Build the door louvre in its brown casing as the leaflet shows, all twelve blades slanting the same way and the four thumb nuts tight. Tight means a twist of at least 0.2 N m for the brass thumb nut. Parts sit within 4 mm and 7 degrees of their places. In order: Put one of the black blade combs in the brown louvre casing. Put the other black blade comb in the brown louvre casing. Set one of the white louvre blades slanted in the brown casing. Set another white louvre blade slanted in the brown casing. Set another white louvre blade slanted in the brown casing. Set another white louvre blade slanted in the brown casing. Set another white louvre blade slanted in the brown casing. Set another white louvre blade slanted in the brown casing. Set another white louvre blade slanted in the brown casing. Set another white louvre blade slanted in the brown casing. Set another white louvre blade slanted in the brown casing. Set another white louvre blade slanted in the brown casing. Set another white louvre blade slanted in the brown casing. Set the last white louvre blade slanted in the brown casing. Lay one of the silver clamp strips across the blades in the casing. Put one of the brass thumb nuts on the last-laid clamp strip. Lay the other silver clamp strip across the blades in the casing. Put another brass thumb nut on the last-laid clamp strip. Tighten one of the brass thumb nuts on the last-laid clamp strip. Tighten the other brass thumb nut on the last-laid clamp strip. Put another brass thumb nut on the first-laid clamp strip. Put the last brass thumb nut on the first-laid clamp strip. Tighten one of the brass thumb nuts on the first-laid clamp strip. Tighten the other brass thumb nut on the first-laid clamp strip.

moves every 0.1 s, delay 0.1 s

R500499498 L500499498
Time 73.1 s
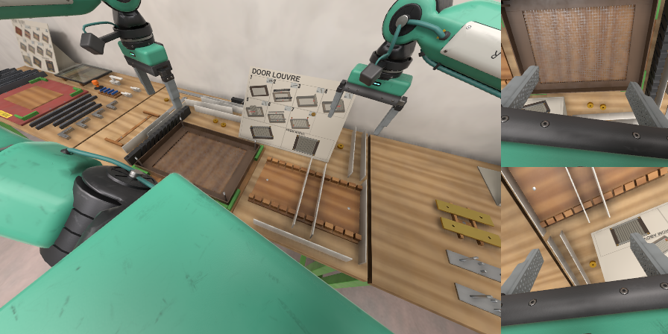C552 R568575342500600500420500560110e620534265 L440568357499600499420500559110e369510297 E536552

hold
L500500499
L499501499500500499500
L499503500500499497500e495510503
L499504500499499496500e494514505
L499506500499499496500e493516505
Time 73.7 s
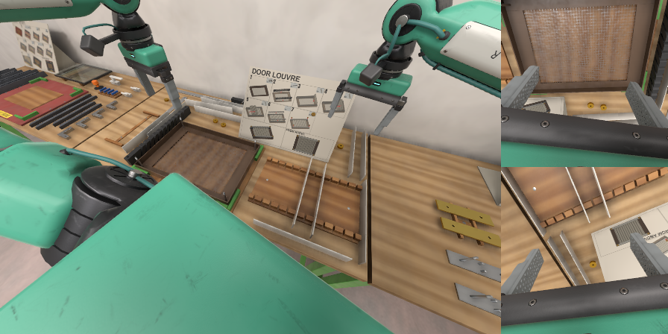C552 R568575342500600500420500559110e620534265 L439570357502600499419503559110e367514297 E536552

L499507501499500495500e492519505
L500508501498500494500e492521507
L502510502498500494500e492524509
L503512502498500494500e493527511
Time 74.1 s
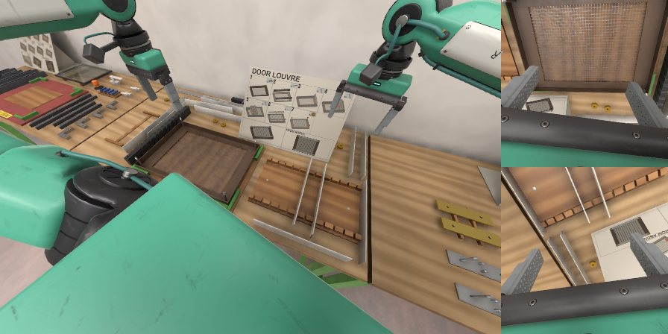C552 R568576342500600500420500559110e620534265 L439573358510599496419511558110e363523299 E536552

L505514503497501493500e493530513
L508514503497502493500e494532515
L511515503498502493500e497532517
L515515504498503493500e499532519
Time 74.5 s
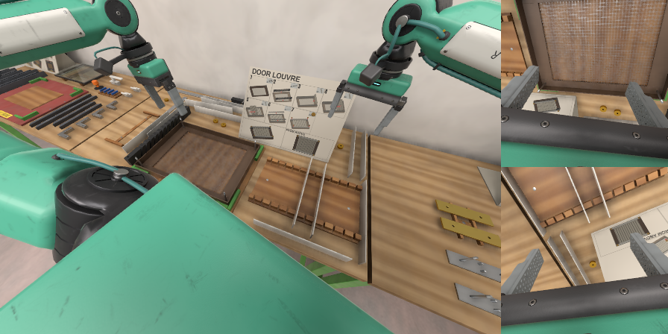C552 R568576342500600500420500559110e620534265 L442580360521597492422522559110e360536304 E536552

L519514504497504493500e501533522
L522513504497505493500e505531525
L525512504498506494500e508529527
L527511503499507495500e511525528
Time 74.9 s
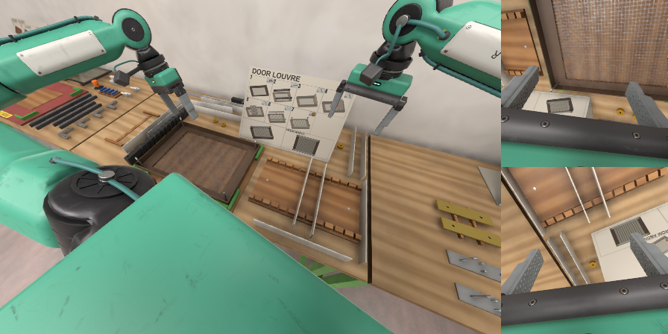C552 R568575342500600500420500559110e620534265 L451586362531594486429533563110e362549314 E536552

L530509503499507496500e514523531
L532507503499508497500e516520533
L533504502500509497500e519513532
L533502501501509498500
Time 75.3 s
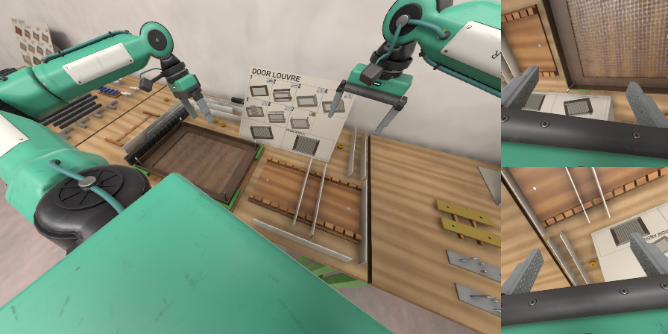C552 R568575342500600500420500559110e620534265 L464590364534592480440537570110e369558327 E536552

L532500501502509500500
Re498501502 L531498501503509501500e525500530
L529497501503509502500e526494527
Re498500502 L528494501504509503500e526487527
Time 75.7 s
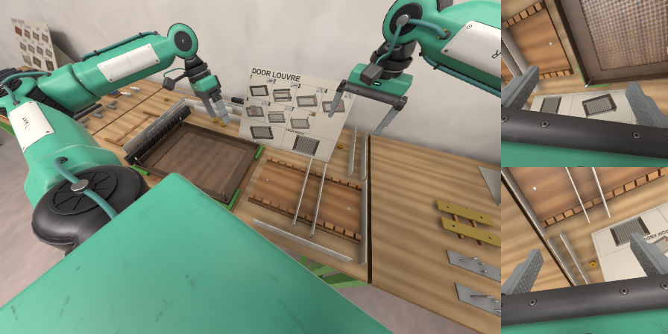C552 R568576342500600500420500559110e620534265 L477591365531593478450535579110e379558340 E536552

L524495502504507504500e526484523
L519493503505506505500e523483519
L515493503505506506500e521480516
L512492503505505506500e519480513
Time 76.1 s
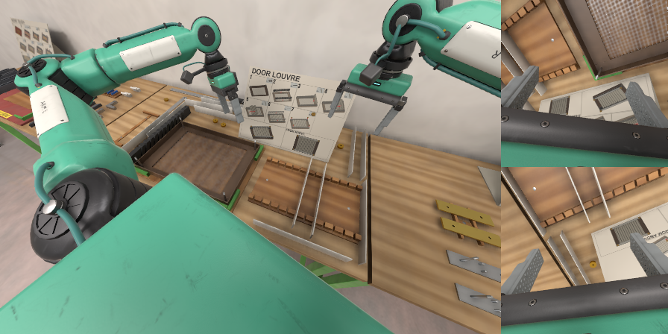C552 R568575342500600500420500559110e620533265 L487588367522596481457527586110e389550348 E536552

L510491505506504506500e517478510
L507491505506503506500e515477507
L505491505505502506500e513478505
L503491505505501505500e512479503
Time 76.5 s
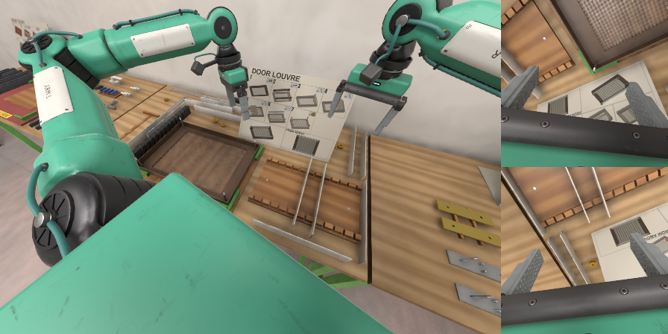C552 R568575342500600500420500559110e620533265 L490585370512599488460516590110e396540351 E536552

L501490506505501505500e511480502
L500491505505501505500e510481501
L500492504504501504500e508483500
L499492504504500504500e507486500
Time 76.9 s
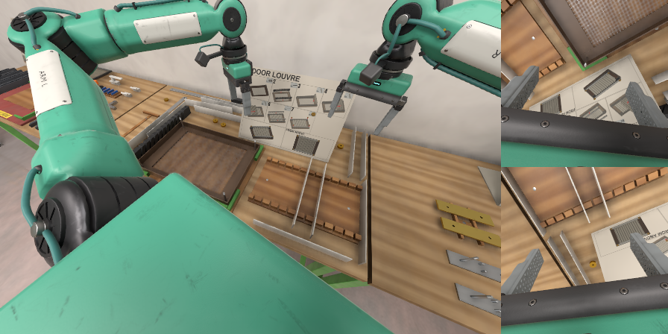C552 R568575342500600500420500559110e620533265 L491582373504600495460506592110e399532351 E536552

L499493503503500503500e506488500
L499495501502500502500e505491500
L499496500502500502500e504494500
L499497500e503498501
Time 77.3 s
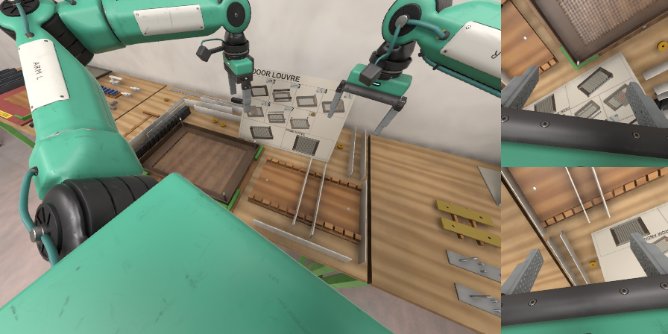C552 R568576342500600500420500559110e620534265 L490580375500600499460501592110e400529351 E536552

Le502499501
hold
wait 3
L501499498
L501498497
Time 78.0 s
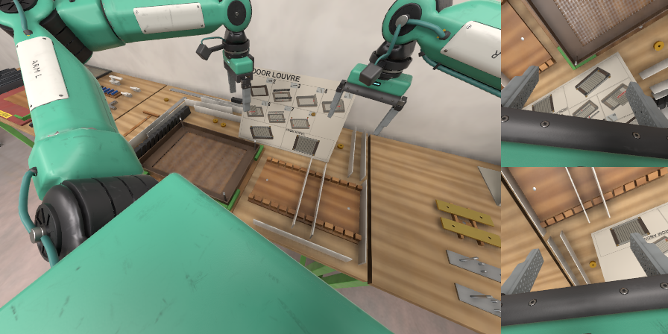C552 R568575342500600500420500559110e620533265 L490579375499600500460500592110e401528351 E536552

hold
hold
L500498498
B499502499
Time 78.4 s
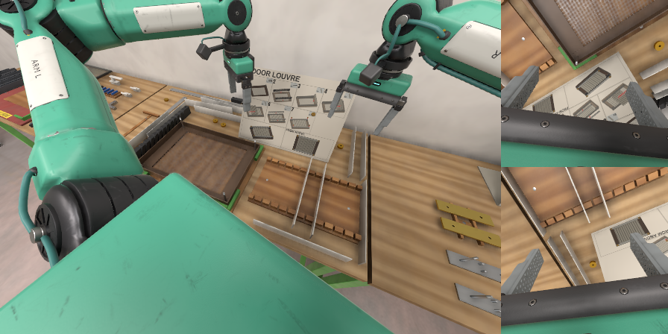C552 R568575342500600500420500559110e620533265 L490579374499600500460500592110e401528351 E536552

B497509497
B495517493
B492526489
B489534487
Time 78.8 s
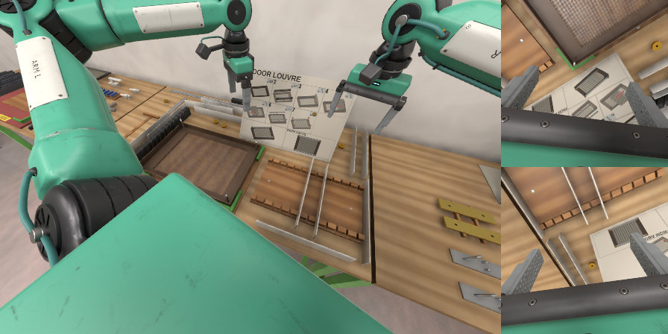C552 R568575342500600500420500559110e619533265 L490579374499600500460500592110e399528351 E536552

B487541484
B486548481
B484554479
B483558477
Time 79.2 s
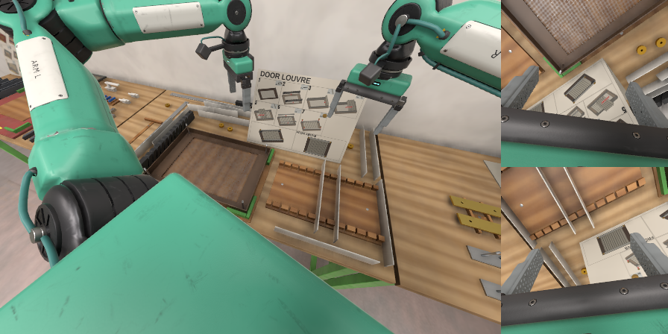C552 R568575342500600500420500559110e619533265 L490579375499600500460500592110e400528351 E536552

B482561475
B481564474
B480566474
B480566474
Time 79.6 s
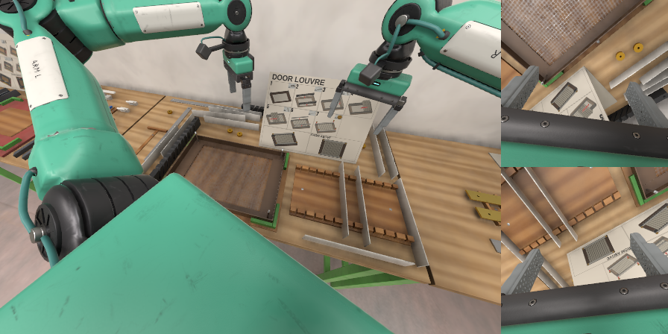C552 R568575342500600500420500559110e620533265 L490579375499600500460500592110e400528351 E536552

B481564475
B481562476
B482559477
B484555478
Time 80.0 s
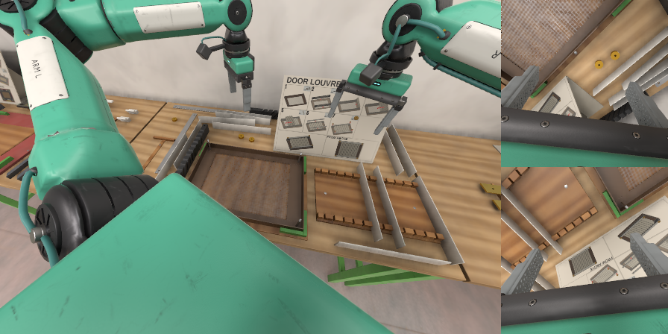C552 R568575342500600500420500559110e620533265 L491579374499600500460500592110e401528351 E536552

B485549480
B487542483
B489535486
R502499498 B492527489
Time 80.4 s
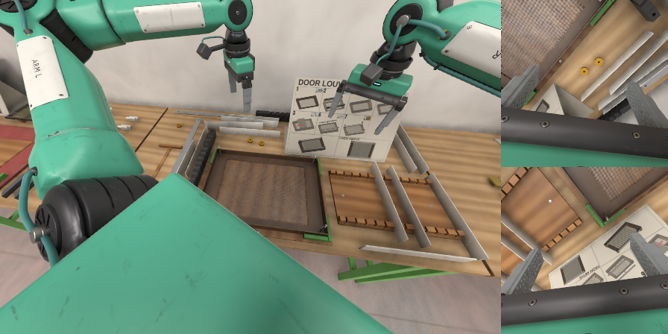C552 R569575341500600500420500559110e621533265 L491579374500600500460500592110e402528351 E536552

B494519492
B497511496
L501499498
hold
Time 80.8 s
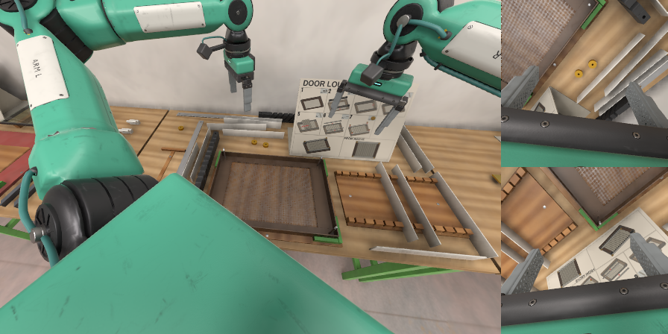C552 R569575342500600500420500559110e621533265 L491579374499600500460500592110e402528351 E536552

hold
hold
hold
hold
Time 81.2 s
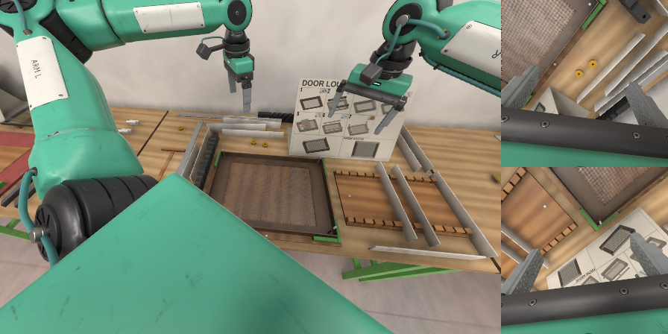C552 R568575342500600500420500559110e620533265 L490579374499600500460500592110e401528351 E536552

hold
hold
R508503488500504500500 L505503506501502499460
R515507476500508500500 L511508516502505497460
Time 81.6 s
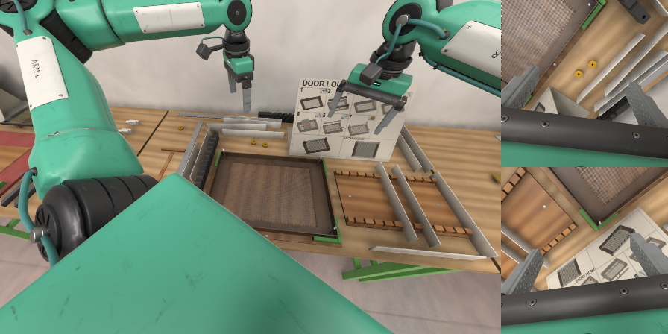C552 R569576340500600500421500561110e622534264 L491580376500600500461500592106e401528351 E536552

R523510466500512500500 L518514525504509496460
R528512460500514500500 L524519533505511495460e520502512
R530514457500515500500 L526521537505512494466e520503512
R530514456500515500460 L525521538505512493500e521507513
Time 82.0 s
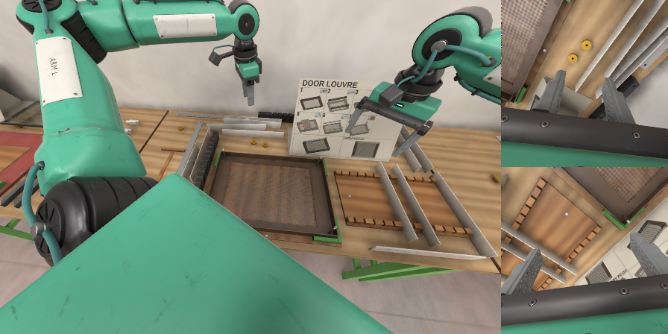C552 R580582324500600500435500576110e634536248 L501588390508600505476497597035e408529356 E536552

R529514456500516500460 L525520538504512492500e522508513
R529514456499516500460 L525520538504512492500e524508513
R530514456499516501460 L526521538505512492500
R530513456500515501464 L527521537504513492500
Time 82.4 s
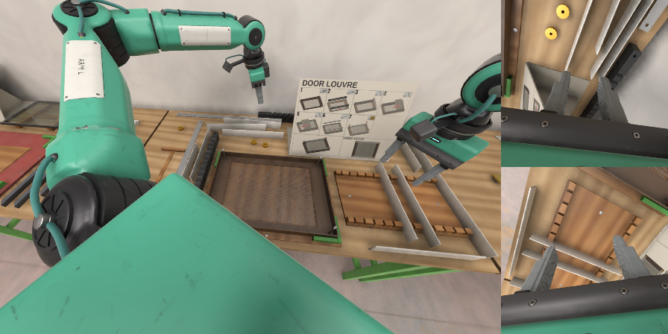C552 R593588305500600500455500589049e645541228 L512597407520598507494494600035e418534361 E536552

R530513455500515500500e515509449 L526520536503512492500
R530514455499516500500e512509448 L525519534503511492500
R529514456499516500500e509511448 L525520530503509493500
R529514457499515500500e506512448 L527521526502507494500
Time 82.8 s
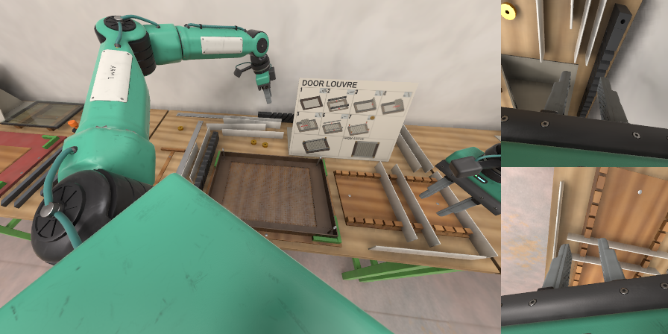C552 R607595286500600500478500598034e651545204 L524606422532595505510491599035e429541367 E536552

R530514457500515500500e502513447 L528522520501504494500
R530514456500516500500e498513447 L528523514501502495500
R529514456499516500500 L528522510501500496500
R529513456499515500500 L527521507500499496500
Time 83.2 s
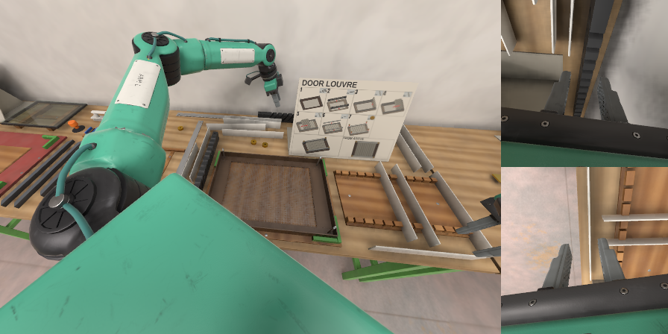C552 R620601267499600500502500600034e650551179 L536617430539592504514490599035e442549370 E536552

R529513456500515499500 L522519505500498497500
R529513457500516499500 L518516503
R527513459500515500500 L514512501e521508501
R525512463500513500500 L511511500e518505500
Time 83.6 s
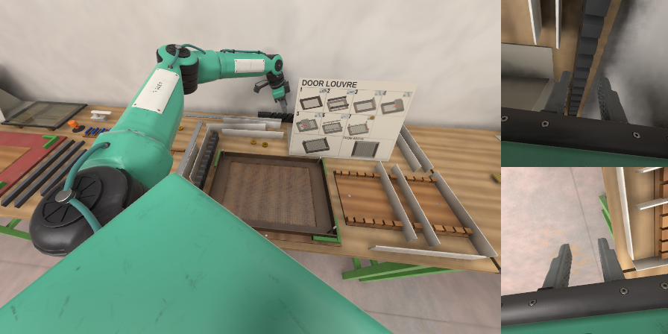C552 R632608249500600501525500597034e643557156 L545624431541591504512490599035e451554371 E536552

R519509470499511499500 L506506500
R513506479499508499500
R506503489
R501500497500501500500
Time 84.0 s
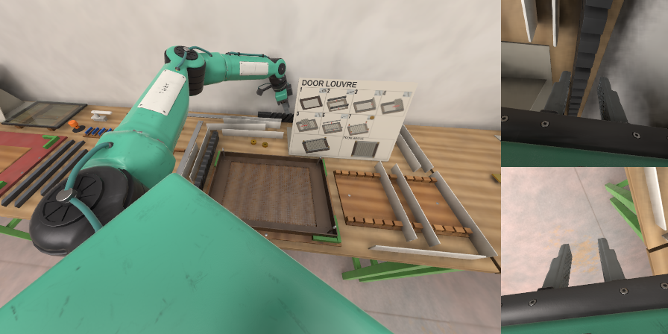C552 R639611239500600500536500593034e638559146 L547626432541591504512490599035e454555371 E536552

R499499500
hold
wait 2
R498498499 L498499500
L497499500
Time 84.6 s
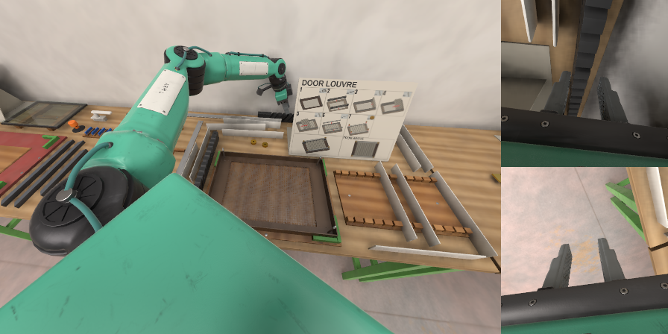C552 R639611239500600500537500593034e638559146 L546626432541591504512490599035e454555371 E536552

hold
hold
hold
L506500498500500498500
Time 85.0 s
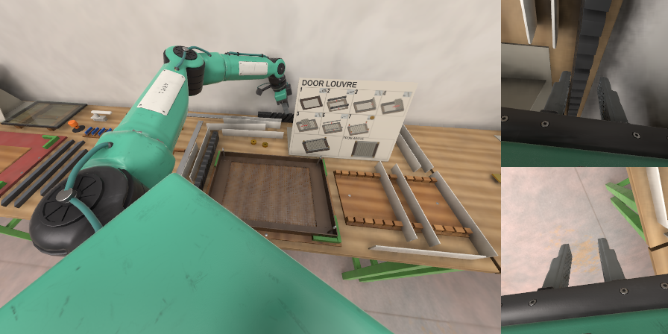C552 R639611239500600500537500593034e638559146 L546626432541591504512490599035e453555371 E536552

L511502497500500497500
L509507498500500497500
L504511499
L500514499
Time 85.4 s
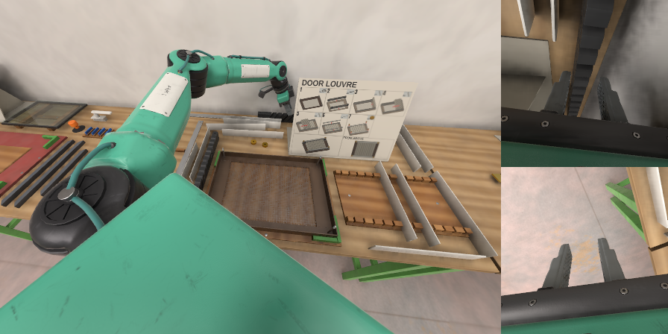C552 R639611239500600500537500593034e638559146 L550629431544590504511490599035e455558371 E536552

L499514500
L499510499
L499504499
L499501499
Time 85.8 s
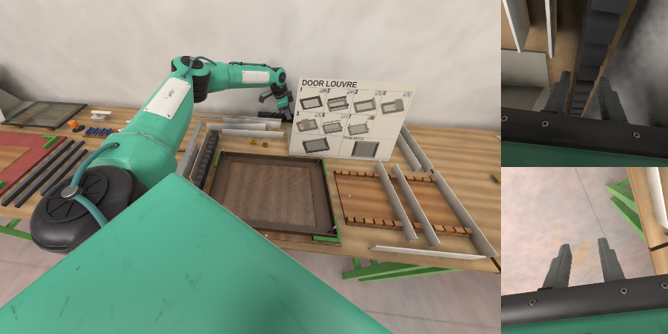C552 R639611239500600500537500593034e638559146 L550634431545589504511490599035e456560371 E536552

hold
hold
L499499499500500500465
hold
hold
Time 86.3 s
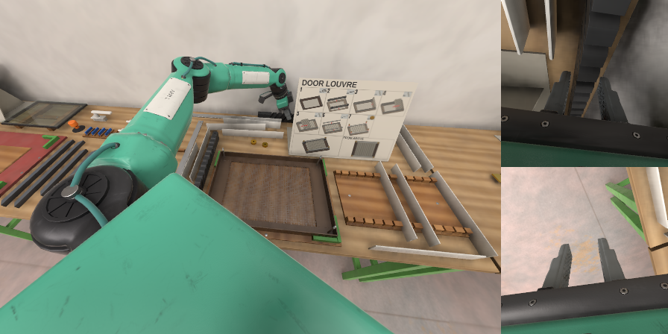C552 R639611239500600500537500593034e638559146 L550634431545589504511490599023e456560371 E536552

hold
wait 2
L497494500
L494487500
L487480500
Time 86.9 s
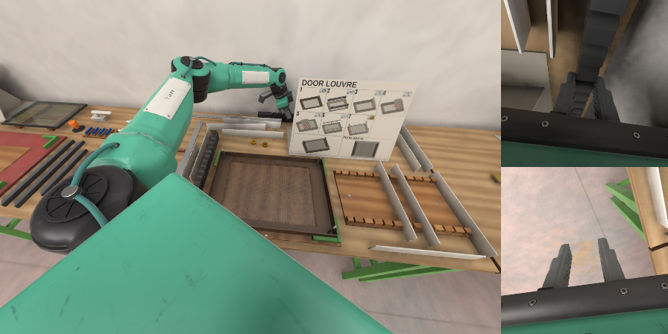C552 R639611239500600500537500593034e638559146 L549633431544590504511490599022e455559371 E536552

L479476500499501499500e483489500
L472476501e478488499
L469477502499500499500e476490499
L466481501e473493498
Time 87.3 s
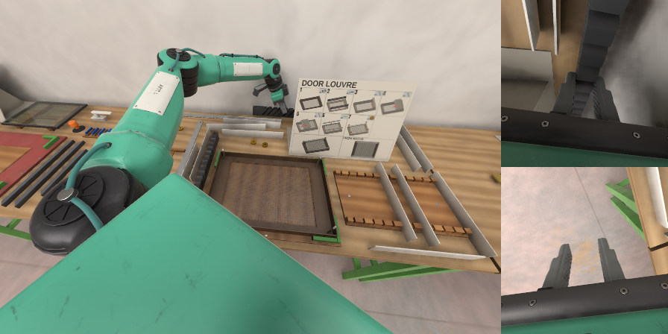C552 R639611239500600500537500593034e638559146 L540624432544590503512491599022e444554371 E536552

L463483500499501500500e472494497
L457485500498502500500e469497495
L454485500e467497494
L452486500498501499500e466498492
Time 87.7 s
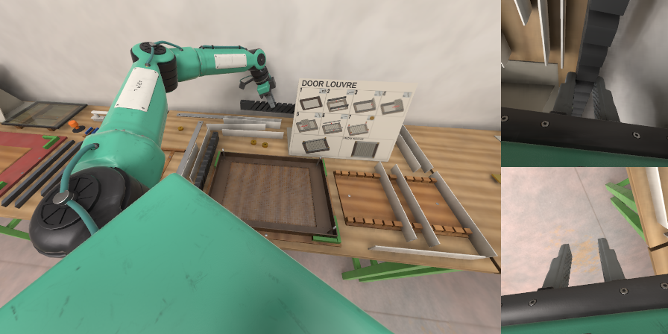C552 R639611239500600500537500593034e638559146 L523617432544590500514493599022e429551368 E536552

L452485500e468499492
L453486500499501500500e471497491
L455487500499501500500
L464488500499501500500
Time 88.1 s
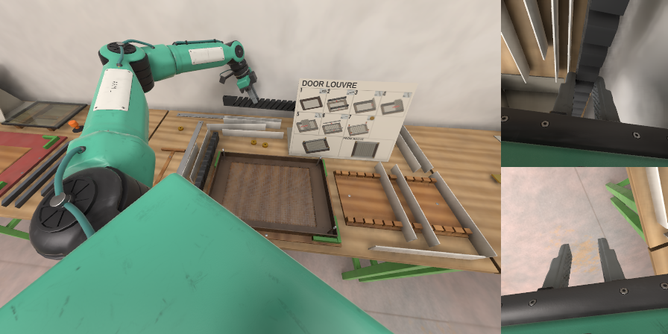C552 R639611239500600500537500593034e638559146 L502612433544590498516495599022e415550364 E536552

L475491499
L489495499499500499500
L497498499
hold
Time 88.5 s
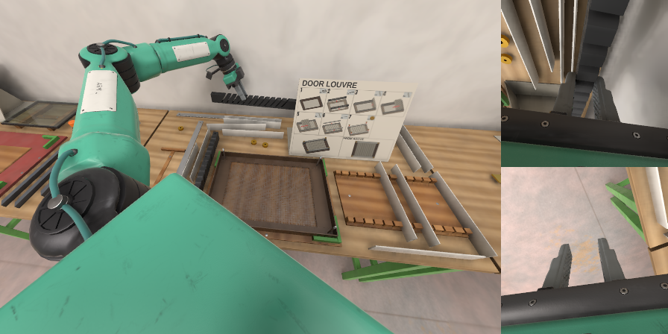C552 R639611239500600500537500593034e638559146 L493609433544590496517496599022e411551362 E536552

hold
hold
hold
L500497499
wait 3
L492497496500503499500
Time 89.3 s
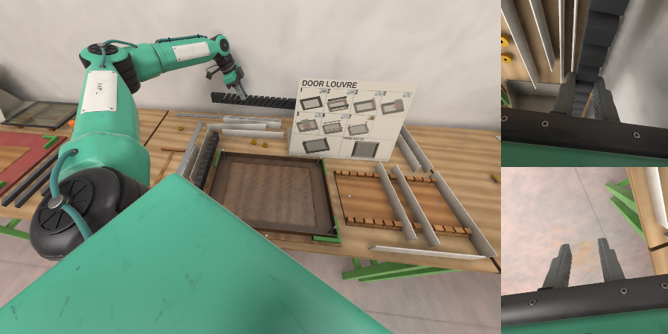C552 R639611239500600500537500593034e638559146 L493609433544590496516496599022e411551362 E536552

L482495493500506500500
L472494489499508500500
L469492486498511499500
R499499499 L471493483499513499500e485498492
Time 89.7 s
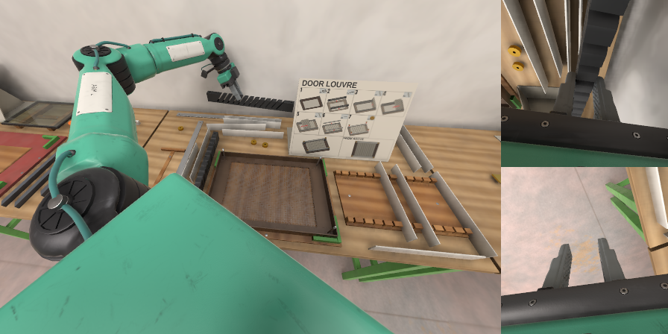C552 R639611239500600500537500593034e638559146 L485608430543590491527497596022e405552359 E536552

L477494480499514500500e487497492
L483494475499516501500
L488494471499518500500
L492495469499518500500
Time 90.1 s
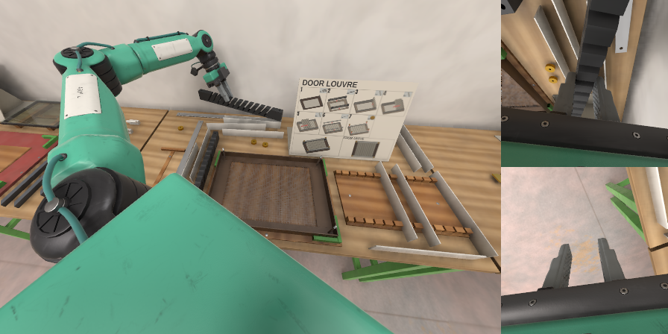C552 R639610239500600500537500593034e638559146 L475606421539590480549499587022e398551355 E536552

L495496469499518500500
L497496469499518500500
L499496470500518500500
L501496470500517500500
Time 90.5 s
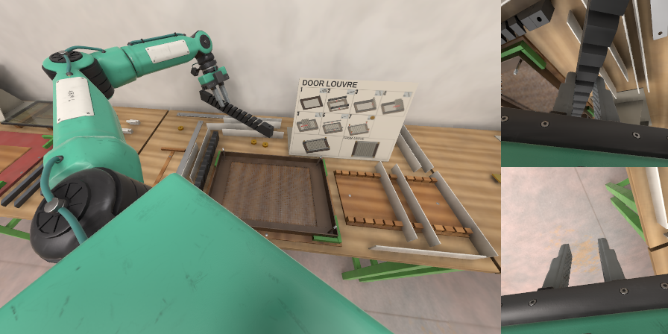C552 R639610239500600500537500593034e638559146 L473605408531590470571499570022e395552353 E536552

L502496470499516500500
L504497471499516500500
L506497472499517500500e503497502
L508497472499517499500e503496502
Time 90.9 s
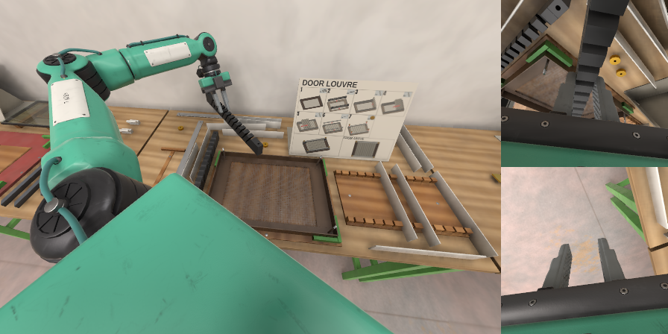C552 R639610239500600500537500593034e638559146 L474604395522590463587500549022e394552353 E536552

L510497471500516499500e506496504
L510498470500516500500
L510497470500517500500
L511497471499517500500
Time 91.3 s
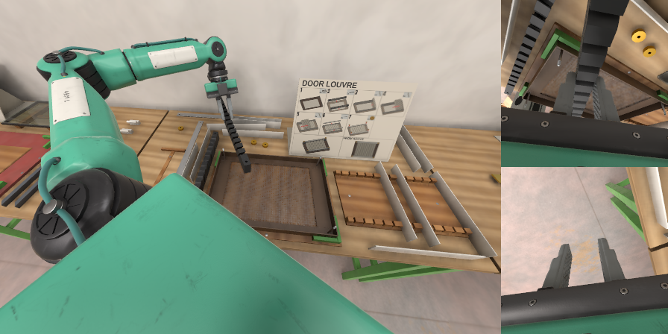C552 R639611239500600500537500593034e638559146 L478604383511590459597500525022e395551353 E536552

L511498471499517500500
L511498470499517500500
L511497470499517500500
L511497471499517500500
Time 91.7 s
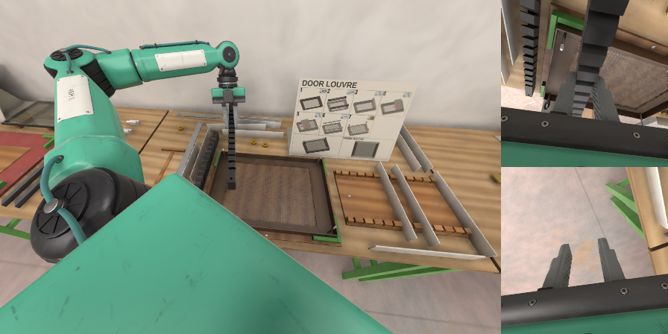C552 R639611239500600500537500593034e638559146 L483604370499590457600500499022e399550356 E536552

L512498471500517499500e516492508
L513499471500516499500e516493508
L513498472499516500500e520496510
L512498472499516501500e521495510
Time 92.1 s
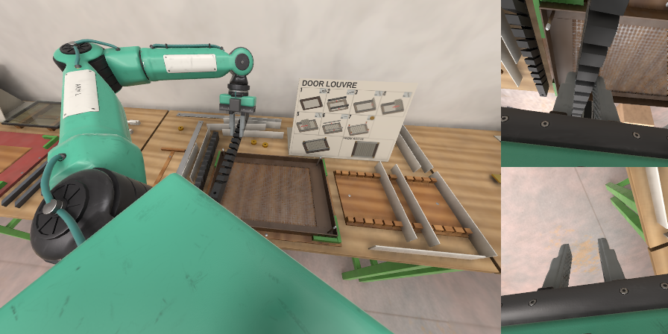C552 R639611239500600500537500593034e638559146 L488604358489590459596500473022e405548359 E536552

L513498471500516500500
L513498471499517500500
L513498471499517500500
L514499471499517500500
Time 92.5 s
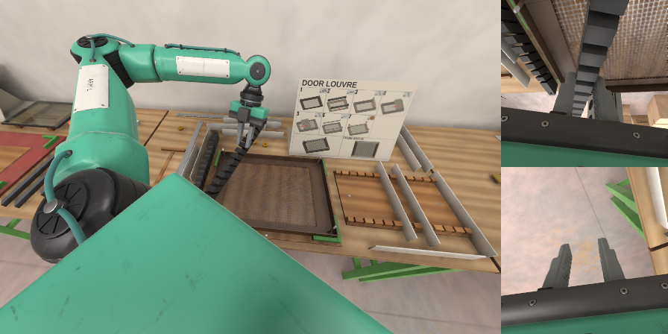C552 R639611239500600500537500593034e638559146 L494603346478590463586500449022e415546363 E536552

L514499471500517500500e531493510
L514498472500516500500e533490508
L514499472499516500500
L514500472499517500500
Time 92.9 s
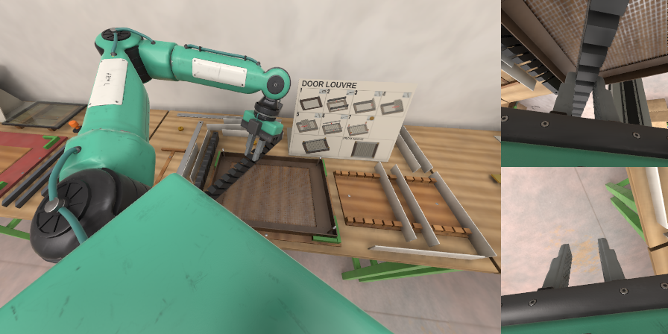C552 R639611239500600500537500593034e638559146 L501603333469590471570501429022e428542367 E536552

L514500472500517500500
L513500472500517500500
L514501472499517500500
L514502472499516501500e545495501
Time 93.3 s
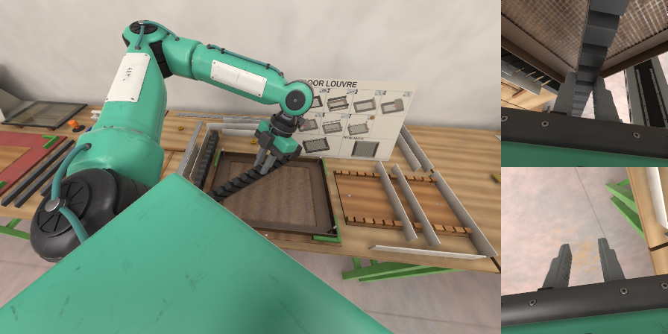C552 R639610239500600500537500593034e638559146 L507604321463591480548501412022e445541369 E536552

L514502472500516501500
L514502473500517500500
L514502473500517500500
L514502473500517500500
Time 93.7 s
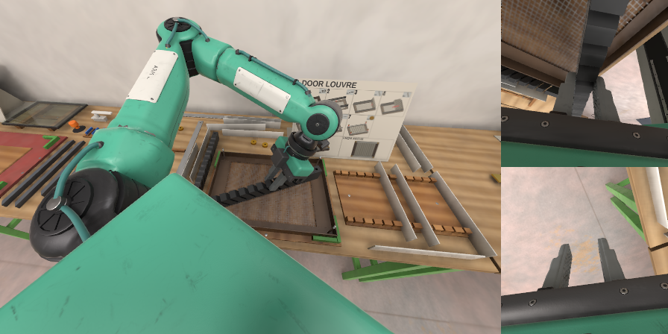C552 R639611239500600500537500593034e638559146 L513606309458590490524501403022e465540368 E536552

L514503473500516500500e545498490
L513503475499515500500
L511503478499513501500
L507506483500510501500
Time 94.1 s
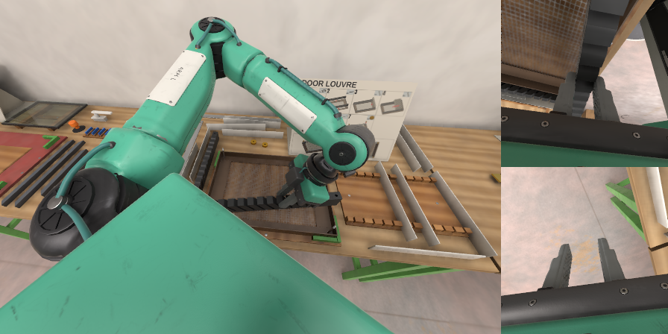C552 R639611239500600500537500593034e638559147 L520608298457590501500501400022e483540364 E536552

L505509488500507500500
L503511492500504500500
L501511494500503500500
L500506496
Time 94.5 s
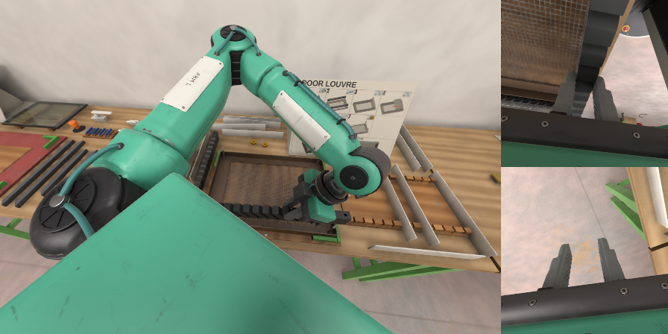C552 R639611240500600500537500593034e638559147 L523612293457590505490501401022e490544362 E536552

hold
L499499500500500501500
hold
L498499500
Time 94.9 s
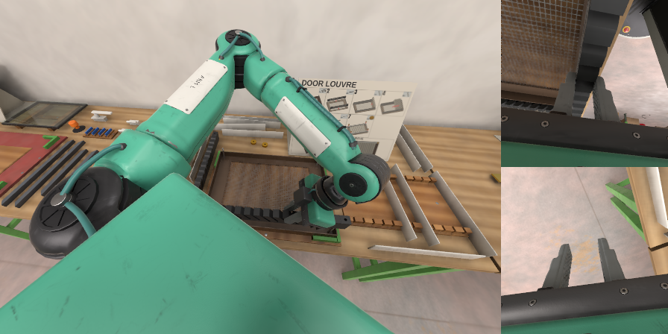C552 R639611240500600500537500593034e638559147 L523614293457590505489501401022e491544362 E536552

L497500500500500501500
L497502500
L497504500501500501500
L498504500e503500499
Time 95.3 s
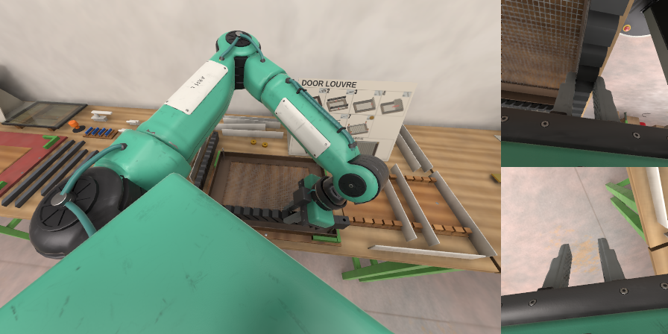C552 R639611240500600500537500593034e638559147 L522615293456590506489501401022e491545362 E536552

L499504499e503500499
L499504499e501501500
hold
hold
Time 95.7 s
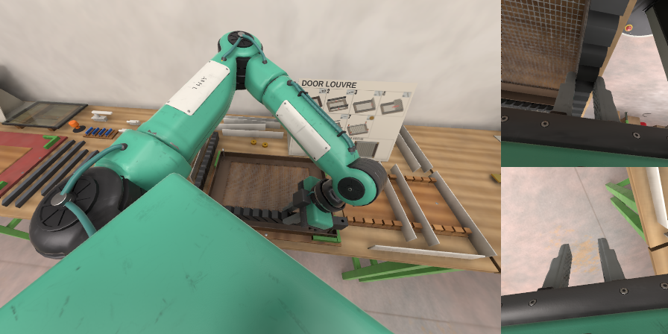C552 R639611240500600500537500593034e638559147 L522615293456589507488502401022e492544361 E536552

hold
L498503499
L497502498
L497501499
hold
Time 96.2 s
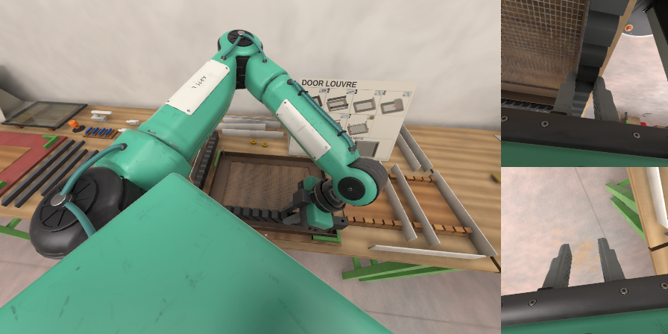C552 R639611240500600500537500593034e638559147 L522615293456589507488502401022e492544361 E536552

L497501501
L497501502
L497501501
L498500500
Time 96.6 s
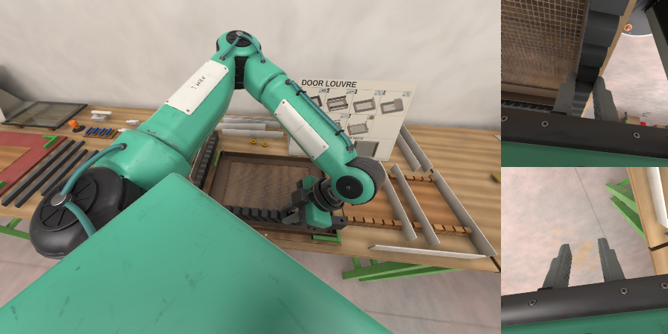C552 R639610240500600500537500593034e638559147 L522616293456590506488501401022e491545362 E536552

L499501499
L499502499
L499501499500500501500
hold
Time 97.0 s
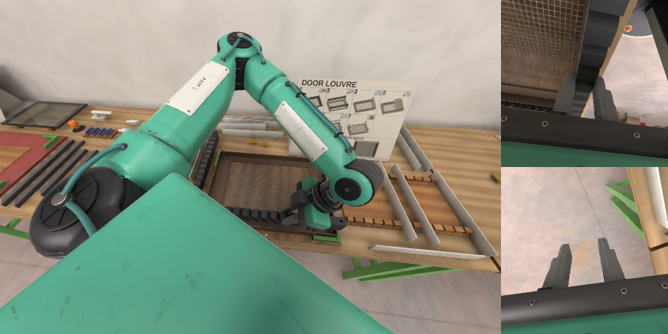C552 R639610240500600500537500593034e638559147 L522617293456590506488501401022e491545362 E536552

hold
L498498500
hold
L499500500
L500503500
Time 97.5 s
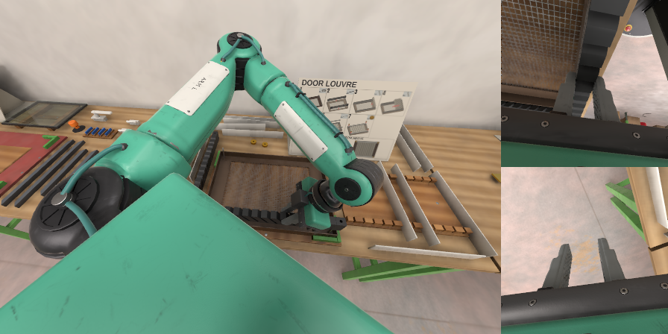C552 R639610240500600500537500593034e638559147 L522617293456590506488501401022e491545362 E536552

L500504500
L500502501
hold
L499501499
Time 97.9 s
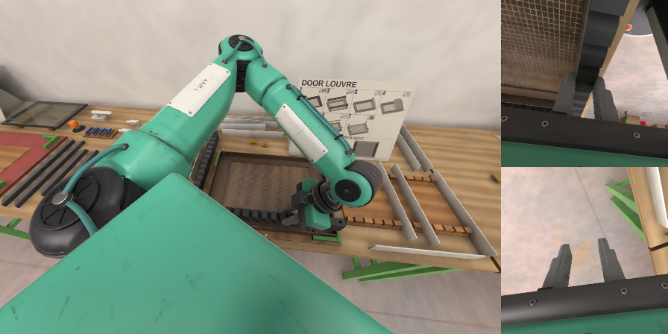C552 R639610240500600500537500593034e638559147 L522618293455589506488500401022e492547362 E536552

L499501498
L499503498
L499505498
L499509499
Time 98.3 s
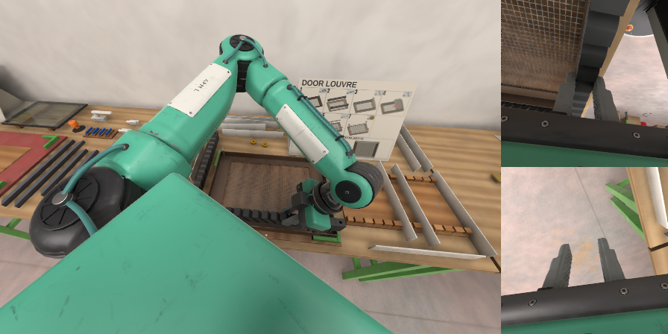C552 R639611240500600500537500593034e638559147 L522618293455589507488502401022e493546361 E536552

L499516500
L499523500
L499529500
L500518500e504510499
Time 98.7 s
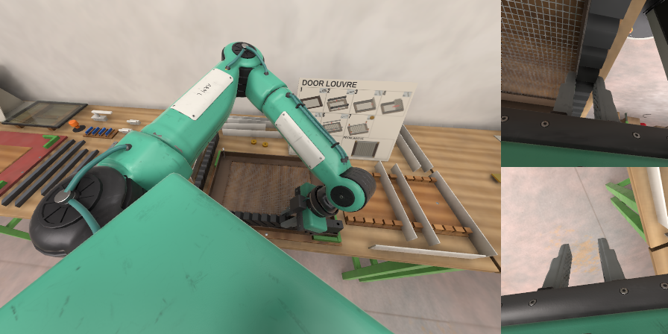C552 R639611240500600500537500593034e638559146 L522626293455589506488500401022e493552362 E536552

L499511499e503504499
L499507499
L499504500500500498500
hold
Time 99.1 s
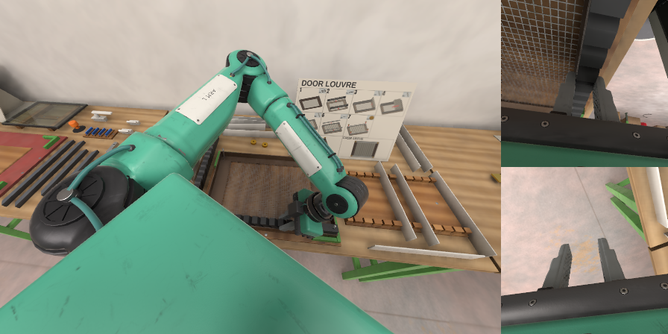C552 R639611240500600500537500593034e638559147 L522630293455589506488501401022e494554361 E536552

hold
hold
R489499507500505500500 L499500500500500499510
R478499516500510500500 L500498500500500499509
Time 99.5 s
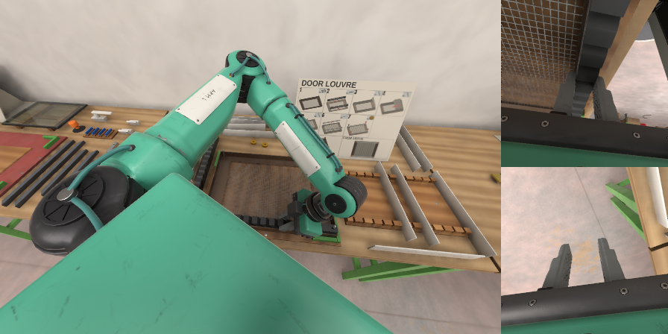C552 R637611241500600500540500592034e638559148 L522630293455589506489501401032e494554362 E536552

R469499524500514500500 L505488499500499498500
R464499527500517500500 L508477501500497497500
R462499528500518500500e516492539 L496476514500493496500
R462498528500518500500e515490543 L479481530500489494500
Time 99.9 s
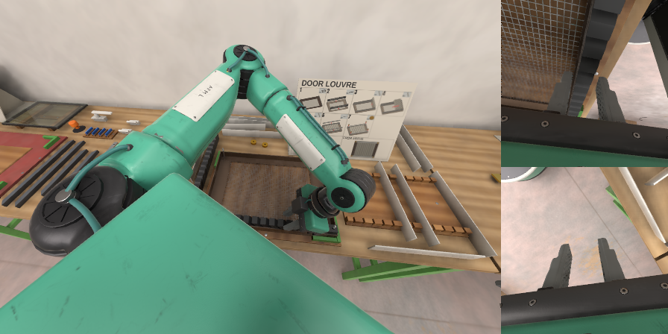C552 R622611252500600500560500580034e645556162 L523623295458591504494501400031e488550364 E536552

R461498529500518500500e513491547 L469486538500487493500
R461499529500518500500 L466489540500487493500
R463499528500518500500 L467491539501487493500e422493509
R463499528501519500500 L467492539501487494500e422496502
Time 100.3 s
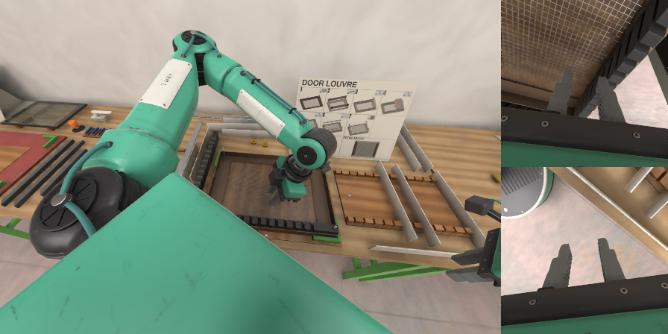C552 R607610265500600499580500560034e651552183 L510618312469595496514501401031e455545370 E536552

R463499527501519500500 L466493539502487494500e421501496
R463499528500518500500 L465494540502487494500e422504489
R462499528500518500500 L465493540502487494500e424507483
R462500528500518500500 L466493540503487494500e429509478
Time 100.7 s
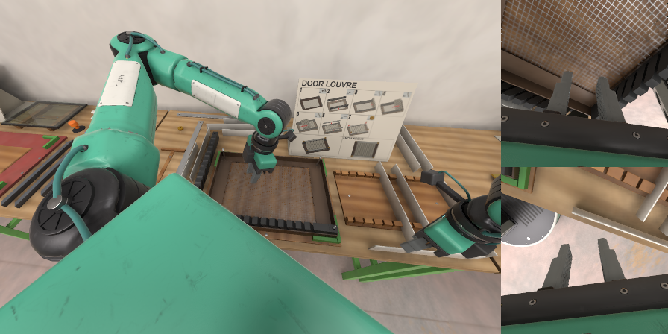C552 R591611277500600499594500535034e651550207 L495615330480598493534500406031e420547365 E536552

R463499528501518500500 L467494540504487494500e436509474
R464499527501518500500 L467494540504487494500e443512471
R464499527500518500500 L467493540504487494500e448513469
R464500528500518501500 L466494539504487495500e455511469
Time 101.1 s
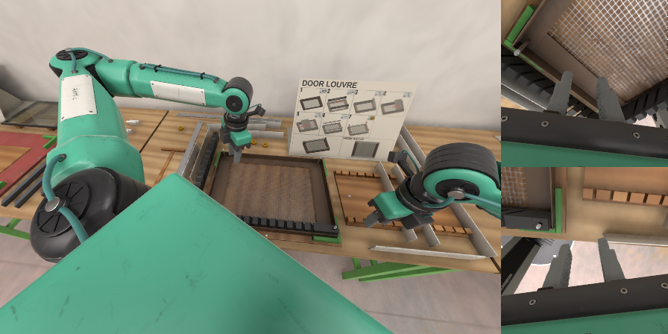C552 R575611290500600499600500508034e645547231 L481613348491599495552500415031e393552352 E536552

R463500528501518501500 L468495538504488495500
R464499527501518500500 L471495535504489496500
R464499527501518500500 L477495527504491497500
R464499527501518500500 L484496518503494498500
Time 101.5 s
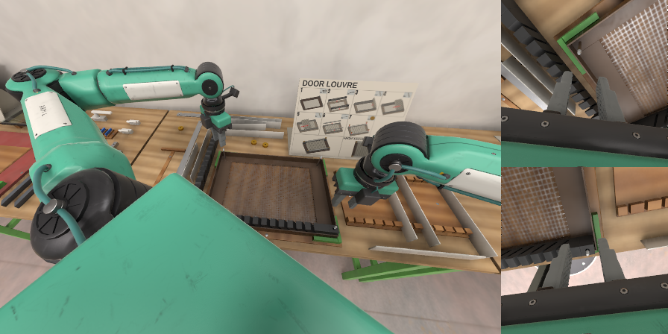C552 R558611303500600500598500481034e635547251 L469611363498600499566500425031e380557340 E536552

R465499527500518500500 L492497509502497499500
R465499527500518500500
R465499526501518500500 L501499499
R467499524501517500500e468497530
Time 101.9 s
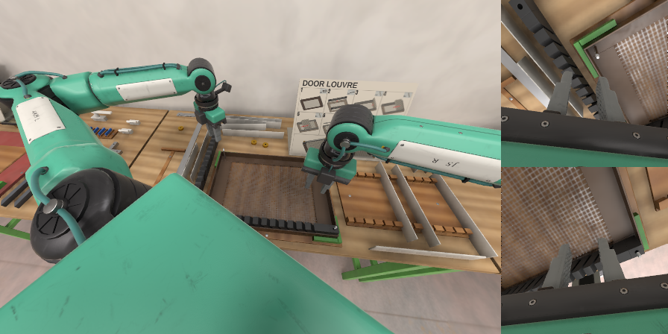C552 R543611315500600499589500454034e622546267 L467611366499600500568501427031e378558338 E536552

R473499519501513500500e475497522
R480499514501509500500e481500516
R490499507501505501500e490501508
hold
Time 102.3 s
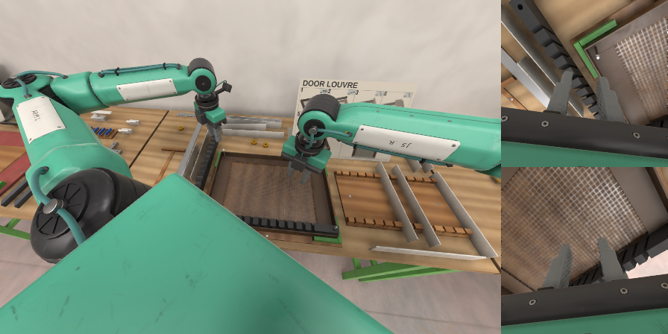C552 R534611322500600500581500441034e613545275 L467611366499600500568501427031e378558338 E536552

R501499498500500500500
hold
hold
hold
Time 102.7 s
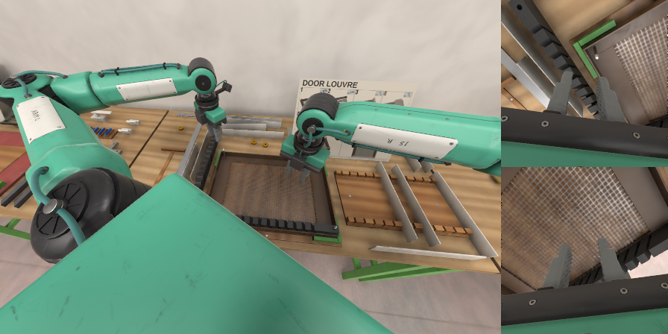C552 R534610322500600500581500441034e613545275 L467610366499600500568501427031e378558339 E536552

R501500498
R502500498 L501499499
hold
hold
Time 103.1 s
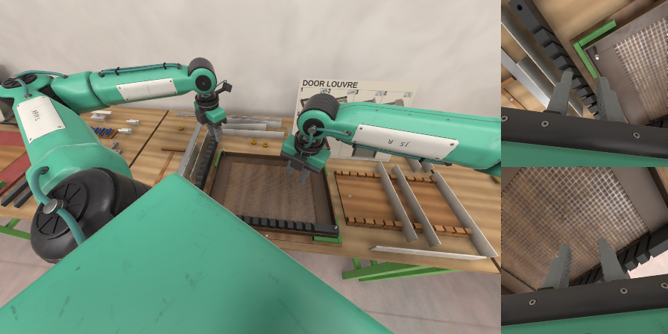C552 R534611322500600500581500441034e613545274 L467610366499600500568501427031e378558339 E536552

hold
B500501503
L500499498 B502505513
B504511527
B506516541
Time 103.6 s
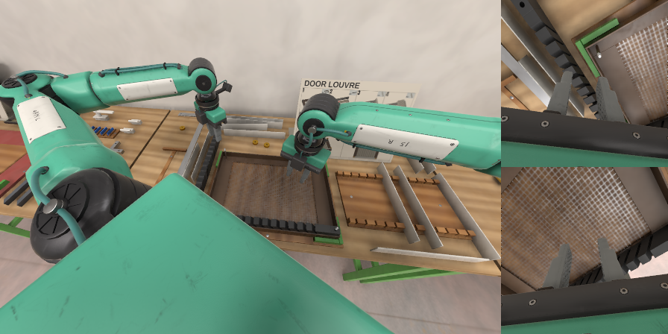C552 R534610322500600500581500441034e611545278 L467610366499600501568501427031e375558339 E536552

B507520552
B508524561
B509526568
B509527572
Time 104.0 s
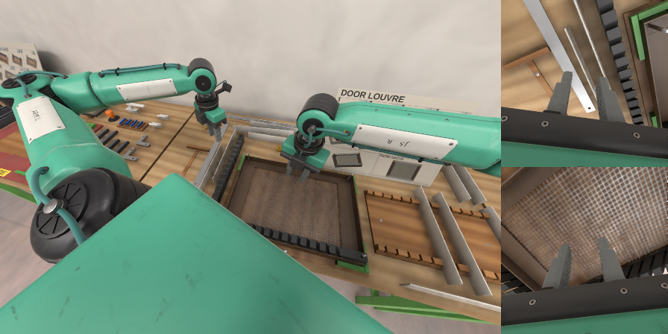C552 R534611322500600500581500441034e610545279 L467611366499600500568501427031e374558337 E536552

B509528572
B509527568
B508524562
B507521554
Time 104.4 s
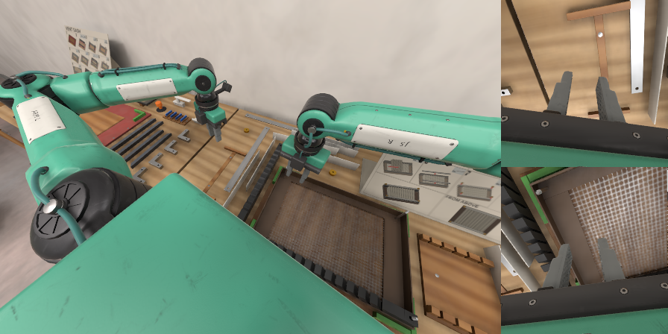C552 R534611322500600500581500441034e612545278 L467611365499600500568500427031e375558336 E536552

B506516543
B504511530
B502506516
hold
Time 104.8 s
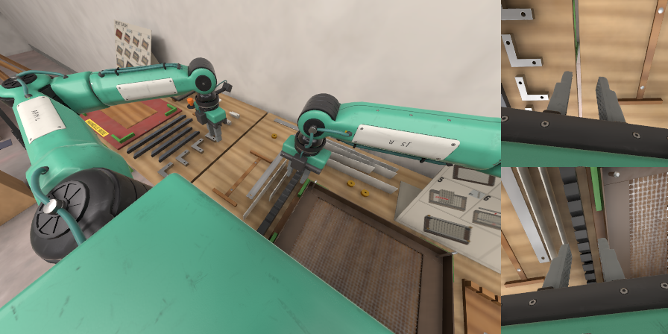C552 R534611321500600500581500441034e614545274 L467611365499600500568500427031e379558338 E536552

hold
hold
hold
hold
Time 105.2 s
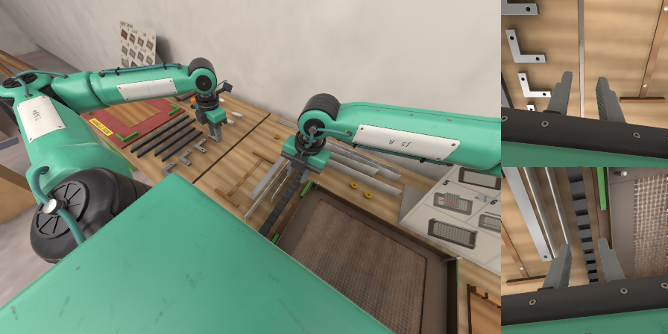C552 R534611322500600500581500441034e613545275 L467610366499600500568501427031e378558339 E536552

E491500
R501499498 E469501
E438502
E405503
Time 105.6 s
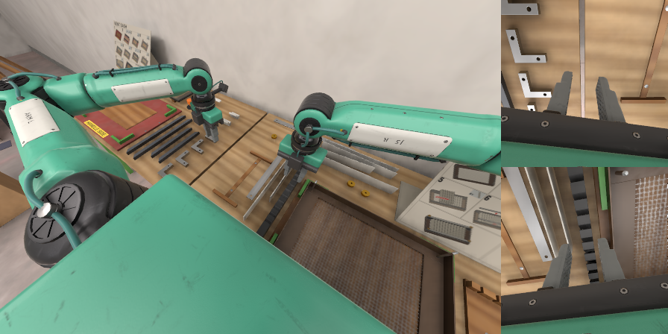C552 R528611324500600500585500447034e610545282 L457611363499600500573501432031e371558330 E532552

E379504
E363504
E359504
E367504
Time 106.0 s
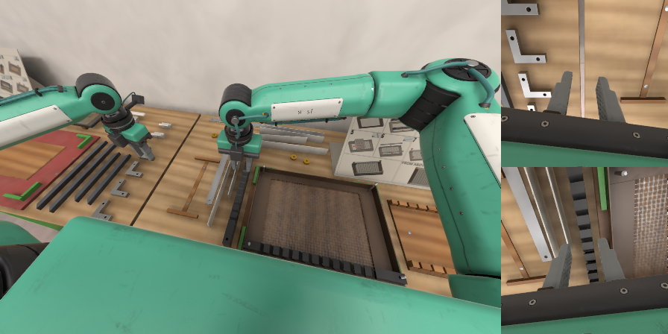C553 R477610326500600500600500497034e570545331 L397610325499600500597501477031e339557253 E502553

E388503
E419502
hold
hold
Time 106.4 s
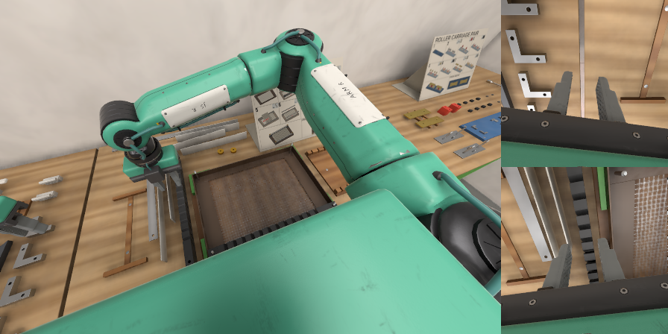C554 R437610306500600500591500542034e517545352 L366610269499600499597501524031e346557178 E475554

hold
hold
hold
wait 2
R500509500
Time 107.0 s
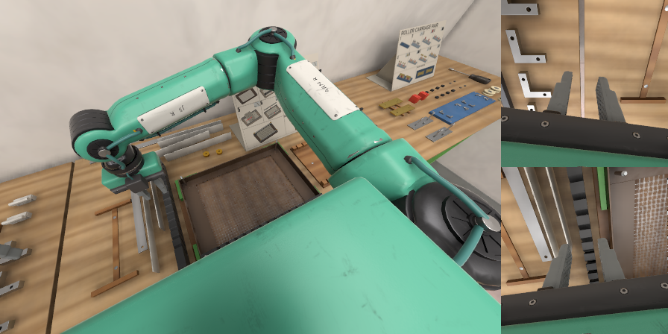C554 R434610303500600500589500546034e512545353 L364610263499600499596501528031e348557172 E473554

R499520500
R499528500
R499531500
R501528499
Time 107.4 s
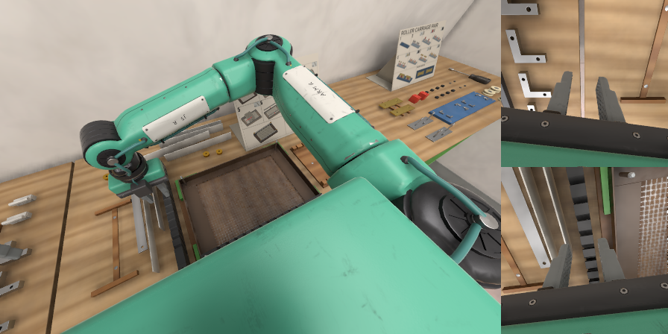C554 R433620304500600500589500546034e510551353 L364610263499600499596501528031e348557172 E473554

R502522499500501500500
R501511499
hold
R501499500
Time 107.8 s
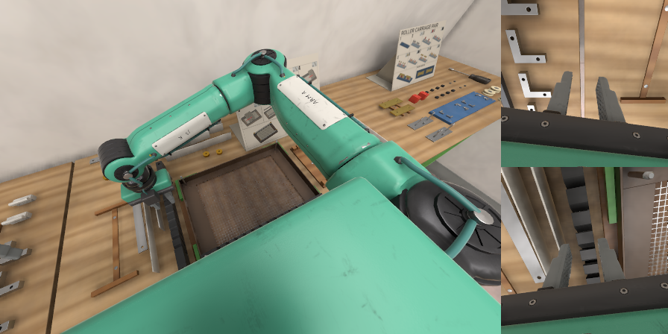C554 R433628303501600500589500545034e509555353 L364610263499600499596501528031e348557172 E473554

hold
R502500500
R503505500
R503510501501500501500
R502513501
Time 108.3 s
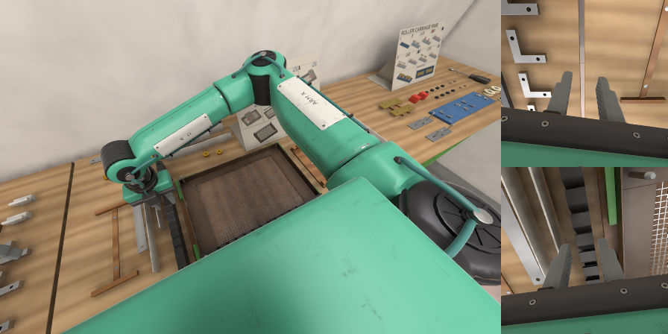C554 R433630304500600500589500545034e510556353 L364610263499600499596501528031e348557172 E473554

R502513500
R501509499
R501504499
hold
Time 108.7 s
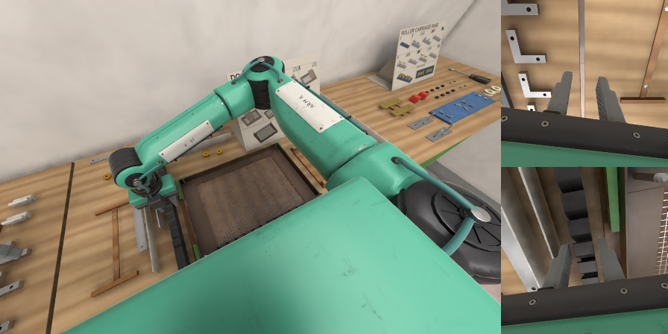C554 R433635304500600501589500545034e509558353 L364610263499600499596501528031e348557172 E473554

hold
R502499500500500500466
hold
hold
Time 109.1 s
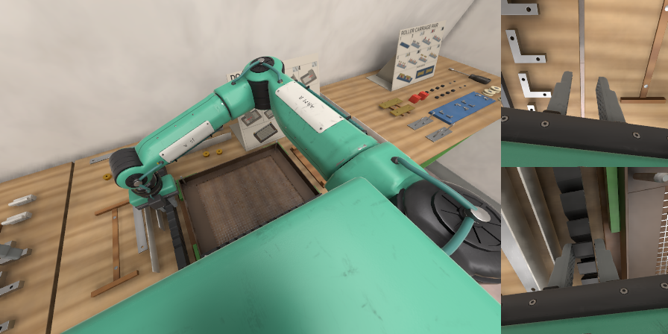C554 R433635304500600501589500545022e509558353 L364610263499600499596501528031e348557172 E473554

hold
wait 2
R501491499
R501482499
R501469500
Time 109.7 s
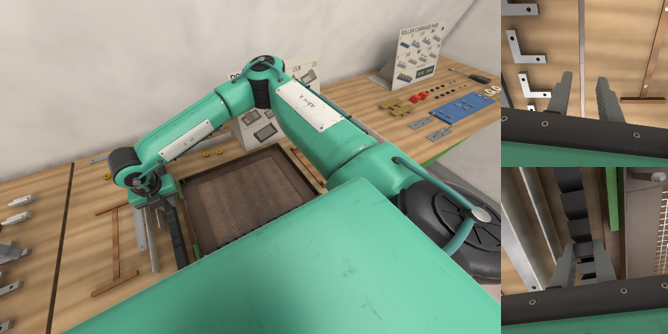C554 R433631304500600501589500545022e510556353 L364610263499600499596501528031e349557172 E473554

R502459500
R505455502500496500500
R508458505500492500500
R512468509500487500500
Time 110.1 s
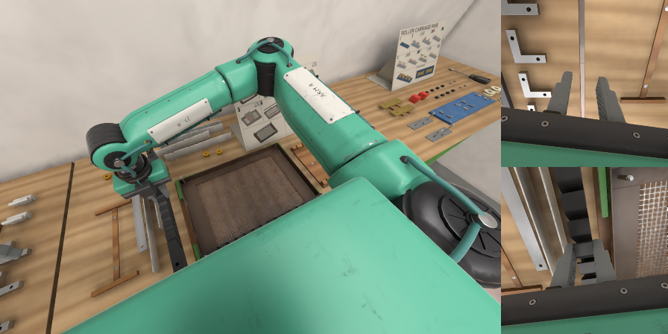C554 R435613305500600501586500550022e513547354 L364610263499600499596501528031e349557172 E473554

R515479512500484500500
R517487515500483500500
R518490515500482500500
R518492515500482500500
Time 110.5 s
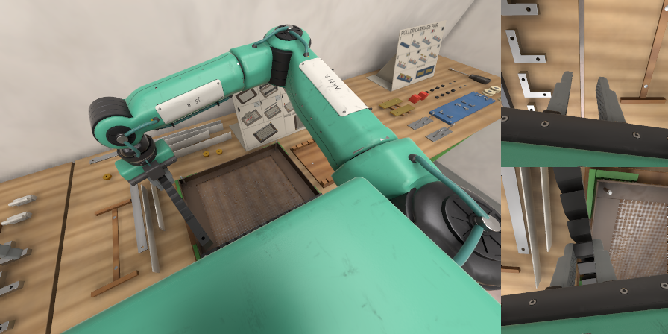C554 R442607311500600501570500572022e522544357 L364610263499600499596501528031e348557172 E473554

R519493515500482500500
R520495516500483500500
R520496516500483500500
R519497516500482500500
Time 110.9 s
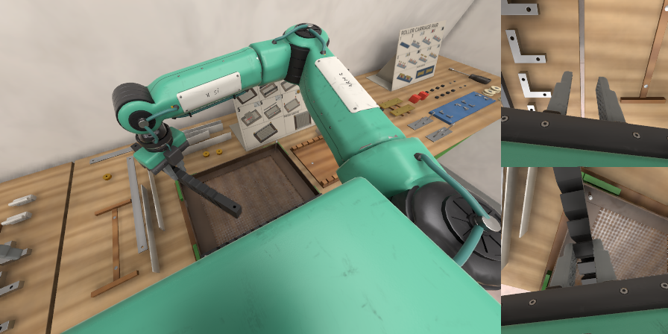C554 R450605318499600500547500588022e533545360 L364610263499600499596501528031e348557172 E473554

R519498516500482500500e522500504
R520499516500483500500
R520499516500483500500
R520499516500483500500
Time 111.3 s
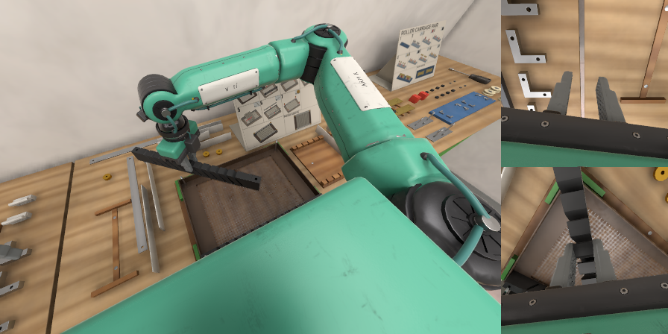C554 R458605326499600500521500598022e544546362 L364610263499600499596501528031e348557172 E473554

R519500516500483500500
R519501516500482500500
R519501516500482500500
R520502516500483500500
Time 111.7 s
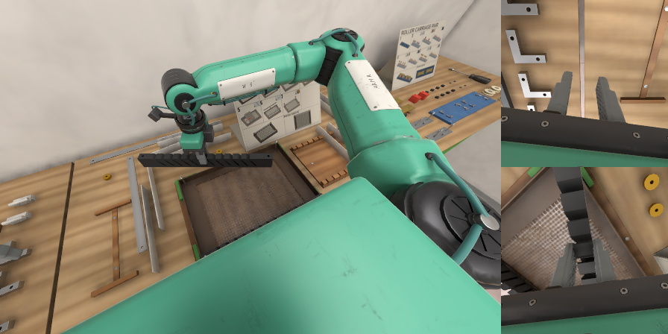C554 R466606333499600500493500600022e554548362 L364610263499600499596501528031e348557172 E473554

R520503515500483500500
R520503515501483500500
R519503516501483500500
R521506518500485500500
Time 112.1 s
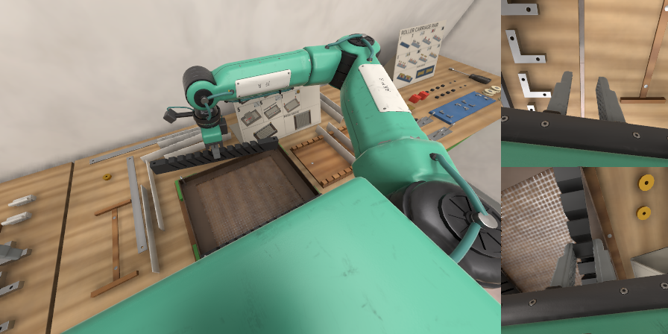C554 R474608340499600501466499594022e565551362 L364610263499600499596501528031e348557171 E473554

R523509519500488500500e526506497
R519512515500494500500e519505497
R513513509
R506508504
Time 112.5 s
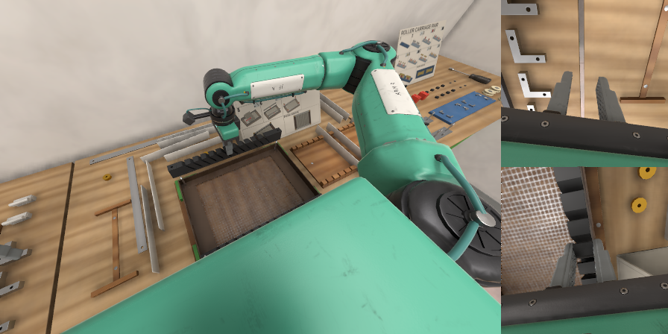C554 R481614347499600500456500590022e573553361 L364610263499600499596501528031e348557171 E473554

R502501501
hold
R501499499500499500500
hold
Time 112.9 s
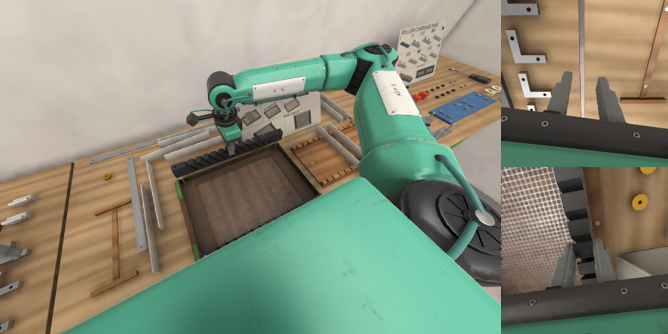C554 R481615347499600500455499589022e574554361 L364610263499600499596501528031e348557171 E473554

R501498499
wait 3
R501498499
hold
hold
R501501499
R501504499
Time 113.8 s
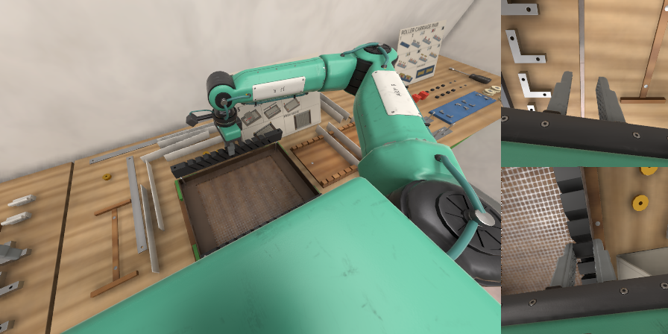C554 R481615347499600500455500589022e574554361 L364610263499600499596501528031e348557171 E473554

R501506499
R501505499
R501502499
hold
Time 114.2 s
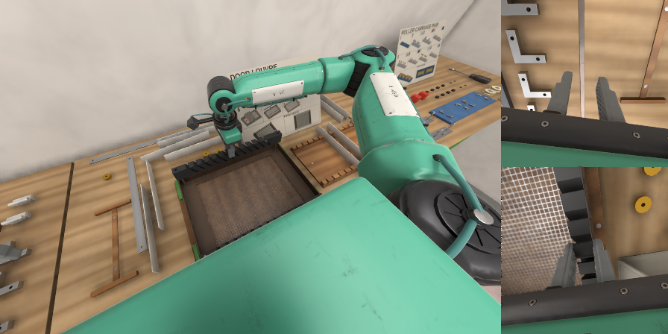C554 R481617347499600500455500589022e574555361 L364610263499600499596501528031e348557171 E473554

hold
R501501500
R501504500
R501503500
R500501501
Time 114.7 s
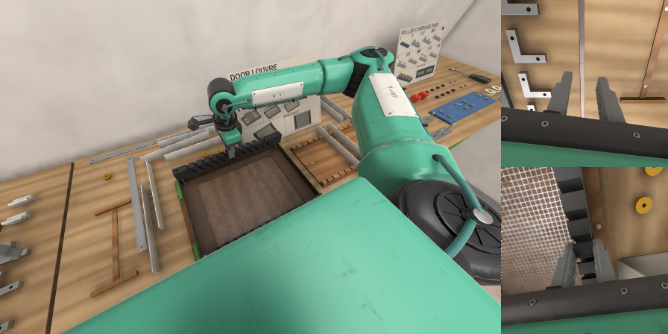C554 R481619347499600500455500589022e573556361 L364610263499600499596501528031e348557171 E473554

R501499500
R502499499
R502499498
R502499497
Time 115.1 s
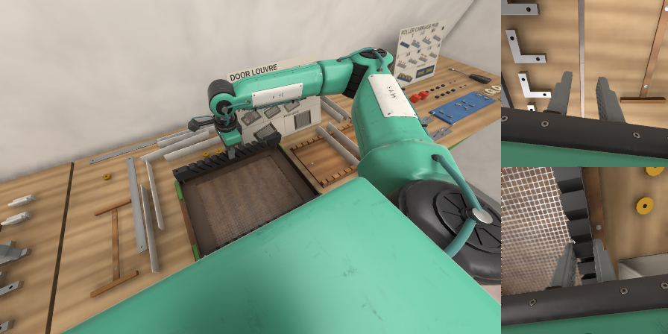C554 R481619347499600500455500589022e574556361 L364610263499600499596501528031e348557171 E473554

R502501498
R501504500
R501510500
R501515500
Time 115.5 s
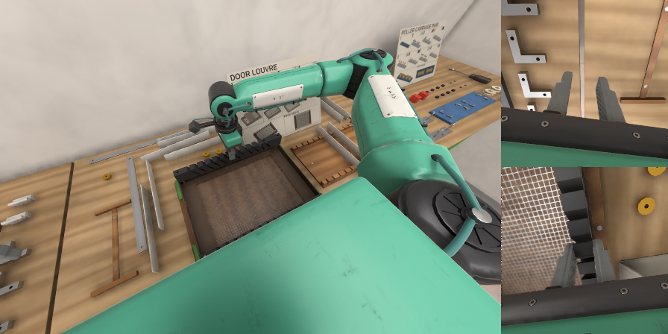C554 R481621347499600500455499589022e573558361 L364610263499600499596501528031e348557171 E473554

R501519500
R501518500
R501513499
R501506499
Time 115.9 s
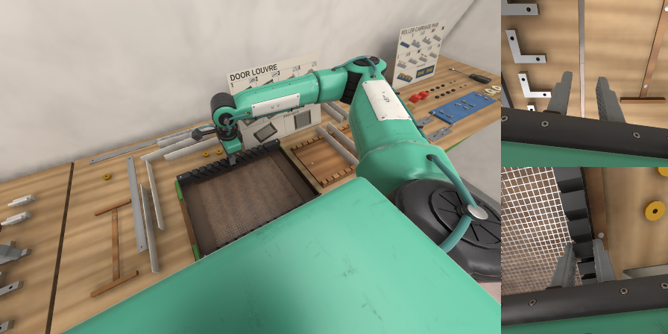C554 R481630347499600500455500589022e573562361 L364610263499600499596501528031e348557171 E473554

R501502499
hold
hold
hold
R501500500500500500510 L510501509500499500500
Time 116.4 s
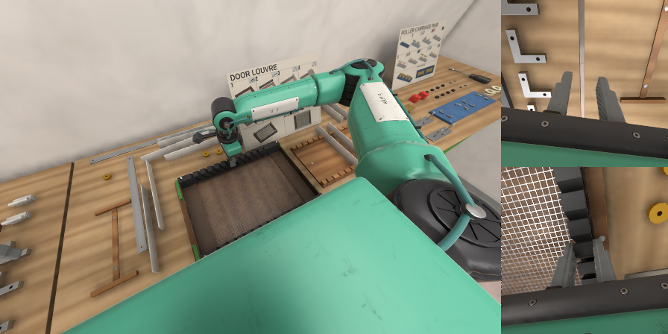C554 R481631347499600500455500589022e573562361 L364610263499600499596501528031e348557172 E473554

R501497500 L520503520500498500500
R502487500500501500500e500489501 L528506530500497500500
R505476501500503500500e504486500 L534508536500497500500
R519476507500508500500e521490496 L537508538500497500500
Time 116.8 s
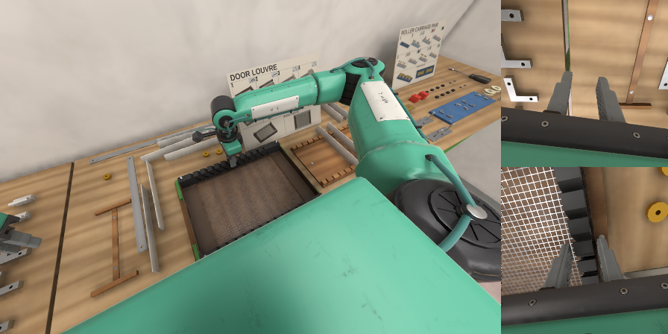C554 R481627347499600500456499590032e574559361 L373612273500600499595501531031e344553188 E473554

R536483514500512500500e538493490 L537509539501496500487
R546490519500513500500e547495486 L538510539501496500500e498496560
R549492520500514500487 L537510539500496500500e502492562
R549494520500514500500 L536510539500496500500
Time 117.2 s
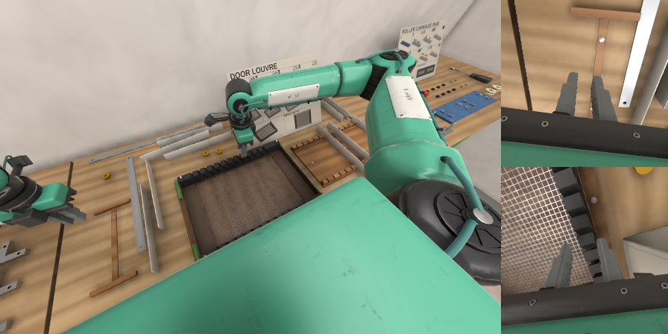C554 R497620354499600500473499596032e593556355 L389617290499600499593501536018e343549214 E473554

R549497520500514500500 L536513538501496500500
R548496520500514500500 L534513537501497500500
R548496520500514499500 L530515532501497500500
R548497520500514499500e535499475 L520516522
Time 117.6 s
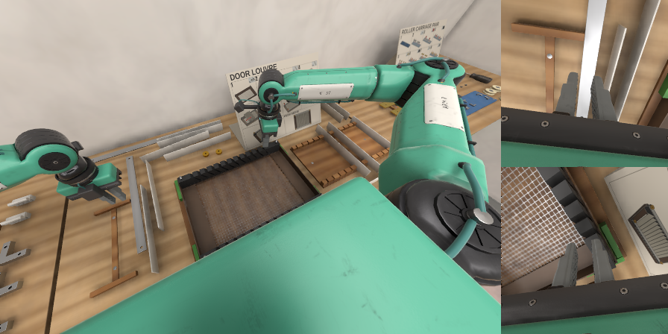C554 R518619363499600500494500600019e612557343 L404623307499600499591501541018e347551238 E473554

R548497520500514500500e532499474 L511515512501499500500
R547497519501514500500e529500474 L504509504
R547498519500514499500
R548498520500514499500
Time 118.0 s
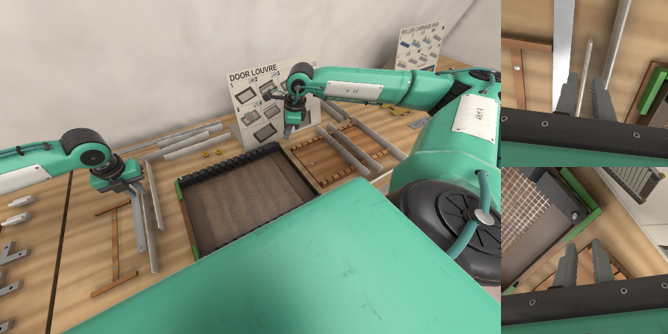C554 R539618372499600501516500599019e626558331 L408628312499600500590501543018e349553244 E473554

R548499520500513499500
R548499519500514500500
R547499519501514500500
R547499520501514499500
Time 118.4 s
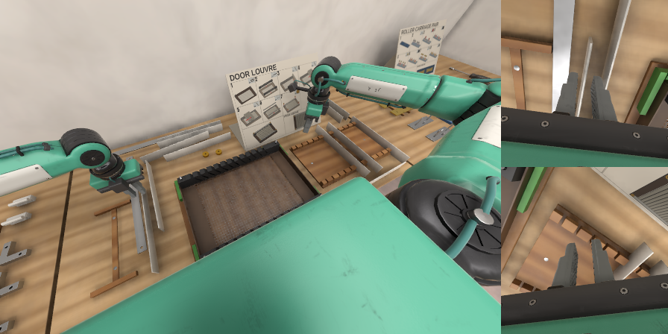C554 R561618381499600500537500593019e634559321 L408628312499600500590501543018e349553243 E473554

R547499520500514499500
R547500520500514500500
R547501519500514500500
R548501519501514499500
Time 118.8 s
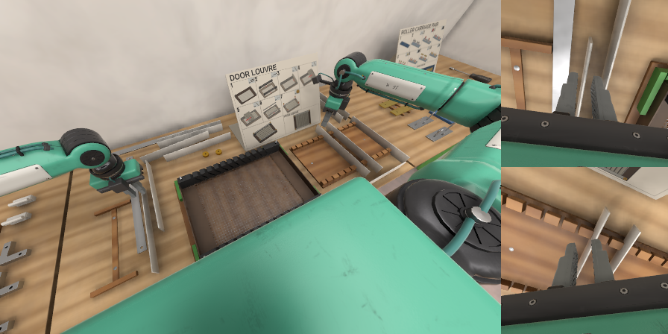C554 R582619390499600500556501583019e638559315 L408628312499600500590501543018e349553244 E473554

R547501520501514499500
R547501519500514500500
R547502519500513500500
R547503520501513499500
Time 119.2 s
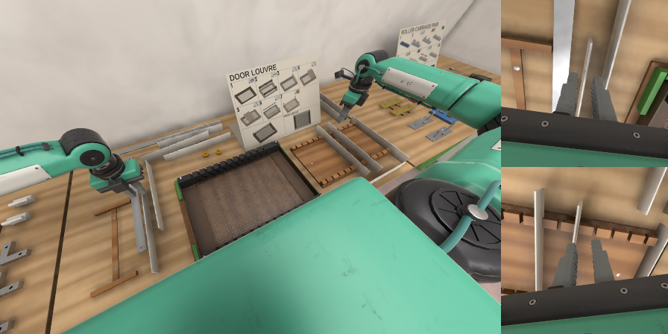C554 R603620400499600500572501569019e639560313 L408628312499600500590501543018e349553243 E473554

R546505519501514499500
R543507518500513499500
R538509516500512499500
R526513511501509499500
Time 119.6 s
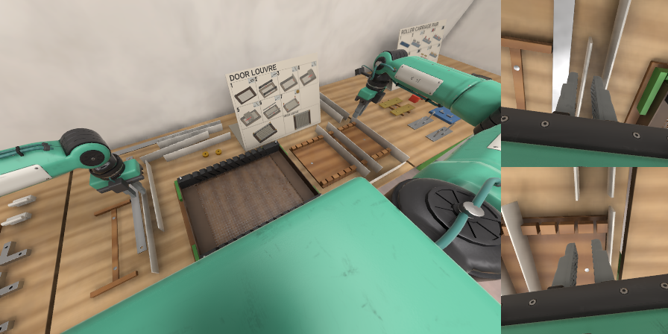C554 R623623408499600500585501553019e637560317 L408628312499600500590501543018e348553243 E473554

R514514506501505499500
R505508502
hold
hold
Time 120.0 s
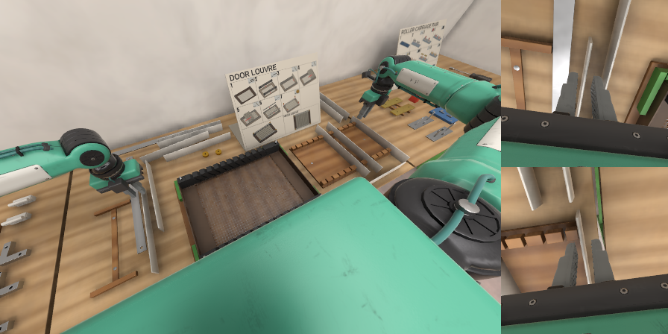C554 R629628411500600500588500547019e636561318 L408628312499600500590501543018e348553243 E473554

hold
hold
R498499499 L499500498
R497499499 L498500498
hold
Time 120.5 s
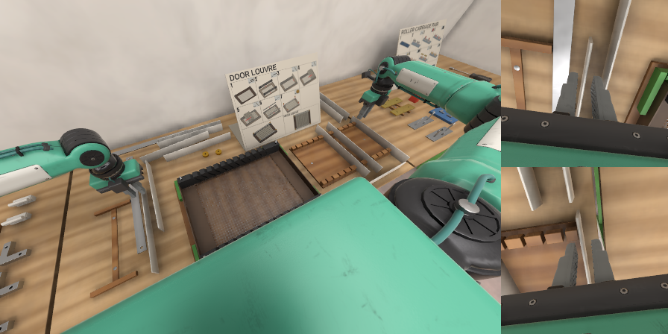C554 R628628411500600500588500548019e636561318 L408629312499600500590501543018e348553243 E473554

R499498498500501500500
hold
hold
R501499494 L503502495500499500500
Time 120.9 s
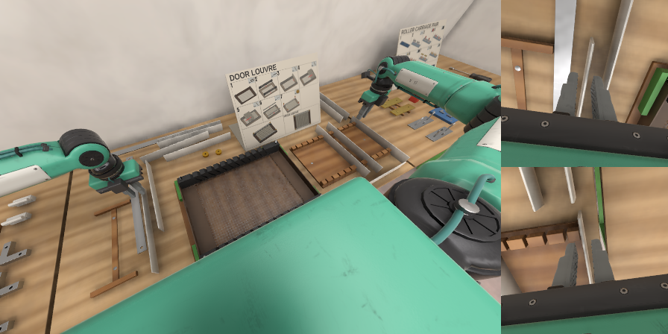C554 R628628411500600500588500547019e636561318 L408629312499600500590501543018e348553243 E473554

R503500490500501500500 L506506491500498499500
R504504488501502500500 L505511493
R504508488501502500500 L501514497
R502511492500502500500 L500512499
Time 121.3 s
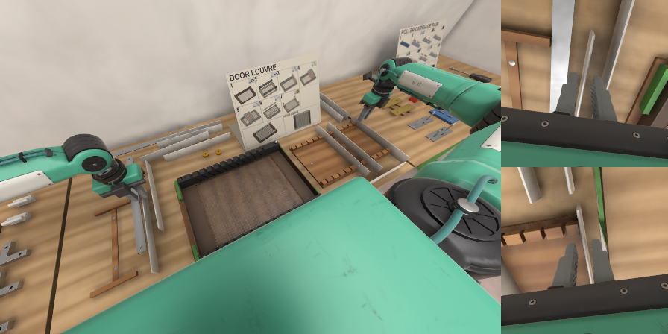C554 R630630407500600501589500545019e639560314 L409632310500600500590500544018e348556243 E473554

R500513497 L500507499500500500482
R499509499
R499503498
hold
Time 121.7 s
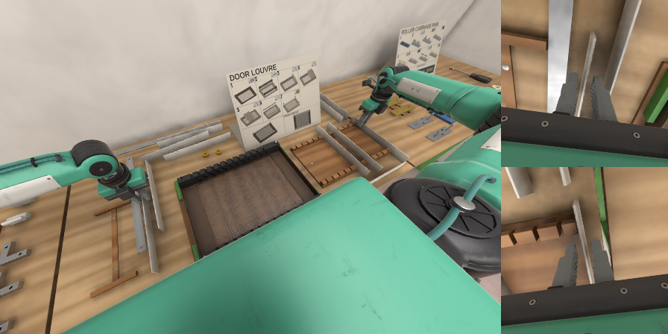C554 R630635406500600501590500544019e638561314 L410635310500600499590500544018e348557243 E473554

L499499499
R500498499500500500481
hold
hold
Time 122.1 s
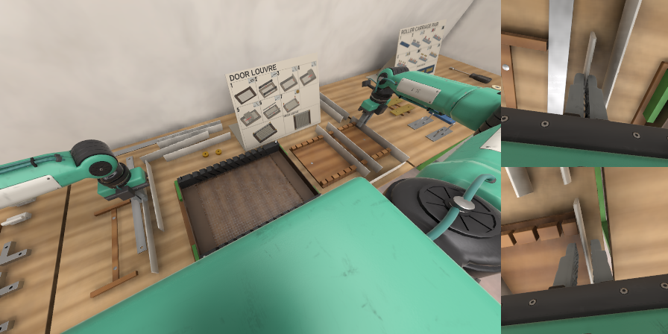C554 R630635406500600501590500544004e638561314 L409635310500600499590500544003e348557243 E473554

hold
hold
hold
L500492499
L500483499
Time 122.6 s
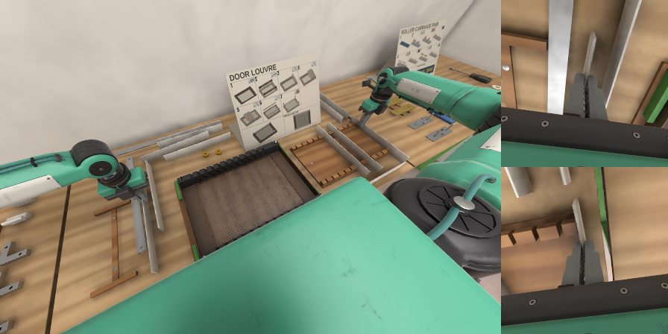C554 R630635406500600501590500544003e638561314 L409635310500600499590500544003e348556243 E473554

L500471499501500497500
L503462499503500494500e496487487
L511459500505500489500e496487485
L522462500507500485500
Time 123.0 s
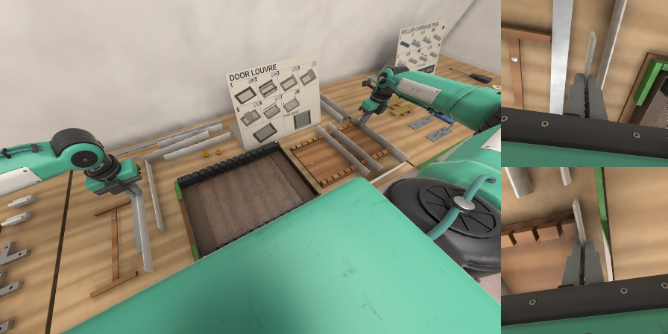C554 R630635406500600501590500544003e638561314 L411621310506600503589493544003e347551238 E473554

L534471502508500484500
L543482502508500483500
L548492504508500483500e501510506
L549499505508501483500
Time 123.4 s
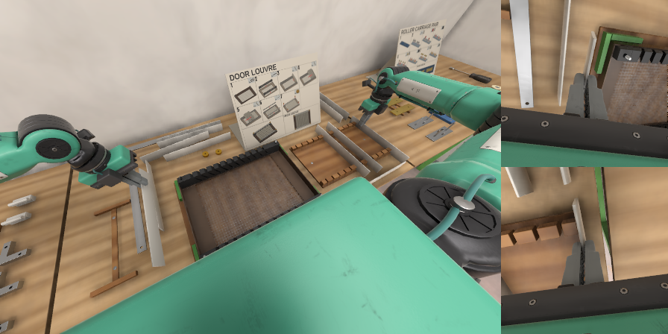C554 R630635406500600500590500544003e638561314 L427610311530594514584467542003e346553237 E473554

L544509507508501484500
L537518508507500486500
R499499499 L527521507505500490500
L517520505502500495500
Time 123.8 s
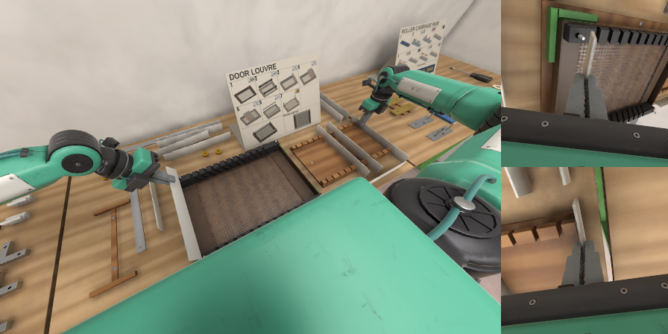C554 R630634406500600501590500544003e638561314 L445615315549584524575445537003e347562241 E473554

L508512502
L502504500
hold
hold
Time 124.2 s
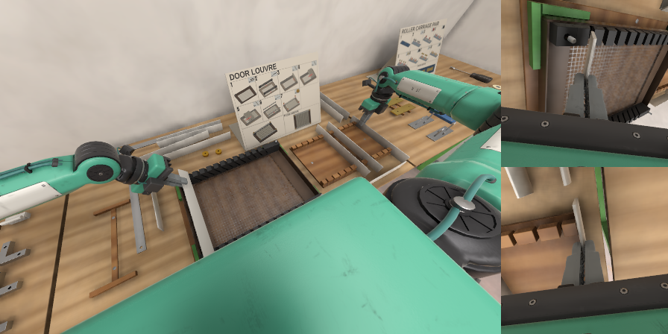C554 R630634406500600501590500544003e638561314 L448619316551582524574443536003e348564243 E473554

L501502500
L504504501
L505506501e503501507
L506508502e503501508
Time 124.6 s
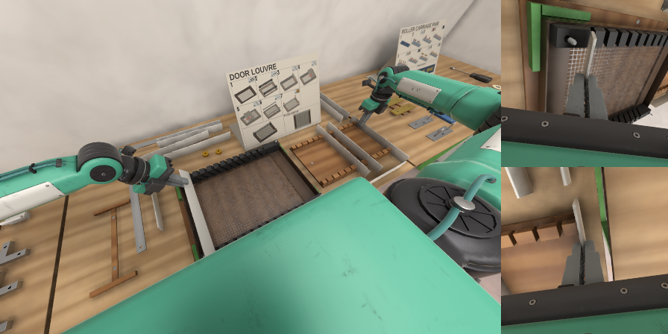C554 R630634406500600501590500544003e638560314 L449621317551582524574443536003e349565245 E473554

L507511502
L508514503
L509514504
L509514503
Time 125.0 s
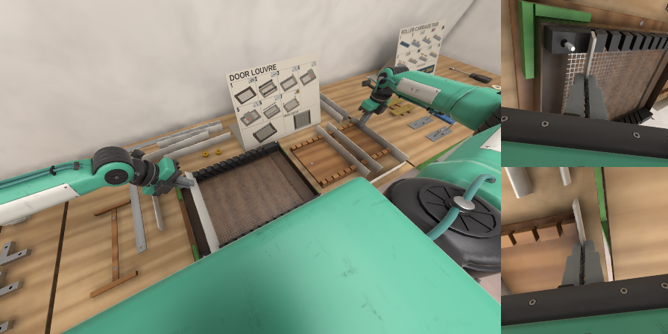C554 R630635406500600501590500544003e638561315 L452627319552582524573443537003e351569250 E473554

L507510502
L504506500
hold
hold
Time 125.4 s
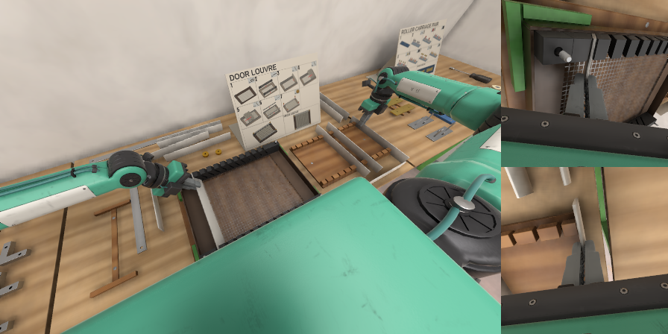C554 R630635406500600501590500544003e638561314 L455631320552582525573443537003e353571252 E473554

R500491499 L500500499500500500510
R500481499 L499498499500500500509
R500468499501500498500 L493489496500498501500
R498459497501500497500 L484480491500496502500
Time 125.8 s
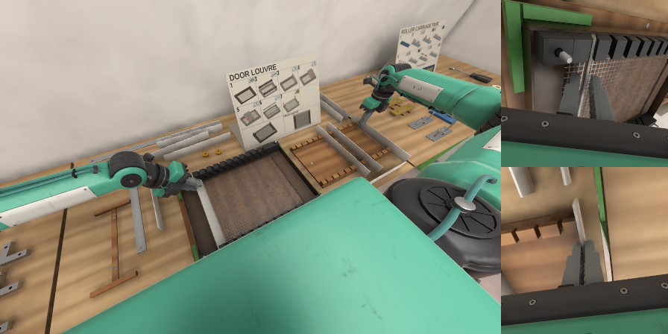C554 R630630406500600501590500544003e639560313 L455630320551582525573443537012e352570250 E473554

R486459491502500497500 L474479485498491503500
R472467485502500496500 L466483480496487505500e487482472
R462478480502500496500 L462488478496485506500e487483468
R455487477501500496500 L461491477496484506506e489484467
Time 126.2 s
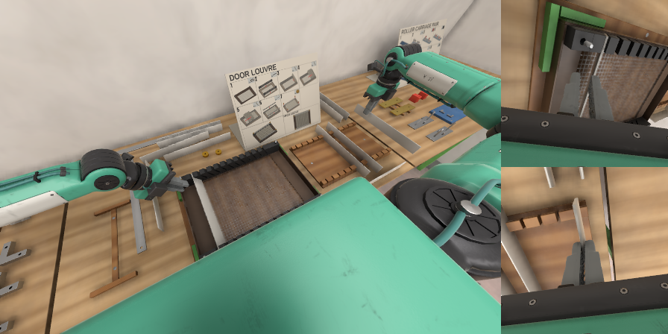C554 R622614402506600504590493544003e642559308 L442622313542586529570449550012e346562238 E473554

R452492476501500496500 L461492476495484506500e490488466
R452494476501500496500 L461492475494484506500e491490464
R452495476502500497500 L461493475494484505500e493491464
R451496476501500497500 L461493475494484505500
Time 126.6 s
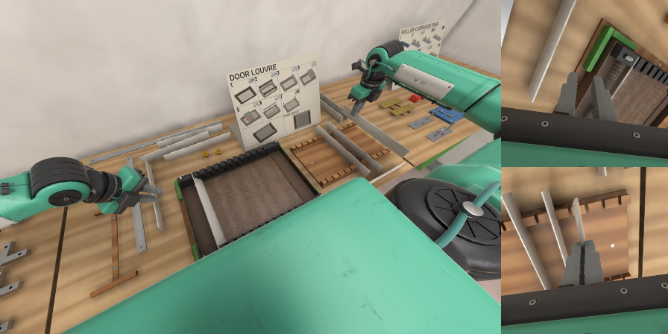C554 R601611392512599507589486543003e642559308 L425619303526591531559459570018e342557221 E473554

R451497475501500496500 L461494474493484504500
R451498475501500496500 L460494474493484504500
R451497476502499496500 L461494474493484504500
R452497476501499496500 L461494474493485503500
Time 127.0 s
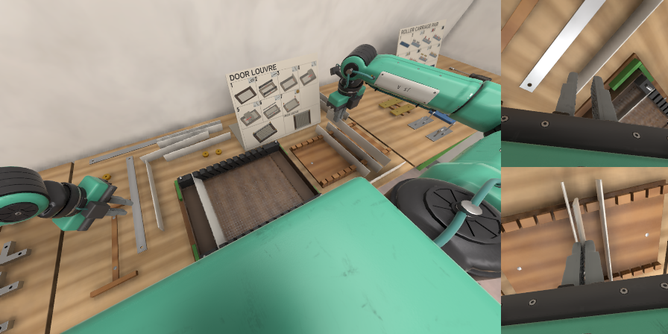C554 R580610382518598510588479543003e638559315 L408616293513595527542470586018e341556204 E473554

R452498475501500497500e481500530 L461494474492485503500
R451499476501500497500e477500533 L461494473492484503500
R452499476502500496500e472500536 L462494473493484502500
R452499476502500496500e468500537 L462494473493484501500
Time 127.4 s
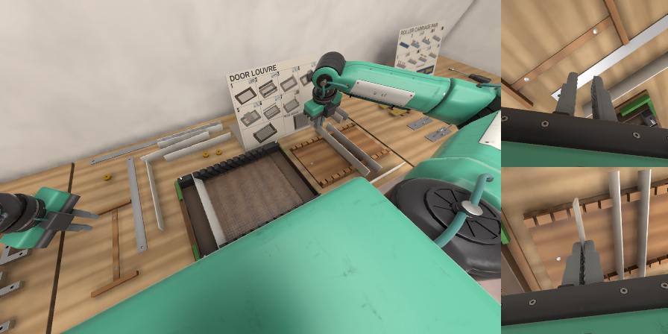C554 R559610372523596513587473543003e629560328 L391614281504598518521481596018e343556188 E473554

R452498475501500496500 L463494473492484501500
R452499475501500496500 L463494474492484501500
R452500476502500496500e453501538 L464494475492485500500
R452500476502500496500e448490536 L467494476493486500500e503502490
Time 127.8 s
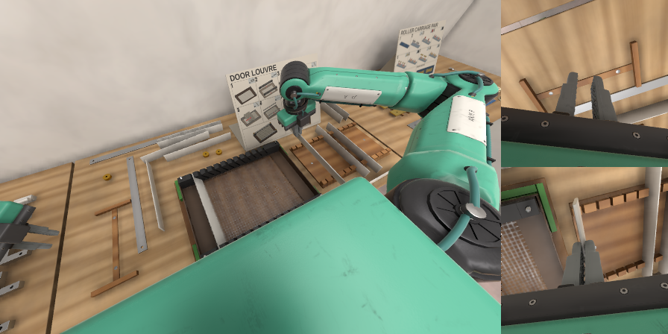C554 R537610361529594516585467541003e611560345 L375612270500600508497492600018e346557176 E473554

R452500476501500497500 L474496480494488500500
R453500476501499497500e440470528 L481497484496491500500
R453501476501499496500e432454523 L490497491
R453499476502500496500e428453516
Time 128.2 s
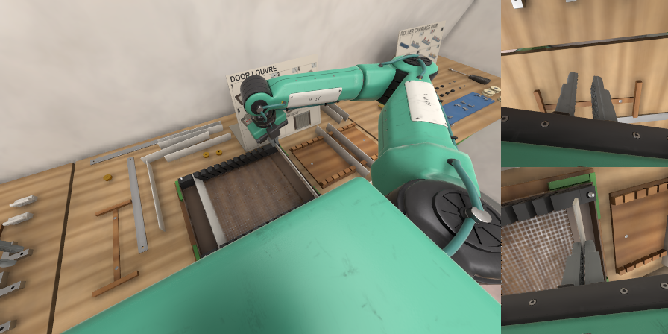C554 R516611351535592519582460541003e584548357 L364611263500600500481500598018e348559171 E473554

R453500476502500496500e427462510 L501499500500500500500
R454500477502500497500e429476505
R454502476501500497500e431483500
R454503476501500497500e430484494
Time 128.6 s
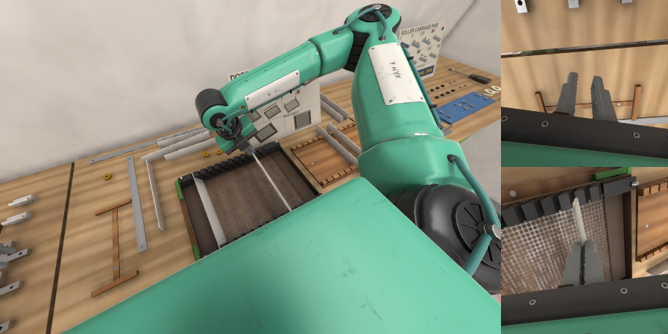C554 R495611341541589521580454539003e552535360 L364610263500600500480500598018e348559171 E473554

R453502476502500496500e432492491 L501499499
R453502476502500497500e437502489
R454504476501499497500e438497482
R455505477501499497500e438492476
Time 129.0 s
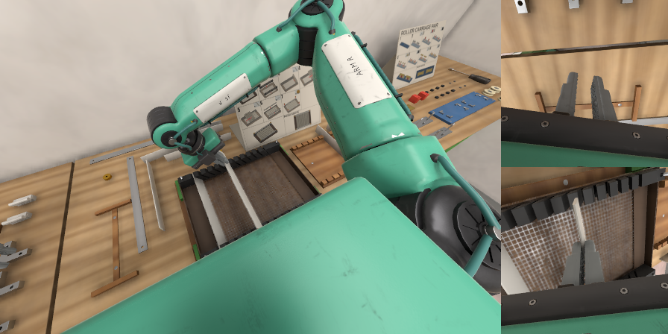C554 R474613330546586523577448537003e523532354 L364610263500600500480500598018e349559171 E473554

R456506477502500497500e443500476
R461508480502500497500
R475512487501500498500
R490513494500500499500
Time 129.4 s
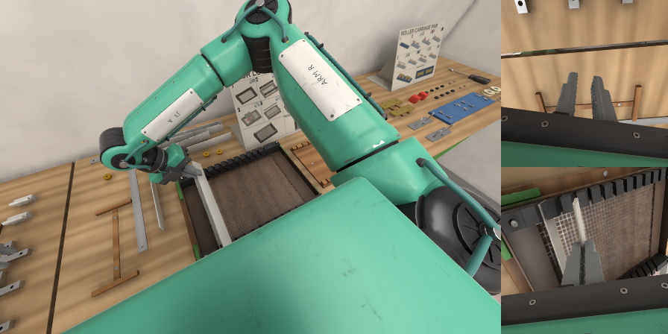C554 R455617321551582526574443536003e503535346 L364611263500600500480500598018e349559171 E473554

R499508499
hold
hold
R501499499
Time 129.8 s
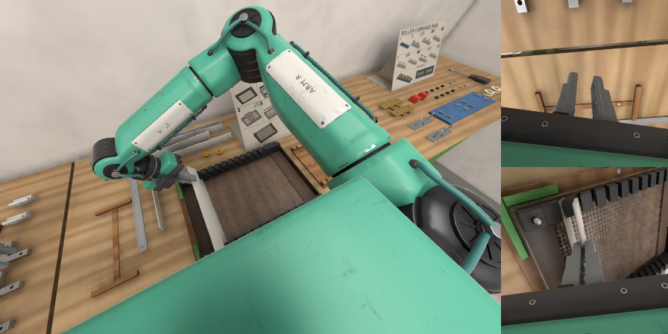C554 R454620321551582526574443536003e501536345 L364610263500600500481500598018e349558171 E473554

hold
hold
R502500500 L502498500
R504500500 L503498500
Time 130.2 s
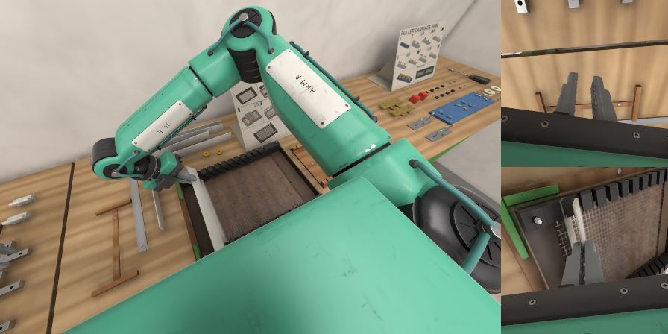C554 R454620321551582526574443536003e501536345 L364610263500600500480500598018e349558171 E473554

hold
L502499500
hold
hold
R503502500
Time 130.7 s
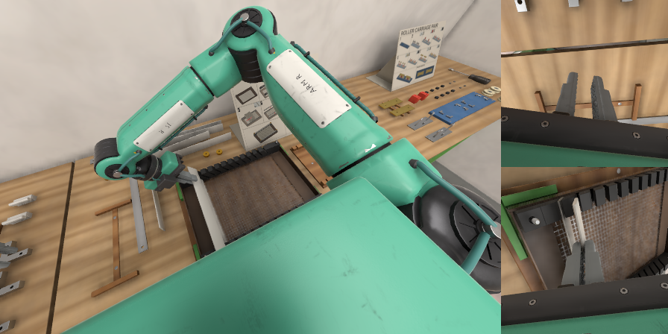C554 R454620321551582526574443536003e502536345 L365610263500600500481500598018e349558171 E473554

R505505501
R507507502
R507508502
R508510503
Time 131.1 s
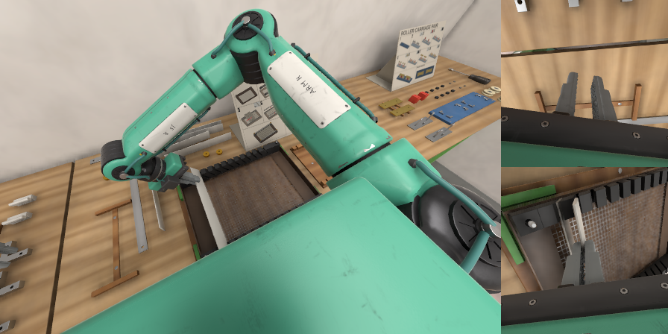C554 R456623322551582526573443536003e503538346 L365610263500600500481500598018e349558171 E473554

R509512504
R511514504
R511514504
R508510503
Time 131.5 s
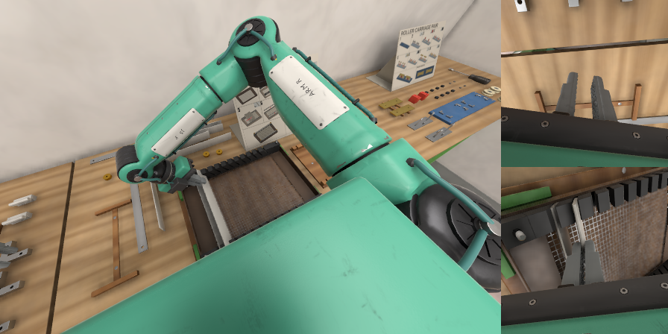C554 R460630323551582526574443536003e505541348 L365610263500600500481500598018e349558171 E473554

R505506502
hold
hold
hold
R501500499500500500510 L506500512500499500500
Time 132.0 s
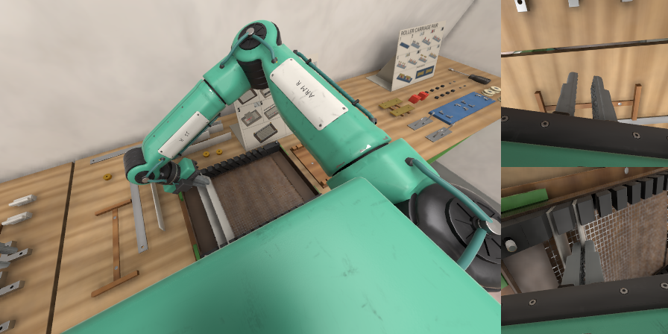C554 R461631324551582526573443536003e505542349 L365610263500600500481500598018e349558171 E473554

R500498499500500500509 L512501526500498500500
R494489497 L516502539500498500500
R492479495499500502500 L518503546500497500500
R508476503499500503500 L520504549500497500500
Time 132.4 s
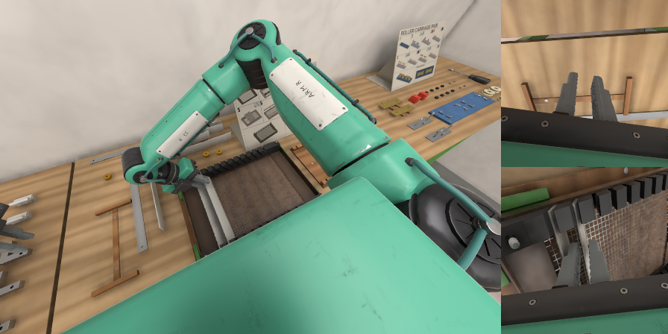C554 R459628323551582526574443537012e505540348 L370611276500600499478501598018e344558190 E473554

R528478514498500504500 L521504550500497501500
R541485520497500505500 L522503551500497501500e498497559
R545490523497500505506 L522503551501497500500e502495556
R546493523498500505500 L520504550501497500500
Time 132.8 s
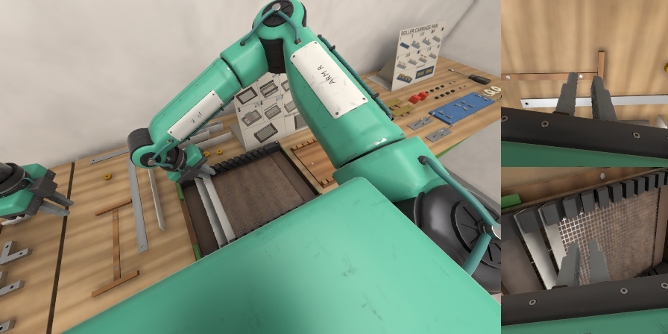C554 R472620329545586523577449539012e526533355 L378614298500600499473501596018e343556216 E473554

R546494522498501505500 L519504549501496500500
R546495523498500504500e561494508 L520504550501496500500
R547496524498500504500e563496504 L521504550501497500500
R547496524497500505500e564500499 L520505550500497501500
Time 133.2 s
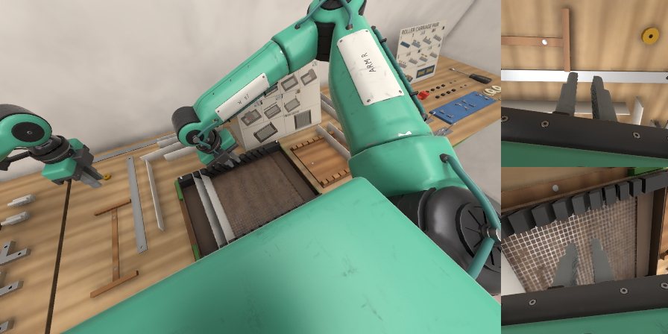C554 R491618340538590520581457540018e553530358 L387616320500600499468501595018e348556239 E473554

R547497523497500505500 L520505550500497501500
R547498523498500505500 L520505550501497500500
R546498523498500504500 L519505550501497500500
R545498523498500504500 L519506550501497500500
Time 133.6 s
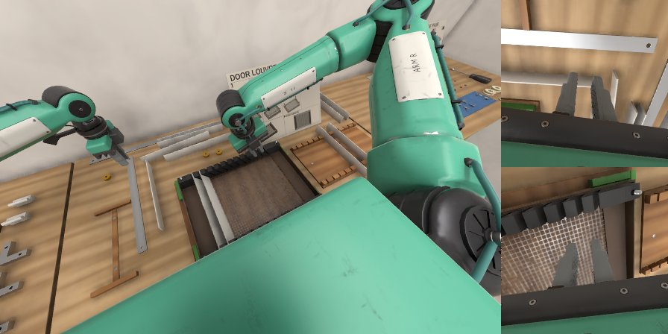C554 R512617350531594516584465542018e584533354 L395618343500600499463501593018e358558261 E473554

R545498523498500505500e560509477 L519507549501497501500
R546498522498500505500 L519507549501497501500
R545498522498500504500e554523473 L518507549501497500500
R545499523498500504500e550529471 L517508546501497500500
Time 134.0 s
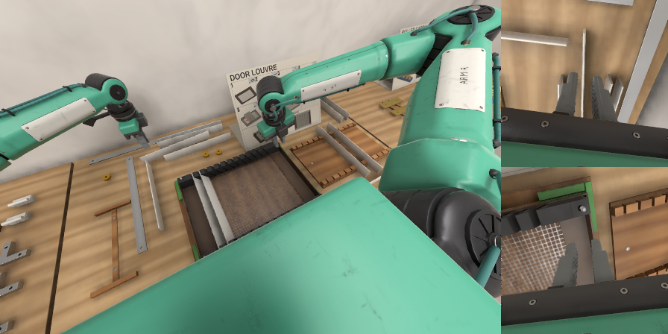C554 R532617361524596513586473543018e610540342 L404622365500600499459501591018e374561280 E473554

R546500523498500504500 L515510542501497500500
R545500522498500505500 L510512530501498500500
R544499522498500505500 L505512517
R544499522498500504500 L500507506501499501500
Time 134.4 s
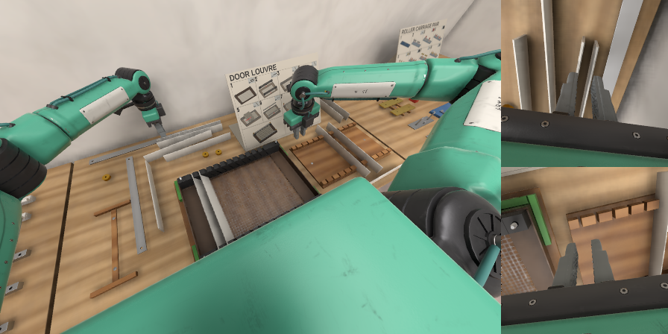C554 R551617371516598509588481544018e628551327 L410627381501600498456502590018e389565291 E473554

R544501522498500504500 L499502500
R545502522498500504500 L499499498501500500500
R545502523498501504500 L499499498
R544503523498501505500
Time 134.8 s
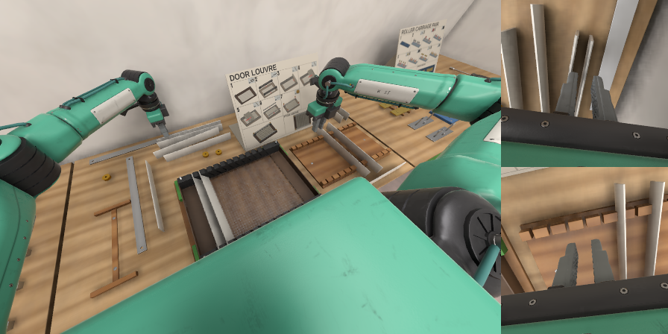C554 R572618382509599505589489545018e637557316 L410628383500600499455501589018e390565292 E473554

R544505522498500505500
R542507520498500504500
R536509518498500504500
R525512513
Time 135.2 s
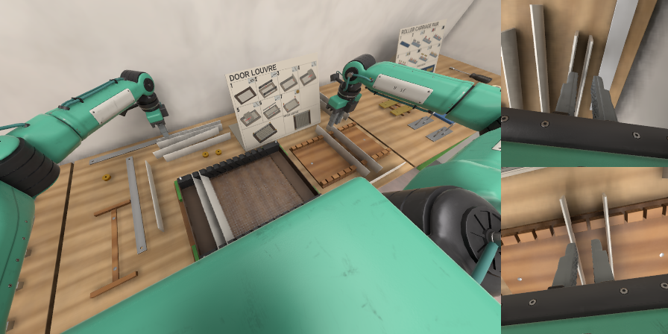C554 R591622392502600501590498544018e639560312 L410628383500600499455501589018e390566292 E473554

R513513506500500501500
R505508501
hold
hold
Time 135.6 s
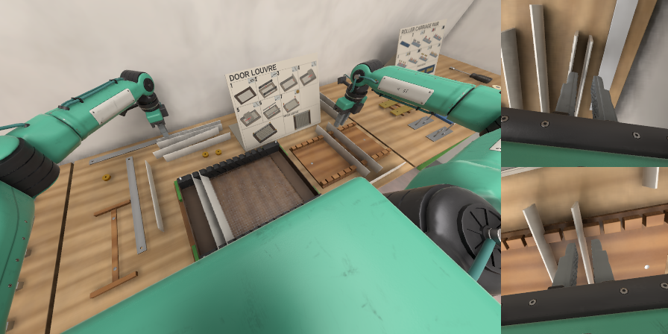C554 R596626395500600500590500545018e640560312 L410628382500600499455501589018e390566291 E473554

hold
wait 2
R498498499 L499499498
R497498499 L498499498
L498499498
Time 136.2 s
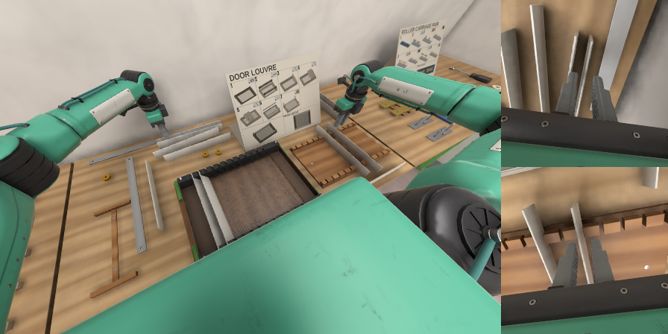C554 R596626395500600501590500544018e639560312 L410628382500600499455501589018e389566291 E473554

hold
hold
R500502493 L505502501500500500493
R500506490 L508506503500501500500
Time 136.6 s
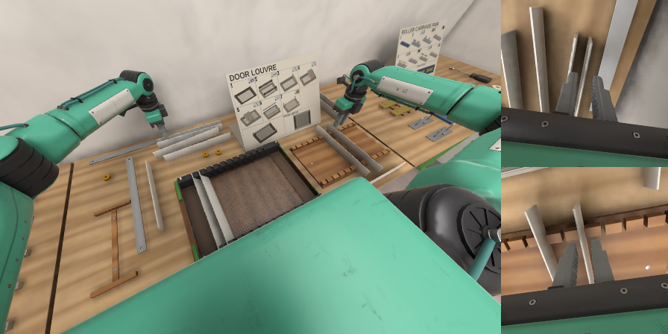C554 R596626394500600501590500545018e640560312 L410628383500600499455501589016e390566292 E473554

R500511492 L506511502e512504507
R500514496 L502514500
R499511499 L500511499
R499505499 L499506498
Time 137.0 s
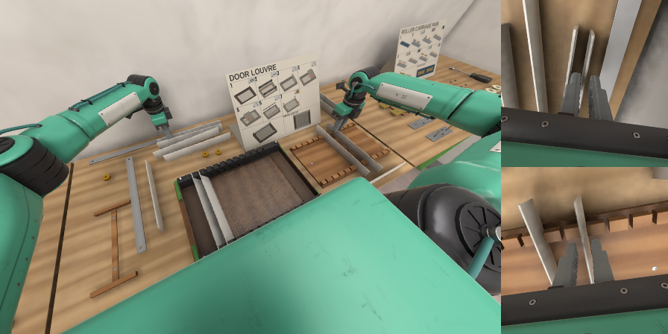C554 R596632392500600500590500544018e640560311 L412634384500600499456501590011e393568293 E473554

R499501499 L499502498
R500499498
hold
R500498499500500500482 L500499498500500500489
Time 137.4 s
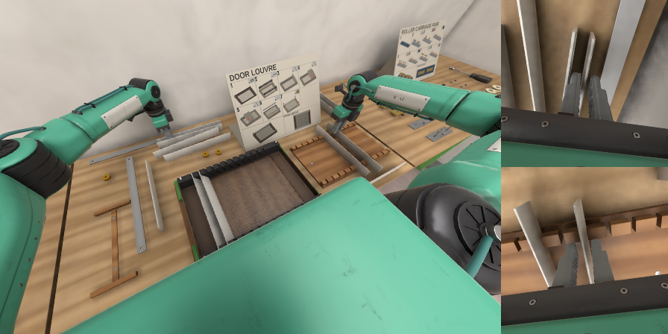C554 R596633392500600500590500544018e640560311 L412635384500600499456501590011e393568293 E473554

hold
hold
hold
hold
hold
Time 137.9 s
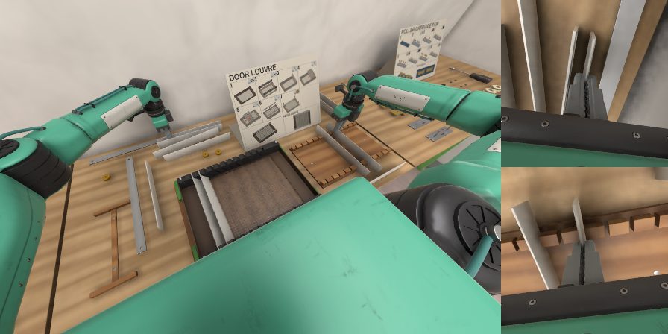C554 R596633392500600500590500544003e640560311 L412635384500600499456501590003e392568293 E473554

L500492499
L500482499
L500469499
L498461496
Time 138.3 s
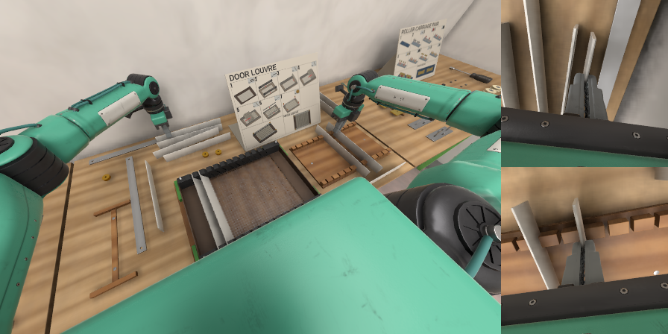C554 R596633392500600501590500544003e640560311 L412628384500600499456501590003e392565293 E473554

L495463488501503500500
Re498499504 L492471481503506500500e475483485
L495481475504511501500
L502488473505515502500
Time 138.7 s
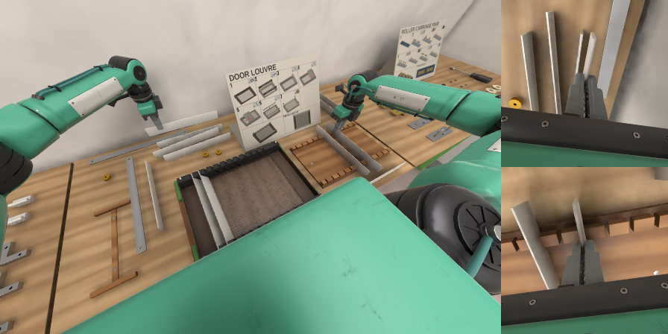C554 R596633392500600501590499544003e640560311 L410615377498600503465497594003e381557286 E473554

L507492474506516501500
L510493474506517501500
L512494474506517500500
L513495475506517500500e483498483
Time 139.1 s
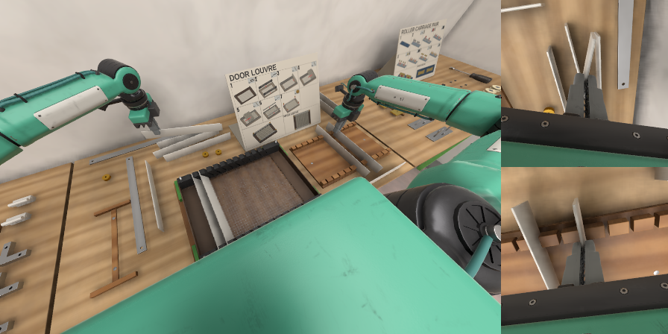C554 R596633392500600501590499544003e640560311 L414613366498599513490487599003e370556276 E473554

L514496476507517500500e484499483
L515496475507517499500e485500483
L516496475506517498500
L516496476506516498500
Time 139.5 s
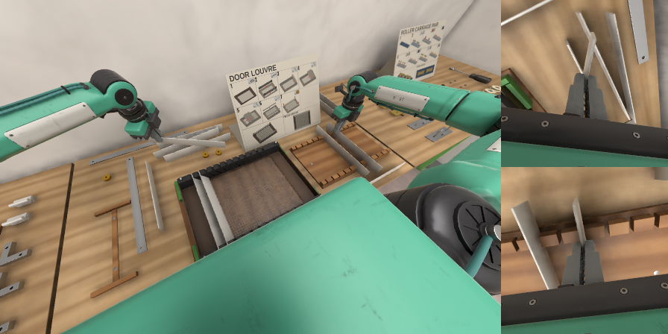C554 R596633392500600501590499544003e640560311 L421611355503597523516477596003e362556268 E473554

L517497476506516498500
L518498476506517498500
L518497477506517497500
L519497477506517497500
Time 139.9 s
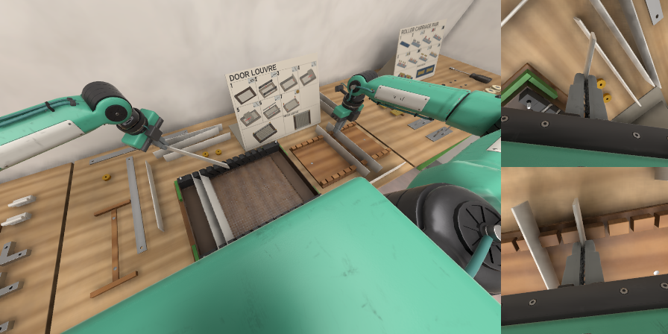C554 R596633392500600501590499544003e640560312 L429610345513594530539467586003e357558261 E473554

L520498476506517496500
L520498476505517496500e492506487
L520498477505517496500e494506489
Re499500502 L521500477505516495500e495508490
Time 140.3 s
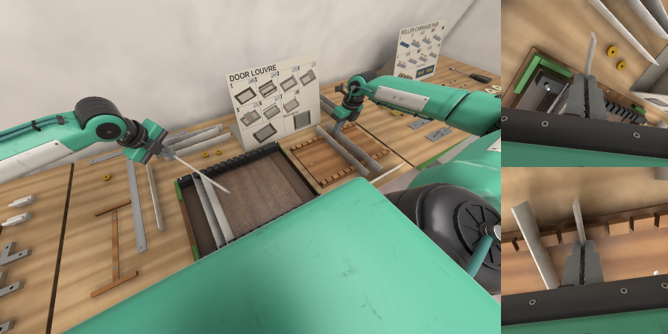C554 R596634392500600501590499544003e640560312 L438611335526591533558458570003e354562255 E473554

L521501477505516495500
L521501477504517495500
L523501478504517494500
L523504479503517494500
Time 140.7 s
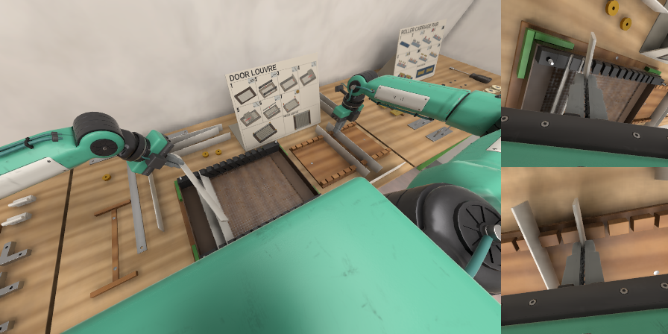C554 R596633393500600501590500544003e640560312 L447611326541586530570449551003e352566251 E473554

L524509483503514495500
L525515488502511495500
L520519495501507497500
L513518501
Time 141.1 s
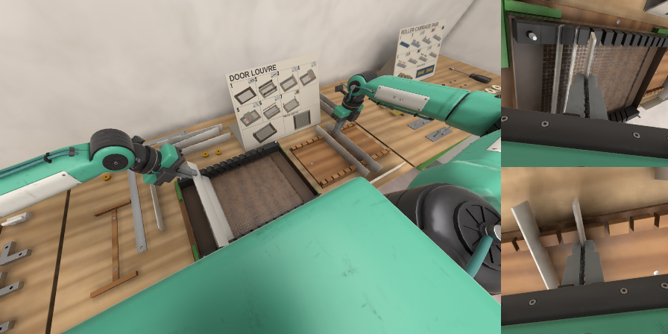C554 R596633393500600501590499544003e640560312 L458617321551582525574443536003e354573253 E473554

L507510502
hold
hold
L499499498
L499500499
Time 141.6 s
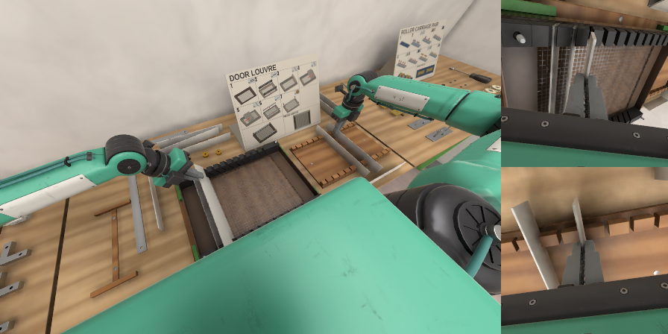C554 R596633393500600501590499544003e640560312 L459620322551582525574443536003e355574255 E473554

L501502500e501498503
L503505500
L504506501
L505508501
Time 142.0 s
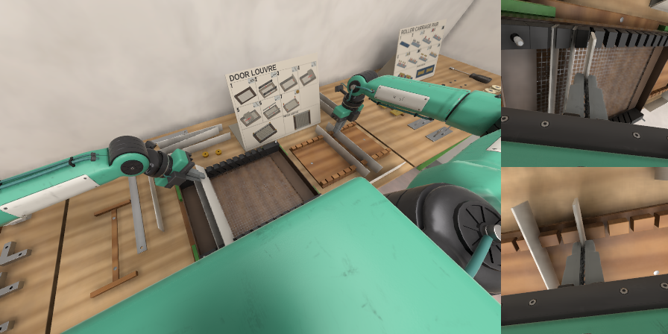C554 R596633393500600501590499544003e640560312 L461622323551582525574443536003e356575256 E473554

L507511502
L508513503
L509514504
L508514503
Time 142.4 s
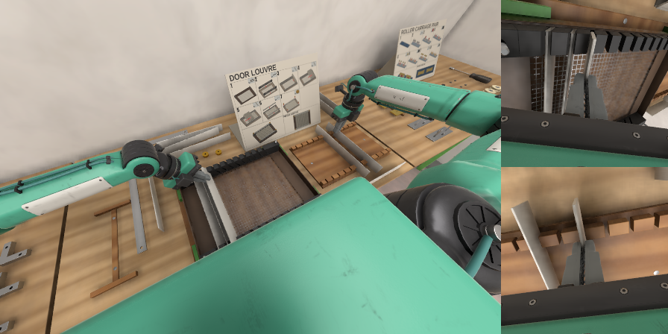C554 R596633393500600501590499544003e640560312 L464628325551582525574443537003e358578259 E473554

L506510502
L503505500
L501502499
hold
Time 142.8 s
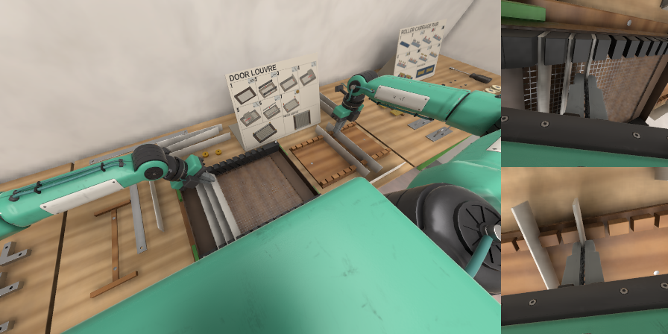C554 R596633392500600501590499544003e640560312 L466631326551582525574443537003e360581261 E473554

hold
R498492498 L500499498500500500510
R498484498501500500500 L499499498500500500509
R497472498502500497500 L496494497
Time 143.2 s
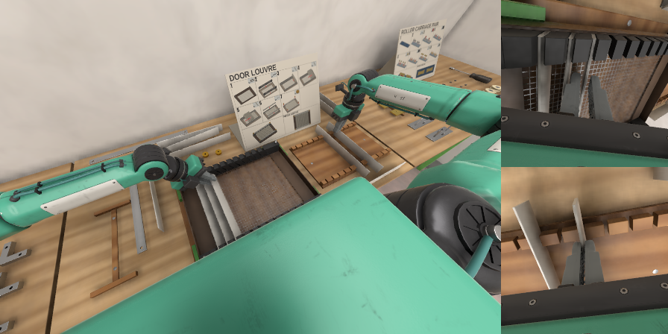C554 R596630392501600501590499545003e640560311 L466631326551582525573443537012e360581261 E473554

R493464495502500495500 L492487495500498501500
R479468488503500493500 L484478491499494503500
R465477481504500492500 L475472487498490504500
R457485477504500491500 L465476481496487505500
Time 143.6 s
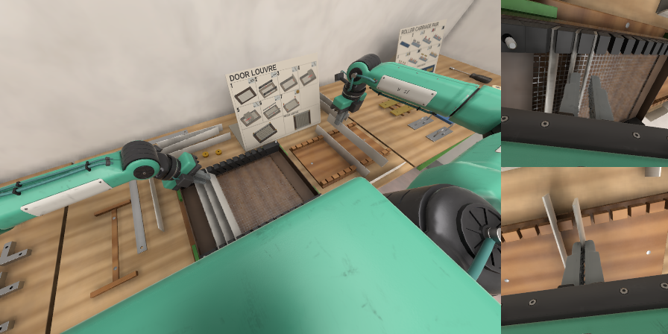C554 R587618388510599507589488544003e640560312 L459623322546584528572446544012e356575256 E473554

R455489476503500491500 L457485475495484506500e480480468
R455491477503500492500 L453490472495483506500e481482463
R455493476504500492500e479484529 L452493471495483506506e482485460
R455494476504500492500e474481533 L452494471494483506500e484487459
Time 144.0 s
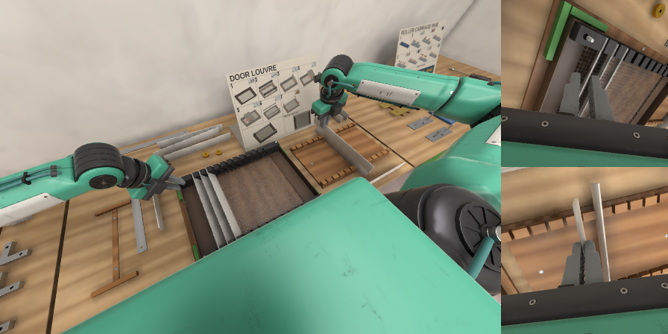C554 R568615378523596512586474543003e633555322 L440618311530590532563456565012e347567240 E473554

R455494476504500492500e468480536 L452494470493484505500e487487458
R455496476503500491500 L453495470493484505500
R455495476504500491500 L453495470493483505500
R455496476504500492500 L453495469493483504500
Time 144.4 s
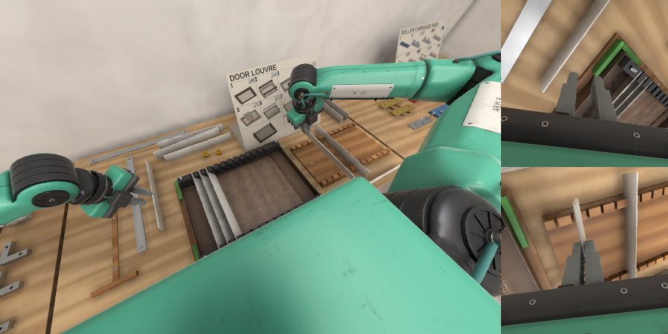C554 R548613368536591519582460540003e618546338 L419615299516595529546467582018e342562220 E473554

R455497476504500492500e444481537 L452495469492483503500
R455496476504500492500 L453495469492483503500
R455496476503500492500 L453495469492483503500
R455498476502500493500e428479524 L454495469492483502500e503494457
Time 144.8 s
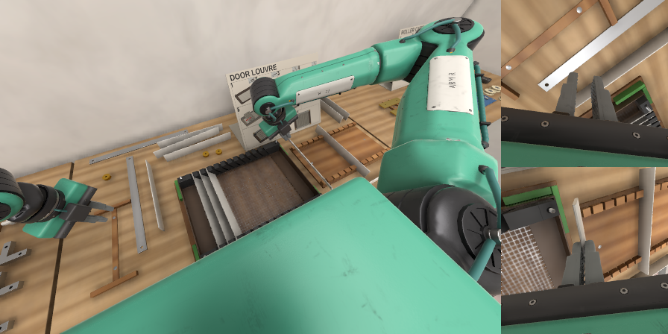C554 R528611358547585524576447537003e591539353 L399613286505598520524479595018e342560199 E473554

R454499476502499495500e429479518 L455495469492483502500e505494460
R454499475502499497500e430479510 L455495468492484501500
R454500475500500499500e434482504 L455496469492484500500
R454500476e440490501 L458495470492484500500
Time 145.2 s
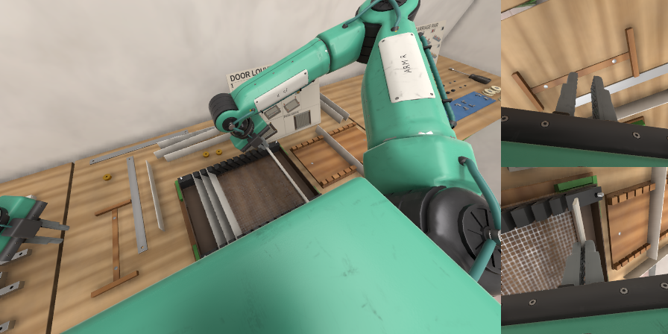C554 R507612348552581526573442536003e561530358 L379612273501600509500491600018e345559181 E473554

R455501476 L462495473492485500500
R455502476 L471496479494488500500
R455503476e446504494 L480497485496492500500
R455504476e443493486 L490498492498496501500
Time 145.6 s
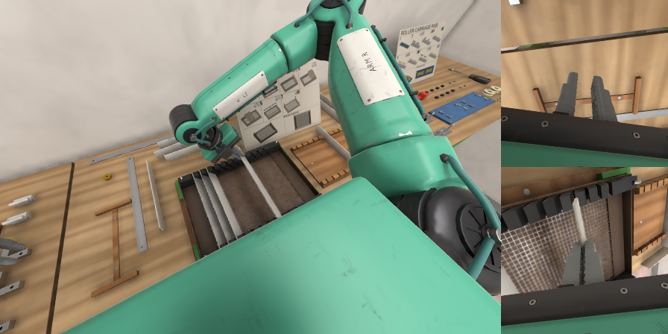C554 R487613337552582526573442536003e536530357 L365610263500600500481500598018e348559171 E473554

R455504476e445493483 L498499497499499501500
R458506478e451504485
R464509481
R478512488
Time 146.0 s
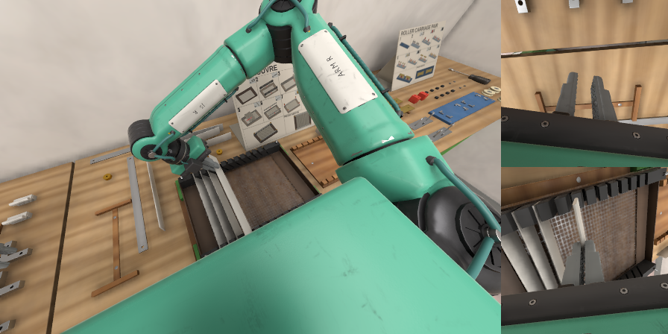C554 R468616328552582526573442536003e515531351 L364611263500600499480500598018e349559171 E473554

R492514495
R500509499
hold
hold
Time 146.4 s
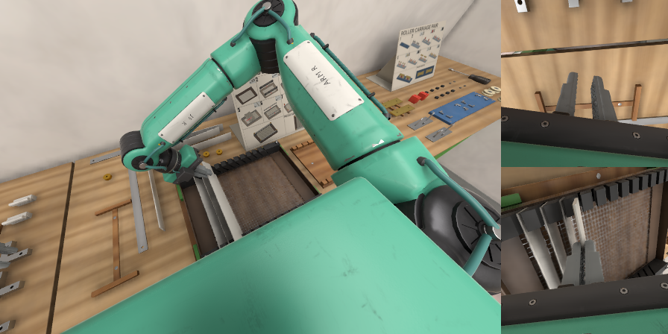C554 R465620326551582526573443536003e511534350 L364610263500600499481500598018e348559171 E473554

hold
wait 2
R502499500 L502498500
R503499500 L503498501
hold
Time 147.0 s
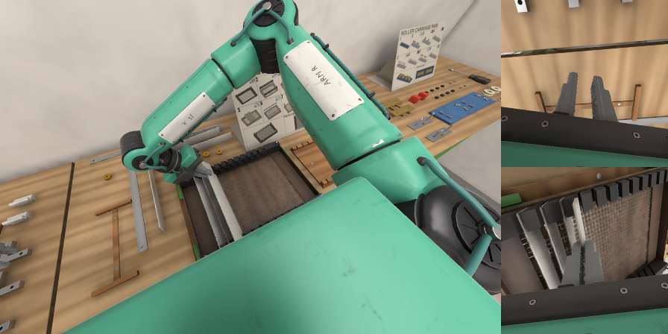C554 R466620326551582526573443536003e512534350 L365610263500600499480500598018e348559172 E473554

hold
R502500499
hold
R502500500
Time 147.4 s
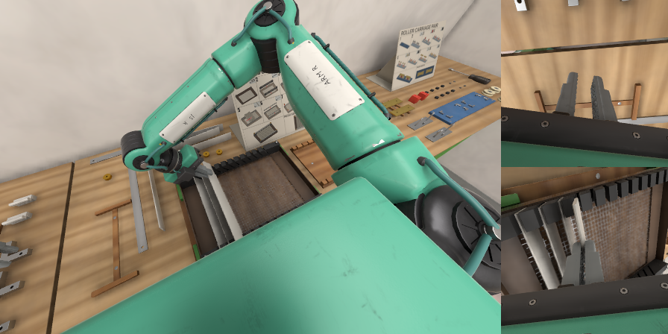C554 R466620326551582526573443536003e512534350 L365610263500600499481500598018e348559172 E473554

R503502501
R505505501
R507507502
R508508502
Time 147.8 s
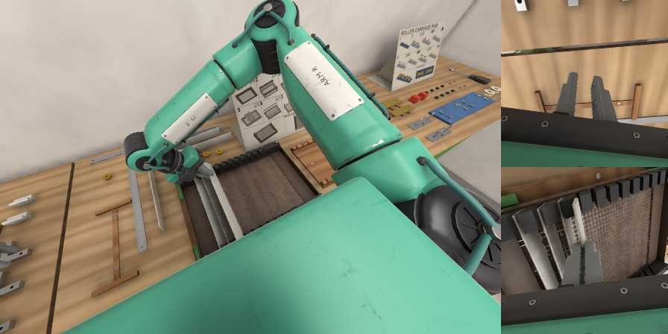C554 R467622327551582526573443536003e513535351 L365610263500600499480500598018e348559172 E473554

R509511503
R510513504
R511514505
R510513504
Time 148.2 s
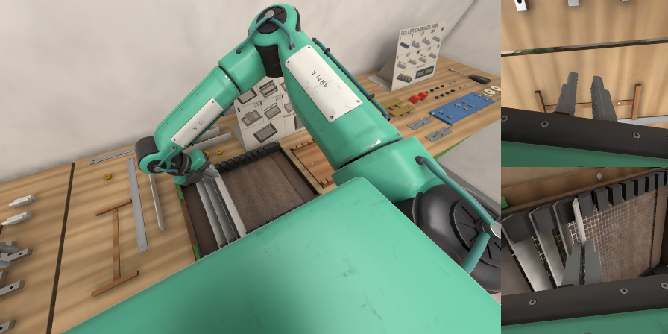C554 R471628329551582526573443536003e515538353 L365610263500600499480500598018e348559172 E473554

R507509503
R505505501
hold
hold
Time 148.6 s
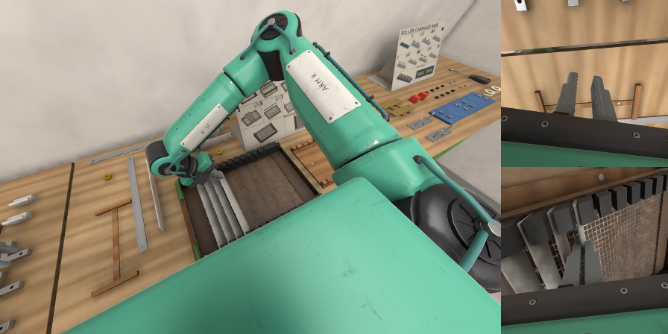C554 R473631330551582526573443536003e516540354 L365610263500600499480500598018e348559172 E473554

R501499499500500500510 L506500511500499500500
R500498499500500500509 L512502525500498500500
R495489497500503501500 L516503537500498500500
R491479494500506501500 L518503544500498500500
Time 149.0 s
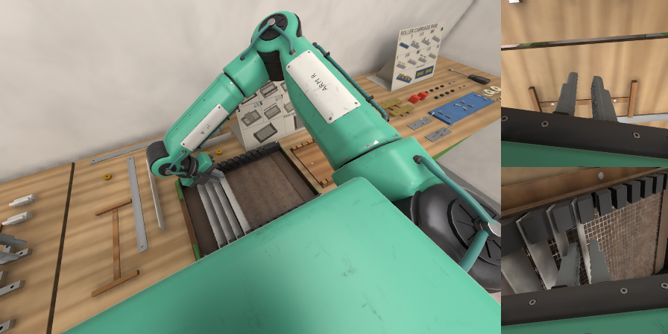C554 R473631330552582526573442536012e515539353 L368611271500600499479501598018e345559184 E473554

R499475499499511502500 L520503547500497500500
R512476507499516503500e511495502 L521503548501497500500e494497558
R524483515499518503500e536490510 L522503549501497501500e498497557
R530489518499518504500 L522504548500497501500e501499556
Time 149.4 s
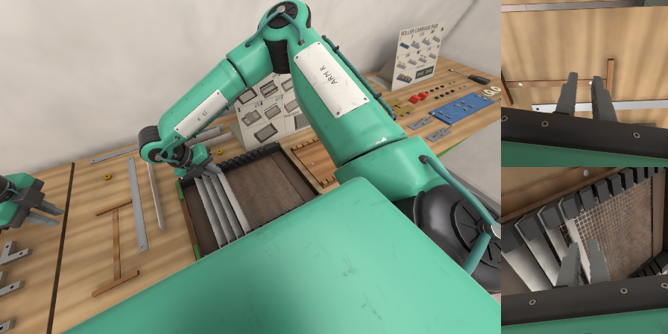C554 R474621331553583515581445522012e525534355 L376613291500600499475501597018e342558208 E473554

R532493519499518504500 L522504548500497500500
R531494519499518504506 L521504548501497500500
R531496519500518503500 L520505548501498500500
R531497519500518503500 L520504548501498500500
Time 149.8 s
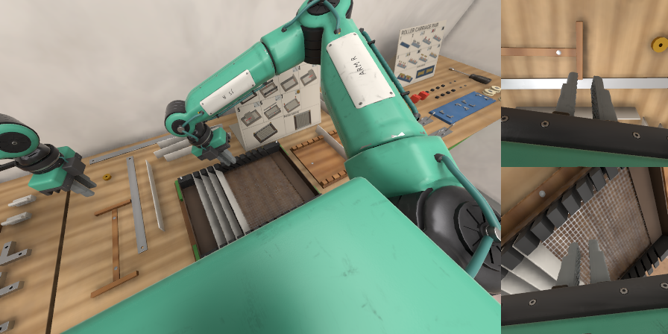C554 R487618339549587499587451499018e545532359 L385615313500600499470501595018e345559232 E473554

R531497519501518504500 L521504548501497500500
R532498519501518503500 L521505548500497500500e520501550
R531498519501517503500 L521505548500497500500
R530498520501517503500 L520505548501497501500
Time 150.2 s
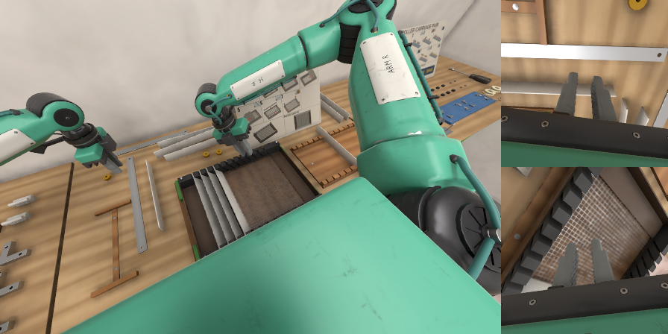C554 R500617348543589487586455474018e565533358 L394618334500600499466501594018e354560254 E473554

R530499520501518503500 L520506547501497501500
R531499519502518503500 L520506547501497500500
R531499519502518503500e537502490 L520507548501497500500
R530499520502518503500 L519508547501498500500e538505541
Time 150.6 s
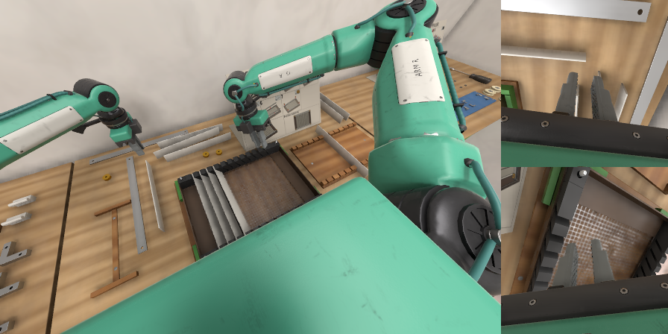C554 R514617357534592479578460451018e584535354 L403621356500600499462501592018e367562273 E473554

R529500520503517502500 L517508544501498500500e540503539
R529500520503517502500 L515509539501497501500
R529500520503518502500 L511512527
R529499520503518502500 L506512515501499500500
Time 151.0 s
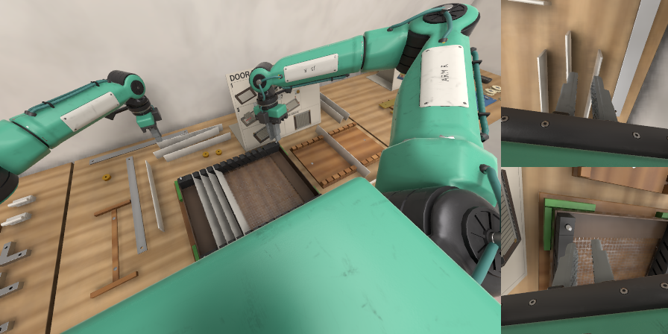C554 R526617366523594474563465430018e599537348 L411625374500600498458502591018e383564287 E473554

R528499519503517502500e527515488 L500507506
R528499520503517502500e526519488
R530501521503518501500e522514488
R530501521504518501500e519509488 L500500498
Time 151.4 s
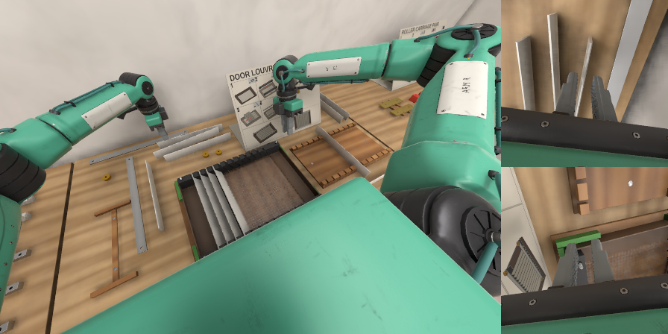C554 R539618376513595473542470414018e611544342 L411628377500600499458501591018e385566288 E473554

R529500521504518501500e516506489
R529500521504518501500
R529501520504517500500
R530501521503517500500
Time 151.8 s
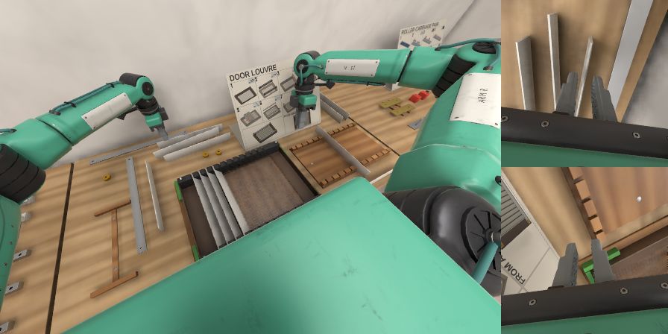C554 R553619386504597476517476405018e619547336 L411629377500600499458501591018e385566288 E473554

R530501521504518500500
R530501521504518500500
R530500521504518499500
R530500521504518499500
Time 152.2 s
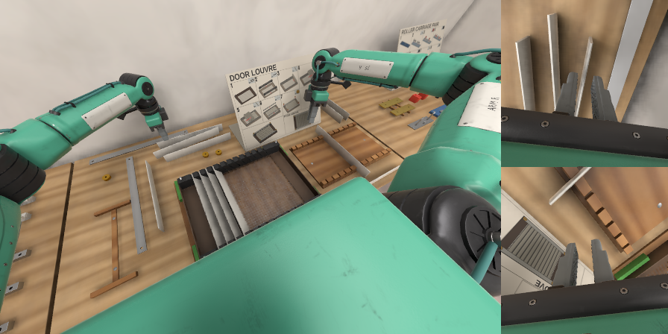C554 R566620396497598480491480402018e624550332 L411628377500600499458501591018e384566288 E473554

R529501522504517499500e502501498
R530502522504517499500e500499500
R531501521504518499500
R531501521504518498500
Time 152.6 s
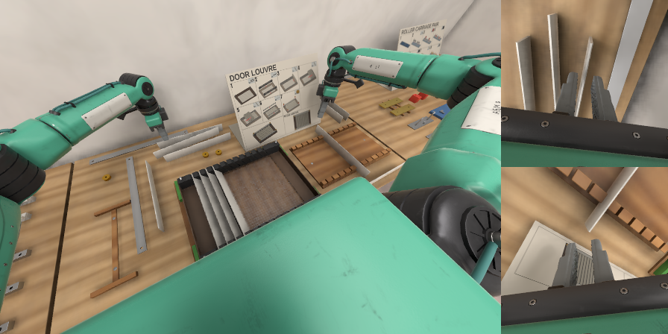C554 R580621406494599487464486408018e625550330 L411629377500600499458501591018e384566288 E473554

R531502521503518498500
R530502521503518498500
R530502521503518498500
R531502521503517497500
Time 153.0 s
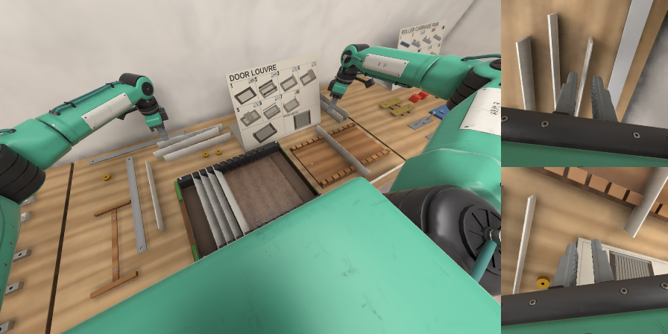C554 R593622416494600493440490421018e624551332 L411629377500600499458501591018e384566288 E473554

R531502521503517497500
R531503521503518497500
R530504520503518497500
R529505519503517497500
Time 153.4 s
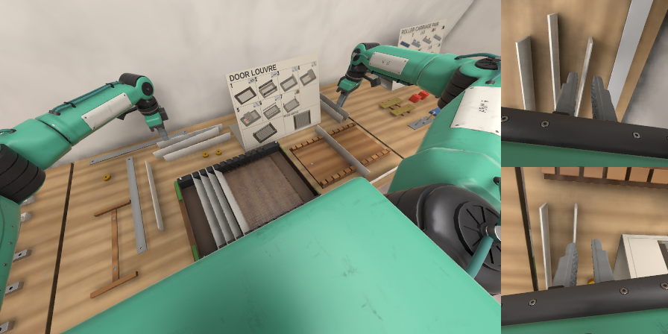C554 R608624426496600498420495440018e620552336 L411629377500600499458501591018e384566288 E473554

R522508515502513497500
R515510509501509498500
R507506503501505498500
R501500500501501499500
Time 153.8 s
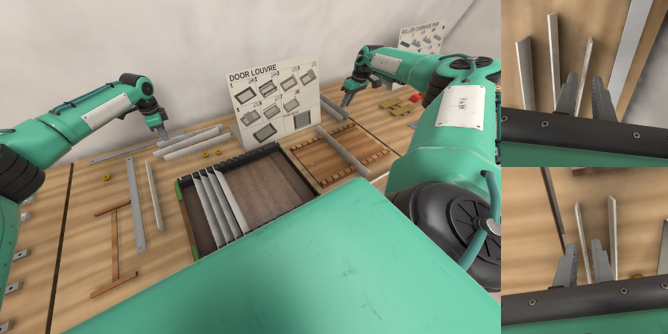C554 R617628432499600500411499455018e616554340 L411629377500600499458501591018e384566288 E473554

L500498498
hold
hold
hold
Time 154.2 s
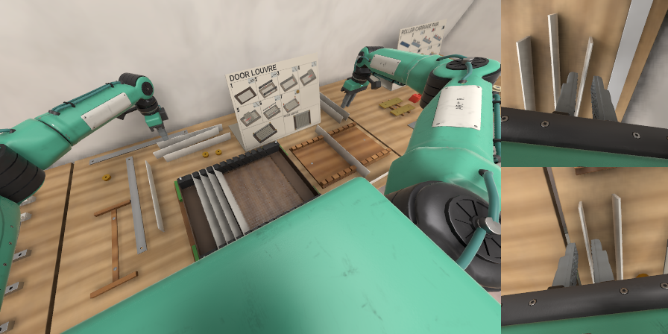C554 R616628432499600500411500455018e616554340 L411628377500600499458501591018e384566288 E473554

R499498497 L499499498
R497498497 L498499498
L498499498
hold
hold
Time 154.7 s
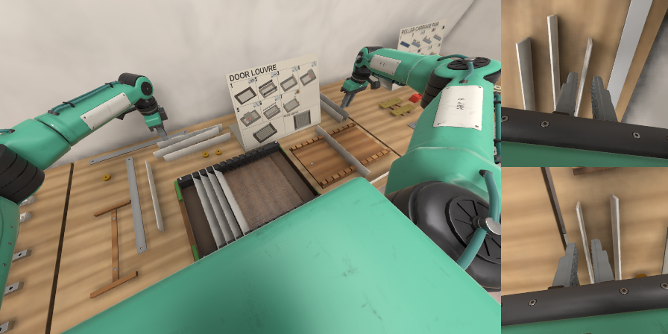C554 R616628432500600500411500455018e616554339 L411628377500600499458501591018e384566288 E473554

hold
R498502501 L505502501
R496506505500501500500 L510505503
R497511504 L508511503
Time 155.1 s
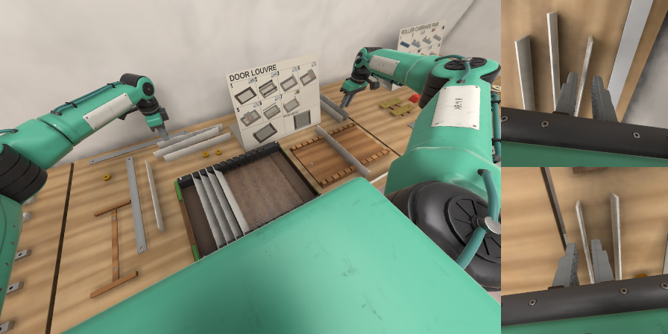C554 R615630433499600500410500456018e614555341 L413630378500600499458501591018e386567289 E473554

R499513500 L502515501
R500509498 L500512498
R500504498 L499506497
L499502498
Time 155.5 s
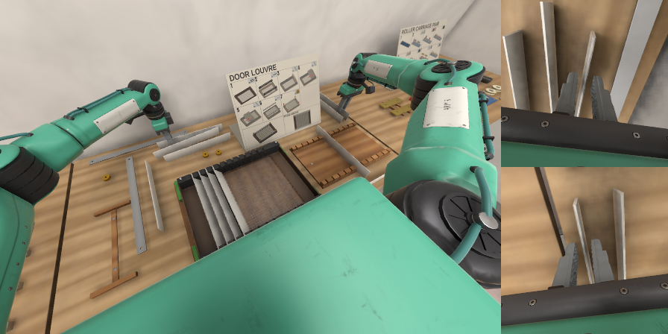C554 R615635434499600500410500456018e612557342 L413635378500600499458501591018e387570289 E473554

hold
hold
R499498498500500500482 L500498499500501500482
hold
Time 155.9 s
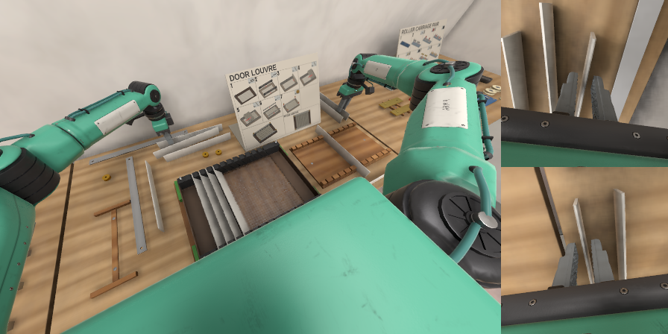C554 R615635434499600500410499456010e612557342 L414635379500600499458501591006e387570289 E473554

hold
R500498498 L499499498
hold
hold
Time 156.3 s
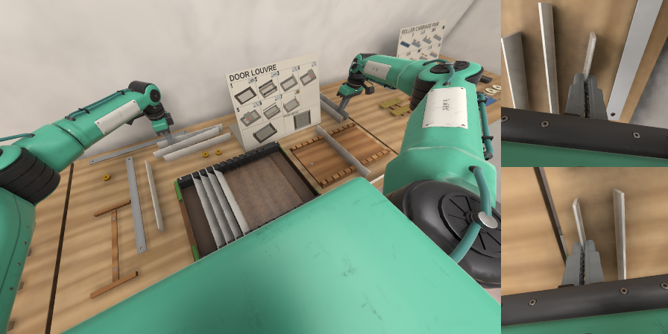C554 R615635434499600500410499456003e612557342 L413635379500600499459501591003e387570289 E473554

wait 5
L500492498
L500483498
L500470499
L498461498e499478500
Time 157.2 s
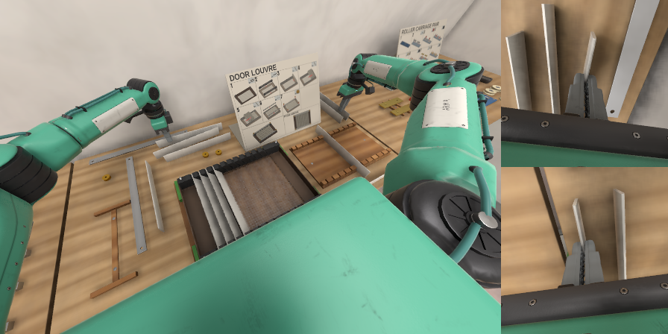C554 R615635434499600500410499456003e613557342 L414630378500600499459501591003e386567289 E473554

L491462492501502500500
L484469485503505501500
L484477479504510501500
L490483475505515501500
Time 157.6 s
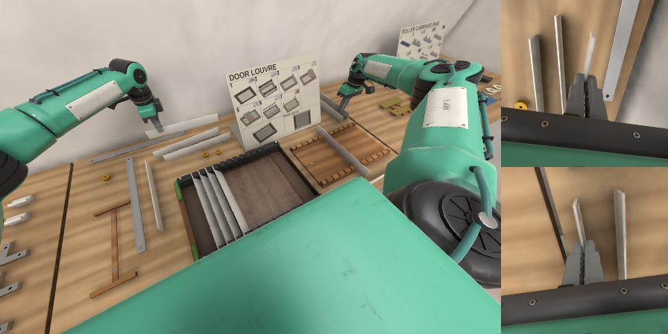C554 R615635434499600500410499456003e612557342 L409615374498600502464497593003e377558283 E473554

L500487473506517501500
R500498498 L507488473507517501500
L513490474507516501500
L517493475506516500500
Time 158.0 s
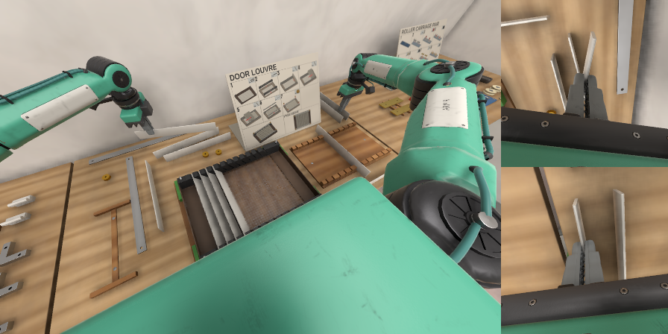C554 R615635434499600500410499456003e613557342 L410610363498599513489487599003e366557272 E473554

L519494476506517499500e488500486
L521495477506517499500e488499485
L523496478506516499500
L524497479506516498500
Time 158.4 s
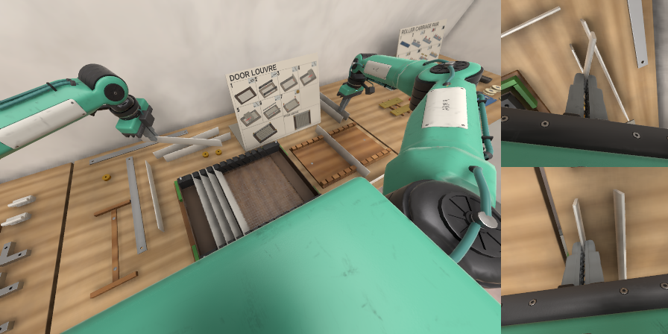C554 R615635434499600500410499456003e612557343 L419609353502598522514478596003e361557265 E473554

L524497480506517498500
L525498480506517497500
L527499481506517497500
L526499482506516497500
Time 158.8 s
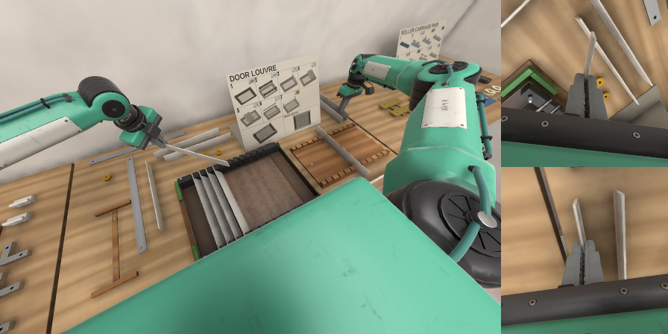C554 R615635434499600500410499456003e612557343 L430608345512595529537468587003e358560261 E473554

L527500482506516496500e497507495
L528501482506517496500e498507497
Re498504502 L529502482505517496500e499509499
L529502483505517495500
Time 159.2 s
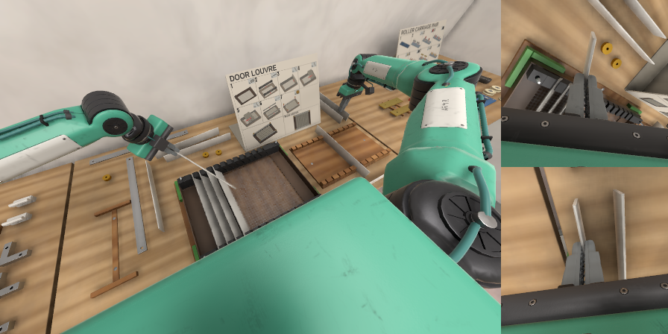C554 R615633434499600500410500456003e613556343 L442607337524591533556459572003e357561260 E473554

L529502485505517494500
L529506484504517494500
L529506486504516494500
L530508487504516495500
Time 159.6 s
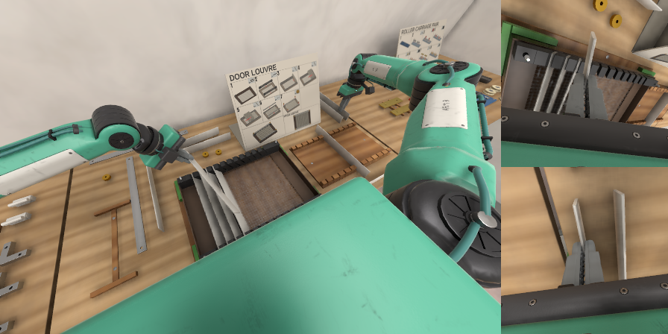C554 R615635434499600500410499456003e612557343 L455610331540586531569450552003e357569260 E473554

L531511489503514495500
L530515491502511496500
L523517496
L516515500500501499500
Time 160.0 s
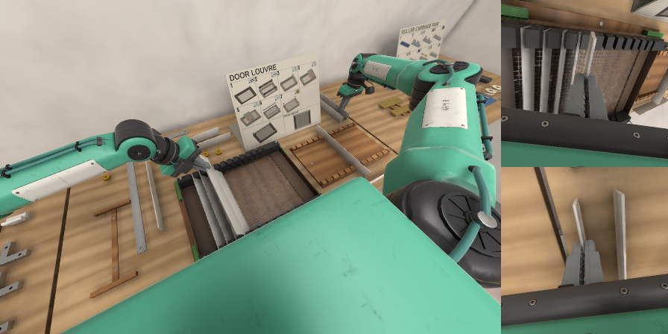C554 R615635434499600500410499456003e612557343 L468616327550583525574444536003e362576265 E473554

L508509500e507505507
L502502499e502499503
hold
hold
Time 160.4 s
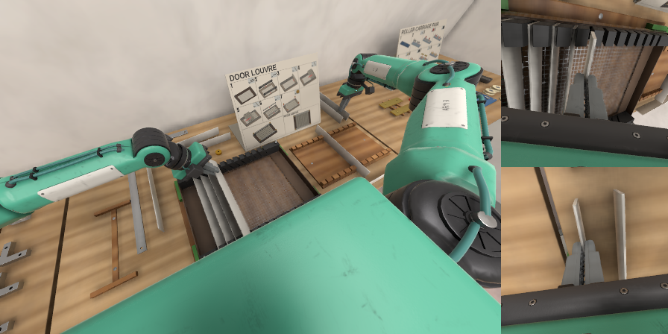C554 R615635434499600500410499456003e612557343 L471620328551582525574443537003e363576266 E473554

L501501499
L503505500
L505507501
L506508502
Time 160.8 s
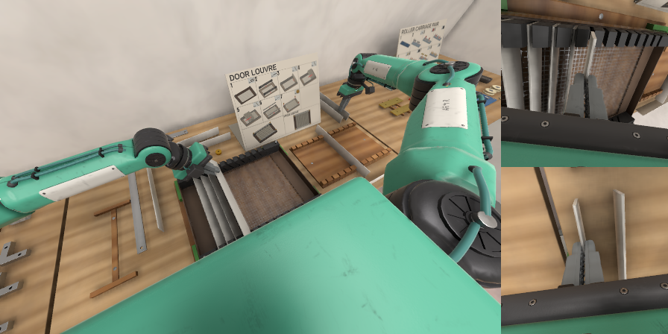C554 R615635434499600500410499456003e612557343 L472621328551582525574443537003e364578267 E473554

L507511502
L508513503
L508514503
L509513503
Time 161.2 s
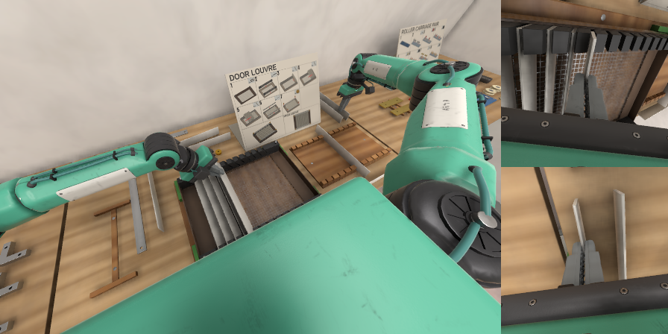C554 R615635434499600500410499456003e612557343 L476627330551582525574443537003e367581270 E473554

L506510502
L503505500
L501501499
hold
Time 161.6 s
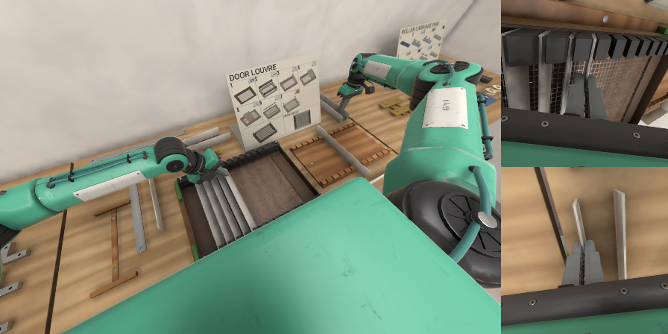C554 R615635434499600500410499456003e612557343 L478631331551582525574443537003e369583271 E473554

L500499499
L500499499500501500500
hold
hold
L499499499500500500510
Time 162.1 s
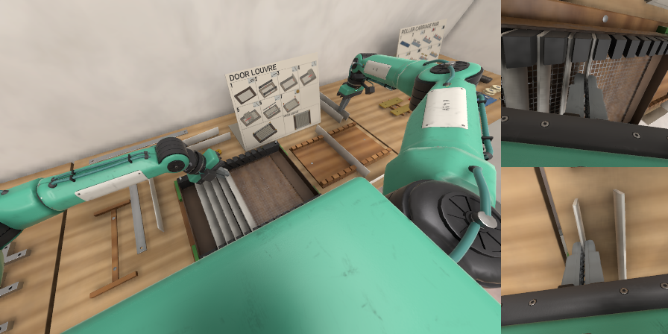C554 R615635434499600500410499456003e612557343 L478631331551582525574443537003e369583271 E473554

L499499498500500500509
hold
hold
hold
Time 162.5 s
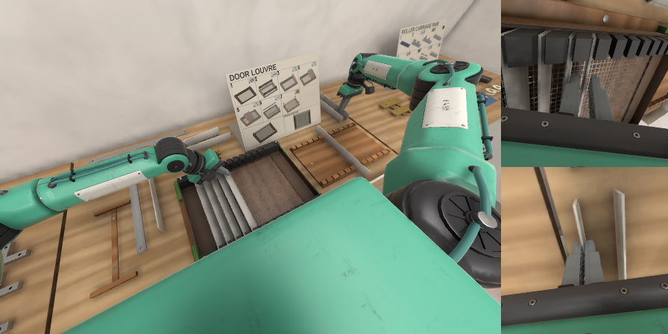C554 R615635434499600500410499456003e612557343 L478631331551582525574443537012e369583271 E473554

L497494498
L493488495500500501500
L486479492499500503500
L478473489497500505500
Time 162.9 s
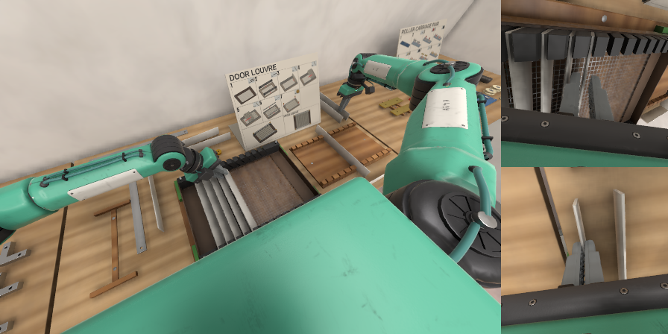C554 R615635434499600500410499456003e612557343 L475626329549584524575445537012e367580270 E473554

L466474493496500508500
L456481497495500510500
L450489502494500510500e488477488
L447495506494500510506e489480488
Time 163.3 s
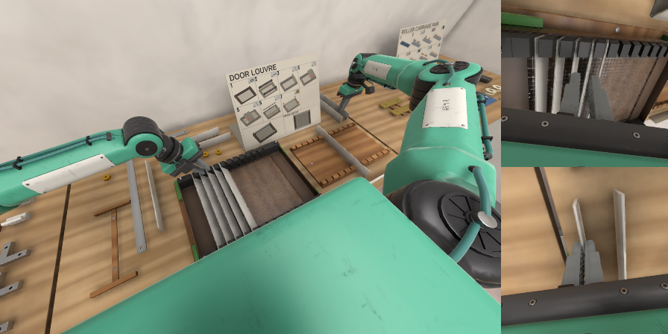C554 R615635434499600500410499456003e612557343 L457618329537591518581458541012e360569264 E473554

L446500507495500511500e492486490
L447502508495500511500e494490492
L448503509495499511500e496489495
L448505509495499511500e497491496
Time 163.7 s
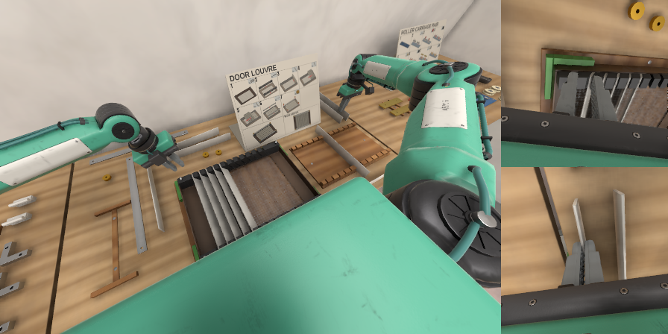C554 R615635434499600500410499456003e612557343 L434619333522597511587475544018e357563260 E473554

L447507509494500510500e498495497
L448508510495500510500e500495500
L453511509495500510500e501496502
L459512507496500509500
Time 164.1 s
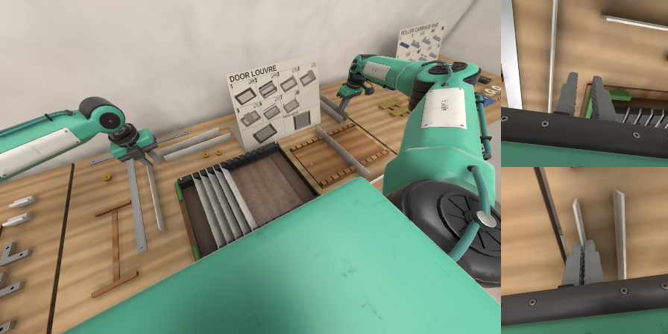C554 R615635434499600500410500456003e612557343 L412623338507600503589492545018e356561258 E473554

L471514505497500507500
L484514502498500505500
L494509500
L498503499
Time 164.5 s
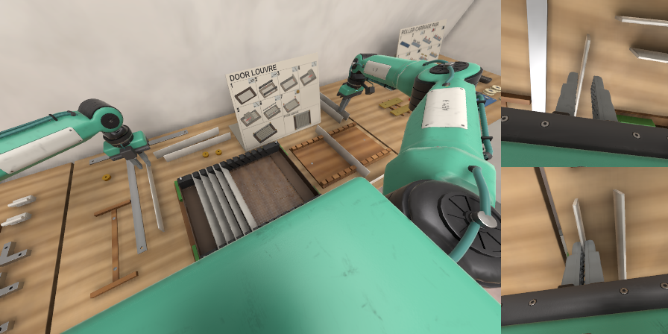C554 R615635434499600500410499456003e613557343 L403628340500600499589500545018e357562259 E473554

hold
hold
L502502494
L503506490
L502511493
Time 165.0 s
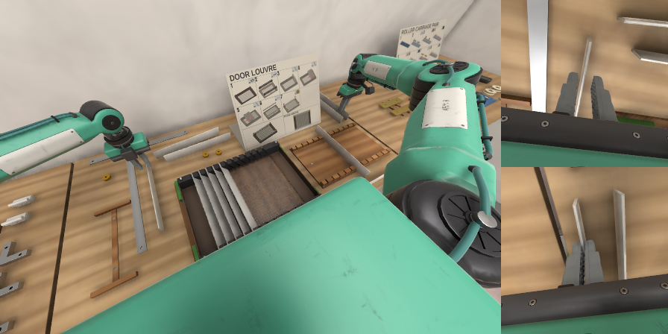C554 R615635434499600500410499456003e612557343 L404629338500600499589500545018e356563258 E473554

L501514497
L500512499
L500507499
hold
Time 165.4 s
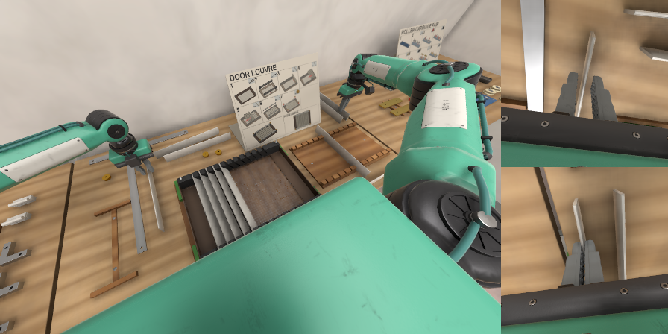C554 R615635434499600500410499456003e612557343 L404635337500600499589500545018e356565258 E473554

hold
L499499498501500500482
hold
hold
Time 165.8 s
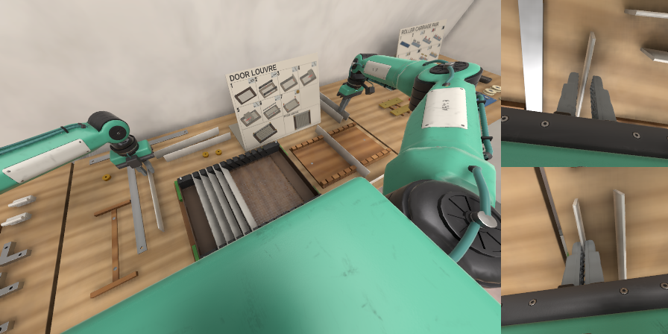C554 R615635434499600500410499456003e612557343 L404635337500600500589500545003e356566258 E473554

L500499499
hold
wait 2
L501487499501500498500
L503474499502500495500e497490496
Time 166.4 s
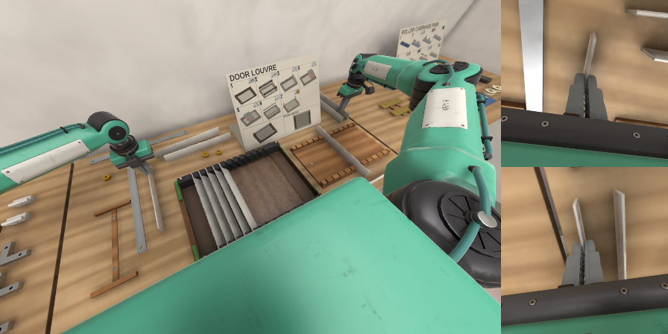C554 R615635434499600500410499456003e613557342 L405633337501600501589499545003e356565258 E473554

L511464499505500491500e494487491
L521460497507500487500
L532464496507500485500
L541472495508501484500
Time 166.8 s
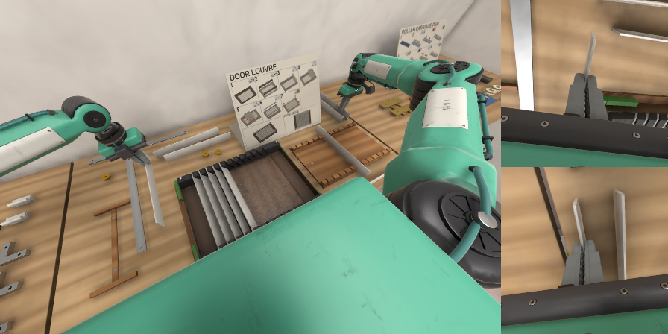C554 R615634434499600500410499456003e613557343 L413617337518598510587479544003e353561253 E473554

L547481494508501484500
L549486494508500483500
L551491494508500483500e501515500
L551496493508501485500e503516503
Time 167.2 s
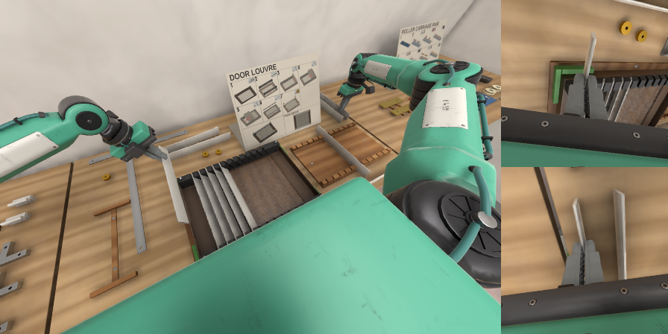C554 R615635434499600500410499456003e612557343 L435611335541589521579454540003e352566251 E473554

L551499493506501489500e508514512
L551503493503500493500e512510520
L551506493
L549508493
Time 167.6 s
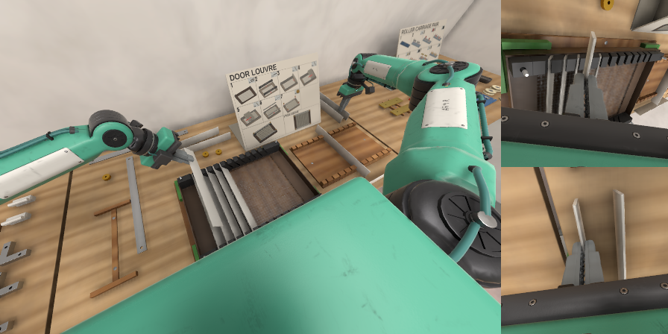C554 R615635434499600500410499456003e612557343 L457612332550582526574443537003e357570259 E473554

L546510493
L540512494
L529512497
L518512499
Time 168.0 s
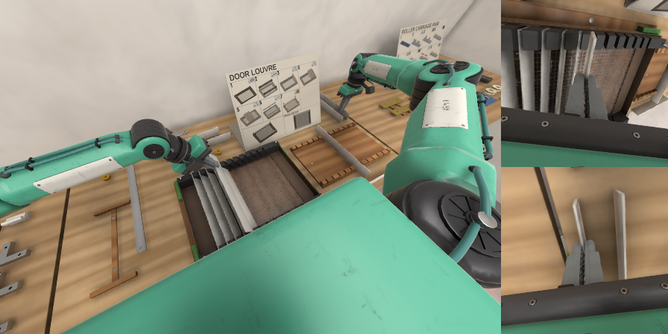C554 R615635434499600500410499456003e612557343 L474618330550582526574443537003e365574270 E473554

L508507500
L502501499
L500498498500500499500
hold
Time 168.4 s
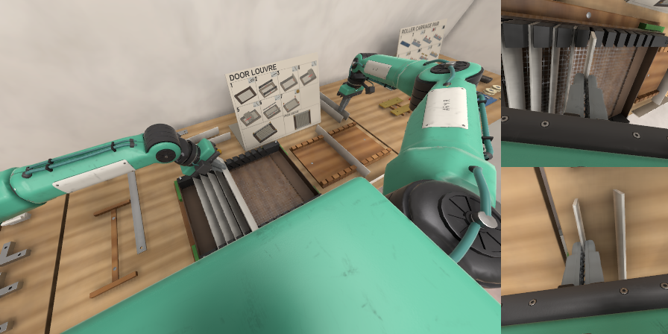C554 R615635434499600500410499456003e612557343 L477620331551582526574443537003e367575271 E473554

L500499499
L501502500
L503505500
L505507500
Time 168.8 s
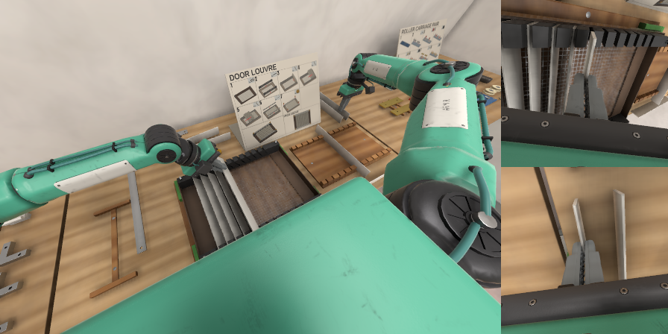C554 R615635434499600500410499456003e612557343 L478621331551582526573443536003e368576272 E473554

L506508501
L507510503
L508512503
L509514503
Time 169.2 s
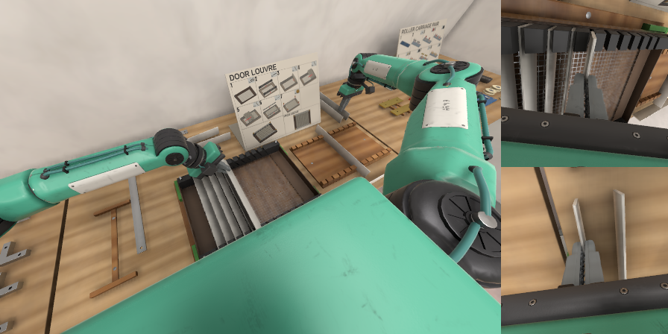C554 R615635434499600500410499456003e612557343 L481626333551582526573443537003e371579274 E473554

L509514503e509506507
L506510502
L503505501
hold
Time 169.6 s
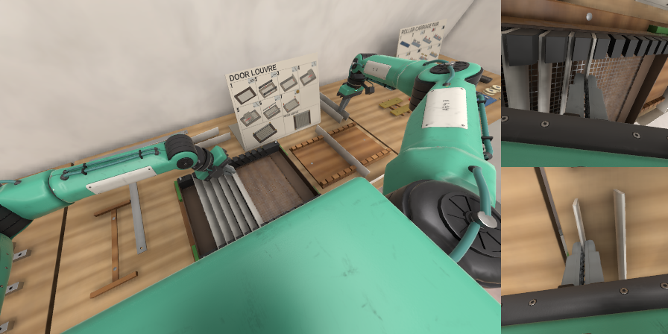C554 R615635434499600500410499456003e612557343 L484631334551582526573443537003e373582276 E473554

hold
L500499498
hold
R500497498 L500499498500500500510
R500492498 L500499499500500500509
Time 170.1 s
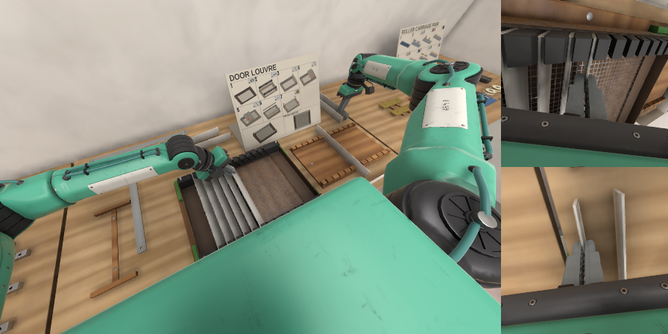C554 R615635434499600500410499456003e612557343 L484631334551582526573443537013e373582276 E473554

R499485498 L499498499
R499474498 L496493497
R499464498 L491487494500498501500
R499457498 L483478491499493502500
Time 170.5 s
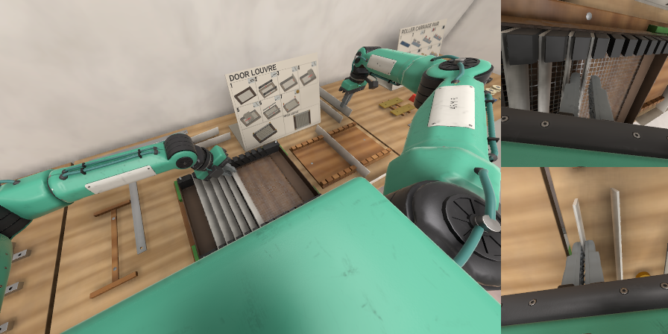C554 R615625433499600500410500456003e614553341 L482628333550582526573443538012e372580275 E473554

R499458498 L475472487498489503500
R500466498 L465477481497486505500
R500476498 L458486476496484505500
R499486498 L454492474496482505500
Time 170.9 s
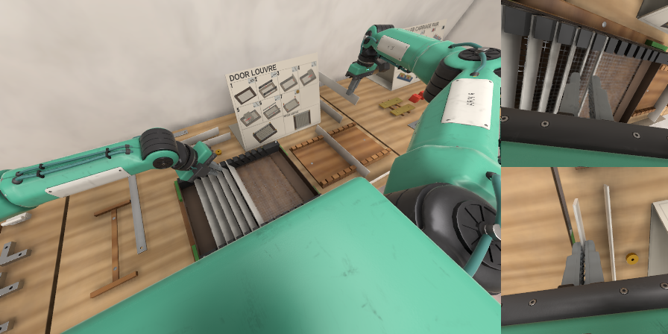C554 R615611433499600500410499456003e615549340 L468619326539586532567449554012e363572267 E473554

L453494473495482505506
L454495473495483505500e477487467
R500499499501500500500 L454495473495483504500e479485465
L454495472494482504500e481489464
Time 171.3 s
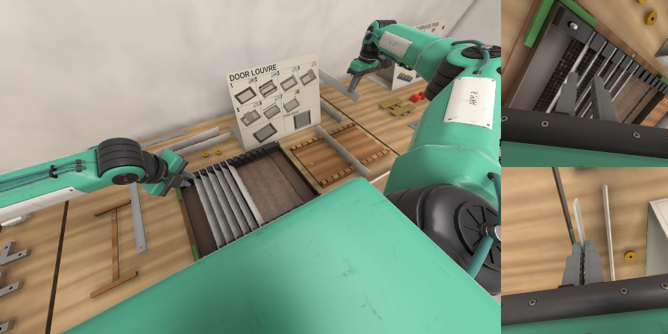C554 R615610434499600500410500456003e615549340 L448617315524591535553458574018e352566251 E473554

L454496471493482504500e483492463
L453497471493482503500e484490460
Re496499504 L453496472494482502500
L454496471493483502500
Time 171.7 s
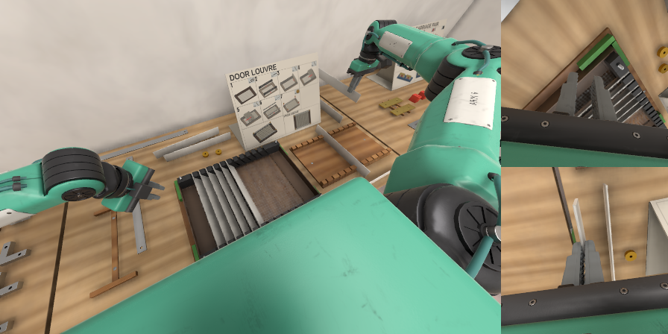C554 R615609434500600500410500456003e615548340 L427615303511594531531467589018e345562233 E473554

L454496471493483502500
L454497470493482502500
L455496470493482501500
L455496471493483501500
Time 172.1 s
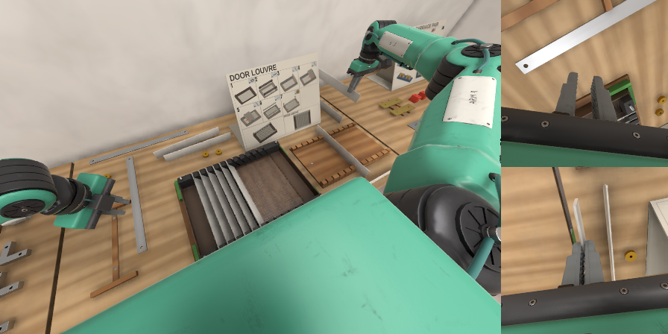C554 R615610434499600500410500456003e615548340 L408613291502597523507477597018e341560211 E473554

L455496471493483500500
L455496471493482499500
L455497470493482499500
L456497470493482499500
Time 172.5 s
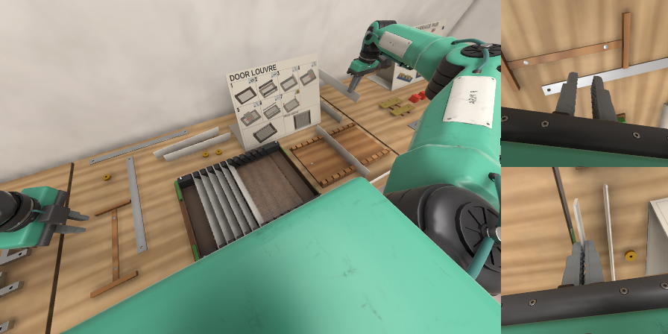C554 R615610434499600500410500456003e615548340 L388612279498599513480487597018e342559191 E473554

L457496471493483499500
L458496472494483498500
L461497473495484498500
L469498478495487499500
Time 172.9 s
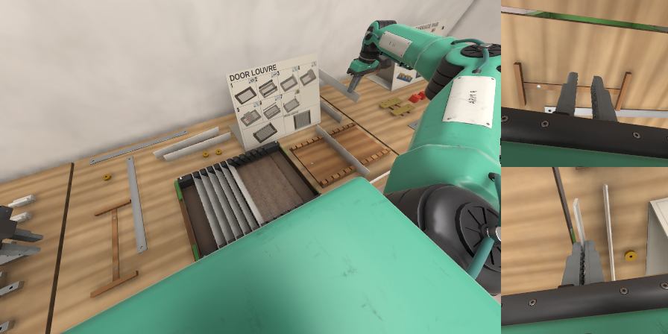C554 R615610434499600500410500456003e615548340 L370611267499600503456497590018e346559175 E473554

L478498484496491499500
R500499499 L488498492
L496499497500499500500
hold
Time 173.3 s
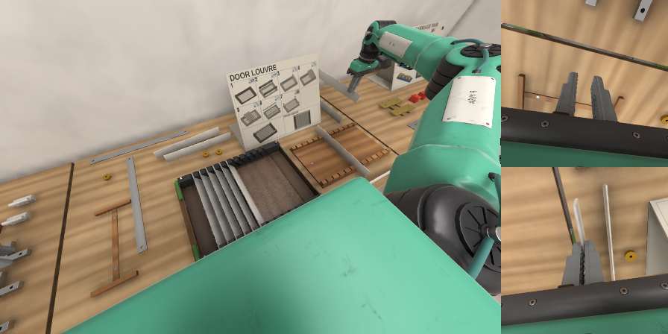C554 R615610434500600500410500456003e615548340 L364610263500600500448500586018e348559171 E473554

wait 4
R500499499
hold
hold
hold
B496498500
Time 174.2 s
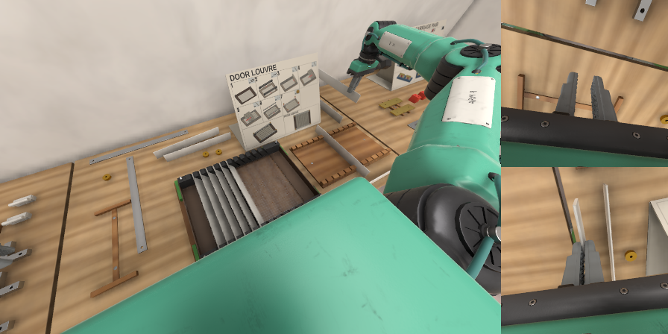C554 R615610434499600500410500456003e615548341 L364610263500600500448500586018e348559171 E473554

R500498499 B485493500
B471487500
B460482499
B455479499
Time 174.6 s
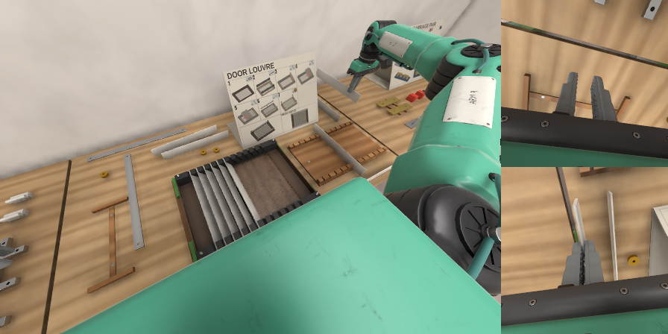C554 R616609433500600500410500456003e619548337 L365610262500600499449501586018e351559168 E473554

B457480499
B466484500
B480491500
hold
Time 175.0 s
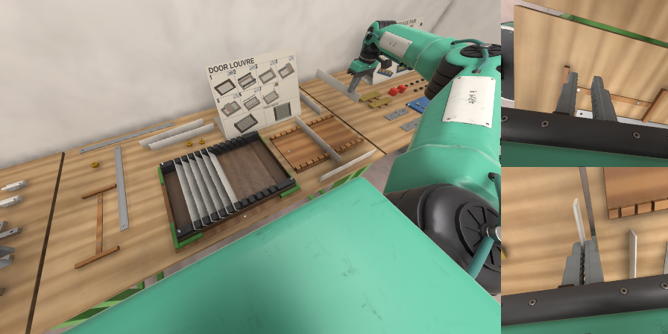C554 R615610435499600501410499456003e613548342 L363610264499600500448500586018e346559172 E473554

hold
hold
hold
hold
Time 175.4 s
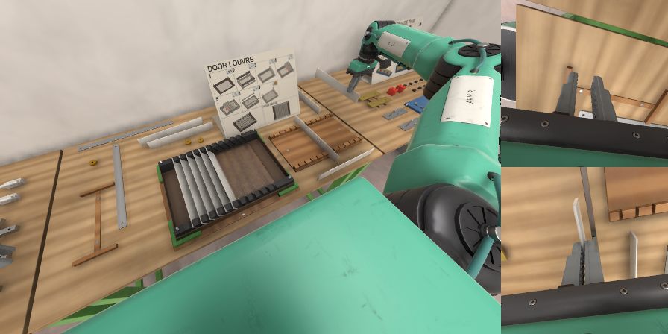C554 R615610434500600500410500456003e615548340 L364610263500600499449501586018e348559171 E473554

hold
hold
hold
R499484498500494501500 L502501511
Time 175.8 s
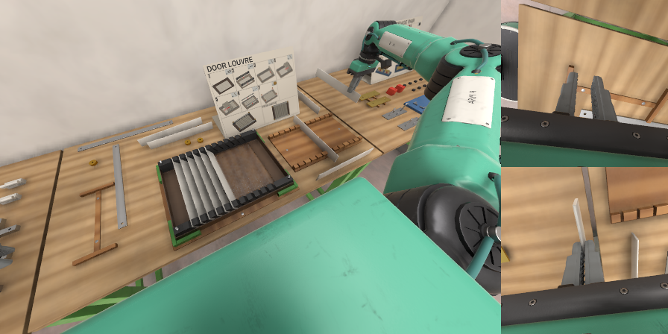C554 R615610434499600500410500456003e615548341 L364610263500600500448500586018e348559171 E473554

R500469497499488502500 L505501524
R498460496499485503500 L507503537
R495457495498483503500 L508504545
R491456490498482502500 L509504549
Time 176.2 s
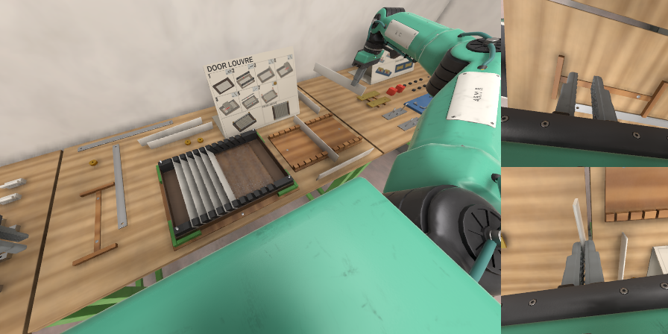C554 R615597433496600499420496440003e614544341 L366611276500600499449500586018e343560188 E473554

R487457485498482502500 L510504550
R483461479497482503500 L511505549e497500556
R479466475497481503500 L510505549
R474473472497481502500 L509504550
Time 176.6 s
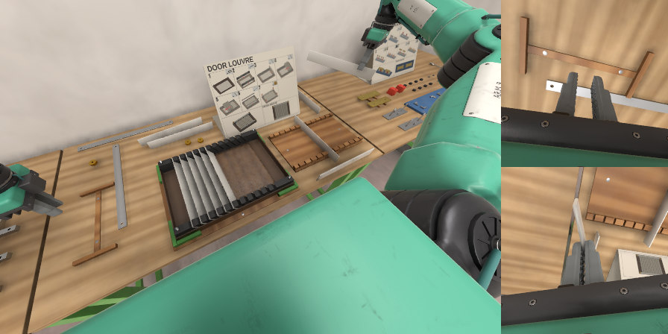C554 R609579426494600494440491420003e617539337 L371613298500600499449501586018e342561213 E473554

R471478470496482502500 L509504550
R468484469496482502500e507496493 L509505550
R466489469496482502500e506498494 L509506550
R465492468496482502500e504500497 L509505549
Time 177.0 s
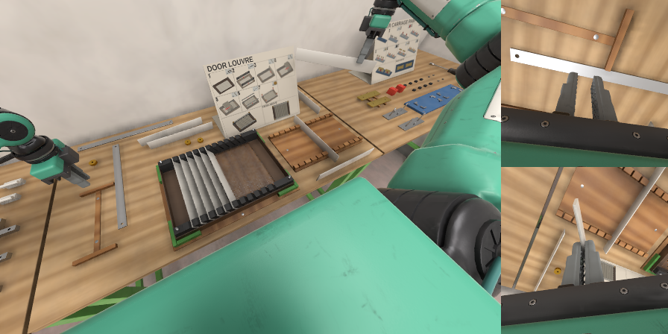C554 R596571414495599487466486407003e622538332 L375616321500600499448501586018e346563235 E473554

R464495469496482501500e502499498 L510505549
R464499469496482501500 L509506550
R464501470496481501500 L509506550
R463503471496481501500 L509506549
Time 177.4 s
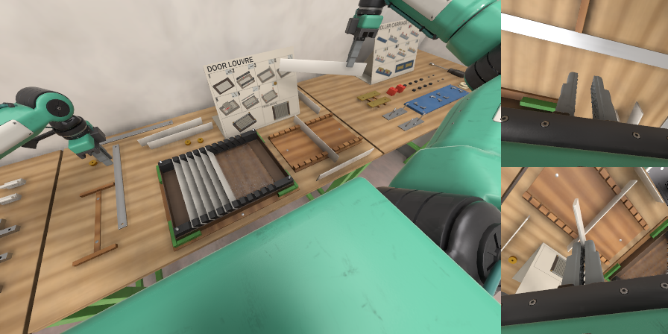C554 R580570401499598481493481402003e623539331 L380619343500600499449501586018e355564256 E473554

R462504472495482500500 L508506549
R462505472495482500500 L508507550e536500546
R463507473496482500500e489493508 L508508549
R463508474496482500500 L508508546
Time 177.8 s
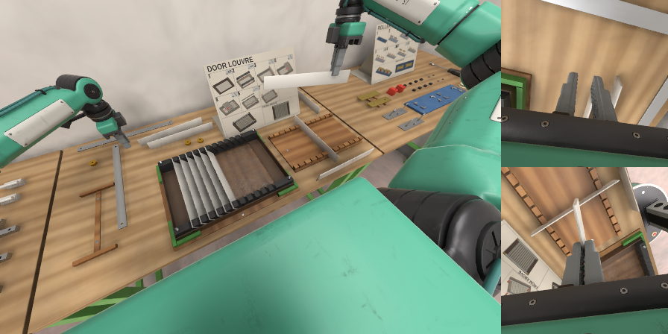C554 R565572389506597476521475405003e620537333 L384622366501600499448501586018e371564276 E473554

R462508474496482500500 L507509540
R462510476496482499500 L504511528
R462511477497482499500 L502512516
R461511477497482498500e475491516 L499508506
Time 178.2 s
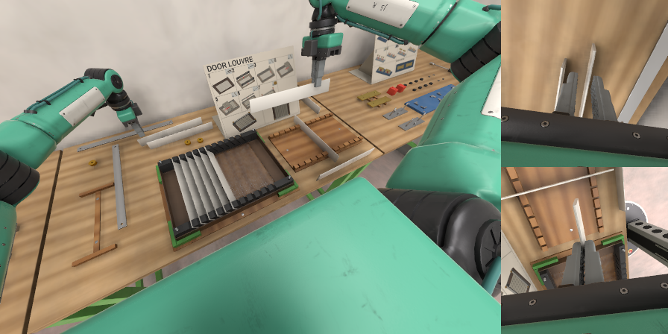C554 R548577379515595473546470416003e613534338 L387627381501600499448501586018e386567289 E473554

R462512477497481498500e470490518
R462512479497482498500e469492518
R463512481497482498500e467493518
R463513482497482498500e464495518
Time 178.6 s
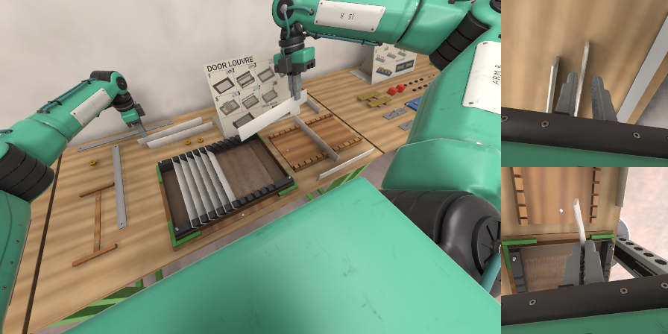C554 R532582371526593475566464434003e600530346 L387628383500600500448501586018e387567289 E473554

R463514482497482498500e462497518
R463515483498482498500e459497517
R463515484498482497500
R462515485498481497500
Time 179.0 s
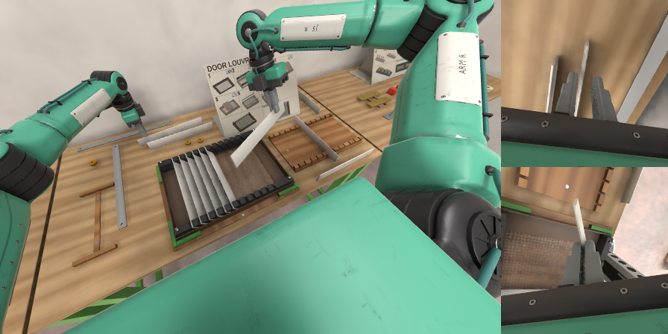C554 R516589364536591481580459456003e583529353 L388628383500600500448500586018e387568289 E473554

R462515486499481497500e452499512
R462515486499482497500e448490507
R462516487499482497500e447491504
R462516488500482497500e448500504
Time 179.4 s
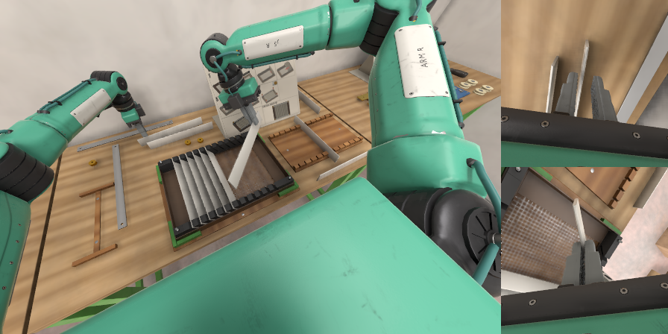C554 R499597358546588491586453481003e561526356 L388629383500600500448500586018e387568289 E473554

R462517489500482497500e449507503
R462518491499482497500e449509501
R462518492500482497500
R462519492501482497500
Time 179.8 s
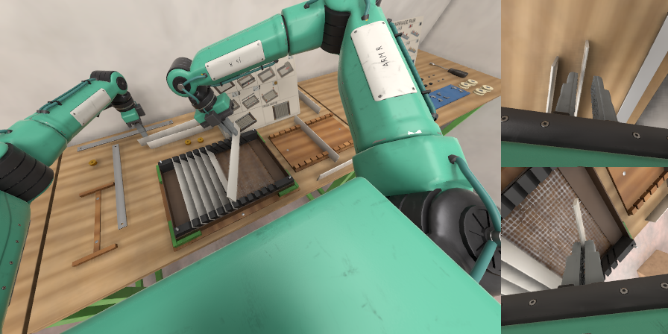C554 R482605354551586504586449506003e539528356 L388628383500600500448500586018e387567289 E473554

R462519493501481497500
R462520495501481497500
R465520496501483497500
R475519498501487498500
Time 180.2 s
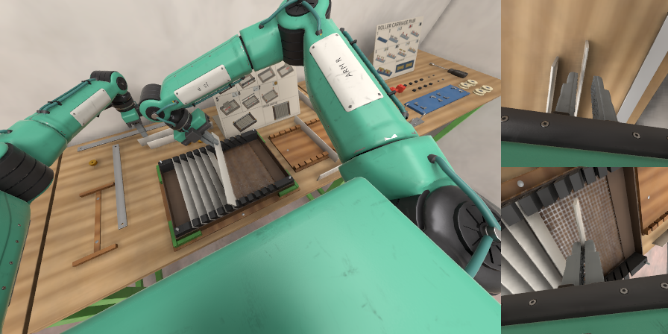C554 R465614352553583520578444528003e520534353 L388628383500600500448500586018e387567289 E473554

R487516501500491499500
R496508502500495500500
R501502500
hold
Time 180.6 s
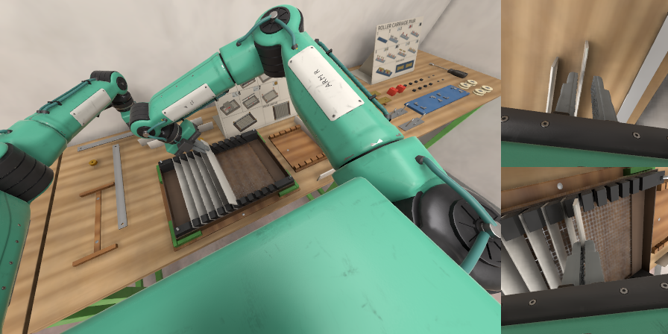C554 R459620352551582527573442537003e515537352 L388628383500600500448500586018e387567289 E473554

hold
hold
hold
R502499499 L502499499
R503499500 L503499499
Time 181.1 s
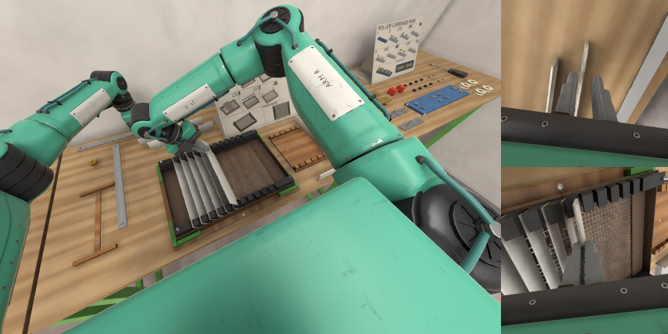C554 R460620352551582526573443537003e516537352 L388628383500600500448500586018e387567289 E473554

hold
hold
L501498499
hold
R501500499 L503499500
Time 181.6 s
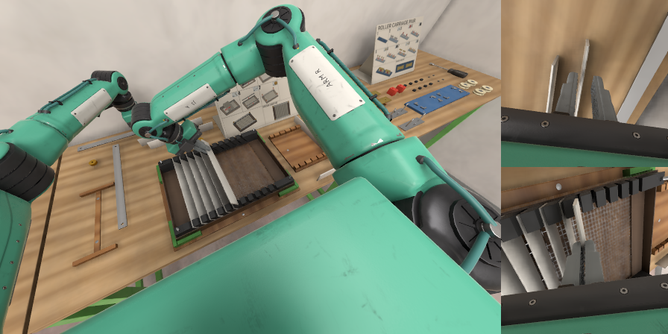C554 R460620352551582526573443537003e516537352 L388628383500600500448500586018e388567289 E473554

R503503499 L509501502500499500500
R505505500 L512505504
R507507502 L508512502500499500500
R508509503 L503515500
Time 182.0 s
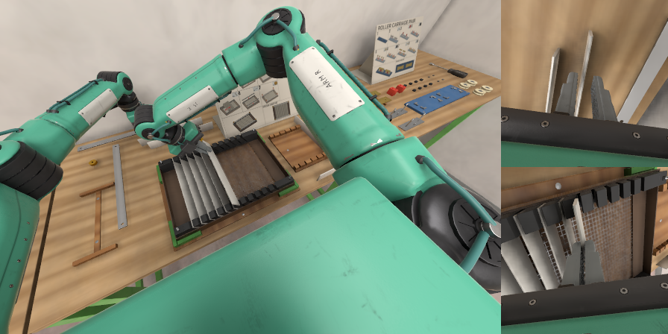C554 R462622353551582526573443537003e517538353 L391631385501600499447501585018e391569291 E473554

R508511503 L501511499
R509513503 L501505498500500500482
R510514504
R509513503
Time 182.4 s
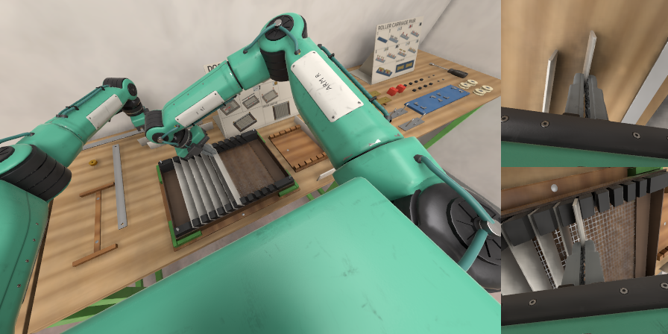C554 R466628355551582526573443537003e519541355 L392635385501600499447501585003e392571292 E473554

R506508502
R503504501
R502501500
hold
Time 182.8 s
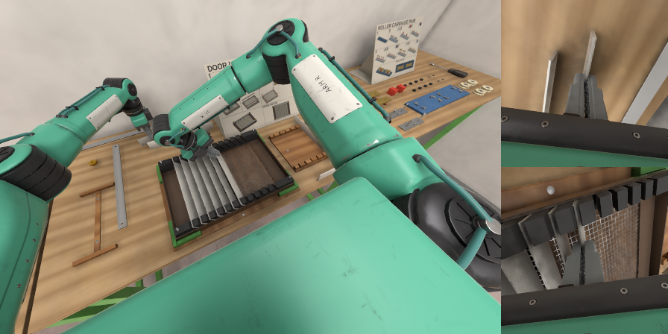C554 R467631356551582526573442537003e520543355 L392635385501600499447501585003e392571292 E473554

hold
R501500499500500500510
R501500499500500500509
hold
hold
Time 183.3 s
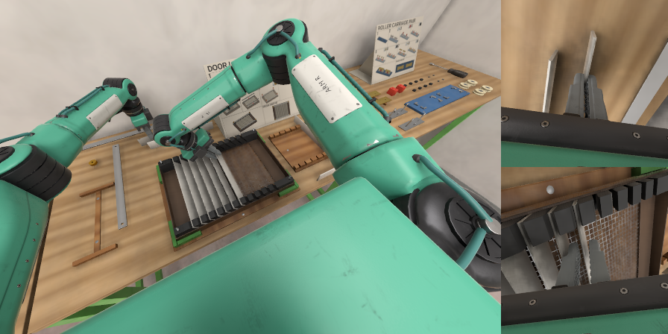C554 R467631356551582526573442537012e520543355 L392635385501600499447501585003e392571292 E473554

R500498499
R496491497500502501500
R491481494499505501500
R494475496499510502500 L501493498500499500500
R502473502499515502500 L501485498499497499500
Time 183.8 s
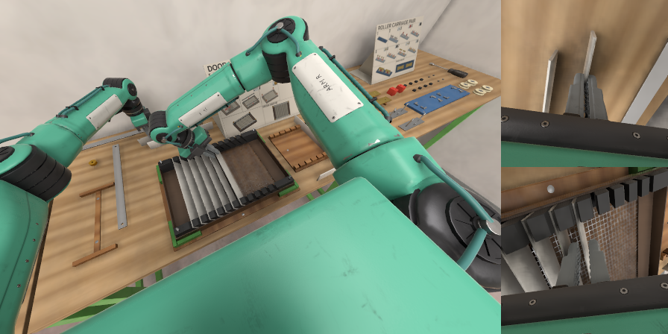C554 R465626354552583523576444533012e520540355 L392635385501600499447501585003e392571292 E473554

R512477509499517503500 L501471498498493498500
R521484514499518503500 L503459498497490497500
R524489516500518504500 L513459489496487496500e497480499
R525492516500518504500 L525467477495484496500
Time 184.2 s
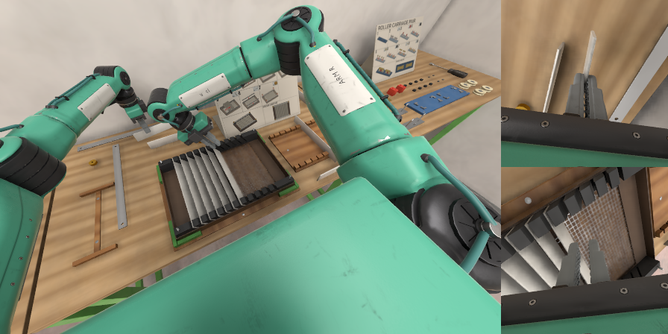C554 R471618359552585508584448513012e531537357 L392621384504600496437506578003e391563291 E473554

R524493516500518503500 L532477467495483495500
R524495516500518503506e526499504 L538485462495483493500
R524496517500518503500 L542490460495483493500
R525497517501518503500 L543492461495483493500e480507483
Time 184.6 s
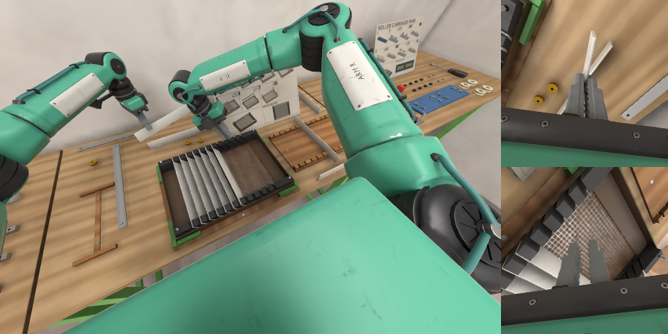C554 R481615367547588494587453489018e545536359 L407613370513599491420515558003e378564282 E473554

R525498517501518503500 L544494462496483493500e483508485
R525498517501517503500 L544495462496483492500e484510484
R525498517502517503500 L544495462497483492500
R524498517502518503500 L544495463497483492500
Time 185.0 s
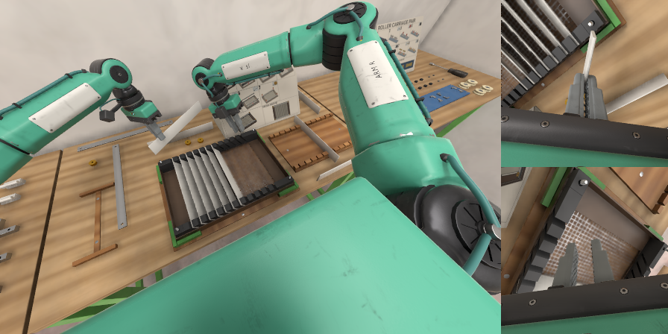C554 R492615375540590483583457465018e558537360 L425610353524597491410526535003e369567274 E473554

R524499517502518503500 L545496463498483492500
R524500517502518503500 L544497464499483492500
R524500517502518503500 L544499464499483492500e491511487
R524499517502517503500 L545499465499482492500e493508490
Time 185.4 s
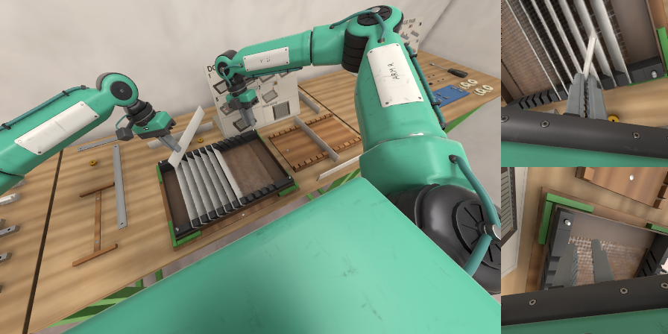C554 R503615383529593476572462442018e570539359 L444609338536593497407536510003e364571268 E473554

R524500518503517502500 L546500466500482492500
R524501518503518502500 L546502467501483491500
R524500518503518502500 L546504469501483492500
R524500518503518502500 L546506470501483492500
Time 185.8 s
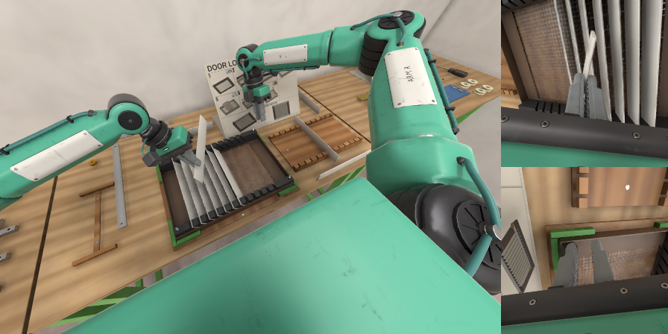C554 R513615392519594473554467423018e580540357 L464610324546589508413546485003e364576266 E473554

R524501518503518502500 L545510474502484493500
R524501518503517501500e513501496 L541514480503485493500
R524501519504517501500 L532516489502489495500
R523501518504518501500 L521516496502493496500
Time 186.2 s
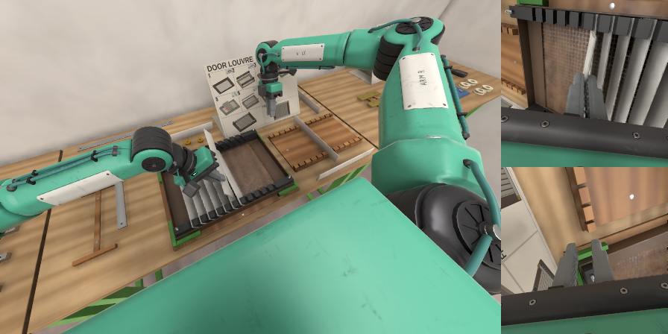C554 R524616400509596473532472410018e588541354 L482615314551583522424555467003e369584270 E473554

R524501518504518500500 L511511500501496498500
R524501518504518500500
R524501519504518500500
R524502518504517500500 L499499498
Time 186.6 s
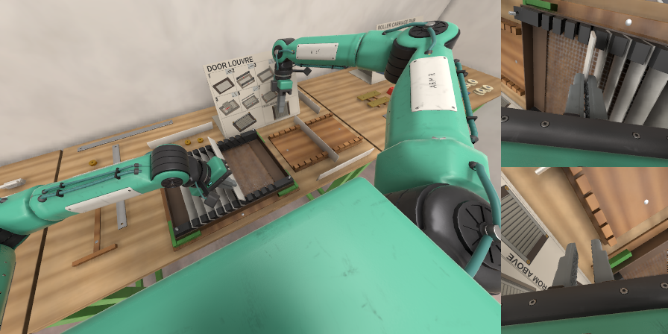C554 R535617409501597477506477403018e594543352 L486619314551582525427557463003e371587271 E473554

R525502518504517500500
R525502519504518499500
R524502519503518499500
R524502519503518499500
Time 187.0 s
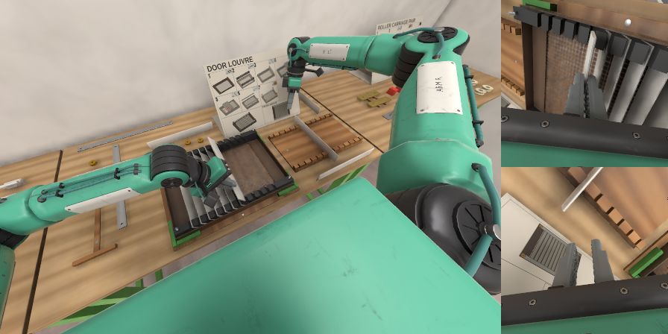C554 R546618418496598483479483404018e598545350 L486619314551582525427557463003e371587271 E473554

R525502519504518499500
R525502518504518498500e500502500
R525502518504518498500e497500502
R525502519504517498500
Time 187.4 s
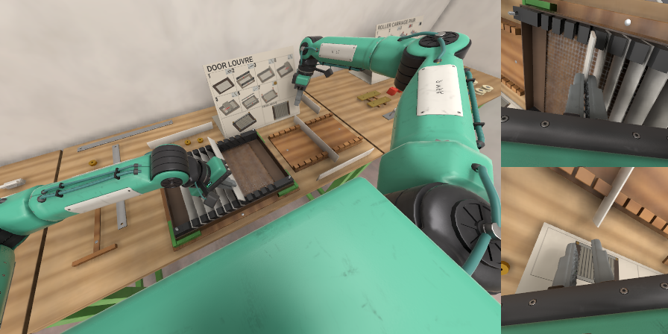C554 R557620427494599489453488413018e599546350 L486619314551582525427557463003e370587271 E473554

R525503518503517498500
R525504518503518498500
R525504519503518497500
R526504518503518497500
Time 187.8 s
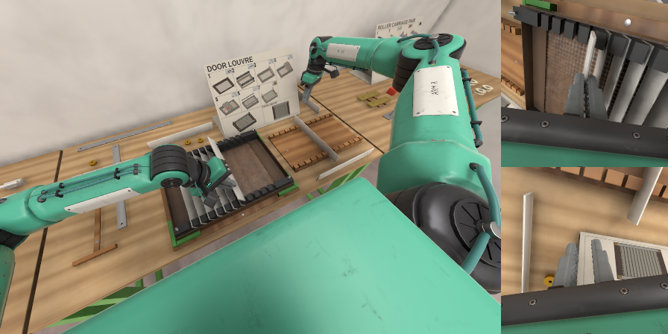C554 R568622436495600495431493428018e598548351 L486619314551582525427557463003e370587271 E473554

R525504518503518497500
R525505517503517497500
R520508514502514497500
R514511509501511498500
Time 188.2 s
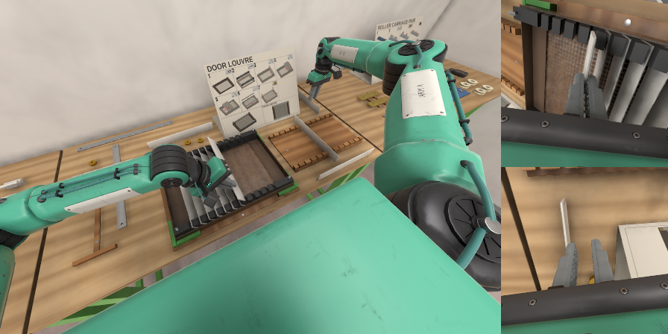C554 R580625444498600499414498449018e592552354 L486619314551582525427557463003e370587271 E473554

R507508504501506499500
R502501500501502499500
hold
hold
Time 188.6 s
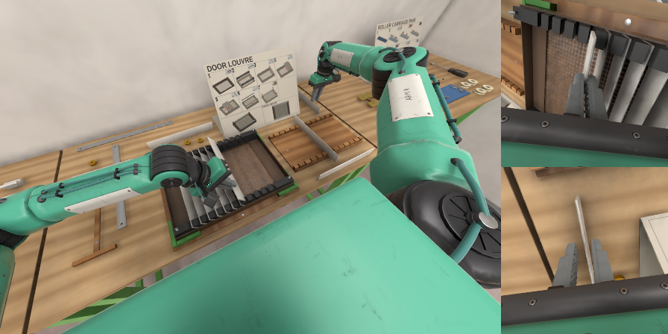C554 R582628446499600500410499456018e591554355 L486619314551582525427557463003e370587271 E473554

hold
R500499498
L499499499
R499498497 L498499499
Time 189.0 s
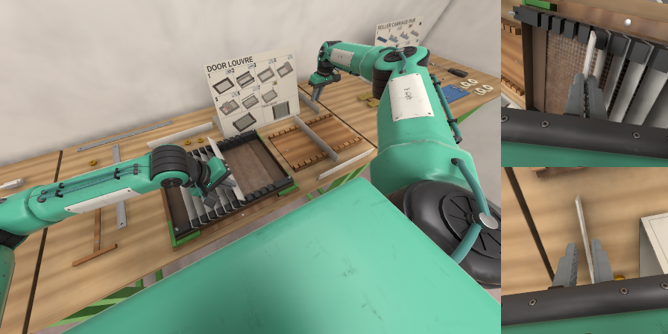C554 R582629446500600500410500456018e591554355 L486619314551582525427557463003e370587271 E473554

hold
hold
hold
R499504498 L502502499
R499510498 L504506500501500500500
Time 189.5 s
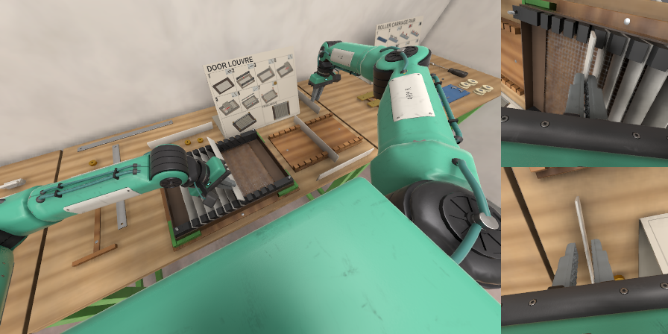C554 R582629446500600500410500456018e591554355 L486619314551582525427557463003e370587271 E473554

R500513499 L505508501
R500512499 L505508501
R499507498 L506510502
R499502497501500500482 L508512502e508506505
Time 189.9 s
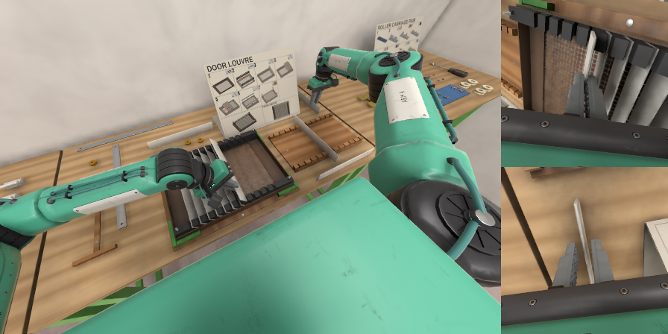C554 R582635446500600500410500456018e590557355 L488623315551582526427558464003e373590272 E473554

L509514503e509506506
R500498498500500500500 L509514504
L507511502
L503506501
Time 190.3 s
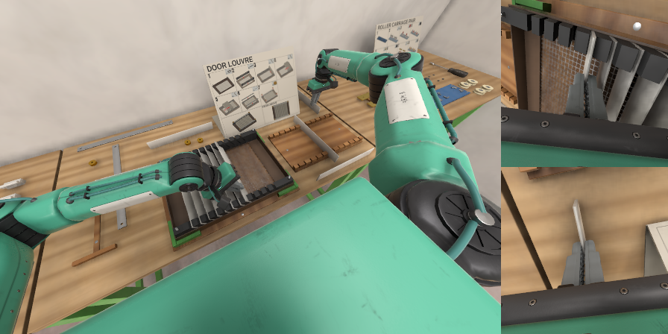C554 R582635446499600500410500456003e590557355 L492630317551582526427558464003e376593274 E473554

L501502500
hold
hold
L500499498
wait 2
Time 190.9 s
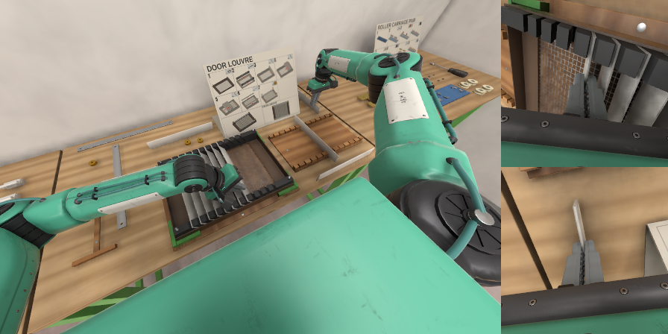C554 R582635446499600500410500456003e590557355 L493631317551582526427558464003e377594274 E473554

L500499498
hold
L500499498
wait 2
R500489497 L500499499500500500510
R502481494 L499498498500500500509
R508475487500498500500 L496494496
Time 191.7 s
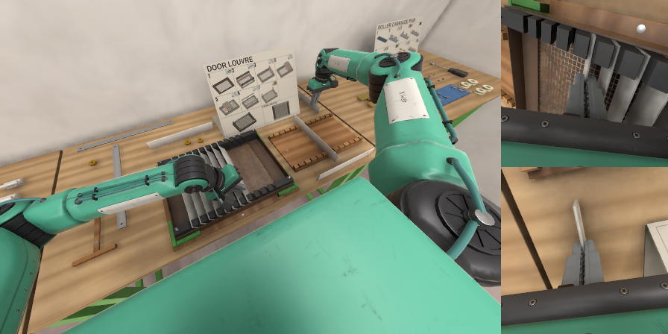C554 R582633446500600500410500456003e592555354 L493631317551582526427558463013e377594274 E473554

R514473480500497500500 L493488495500502501500
R519472475500496500500 L488480492499506502500
R521475471500495501500 L481474491498510504500
R522480466500494501500 L473479500498514505500
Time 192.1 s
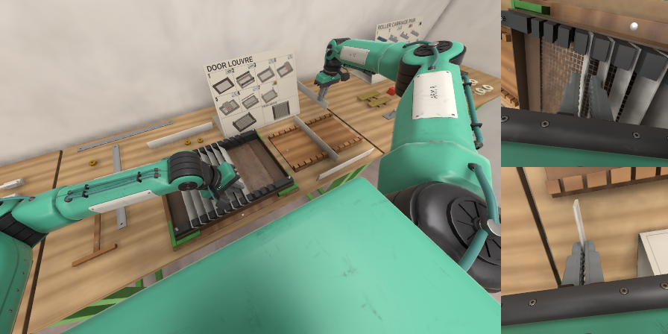C554 R589622437500600500413500451003e608548345 L489624315551583522423555468012e372587273 E473554

R524484463500493500500 L467488511498516506500
R525487459500492500500 L465493519498516506500
R526488457500492500500 L465496522499517506506
R527489456499491500500 L466498522499517507500
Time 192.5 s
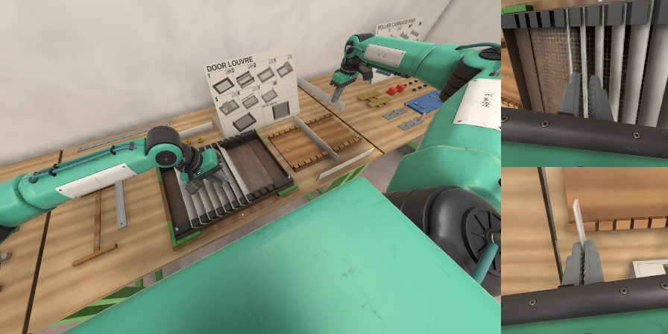C554 R600616421500600501419500442003e627550328 L475620321547588508413547486012e368579271 E473554

R526489456499491500500 L465499523500516507500e501485505
R522490459500491500500 L465500524500516507500
R516490462500490500500 L465500524501517507500
R506491464499488501500 L466501524501517507500
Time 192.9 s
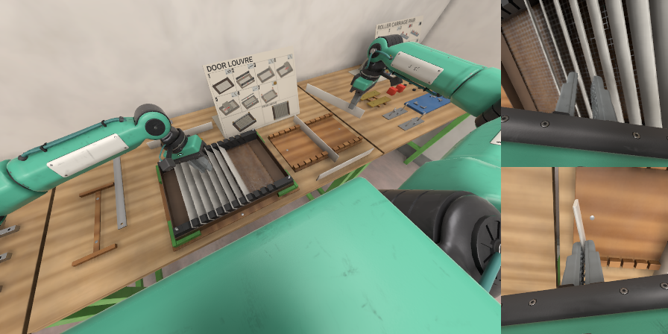C554 R610612403500600501428501431003e640559312 L460620332538592496408538509018e368574273 E473554

R497492465498486501500 L465501525502516507500
R488493467498484501500 L465501525502516507500
R481494468498482501500 L465501525502517507500
R477494470498482501500 L465501525503517506500
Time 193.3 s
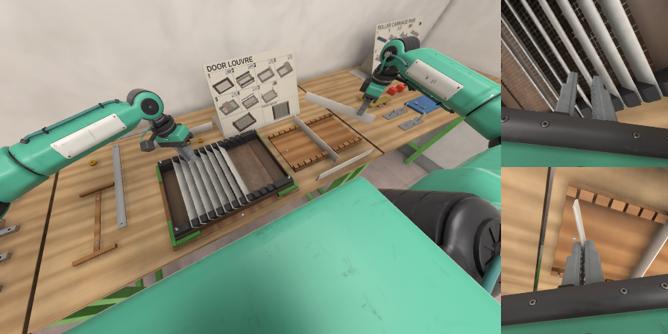C554 R608609389499600499445499417003e644566302 L445620344527596489410529533018e371571277 E473554

R475495471498482501500 L465502525504516506500e508490509
R474495472498482501500 L466502526504516507500
R474495473498482501500e500503499 L466502526504517506500
R474495475497482501500e499502502 L466503527505517506500
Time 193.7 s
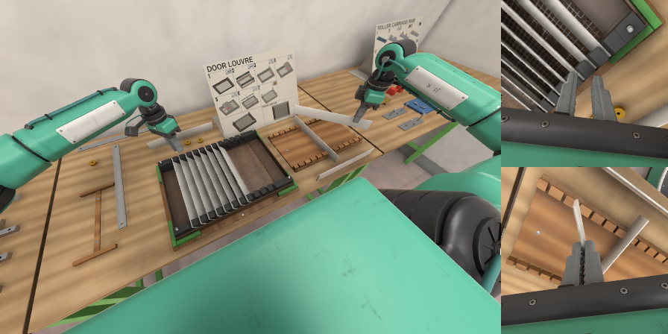C554 R597607376499600497470496405003e645568299 L430621356516598488420520556018e375567281 E473554

R472495477497482501500e499498504 L466503527505516506500
R470496479497482501500e496494510 L466503527506516505500
R470497481497483501500 L466504527506516505500
R468496484497483500500 L467505527506516505500
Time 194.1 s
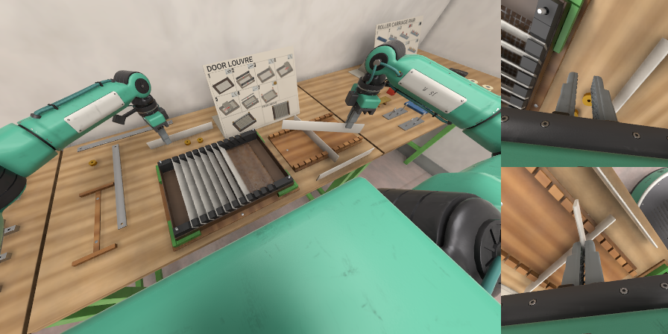C554 R585606367500600492497492400003e644566302 L415623368507599492435510575018e380565285 E473554

R467497486497483500500 L470507525506516504500
R466497487496482500500 L478511518505512503500
R466497488496482500500 L487512511504507502500
R465497489496483500500 L494508505503504501500
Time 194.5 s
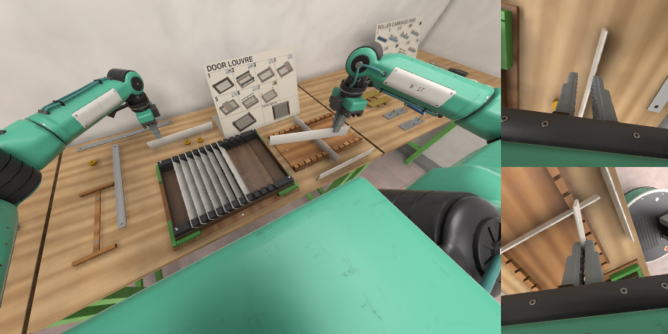C554 R571605361504599487524487404003e640559311 L404627378501600498452502587018e384567287 E473554

R465498489496483499500
R466498490497483499500e477475530
R466498490497483499500e475475530
R465497489497483499500
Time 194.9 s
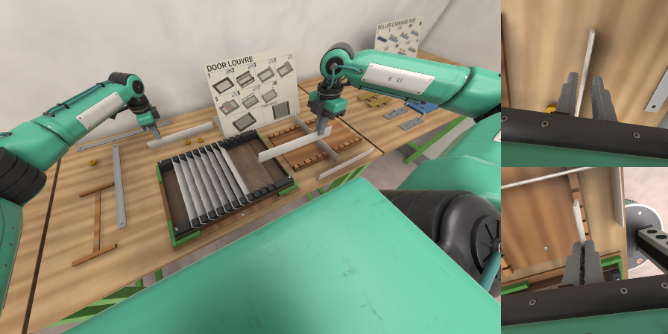C554 R555605357510598484548481414003e631549324 L403628379501600500454500589018e384568287 E473554

R465498490497482498500
R465498492497482498500
R465498492497483498500
R464499493497483498500
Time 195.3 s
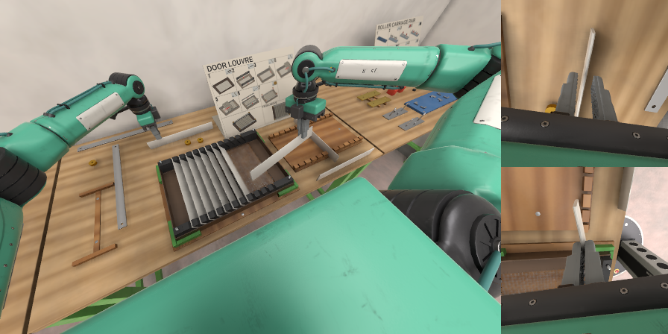C554 R540605354518597483569475432003e617541337 L403628379501600500454500589018e384568287 E473554

R464499495497483497500e456481528
R464499496497483496500
R464500497498484496500
R464501498498484496500
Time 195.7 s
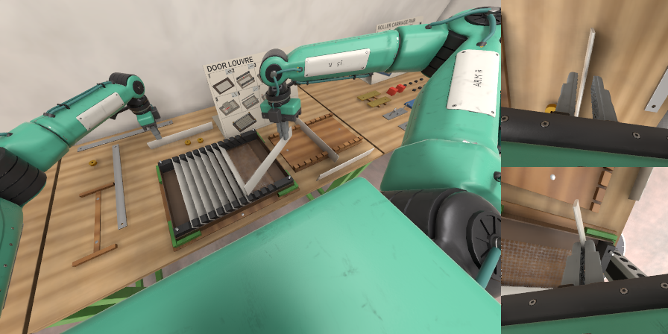C554 R524605352528595485582468453003e597534349 L403629379501600500454500589018e384568287 E473554

R464500499498483496500
R464500499498483496500
R463500499498483496500e448494513
R463501499499483495500e447494510
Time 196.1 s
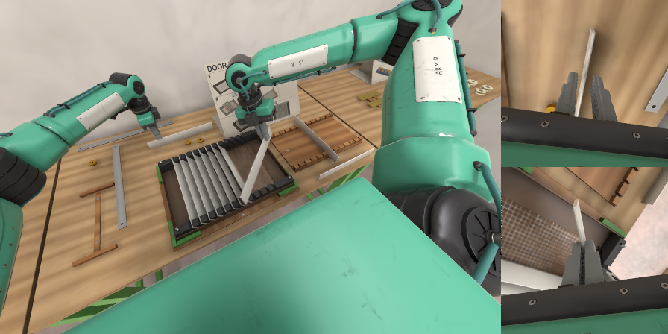C554 R509606352538592490589461476003e575531356 L404629379501600500454500589018e384568287 E473554

R464501499500483495500e448497507
R465501500500483495500
R466503501500484496500
R467505501500484496500
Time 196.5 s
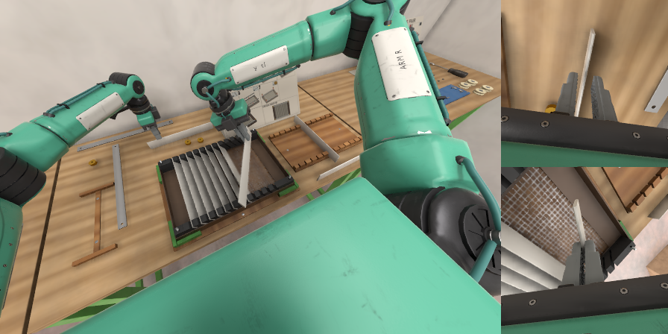C554 R493607353546589500589454500003e554530358 L404628379501600500454500589018e384568287 E473554

R468507502500483495500
R468510503501482495500
R469511504502482496500
R472511504502484496500
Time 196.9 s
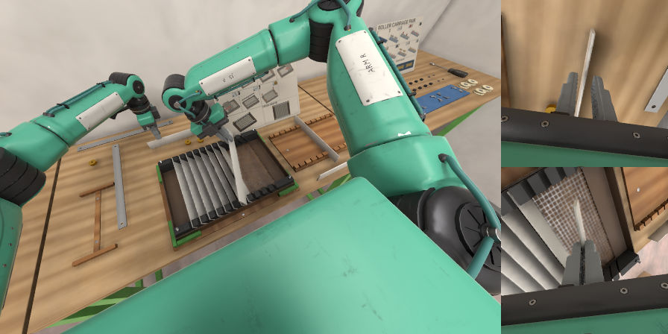C554 R478611354551585514582447522003e535532357 L404628379501600500454500589018e384568287 E473554

R477511504501486497500
R486511504501490498500
R496511504501494499500
R503510503
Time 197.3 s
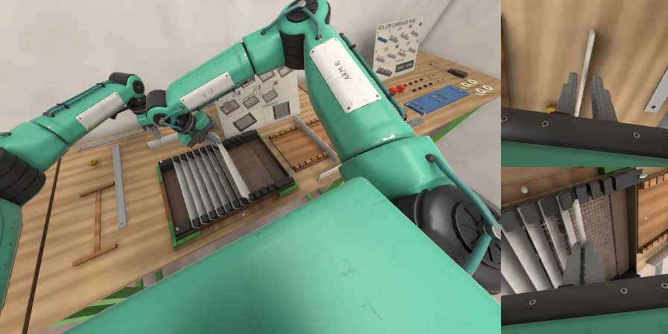C554 R470616357551582525574443536003e527535356 L404628379501600500454500589018e384568287 E473554

R506509502500499500500
R505505501
hold
hold
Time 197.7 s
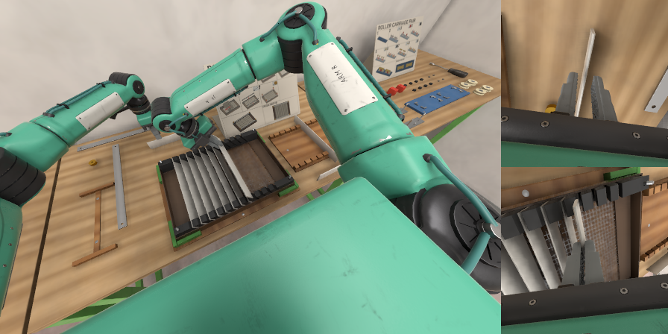C554 R471619358551582526573443537003e527537356 L404628379501600500454500589018e384568287 E473554

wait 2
R501500499
R501500500 L501499500
R501500500
hold
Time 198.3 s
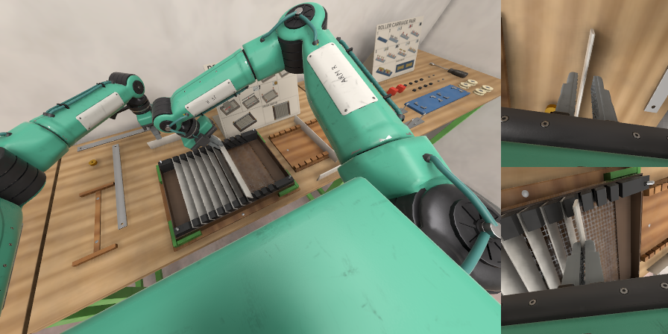C554 R471620358551582526573443537003e528537356 L404628379501600500454500589018e385568287 E473554

R501499499
hold
R501499499
R502501500 L501504499
R504504501 L500510499e505503503
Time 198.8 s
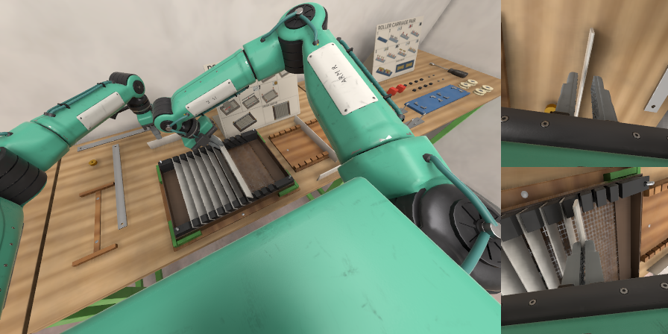C554 R472620358551582526573443537003e528537357 L404629379501600500454500589018e385568288 E473554

R506507502 L500513499
R507508502 L500512499500500501500
R508510503 L501508499
R508512504 L501503499500500500482
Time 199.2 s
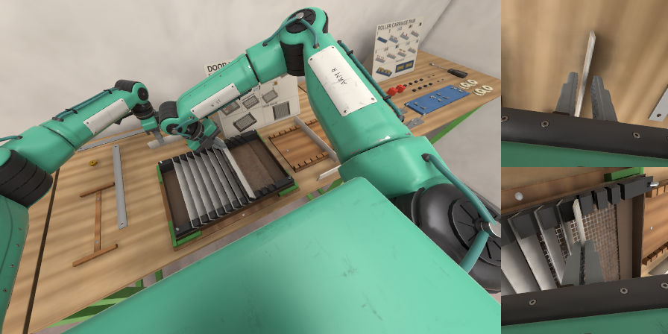C554 R475625360551582526573443537003e530539357 L404635379500600500454500589018e386570288 E473554

R510514504
R510514503
R507510502
R504505501
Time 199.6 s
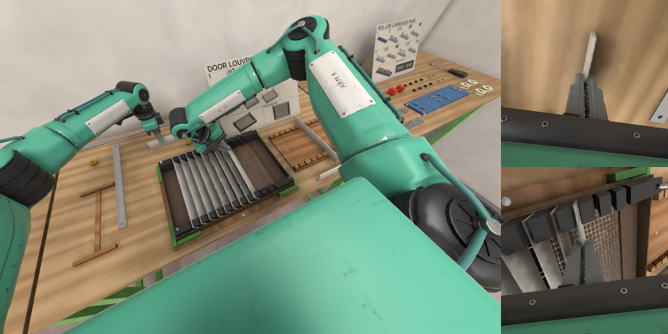C554 R478631362551582526573443537003e532543358 L404635379500600500454501589003e386570288 E473554

hold
hold
hold
R501499499500500500510
R501499499500500500509
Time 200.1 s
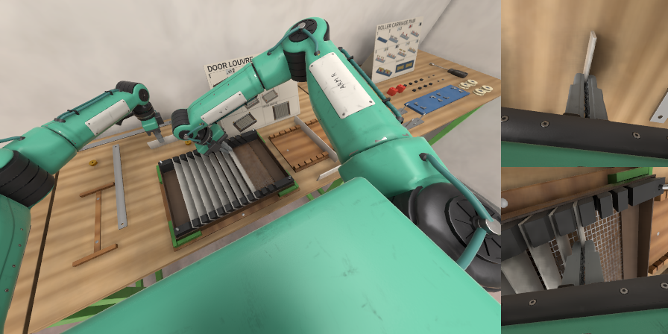C554 R479631362551582526573443537011e532543359 L404635379500600500454500589003e386570288 E473554

hold
hold
R497494498
R492484495499500501500
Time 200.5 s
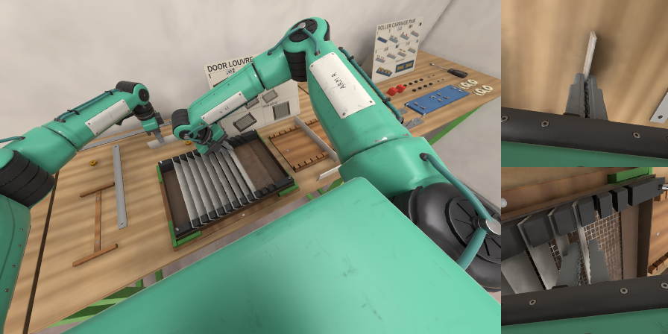C554 R478630362551582526573443537012e532542359 L404635379500600500454501589003e386570288 E473554

R498476498498500503500e505485498
R515473507498500505500e528481501
R531477516497500507500
R540485521496500508500
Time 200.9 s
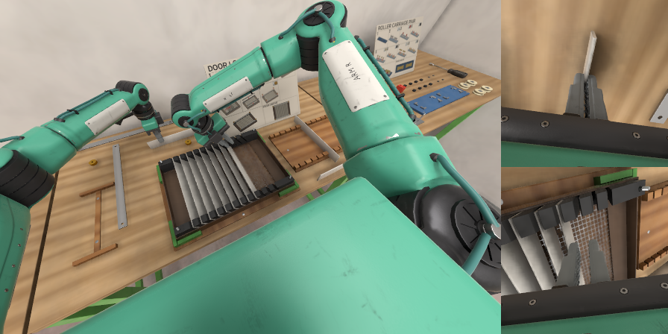C554 R484620365545586523577449539012e544535359 L404635379500600500454500589003e386570288 E473554

R543492522496500508506
R544495522496500507500
R543496523496500507500
R543498522496501507500
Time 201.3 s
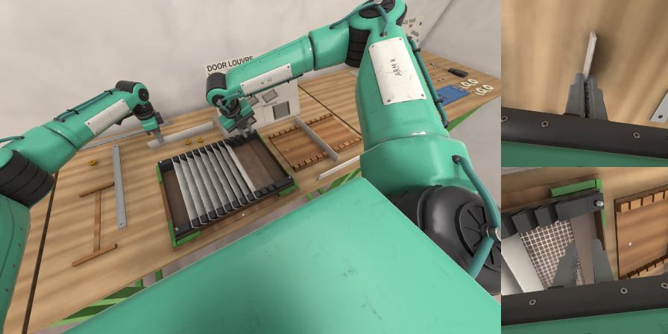C554 R502618375534592517582462542018e571535358 L404635379500600500454501589003e385570288 E473554

R543499522496501508500e553505488
R543500522497500508500
R543500522497500507500
R544501522496500507500
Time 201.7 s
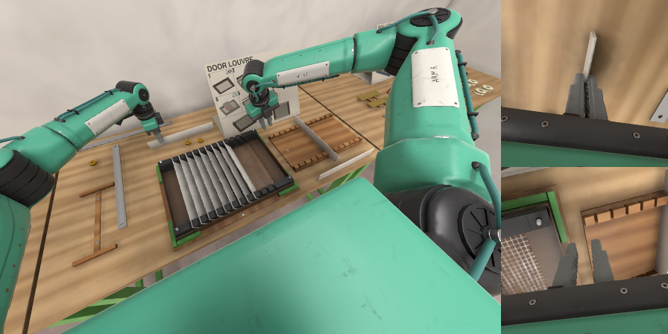C554 R522618385523597512586474543018e594539351 L404635379500600500454500589003e385570288 E473554

R543502522496500507500
R543503522497500507500
R542503522497500507500e529510483
R542504521497500507500e525510484
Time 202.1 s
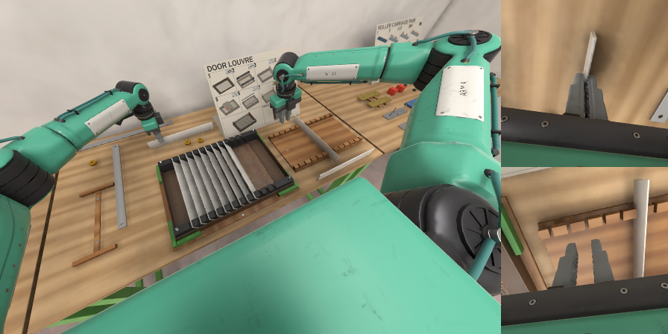C554 R541620396512599506589487545018e611545343 L404635379500600500454500589003e385570288 E473554

R540505520497500507500e520509486
R538507519497500507500
R530508516497500506500
R519511509498500503500
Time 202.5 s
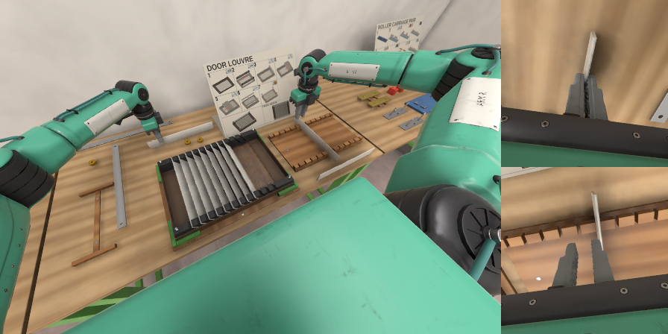C554 R557623405501600501589499545018e619549337 L403635379500600500454500589003e385570288 E473554

R509510504500500501500
hold
R500499499500500500500
hold
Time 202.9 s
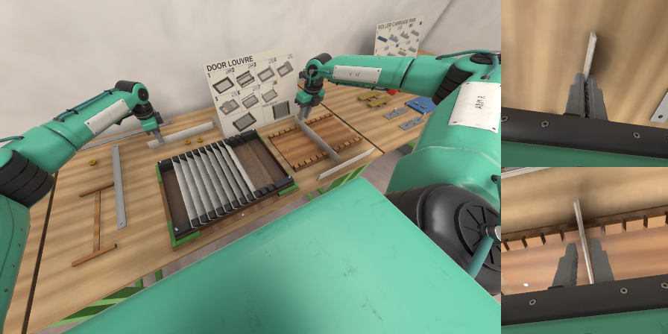C554 R559626406500600500589500545018e619550337 L403635379500600500454501589003e385570288 E473554

hold
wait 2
R498498497
hold
hold
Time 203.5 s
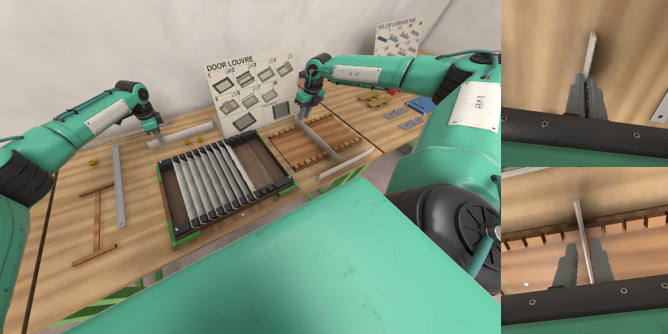C554 R559626406500600500589500545018e619550337 L403635379500600500454501589003e385570288 E473554

hold
R500504498
R500510498
R500513498
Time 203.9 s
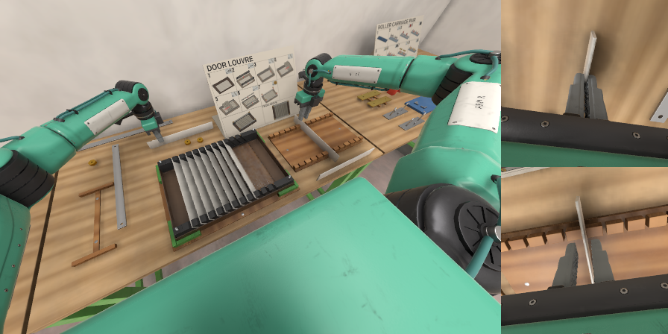C554 R559627405500600500589500545018e619551337 L404635379500600500454500589003e385570288 E473554

R499513498
R499509498
R500503499
hold
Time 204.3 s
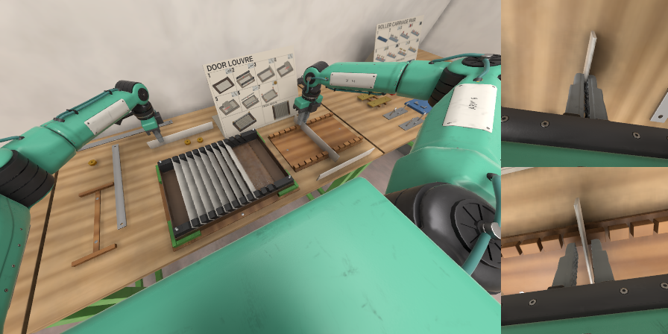C554 R559633405500600500589500545018e618552337 L403635379500600500454501589003e385570288 E473554

hold
R499498498500500500482
hold
hold
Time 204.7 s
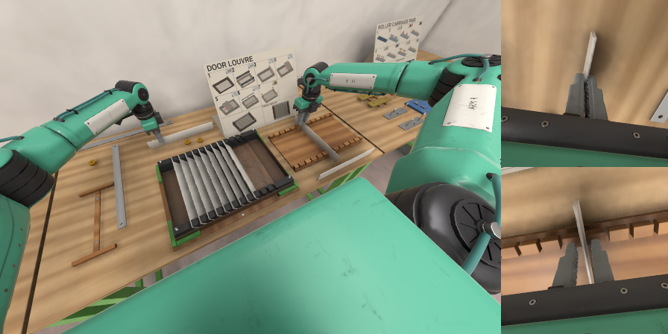C554 R559633405500600500589500545004e618552337 L403635379500600500454500589003e385570288 E473554

hold
hold
hold
R499487498501500499500
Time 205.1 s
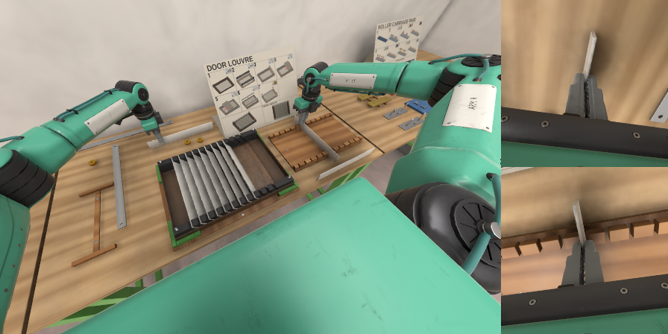C554 R559633405500600500589500545003e618552337 L403635379500600500454501589003e385570288 E473554

R495475497502500497500
R484469491504500493500
R472469484505500489500e483483512
R465474480506500487500e475480517
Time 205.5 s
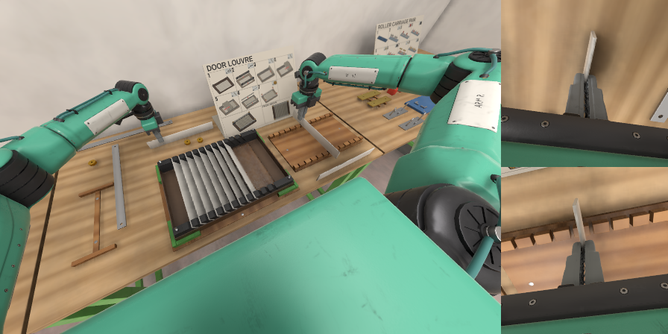C554 R552621402510599506589489545003e616547339 L403635379500600499454501589003e385570288 E473554

R461480478506500487500e469482520
R460485477506500487500e463483522
R459488476506500487500e457483523
R458490476506500488500e452484523
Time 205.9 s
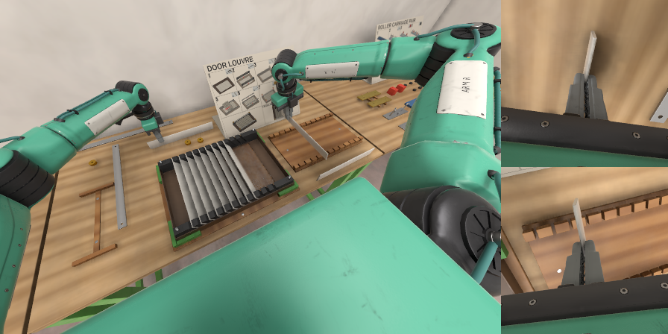C554 R535615392529594515584467542003e602539347 L404635379500600500454501589003e385570288 E473554

R457491476506500488500e447485522
R458492476506500487500e441487520
R458494475505500487500e438490517
R456495475504500491500e440493513
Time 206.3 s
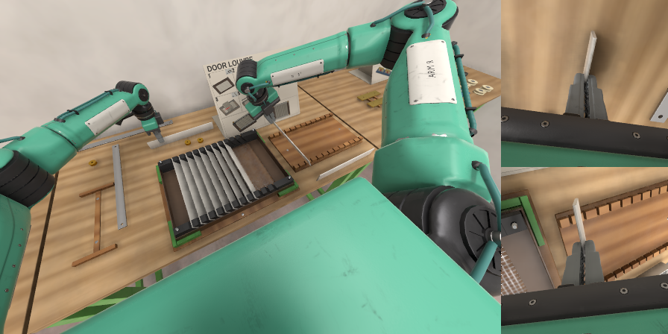C554 R517612382547585523576448538003e578533356 L404635379500600500454501589003e385570288 E473554

R455497475503500494500
R456499474
R456500474
R455502475
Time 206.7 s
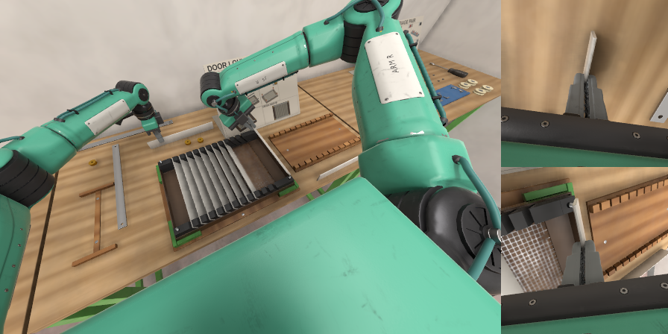C554 R497612371551582526573443537003e556533359 L404635379500600500454501589003e385570288 E473554

R456504475
R459507476e454508498
R465510480e460509497
R479514488e474510498
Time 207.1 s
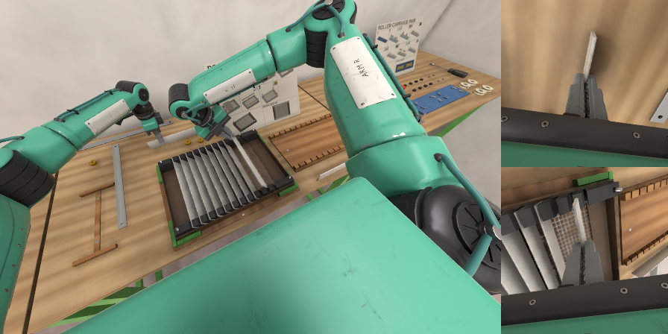C554 R479615362551582525573443537003e537536358 L404635379500600500454500589003e386570288 E473554

R493515495
R500509499
R502502499
hold
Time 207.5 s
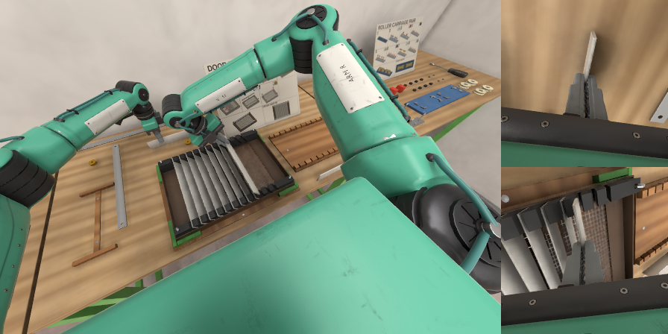C554 R477620361551582525573443537003e534538358 L404635379500600500454501589003e386570288 E473554

hold
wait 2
R501499500
hold
hold
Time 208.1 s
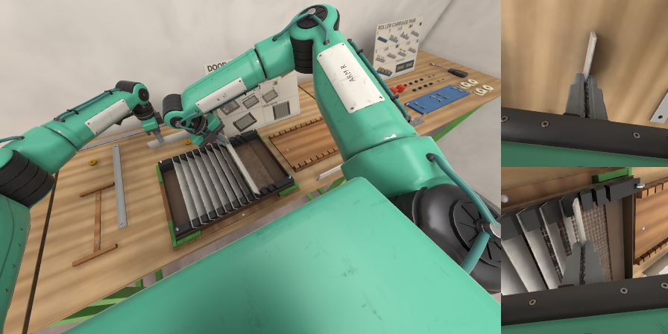C554 R477620361551582525573443537003e534538358 L404635379500600500454501589003e386570288 E473554

R501499499
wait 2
R502502500
R504505500
R506507501
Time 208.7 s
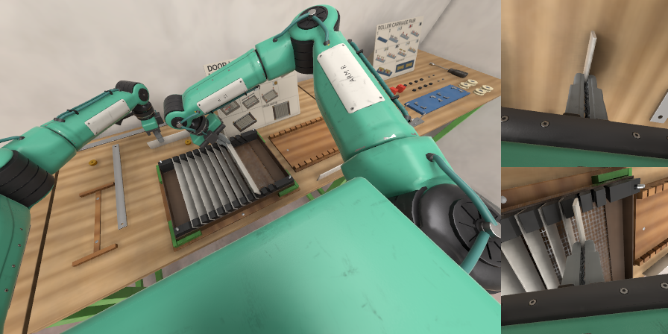C554 R478621361551582526573443537003e535538358 L404635379500600500454501589003e386570288 E473554

R506508502
R507510503
R509512503
R510514503
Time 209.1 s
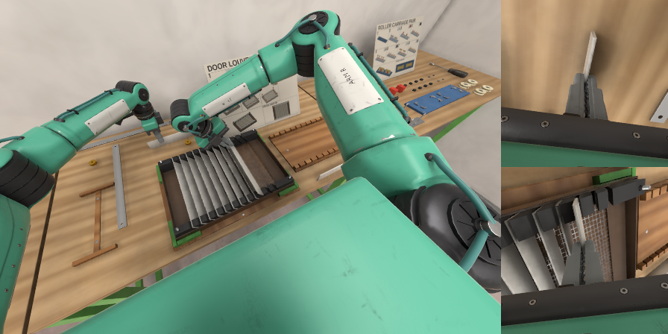C554 R481626363551582526573443537003e537541359 L404635379500600500454501589003e386570288 E473554

R510514503
R507510503
R505506501
hold
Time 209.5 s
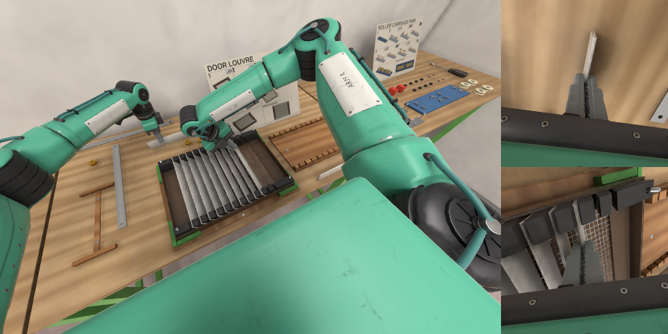C554 R485631365551582525573443537003e539544360 L404635379500600500454501589003e386570288 E473554

hold
hold
R500500499500500500510 L499486498499497500500
R499498499500500500509 L497475494498494499500
R494488495500502501500 L492472480497490498500
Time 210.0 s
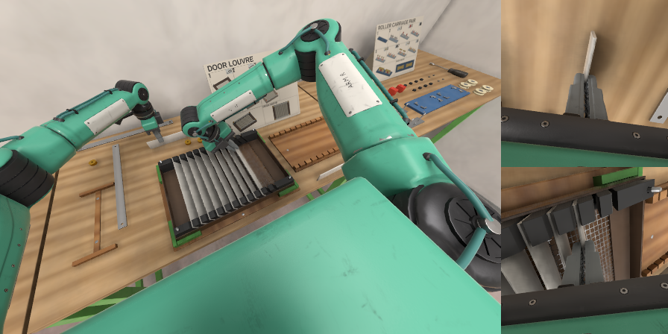C554 R485631364551582525573443537013e539544360 L404631379500600499451501587003e385568287 E473554

R491478492499504502500 L490475465496487497500
R509476491498509503500 L501473459495485495500e472490478
R533480492498514505500 L517472458495484495500e476491478
R549487495498516506500 L530474460495484495500e482493484
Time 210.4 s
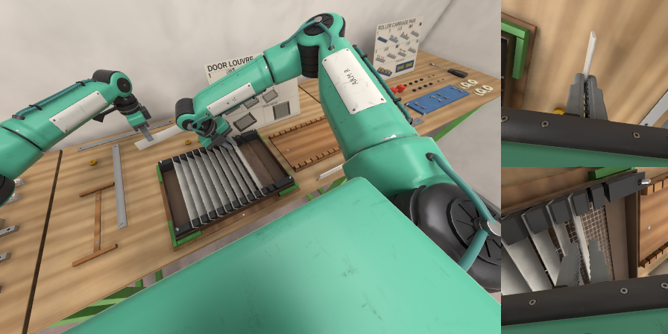C554 R487623362550584519579446530012e548539360 L403620365506600493435509575003e373563277 E473554

R554493497498516506506 L536476463495484495500
R554497498499516506500 L538478466495484495500
R552497498499516506500e561500490 L540479467496484494500
R552497498499516506500 L542481468496484493500
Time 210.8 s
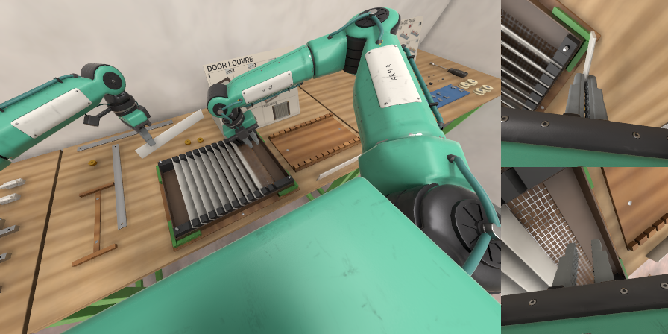C554 R509620361544589505589455511018e576539358 L417610349514598490419517556003e366562271 E473554

R552498498500517506500 L544482470496484493500e495498494
R553499499500517505500 L546484472497484493500
R553499499500516505500 L547485473497484494500
R552499500501516506500 L548487474498484493500
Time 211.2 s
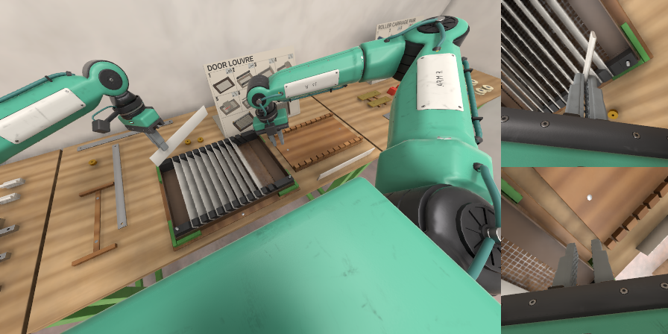C554 R532619361536593495592464487018e604543347 L436603336525596490410527534003e364560269 E473554

R552500500502516506500e557515462 L549489475499484493500
R551500499502516505500e552515459 L549492477499484493500
R551501500502516505500 L550494478499484492500
R551501501503516505500 L551498480499484492500
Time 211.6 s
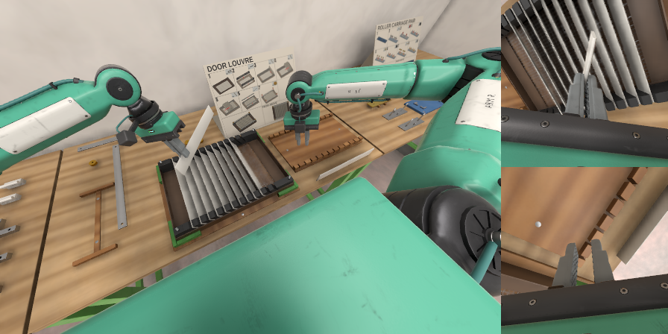C554 R555621361524596490589473464018e628551328 L457599326536593496407536511003e365562271 E473554

R552501501503516505500 L552500483500484493500
R552501501504516505500 L551505486501484493500e514504515
R551501501504516504500 L550510489501484493500
R551502501504516504500 L548517494502484493500
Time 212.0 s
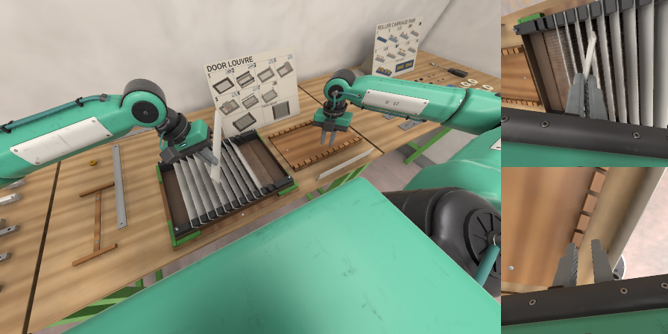C554 R578622362513599490579483442018e643563305 L479601320545589506412545488003e372563279 E473554

R551503501504516504500e515525457 L545524499502484493500
R552503502505516504500e511525459 L539528503502485493500
R551503502505516504500e508520463 L531530507503486494500
R548504502505515503500e505516469 L522527508503490496500
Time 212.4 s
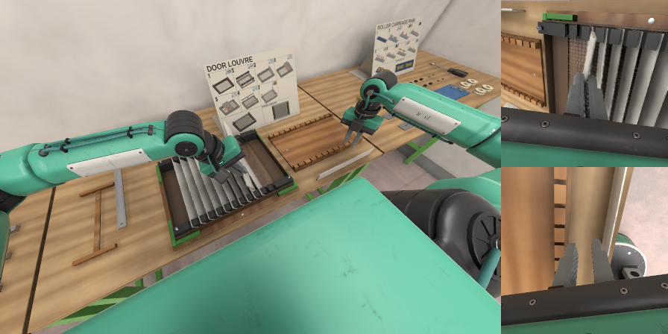C554 R601623363504600494563493423018e649574286 L498612320550584519422554469003e381572286 E473554

R543506502505513502500e503513474 L514521507502493498500
R531509501504510501500e501509483 L506512504
R519510500502506500500
R508506500501503500500
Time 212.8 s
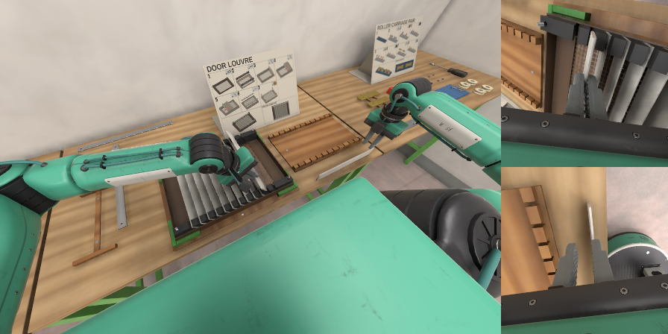C554 R618627364500600499548500413018e649579277 L503620323551582525426557463003e385577287 E473554

hold
hold
hold
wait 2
R499498498 L498499499
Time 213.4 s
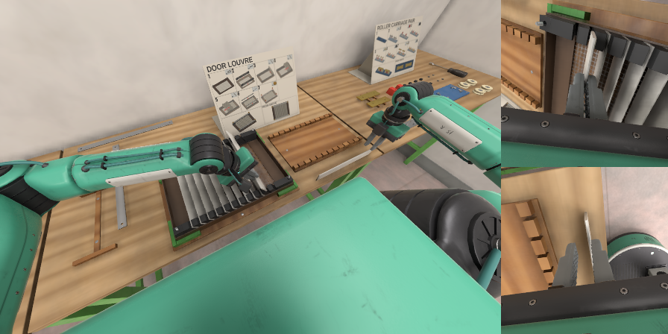C554 R619629365500600500547500412018e650579276 L503620323551582525426557463003e385577287 E473554

hold
R499499498
hold
hold
R495499495 L502502499
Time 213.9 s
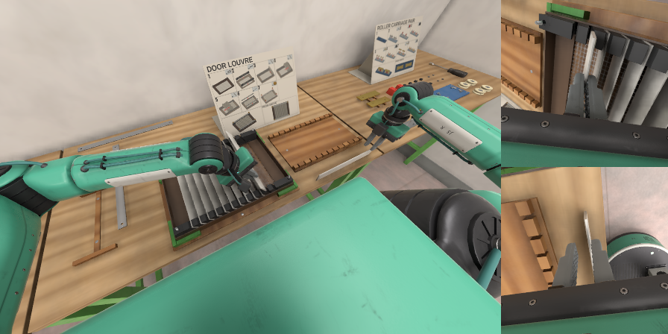C554 R619629364500600500547500412018e650579276 L503620323551582525426557463003e385577287 E473554

R491500491501501500500 L503505500
R490504490 L504507501
R490507490 L505508502
R493511493e500503498 L507510503
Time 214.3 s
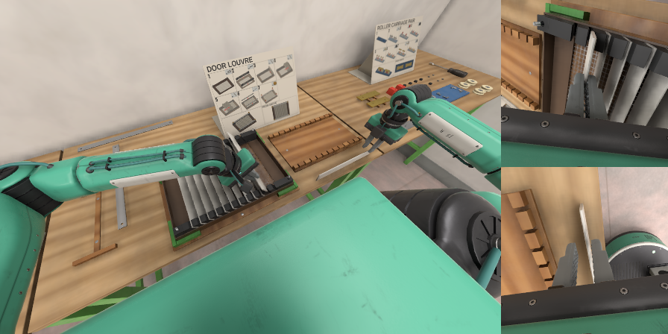C554 R615630361500600501546501411018e650579274 L505623324551582525426557463003e387580288 E473554

R498513497e500503499 L508513503501500500500
R500510499 L509514503
R500504498500500500482 L509513503
R499500498 L506510502
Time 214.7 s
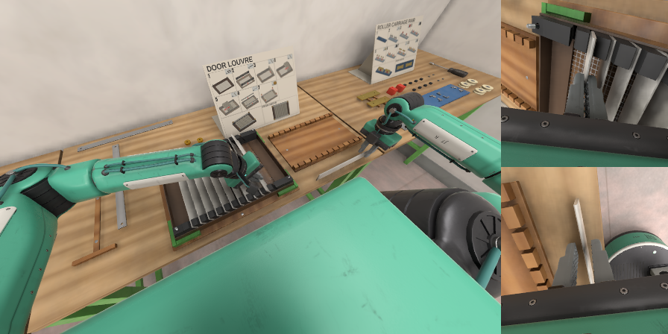C554 R614635360500600500546501411018e650580273 L509628326551582526426557463003e391584289 E473554

L503506501
L501502500
hold
hold
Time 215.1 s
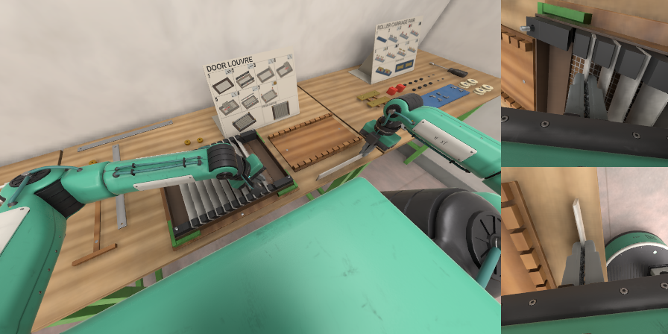C554 R614635360500600500546501411003e650580273 L510631327551582526426557464003e392585290 E473554

R498487499499498499500 L499499499500500500510
R493475498498496499500 L499498498500500500509
R479470498497491498500e499493518 L496493497
R466471498496486497500e497489529 L491487495500500501500
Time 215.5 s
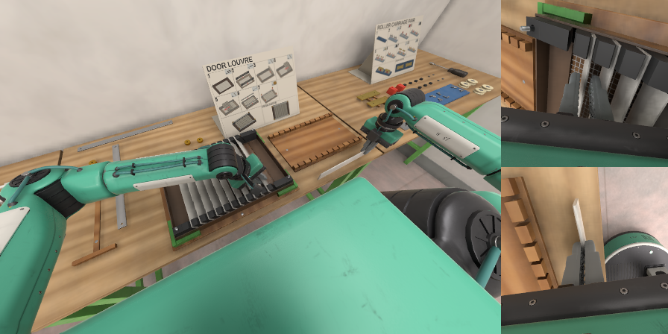C554 R612629360501600499550498414003e650578277 L510631326551582525426557463012e391584289 E473554

R457475498495484496500e496483536 L482478491498500504500
R453480498494484496500e494478541 L473473487496500507500
R452484498495484496500e490478544 L460481485495499510500
R451486498495484496500 L448492484494499512524
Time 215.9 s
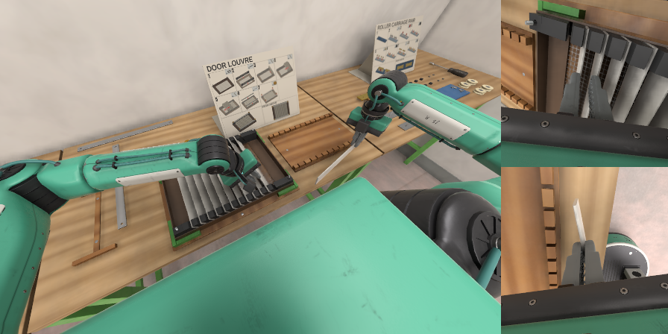C554 R593619360509599492569488429003e647569294 L500622322544587523422550461012e384574287 E473554

R451487498496484496500 L443499485494500512500e469478480
R451489498496484496500 L442502485494500512500e470480478
R451490499496484495500 L443503485493500512500e472483477
R450491499497484495500 L443503485493500512500e474484476
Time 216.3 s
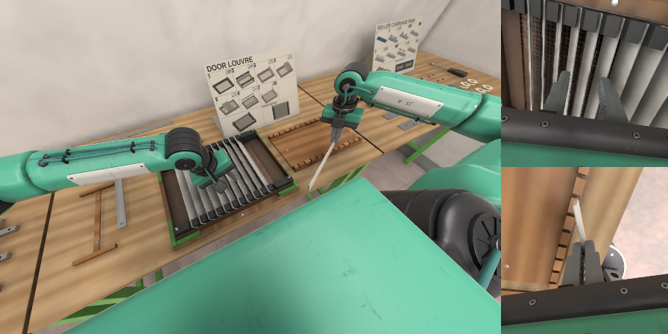C554 R572614359518598489583479449003e637557316 L476622316528595515415532457036e371565277 E473554

R450492499497484495500 L442504485493499512500
R451493499497483495500 L442504485493499512500
R450494500498483495500 L442504485494500513500
R450494501499484494500 L442505485494500512500
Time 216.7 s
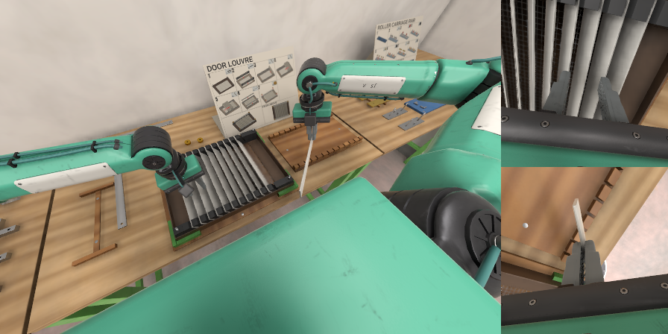C554 R550611360530595491591469473003e618545337 L451623311510599506412512454036e361560266 E473554

R450495501499484494500 L443505486495500508500e478492467
R450496500499484494500 L445505487497500505500e477494462
R450497501500484494500 L445505486e477499456
R451498502500484494500 L446506486e477502451
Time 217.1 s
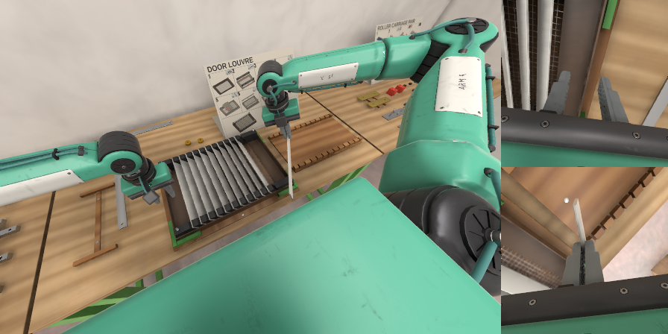C554 R528610360540592499591460496003e592538352 L427626305500600500411500454036e351558248 E473554

R450498502500484494500e437490519 L446507487e481502452
R450500503501484494500e437492515 L447508488e485503455
R450503504501484495500e439497511 L450509489e489503459
R452506505501484495500e440501507 L455510490
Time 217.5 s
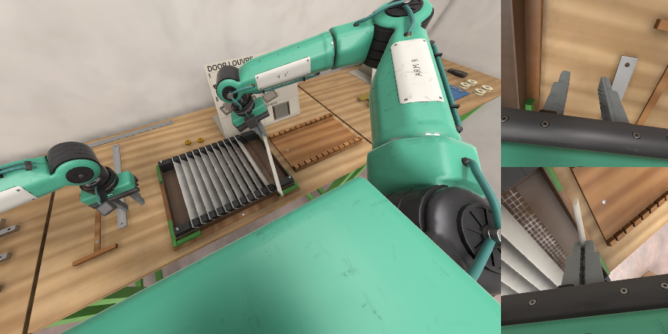C554 R506610362548587510585451518003e565534359 L404629300500600500411500454036e344559228 E473554

R457510507502484495500 L468511492
R465515508502486495500 L482512495
R482517508502490497500 L493508498
R498517507501494499500
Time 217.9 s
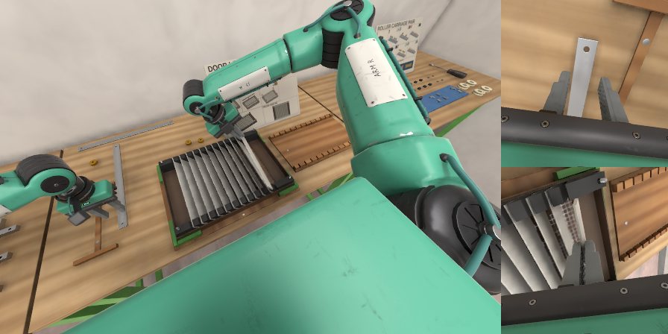C554 R488616366551583523575444534003e546537360 L391635298500600500411500454036e343561221 E473554

R505510504501497500500
hold
L501499499
hold
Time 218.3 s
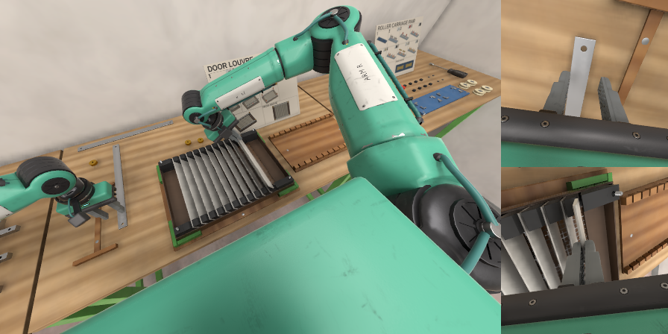C554 R488620367551582526573443537003e546538360 L391635298500600500411500454036e343561220 E473554

hold
hold
R503500500 L502499500
R503500501 L503499501
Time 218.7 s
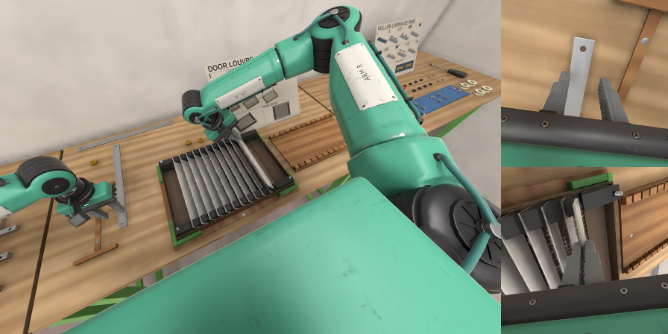C554 R489620367551582526573443537003e546538360 L391635298500600500411500454036e343561221 E473554

hold
R502499499
hold
R501499499
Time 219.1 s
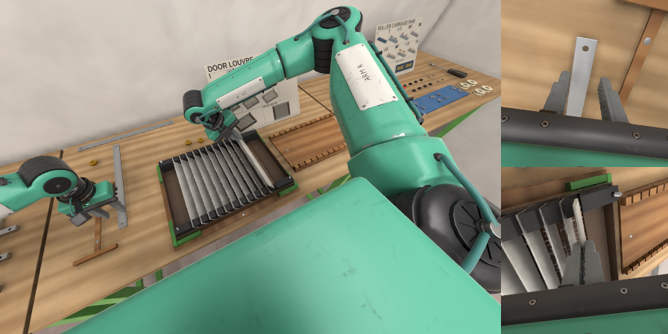C554 R489620367551582526573443537003e547539360 L392635298500600500411500454036e343561221 E473554

R501500500 L500499501
R503502500 L496499509
R505505501499500500500 L491499519
R506507502 L485499531
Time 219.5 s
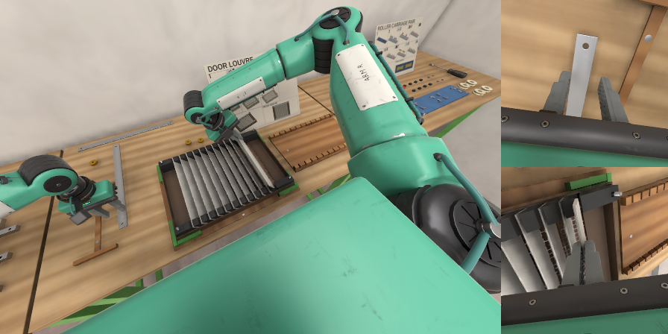C554 R490621368551582526573443537003e548539361 L390635301500600500411500454036e343561224 E473554

R507509503 L481500540
R508511503 L480500543e507500530
R510512504 L480500543e509499532
R511514504 L479499543e510500531
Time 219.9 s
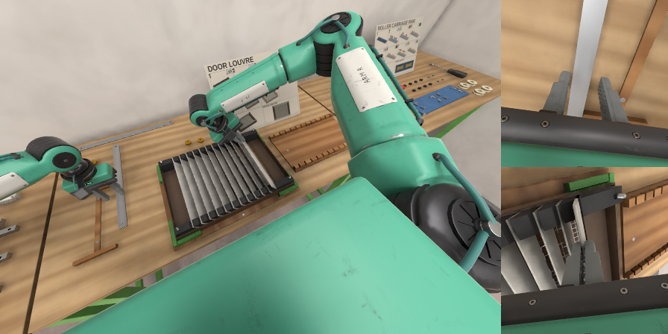C554 R493625369551582526573443537003e550542361 L382635318500600499411500454036e347561236 E473554

R510514503 L479499542501499500500
R507510502 L481500538
R504504501 L484503532
R502501500 L491509519
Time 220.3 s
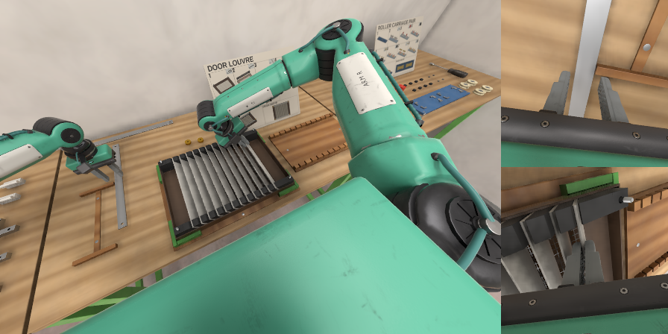C554 R496631371551582526573443537003e552544361 L373636336501600499412500453036e351563248 E473554

L497514507
L499511501
L501506500
L501502499
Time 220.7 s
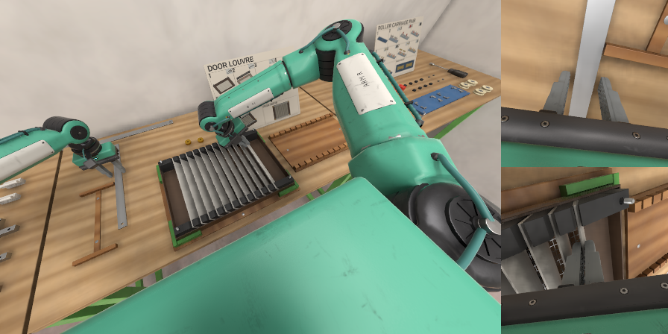C554 R496631371551582526573443537003e552544361 L371641340501600500412500453036e353565251 E473554

hold
hold
L501499500500500500464
hold
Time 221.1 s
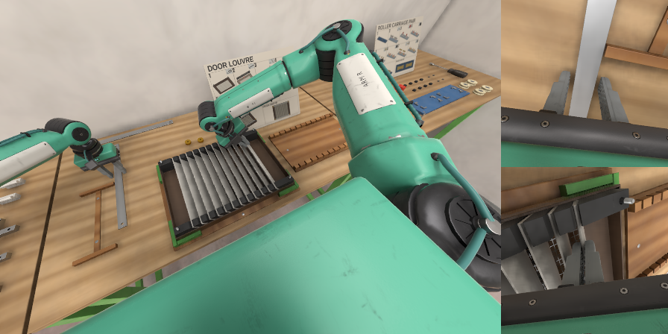C554 R496631371551582526573443537003e552544361 L371641340501600500412500453036e353566251 E473554

hold
hold
hold
hold
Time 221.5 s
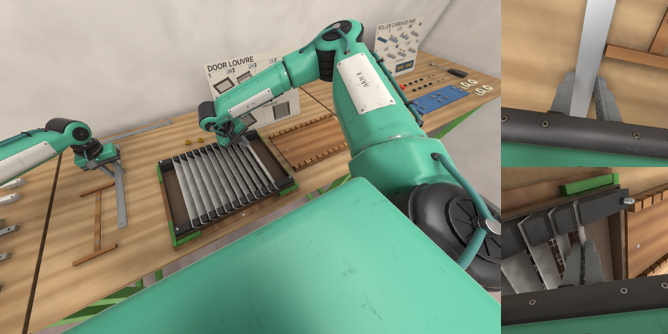C554 R496631371551582526573443537003e552544361 L371641340501600500412500453025e353566251 E473554

hold
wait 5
R500500499500500500510 L502486499e501492503
R499498498500500500509 L505473498500501501500
R495489495499500501500 L515465495500506500500
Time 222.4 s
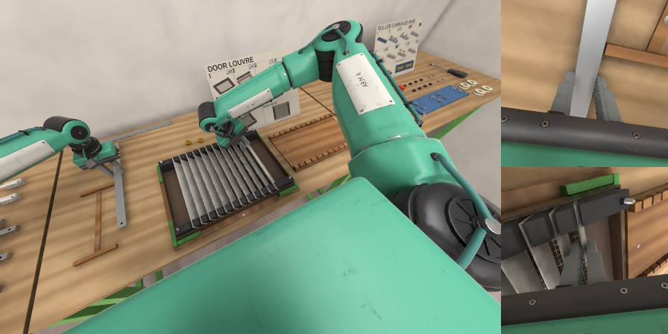C554 R496632371551582526573443537012e551545361 L372637340500600500411500454025e352563250 E473554

R492480492499500503500 L527464492500511500500
R507476491497500506500 L537467490500514500500
R527478491495500509500 L544473488500517500500e503486505
R541483491495500511500e562492492 L548479488499518500500
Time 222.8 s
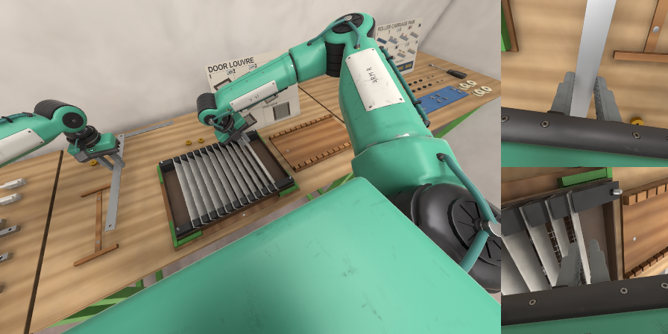C554 R499622367544587522578451539012e562540360 L387623336500600500404500473025e352556249 E473554

R547486492494500511500 L549483488499518500500
R548488493494500511500 L550487488500518500500
R547490493494500510526 L549491487500518500500
R547489493494501510500 L549491487499518499500
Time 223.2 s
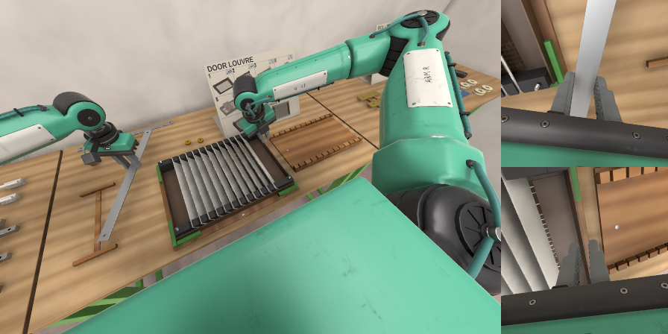C554 R519617364528595515584468543020e593540352 L407617330499600500400499501025e354553254 E473554

R547489494494501511500 L550492487499517499500
R547490494495500511500 L550494486500517500500
R546490493495500510500 L550495486500518500500e516495523
R543491493494500509500e549520456 L549496487500518500500
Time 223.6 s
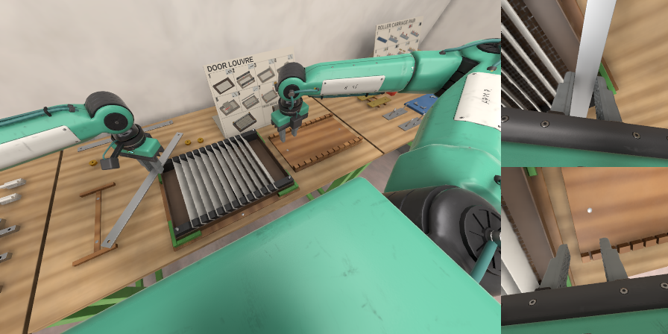C554 R540612362511599507588487545038e622548334 L429614325499600500404499528025e360551263 E473554

R539492494495500509500e540517457 L549497487500518500500
R530494495496500507500e528516467 L549498486500518499500
R521495496498500504500 L549499486500518499500
R511497498499500502500 L548500487500517500500
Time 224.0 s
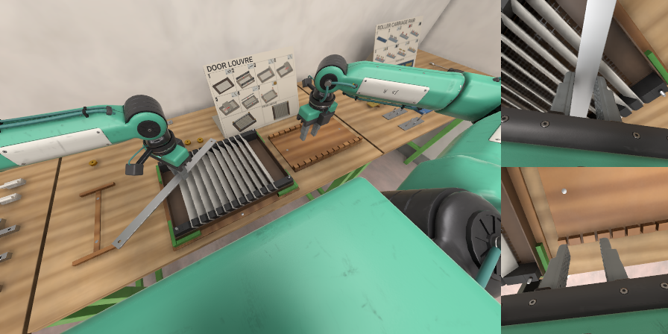C554 R553610360500600501589500545038e636556318 L451614319499600500415499553025e369550275 E473554

L548501486499517500500
L549501486500518500500
L549502486500518499500
L549502486500518499500
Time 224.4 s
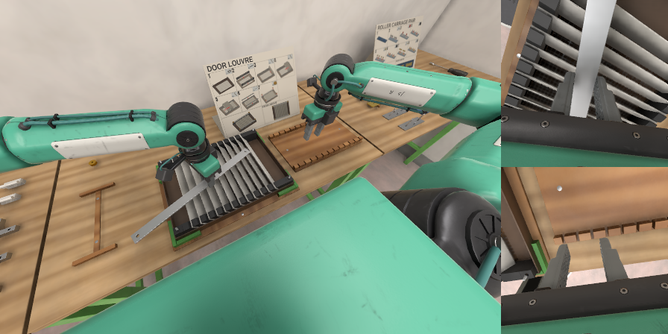C554 R554610360499600500589500545038e637556317 L472615313499600500433499574025e384552288 E473554

L548503487500517500500
L546505487500516500500
L541507488500514500500e538505519
L529510491500508499500e526503512
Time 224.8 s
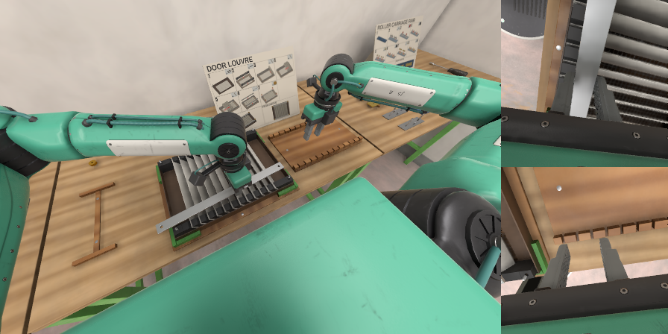C554 R554610360500600500589500545038e636556317 L492618308499600500453500588025e401554298 E473554

L517511494500503499500e517506507
L506507497
hold
hold
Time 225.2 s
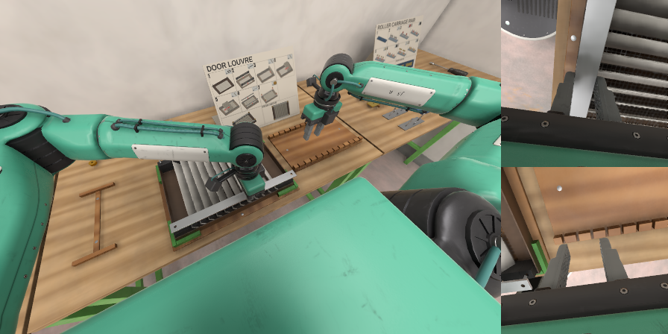C554 R554610360500600500589500545038e637556317 L497621307500600500455500589025e405555299 E473554

hold
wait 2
R499498498 L499499498
L498499497
R499498499
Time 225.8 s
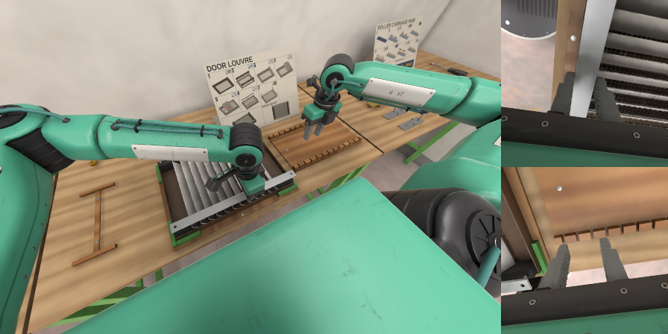C554 R554610360500600500589500545038e636556317 L497621307500600500455500589025e405555299 E473554

hold
hold
hold
L499501499
L499503500
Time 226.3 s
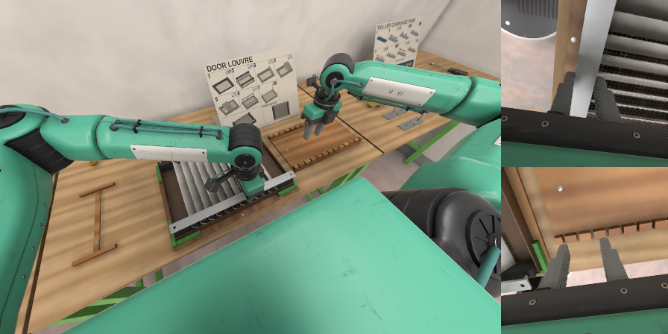C554 R554610360500600500589500545038e636556317 L496622307500600500455500589025e405555299 E473554

L499504500
L499504499
L500504499
L500504499
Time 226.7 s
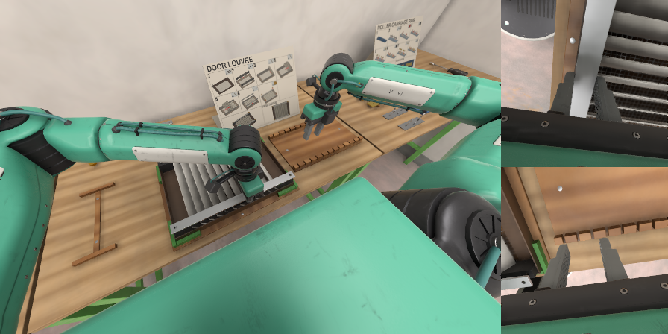C554 R554610360500600500589500545038e636556317 L496624307500600500455500589025e405557299 E473554

hold
hold
hold
L499501499
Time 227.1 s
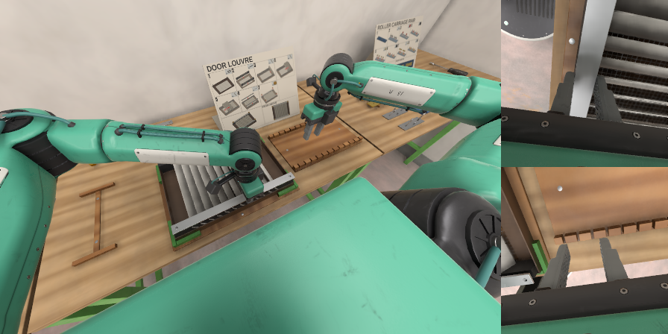C554 R554610360500600500589500545038e636556317 L496625307500600500455500589025e405557299 E473554

L498503500
L499502500
L500501499
L500501498
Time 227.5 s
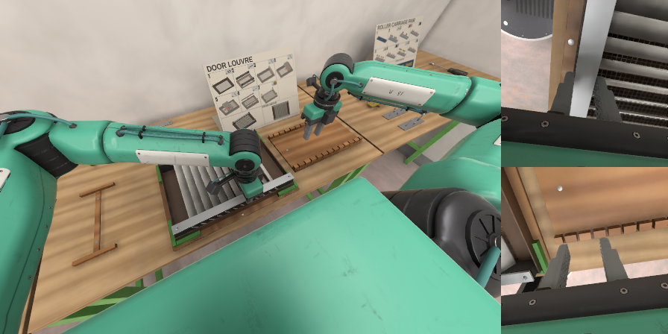C554 R554610360500600500589500545038e636556317 L496626307499600499455500589025e405558299 E473554

L500501497
L501502497
L501502497
L500501498
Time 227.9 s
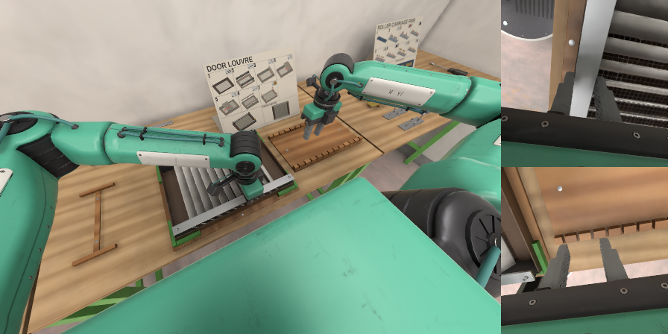C554 R554610360500600500589500545038e636556317 L496627307500600500455500589025e405558299 E473554

L499501499
hold
hold
hold
L499500499501500500510
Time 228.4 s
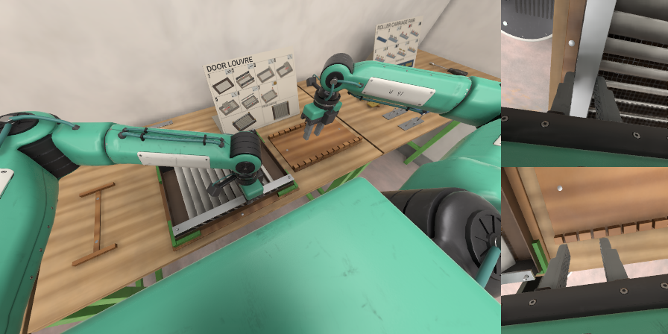C554 R554610360500600500589500545038e636556317 L496627307500600499455500589025e405559300 E473554

L499500499501500500509
L500500499500500500500
hold
L499493499
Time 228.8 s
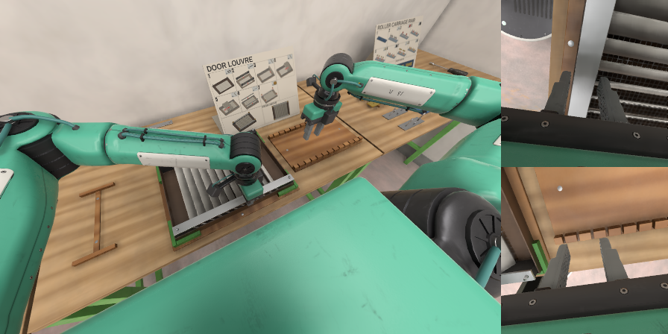C554 R554610360500600500589500545038e636556317 L496628307499600500455500589034e405559300 E473554

L496482499
L485478501
L467482505
L454488508
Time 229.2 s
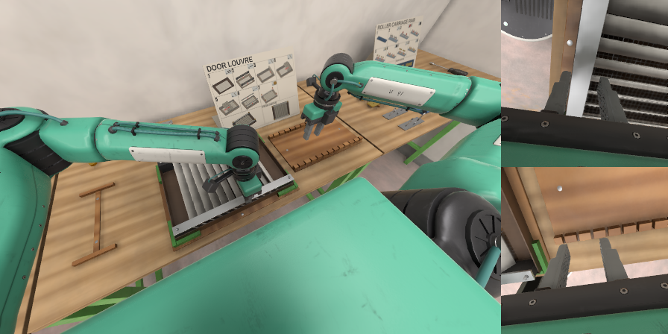C554 R554610360499600500589500545038e636556317 L491621308499600500455500589034e397555296 E473554

L449491508
L449493508500500500510e460494474
L450494508e461494472
L449494508e465496471
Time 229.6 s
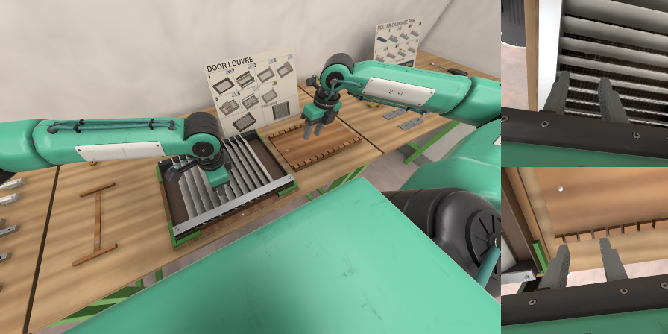C554 R554610360500600500589500545038e637556317 L470618312500600500455500589044e379553284 E473554

L449495508e467498470
L449495509
L449495509500499501500
L449495508
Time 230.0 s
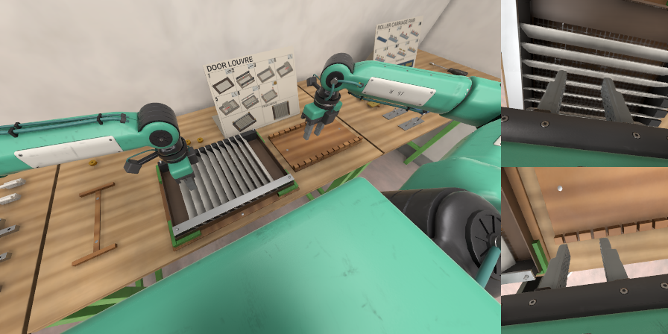C554 R554610360499600500589500545038e637556317 L448615317500600500455500589044e365552271 E473554

L449495508
L449496509e479499471
L449496509e483499474
L449496508e486499476
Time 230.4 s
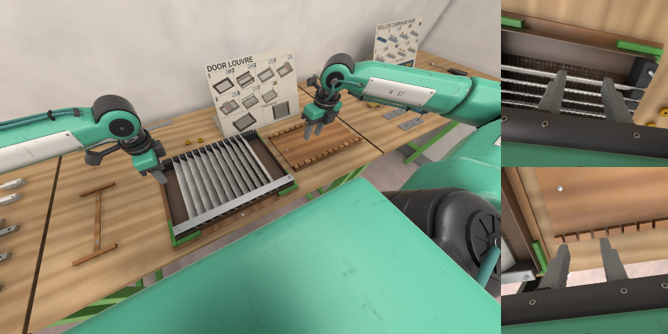C554 R554610360500600500589500545038e637556317 L425614321500600499454500589044e356552258 E473554

L449496508e486500475
L449496509501499500500e490501480
L449496508e492501483
L449496508e493502485
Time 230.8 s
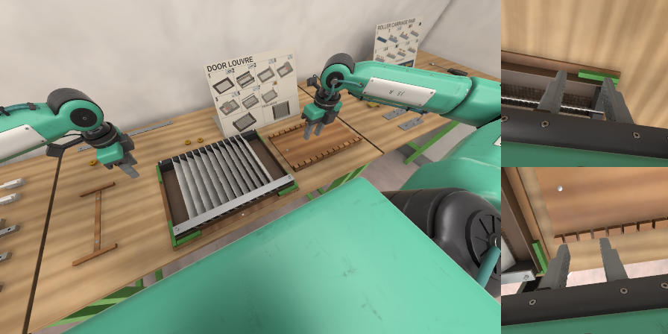C554 R554610360499600500589500545038e637556317 L403612326500600500454500589044e351551248 E473554

L449496508e494500486
L450497508
L450496509
L451496509
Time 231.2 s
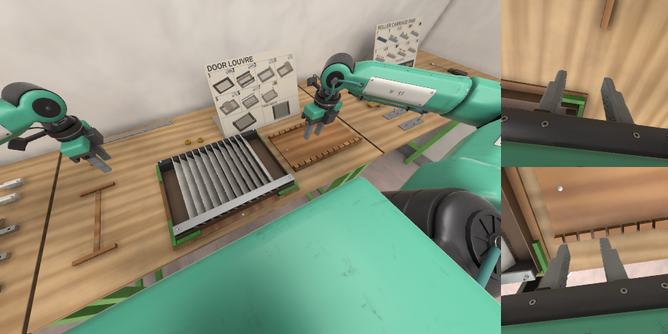C554 R554609360500600500589500545038e637556317 L381610330500600500454500589044e348552242 E473554

L453497507
L461498506
L471498505
L482498503e501498502
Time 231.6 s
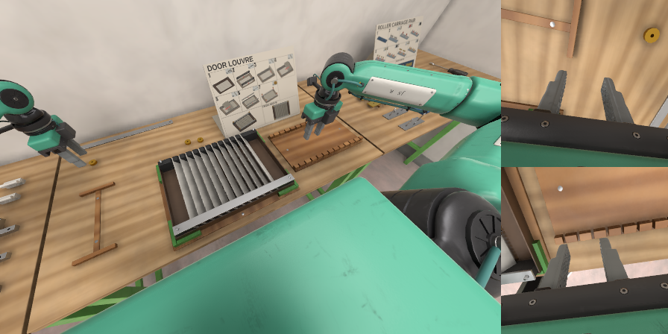C554 R554609360500600500589500545038e637556317 L362610334500600500454501589044e348553242 E473554

L493499500e501498503
L499499499e501498502
hold
hold
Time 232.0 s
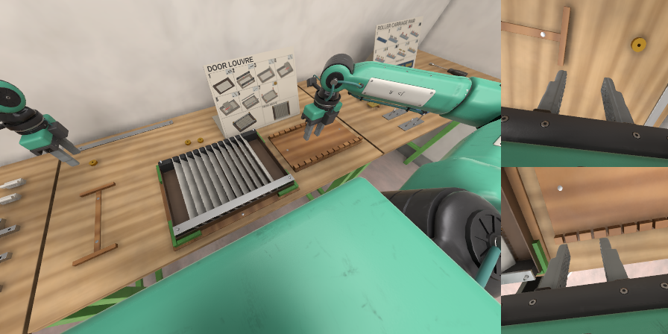C554 R554610360500600500589500545038e637556317 L359610335500600500454500589044e348552242 E473554

B503497500
B511489500
B522479500
B531470500
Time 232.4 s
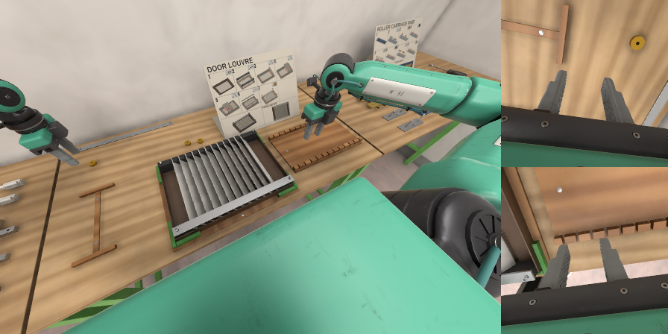C554 R554609361500600501589500545038e638556321 L359609335500600500454500589044e349552246 E473554

B537464500
B539463500
B536466500
B529472500
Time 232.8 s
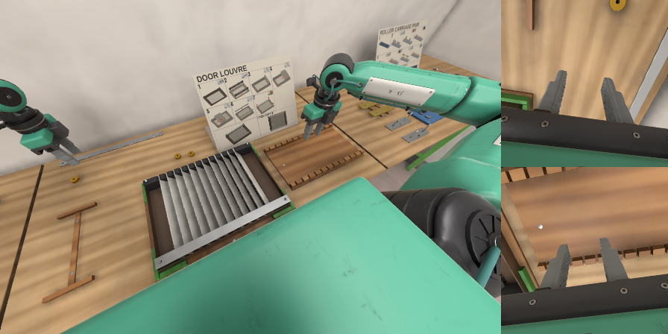C554 R554610360500600500589500545038e637556318 L359610334500600499454500589044e349552243 E473554

B520481500
hold
hold
hold
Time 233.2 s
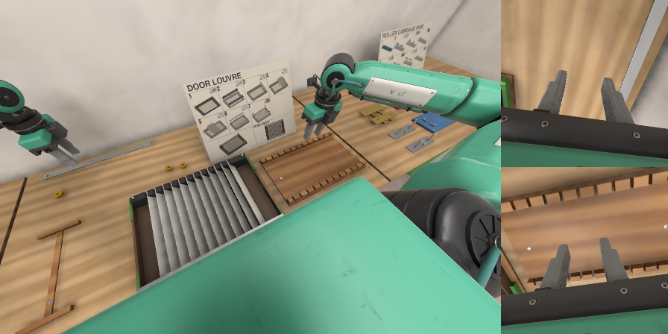C554 R554610359499600500589501545038e637556315 L359610333500600499454500589044e347552239 E473554

hold
hold
hold
hold
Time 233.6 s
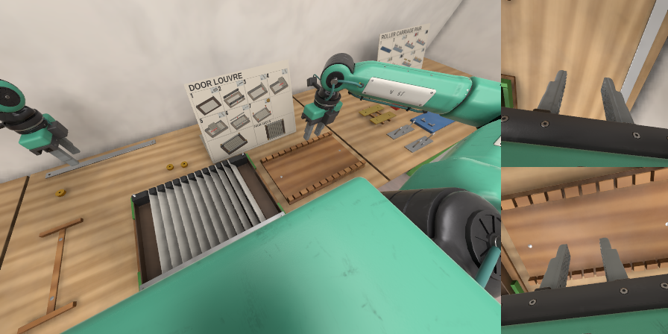C554 R554610360500600500589500545038e637556317 L359610335500600500454500589044e348552242 E473554

hold
hold
hold
R506500508500500500540 L496505507
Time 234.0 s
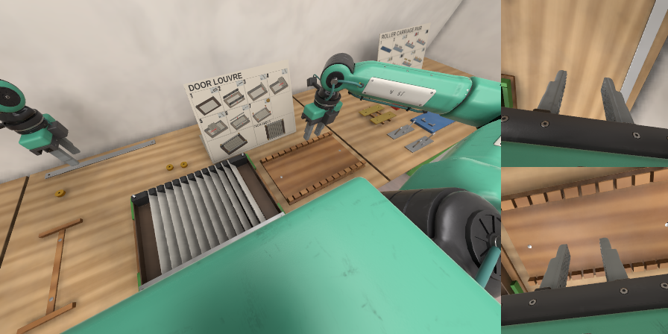C554 R554610360500600500589500545038e637556317 L359610335500600500454500589044e348552242 E473554

R513502519500500500540 L492512516
R520503531500500500540 L488519524
R525504539500500500540 L485523529
R528505542500500500526 L484526530
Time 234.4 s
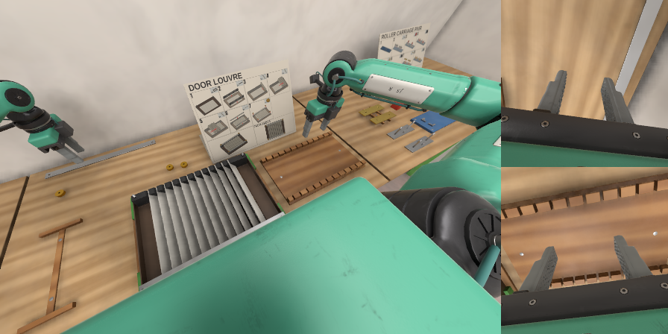C554 R561611371499600500589500545090e637557317 L355616343500600499454501589044e352556252 E473554

R527505543 L484527530500500500510
R524505543501499500500 L485528527e523515536
R519506545 L488527522
R513508546 L492522513
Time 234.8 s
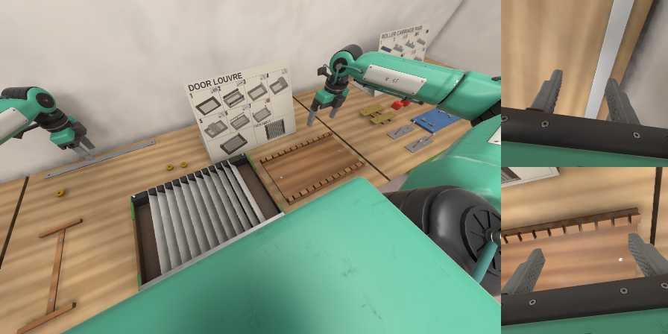C554 R572614390499600500589501546106e634555321 L348629356501600499454502589054e361563266 E473554

R507510546501499499500 L496518506
R502510547e470490533 L498510501
R498512549e464490536
R496512549501499500500e461493535
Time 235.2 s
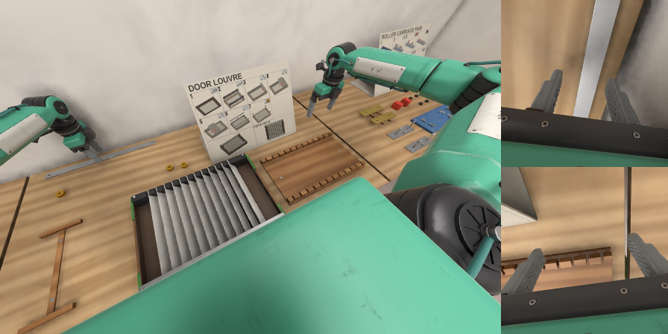C554 R575619411499600500588501547106e622551334 L347635359501600499454501589054e363566268 E473554

R495513546
R492513541
R487514533501499500500
R482515524
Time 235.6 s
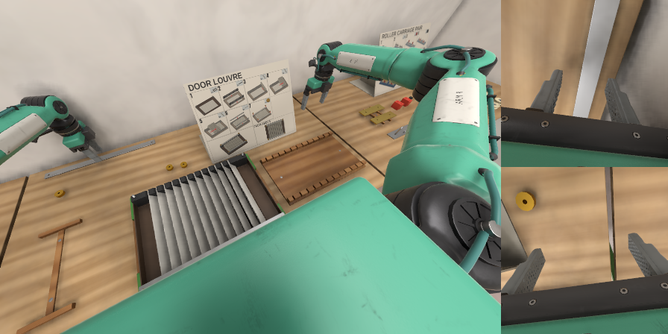C554 R573625431499600499588501548106e605552347 L347635359501600499454501589054e363566267 E473554

R478515517
R479513509
R482510503
R484507498
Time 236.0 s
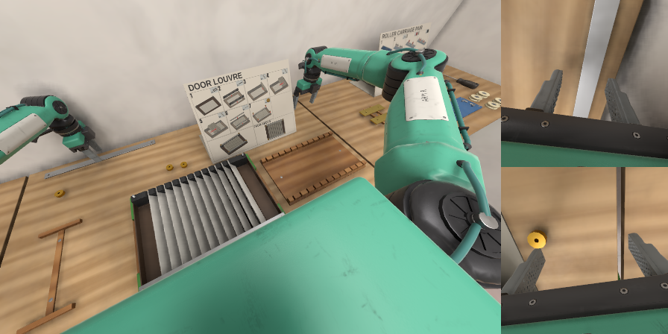C554 R564632438499600500588501548106e596555352 L347635359501600499454501589054e363566267 E473554

R486506495
R492503495
hold
hold
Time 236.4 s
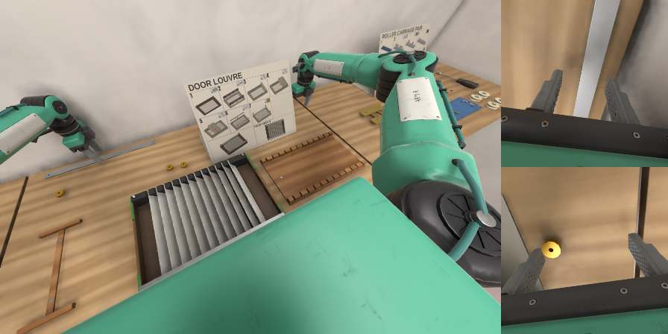C554 R560634437499600500588501548106e595556353 L347635359501600499454501589054e363566267 E473554

R496503495 L500505499501501500495
R492507492 L499510499
R494511493 L499513499
R498511496 L500513499
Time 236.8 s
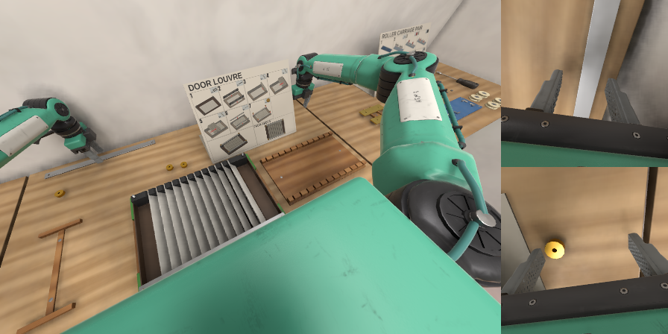C554 R558637435499600500588501548106e595557353 L347638359501600500454500589054e363568268 E473554

R499509498 L500508499
R499505499 L500502499
R500501498501500499500 L501500498
R500499498
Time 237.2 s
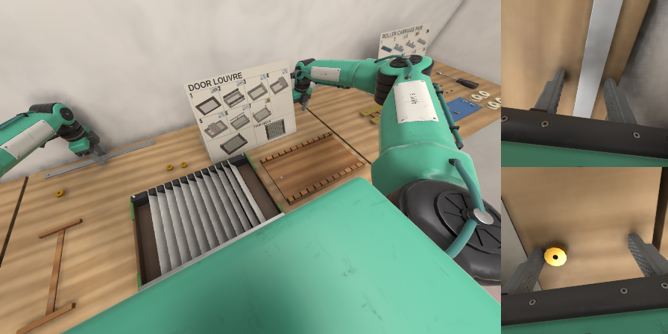C554 R557641435499600500588501548106e595558353 L347641359501600500454500589049e364570268 E473554

R500498499500500500500
R500498499500500500460 L500499499500500500460
R499499499500500500460 L500499499500500500460
R499499499500500500460 L500499498500500500472
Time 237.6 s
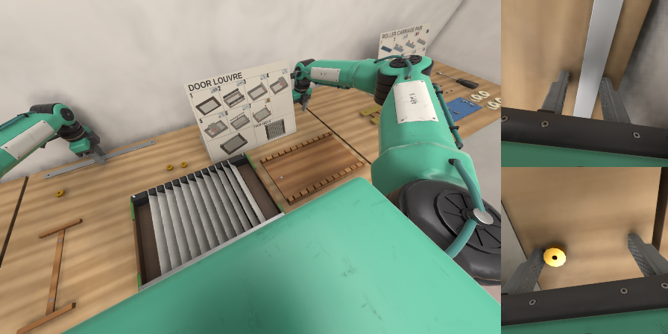C554 R557641435500600501588500548085e595558353 L347641359501600500454500589025e364570268 E473554

R500498498500500500460
R500498498500500500460
R500498498500500500460
R500498499500500500475
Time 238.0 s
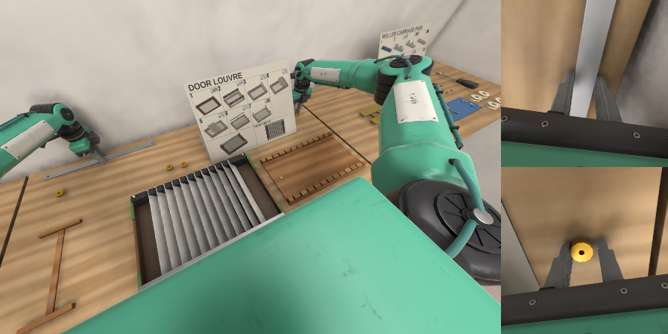C554 R557641435500600500588500548025e595558353 L347641359501600500454500589025e364570268 E473554

R500498499
hold
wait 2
L501487498e501492502
Re494499502 L503473497
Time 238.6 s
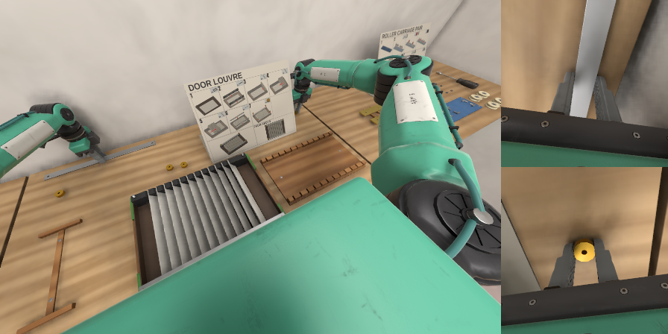C554 R558641435500600500588500548024e595558353 L347641359501600500454501589025e363568268 E473554

L508461493
L515457488
L523459484
L530464480
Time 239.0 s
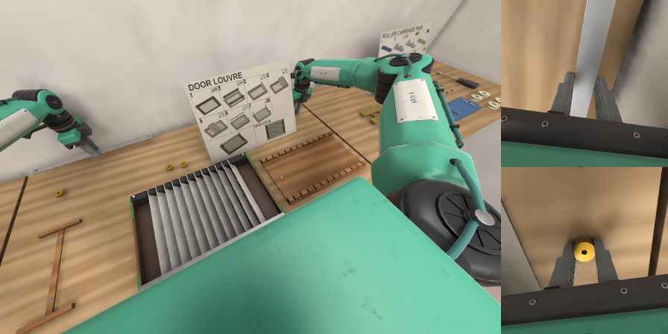C554 R558641435500600500588500548024e595557353 L352624355500600500454500589025e358559261 E473554

L535470477e490483484
L539474477
L542479476
L544483476499501499500
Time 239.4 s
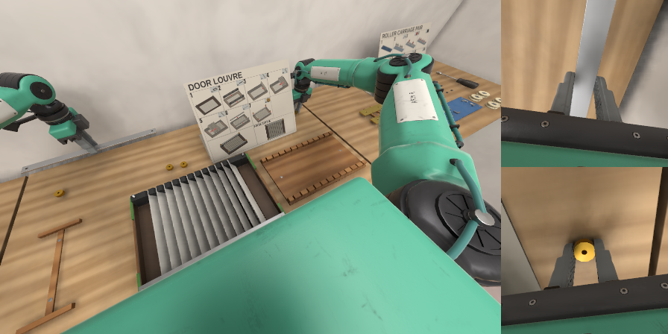C554 R558641435500600500588500548024e594557353 L368612346499600500454500589025e353552252 E473554

L545486478
L546489479e500493499
L548491480e501493501
L549493480e503495505
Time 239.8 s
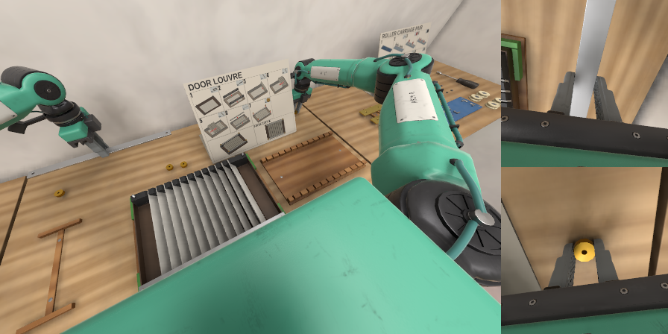C554 R557641435500600500588500548024e594557353 L387607337499600500455500589025e352549250 E473554

L549496482e505497509
L550498484
L551500486
L551503488
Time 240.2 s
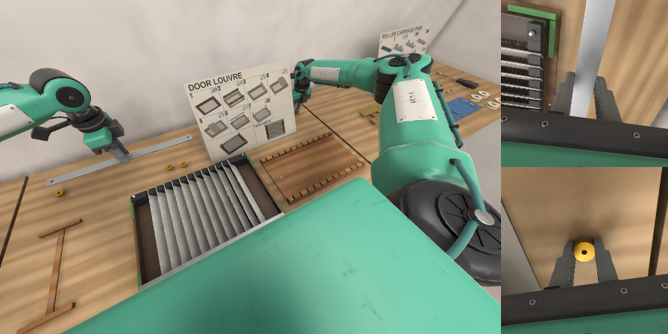C554 R557641435500600500588500548024e594557354 L409606329499600500455500589025e355548255 E473554

L550505491
L550507494e518501528
L550510497e521501530
L548513500501501500500e523505531
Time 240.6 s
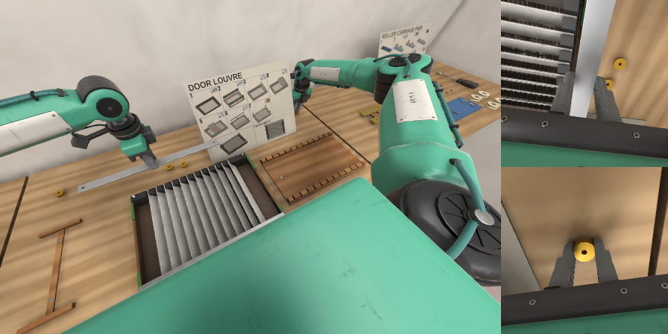C554 R557641435500600500588500548024e594557354 L431609326499600500455500589025e363548266 E473554

L542517503e523509529
L535520506e522512526
L522521505e516514518
L510518503e508511509
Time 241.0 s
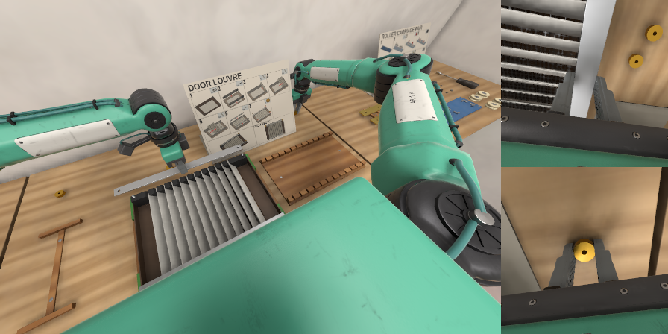C554 R557641435500600500588500548024e594557353 L448618328499600500456500590025e372553277 E473554

L503510500e504506504
hold
hold
hold
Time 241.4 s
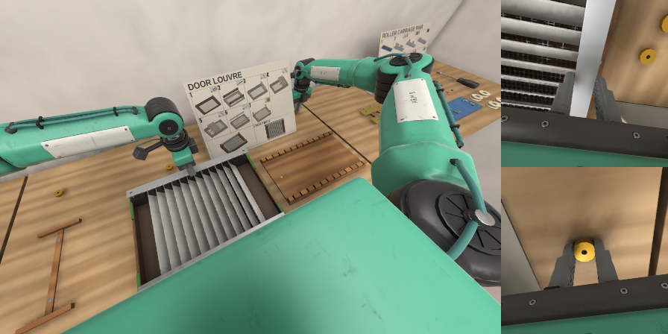C554 R557640435500600500588500548024e594557353 L450621329499600500456499590025e373553278 E473554

L498501498
L497503498
L498504498
L499504499
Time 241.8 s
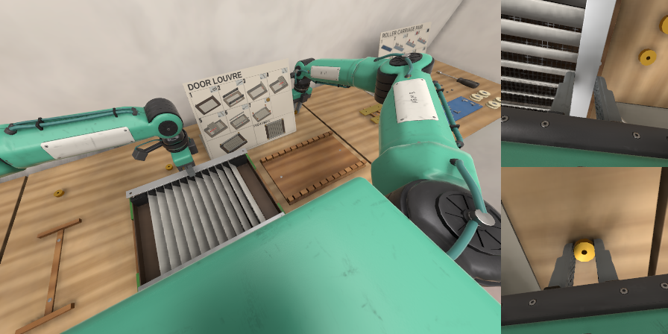C554 R557640435500600500588500548024e594557353 L449622329500600500456499590025e372554278 E473554

L499504499
L499503499
L500502498
hold
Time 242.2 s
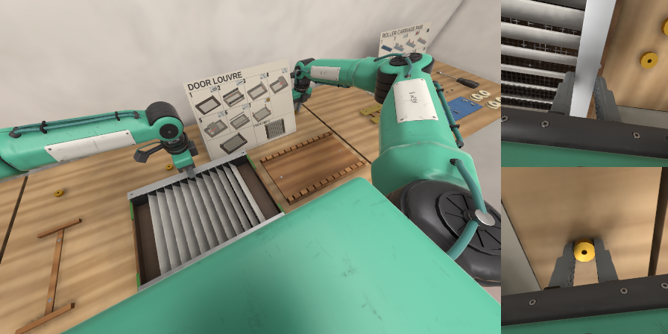C554 R557640435500600500588500548024e594557353 L449624329499600500456499590025e372555278 E473554

hold
hold
L499501500
L499503501
L499502500
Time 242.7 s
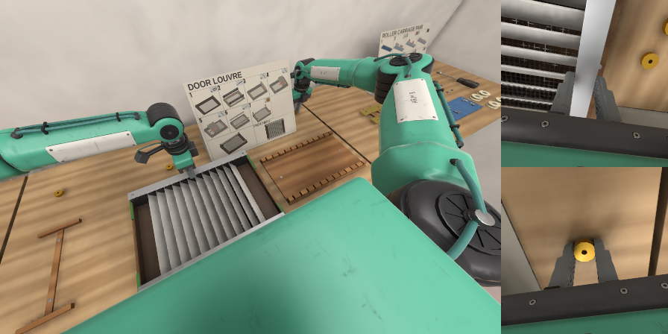C554 R557640435500600500588500548024e594557353 L449625329499600500455500590025e372556278 E473554

L500501498
L500501498
L500501497
L500502497
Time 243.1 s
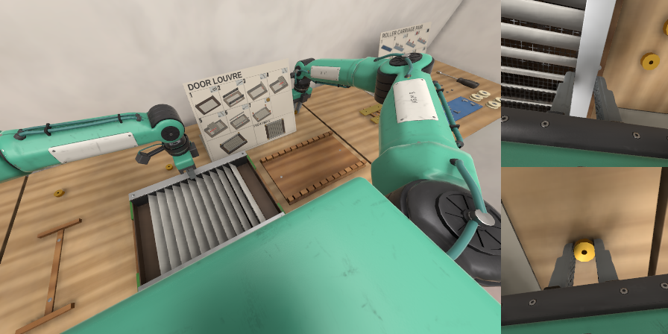C554 R557640435500600500588500548024e594557353 L449625329499600501455499590025e372556278 E473554

L500503497
L500504498
hold
hold
L500503500
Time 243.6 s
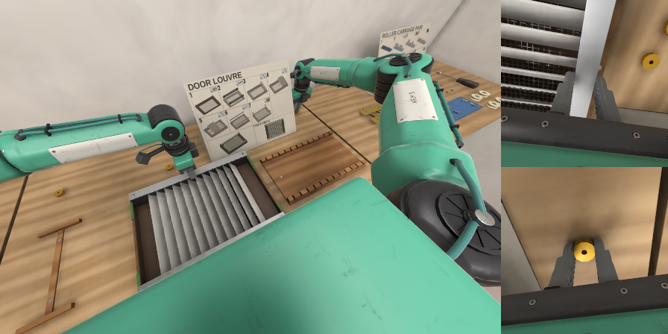C554 R557640435500600500588500548024e594557354 L449625329499600501456499590025e372556278 E473554

L500502500
L500501500
L501501499
L501501498
L502501497
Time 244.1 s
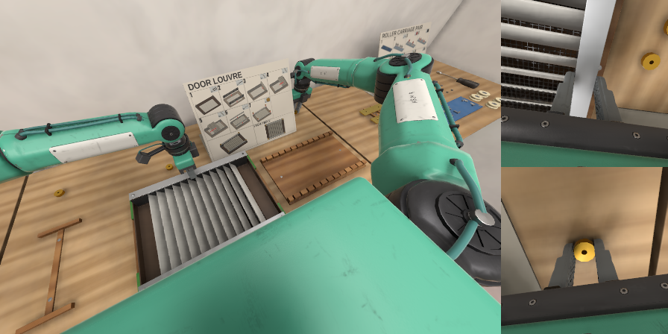C554 R557640435500600500588500548024e594557354 L449625329499600500456499590025e372556278 E473554

L501501497
L500501498
L499501499
L498502500
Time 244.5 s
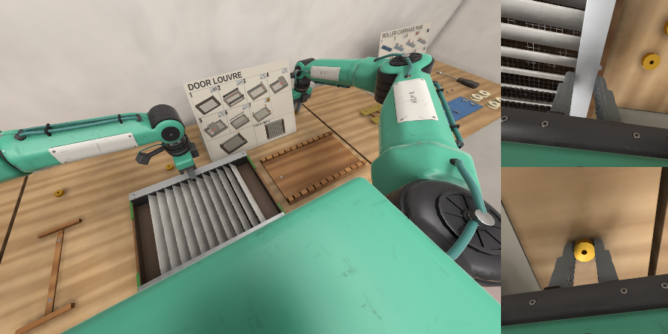C554 R557640435500600500588500548024e594557353 L449625329499600500456499590025e372556278 E473554

hold
L498502499
L498502497
L499502496
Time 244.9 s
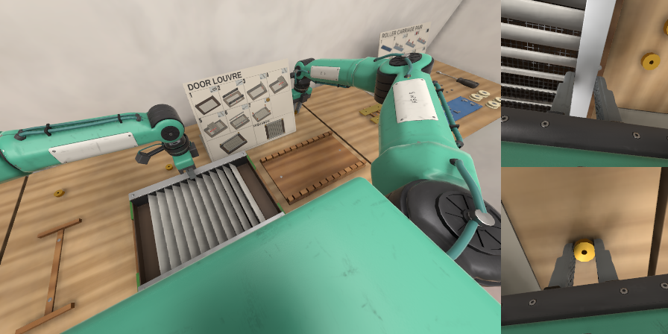C554 R557640435500600500588500548024e594557354 L448626329499600500456499590025e372556278 E473554

L501501497500500499500
L501500498
L501500499
L500500500
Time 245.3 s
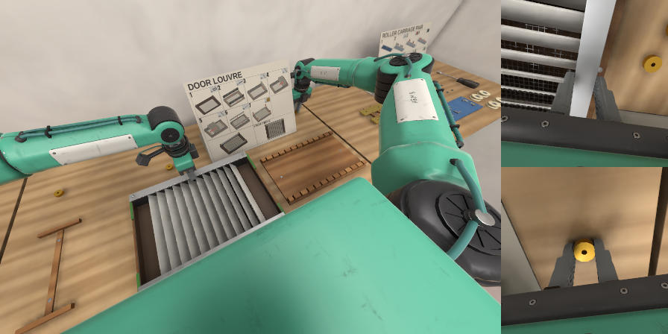C554 R557640435500600500588500548024e594557353 L449626329500600500455500589025e372557278 E473554

hold
hold
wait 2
L500500499500500500510
L500500499500500500509
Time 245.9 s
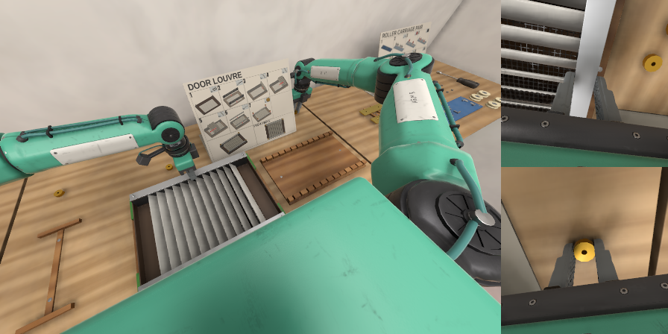C554 R557640435500600500588500548024e594557353 L449626329500600500456500590033e372557278 E473554

hold
hold
L498493499500497500500
L495482501500493500500
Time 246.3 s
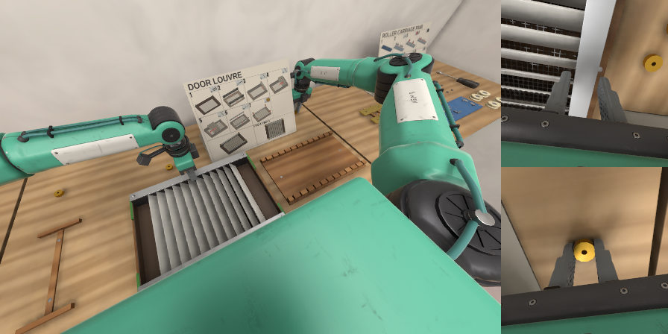C554 R557640435500600500588500548024e594557353 L449626329500600500454500589034e372557278 E473554

L487480506500489500500
L476487511500485500500e492492492
L469496515500483500500e491496491
L468503517500482500500
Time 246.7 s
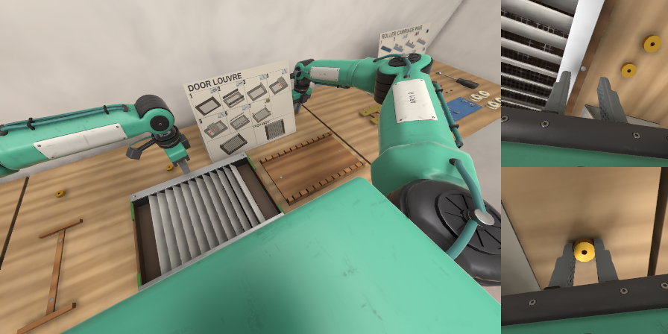C554 R557642435500600500588500548024e594558354 L440622334500600500436500577034e369555275 E473554

L468509517500481500504
L469511516500481501500
L471514515500482501500
L472517514501482500500
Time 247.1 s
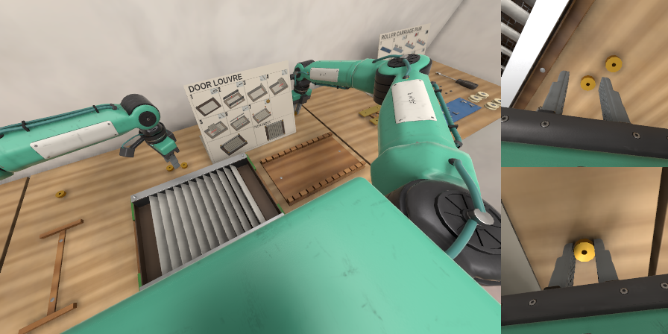C554 R557642435500600500588500548024e594558353 L427627342500600499417500556038e366558272 E473554

L477519511501484500500
L485520506500489500500e501510501
L493515503500494500500e502507502
L498506501501497500500e501503501
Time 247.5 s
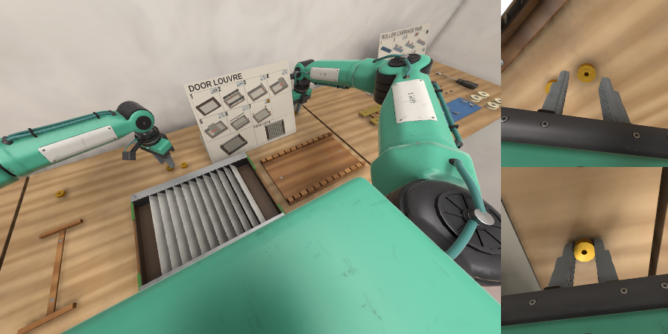C554 R557641435500600500588500548024e594557353 L420635346500600499408501540038e366562271 E473554

hold
hold
hold
L499505498
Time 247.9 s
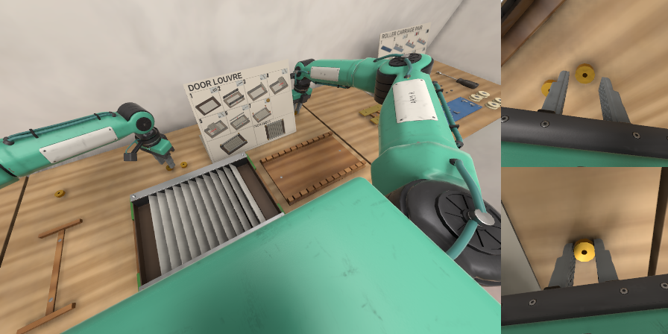C554 R557641435500600500588500548024e594557353 L420635346500600500408500539038e366561271 E473554

L499510498
L499513498
L500513499
L500509499
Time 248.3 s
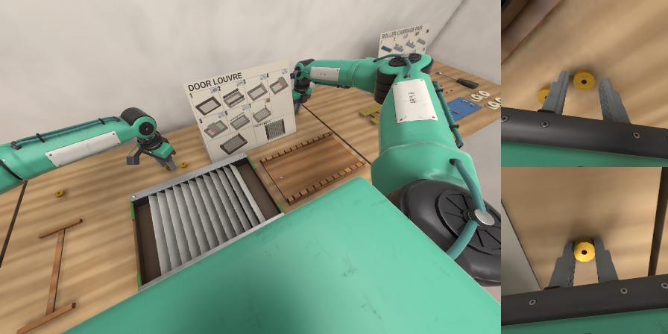C554 R557641435500600500588500548024e594557353 L420640346500600500408500539038e366564272 E473554

L500503499500500501500
hold
L500499499500500500500
L499499499500500499462
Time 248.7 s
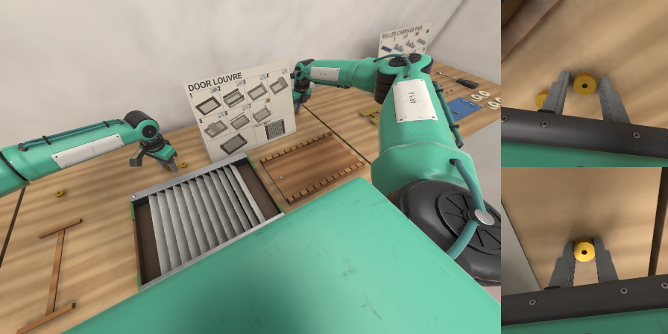C554 R557641435500600500588500548024e594557353 L420641346499600499408500539038e367565272 E473554

hold
hold
hold
hold
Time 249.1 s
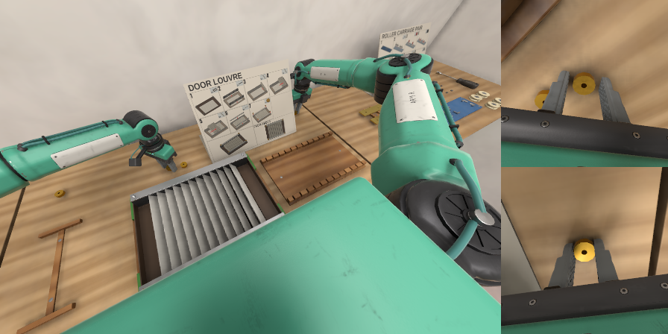C554 R557641435500600500588500548024e594557353 L420641346500600499408500539037e366565272 E473554

hold
hold
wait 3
R499492498 L499488496500497500500
R500485499 L498477492500494500500
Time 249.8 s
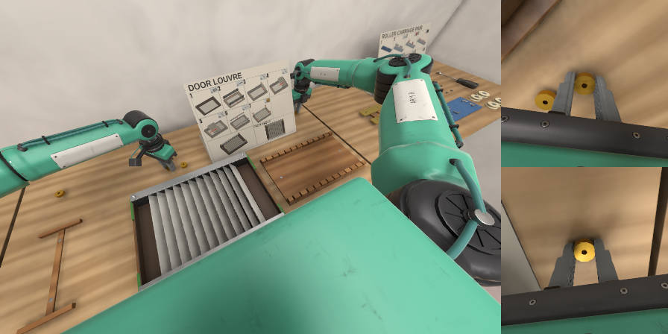C554 R557641435500600500588500548024e594557353 L419641346500600499408500539024e366564271 E473554

R504475499500498500500 L495473483500489500500
R510469501500495500500 L492474474500485500500
R526475504500489500500 L490475470500483500500
R542486504500484500500 L490476469500483500500e485485478
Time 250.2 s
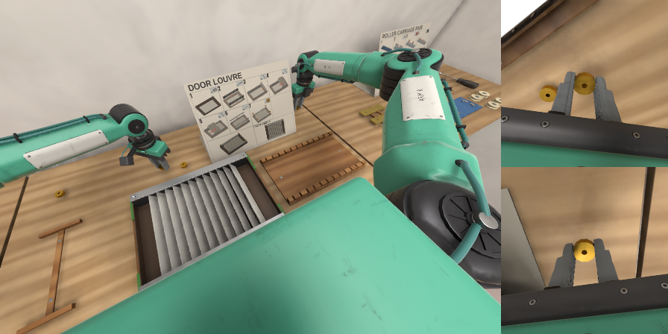C554 R561630436500600500584500553024e598553352 L417629338500600500402500521024e359559263 E473554

R547492492500483500500 L491479468500483500500e485485476
R544491476501482500500 L491479467499483500500
R532489461501482500500 L489480466499483500500
R520488452500482500500 L488482465500483500500
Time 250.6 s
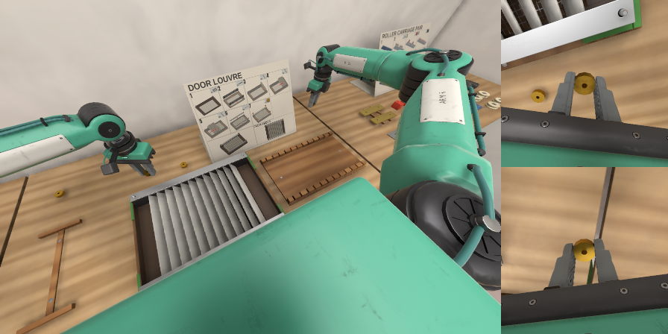C554 R580627430500600501567499574024e614553341 L413620324499600500400499495024e352553251 E473554

R508489449499482500500 L488484466500483500500
R500491448499482500500 L489488468499484500500
R493492448499482499500 L492498476499488500500
R487492448499482500500 L496506485500493500500
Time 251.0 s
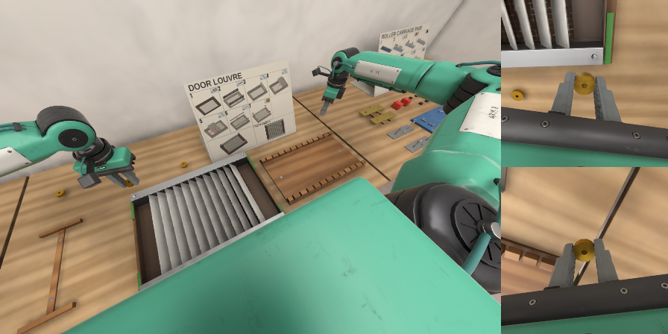C554 R583623409500600502544499590024e631555326 L408615311499600500404499470024e347551239 E473554

R481492450499482500500 L498505492500497500500
R476492451499482500500 L499501497
R471492453499482500500
R468493455499482500500
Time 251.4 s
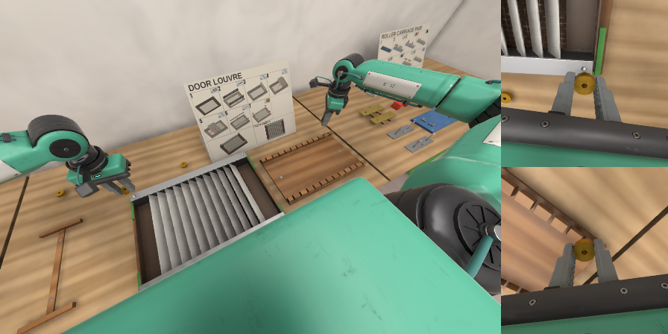C554 R575620387500600501518499598024e637558317 L407616308499600500406499466024e347552238 E473554

R465493459499482500500
R462493461499482500500
R458494464499482500500e489492515
R456494467499482500500e484488521
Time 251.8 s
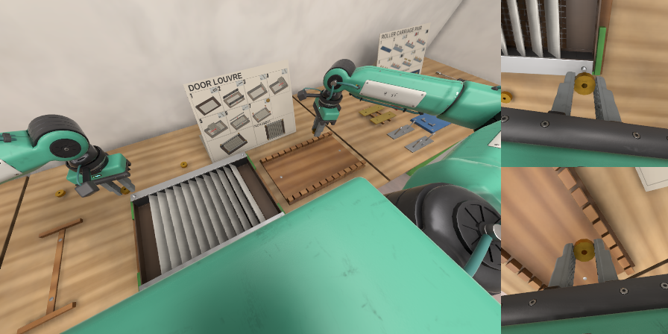C554 R559618370500600501490499599024e636557319 L407617308499600500406499466024e347552238 E473554

R454494471499482500500e480487527
R452495474500482500500e475486531
R450495477500482501500e466482535
R449495480499482501500
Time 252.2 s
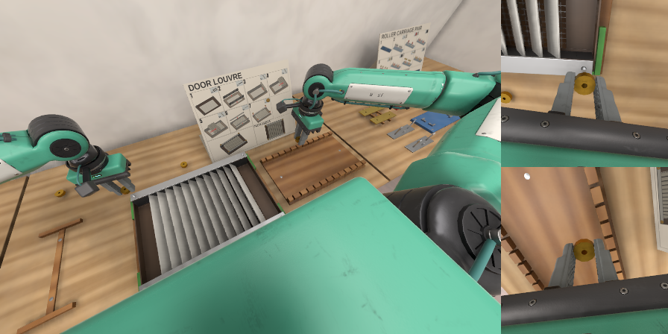C554 R539616358500600501463499593024e625550331 L407616308499600500406499466024e347552238 E473554

R449496484499482500500
R448497488500482500500
R447497492500482501500e448485533
R447497494500482501500
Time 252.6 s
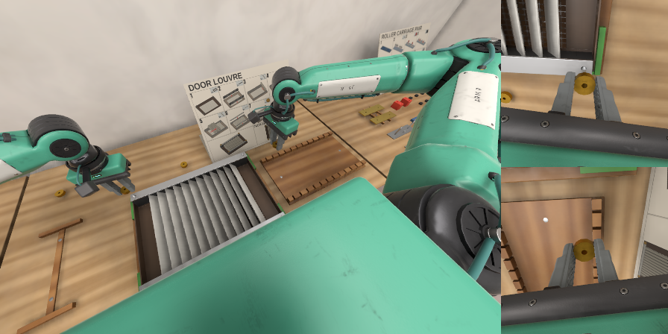C554 R516614352501600500439500579024e605543347 L407616308499600500406499466024e347552238 E473554

R450499497500484500500
R455501500500486501500
R467505502500491501500
R481508501
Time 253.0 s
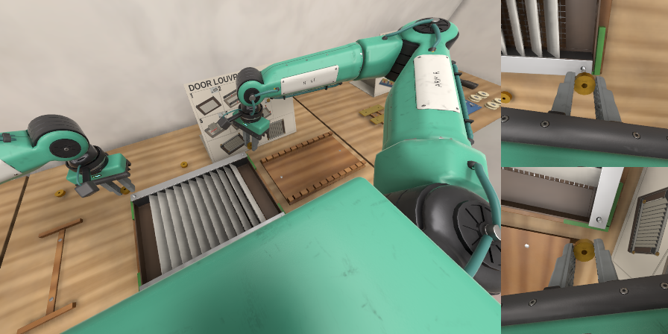C554 R496615352500600500422500563024e586542356 L407617308499600500406499466024e347552238 E473554

R492505500
R498501500
hold
hold
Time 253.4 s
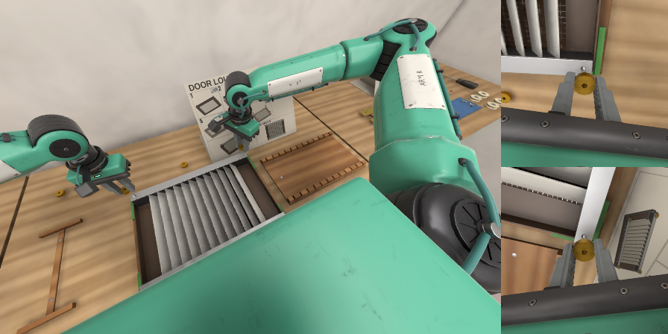C554 R492617352500600500421500562024e583542357 L407616308499600500406499466024e347552238 E473554

hold
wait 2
R502499500 L501500500
hold
hold
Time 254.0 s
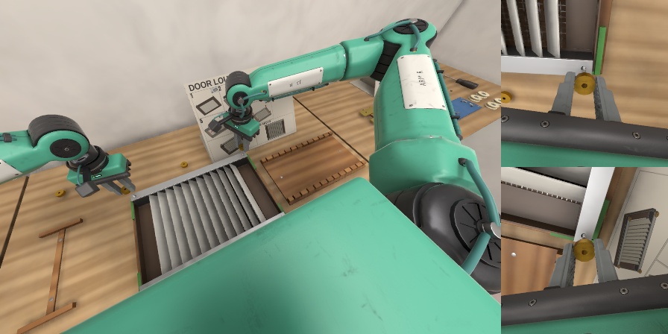C554 R492617352500600500421500562024e583542357 L407617308499600500406499466024e347552238 E473554

hold
E502501
E518505
E546512
E573518
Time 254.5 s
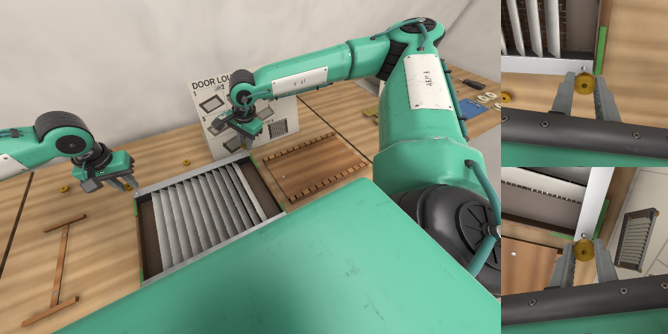C555 R501616353500600500426500567024e592542351 L413616315499600500404499473024e348552249 E477555

E585521
E574518
E546512
hold
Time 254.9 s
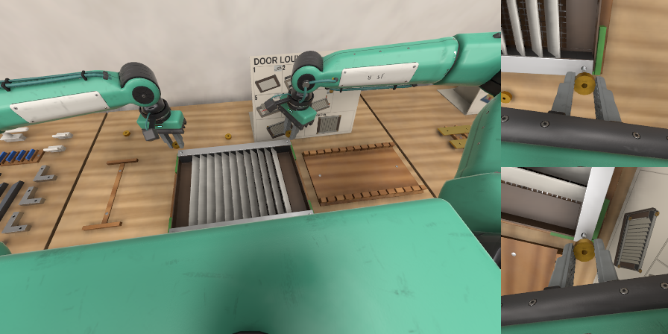C560 R539615347500600500451500587024e625541316 L443615338499600500400499505024e361550297 E495560

hold
hold
hold
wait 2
R500506499e498500502 L500506499
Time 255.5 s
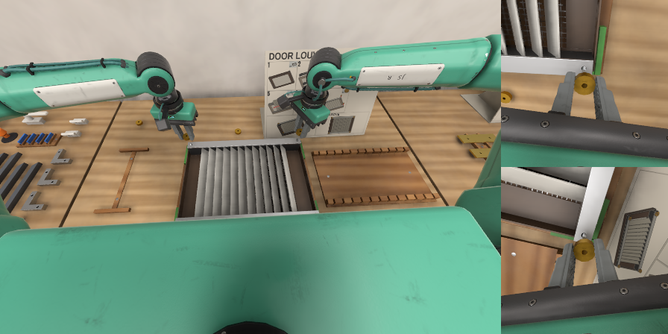C560 R542615346500600500453500588024e627540313 L446615340499600500400499507024e363550300 E497560

R500513499 L500512499500499500500
R500513499 L500513499
R500510499 L501511499e501503502
R500507498 L501507499
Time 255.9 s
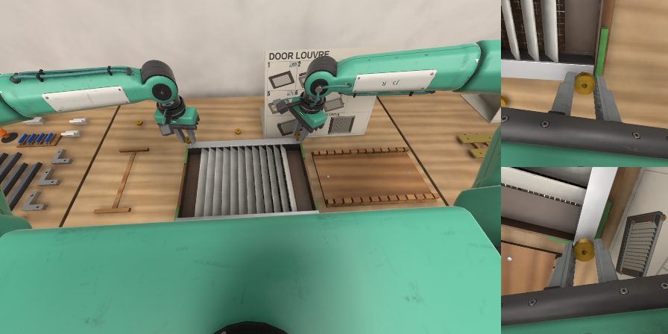C560 R542621346500600500453500588024e626542314 L446621340499600500400499506024e363553301 E497560

R500505498 L500505499
R500504499 L500505498
R500504499500503500500 L500505499500504499500
R500502499500522500500 L500502499500522499500
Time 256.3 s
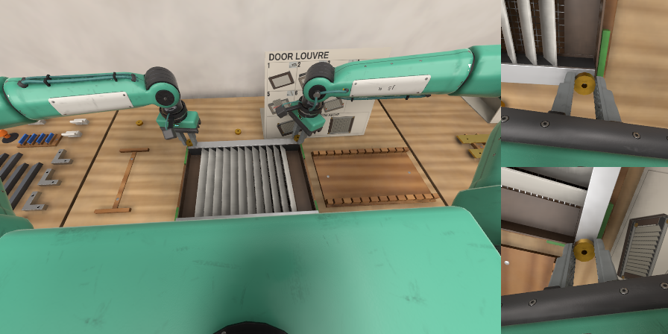C560 R542623346500600500455500589024e626543315 L446623340500600500400500509024e363554301 E497560

R500500499500542500500 L500500499500542500500
R500501499500551500500e498499501 L500500499500551500500e501498502
R500501499500553500500 L500500499500552500500
R500501499500554500500 L500500499500552500500
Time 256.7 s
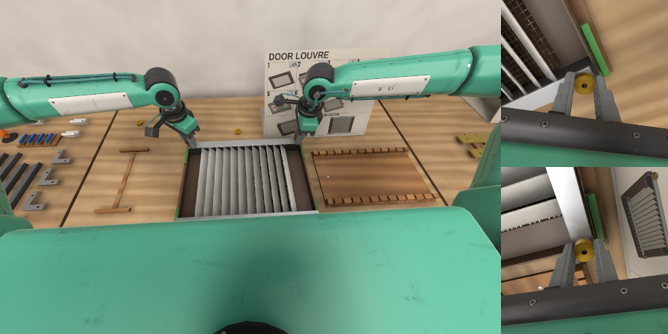C560 R542623346500600500524500597024e626543315 L446623340499600500430500571024e363553301 E497560

R500501499500554500500e499500501 L500500499500552500500e501499501
R500501499500554500500 L500500499500552500500
R500501500500553500500 L500500499500552500500
R500501500500553500500e498499501 L500500499500552500500e500500502
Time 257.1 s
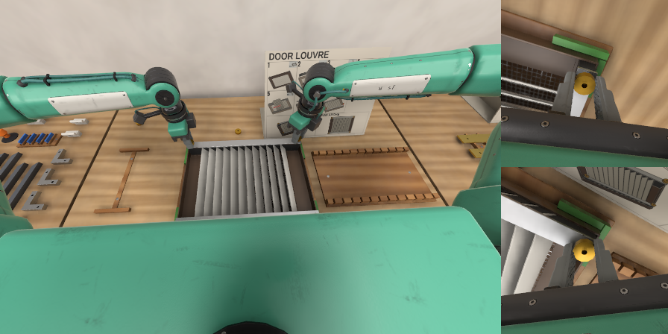C560 R542623346500600500587500549024e626543315 L446623340499600500502500600024e363553301 E497560

R500501500500554500500 L500500499500552500500
R501501500500554500500 L500500499500552500500
R501501500500554500500e498499501 L500500499500552500500e501499501
R501501500500553500500 L500500499500552500500
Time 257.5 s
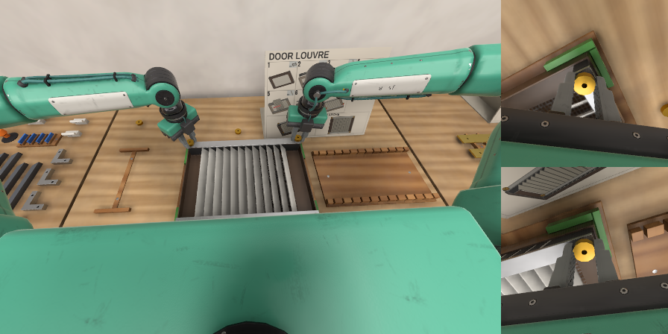C560 R542623346500600500596500471024e626542315 L446623340499600500573501569024e364553301 E497560

R501501500500553500500 L500500499500552500500
R501501500500554499500 L500500499500552500500e501499501
R501501500500554499500 L500500499500552500500
R501501500500554500500e498498501 L500500499500552500500
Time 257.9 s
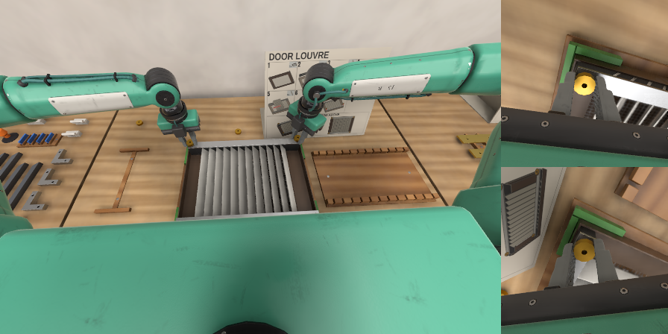C560 R542624346500600500545500410024e626542315 L446624340499600500600501496024e364553301 E497560

R501501499500550500500 L500500499500552500500e500500500
R501501499500531500500 L500500499500553500500
L500500499500549500500
L500500499500530500500
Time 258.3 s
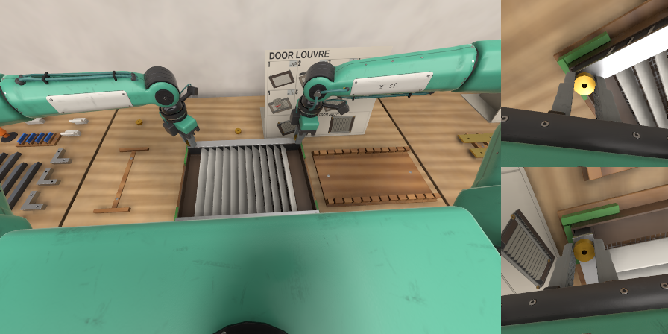C560 R542622346500600500498500400024e625541315 L446622340500600500568500427024e363552301 E497560

L500500499500510500500
hold
hold
R501501499500479499510 L500500499500477500510e501498501
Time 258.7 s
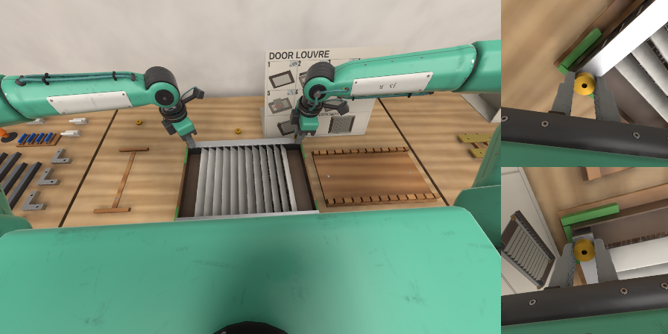C560 R542622346500600500498500400024e625541315 L446622340500600500561500421024e363552301 E497560

R501501499500457499508 L500500499500453500508
R501501499500449500500 L500500499500445500500
R501499499500449500500e500501500 L500500499500445500500e501500502
R500498499500449500500 L500500499500445500500
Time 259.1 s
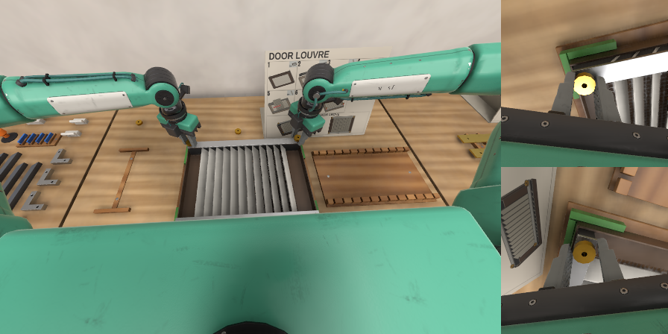C560 R542623346500600500564500423032e625542315 L446623340499600500599501485024e363552301 E497560

R500498499500449500500 L500500499500445500500
R500499499500449500500e499501501 L500500499500445500500e501501501
R500499499500449500500 L500499499500446500500
R500499499500449500500 L500498499500446500500
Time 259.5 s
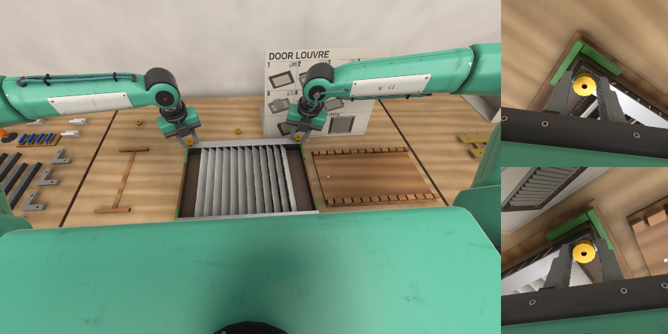C560 R542623346500600500600500490032e625542315 L446623340500600500578500563032e363553301 E497560

R500499499500449500500e500501501 L500499499500446500500e501500500
R500499499500449500500 L500499499500446500500
R500499499500449500500 L500499499500446500500
R500500499500449501500e500501500 L500499499500445500500e501501501
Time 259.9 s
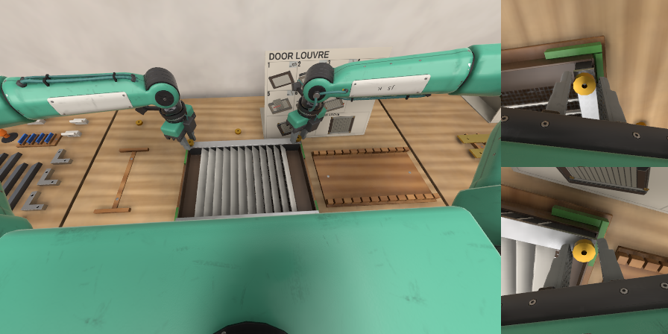C560 R542623346500600500577499563032e626543315 L446623340500600500506500600032e363553301 E497560

R500500499500449501500 L501499499500445500500
R500499499500449500500 L501499499500446500500
R500499499500450500500e498501502 L500499499500446500500e501500500
R500499499500450500500 L500500499500446500500
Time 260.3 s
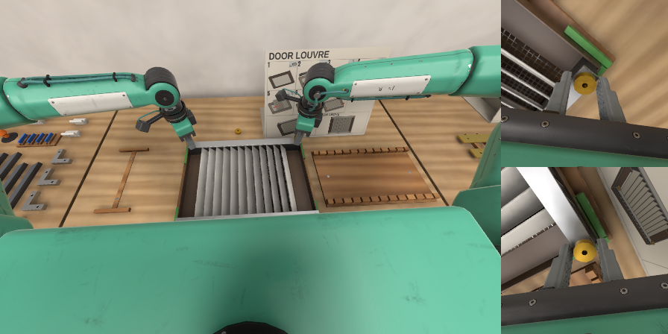C560 R542623346500600500511500599032e626543314 L446623340500600500430500571032e363553301 E497560

R500499499500449500500 L500499499500446500500
R500499499500449500500e499501501 L500499499500446500500e501500501
R501499500500449500500 L500499499500445500500
R500499499500449500500 L500499499500445500500
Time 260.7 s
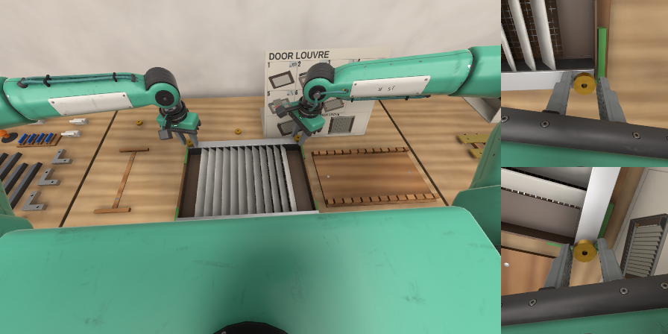C560 R542623346500600500438500578032e626543314 L446623340499600500400499496032e363553301 E497560

R500500499500449500500e499501501 L500499499500446500500e501501502
R500499499500449500500 L500499499500446500500
R500499499500449500500 L500499499500449500468
R500499499500449500500e499500501 L500500499500469500500
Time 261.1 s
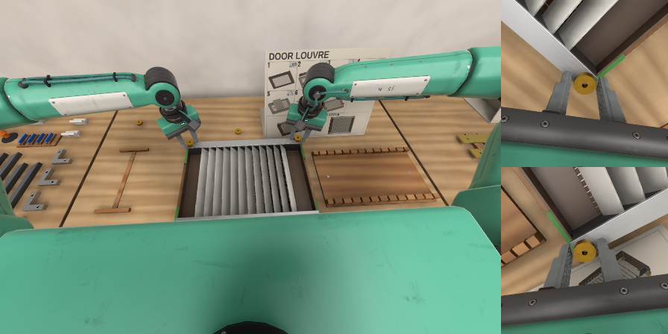C560 R542623346500600500401500512032e626544314 L446623340499600500434499425032e363554301 E497560

R500499499500453500468 L500499499500493500500
R500499499500471500500 L500499499500522500500e501497501
R500499499500493500500 L500499499500544500500
R500499499500520500500e498498502 L500499499500553500500e501499500
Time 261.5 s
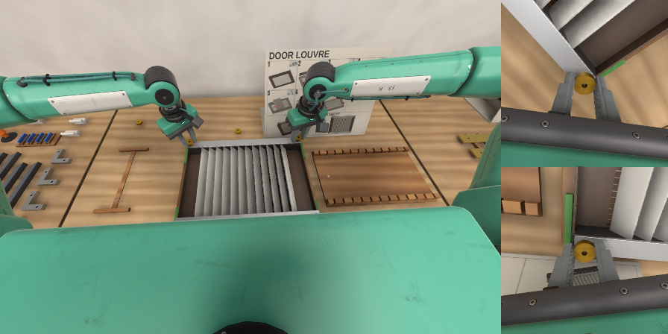C560 R542622346500600500405500468025e626544314 L446622340499600499417499444024e363553301 E497560

R500499499500542500500 L500499499500554500500
R500499499501550500500 L500499499500554500500e502498502
R500499499500551500500 L500499499500555499500
R500499499500551500500e498498501 L500499499500555499500
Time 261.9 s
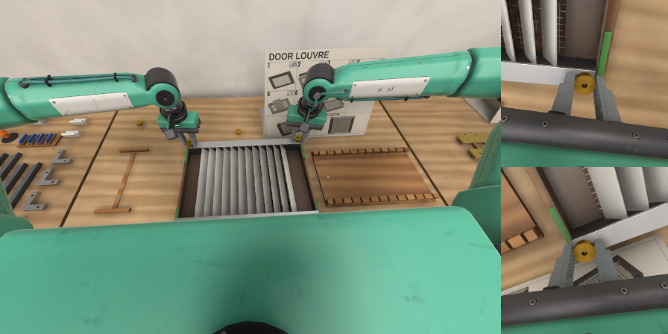C560 R542623346500600500407500536025e626544315 L446623340499600500403499524024e363554301 E497560

R500499499500551500500 L500499499500554500500e501499501
R500499499500551500500 L500500499500554500500
R500499499500551500500 L500500499500555499500
R500499499500551500500e498499502 L500500499500555499500e501499500
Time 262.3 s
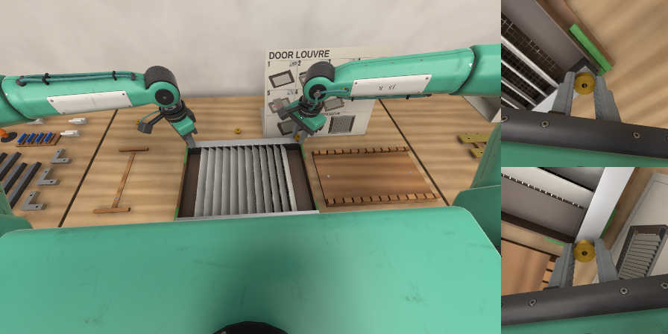C560 R542622346500600500459500591025e626543314 L446622340499600500452500588024e363553301 E497560

R500499499500551500500 L500500499500554500500
R500499499500551500500 L500500499500554500500
R500499499500551500500e498499501 L500500499500555500500e500499501
R500500499500551500500 L500500499500555500500
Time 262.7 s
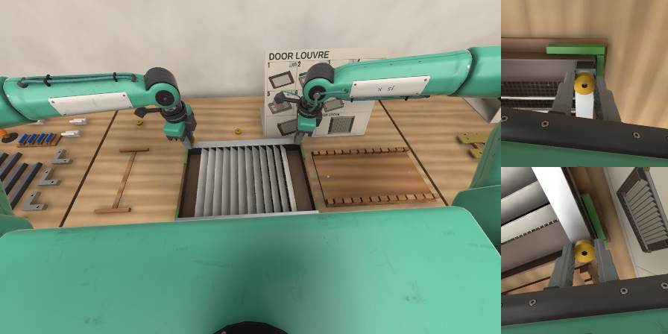C560 R542623346500600500536500593025e626543315 L446623340499600500533500594024e363553301 E497560

R500500499500551500500 L500500499500554500500
R500500499500551500500e498498502 L500500499500554500500e502500500
R500500499500551500500 L500500499500555500500
R500500499500551500500 L500500499500555500500
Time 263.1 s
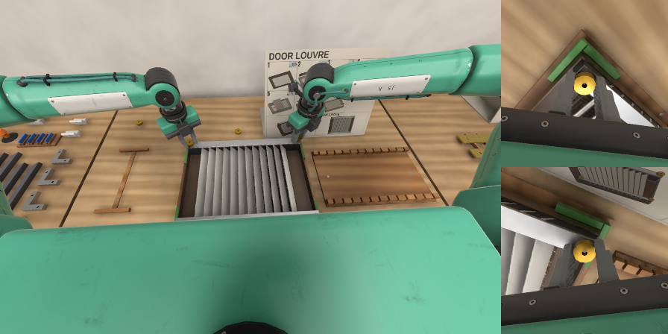C560 R542623346500600501591500541025e626543315 L446623340499600500592501539024e363553301 E497560

R500500499500550500500e498499501 L500500499500554500500e501499502
R500500499500550500500 L500500499500554500500
R500500499500551500500 L500500499500554500500
R500500499500551500500e498499501 L500500499500555500500e501499502
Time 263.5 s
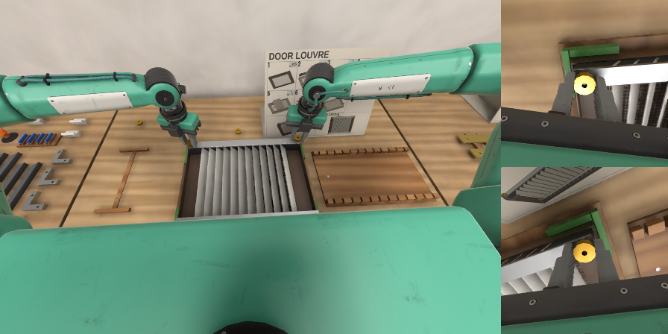C560 R542623346500600500594500466025e626542315 L446623340499600500591501459024e363552301 E497560

R500500499500551500500 L500500499500551500500
R500500499500551500500 L500500499500531500500
R500500499500551500500e499498501 L500500499500511500500
R500500499500551500500
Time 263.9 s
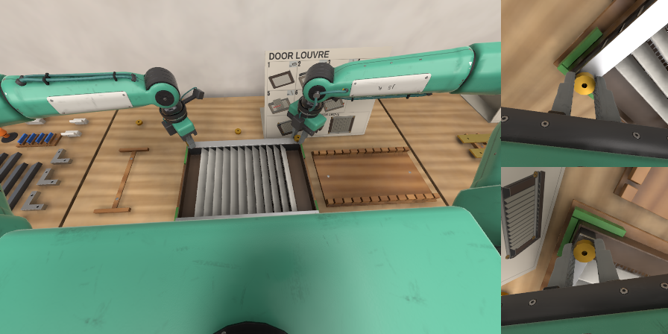C560 R542623346500600500543500410025e625541315 L446623340499600500561500420024e363552301 E497560

R500500499500548500500
R500500499500529500500
R500500499500510500500
hold
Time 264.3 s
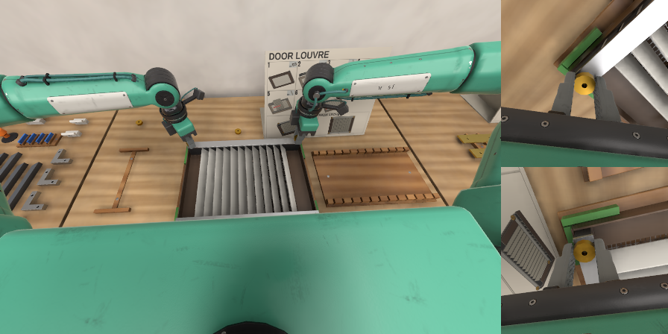C560 R542623346500600500498500400025e625541315 L446623340499600500561500420024e363552301 E497560

hold
R500500499500478500510 L500500499500476500510
R500500499500456500507e499500501 L500500499500453500508e501500501
R500500499500448500500 L500499499500446500500
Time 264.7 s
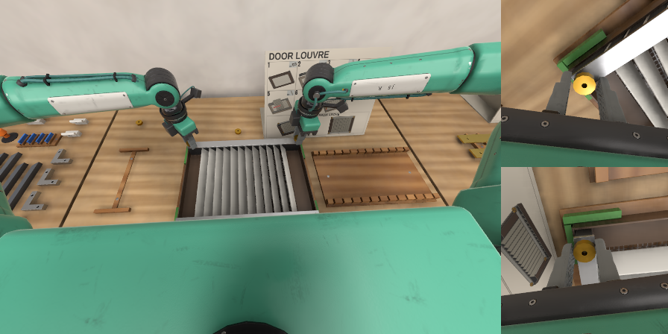C560 R542623346500600500530500405032e625541315 L446623340499600500584500446033e363552301 E497560

R499498499500448500500 L500498499500446500500
R500498499500449500500e499501501 L500499499500445500500e501501501
R500499499500449500500 L500499499500445500500
R500499499500449500500 L500499499500446500500
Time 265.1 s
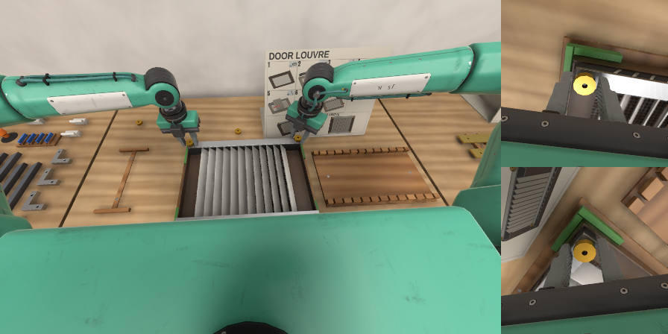C560 R542623346500600500589500454032e625542315 L446623340500600500597500526032e363552301 E497560

R500499499500449500500e500501501 L500499499500446500500e502500501
R500499499500449501500 L500499499500446500500
R500499499500449501500 L500499499500446500500
R500500499500449500500e499500501 L500499499500445500500e501501502
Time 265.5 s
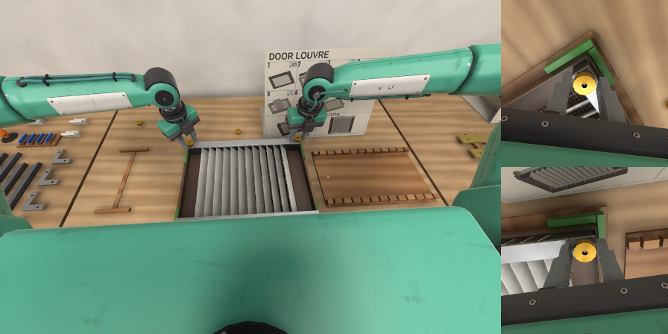C560 R542623346500600500595500530032e626543315 L446623340500600500546500589032e363553301 E497560

R500499499500449500500 L500499499500445500500
R500499499500450500500 L500499499500446500500
R500499499500450500500e500501500 L500500499500446500500e501500503
R500499499500449500500 L500499499500445500500
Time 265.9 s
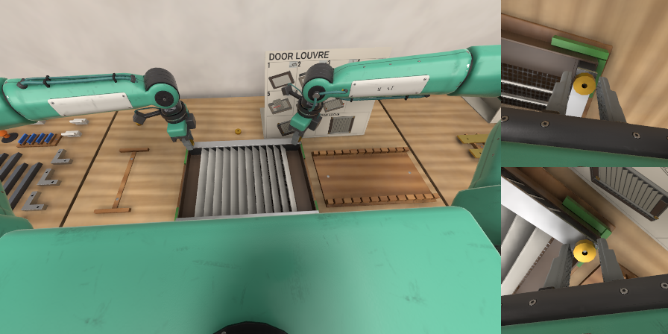C560 R542623346500600500547500588032e626543315 L446623340500600500465500594032e363553301 E497560

R500499499500449500500 L500499499500445500500
R500500499500449500500e500500500 L500499499499446500500e501501503
R500499499500449500500 L500499499500446500500
R500499499500449500500 L500499499500446500500
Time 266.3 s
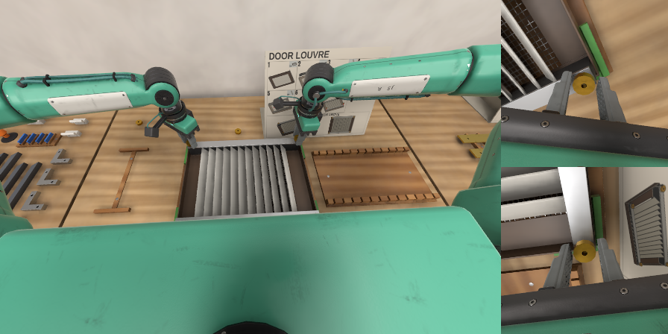C560 R542623346500600500472500596032e626543315 L446623340499600500407499537032e363553301 E497560

R500499499500449500500e501503500 L500499499500446500500e500500502
R501499499500449500500 L500499499500445500500
R501499499500449500500e498499501 L501499499500445500500
R500499499500449500500 L500500499500446500500
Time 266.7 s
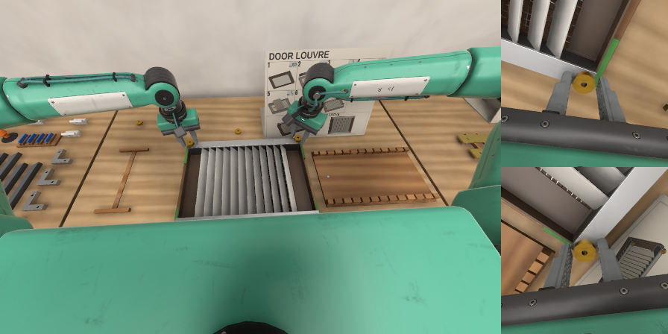C560 R542623346500600500412500548032e626544315 L446623340499600500410499456032e363554301 E497560

R499499500500449500500 L500499499500450500468e501499501
R500500499500449500500 L500499499500468500500
R501499499500453500468 L500499499500493500500
R501499499500471500500e498498501 L500499499500522500500
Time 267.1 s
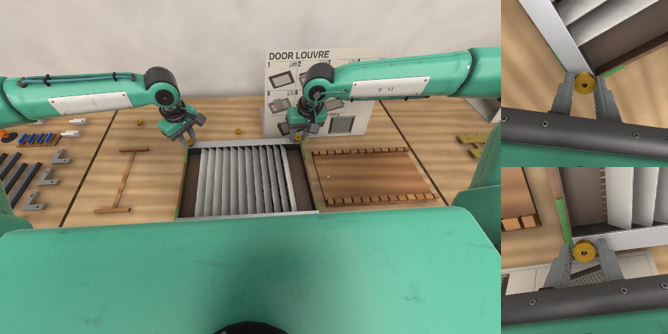C560 R542623346500600500403500475027e626544314 L446623340499600500439499421025e363553301 E497560

R500499499500493500500 L500499499500544500500
R500499499500520500500 L500499499500553500500
R500499499500541500500 L500499499500554500500e501498501
R500499499500550500500 L500499499500554500500
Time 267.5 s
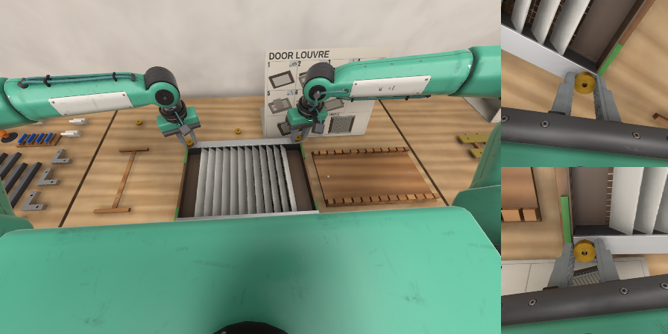C560 R542622346500600500400500497026e626543314 L446622340499600500402499482024e363553301 E497560

R501499499500551500500e499498501 L500499499500555500500
R501499499500551500500 L500499499500555499500
R501499499500551500500 L500499499500554500500
R501499499500551500500 L500499499500554500500e501499501
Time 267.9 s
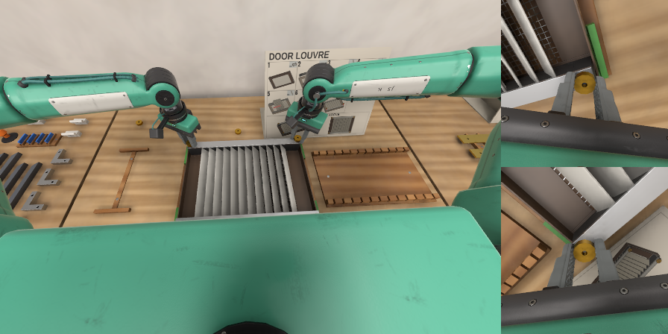C560 R542623346500600500427500568026e626544315 L446623340499600500421500561024e363554301 E497560

R501499499500551500500e498498501 L499499499500554500500
R501499499500551500500 L499499499500555500500
R501499499500551500500 L499499499500555500500
R501499499500551500500e499499501 L499499499500554500500e500500499
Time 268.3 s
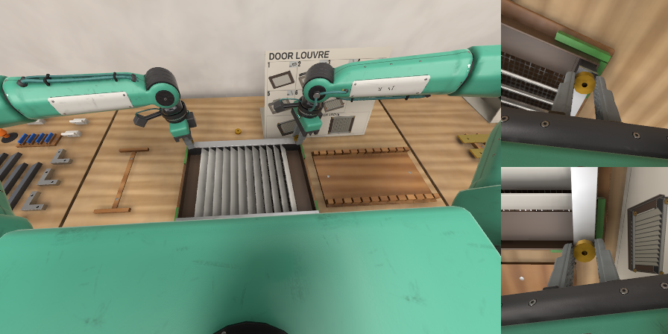C560 R542623346500600500496500600026e626544315 L446623340499600500492500600024e363553301 E497560

R501499499500551500500 L499499499500554500500
R501499499500551500500 L499499500500554500500
R501499499500551500500e498499501 L499499500500555500500e501499501
R501499499500551500500 L499499500500555500500
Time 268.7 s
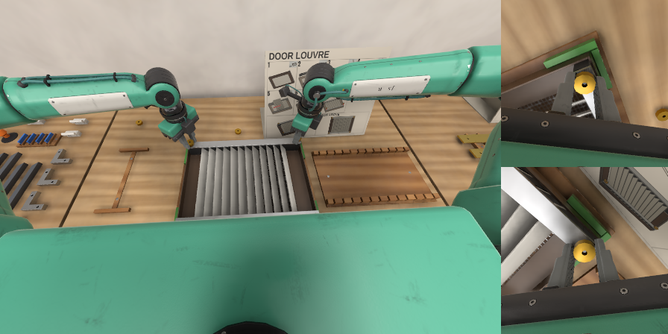C560 R542623346500600500567500574026e626543315 L446623340500600500568501573024e363553301 E497560

R501499499500551500500 L499499500500554500500e501498501
R501499499500551500500 L499499500500554500500
R501499499500551500500e498498501 L500499500500554500500
R501499499500551500500 L500499500500554500500
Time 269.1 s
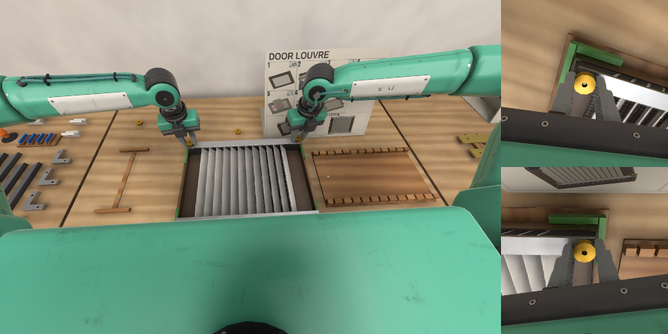C560 R542623346500600501600500505026e626542315 L446623340499600500600501499024e363552301 E497560

R500499499500551500500 L500499500500555500500e501498501
R500499499500551500500e497499502 L500499500500555500500
R500499499500551500500 L500499500500551500500
R500499499500551500500 L500499500500531500500
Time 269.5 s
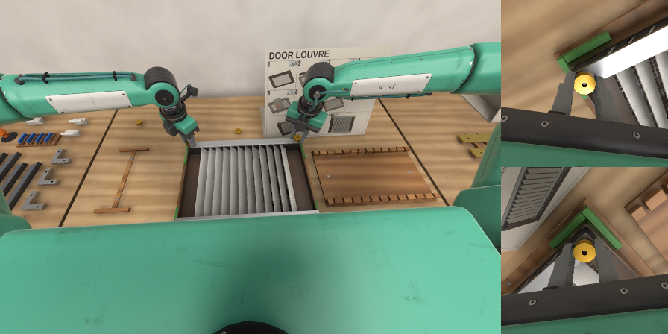C560 R542623346500600501575500433026e625542315 L446623340499600500568500427024e364552301 E497560

R500499499500551500500e499499501 L500499500500511500500
R500499499500551500500
R500499499500547500500e498497501
R500499499500529500500
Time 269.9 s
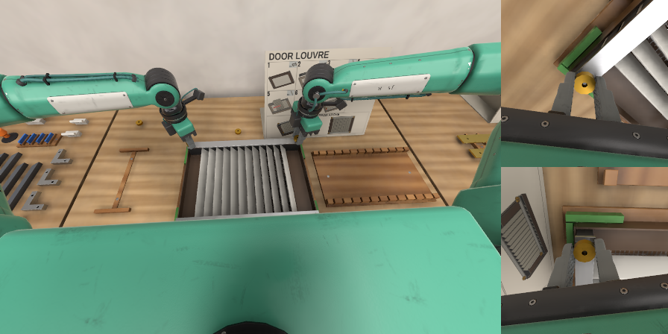C560 R542623346500600500508500400026e625541315 L446623340499600500560500420024e363552301 E497560

R500499499500510500500
hold
hold
R500499499500478500510 L500499500500476500510
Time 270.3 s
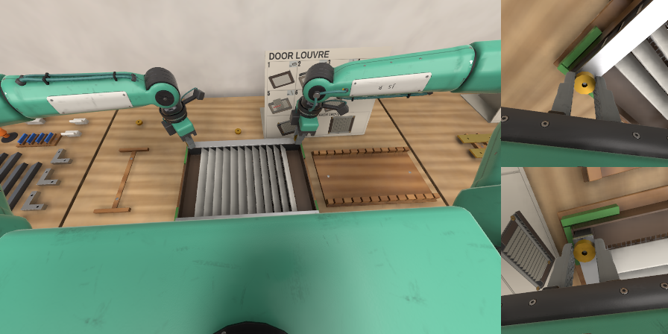C560 R542623346500600500499500400026e625541315 L446623340499600500560500420024e363552301 E497560

R500499499500457500506 L500499500500453500508
R500499499500450500500e499501501 L500500499500445500500e501500501
R501499499500449500500 L500499499501445500500
R500499499500449500500 L500499499500446500500
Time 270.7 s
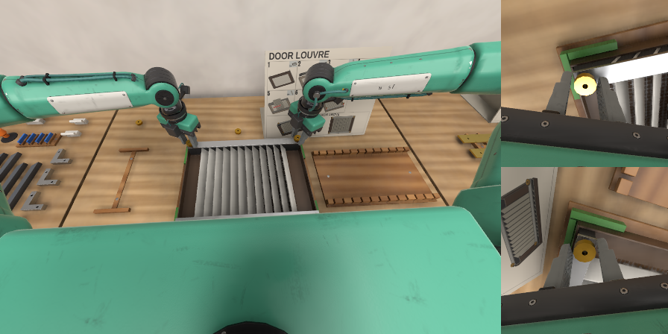C560 R542623346500600500565500424032e625542315 L446623340500600500599500485032e363552301 E497560

R500500499500449500500e499501501 L500499498500446500500e501501502
R500499499500449500500 L500499499500445500500
R500499499500449500500 L501499499500445500500
R500499499500449500500e499501501 L500499499500446500500e502500502
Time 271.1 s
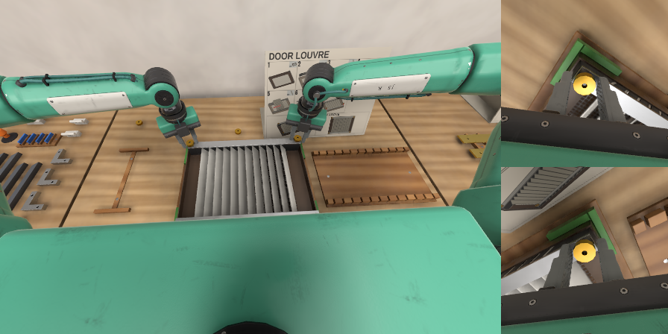C560 R542623346500600500600500492032e626543315 L446623340500600500578500563032e363553301 E497560

R500499499500449500500 L500499499500446500500
R500499499500449500500 L500499499500445500500
R500499499500449500500e500501500 L500499499500445500500e501500503
R500499499500450500500 L500499499500446500500
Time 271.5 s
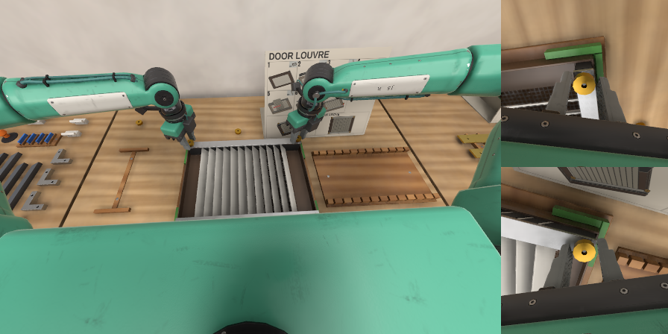C560 R542623346500600500577500564032e626543315 L446623340500600500505500600032e363553301 E497560

R500499499500450500500 L501499499500446500500
R500499499500449501500e500501500 L500499499500445500500e502501502
R500499499500449501500 L500499499500445500500
R501499499500449500500 L500499499500446500500
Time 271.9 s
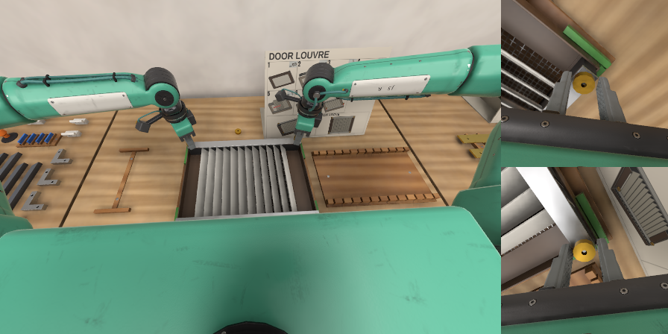C560 R542623346500600500510500600032e626543314 L446623340499600500430499571032e363553301 E497560

R501500499500449500500e499501501 L500500499500446500500e501500501
R500499499500449500500 L500499499500446500500
R500499499500449500500 L500499499500446500500
R500499499500450500500e499501501 L500499499500445500500e501501501
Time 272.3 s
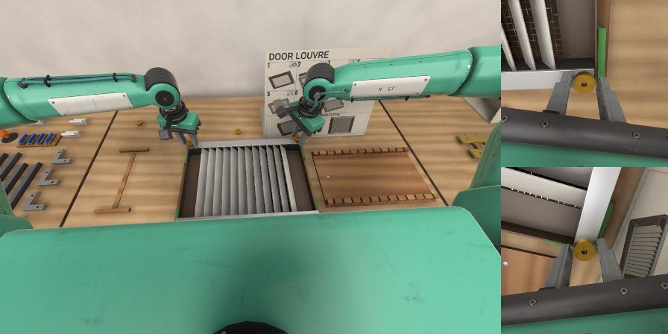C560 R542623346500600500437500578032e626544315 L446623340499600500400499497032e363554301 E497560

R500499499500450500500 L500499499500445500500
R500499499500449500500 L500499499500446500500
R500499499500449500500e499501501 L500500499500449500468e500500501
R500499499500449500500 L500499499500468500500
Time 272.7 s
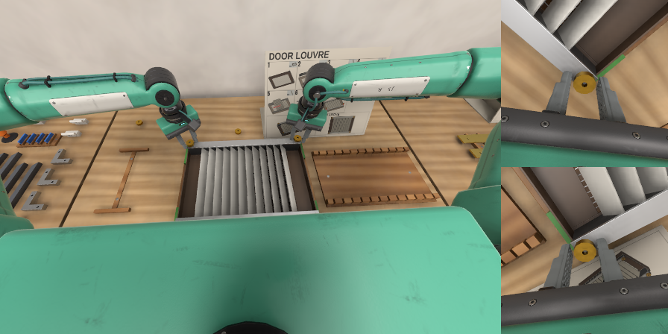C560 R542623346500600500401500511032e626544314 L446623340499600499434499425025e363554301 E497560

R500499499500452500468 L500499499500493500500
R500499499500471500500 L500499499500522500500
R500499499501494500500 L500499499500544500500
R500499499501520500500e498497501 L500499498500553499500e500499500
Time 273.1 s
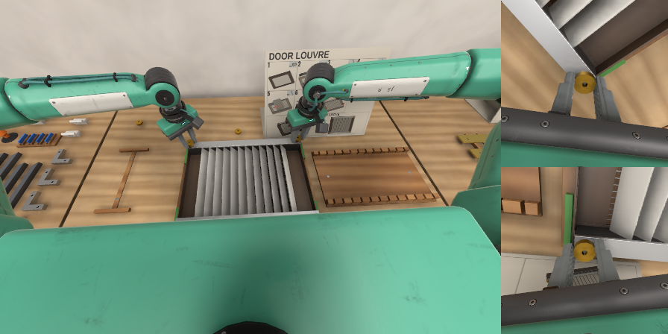C560 R542623346500600500405500468026e626545314 L446623340499600500418499443024e363554301 E497560

R500499499500541500500 L500499498500554499500
R500499499500550500500 L500499498500554500500
R500499499500551500500e498499501 L500499498500555500500e500499502
R501499499500551500500 L500499498500555500500
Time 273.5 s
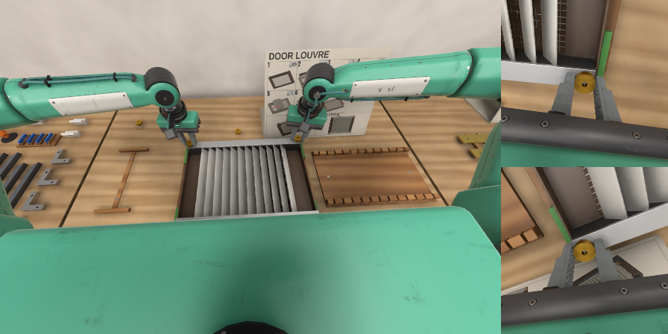C560 R542623346500600500407500536026e626544314 L446623340499600500403499523024e363553301 E497560

R501499499500551500500 L499499498500554500500
R501499499500551500500e498498501 L499499498500554500500e500498500
R501499499500551500500 L499499498500555500500
R501499499500551500500 L499499498500555500500
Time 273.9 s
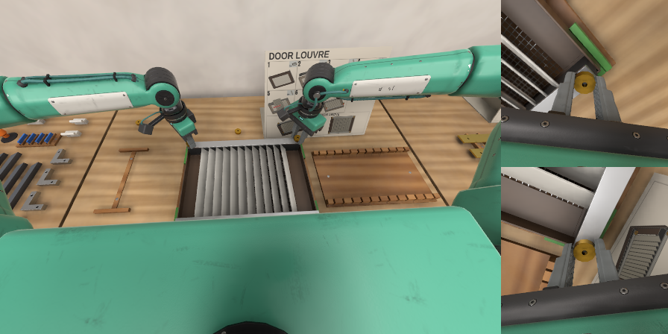C560 R542623346500600500459500591026e626543314 L446623340499600500452500588024e363553301 E497560

R501499499500551500500e499499501 L499499499500554500500e500499500
R501499499500551500500 L499499499500554500500
R501499499500551500500 L499499499500554500500
R501499499500551500500e498499501 L499499499500555500500e500499500
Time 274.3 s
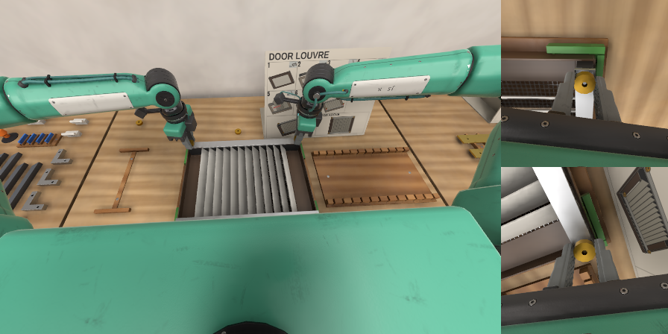C560 R542623346500600500535500594026e626543315 L446623340500600500532500595024e363553301 E497560

R501499499500551500500 L499499499500555500500
R501499499500551500500 L499499499500554500500
R501499499500551500500e498499501 L499499500500554500500e501498501
R500499499500551500500 L499499500500554500500
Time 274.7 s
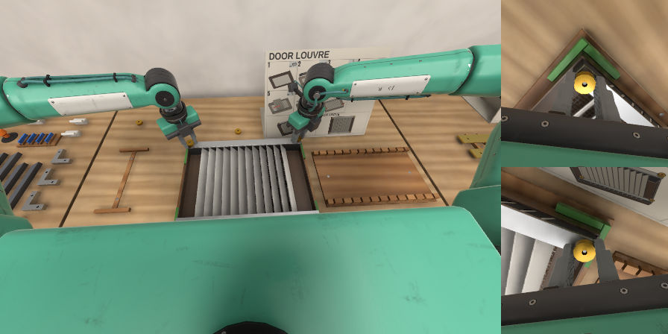C560 R542623346500600501591500542026e626542315 L446623340500600500592500540024e363552301 E497560

R500499499500551500500 L499499500500554500500
R500499499500551500500e499499501 L499499500500555500500e501499501
R500499499500551500500 L499499500500555500500
R500499499500551500500 L500499500500554500500
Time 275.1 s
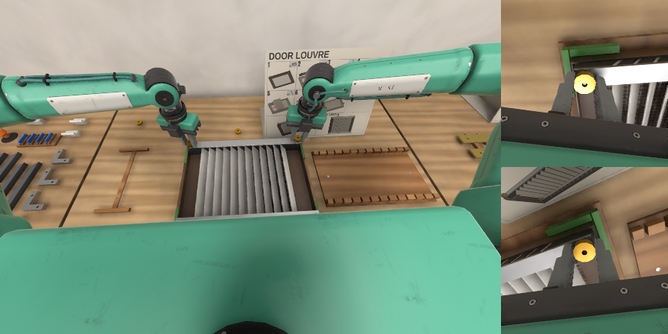C560 R542623346500600500594500466026e625542315 L446623340499600500591500459024e363552301 E497560

R500499499500551500500e499499501 L500499500500550500500e501499501
R500499499500551500500 L500499500500532500500
R500499499500551500500e499499501
R500499499500551500500
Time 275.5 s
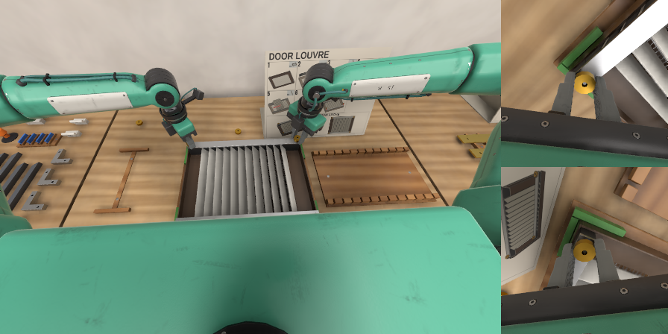C560 R542623346500600500543500410026e625542315 L446623340499600500561500421024e363552301 E497560

R500499499500547500500e498498501
R500499499500529500500
R500499499500510500500
hold
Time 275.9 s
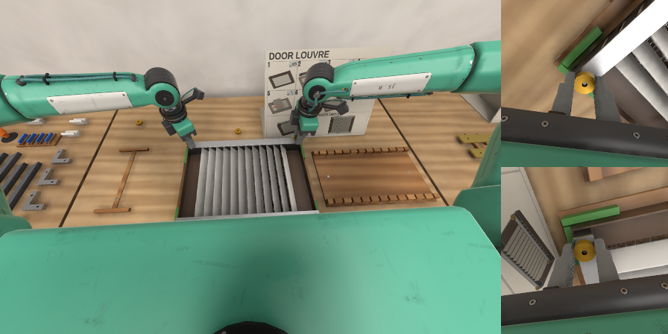C560 R542623346500600500499500400026e625541315 L446623340499600500561500421024e363552301 E497560

hold
R500499499500478500510 L500499500500477500510
R500499499500457500506 L500499500500454500508e501500501
R500499499500450500500 L500499499500445500500
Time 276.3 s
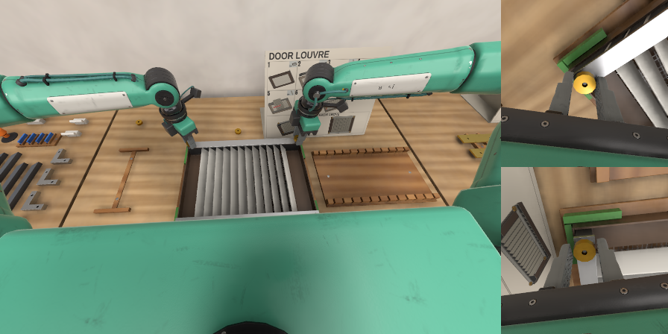C560 R542623346500600500531500405032e625542315 L446623340500600499584500446032e363552301 E497560

R500499499500449500500e499500501 L500499499500445500500
R500500499500449500500 L500499499500445500500
R500499499500449500500 L500499499500445500500e501500501
R501499499500449500500 L500499498500446501500
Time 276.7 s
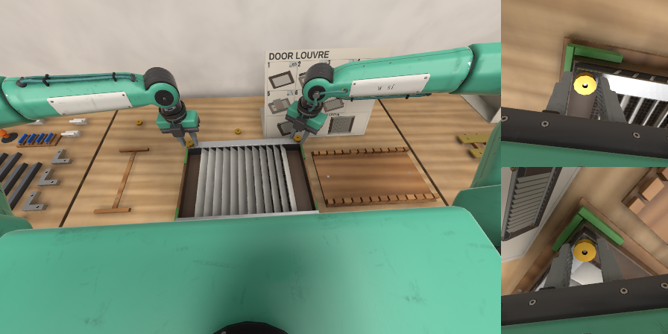C560 R542623346500600500589500454032e625542315 L446623340500600500596500527032e363553300 E497560

R501499499500449500500 L501499499500446501500
R500499499500449500500e499500501 L501499499500446500500e501500501
R499499499500449500500 L500499499500446500500
R499499499500449500500 L499499499500445500500
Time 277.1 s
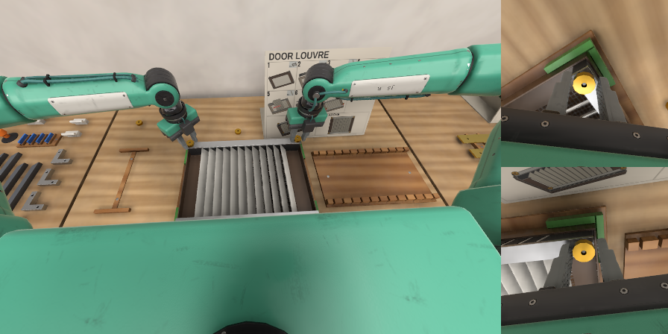C560 R542623346500600500595500530032e625543315 L446623340500600500546500589032e363553301 E497560

R500499499500449501500e500501500 L500499499500445500500e501500501
R501499499500450501500 L501499499500446500500
R501499499500450500500 L501499499500446500500
R500499499500449500500e499501501 L500499499500446500500e501501501
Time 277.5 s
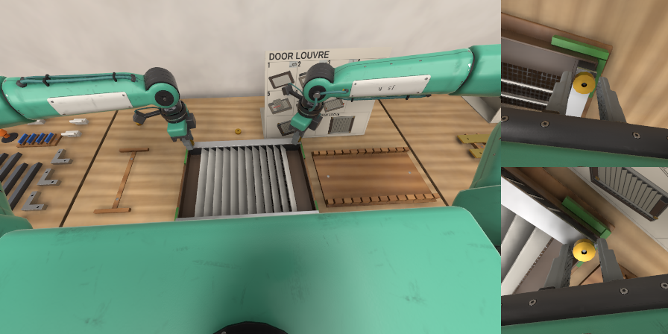C560 R542623346500600500547500588032e626543315 L446623340500600500465500594032e363553301 E497560

R499499499500449500500 L499499499500446500500
R500499499500449500500 L500499499500446500500
R500499499500449500500e499501501 L500499499500445500500e501500502
R501499499500449500500 L500499499500445500500
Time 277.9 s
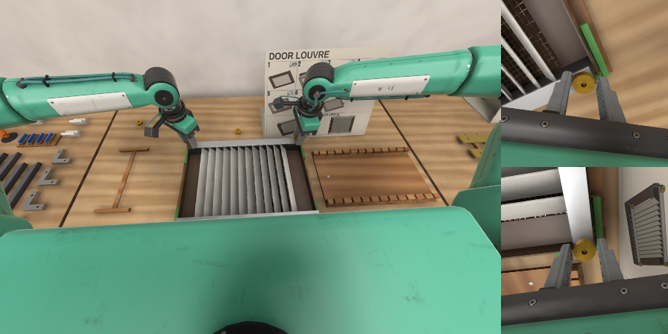C560 R542623346500600500471500596032e626543315 L446623340500600500407500537032e363553301 E497560

R500499499500449500500 L500499499500446500500
R500500499500450500500e499501501 L500500499500446500500e501501501
R500499499500450500500 L500499499500446500500
R500499499500449500500 L500499499500446500500
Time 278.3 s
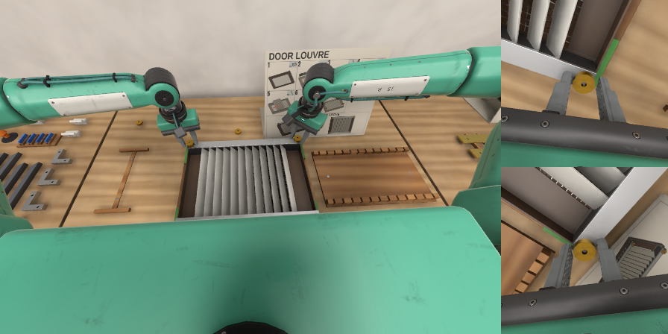C560 R542623346500600500413500548032e626544315 L446623340499600500410499456032e363554301 E497560

R500499499500449500500e499500501 L500499499500449500468e501501501
R500499499500449500500 L500499499500468500500
R500499499500453500468 L500499499500493500500
R500499499500471500500 L500499499500522500500
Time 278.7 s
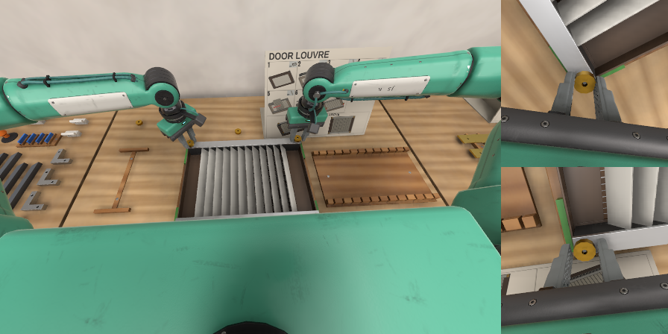C560 R542623346500600500403500475026e626544314 L446623340499600500440499420024e363554301 E497560

R500499499500493500500 L500499499500544500500e501499501
R500499499500520500500e499498501 L500499499500553500500
R501499499500541500500 L500499499500554500500
R501499499500550500500 L500499499500554500500
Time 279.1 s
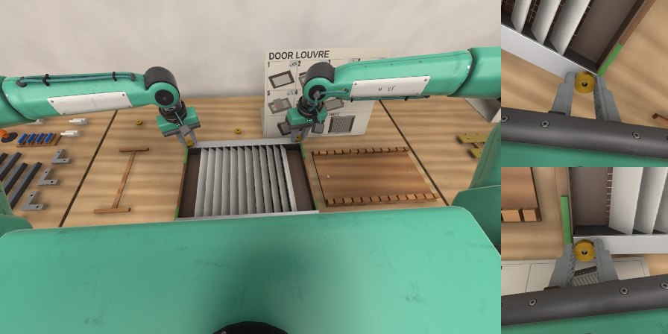C560 R542623346500600500400500497024e626544314 L446623340499600500402499482024e363553301 E497560

R501499499500552500500e498499501 L500499498500555500500
R501499499500552500500 L500499498500555500500
R501499499500552500500 L499499498500555500500e500498500
R501499499500551500500e498498501 L499499499500554500500
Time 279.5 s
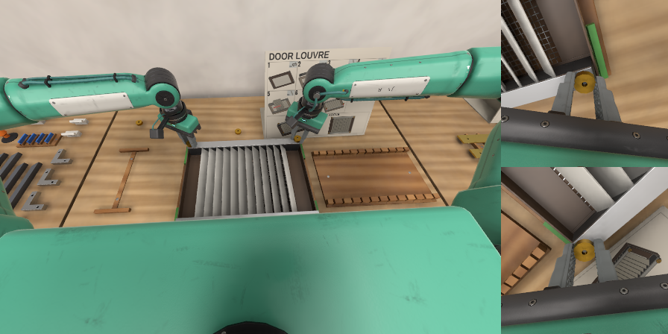C560 R542623346500600500427500569024e626544314 L446623340499600500421500561024e363553301 E497560

R501499499500551500500 L499499499500554500500
R501499499500552500500 L499499499500555500500
R501499499500552500500e498499501 L499499499500554500500e501499501
R501499499500552500500 L499499499500554500500
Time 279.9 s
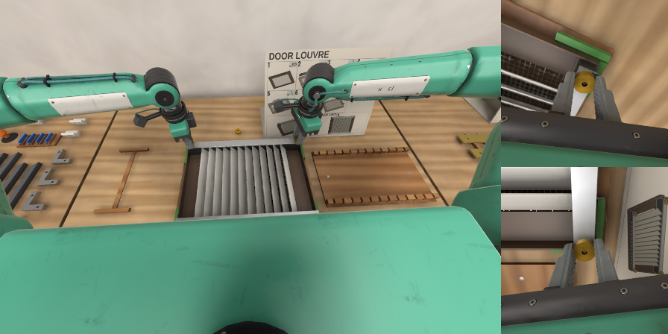C560 R542623346500600500496500600024e626543315 L446623340500600500491500600024e363553301 E497560

R501499499500552500500 L499499499500555500500
R501499499500551500500e499499501 L499499499500555500500e501499500
R501499499500551500500 L499499499500554500500
R501499499500552500500 L499499500500554500500
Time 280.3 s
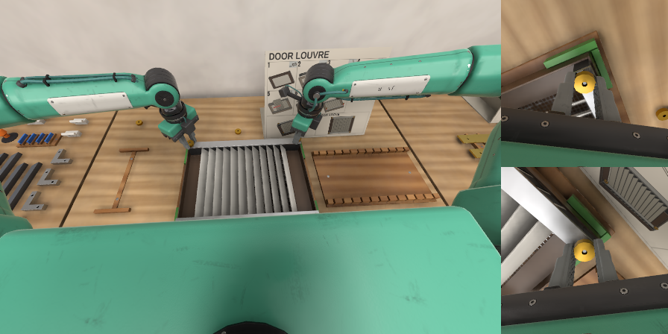C560 R542623346500600501567500574024e626543315 L446623340500600500568500573024e363553301 E497560

R501499499500552500500e498499501 L499499500500554500500e501499501
R501499499500551500500 L499499500500554500500
R501499499500551500500 L499499500501555500500
R501499499500552500500e499499501 L499499500501555500500e501498500
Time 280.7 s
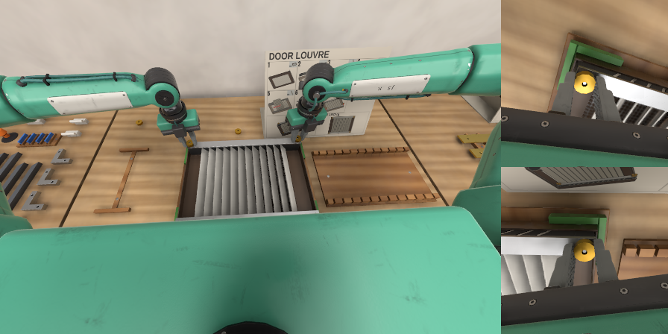C560 R542623346500600500600500505024e626543315 L446623340500600499600500499024e363553301 E497560

R501499499500552500500 L500499500501554500500
R501499499500551500500 L500499500501554500500
R500499499500551500500e498498501 L500499500500551500500e500499501
R500499499500551500500 L500499500500531500500
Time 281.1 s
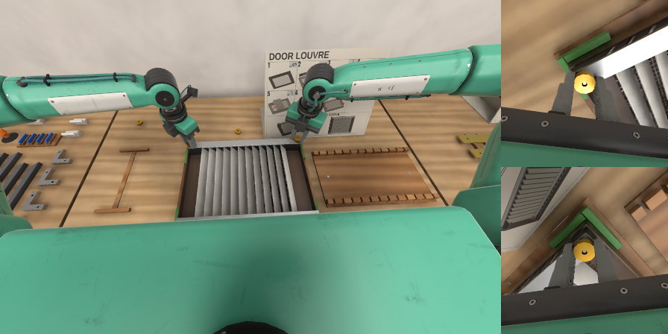C560 R542623346500600500574500433024e625542315 L446623340499600500568500427024e363552301 E497560

R500499499500551500500 L500499500500511500500
R500499499500551500500e499498501
R500499499500548500500
R500499499500529500500
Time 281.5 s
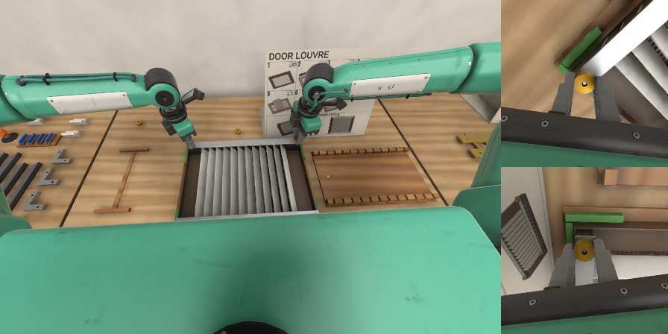C560 R542624346500600500508500400024e625542315 L446623340499600499560500420024e363552301 E497560

R500499499500510500500
hold
hold
R500499499500478500510 L500499500501476500510
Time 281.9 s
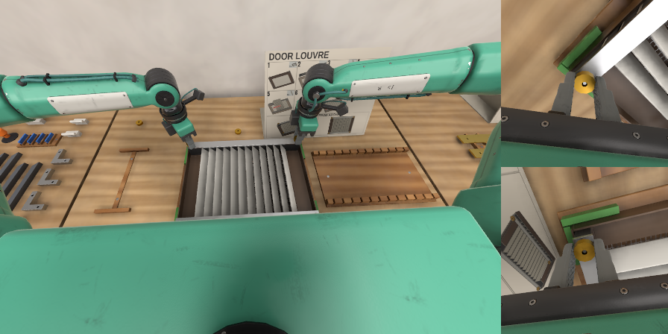C560 R542623346500600500499500400024e625542315 L446623340499600499560500420024e363552301 E497560

R500499499500457500508e498499501 L500499500501453500508
R500499499500450500500 L500499499500446500500e501501501
R500499499500450500500 L500499498500446500500
R500499499500450500500 L500499499500446500500e501500501
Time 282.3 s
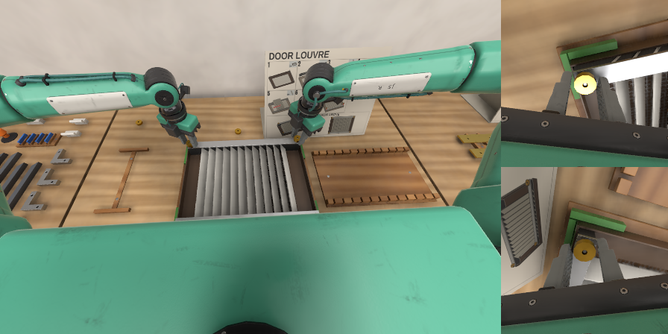C560 R542623346500600500564500423032e625541315 L446623340499600500599500484032e363552301 E497560

R501499499500449500500 L500500499500446500500
R500499499500449500500 L500499499500446500500
R500500499500450500500e499501501 L500499499500446500500e501500501
R500499499500450500500 L501499499500446500500
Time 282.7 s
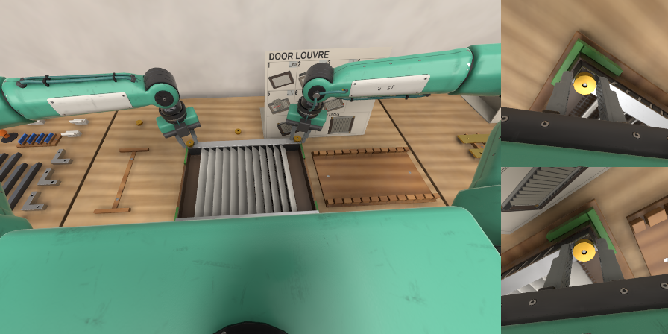C560 R542623346500600500599500490032e625542315 L446623340500600500579500562032e363552300 E497560

R500499499500450500500 L501499499500446500500
R500499499500450500500e501502500 L500499499500446500500e500500502
R500499499500449501500 L500499499500446500500
R500499499500449501500e500500500 L500499499500447500500
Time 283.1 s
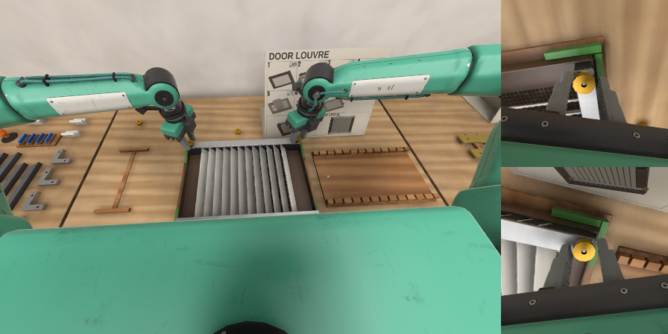C560 R542623346500600500578500562032e626543315 L446623340500600500508500600032e363553301 E497560

R500500499500450500500 L500499499500446500500
R500499499500450500500 L500499499500446500500e501501501
R500499499500450500500 L500499499500446500500
R500499499500450500500e499500501 L500499499500446500500e501500502
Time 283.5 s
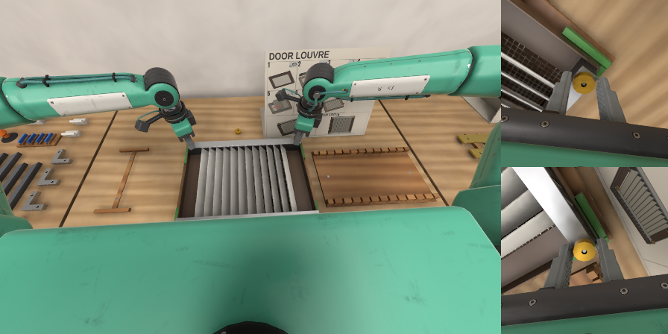C560 R542623346500600500513500599032e626543315 L446623340500600500432500573032e363553301 E497560

R500499499500449500500 L500499499500446500500
R500499499500449500500 L500499499500446500500
R501499499500450500500e499501500 L500500499500446500500e500500502
R501499499500450500500 L500499499500446500500
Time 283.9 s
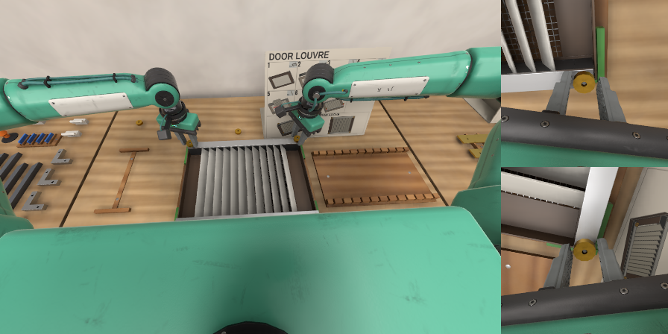C560 R542623346500600500440500580032e626544315 L446623340499600500400499500032e363553301 E497560

R500499499500450500500 L501498499500447500500
R500499499500450500500e499500501 L500499499500446500500e500501501
R500499499500449500500 L500500499500450500468
R500499499500449500500 L500499499500469500500
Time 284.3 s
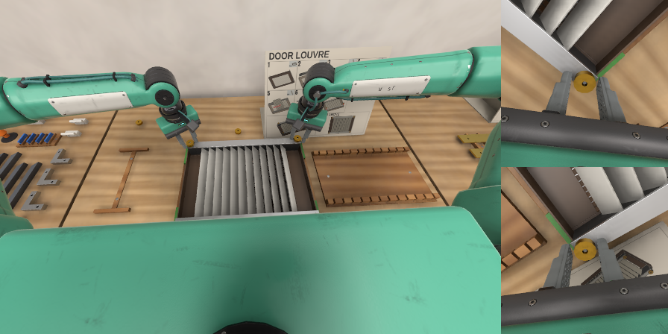C560 R542623346500600500401500515032e626544314 L446623340499600500430499428026e363554301 E497560

R500499499500453500468e499501501 L500499499500493500500
R500499499500471500500 L500499499500520500500
R500499499500494500500 L500499499500540499500e500498500
R500499499500521500500 L500499498500549500500
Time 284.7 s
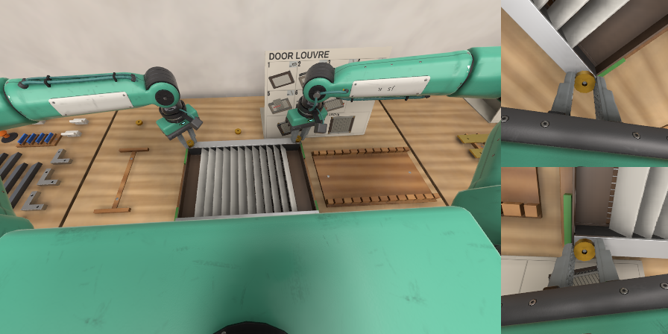C560 R542623346500600500404500473025e626544314 L446623340500600500416500445024e363554301 E497560

R500499499500541500500 L500499498500550500500
R500499499500549500500e498499502 L500499498500550500500e502499500
R500499499500551500500 L500499498500550500500
R500499499500551500500e498497501 L500500498500550500500
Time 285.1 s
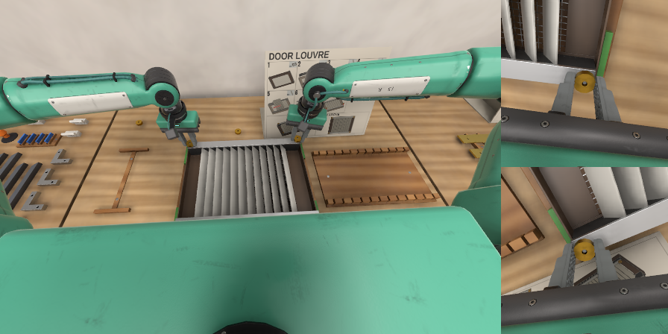C560 R542623346500600500408500540024e626544314 L446623340500600500402500518024e363554301 E497560

R500499499500551500500 L499500498500551500500
R500499499500551499500 L499500498500551500500e501497501
R501499499500551499500 L499500498500550500500
R501499499500551500500 L499500499500550500500
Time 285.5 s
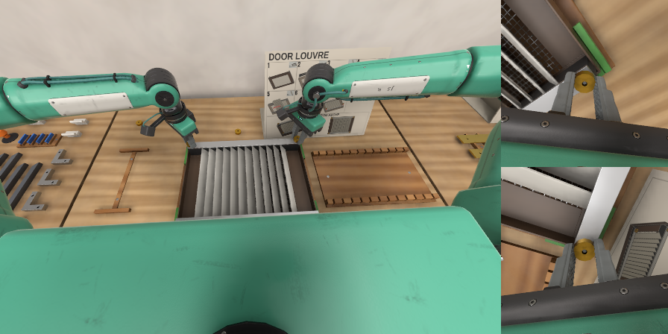C560 R541624346500600500463500593024e626544315 L446624340500600500442500581024e363554301 E497560

R501499499500551500500 L499500499500550500500
R501499499500551499500e498499501 L499500499500550500500e501499501
R501500499500551499500 L499500499500550500500
R500500499500551500500 L499500499500550500500
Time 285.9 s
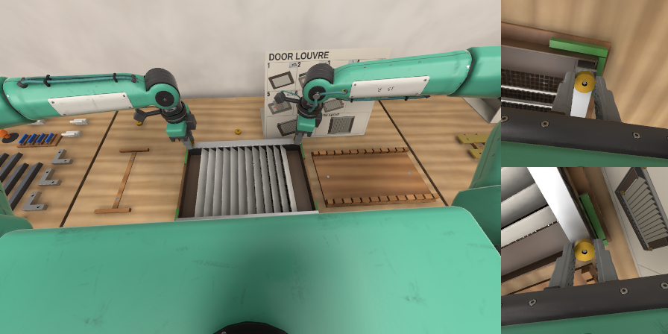C560 R542623346500600500539500592024e626543315 L446623340500600500514500599024e363553301 E497560

R500500499500551500500e498498501 L499500499500551500500e501499502
R500500499500551500500 L499500499500551500500
R500500499500551500500 L499500499500550500500
R500500499500552500500e499500501 L499500499501550500500
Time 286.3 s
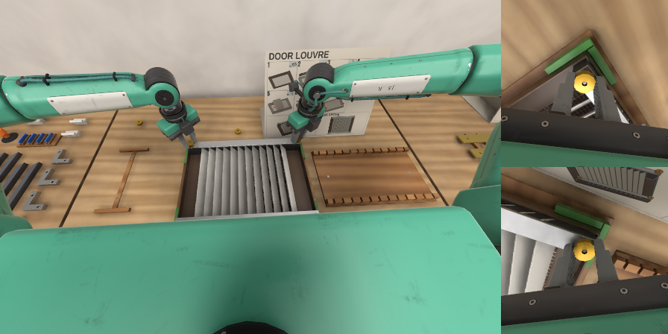C560 R542623346500600501592500540024e626543315 L446623340500600499579500561024e363553301 E497560

R500500499500553500500 L499500499501550500500
R500500499500553500500e498499502 L499500499500550500500e502498500
R500499499500553500500 L499500499500547500500
R500499499500553500500 L499500499500530500500
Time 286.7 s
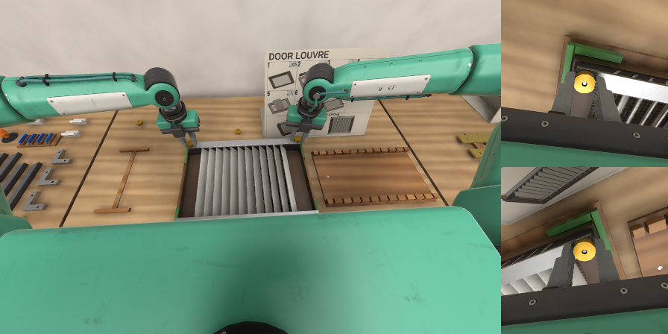C560 R542623346500600501593501463025e626542315 L446623340500600500600500493024e363552301 E497560

R500499499500549500500e498498501 L499500499500512500500
R500499499500531500500
hold
hold
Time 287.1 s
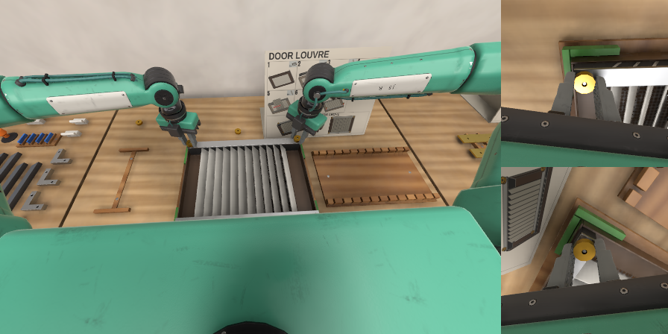C560 R542623346500600501567501426026e625542315 L446623340500600499599500484024e363552301 E497560

hold
R500499499500524500500 L499500499501524501500
R500499499500543500500 L499500499501543500500e503498502
R500499499500531500500 L499500499500532500500
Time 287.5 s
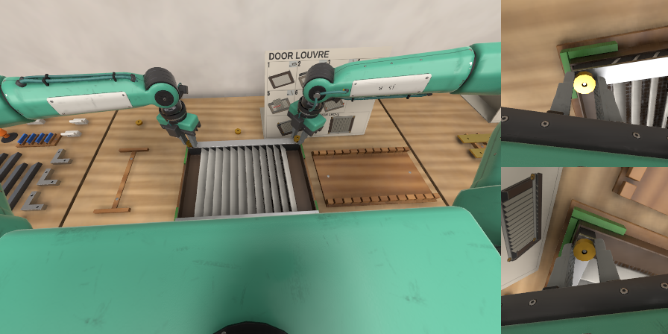C560 R542623346500600501540501408025e625542315 L446623340500600500589500454026e363552301 E497560

L499499499500512500500
hold
hold
R500499499500482500510 L500499499500501500510
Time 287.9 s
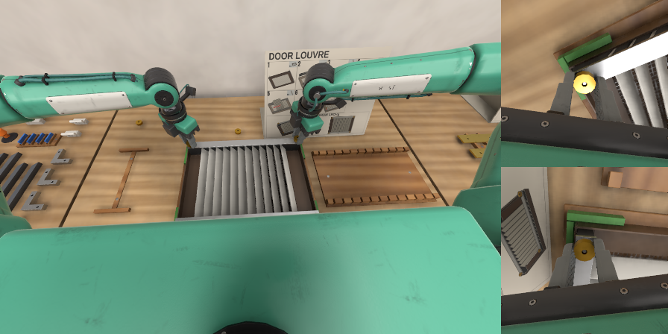C560 R542623346500600501532501405024e625542315 L446623340500600500584500445026e363552301 E497560

R500499499500462499508e497498502 L499497499500500500500
R500499499500455499500 L497487501500497500500
R500499499500457500467 L492478504500494500500
R500499499500473500500 L480481510500488500500
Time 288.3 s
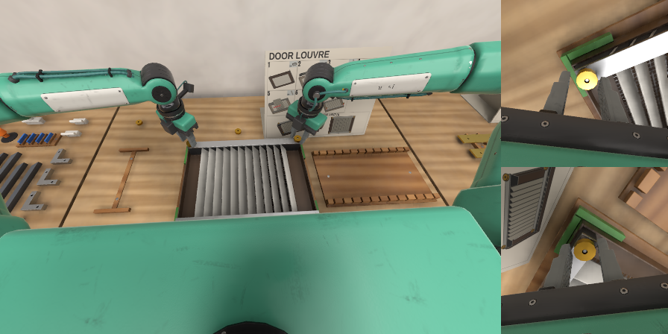C560 R542623346500600500581500441026e626542315 L444618341500600499586500449036e362550299 E497560

R500499499500494500500 L468488517500483500500
R500499499500518500500 L463496520500481500500
R500499499500537500500e499498501 L462500521500481501503e491500488
R500499499500545500500 L462503521500481501500e492501490
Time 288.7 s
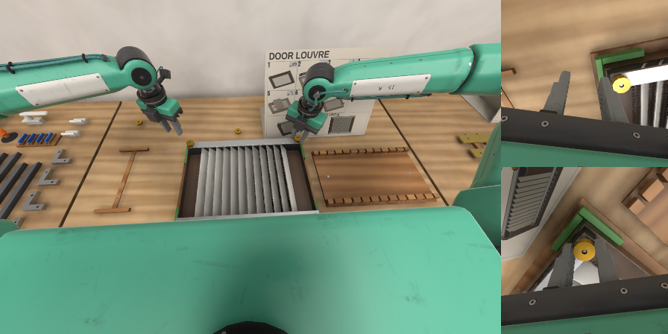C560 R542623346500600500568500427027e626542315 L429616350500600499597500474039e357550293 E497560

R500499499500547500500 L463504521501481500500e493501490
R500499499500546500500 L463506520501481500500
R500499499500542500500 L463505520500482501500
R501499499500527500500e497498502 L463506521500482501500
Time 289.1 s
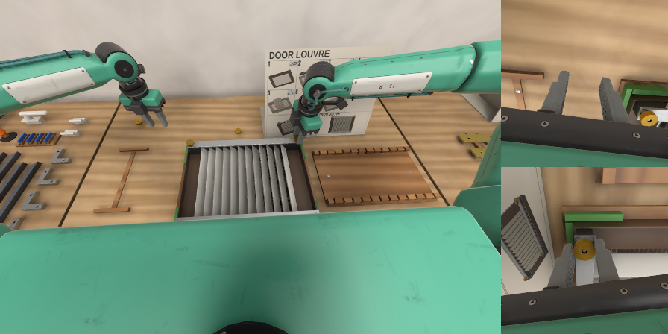C560 R542622346500600500507500400026e625541315 L413618359500600499600500503039e354550288 E497560

L464508520500481500500
R501499499500503500500 L464508520501481500500
L464509520501481501500
L464510520500481501500
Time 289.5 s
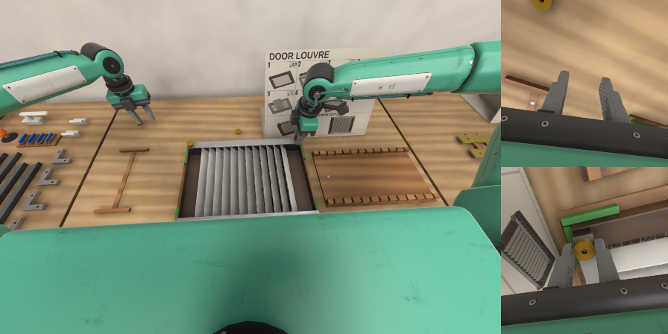C560 R542623346500600500499500400026e625541315 L397622369500600499595500531039e353553288 E497560

L464511520500482500500
L465512519501482500500e505506508
L468514517501482501500e507504511
L477515513501486501500
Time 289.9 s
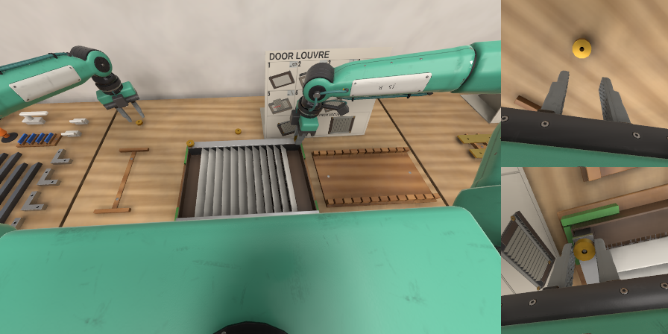C560 R542623346500600500499500400026e626541315 L382629378501600499582500557039e355556290 E497560

L487515508501491501500
L494509503500496501500
L499501500500499500500
hold
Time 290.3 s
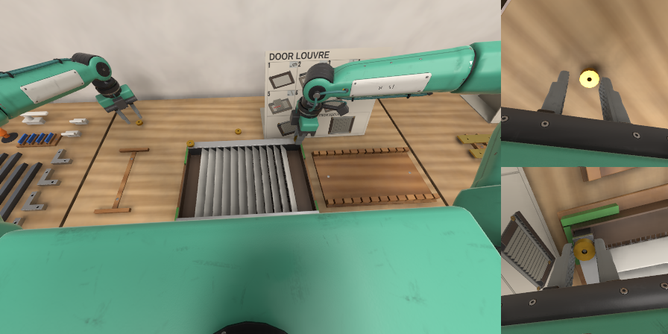C560 R542623346500600500498500400026e625541315 L378633380500600499577500563039e356558292 E497560

hold
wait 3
L502498499
hold
hold
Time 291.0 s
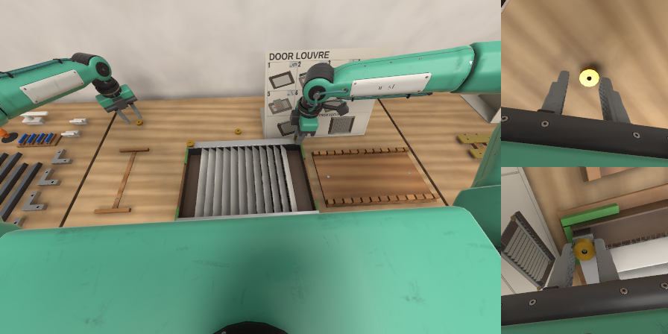C560 R542623346500600500498500400026e625541315 L378633380500600499577500563039e356558292 E497560

hold
R500499499500500500510 L502494499500493500500
R500497499 L503490500500487500500
R498488499500497500500 L504491500501484500500
R494478500501493500500 L505495500501483500500
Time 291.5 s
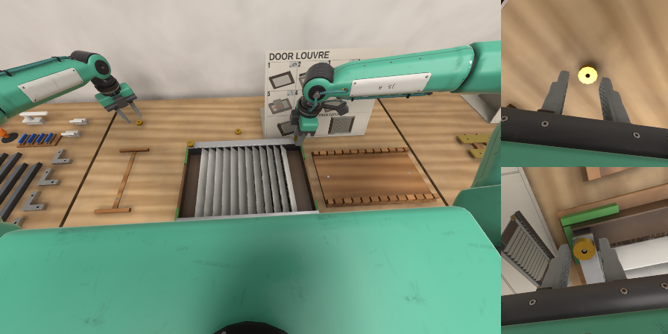C560 R542622346500600500499500400036e625540315 L379631380500600499569500573039e356557291 E497560

R485476503500488500500 L503502500500486500500
R476479505500483500500 L502508499500490500500
R471484507500481500500 L501508499500494500500
R469487507500481500500
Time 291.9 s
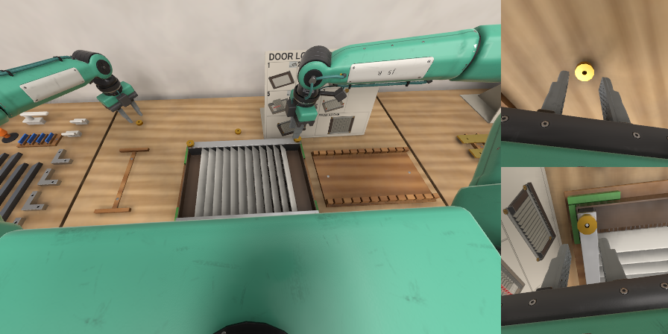C560 R534613348500600500520500402036e618536319 L380632381500600500553500585039e356558292 E497560

R469490507500481500500
R469491507500481500503e471495516
R468492507500482500500 L500498499
R468492508500482501500
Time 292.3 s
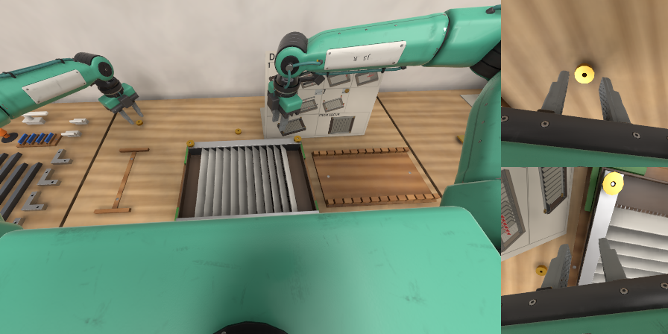C560 R520608351501600500547500412039e605534326 L380633380500600500553500585039e356558292 E497560

R468494508500481501500
R468496509501481500500
R468497509501481500500
R468498509500481501500
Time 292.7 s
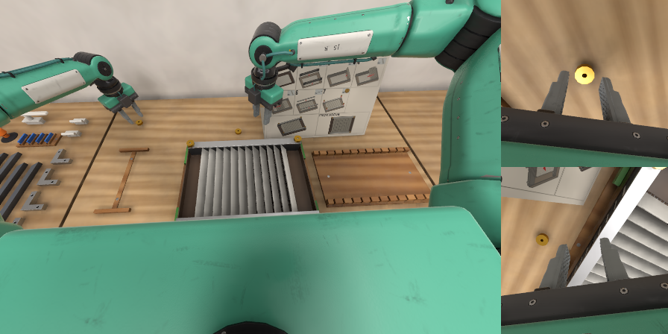C560 R505606356501600500571500429039e591535332 L380633380500600500553500585039e356558292 E497560

R469500509500482501500
R469501510501482500500
R469504511501481500500
R471508511500481501500
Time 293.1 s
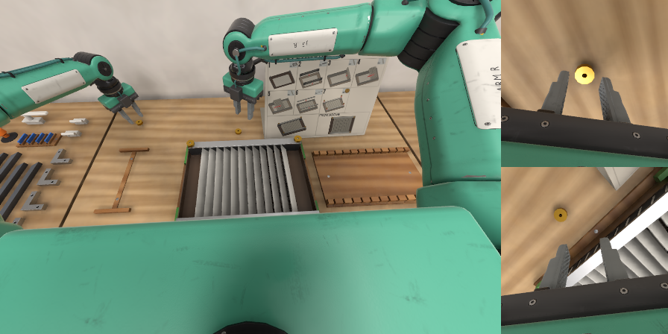C560 R490607360501600500588500452039e577538336 L380633380500600500553500585039e356558292 E497560

R476514512500481501500
R482521512501482500500
R494526510501482500500
R506529507500481501500
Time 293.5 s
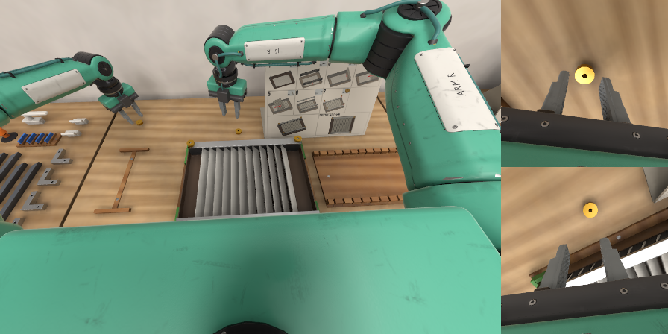C560 R481615366501600500598499479039e568545338 L380633380500600500553500585039e356558292 E497560

R515529504500481501500
R518528502501482500500
R512526501501485500500e506513500
R504523500500489500500e500512500 Le502498506
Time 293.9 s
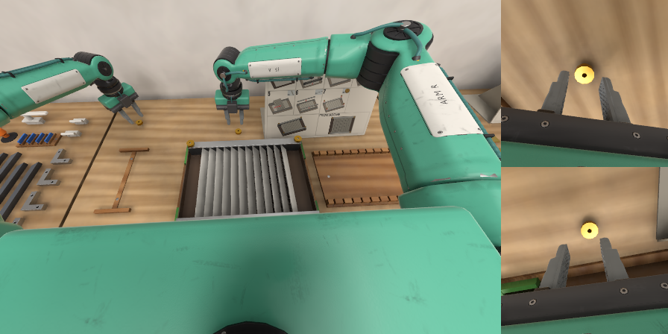C560 R486628368500600500600500507039e572552338 L380633380500600500553500585039e356558292 E497560

R501514499500494500500e496510501
R501504499e499503500
hold
hold
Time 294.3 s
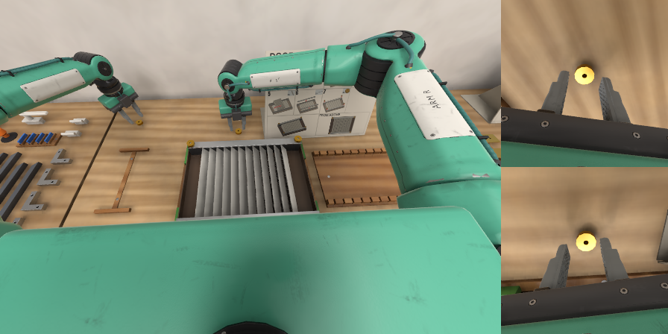C560 R486633368500600500599500515039e572554339 L380633380501600500553500585039e357557292 E497560

hold
hold
R501504499 L501504499
R502510499500500501500 L502510499
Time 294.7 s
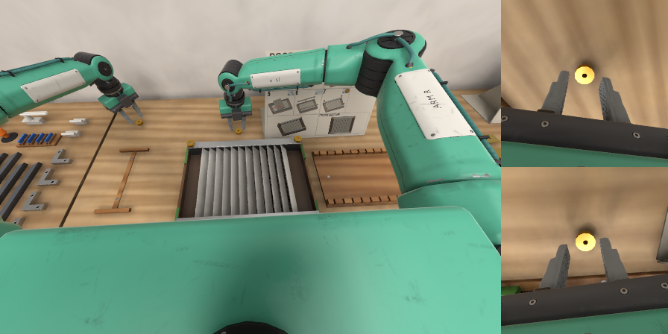C560 R486634368500600500599500515039e572554339 L380634380501600500553500585039e357557292 E497560

R502513500 L502513499
R502512500 L501513499
R501508499 L501508499
R500503498 L501503499
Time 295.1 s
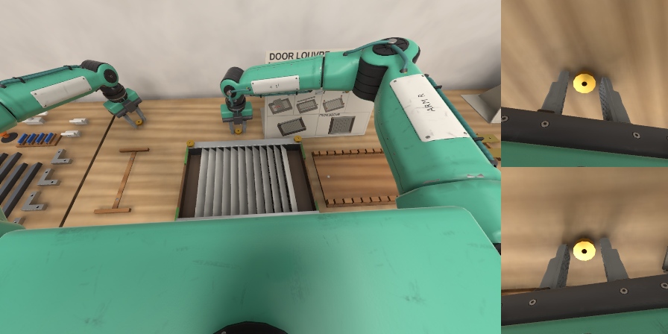C560 R487639368500600500599500515039e572557339 L380639380501600500553500585039e357560293 E497560

hold
R501499499
R501499500500500500461 L501498499500500501461
hold
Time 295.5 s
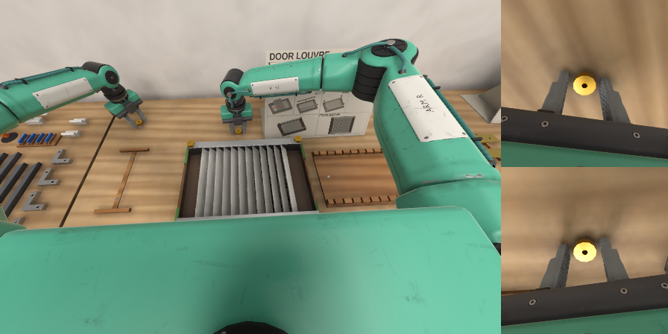C560 R487639368500600500599500515033e571557339 L380640380500600500553500585033e357560293 E497560

hold
hold
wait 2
R501491499500497500500 L501490499
R501482499500492500500 L501480499
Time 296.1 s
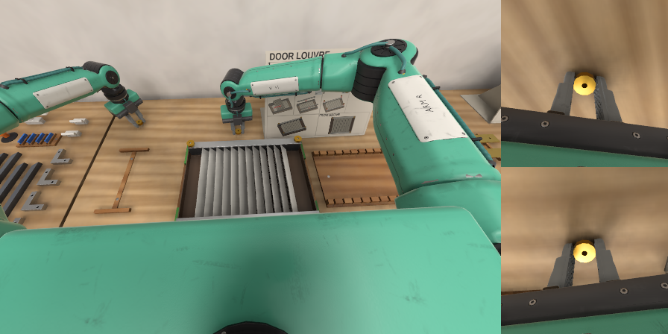C560 R487638368500600500599500517026e572557339 L380638380500600500553500585025e357559292 E497560

R501474498500487500500 L501466499
R502470498500484500500 L501455499
R502470499500483500500 L501449499e500482499
R503472498500482500500 L502451499e502479501
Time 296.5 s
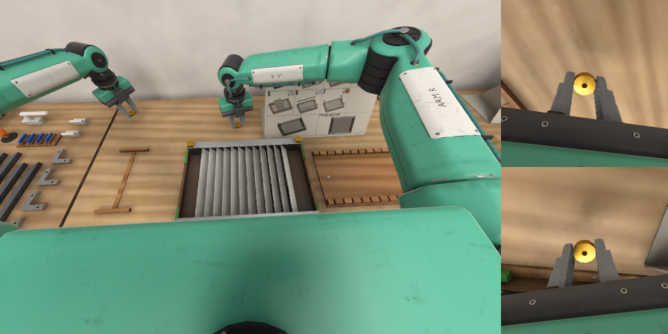C560 R487626368500600500592500539026e573551338 L380621380500600500553500585025e356553291 E497560

R509478494500481500500 L502460499499500500500
R515483490500481500500 L501471499
R520489486500482500500 L501484499
R522491485500482500500
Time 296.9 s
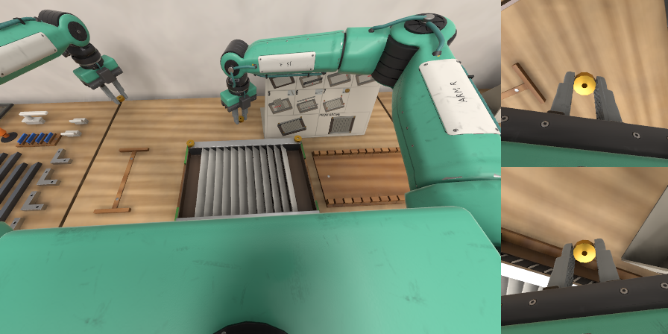C560 R492618364500600500577500563026e580547337 L380608380500600499553501585025e356548290 E497560

R522492485500482500500
R522493485500481500500
R522493485499481500500
R522493484499482500500
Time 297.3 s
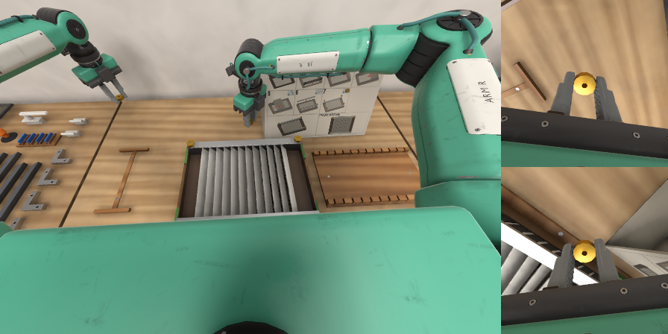C560 R502616358500600500556500583026e591545334 L380608380500600499553501585025e356548290 E497560

R522494484500482500500
R523494485500481500500e520496492
R523494485500481500500e521496491 L501498499
R522495484500482500500e520498491
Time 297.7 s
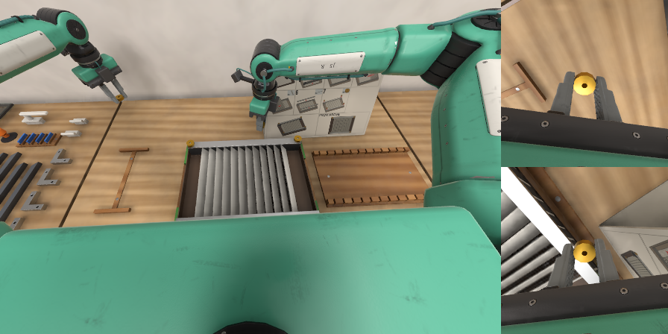C560 R511613352499600501530499595026e601543330 L380608380500600499553501585025e356548290 E497560

R522495484500482500500
R523495485499482500500
R523495485499482500500
R522495485500481500500
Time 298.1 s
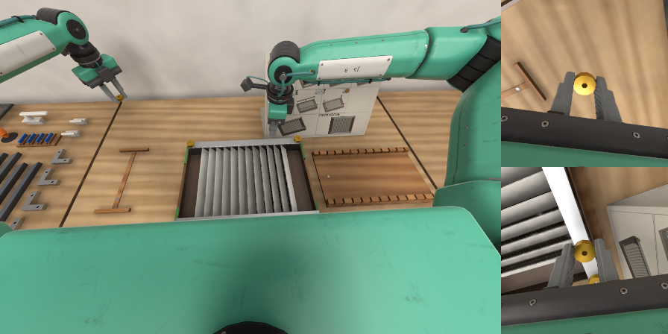C560 R521612345499600500502500600026e611543325 L380608380500600499553501585025e356548290 E497560

R522495485500481500500
R523495484500482500500
R523495484500482500500
R522496484500481499500
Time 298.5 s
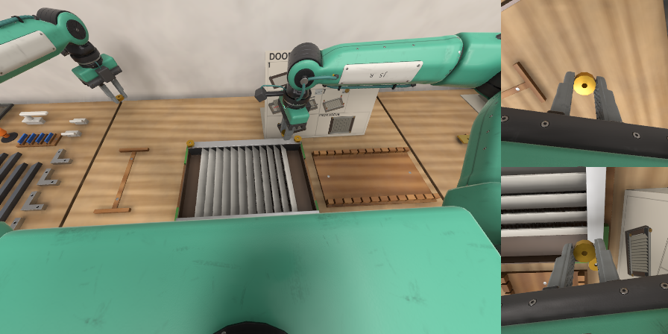C560 R530610339499600501474499596026e621543319 L380608381500600499553501585025e356548290 E497560

R522496485500481499500
R522496485500482500500e520499483
R520496486500484500500e518499484
R517497487500486500500e515500486
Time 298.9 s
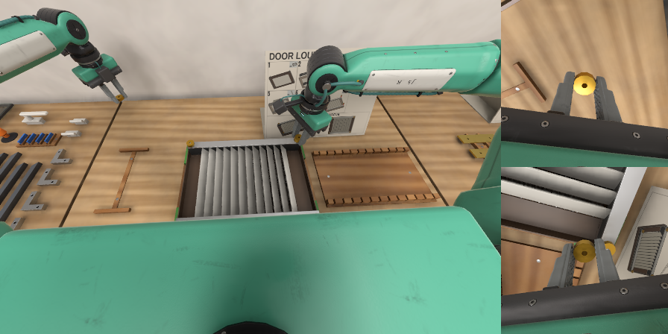C560 R539608333499600501448499586026e630543311 L380608381500600499553501585025e356548291 E497560

R511498492499492500500
R504499497499497500500
hold
hold
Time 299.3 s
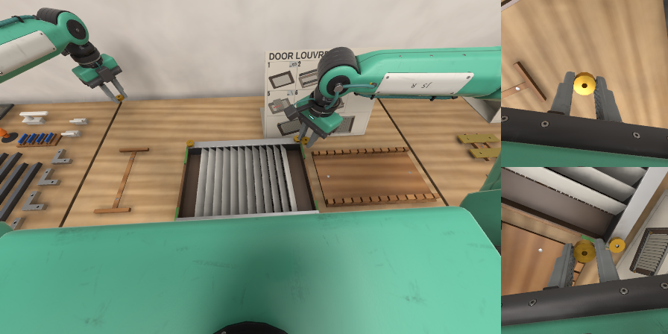C560 R542608331499600500442500581026e632543309 L380608381500600499553501585025e356548291 E497560

hold
B493500500
B480500500
B466500500
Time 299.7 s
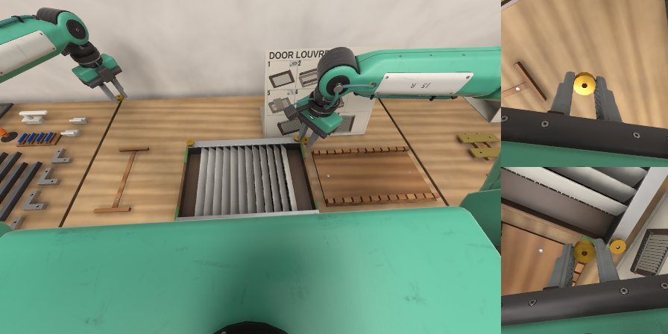C561 R542608330499600499442500581026e632543307 L380609380500600498553502585025e356548288 E497560

B455499500
B447499500
B442499500
B441500500
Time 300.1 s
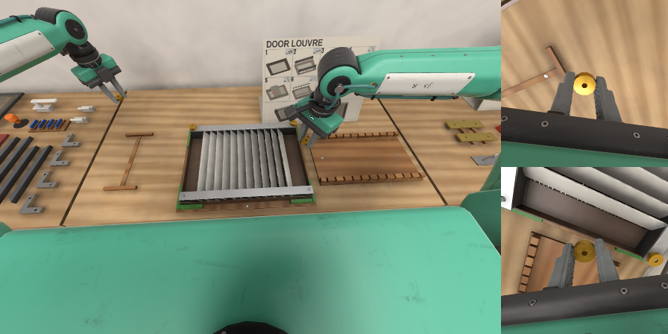C560 R542608331499600500442499581026e632543309 L380607380500600499553501585025e355548290 E497560

B443500500
B449500500
B458499500
B470499500
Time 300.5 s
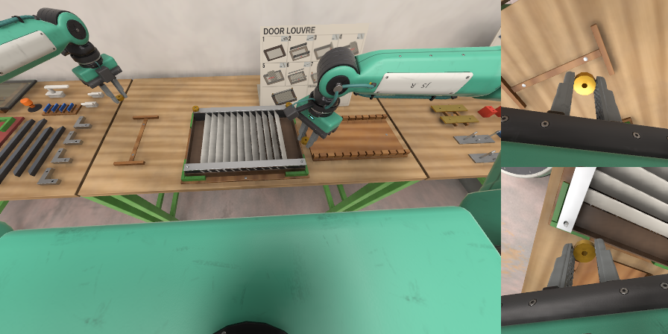C560 R542608332499600500442499581026e632544310 L380608381500600500553501585025e356548292 E497560

B484500500
hold
hold
hold
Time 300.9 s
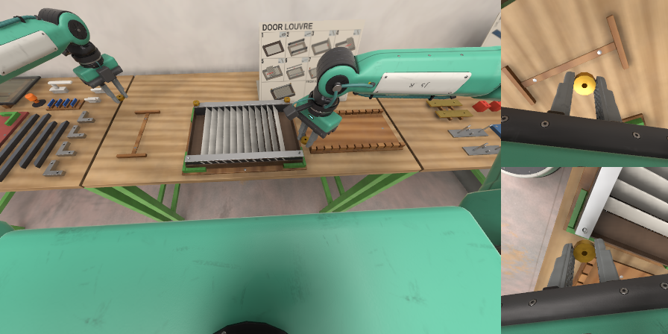C560 R542608331499600500442500581026e632543309 L380608381500600499553501585025e356548291 E497560

hold
hold
hold
hold
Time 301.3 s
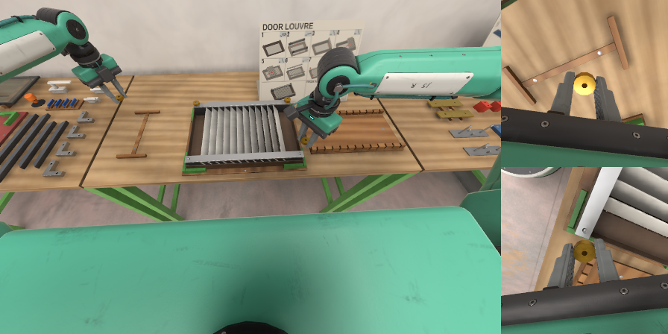C560 R542608331499600500442500581026e632543309 L380608381500600499553501585025e355548291 E497560

hold
hold
hold
R501494498500495500500 L510498491500494500500
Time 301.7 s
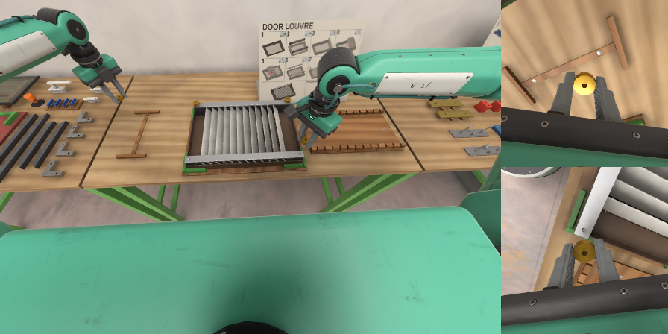C560 R542608331499600500442500581026e632543309 L380608381500600499553501585025e356548291 E497560

R501492499500489500500 L520498483500487500500
R502498499500487500500 L525498479500483500500
R502506499500486500500 L527499477500482500500
R501511499501485500500 L529499477500482500500
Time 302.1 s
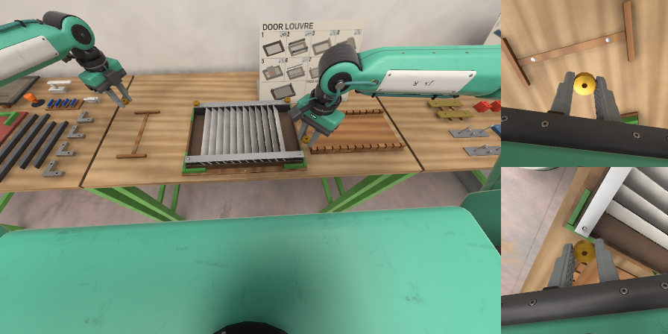C560 R542608331499600500428500569026e633544309 L390608372499600500531501595025e353548287 E497560

R501513499501485500500 L528499477500482500500
R501514499500487500500 L528499477500481499500e498496496
R500514499500489500500 L528499477500481499500
R500509499 L528499477499482500500
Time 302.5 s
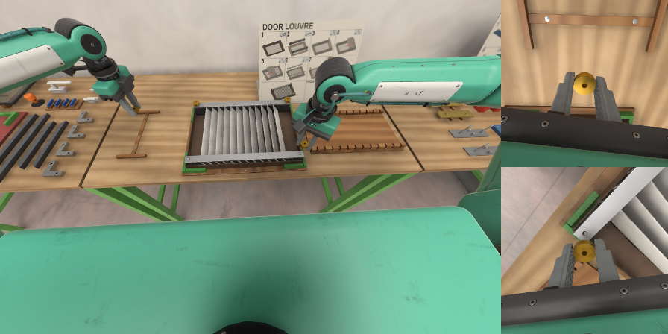C560 R542614331500600500415500553026e632547310 L402608362499600500503500600025e351547284 E497560

R500502499500498500500 L528499477499482500500
R501499499 L528499477500482500500
L527500477500481499500
L527500477500481499500
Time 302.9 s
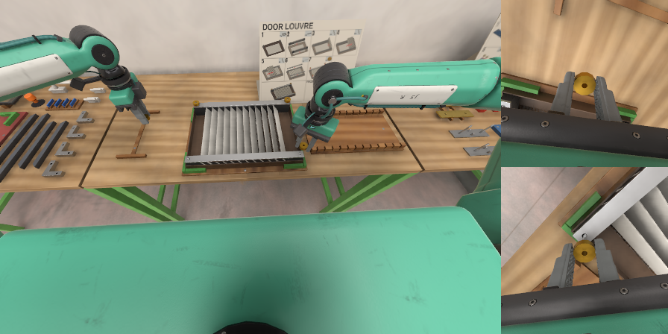C560 R542615331500600500414500551026e632548310 L414608353499600500475500597025e351546284 E497560

R500499499 L528500477500482500500e504497506
L528500477499482500500e505494507
L528501477499482500500
L528501477500482500500
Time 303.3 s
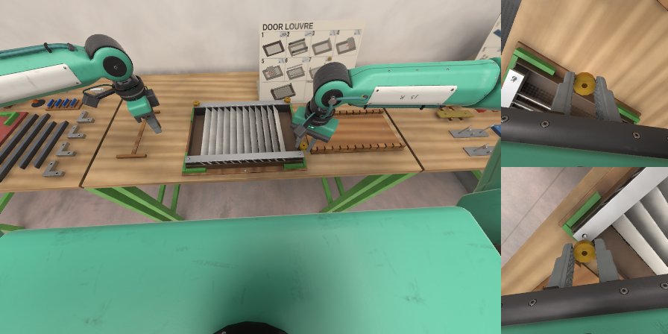C560 R542615331500600500414500551026e632548310 L426609343499600500449500586025e353545286 E497560

L527501477500481500500
L527502477500481499500
L528503477500482499500
L527504477500482500500
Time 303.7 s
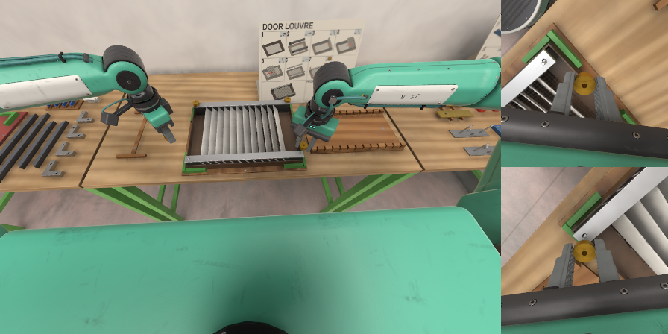C560 R542615331500600500414500551026e632548310 L438610333499600500427499568025e356544290 E497560

L526505478500482500500e511498515
L521509483500485500500e509498513
L513511488500490500500
L506507493500495499500
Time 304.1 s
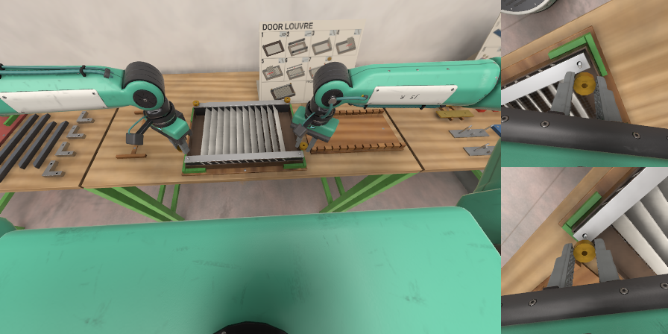C560 R542615331500600500414500551026e632548310 L446614326498600500414499551025e360544296 E497560

L502502497
hold
hold
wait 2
L499499499
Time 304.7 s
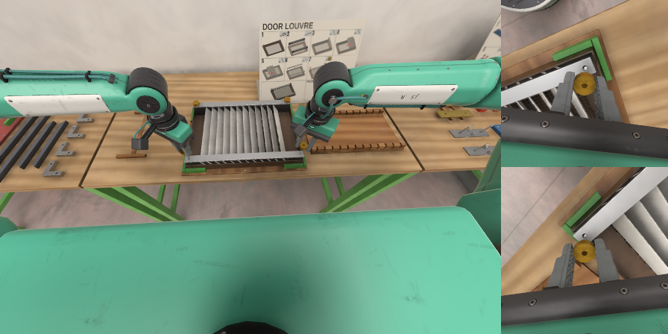C560 R542615331500600500414500551026e632548310 L447615325500600500413500550025e360544296 E497560

hold
hold
hold
R500506499 L500506499
R500513499e497504503 L500513499
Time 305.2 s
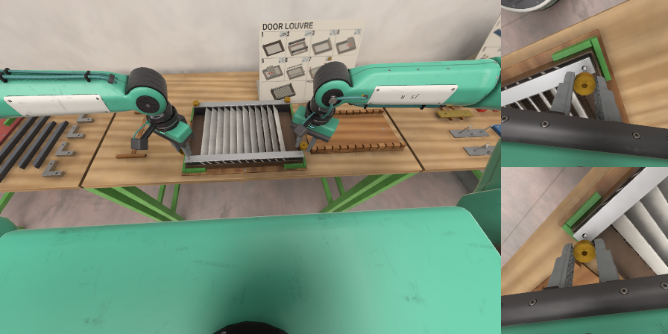C560 R542615331500600500414500551026e632548310 L447615325500600500413499550025e360545296 E497560

R499514500e498503503 L500514499
R499511499 L500511498
R500507498 L500508498
R500505498 L500505498500500501500
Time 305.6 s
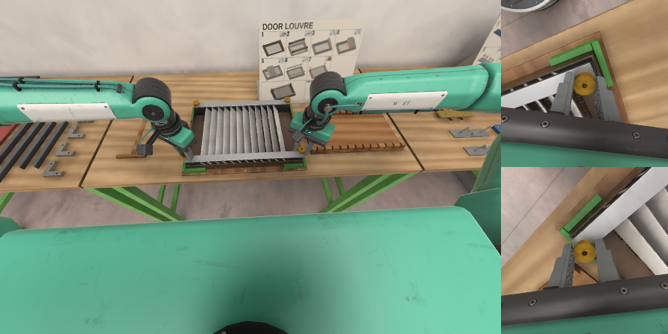C560 R542621331500600500414500551026e631550310 L447621325500600500413500550025e360548296 E497560

R500504499 L500504499
R500504499500504500500 L500504499499504500500
R500502499500522500500 L500502498500522500500
R500500498500542500500 L500500498500542500500e501500501
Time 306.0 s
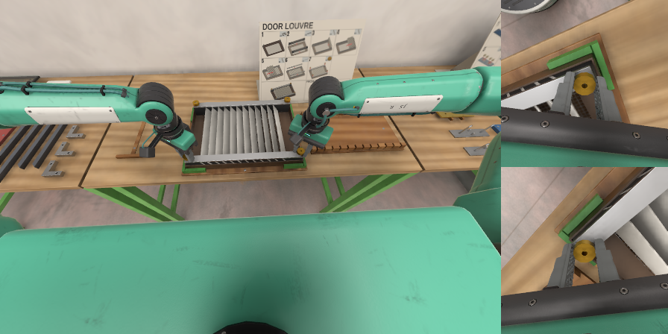C560 R542623331500600500418500557026e631551311 L446623325499600500417499555025e360549297 E497560

R500500498500552500500 L500500498499552500500
R500500498500554500500e499501501 L501500499500554500500e500498501
R500500498500553500500 L501500499500553499500
R500500498500553500500 L501500499499553500500
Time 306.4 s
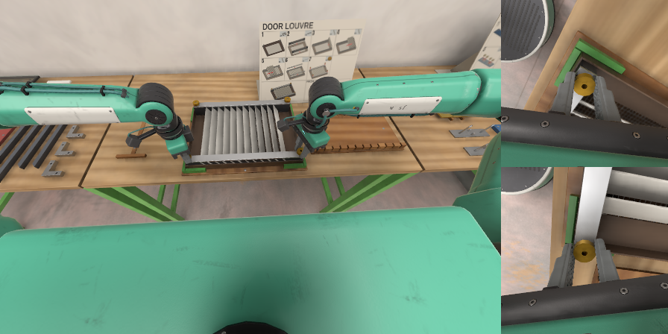C560 R542623331500600500481500598026e632552311 L446623325499600500479499598024e360548297 E497560

R500500498500554500500e499502501 L501500499499554500500e500499501
R500500498500554500500 L501500498499554499500
R500500498500553500500 L501500498500553500500e501498501
R500500498500553500500 L501500498500553500500
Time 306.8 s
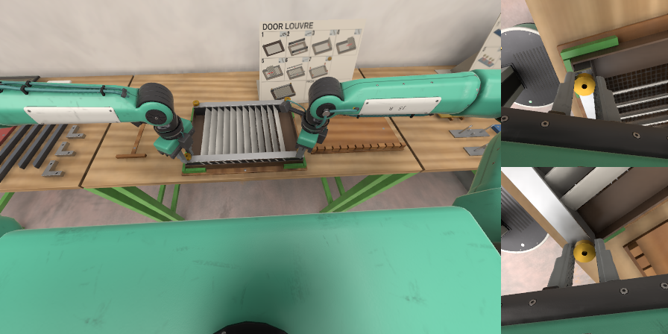C560 R542623331500600501558500581026e632553310 L446623325499600500557501582024e361547297 E497560

R500500498500554500500e500500501 L501500498499553500500
R500501498500554500500 L501500498499553500500
R500501498500553500500 L501500498499554500500
R500501498500553500500e498503502 L500500498499554500500e502500501
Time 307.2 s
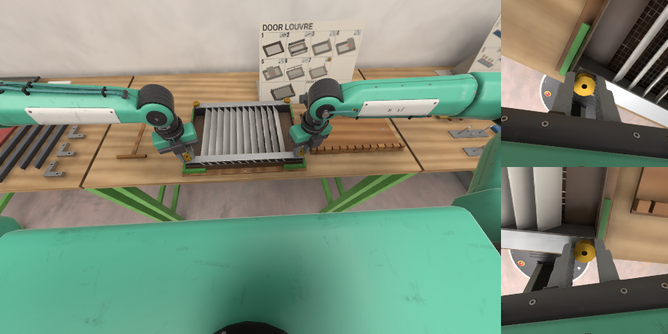C560 R542624331500600501599500514026e632554311 L446624325499600500599501516024e361548297 E497560

R500501498500554500500 L500500498499553500500
R500501498500554500500 L500500498499553500500
R500501498500553500500e500502500 L500500498499553500500e502498502
R500501498500553501500 L500500498499549500500
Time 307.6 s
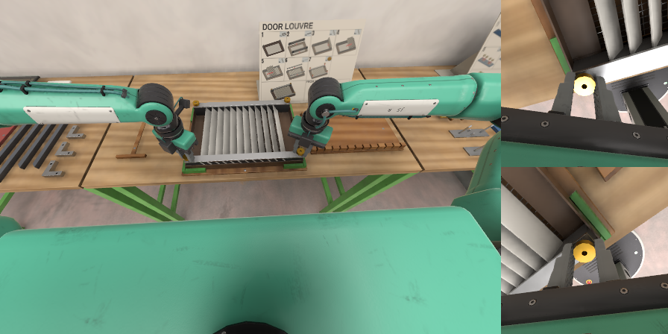C560 R542623331500600501578500437026e632554311 L446623325499600500579501439024e361547297 E497560

R500501498500554500500 L500500498500531500500
R500501498500550500500e499502501
R500501498500531501500
hold
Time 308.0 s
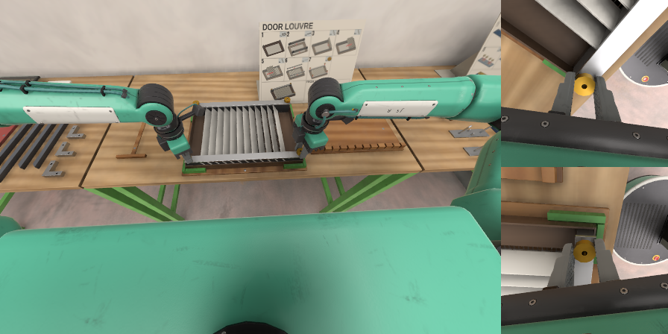C560 R542623331500600501515501401026e632555310 L447624325499600500551501414024e361547297 E497560

R500501498500502500500
hold
hold
R500501498500477500510 L500500498499478500510
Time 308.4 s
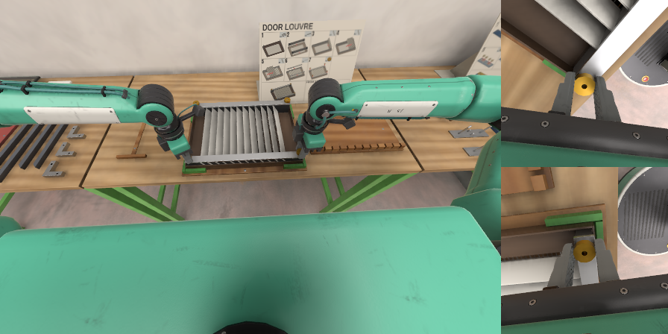C560 R542623331500600501511501401026e632555310 L447624325499600500551501414024e361547297 E497560

R500500498500453500506 L500500498499457500508
R499500499500445500500e497497503 L500500498500449500500e502500501
R500499499500446500500 L500499499501449500500
R500499499500446500500 L500499500500449500500
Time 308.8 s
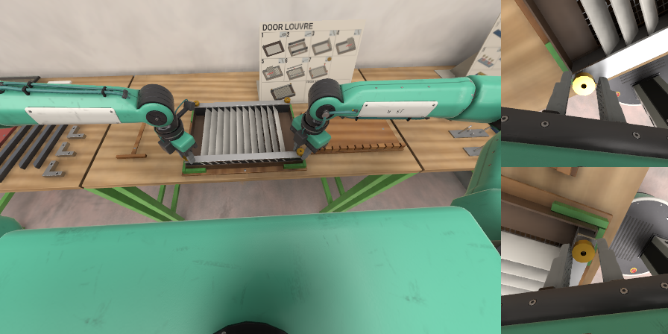C560 R542623331500600500570500428032e632554311 L447623325499600500591500459032e361547297 E497560

R500499499500445500500e499497501 L500499499500449500500e501501501
R500499499501446500500 L500499499500449501500
R500498499501446500500 L500499499500449501500
R500499499500445500500e499498501 L500499499500449500500e501501501
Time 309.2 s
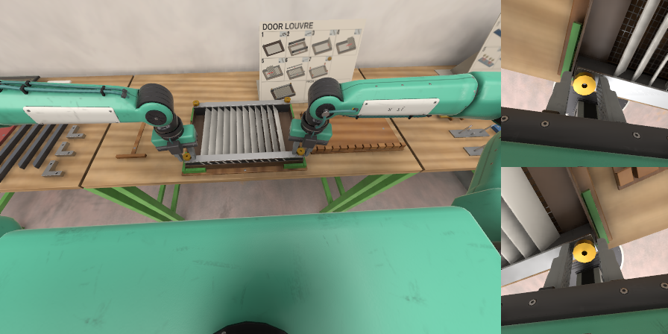C560 R542623331500600501600500503032e632553311 L446623325499600500594501535032e361547297 E497560

R500499499500446500500 L500500499500450500500
R500499499500446500500 L500500499501450500500
R500499499500445500500e499498501 L500499499501449500500e502500501
R500499499500446500500 L500499499500449500500
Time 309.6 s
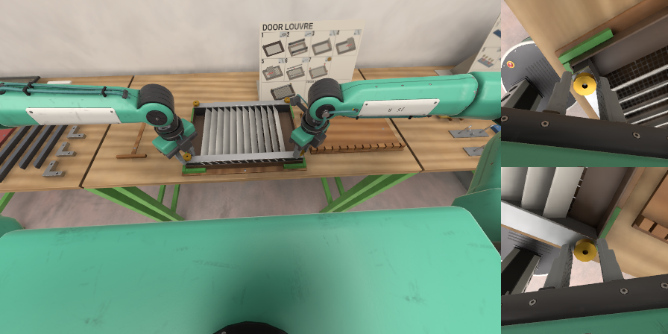C560 R542623331500600500565500576032e631553311 L447624325499600500543500590032e360548297 E497560

R500499499500446500500 L500499499500449500500
R500499499500445500500e498499500 L500499499500449500500e500501501
R500499499500446500500 L500499499500450500500
R500499499500446500500e499496501 L500499499500450500500
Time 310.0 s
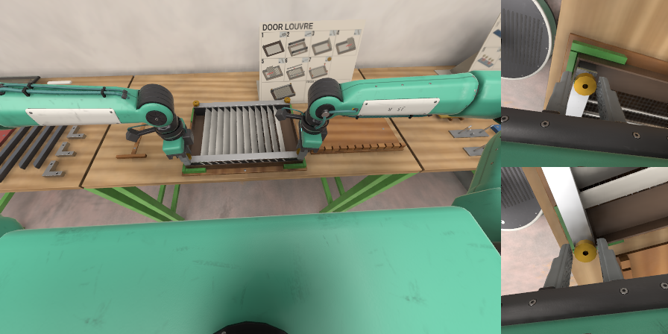C560 R542623331500600500487500599032e631552311 L447623325499600500467500594032e360548297 E497560

R500499499500445500500 L500499499500449500500
R500499499500445500500 L500499499500449500500e501500501
R500500499500446500500 L500500499500449500500
R500499499500446500500 L500499499500449500500
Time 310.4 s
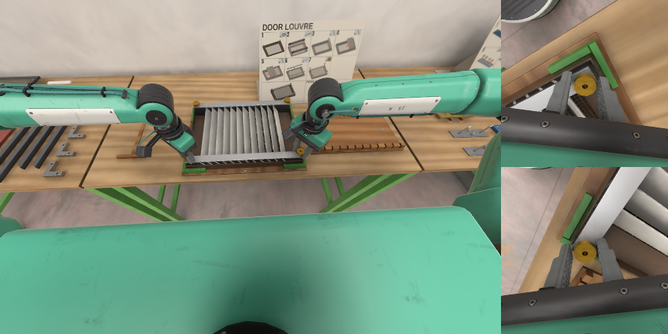C560 R542623331500600500418500557032e631551311 L447624325499600500410500544032e360549297 E497560

R500499499500446500500e500498500 L500499499500450500500e501501501
R500499499500446500500 L500499499500450501500
R501499499500449500468 L500499499500449501500
R501499500500468500500 L500499499501449500500e500501500
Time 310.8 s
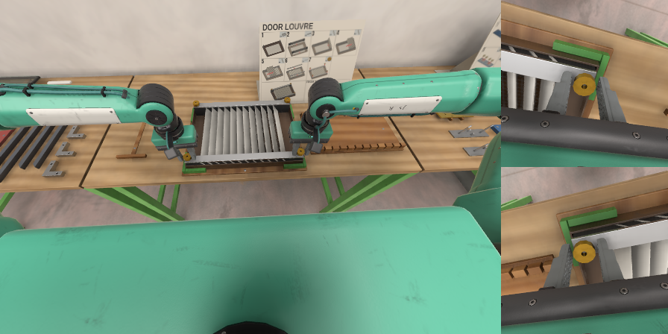C560 R542623331500600500402500479032e631551311 L446623325499600499405499469032e360550297 E497560

R500499500500493500500 L500500499501453500468
R500499500500522500500e499498501 L500500500500471500500
R500499500500544500500 L500500500500494500500
R500499500500553500500 L500500500500520500500
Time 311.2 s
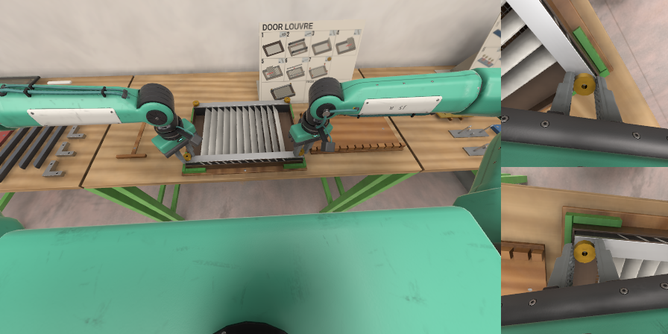C560 R542623331499600500401500484026e631551311 L447623325499600500435499424025e360550297 E497560

R501499500500555500500e500501500 L500500500500541500500
R501499500500555500500 L500500500500550500500
R501499500500555500500 L500500500500551500500e502498501
R501499500500555500500e500500500 L500500500500551500500
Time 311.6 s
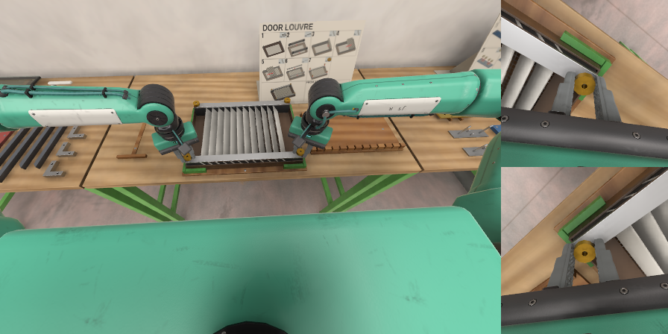C560 R542623331499600500422499562026e632552311 L447624325499600500403499474024e360550297 E497560

R501499500500555500500 L500500500499552500500
R502499500500555499500 L500500500500552500500
R502499499500555499500e499501501 L500500500500551500500e501499501
R502499499500555500500 L500500500500551500500
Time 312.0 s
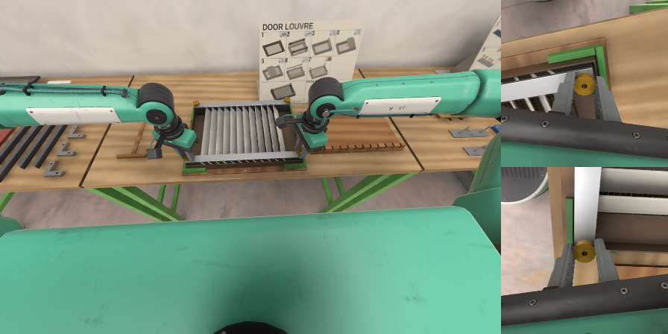C560 R542623331499600501493499600026e632552311 L447623325499600500413499550024e361548297 E497560

R502499499500555500500 L500500500500551500500
R502500499499555500500e500500501 L501500500500551500500e501499501
R502500498499555500500 L501500500500551500500
R502500498499555500500 L501500500500551500500
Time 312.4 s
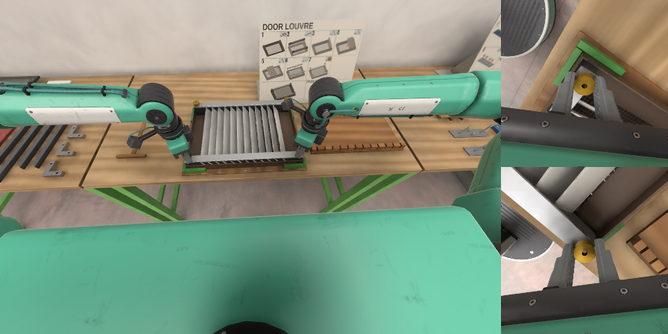C560 R542623332499600501569500572026e632553311 L447623325499600500473500596024e361548298 E497560

R501500498499554500500 L501500500500551500500e501498501
R501500498499554500500e499500501 L501500499500551500500
R501500498499555500500 L501500499500551500500
R501500498499555500500 L501500499499551500500
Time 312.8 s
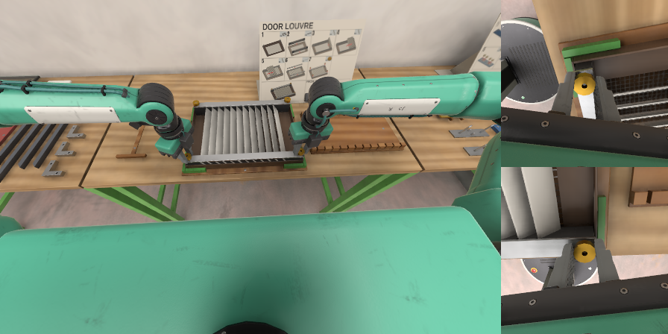C560 R542623332500600501600500498026e632554311 L446624325499600500548500587024e361547298 E497560

R501500498500554500500e500502500 L501500499499551500500
R500500498500554500500 L501500499499551500500
R500500498500554500500 L501500499500551500500e501499501
R500500498500554500500 L501500499500551500500
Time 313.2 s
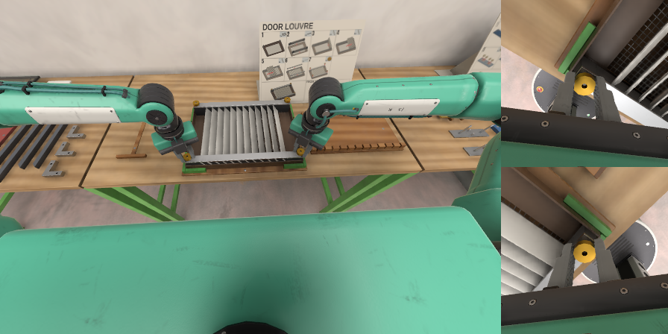C560 R542623331500600501566501425026e632554310 L446623325499600500596501528024e361547297 E497560

R500500498500551500500e499501501 L501500499499551500500
R500500498500532500500 L501500499499551500500
L501500499500551500500e500498501
L500500499500551499500
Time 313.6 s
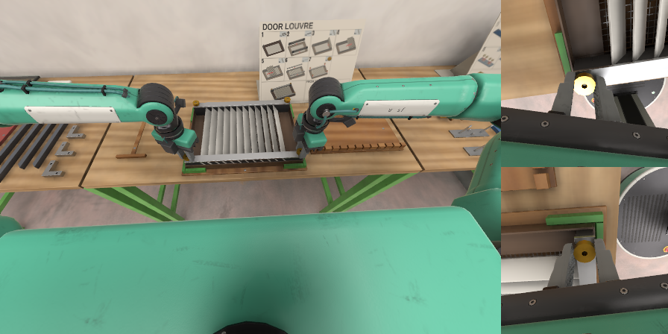C560 R542623331500600501512501401026e632554310 L446623325499600500588501453024e361547298 E497560

L500500499499548500500
L500500499500530500500
hold
hold
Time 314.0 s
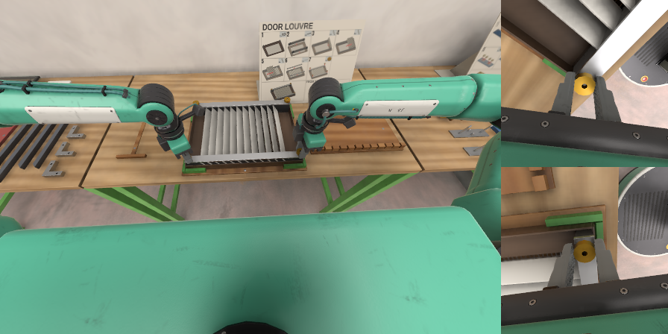C560 R542623331500600501512501401026e632555310 L446623325499600500550501413024e361547297 E497560

hold
R499500499500477500510 L500500499500478500510e501498501
R499500499500454500507 L500500499500457500508
R500499499500445500500 L500499500500449500500
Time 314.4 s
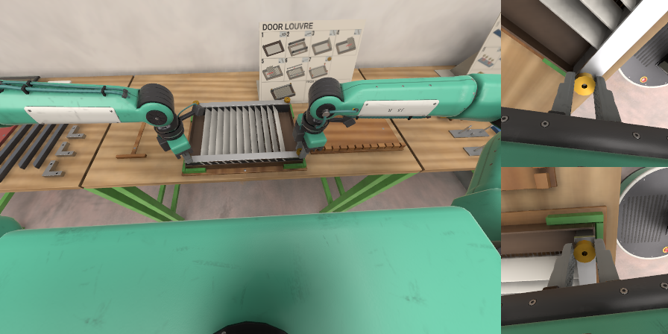C560 R542623331500600501535501406034e632554311 L446623325499600500568501426032e361547298 E497560

R500498499500445500500e499497501 L500499499500449500500e501500501
R500499499500446500500 L500499499501449500500
R500499499500446500500 L500499499501449500500
R500499499500446500500e498497501 L500499499500449500500e501501501
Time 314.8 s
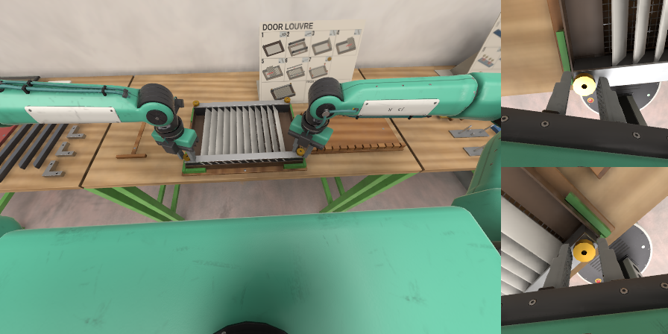C560 R542623331500600500593500463033e632554311 L446623325499600500600501495032e360548297 E497560

R500499499500445500500 L500499499500449500500
R500499499500445500500 L500499499500449500500
R500500499500446500500e501498500 L500500499500449500500e501501501
R500499499500446500500 L500500499500449501500
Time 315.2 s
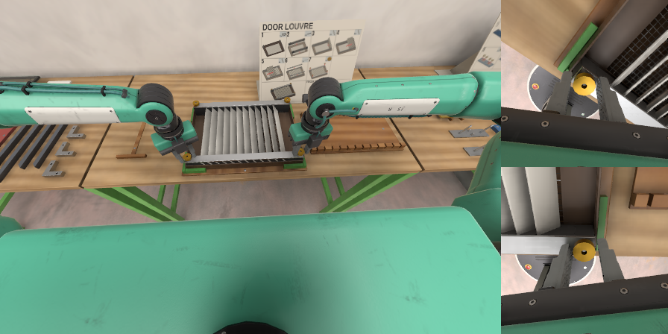C560 R542623331500600500590500544033e631553311 L446623325500600500574501567032e360548297 E497560

R500499499500446500500 L500499499500449501500
R500499499500446501500e500498500 L501499499500449500500e501501501
R500499499500446500500 L500499499501449500500
R500499499500446500500 L500499499501450500500
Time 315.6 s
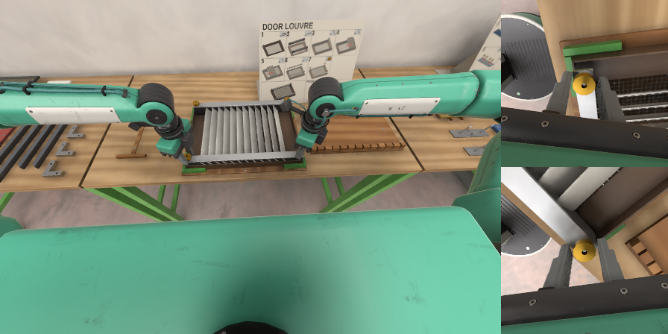C560 R542623331500600500529500596033e631552311 L447623325499600500505500600032e361548297 E497560

R500499499500446500500e500499500 L500499499500450500500e500500501
R500499499500446500500 L500499499500449500500
R500499499500445500500 L500499499500449500500
R500500499500446500500e500498500 L500500499500449500500e500501501
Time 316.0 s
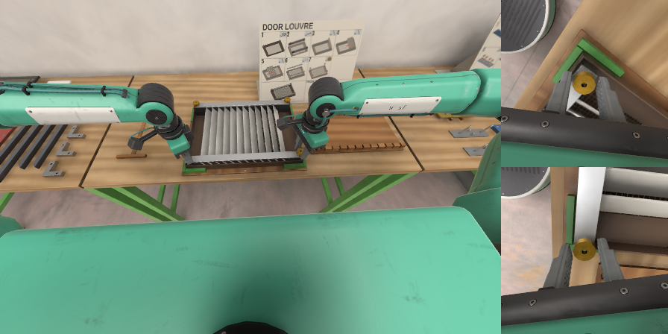C560 R542623331500600500448500586033e631552311 L446623325499600500434500575032e360549297 E497560

R500499499500446500500 L500499499500449500500
R500499499500446500500 L500499499500449500500
R500499499500446500500e499498500 L500499499500449500500e500501501
R500499499500446500500 L500499499500449500500
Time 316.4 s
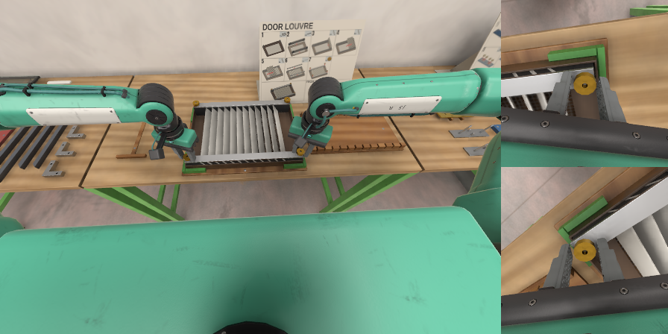C560 R542623331500600500402500520033e631551311 L446623325499600500400499507032e360549297 E497560

R500499499500449500468 L500499499500449500500
R500500499500468500500 L500499499500449500500e501500501
R501500499500493500500 L500499499500453501468
R501500499500522500500 L500500499500471501500
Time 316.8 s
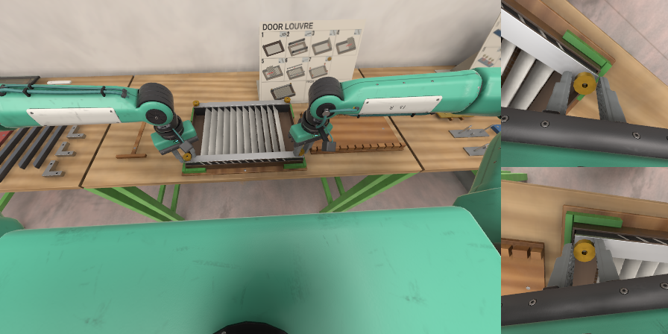C560 R542623331500600500407500462026e631551311 L447623325499600499424499435032e360550297 E497560

R501500499500544500500e500500500 L500500499501494500500
R501500499500553500500 L500500499501520499500
R501500499500555500500 L500500499500541500500e501499501
R501500499500555500500 L500500499500550500500
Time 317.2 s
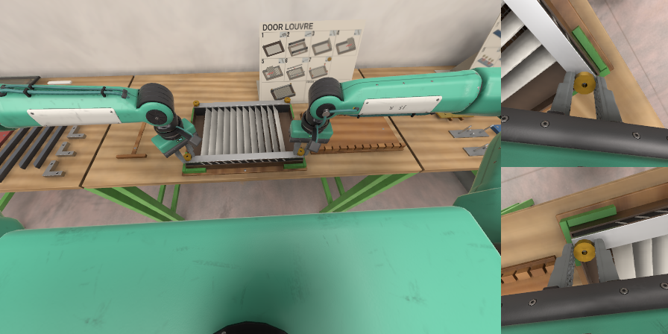C560 R542623331500600500403500525026e632551311 L447623325499600500421499439025e360550297 E497560

R501500499500555500500e498500501 L500500499500552500500
R501500499500555500500 L500500499500551500500e502498501
R501500499500555500500 L500500499500551500500
R501500499500555500500 L500500499500551500500
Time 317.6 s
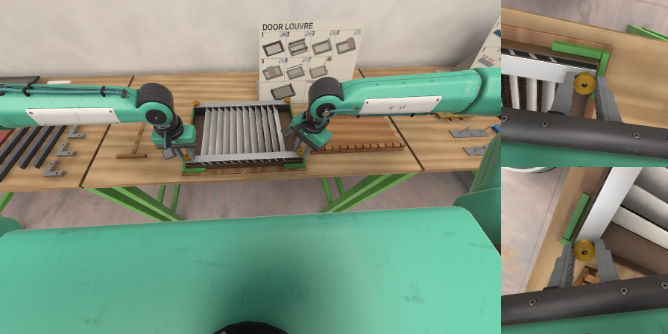C560 R542622331500600500454500589026e631551311 L447623325499600500401499513025e360548297 E497560

R501500499500554500500e499501500 L500500499500551500500e502499502
R501500499500554500500 L500500499500551500500
R501500499500555500500 L500500499500551500500
R501500499500555500500e500502500 L500500499500551500500e503499502
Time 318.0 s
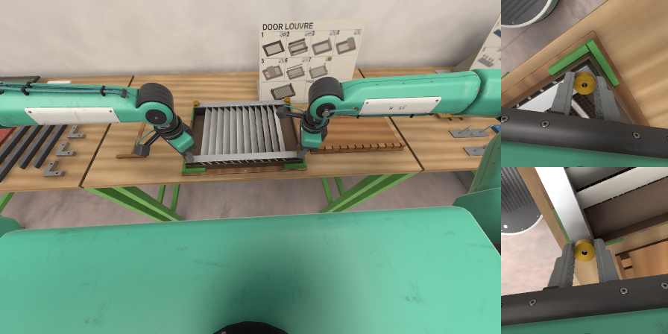C560 R542623331500600500534500594026e632553311 L447623325500600500439500579025e360549297 E497560

R501500499500555500500 L500500499500551500500
R501500499500555500500 L500500499500551500500
R501500498500555500500e500501500 L500500499500551500500e503499502
R501500498500555500500 L500500499500551500500
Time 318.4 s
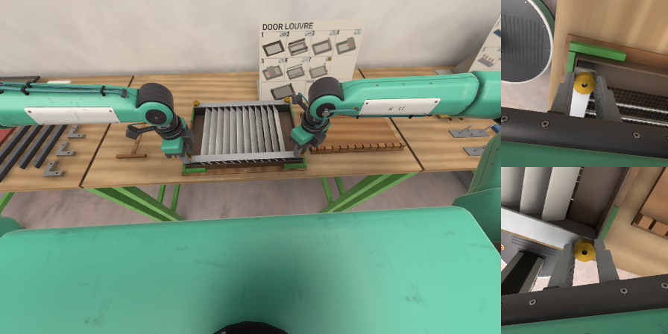C560 R542623331500600501593500538026e632553311 L447623325500600500512500599025e360548297 E497560

R501500498499554500500 L500500499500550500500
R501500498499554500500e500501500 L500500500500551500500e502499502
R501500498500555500500 L500500500500551500500
R501500498500555500500 L500500500500551500500
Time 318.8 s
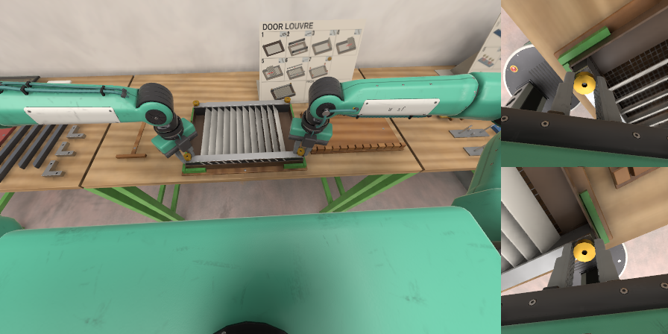C560 R542623331500600500590500457026e632554311 L447623325500600500578501562025e361548297 E497560

R500500498500554500500e499502501 L500500500500551500500e503499502
R500500499500554500500 L500500500500551500500
R500500499500551500500 L500500500500551500500
R500500499500532500500 L500500500500551500500e502499502
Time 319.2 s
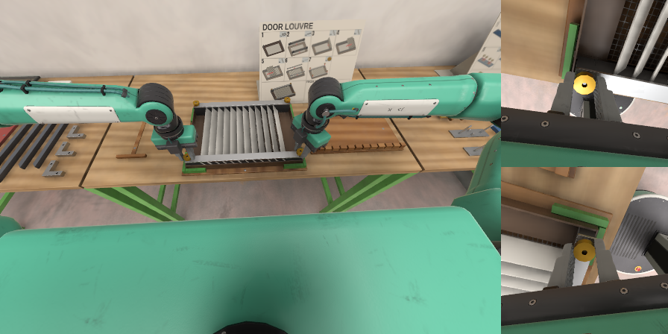C560 R542623331500600500530500405026e632555311 L446623325499600499599501489025e361547297 E497560

L500500500500551500500
L500500500500551500500
L500500500500547500500e501499501
L501500500500529500500
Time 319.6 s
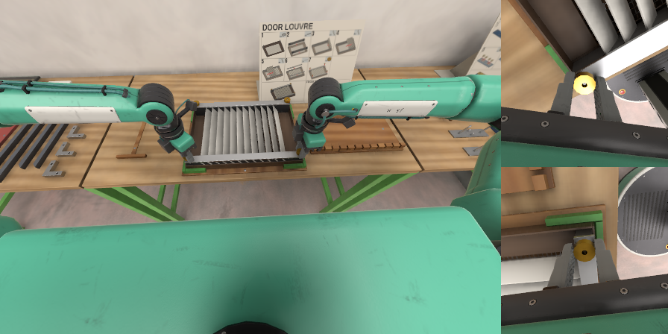C560 R542623331500600500512500401026e632555311 L446623325499600499564500423025e361547298 E497560

L501500500500510500500
hold
hold
R500500499500477500510e499497501 L500500499501478499510
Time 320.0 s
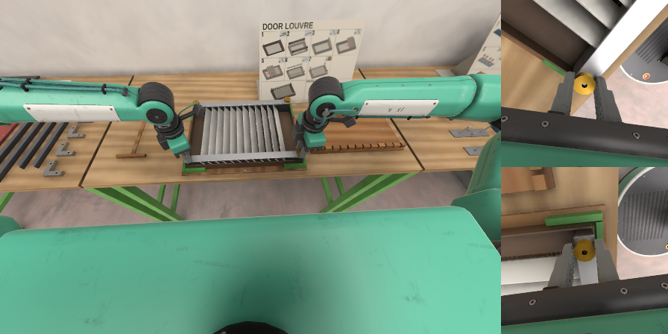C560 R542623331500600500512500401026e632555311 L446623325499600499549500413025e361546298 E497560

R500500499500454500507 L500500499501456500507
R500500499500446500500e501498500 L500500499500449500500
R500499499500446500500 L501499500500449500500
R500498499500446500500e498497502 L500499499501449500500e502499501
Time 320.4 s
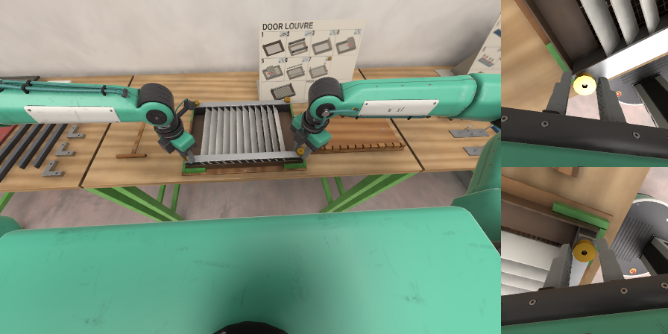C560 R542623331500600500570500429033e632554310 L446623325499600499591500458032e361547297 E497560

R500499499500446500500 L500499499501449500500
R500499499500446500500 L500499499500449500500
R500499499500446500500e501498500 L500499499500449500500e501501501
R500499499500446501500 L500499499500449500500
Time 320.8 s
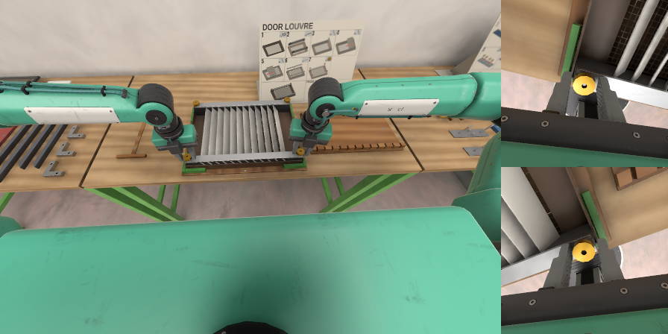C560 R542623331500600500600500503033e632553311 L446623325499600500594501534032e360547297 E497560

R500499499500446500500e499497501 L500499499500449500500
R500499499500446500500 L500500499500449501500
R500499499500445500500 L500500499500449501500e501500502
R501500499500446500500 L500499499500449500500
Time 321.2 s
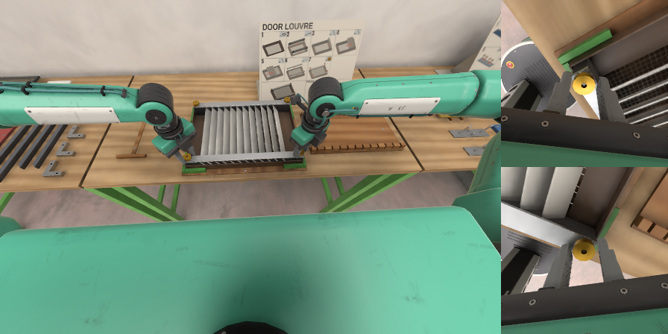C560 R542623331500600500565500576033e632553311 L446623325499600500543501590032e361548297 E497560

R500499499500446500500e499498501 L500499499500450500500
R500499499500446500500 L500499499500450500500e501500501
R500499499500446500500 L500499499500449500500
R500499499500446501500 L500499499500449500500
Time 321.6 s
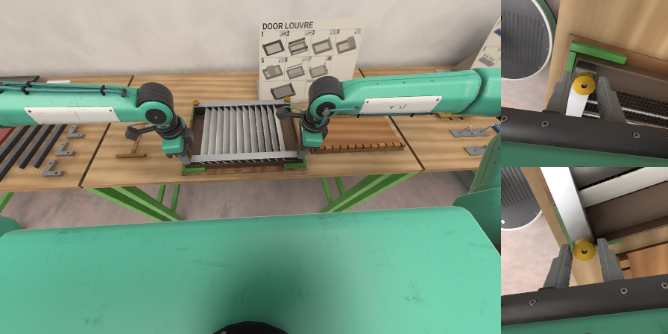C560 R542623331500600500488500599033e631552311 L446623325499600500468500595032e360548297 E497560

R500500499500446501500e500499500 L500500499500449501500e500501501
R500499499500446500500 L500499499501449501500
R500499499500445500500 L501499499501449500500
R500499499500445500500e499498501 L500499499500449500500e499501500
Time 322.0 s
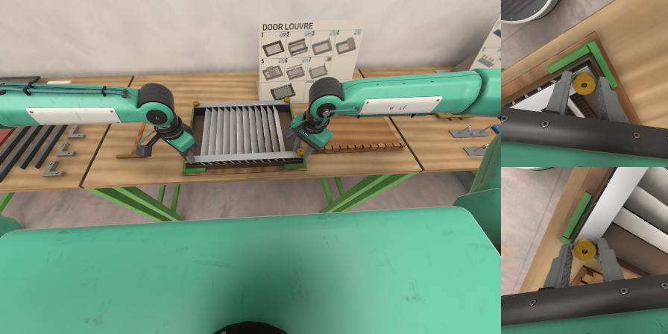C560 R542623331500600500419500558033e631551311 L446623325499600500410499544032e360549297 E497560

R500499499501446500500 L500499499500449500500
R500499499501446500500 L500499499500449500500e501500501
R500499499500450500468 L500499499500449500500
R500499499500469500500 L500499499500449500500
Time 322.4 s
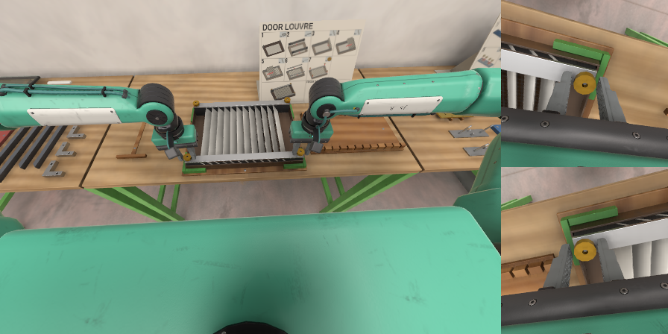C560 R542623331500600501402500480033e631551311 L446624325499600499405499468032e360550297 E497560

R500500499500493500500 L500500499500453500468e500501500
R501500499500521500500e500499500 L500499499501471500500
R501500499500544500500 L501499499501493500500
R500500499500554499500 L501499499500520500500
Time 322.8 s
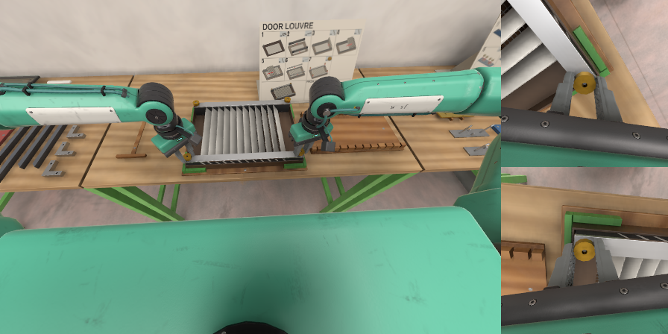C560 R542623331499600500401499485024e632550311 L446623325499600500435499424026e360549297 E497560

R501500499500555500500e498502501 L501499499500542500500
R501500499500555500500 L500499499500550500500
R501500499500554500500 L500499499500551500500e501498501
R501500499500554500500 L500499499500551500500
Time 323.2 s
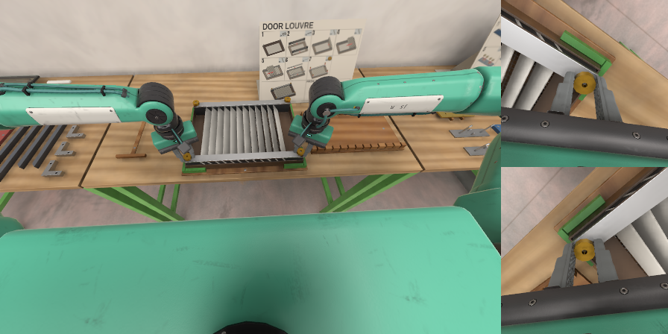C560 R542622331500600501423499563024e632551311 L447623325499600500403499474026e361549297 E497560

R501500499500555500500 L500499499500551500500
R501500499500555500500e499502500 L500499499500551500500e501499501
R501500499500554500500 L500499499499551500500
R501500499500554500500e501499500 L500499499499551500500
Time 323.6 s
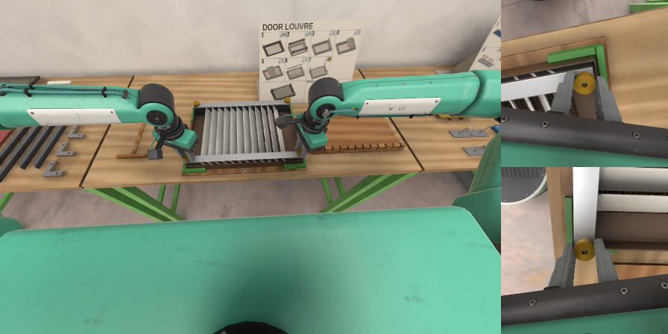C560 R542623331500600501494499600024e631552311 L447623325499600500413499549026e361549297 E497560

R501500499500554500500 L500499499500551500500
R501500499500554500500 L500499499500551499500e501498500
R501500499500555500500 L500499499500551500500
R501500499500555500500e501501500 L500499499500551500500
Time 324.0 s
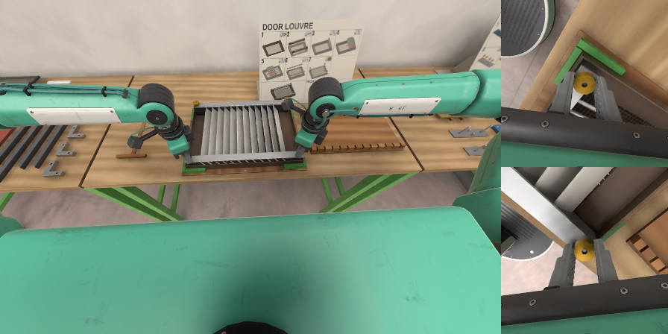C560 R542623331500600501570500572024e632553311 L447623325499600500473500596025e361548297 E497560

R501500499500554500500 L500499499500551500500
R501500499500554500500 L499499499500551500500e502498501
R501500499500554500500 L499499500500551500500
R501500499500554500500 L500499500500550500500
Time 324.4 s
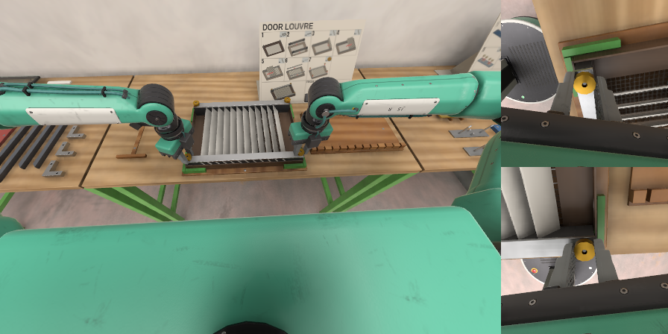C560 R542623331500600501600500497024e631554311 L447624325499600500549500587025e360548297 E497560

R501500499500555501500e502502499 L500499500500550500500e502498501
R500500499500555501500 L500499500500551500500
R500500499500554500500 L500499500500551500500
R500500499500554500500e499501501 L500499500500551500500e503499502
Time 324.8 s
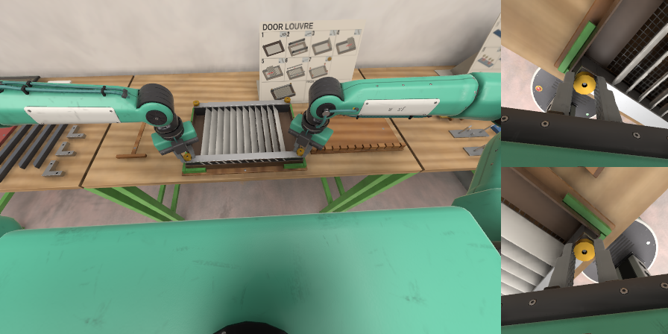C560 R542623331500600500565500424024e632555311 L447623325499600500596501529025e360548297 E497560

R500500499500551500500 L500499500500551500500
R500500499500531500500 L500499500500551500500
R500500499500511500500 L500499500500551500500e503498502
L500499500500551500500
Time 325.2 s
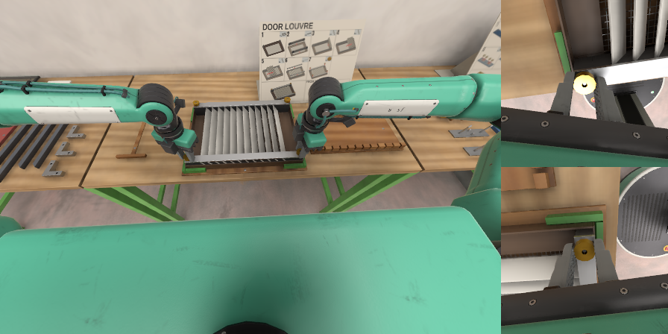C560 R542623331500600500512500401024e632555311 L446623325499600499588500453025e361547297 E497560

L501499500500548500500
L501499500500529500500
L501499500500510500500
hold
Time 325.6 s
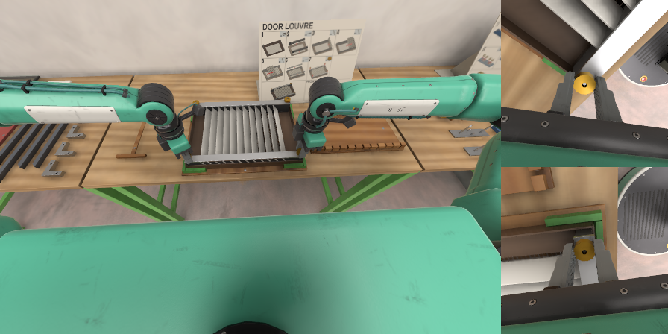C560 R542623331500600500511500401024e632555311 L446623325499600499550500414025e361547298 E497560

hold
R500500499500476500510 L501499500501478500510e501498501
R500500499500453500508 L501499500501456500507
R500499499500446500500e499498501 L500499499500449500500
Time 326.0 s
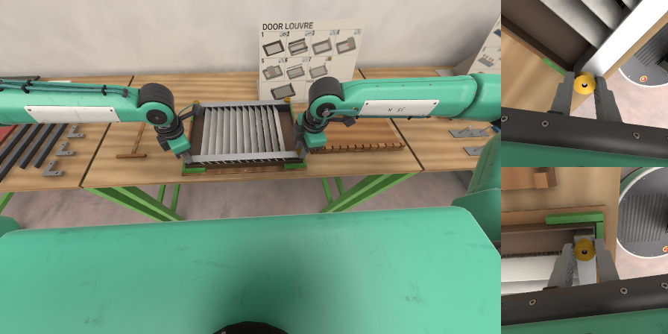C560 R542623331500600500535500406034e632555311 L446623325499600500568501427034e361546298 E497560

R500499499500446500500 L500499499500449500500
R500499499500446500500e499496501 L500499499501449500500e501500501
R500499499500446500500 L500500499501449500500
R500499499500446500500 L500499499500449500500
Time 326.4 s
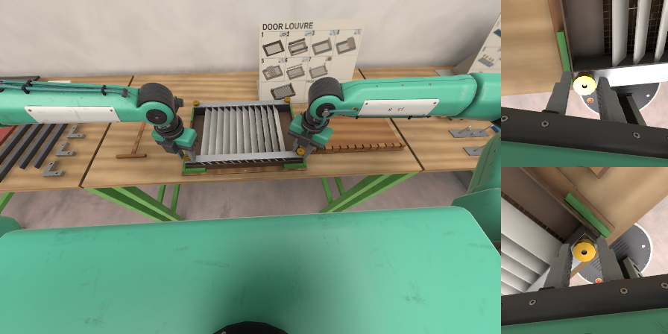C560 R542623331500600500593500462032e632553311 L446623325499600500600501496032e361547297 E497560

R500499499500445500500e501498500 L500499499500449500500e501500501
R500499499500445501500 L500499499500449500500
R500499499500446501500 L501499498500449500500
R500499499501446500500e499497501 L500500499500449501500e501501502
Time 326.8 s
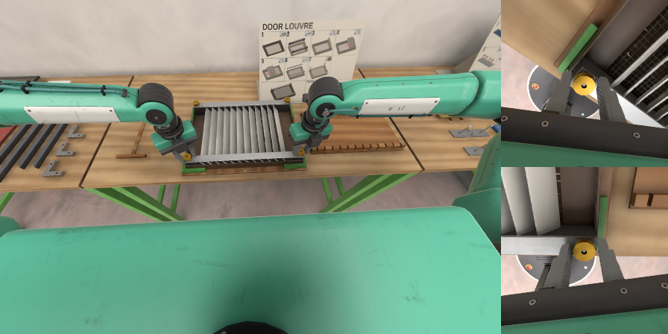C560 R542623331500600500590501543032e632553310 L446623325499600500574501567032e360548297 E497560

R500499499501446500500 L500500499500449501500
R500499499500446500500 L500499499501449500500
R500499499500446500500e499498501 L500499499501449500500e500500500
R500499499500445500500 L500499499500449500500
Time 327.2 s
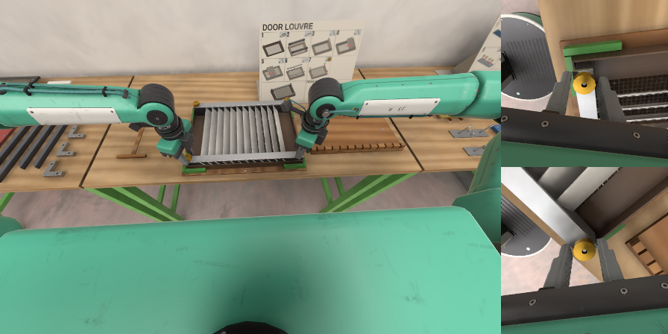C560 R542623331500600500529500596032e631552311 L446624325499600500505500600032e360548297 E497560

R500499499500445500500 L500499499500449500500
R500500499500446500500e500498501 L500499499500449500500e502501501
R500499499500446500500 L500499499500450500500
R500499499500446500500 L500499499500450500500
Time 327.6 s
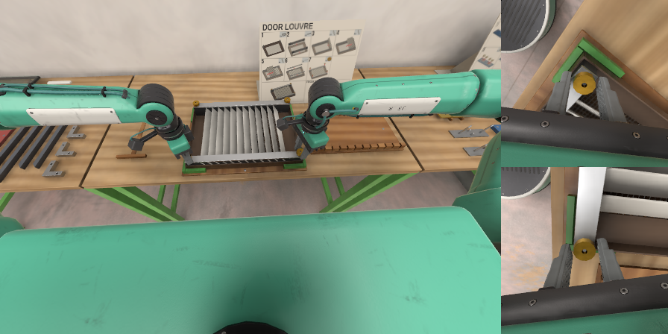C560 R542623331500600500449500586032e631551311 L446623325499600500433500575032e360549297 E497560

R500499499500446500500e499498500 L500499499500449500500e500500501
R500499499500446500500 L500499499500449500500
R500499499500445500500 L500499499500449500500
R500499499500445500500e500498501 L500499499500449500500e502501501
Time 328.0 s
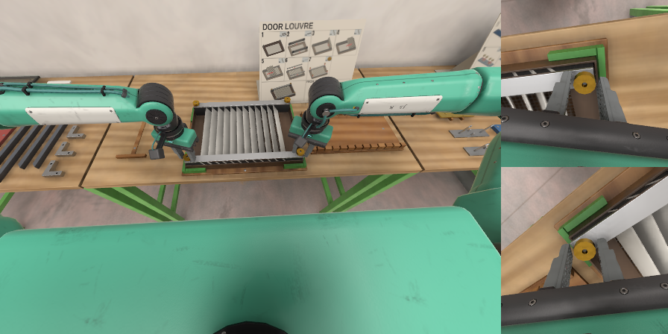C560 R542623331500600500402500520032e631551311 L446623325499600499400499507032e360549297 E497560

R500499499500450500468 L500499499500449501500
R500499499500469500500 L500499499501449501500
R500500499500493500500 L500500499501453500468e500502500
R500500499500521500500 L500500499500471499500
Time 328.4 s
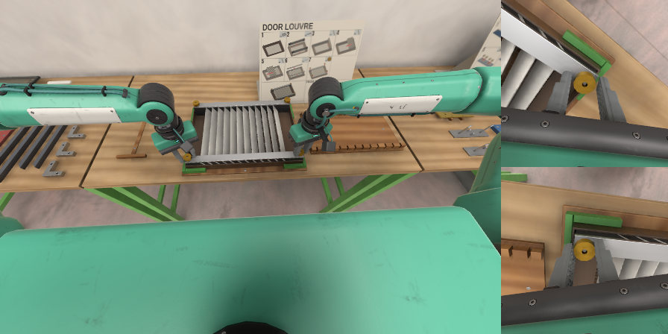C560 R542623331500600500407500463025e631551311 L446623325499600500424499435029e360550297 E497560

R500500499500544500500e501500500 L500500499500493500500
R500500499500553500500 L500500499500520500500
R500500499500554500500 L500500499500541500500e501499501
R501500499500554500500 L500500499500550500500
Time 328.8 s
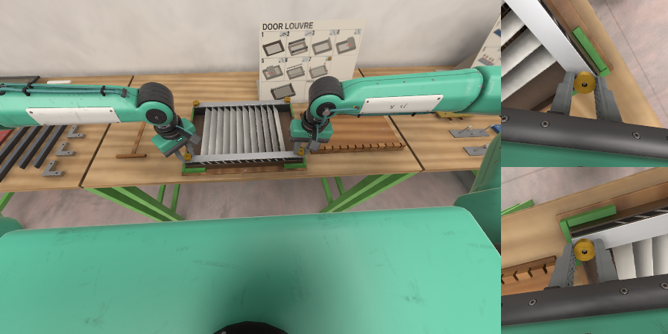C560 R542622331500600500403500526024e631551311 L446623325499600500421499439026e360549297 E497560

R501500499500555500500e500501500 L500500499500551500500
R501500499500555500500 L500500499500551500500
R501500499500554500500 L500500499500551500500e501498501
R501500499500554500500 L500500499499551500500
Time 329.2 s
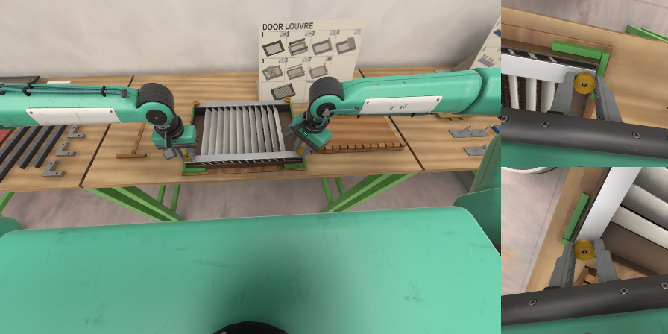C560 R542623331499600500454500589024e632551311 L447623325499600500401499512026e360549297 E497560

R501500499500554500500 L500500499499551500500
R501500499500554500500e498501501 L500500499500551500500e500499500
R501500499500555500500 L500500499500551500500
R501500499500555500500 L500500499499551500500
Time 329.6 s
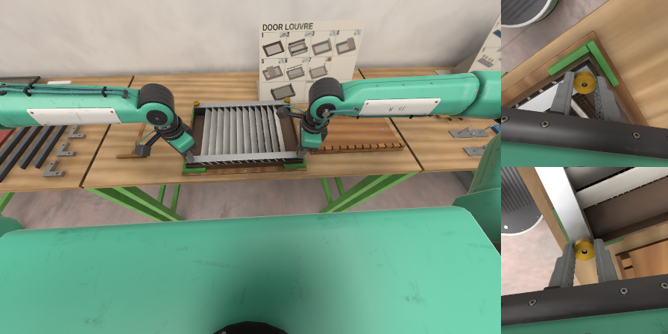C560 R542623331499600501534500594024e632552311 L447623325499600500438499579026e361548297 E497560

R501500499500554500500e499501501 L500500499499551500500e499499500
R501500499499554500500 L500500499500551500500
R501500499499554500500 L500500499500551500500
R501500499499555500500e500501501 L500500499499551500500e501498501
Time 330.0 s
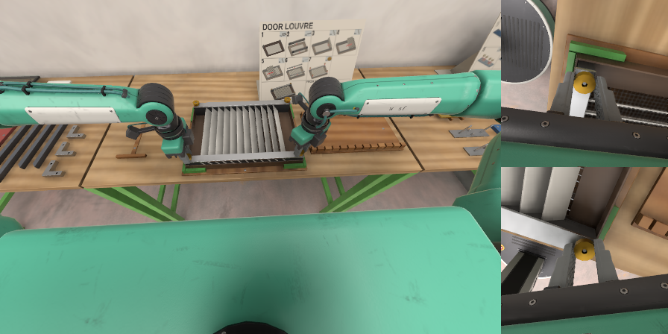C560 R542623331499600501592500538024e632553311 L447623325499600500511500599026e361548297 E497560

R501500499500555500500 L500500499499551500500
R501500499500554500500 L500500499500550500500
R500500499499554500500e498502501 L500500499500550500500e501499501
R500500499499554500500 L500500499499551500500
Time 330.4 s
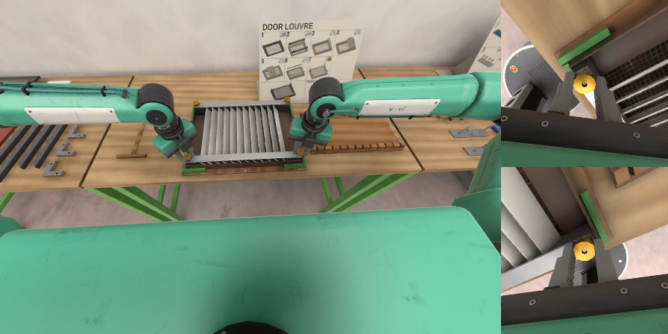C560 R542623331500600501590501457024e632554311 L447623325499600500578501563026e361547297 E497560

R500500499500554500500 L500500499499551500500
R500500499500554500500e499502501 L500500500500551500500e501499501
R500500499500551500500 L500500500500551500500
R500500499500532500500 L500500500500551500500
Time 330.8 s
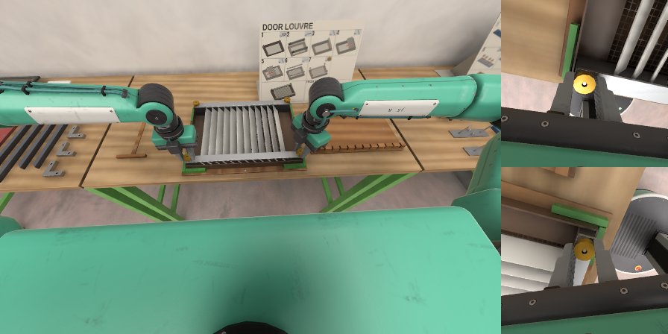C560 R542623331500600501530501405024e632555311 L446623325499600500600501490026e361547298 E497560

L500500500500551500500e501498501
L500500500500551500500
R500500499500500500500 L500500499500547500500
L500500499500529500500
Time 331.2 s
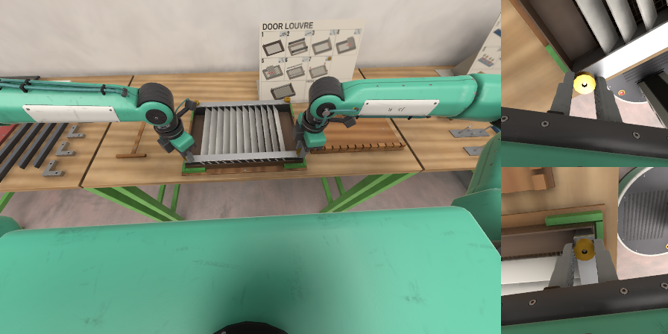C560 R542622331500600501512501401024e632555311 L446623325499600500564501424026e361546298 E497560

L500500499500510500500
L500500499500502500500
hold
hold
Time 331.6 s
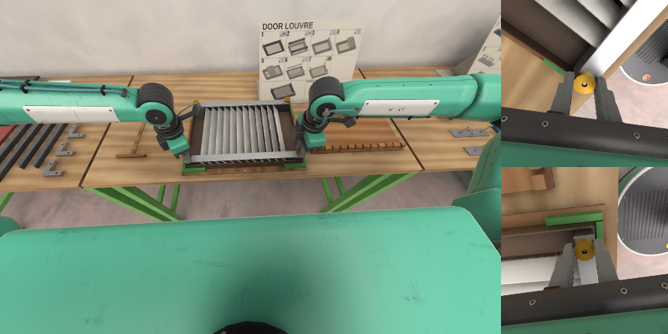C560 R542623331500600501512501401024e632555310 L446623325499600500550501413026e361547297 E497560

R500500499500477500510e500497500 L500500499500478500510e500498501
R500500499500454500508 L500500499500457500506
R500500499500446500500 L500500500500450500500
R500499499500446500500e500498500 L500499499500449500500e501501501
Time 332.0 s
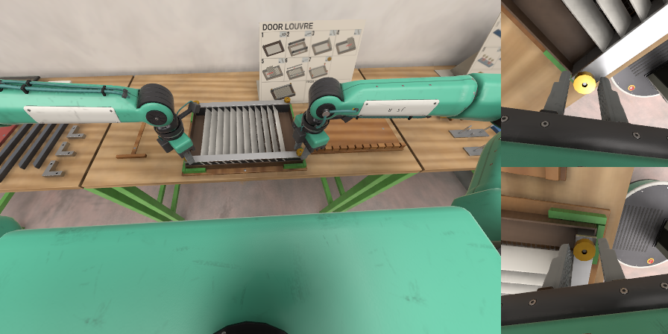C560 R542623331500600500553500415032e632555310 L446624325499600500581501441032e361547297 E497560

R500499499500447500500 L500498499500449500500
R500499499500447500500 L501499499501450500500
R500499499500446500500e499497501 L500499499501450500500e502500501
R500499499501446500500 L500499499500449500500
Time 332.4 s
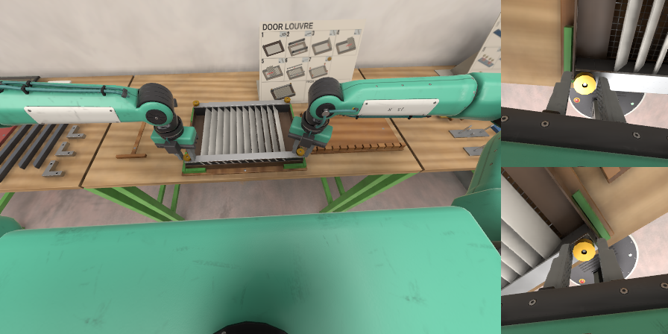C560 R542623331500600500598500481032e632553311 L446623325499600500599501514032e361547297 E497560

R500499499501446500500 L500499499500449500500
R500499499500446500500e499498500 L500499499500450500500e500501501
R500499499500447500500 L500499499500450500500
R500499499500447500500 L500500499500450501500
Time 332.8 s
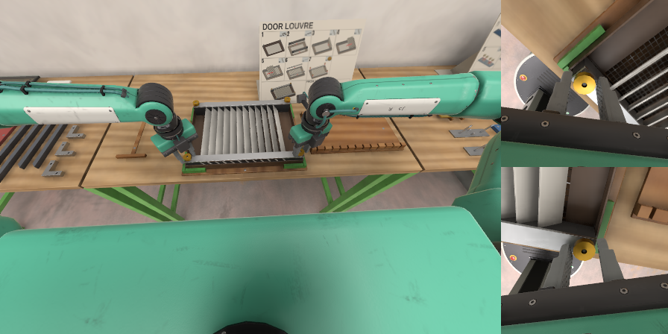C560 R542623331500600500580500560032e631552311 L446623325500600500561501579032e360548297 E497560

R500499499500446500500e499498500 L500500499500450501500e500501502
R500499499500446500500 L500499499500450500500
R500499499500446500500 L500499499500450500500e499500500
R500499499500446500500 L500499499500449500500
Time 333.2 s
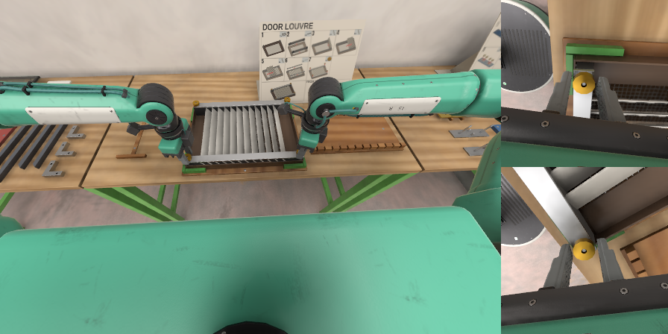C560 R542623331500600500511500599032e631552311 L446623325499600499489501599032e360548297 E497560

R500499499500447500500 L500499499501449500500
R500500499500447500500e499498500 L500500499500450500500e501500501
R500499499500446500500 L500499499500450500500
R500499499500446500500 L500498499500450501500
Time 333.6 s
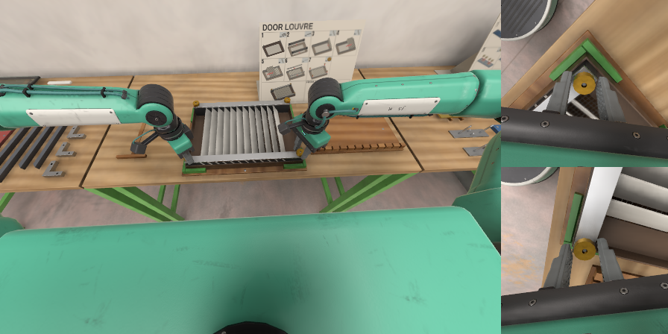C560 R542623331500600500435500576032e631551311 L446623325499600500423500563032e360548297 E497560

R500499499500447500500e499498501 L500499499500450500500
R500499499500447500500 L500499499500449500500
R500499499500446500500 L500499499500449500500e501500501
R501500499500450500468 L500500499500450500500
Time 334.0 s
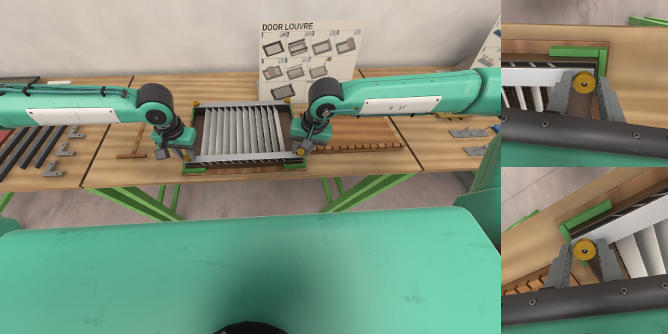C560 R542623331500600500400500504032e631551311 L446623325499600499400499491032e360549297 E497560

R501499499500469500500 L500500499501450500500
R500499499500493500500 L500499499501453501468e500501501
R500499499500520500500e498498501 L501499499500471500500
R500499499500540500500 L501499499500494500500
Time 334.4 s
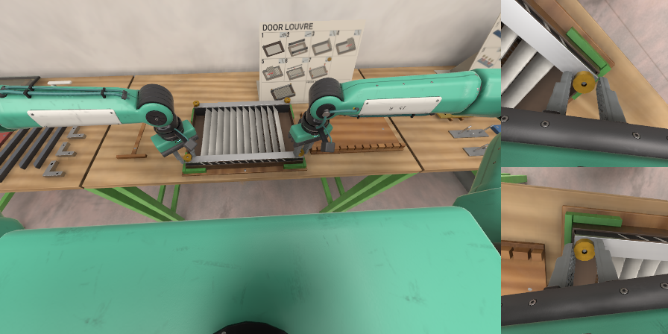C560 R542623331499600500404499473024e631551311 L446623325499600500430499429026e360550297 E497560

R500499499500549500500 L501499499500520500500e500498501
R501499499500550500500 L501499499500541500500
R501499499500550500500 L501499499500550500500
R501499499500550500500e499501501 L500499499500551500500e502498501
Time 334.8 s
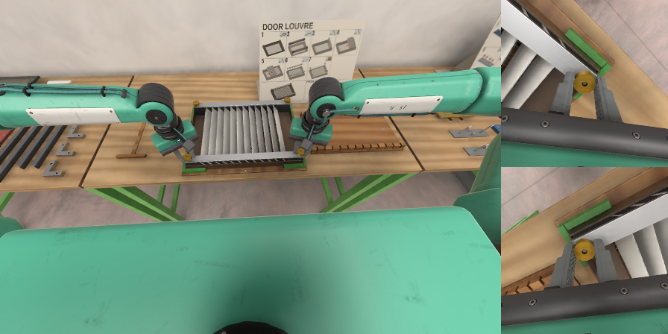C560 R542623331499600500410499544024e632551311 L447623325499600500408499460026e360550297 E497560

R501499499500550500500 L500499499499551500500
R501499499500550500500 L500499499499551500500
R501499499500550500500e499501501 L500499499500551500500e502499501
R501499499500550500500 L500499499500551500500
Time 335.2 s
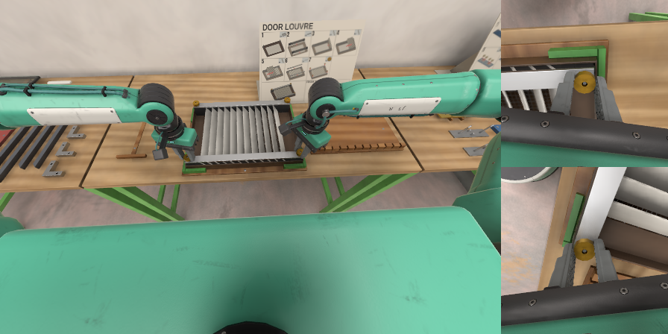C560 R542623331500600501466499594024e632552311 L447623325499600500407499536025e361549297 E497560

R501499499500550500500 L500499499500551500500
R501499499500550500500e499500500 L500499499500551500500e499499500
R501499499500550500500 L500499499499550500500
R501499499500550500500 L500500499499550500500e500498501
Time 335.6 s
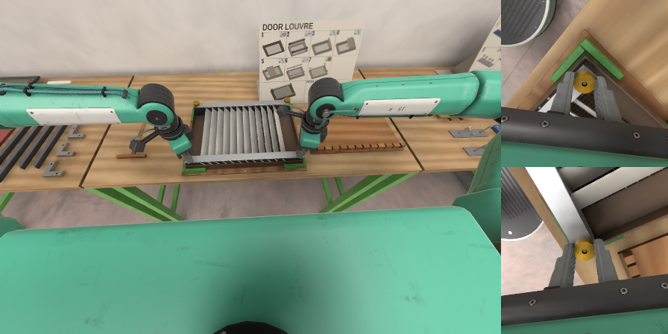C560 R542623331500600501540500592024e632552311 L447623325499600500459499591025e361548297 E497560

R501499499500550500500 L500500499500551500500
R501499499500551500500 L500500499500551500500
R501499499500551500500e499501501 L500500499499551500500e501498501
R500499499500552500500 L500500499499551500500
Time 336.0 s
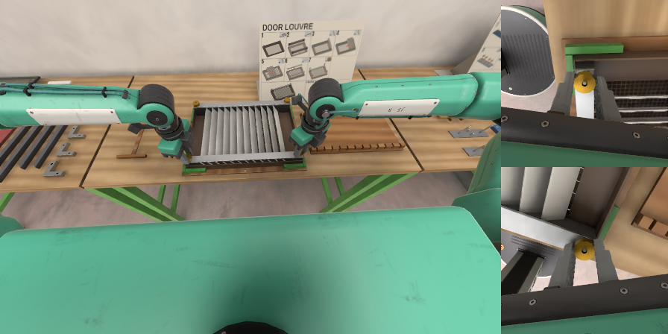C560 R542623331500600501591500540025e632553311 L447624325499600500534500594025e361548297 E497560

R500500500500552500500 L500500500500551500500
R500500500500552500500e499501501 L500500500500552500500e501499501
R501500499500551500500 L500500500500552500500
R501500499500547500500 L500500499500552500500
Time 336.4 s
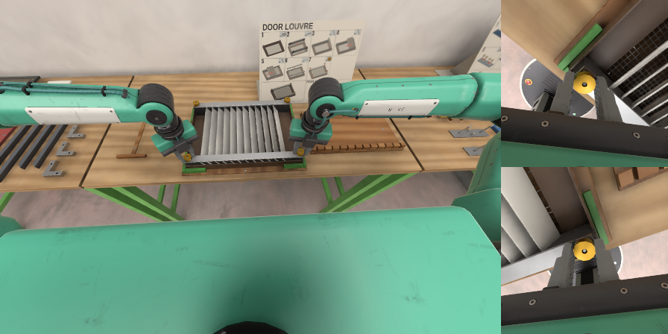C560 R542623331500600501594501465025e632554311 L446623325499600500590501543026e361547298 E497560

R500499499500530500500 L500499499500552500500e501498501
R500499499500512500500 L500499498500548500500
L500499498500530500500
L500499499500512500500
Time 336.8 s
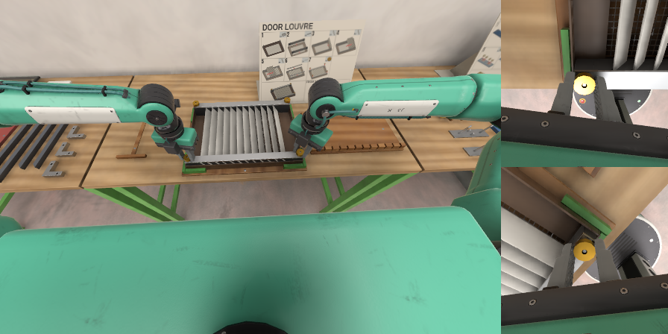C560 R542623331500600501576501434026e632555310 L446624325499600500597501474026e361547297 E497560

hold
hold
hold
hold
R500499498500523500500 L500499499500523500500
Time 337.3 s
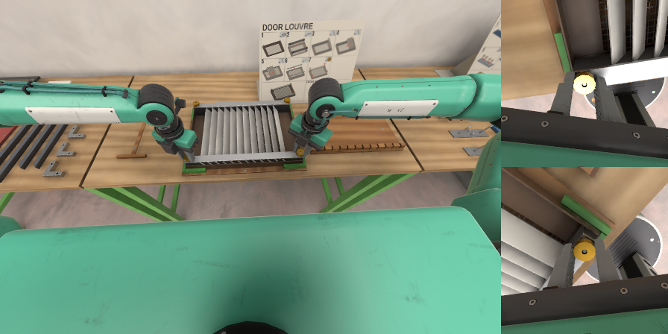C560 R542623331500600501575501434026e632555311 L446624325499600500595501470025e361547297 E497560

R500499498500542500500e500500500 L500499499500543500500e501498501
R500500499500531500500 L500499499500532500500
L500499499500511500500
hold
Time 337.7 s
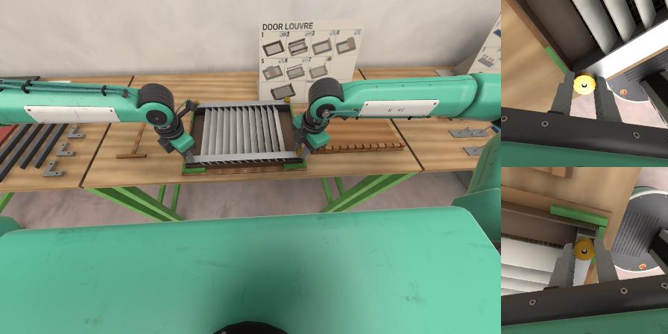C560 R542623331500600501544501410024e632554311 L446623325499600500575501434025e361546298 E497560

hold
R501499499500481500510 L500499499500514500500
R501499499500462500508 L500499499500527500500
R500499499500455500500e499496501 L500499499500519500500
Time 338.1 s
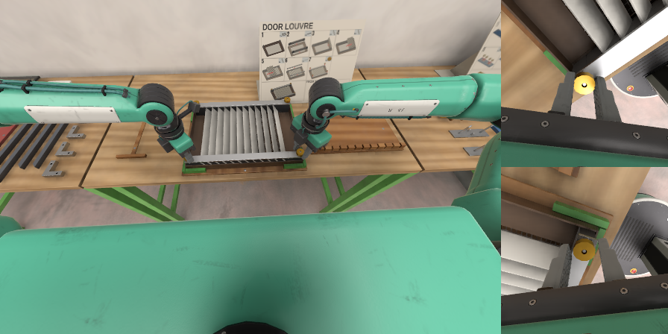C560 R542623331500600501567501426033e632555310 L446623325499600500561500421025e361547297 E497560

R500499499500457500500 L500499499500508500500
R500499499500473500500
hold
hold
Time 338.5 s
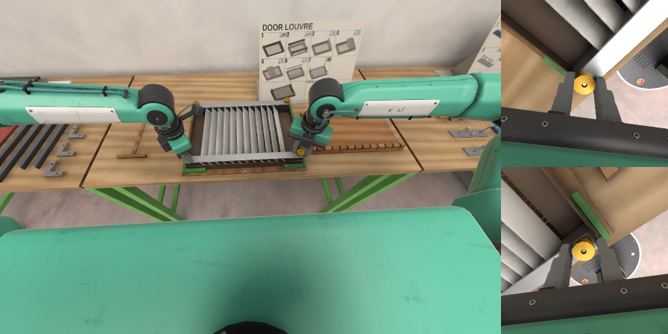C560 R542623331499600500591501459032e632554310 L446624325499600500557500418025e361547298 E497560

R499499499500500500468
hold
hold
hold
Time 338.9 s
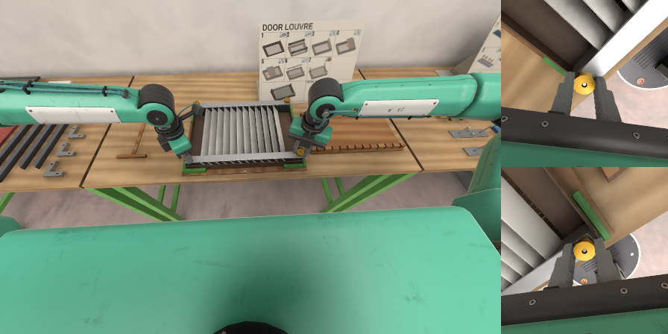C560 R542623331500600500591500460025e632554311 L446624325499600500557500418025e361547298 E497560

R500499499500504500500
R500499499500520500500
R500499499500537500500
R500499499500545500500e498500501
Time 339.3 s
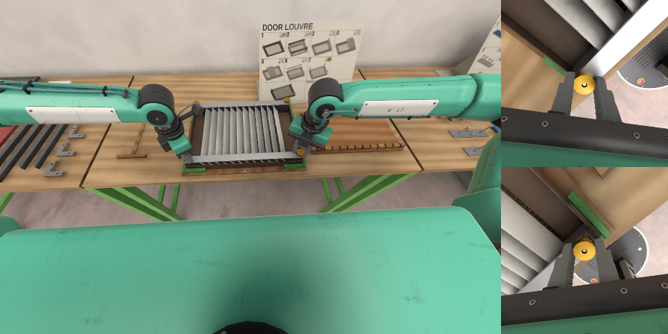C560 R542623331499600500577500436027e632555310 L446624325499600500557500417025e361547298 E497560

R500499499500546500500
R500499499500546500500
R500499499500542500500
R500499499500527500500
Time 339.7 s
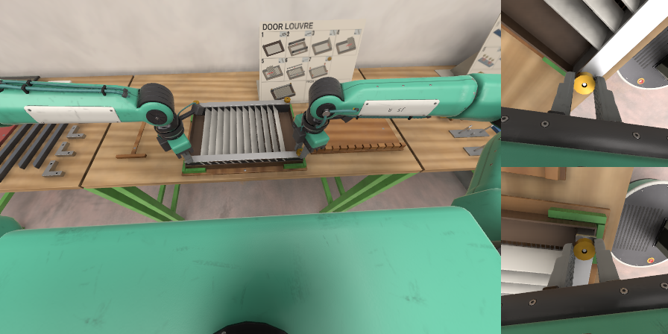C560 R542623331499600500520500402026e632555310 L446623325499600500556500417025e361547297 E497560

hold
hold
hold
R500499499500501500510 L500499499500483500510
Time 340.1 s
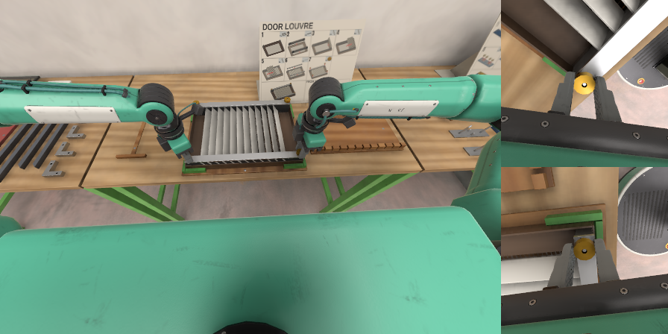C560 R542623331499600500512500401026e632555310 L446623325499600500556500417025e361547297 E497560

R501497499 L500499499500466500507e501499501
R501488498 L500499499500459500500
R503477497 L500499499501458500500
R509467493e508483490 L500499499501458500500e502500501
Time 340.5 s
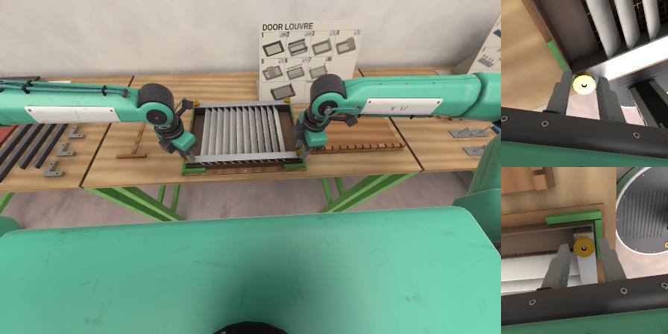C560 R543618331499600500512501401036e633553309 L446623325499600500592501462032e361547297 E497560

R515461487 L500499499500461500468
R519458484 L500499499500476500500
R521459483 L500499499500495500500
R521462483 L500499499500518500500
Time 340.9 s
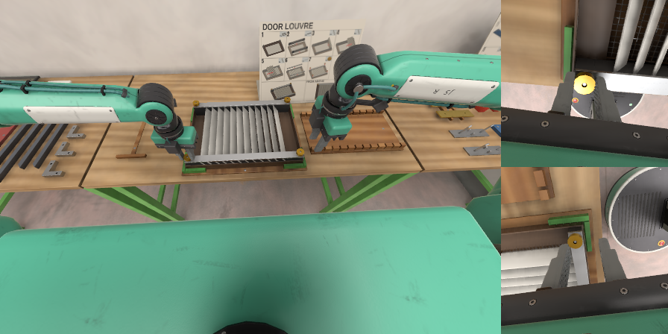C560 R550600325499600501512501401036e640546300 L446623325499600500600501496024e361547297 E497560

R519466485 L500499499500536500500
R515474488 L500499499500545500500e503498502
R510482491 L500499499500547500500
R506490495 L500499499500547500500
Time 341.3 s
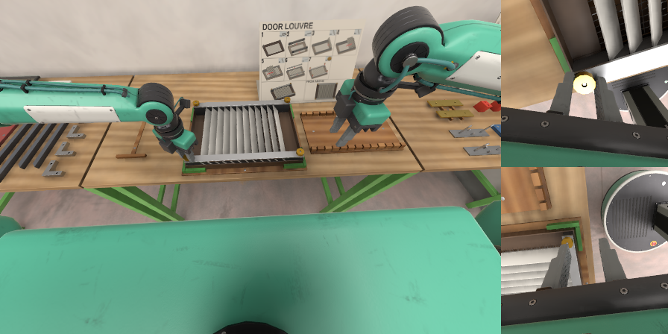C560 R557588320499600501512501401036e646543291 L446623325499600500580501440026e361546298 E497560

L500499499500543500500e501499501
L500499499500527500500
hold
hold
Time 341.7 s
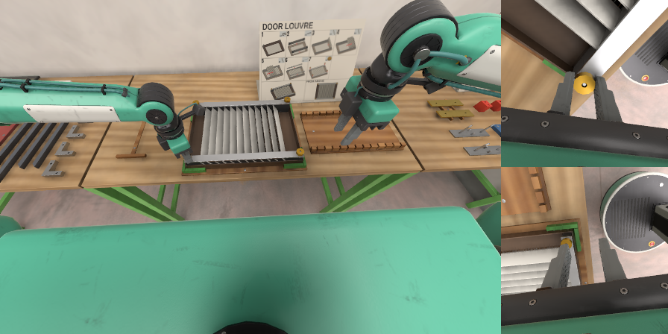C560 R558588319499600500512500401036e646543291 L446623325499600500550500413025e361546298 E497560

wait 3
R499499498
hold
R499499499
hold
hold
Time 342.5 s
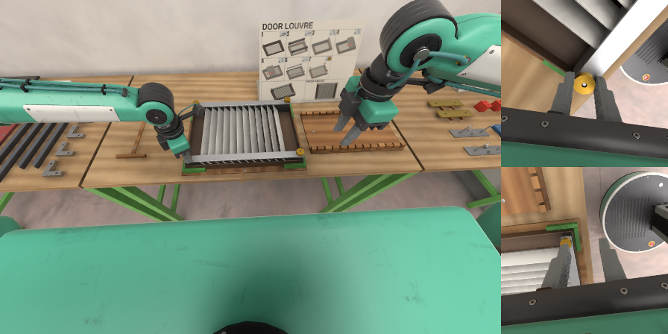C560 R558588319499600500512500401036e646543291 L446623325499600500550500413025e361546298 E497560

L500500499500501500511
hold
hold
hold
L499497499
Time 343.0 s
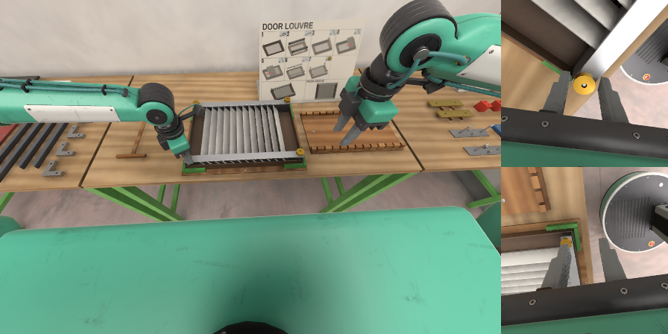C560 R558588319499600500512500401036e646543291 L447623325499600500549500413036e361546298 E497560

L498486497
L497474493
L492465483
L486460474e483483474
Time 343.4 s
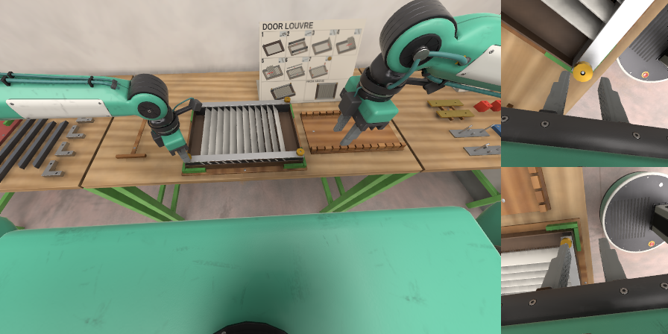C560 R558588319499600500512500401036e646543291 L444613322499600500549500413036e358542293 E497560

L483459468e482483469
L482461465e481488466
L482463466e482492465
L483467469e484494467
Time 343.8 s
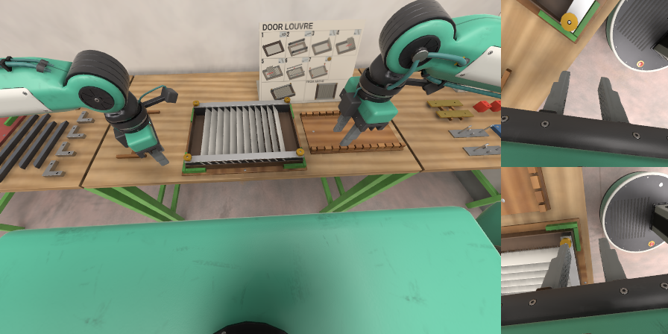C560 R558588319499600500512500401036e646543291 L437597308499600501549501413036e349537278 E497560

L487474474
L491482481
L495491490
hold
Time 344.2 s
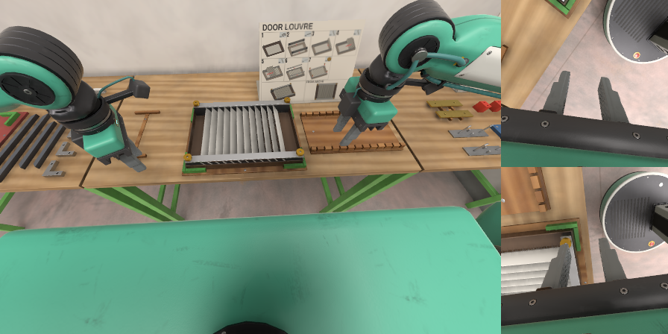C560 R558588320499600500512500401036e646543292 L433589300499600500549501413036e346536269 E497560

L500499499
hold
hold
hold
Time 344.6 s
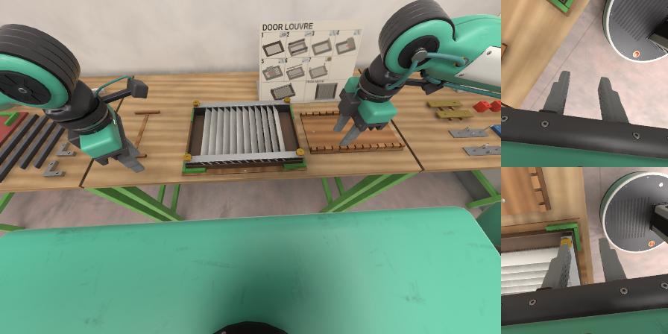C560 R558588319499600500512500401036e646543291 L432589300498600500549501413036e346536269 E497560

hold
hold
hold
hold
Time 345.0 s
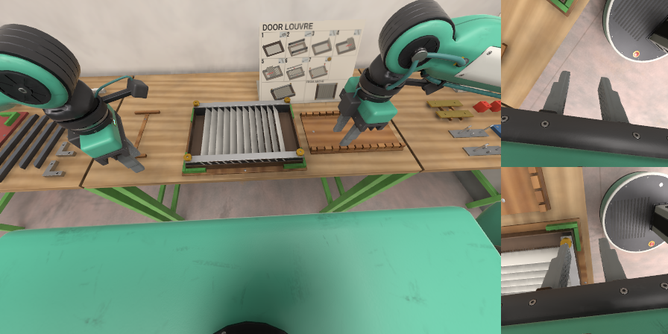C560 R558588319499600500512500401036e646543291 L432589300498600500549501413036e346536269 E497560

hold
hold
hold
hold
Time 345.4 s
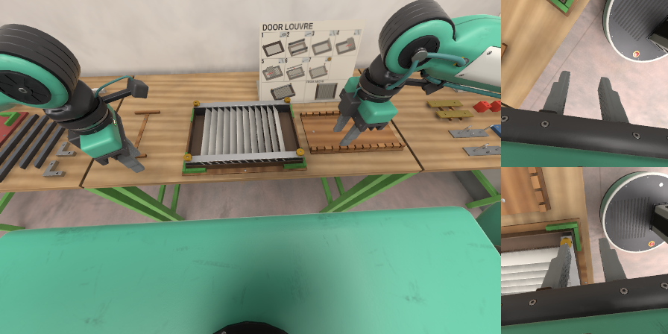C560 R558588319499600500512500401036e646543291 L432589300498600500549501413036e346536269 E497560

done
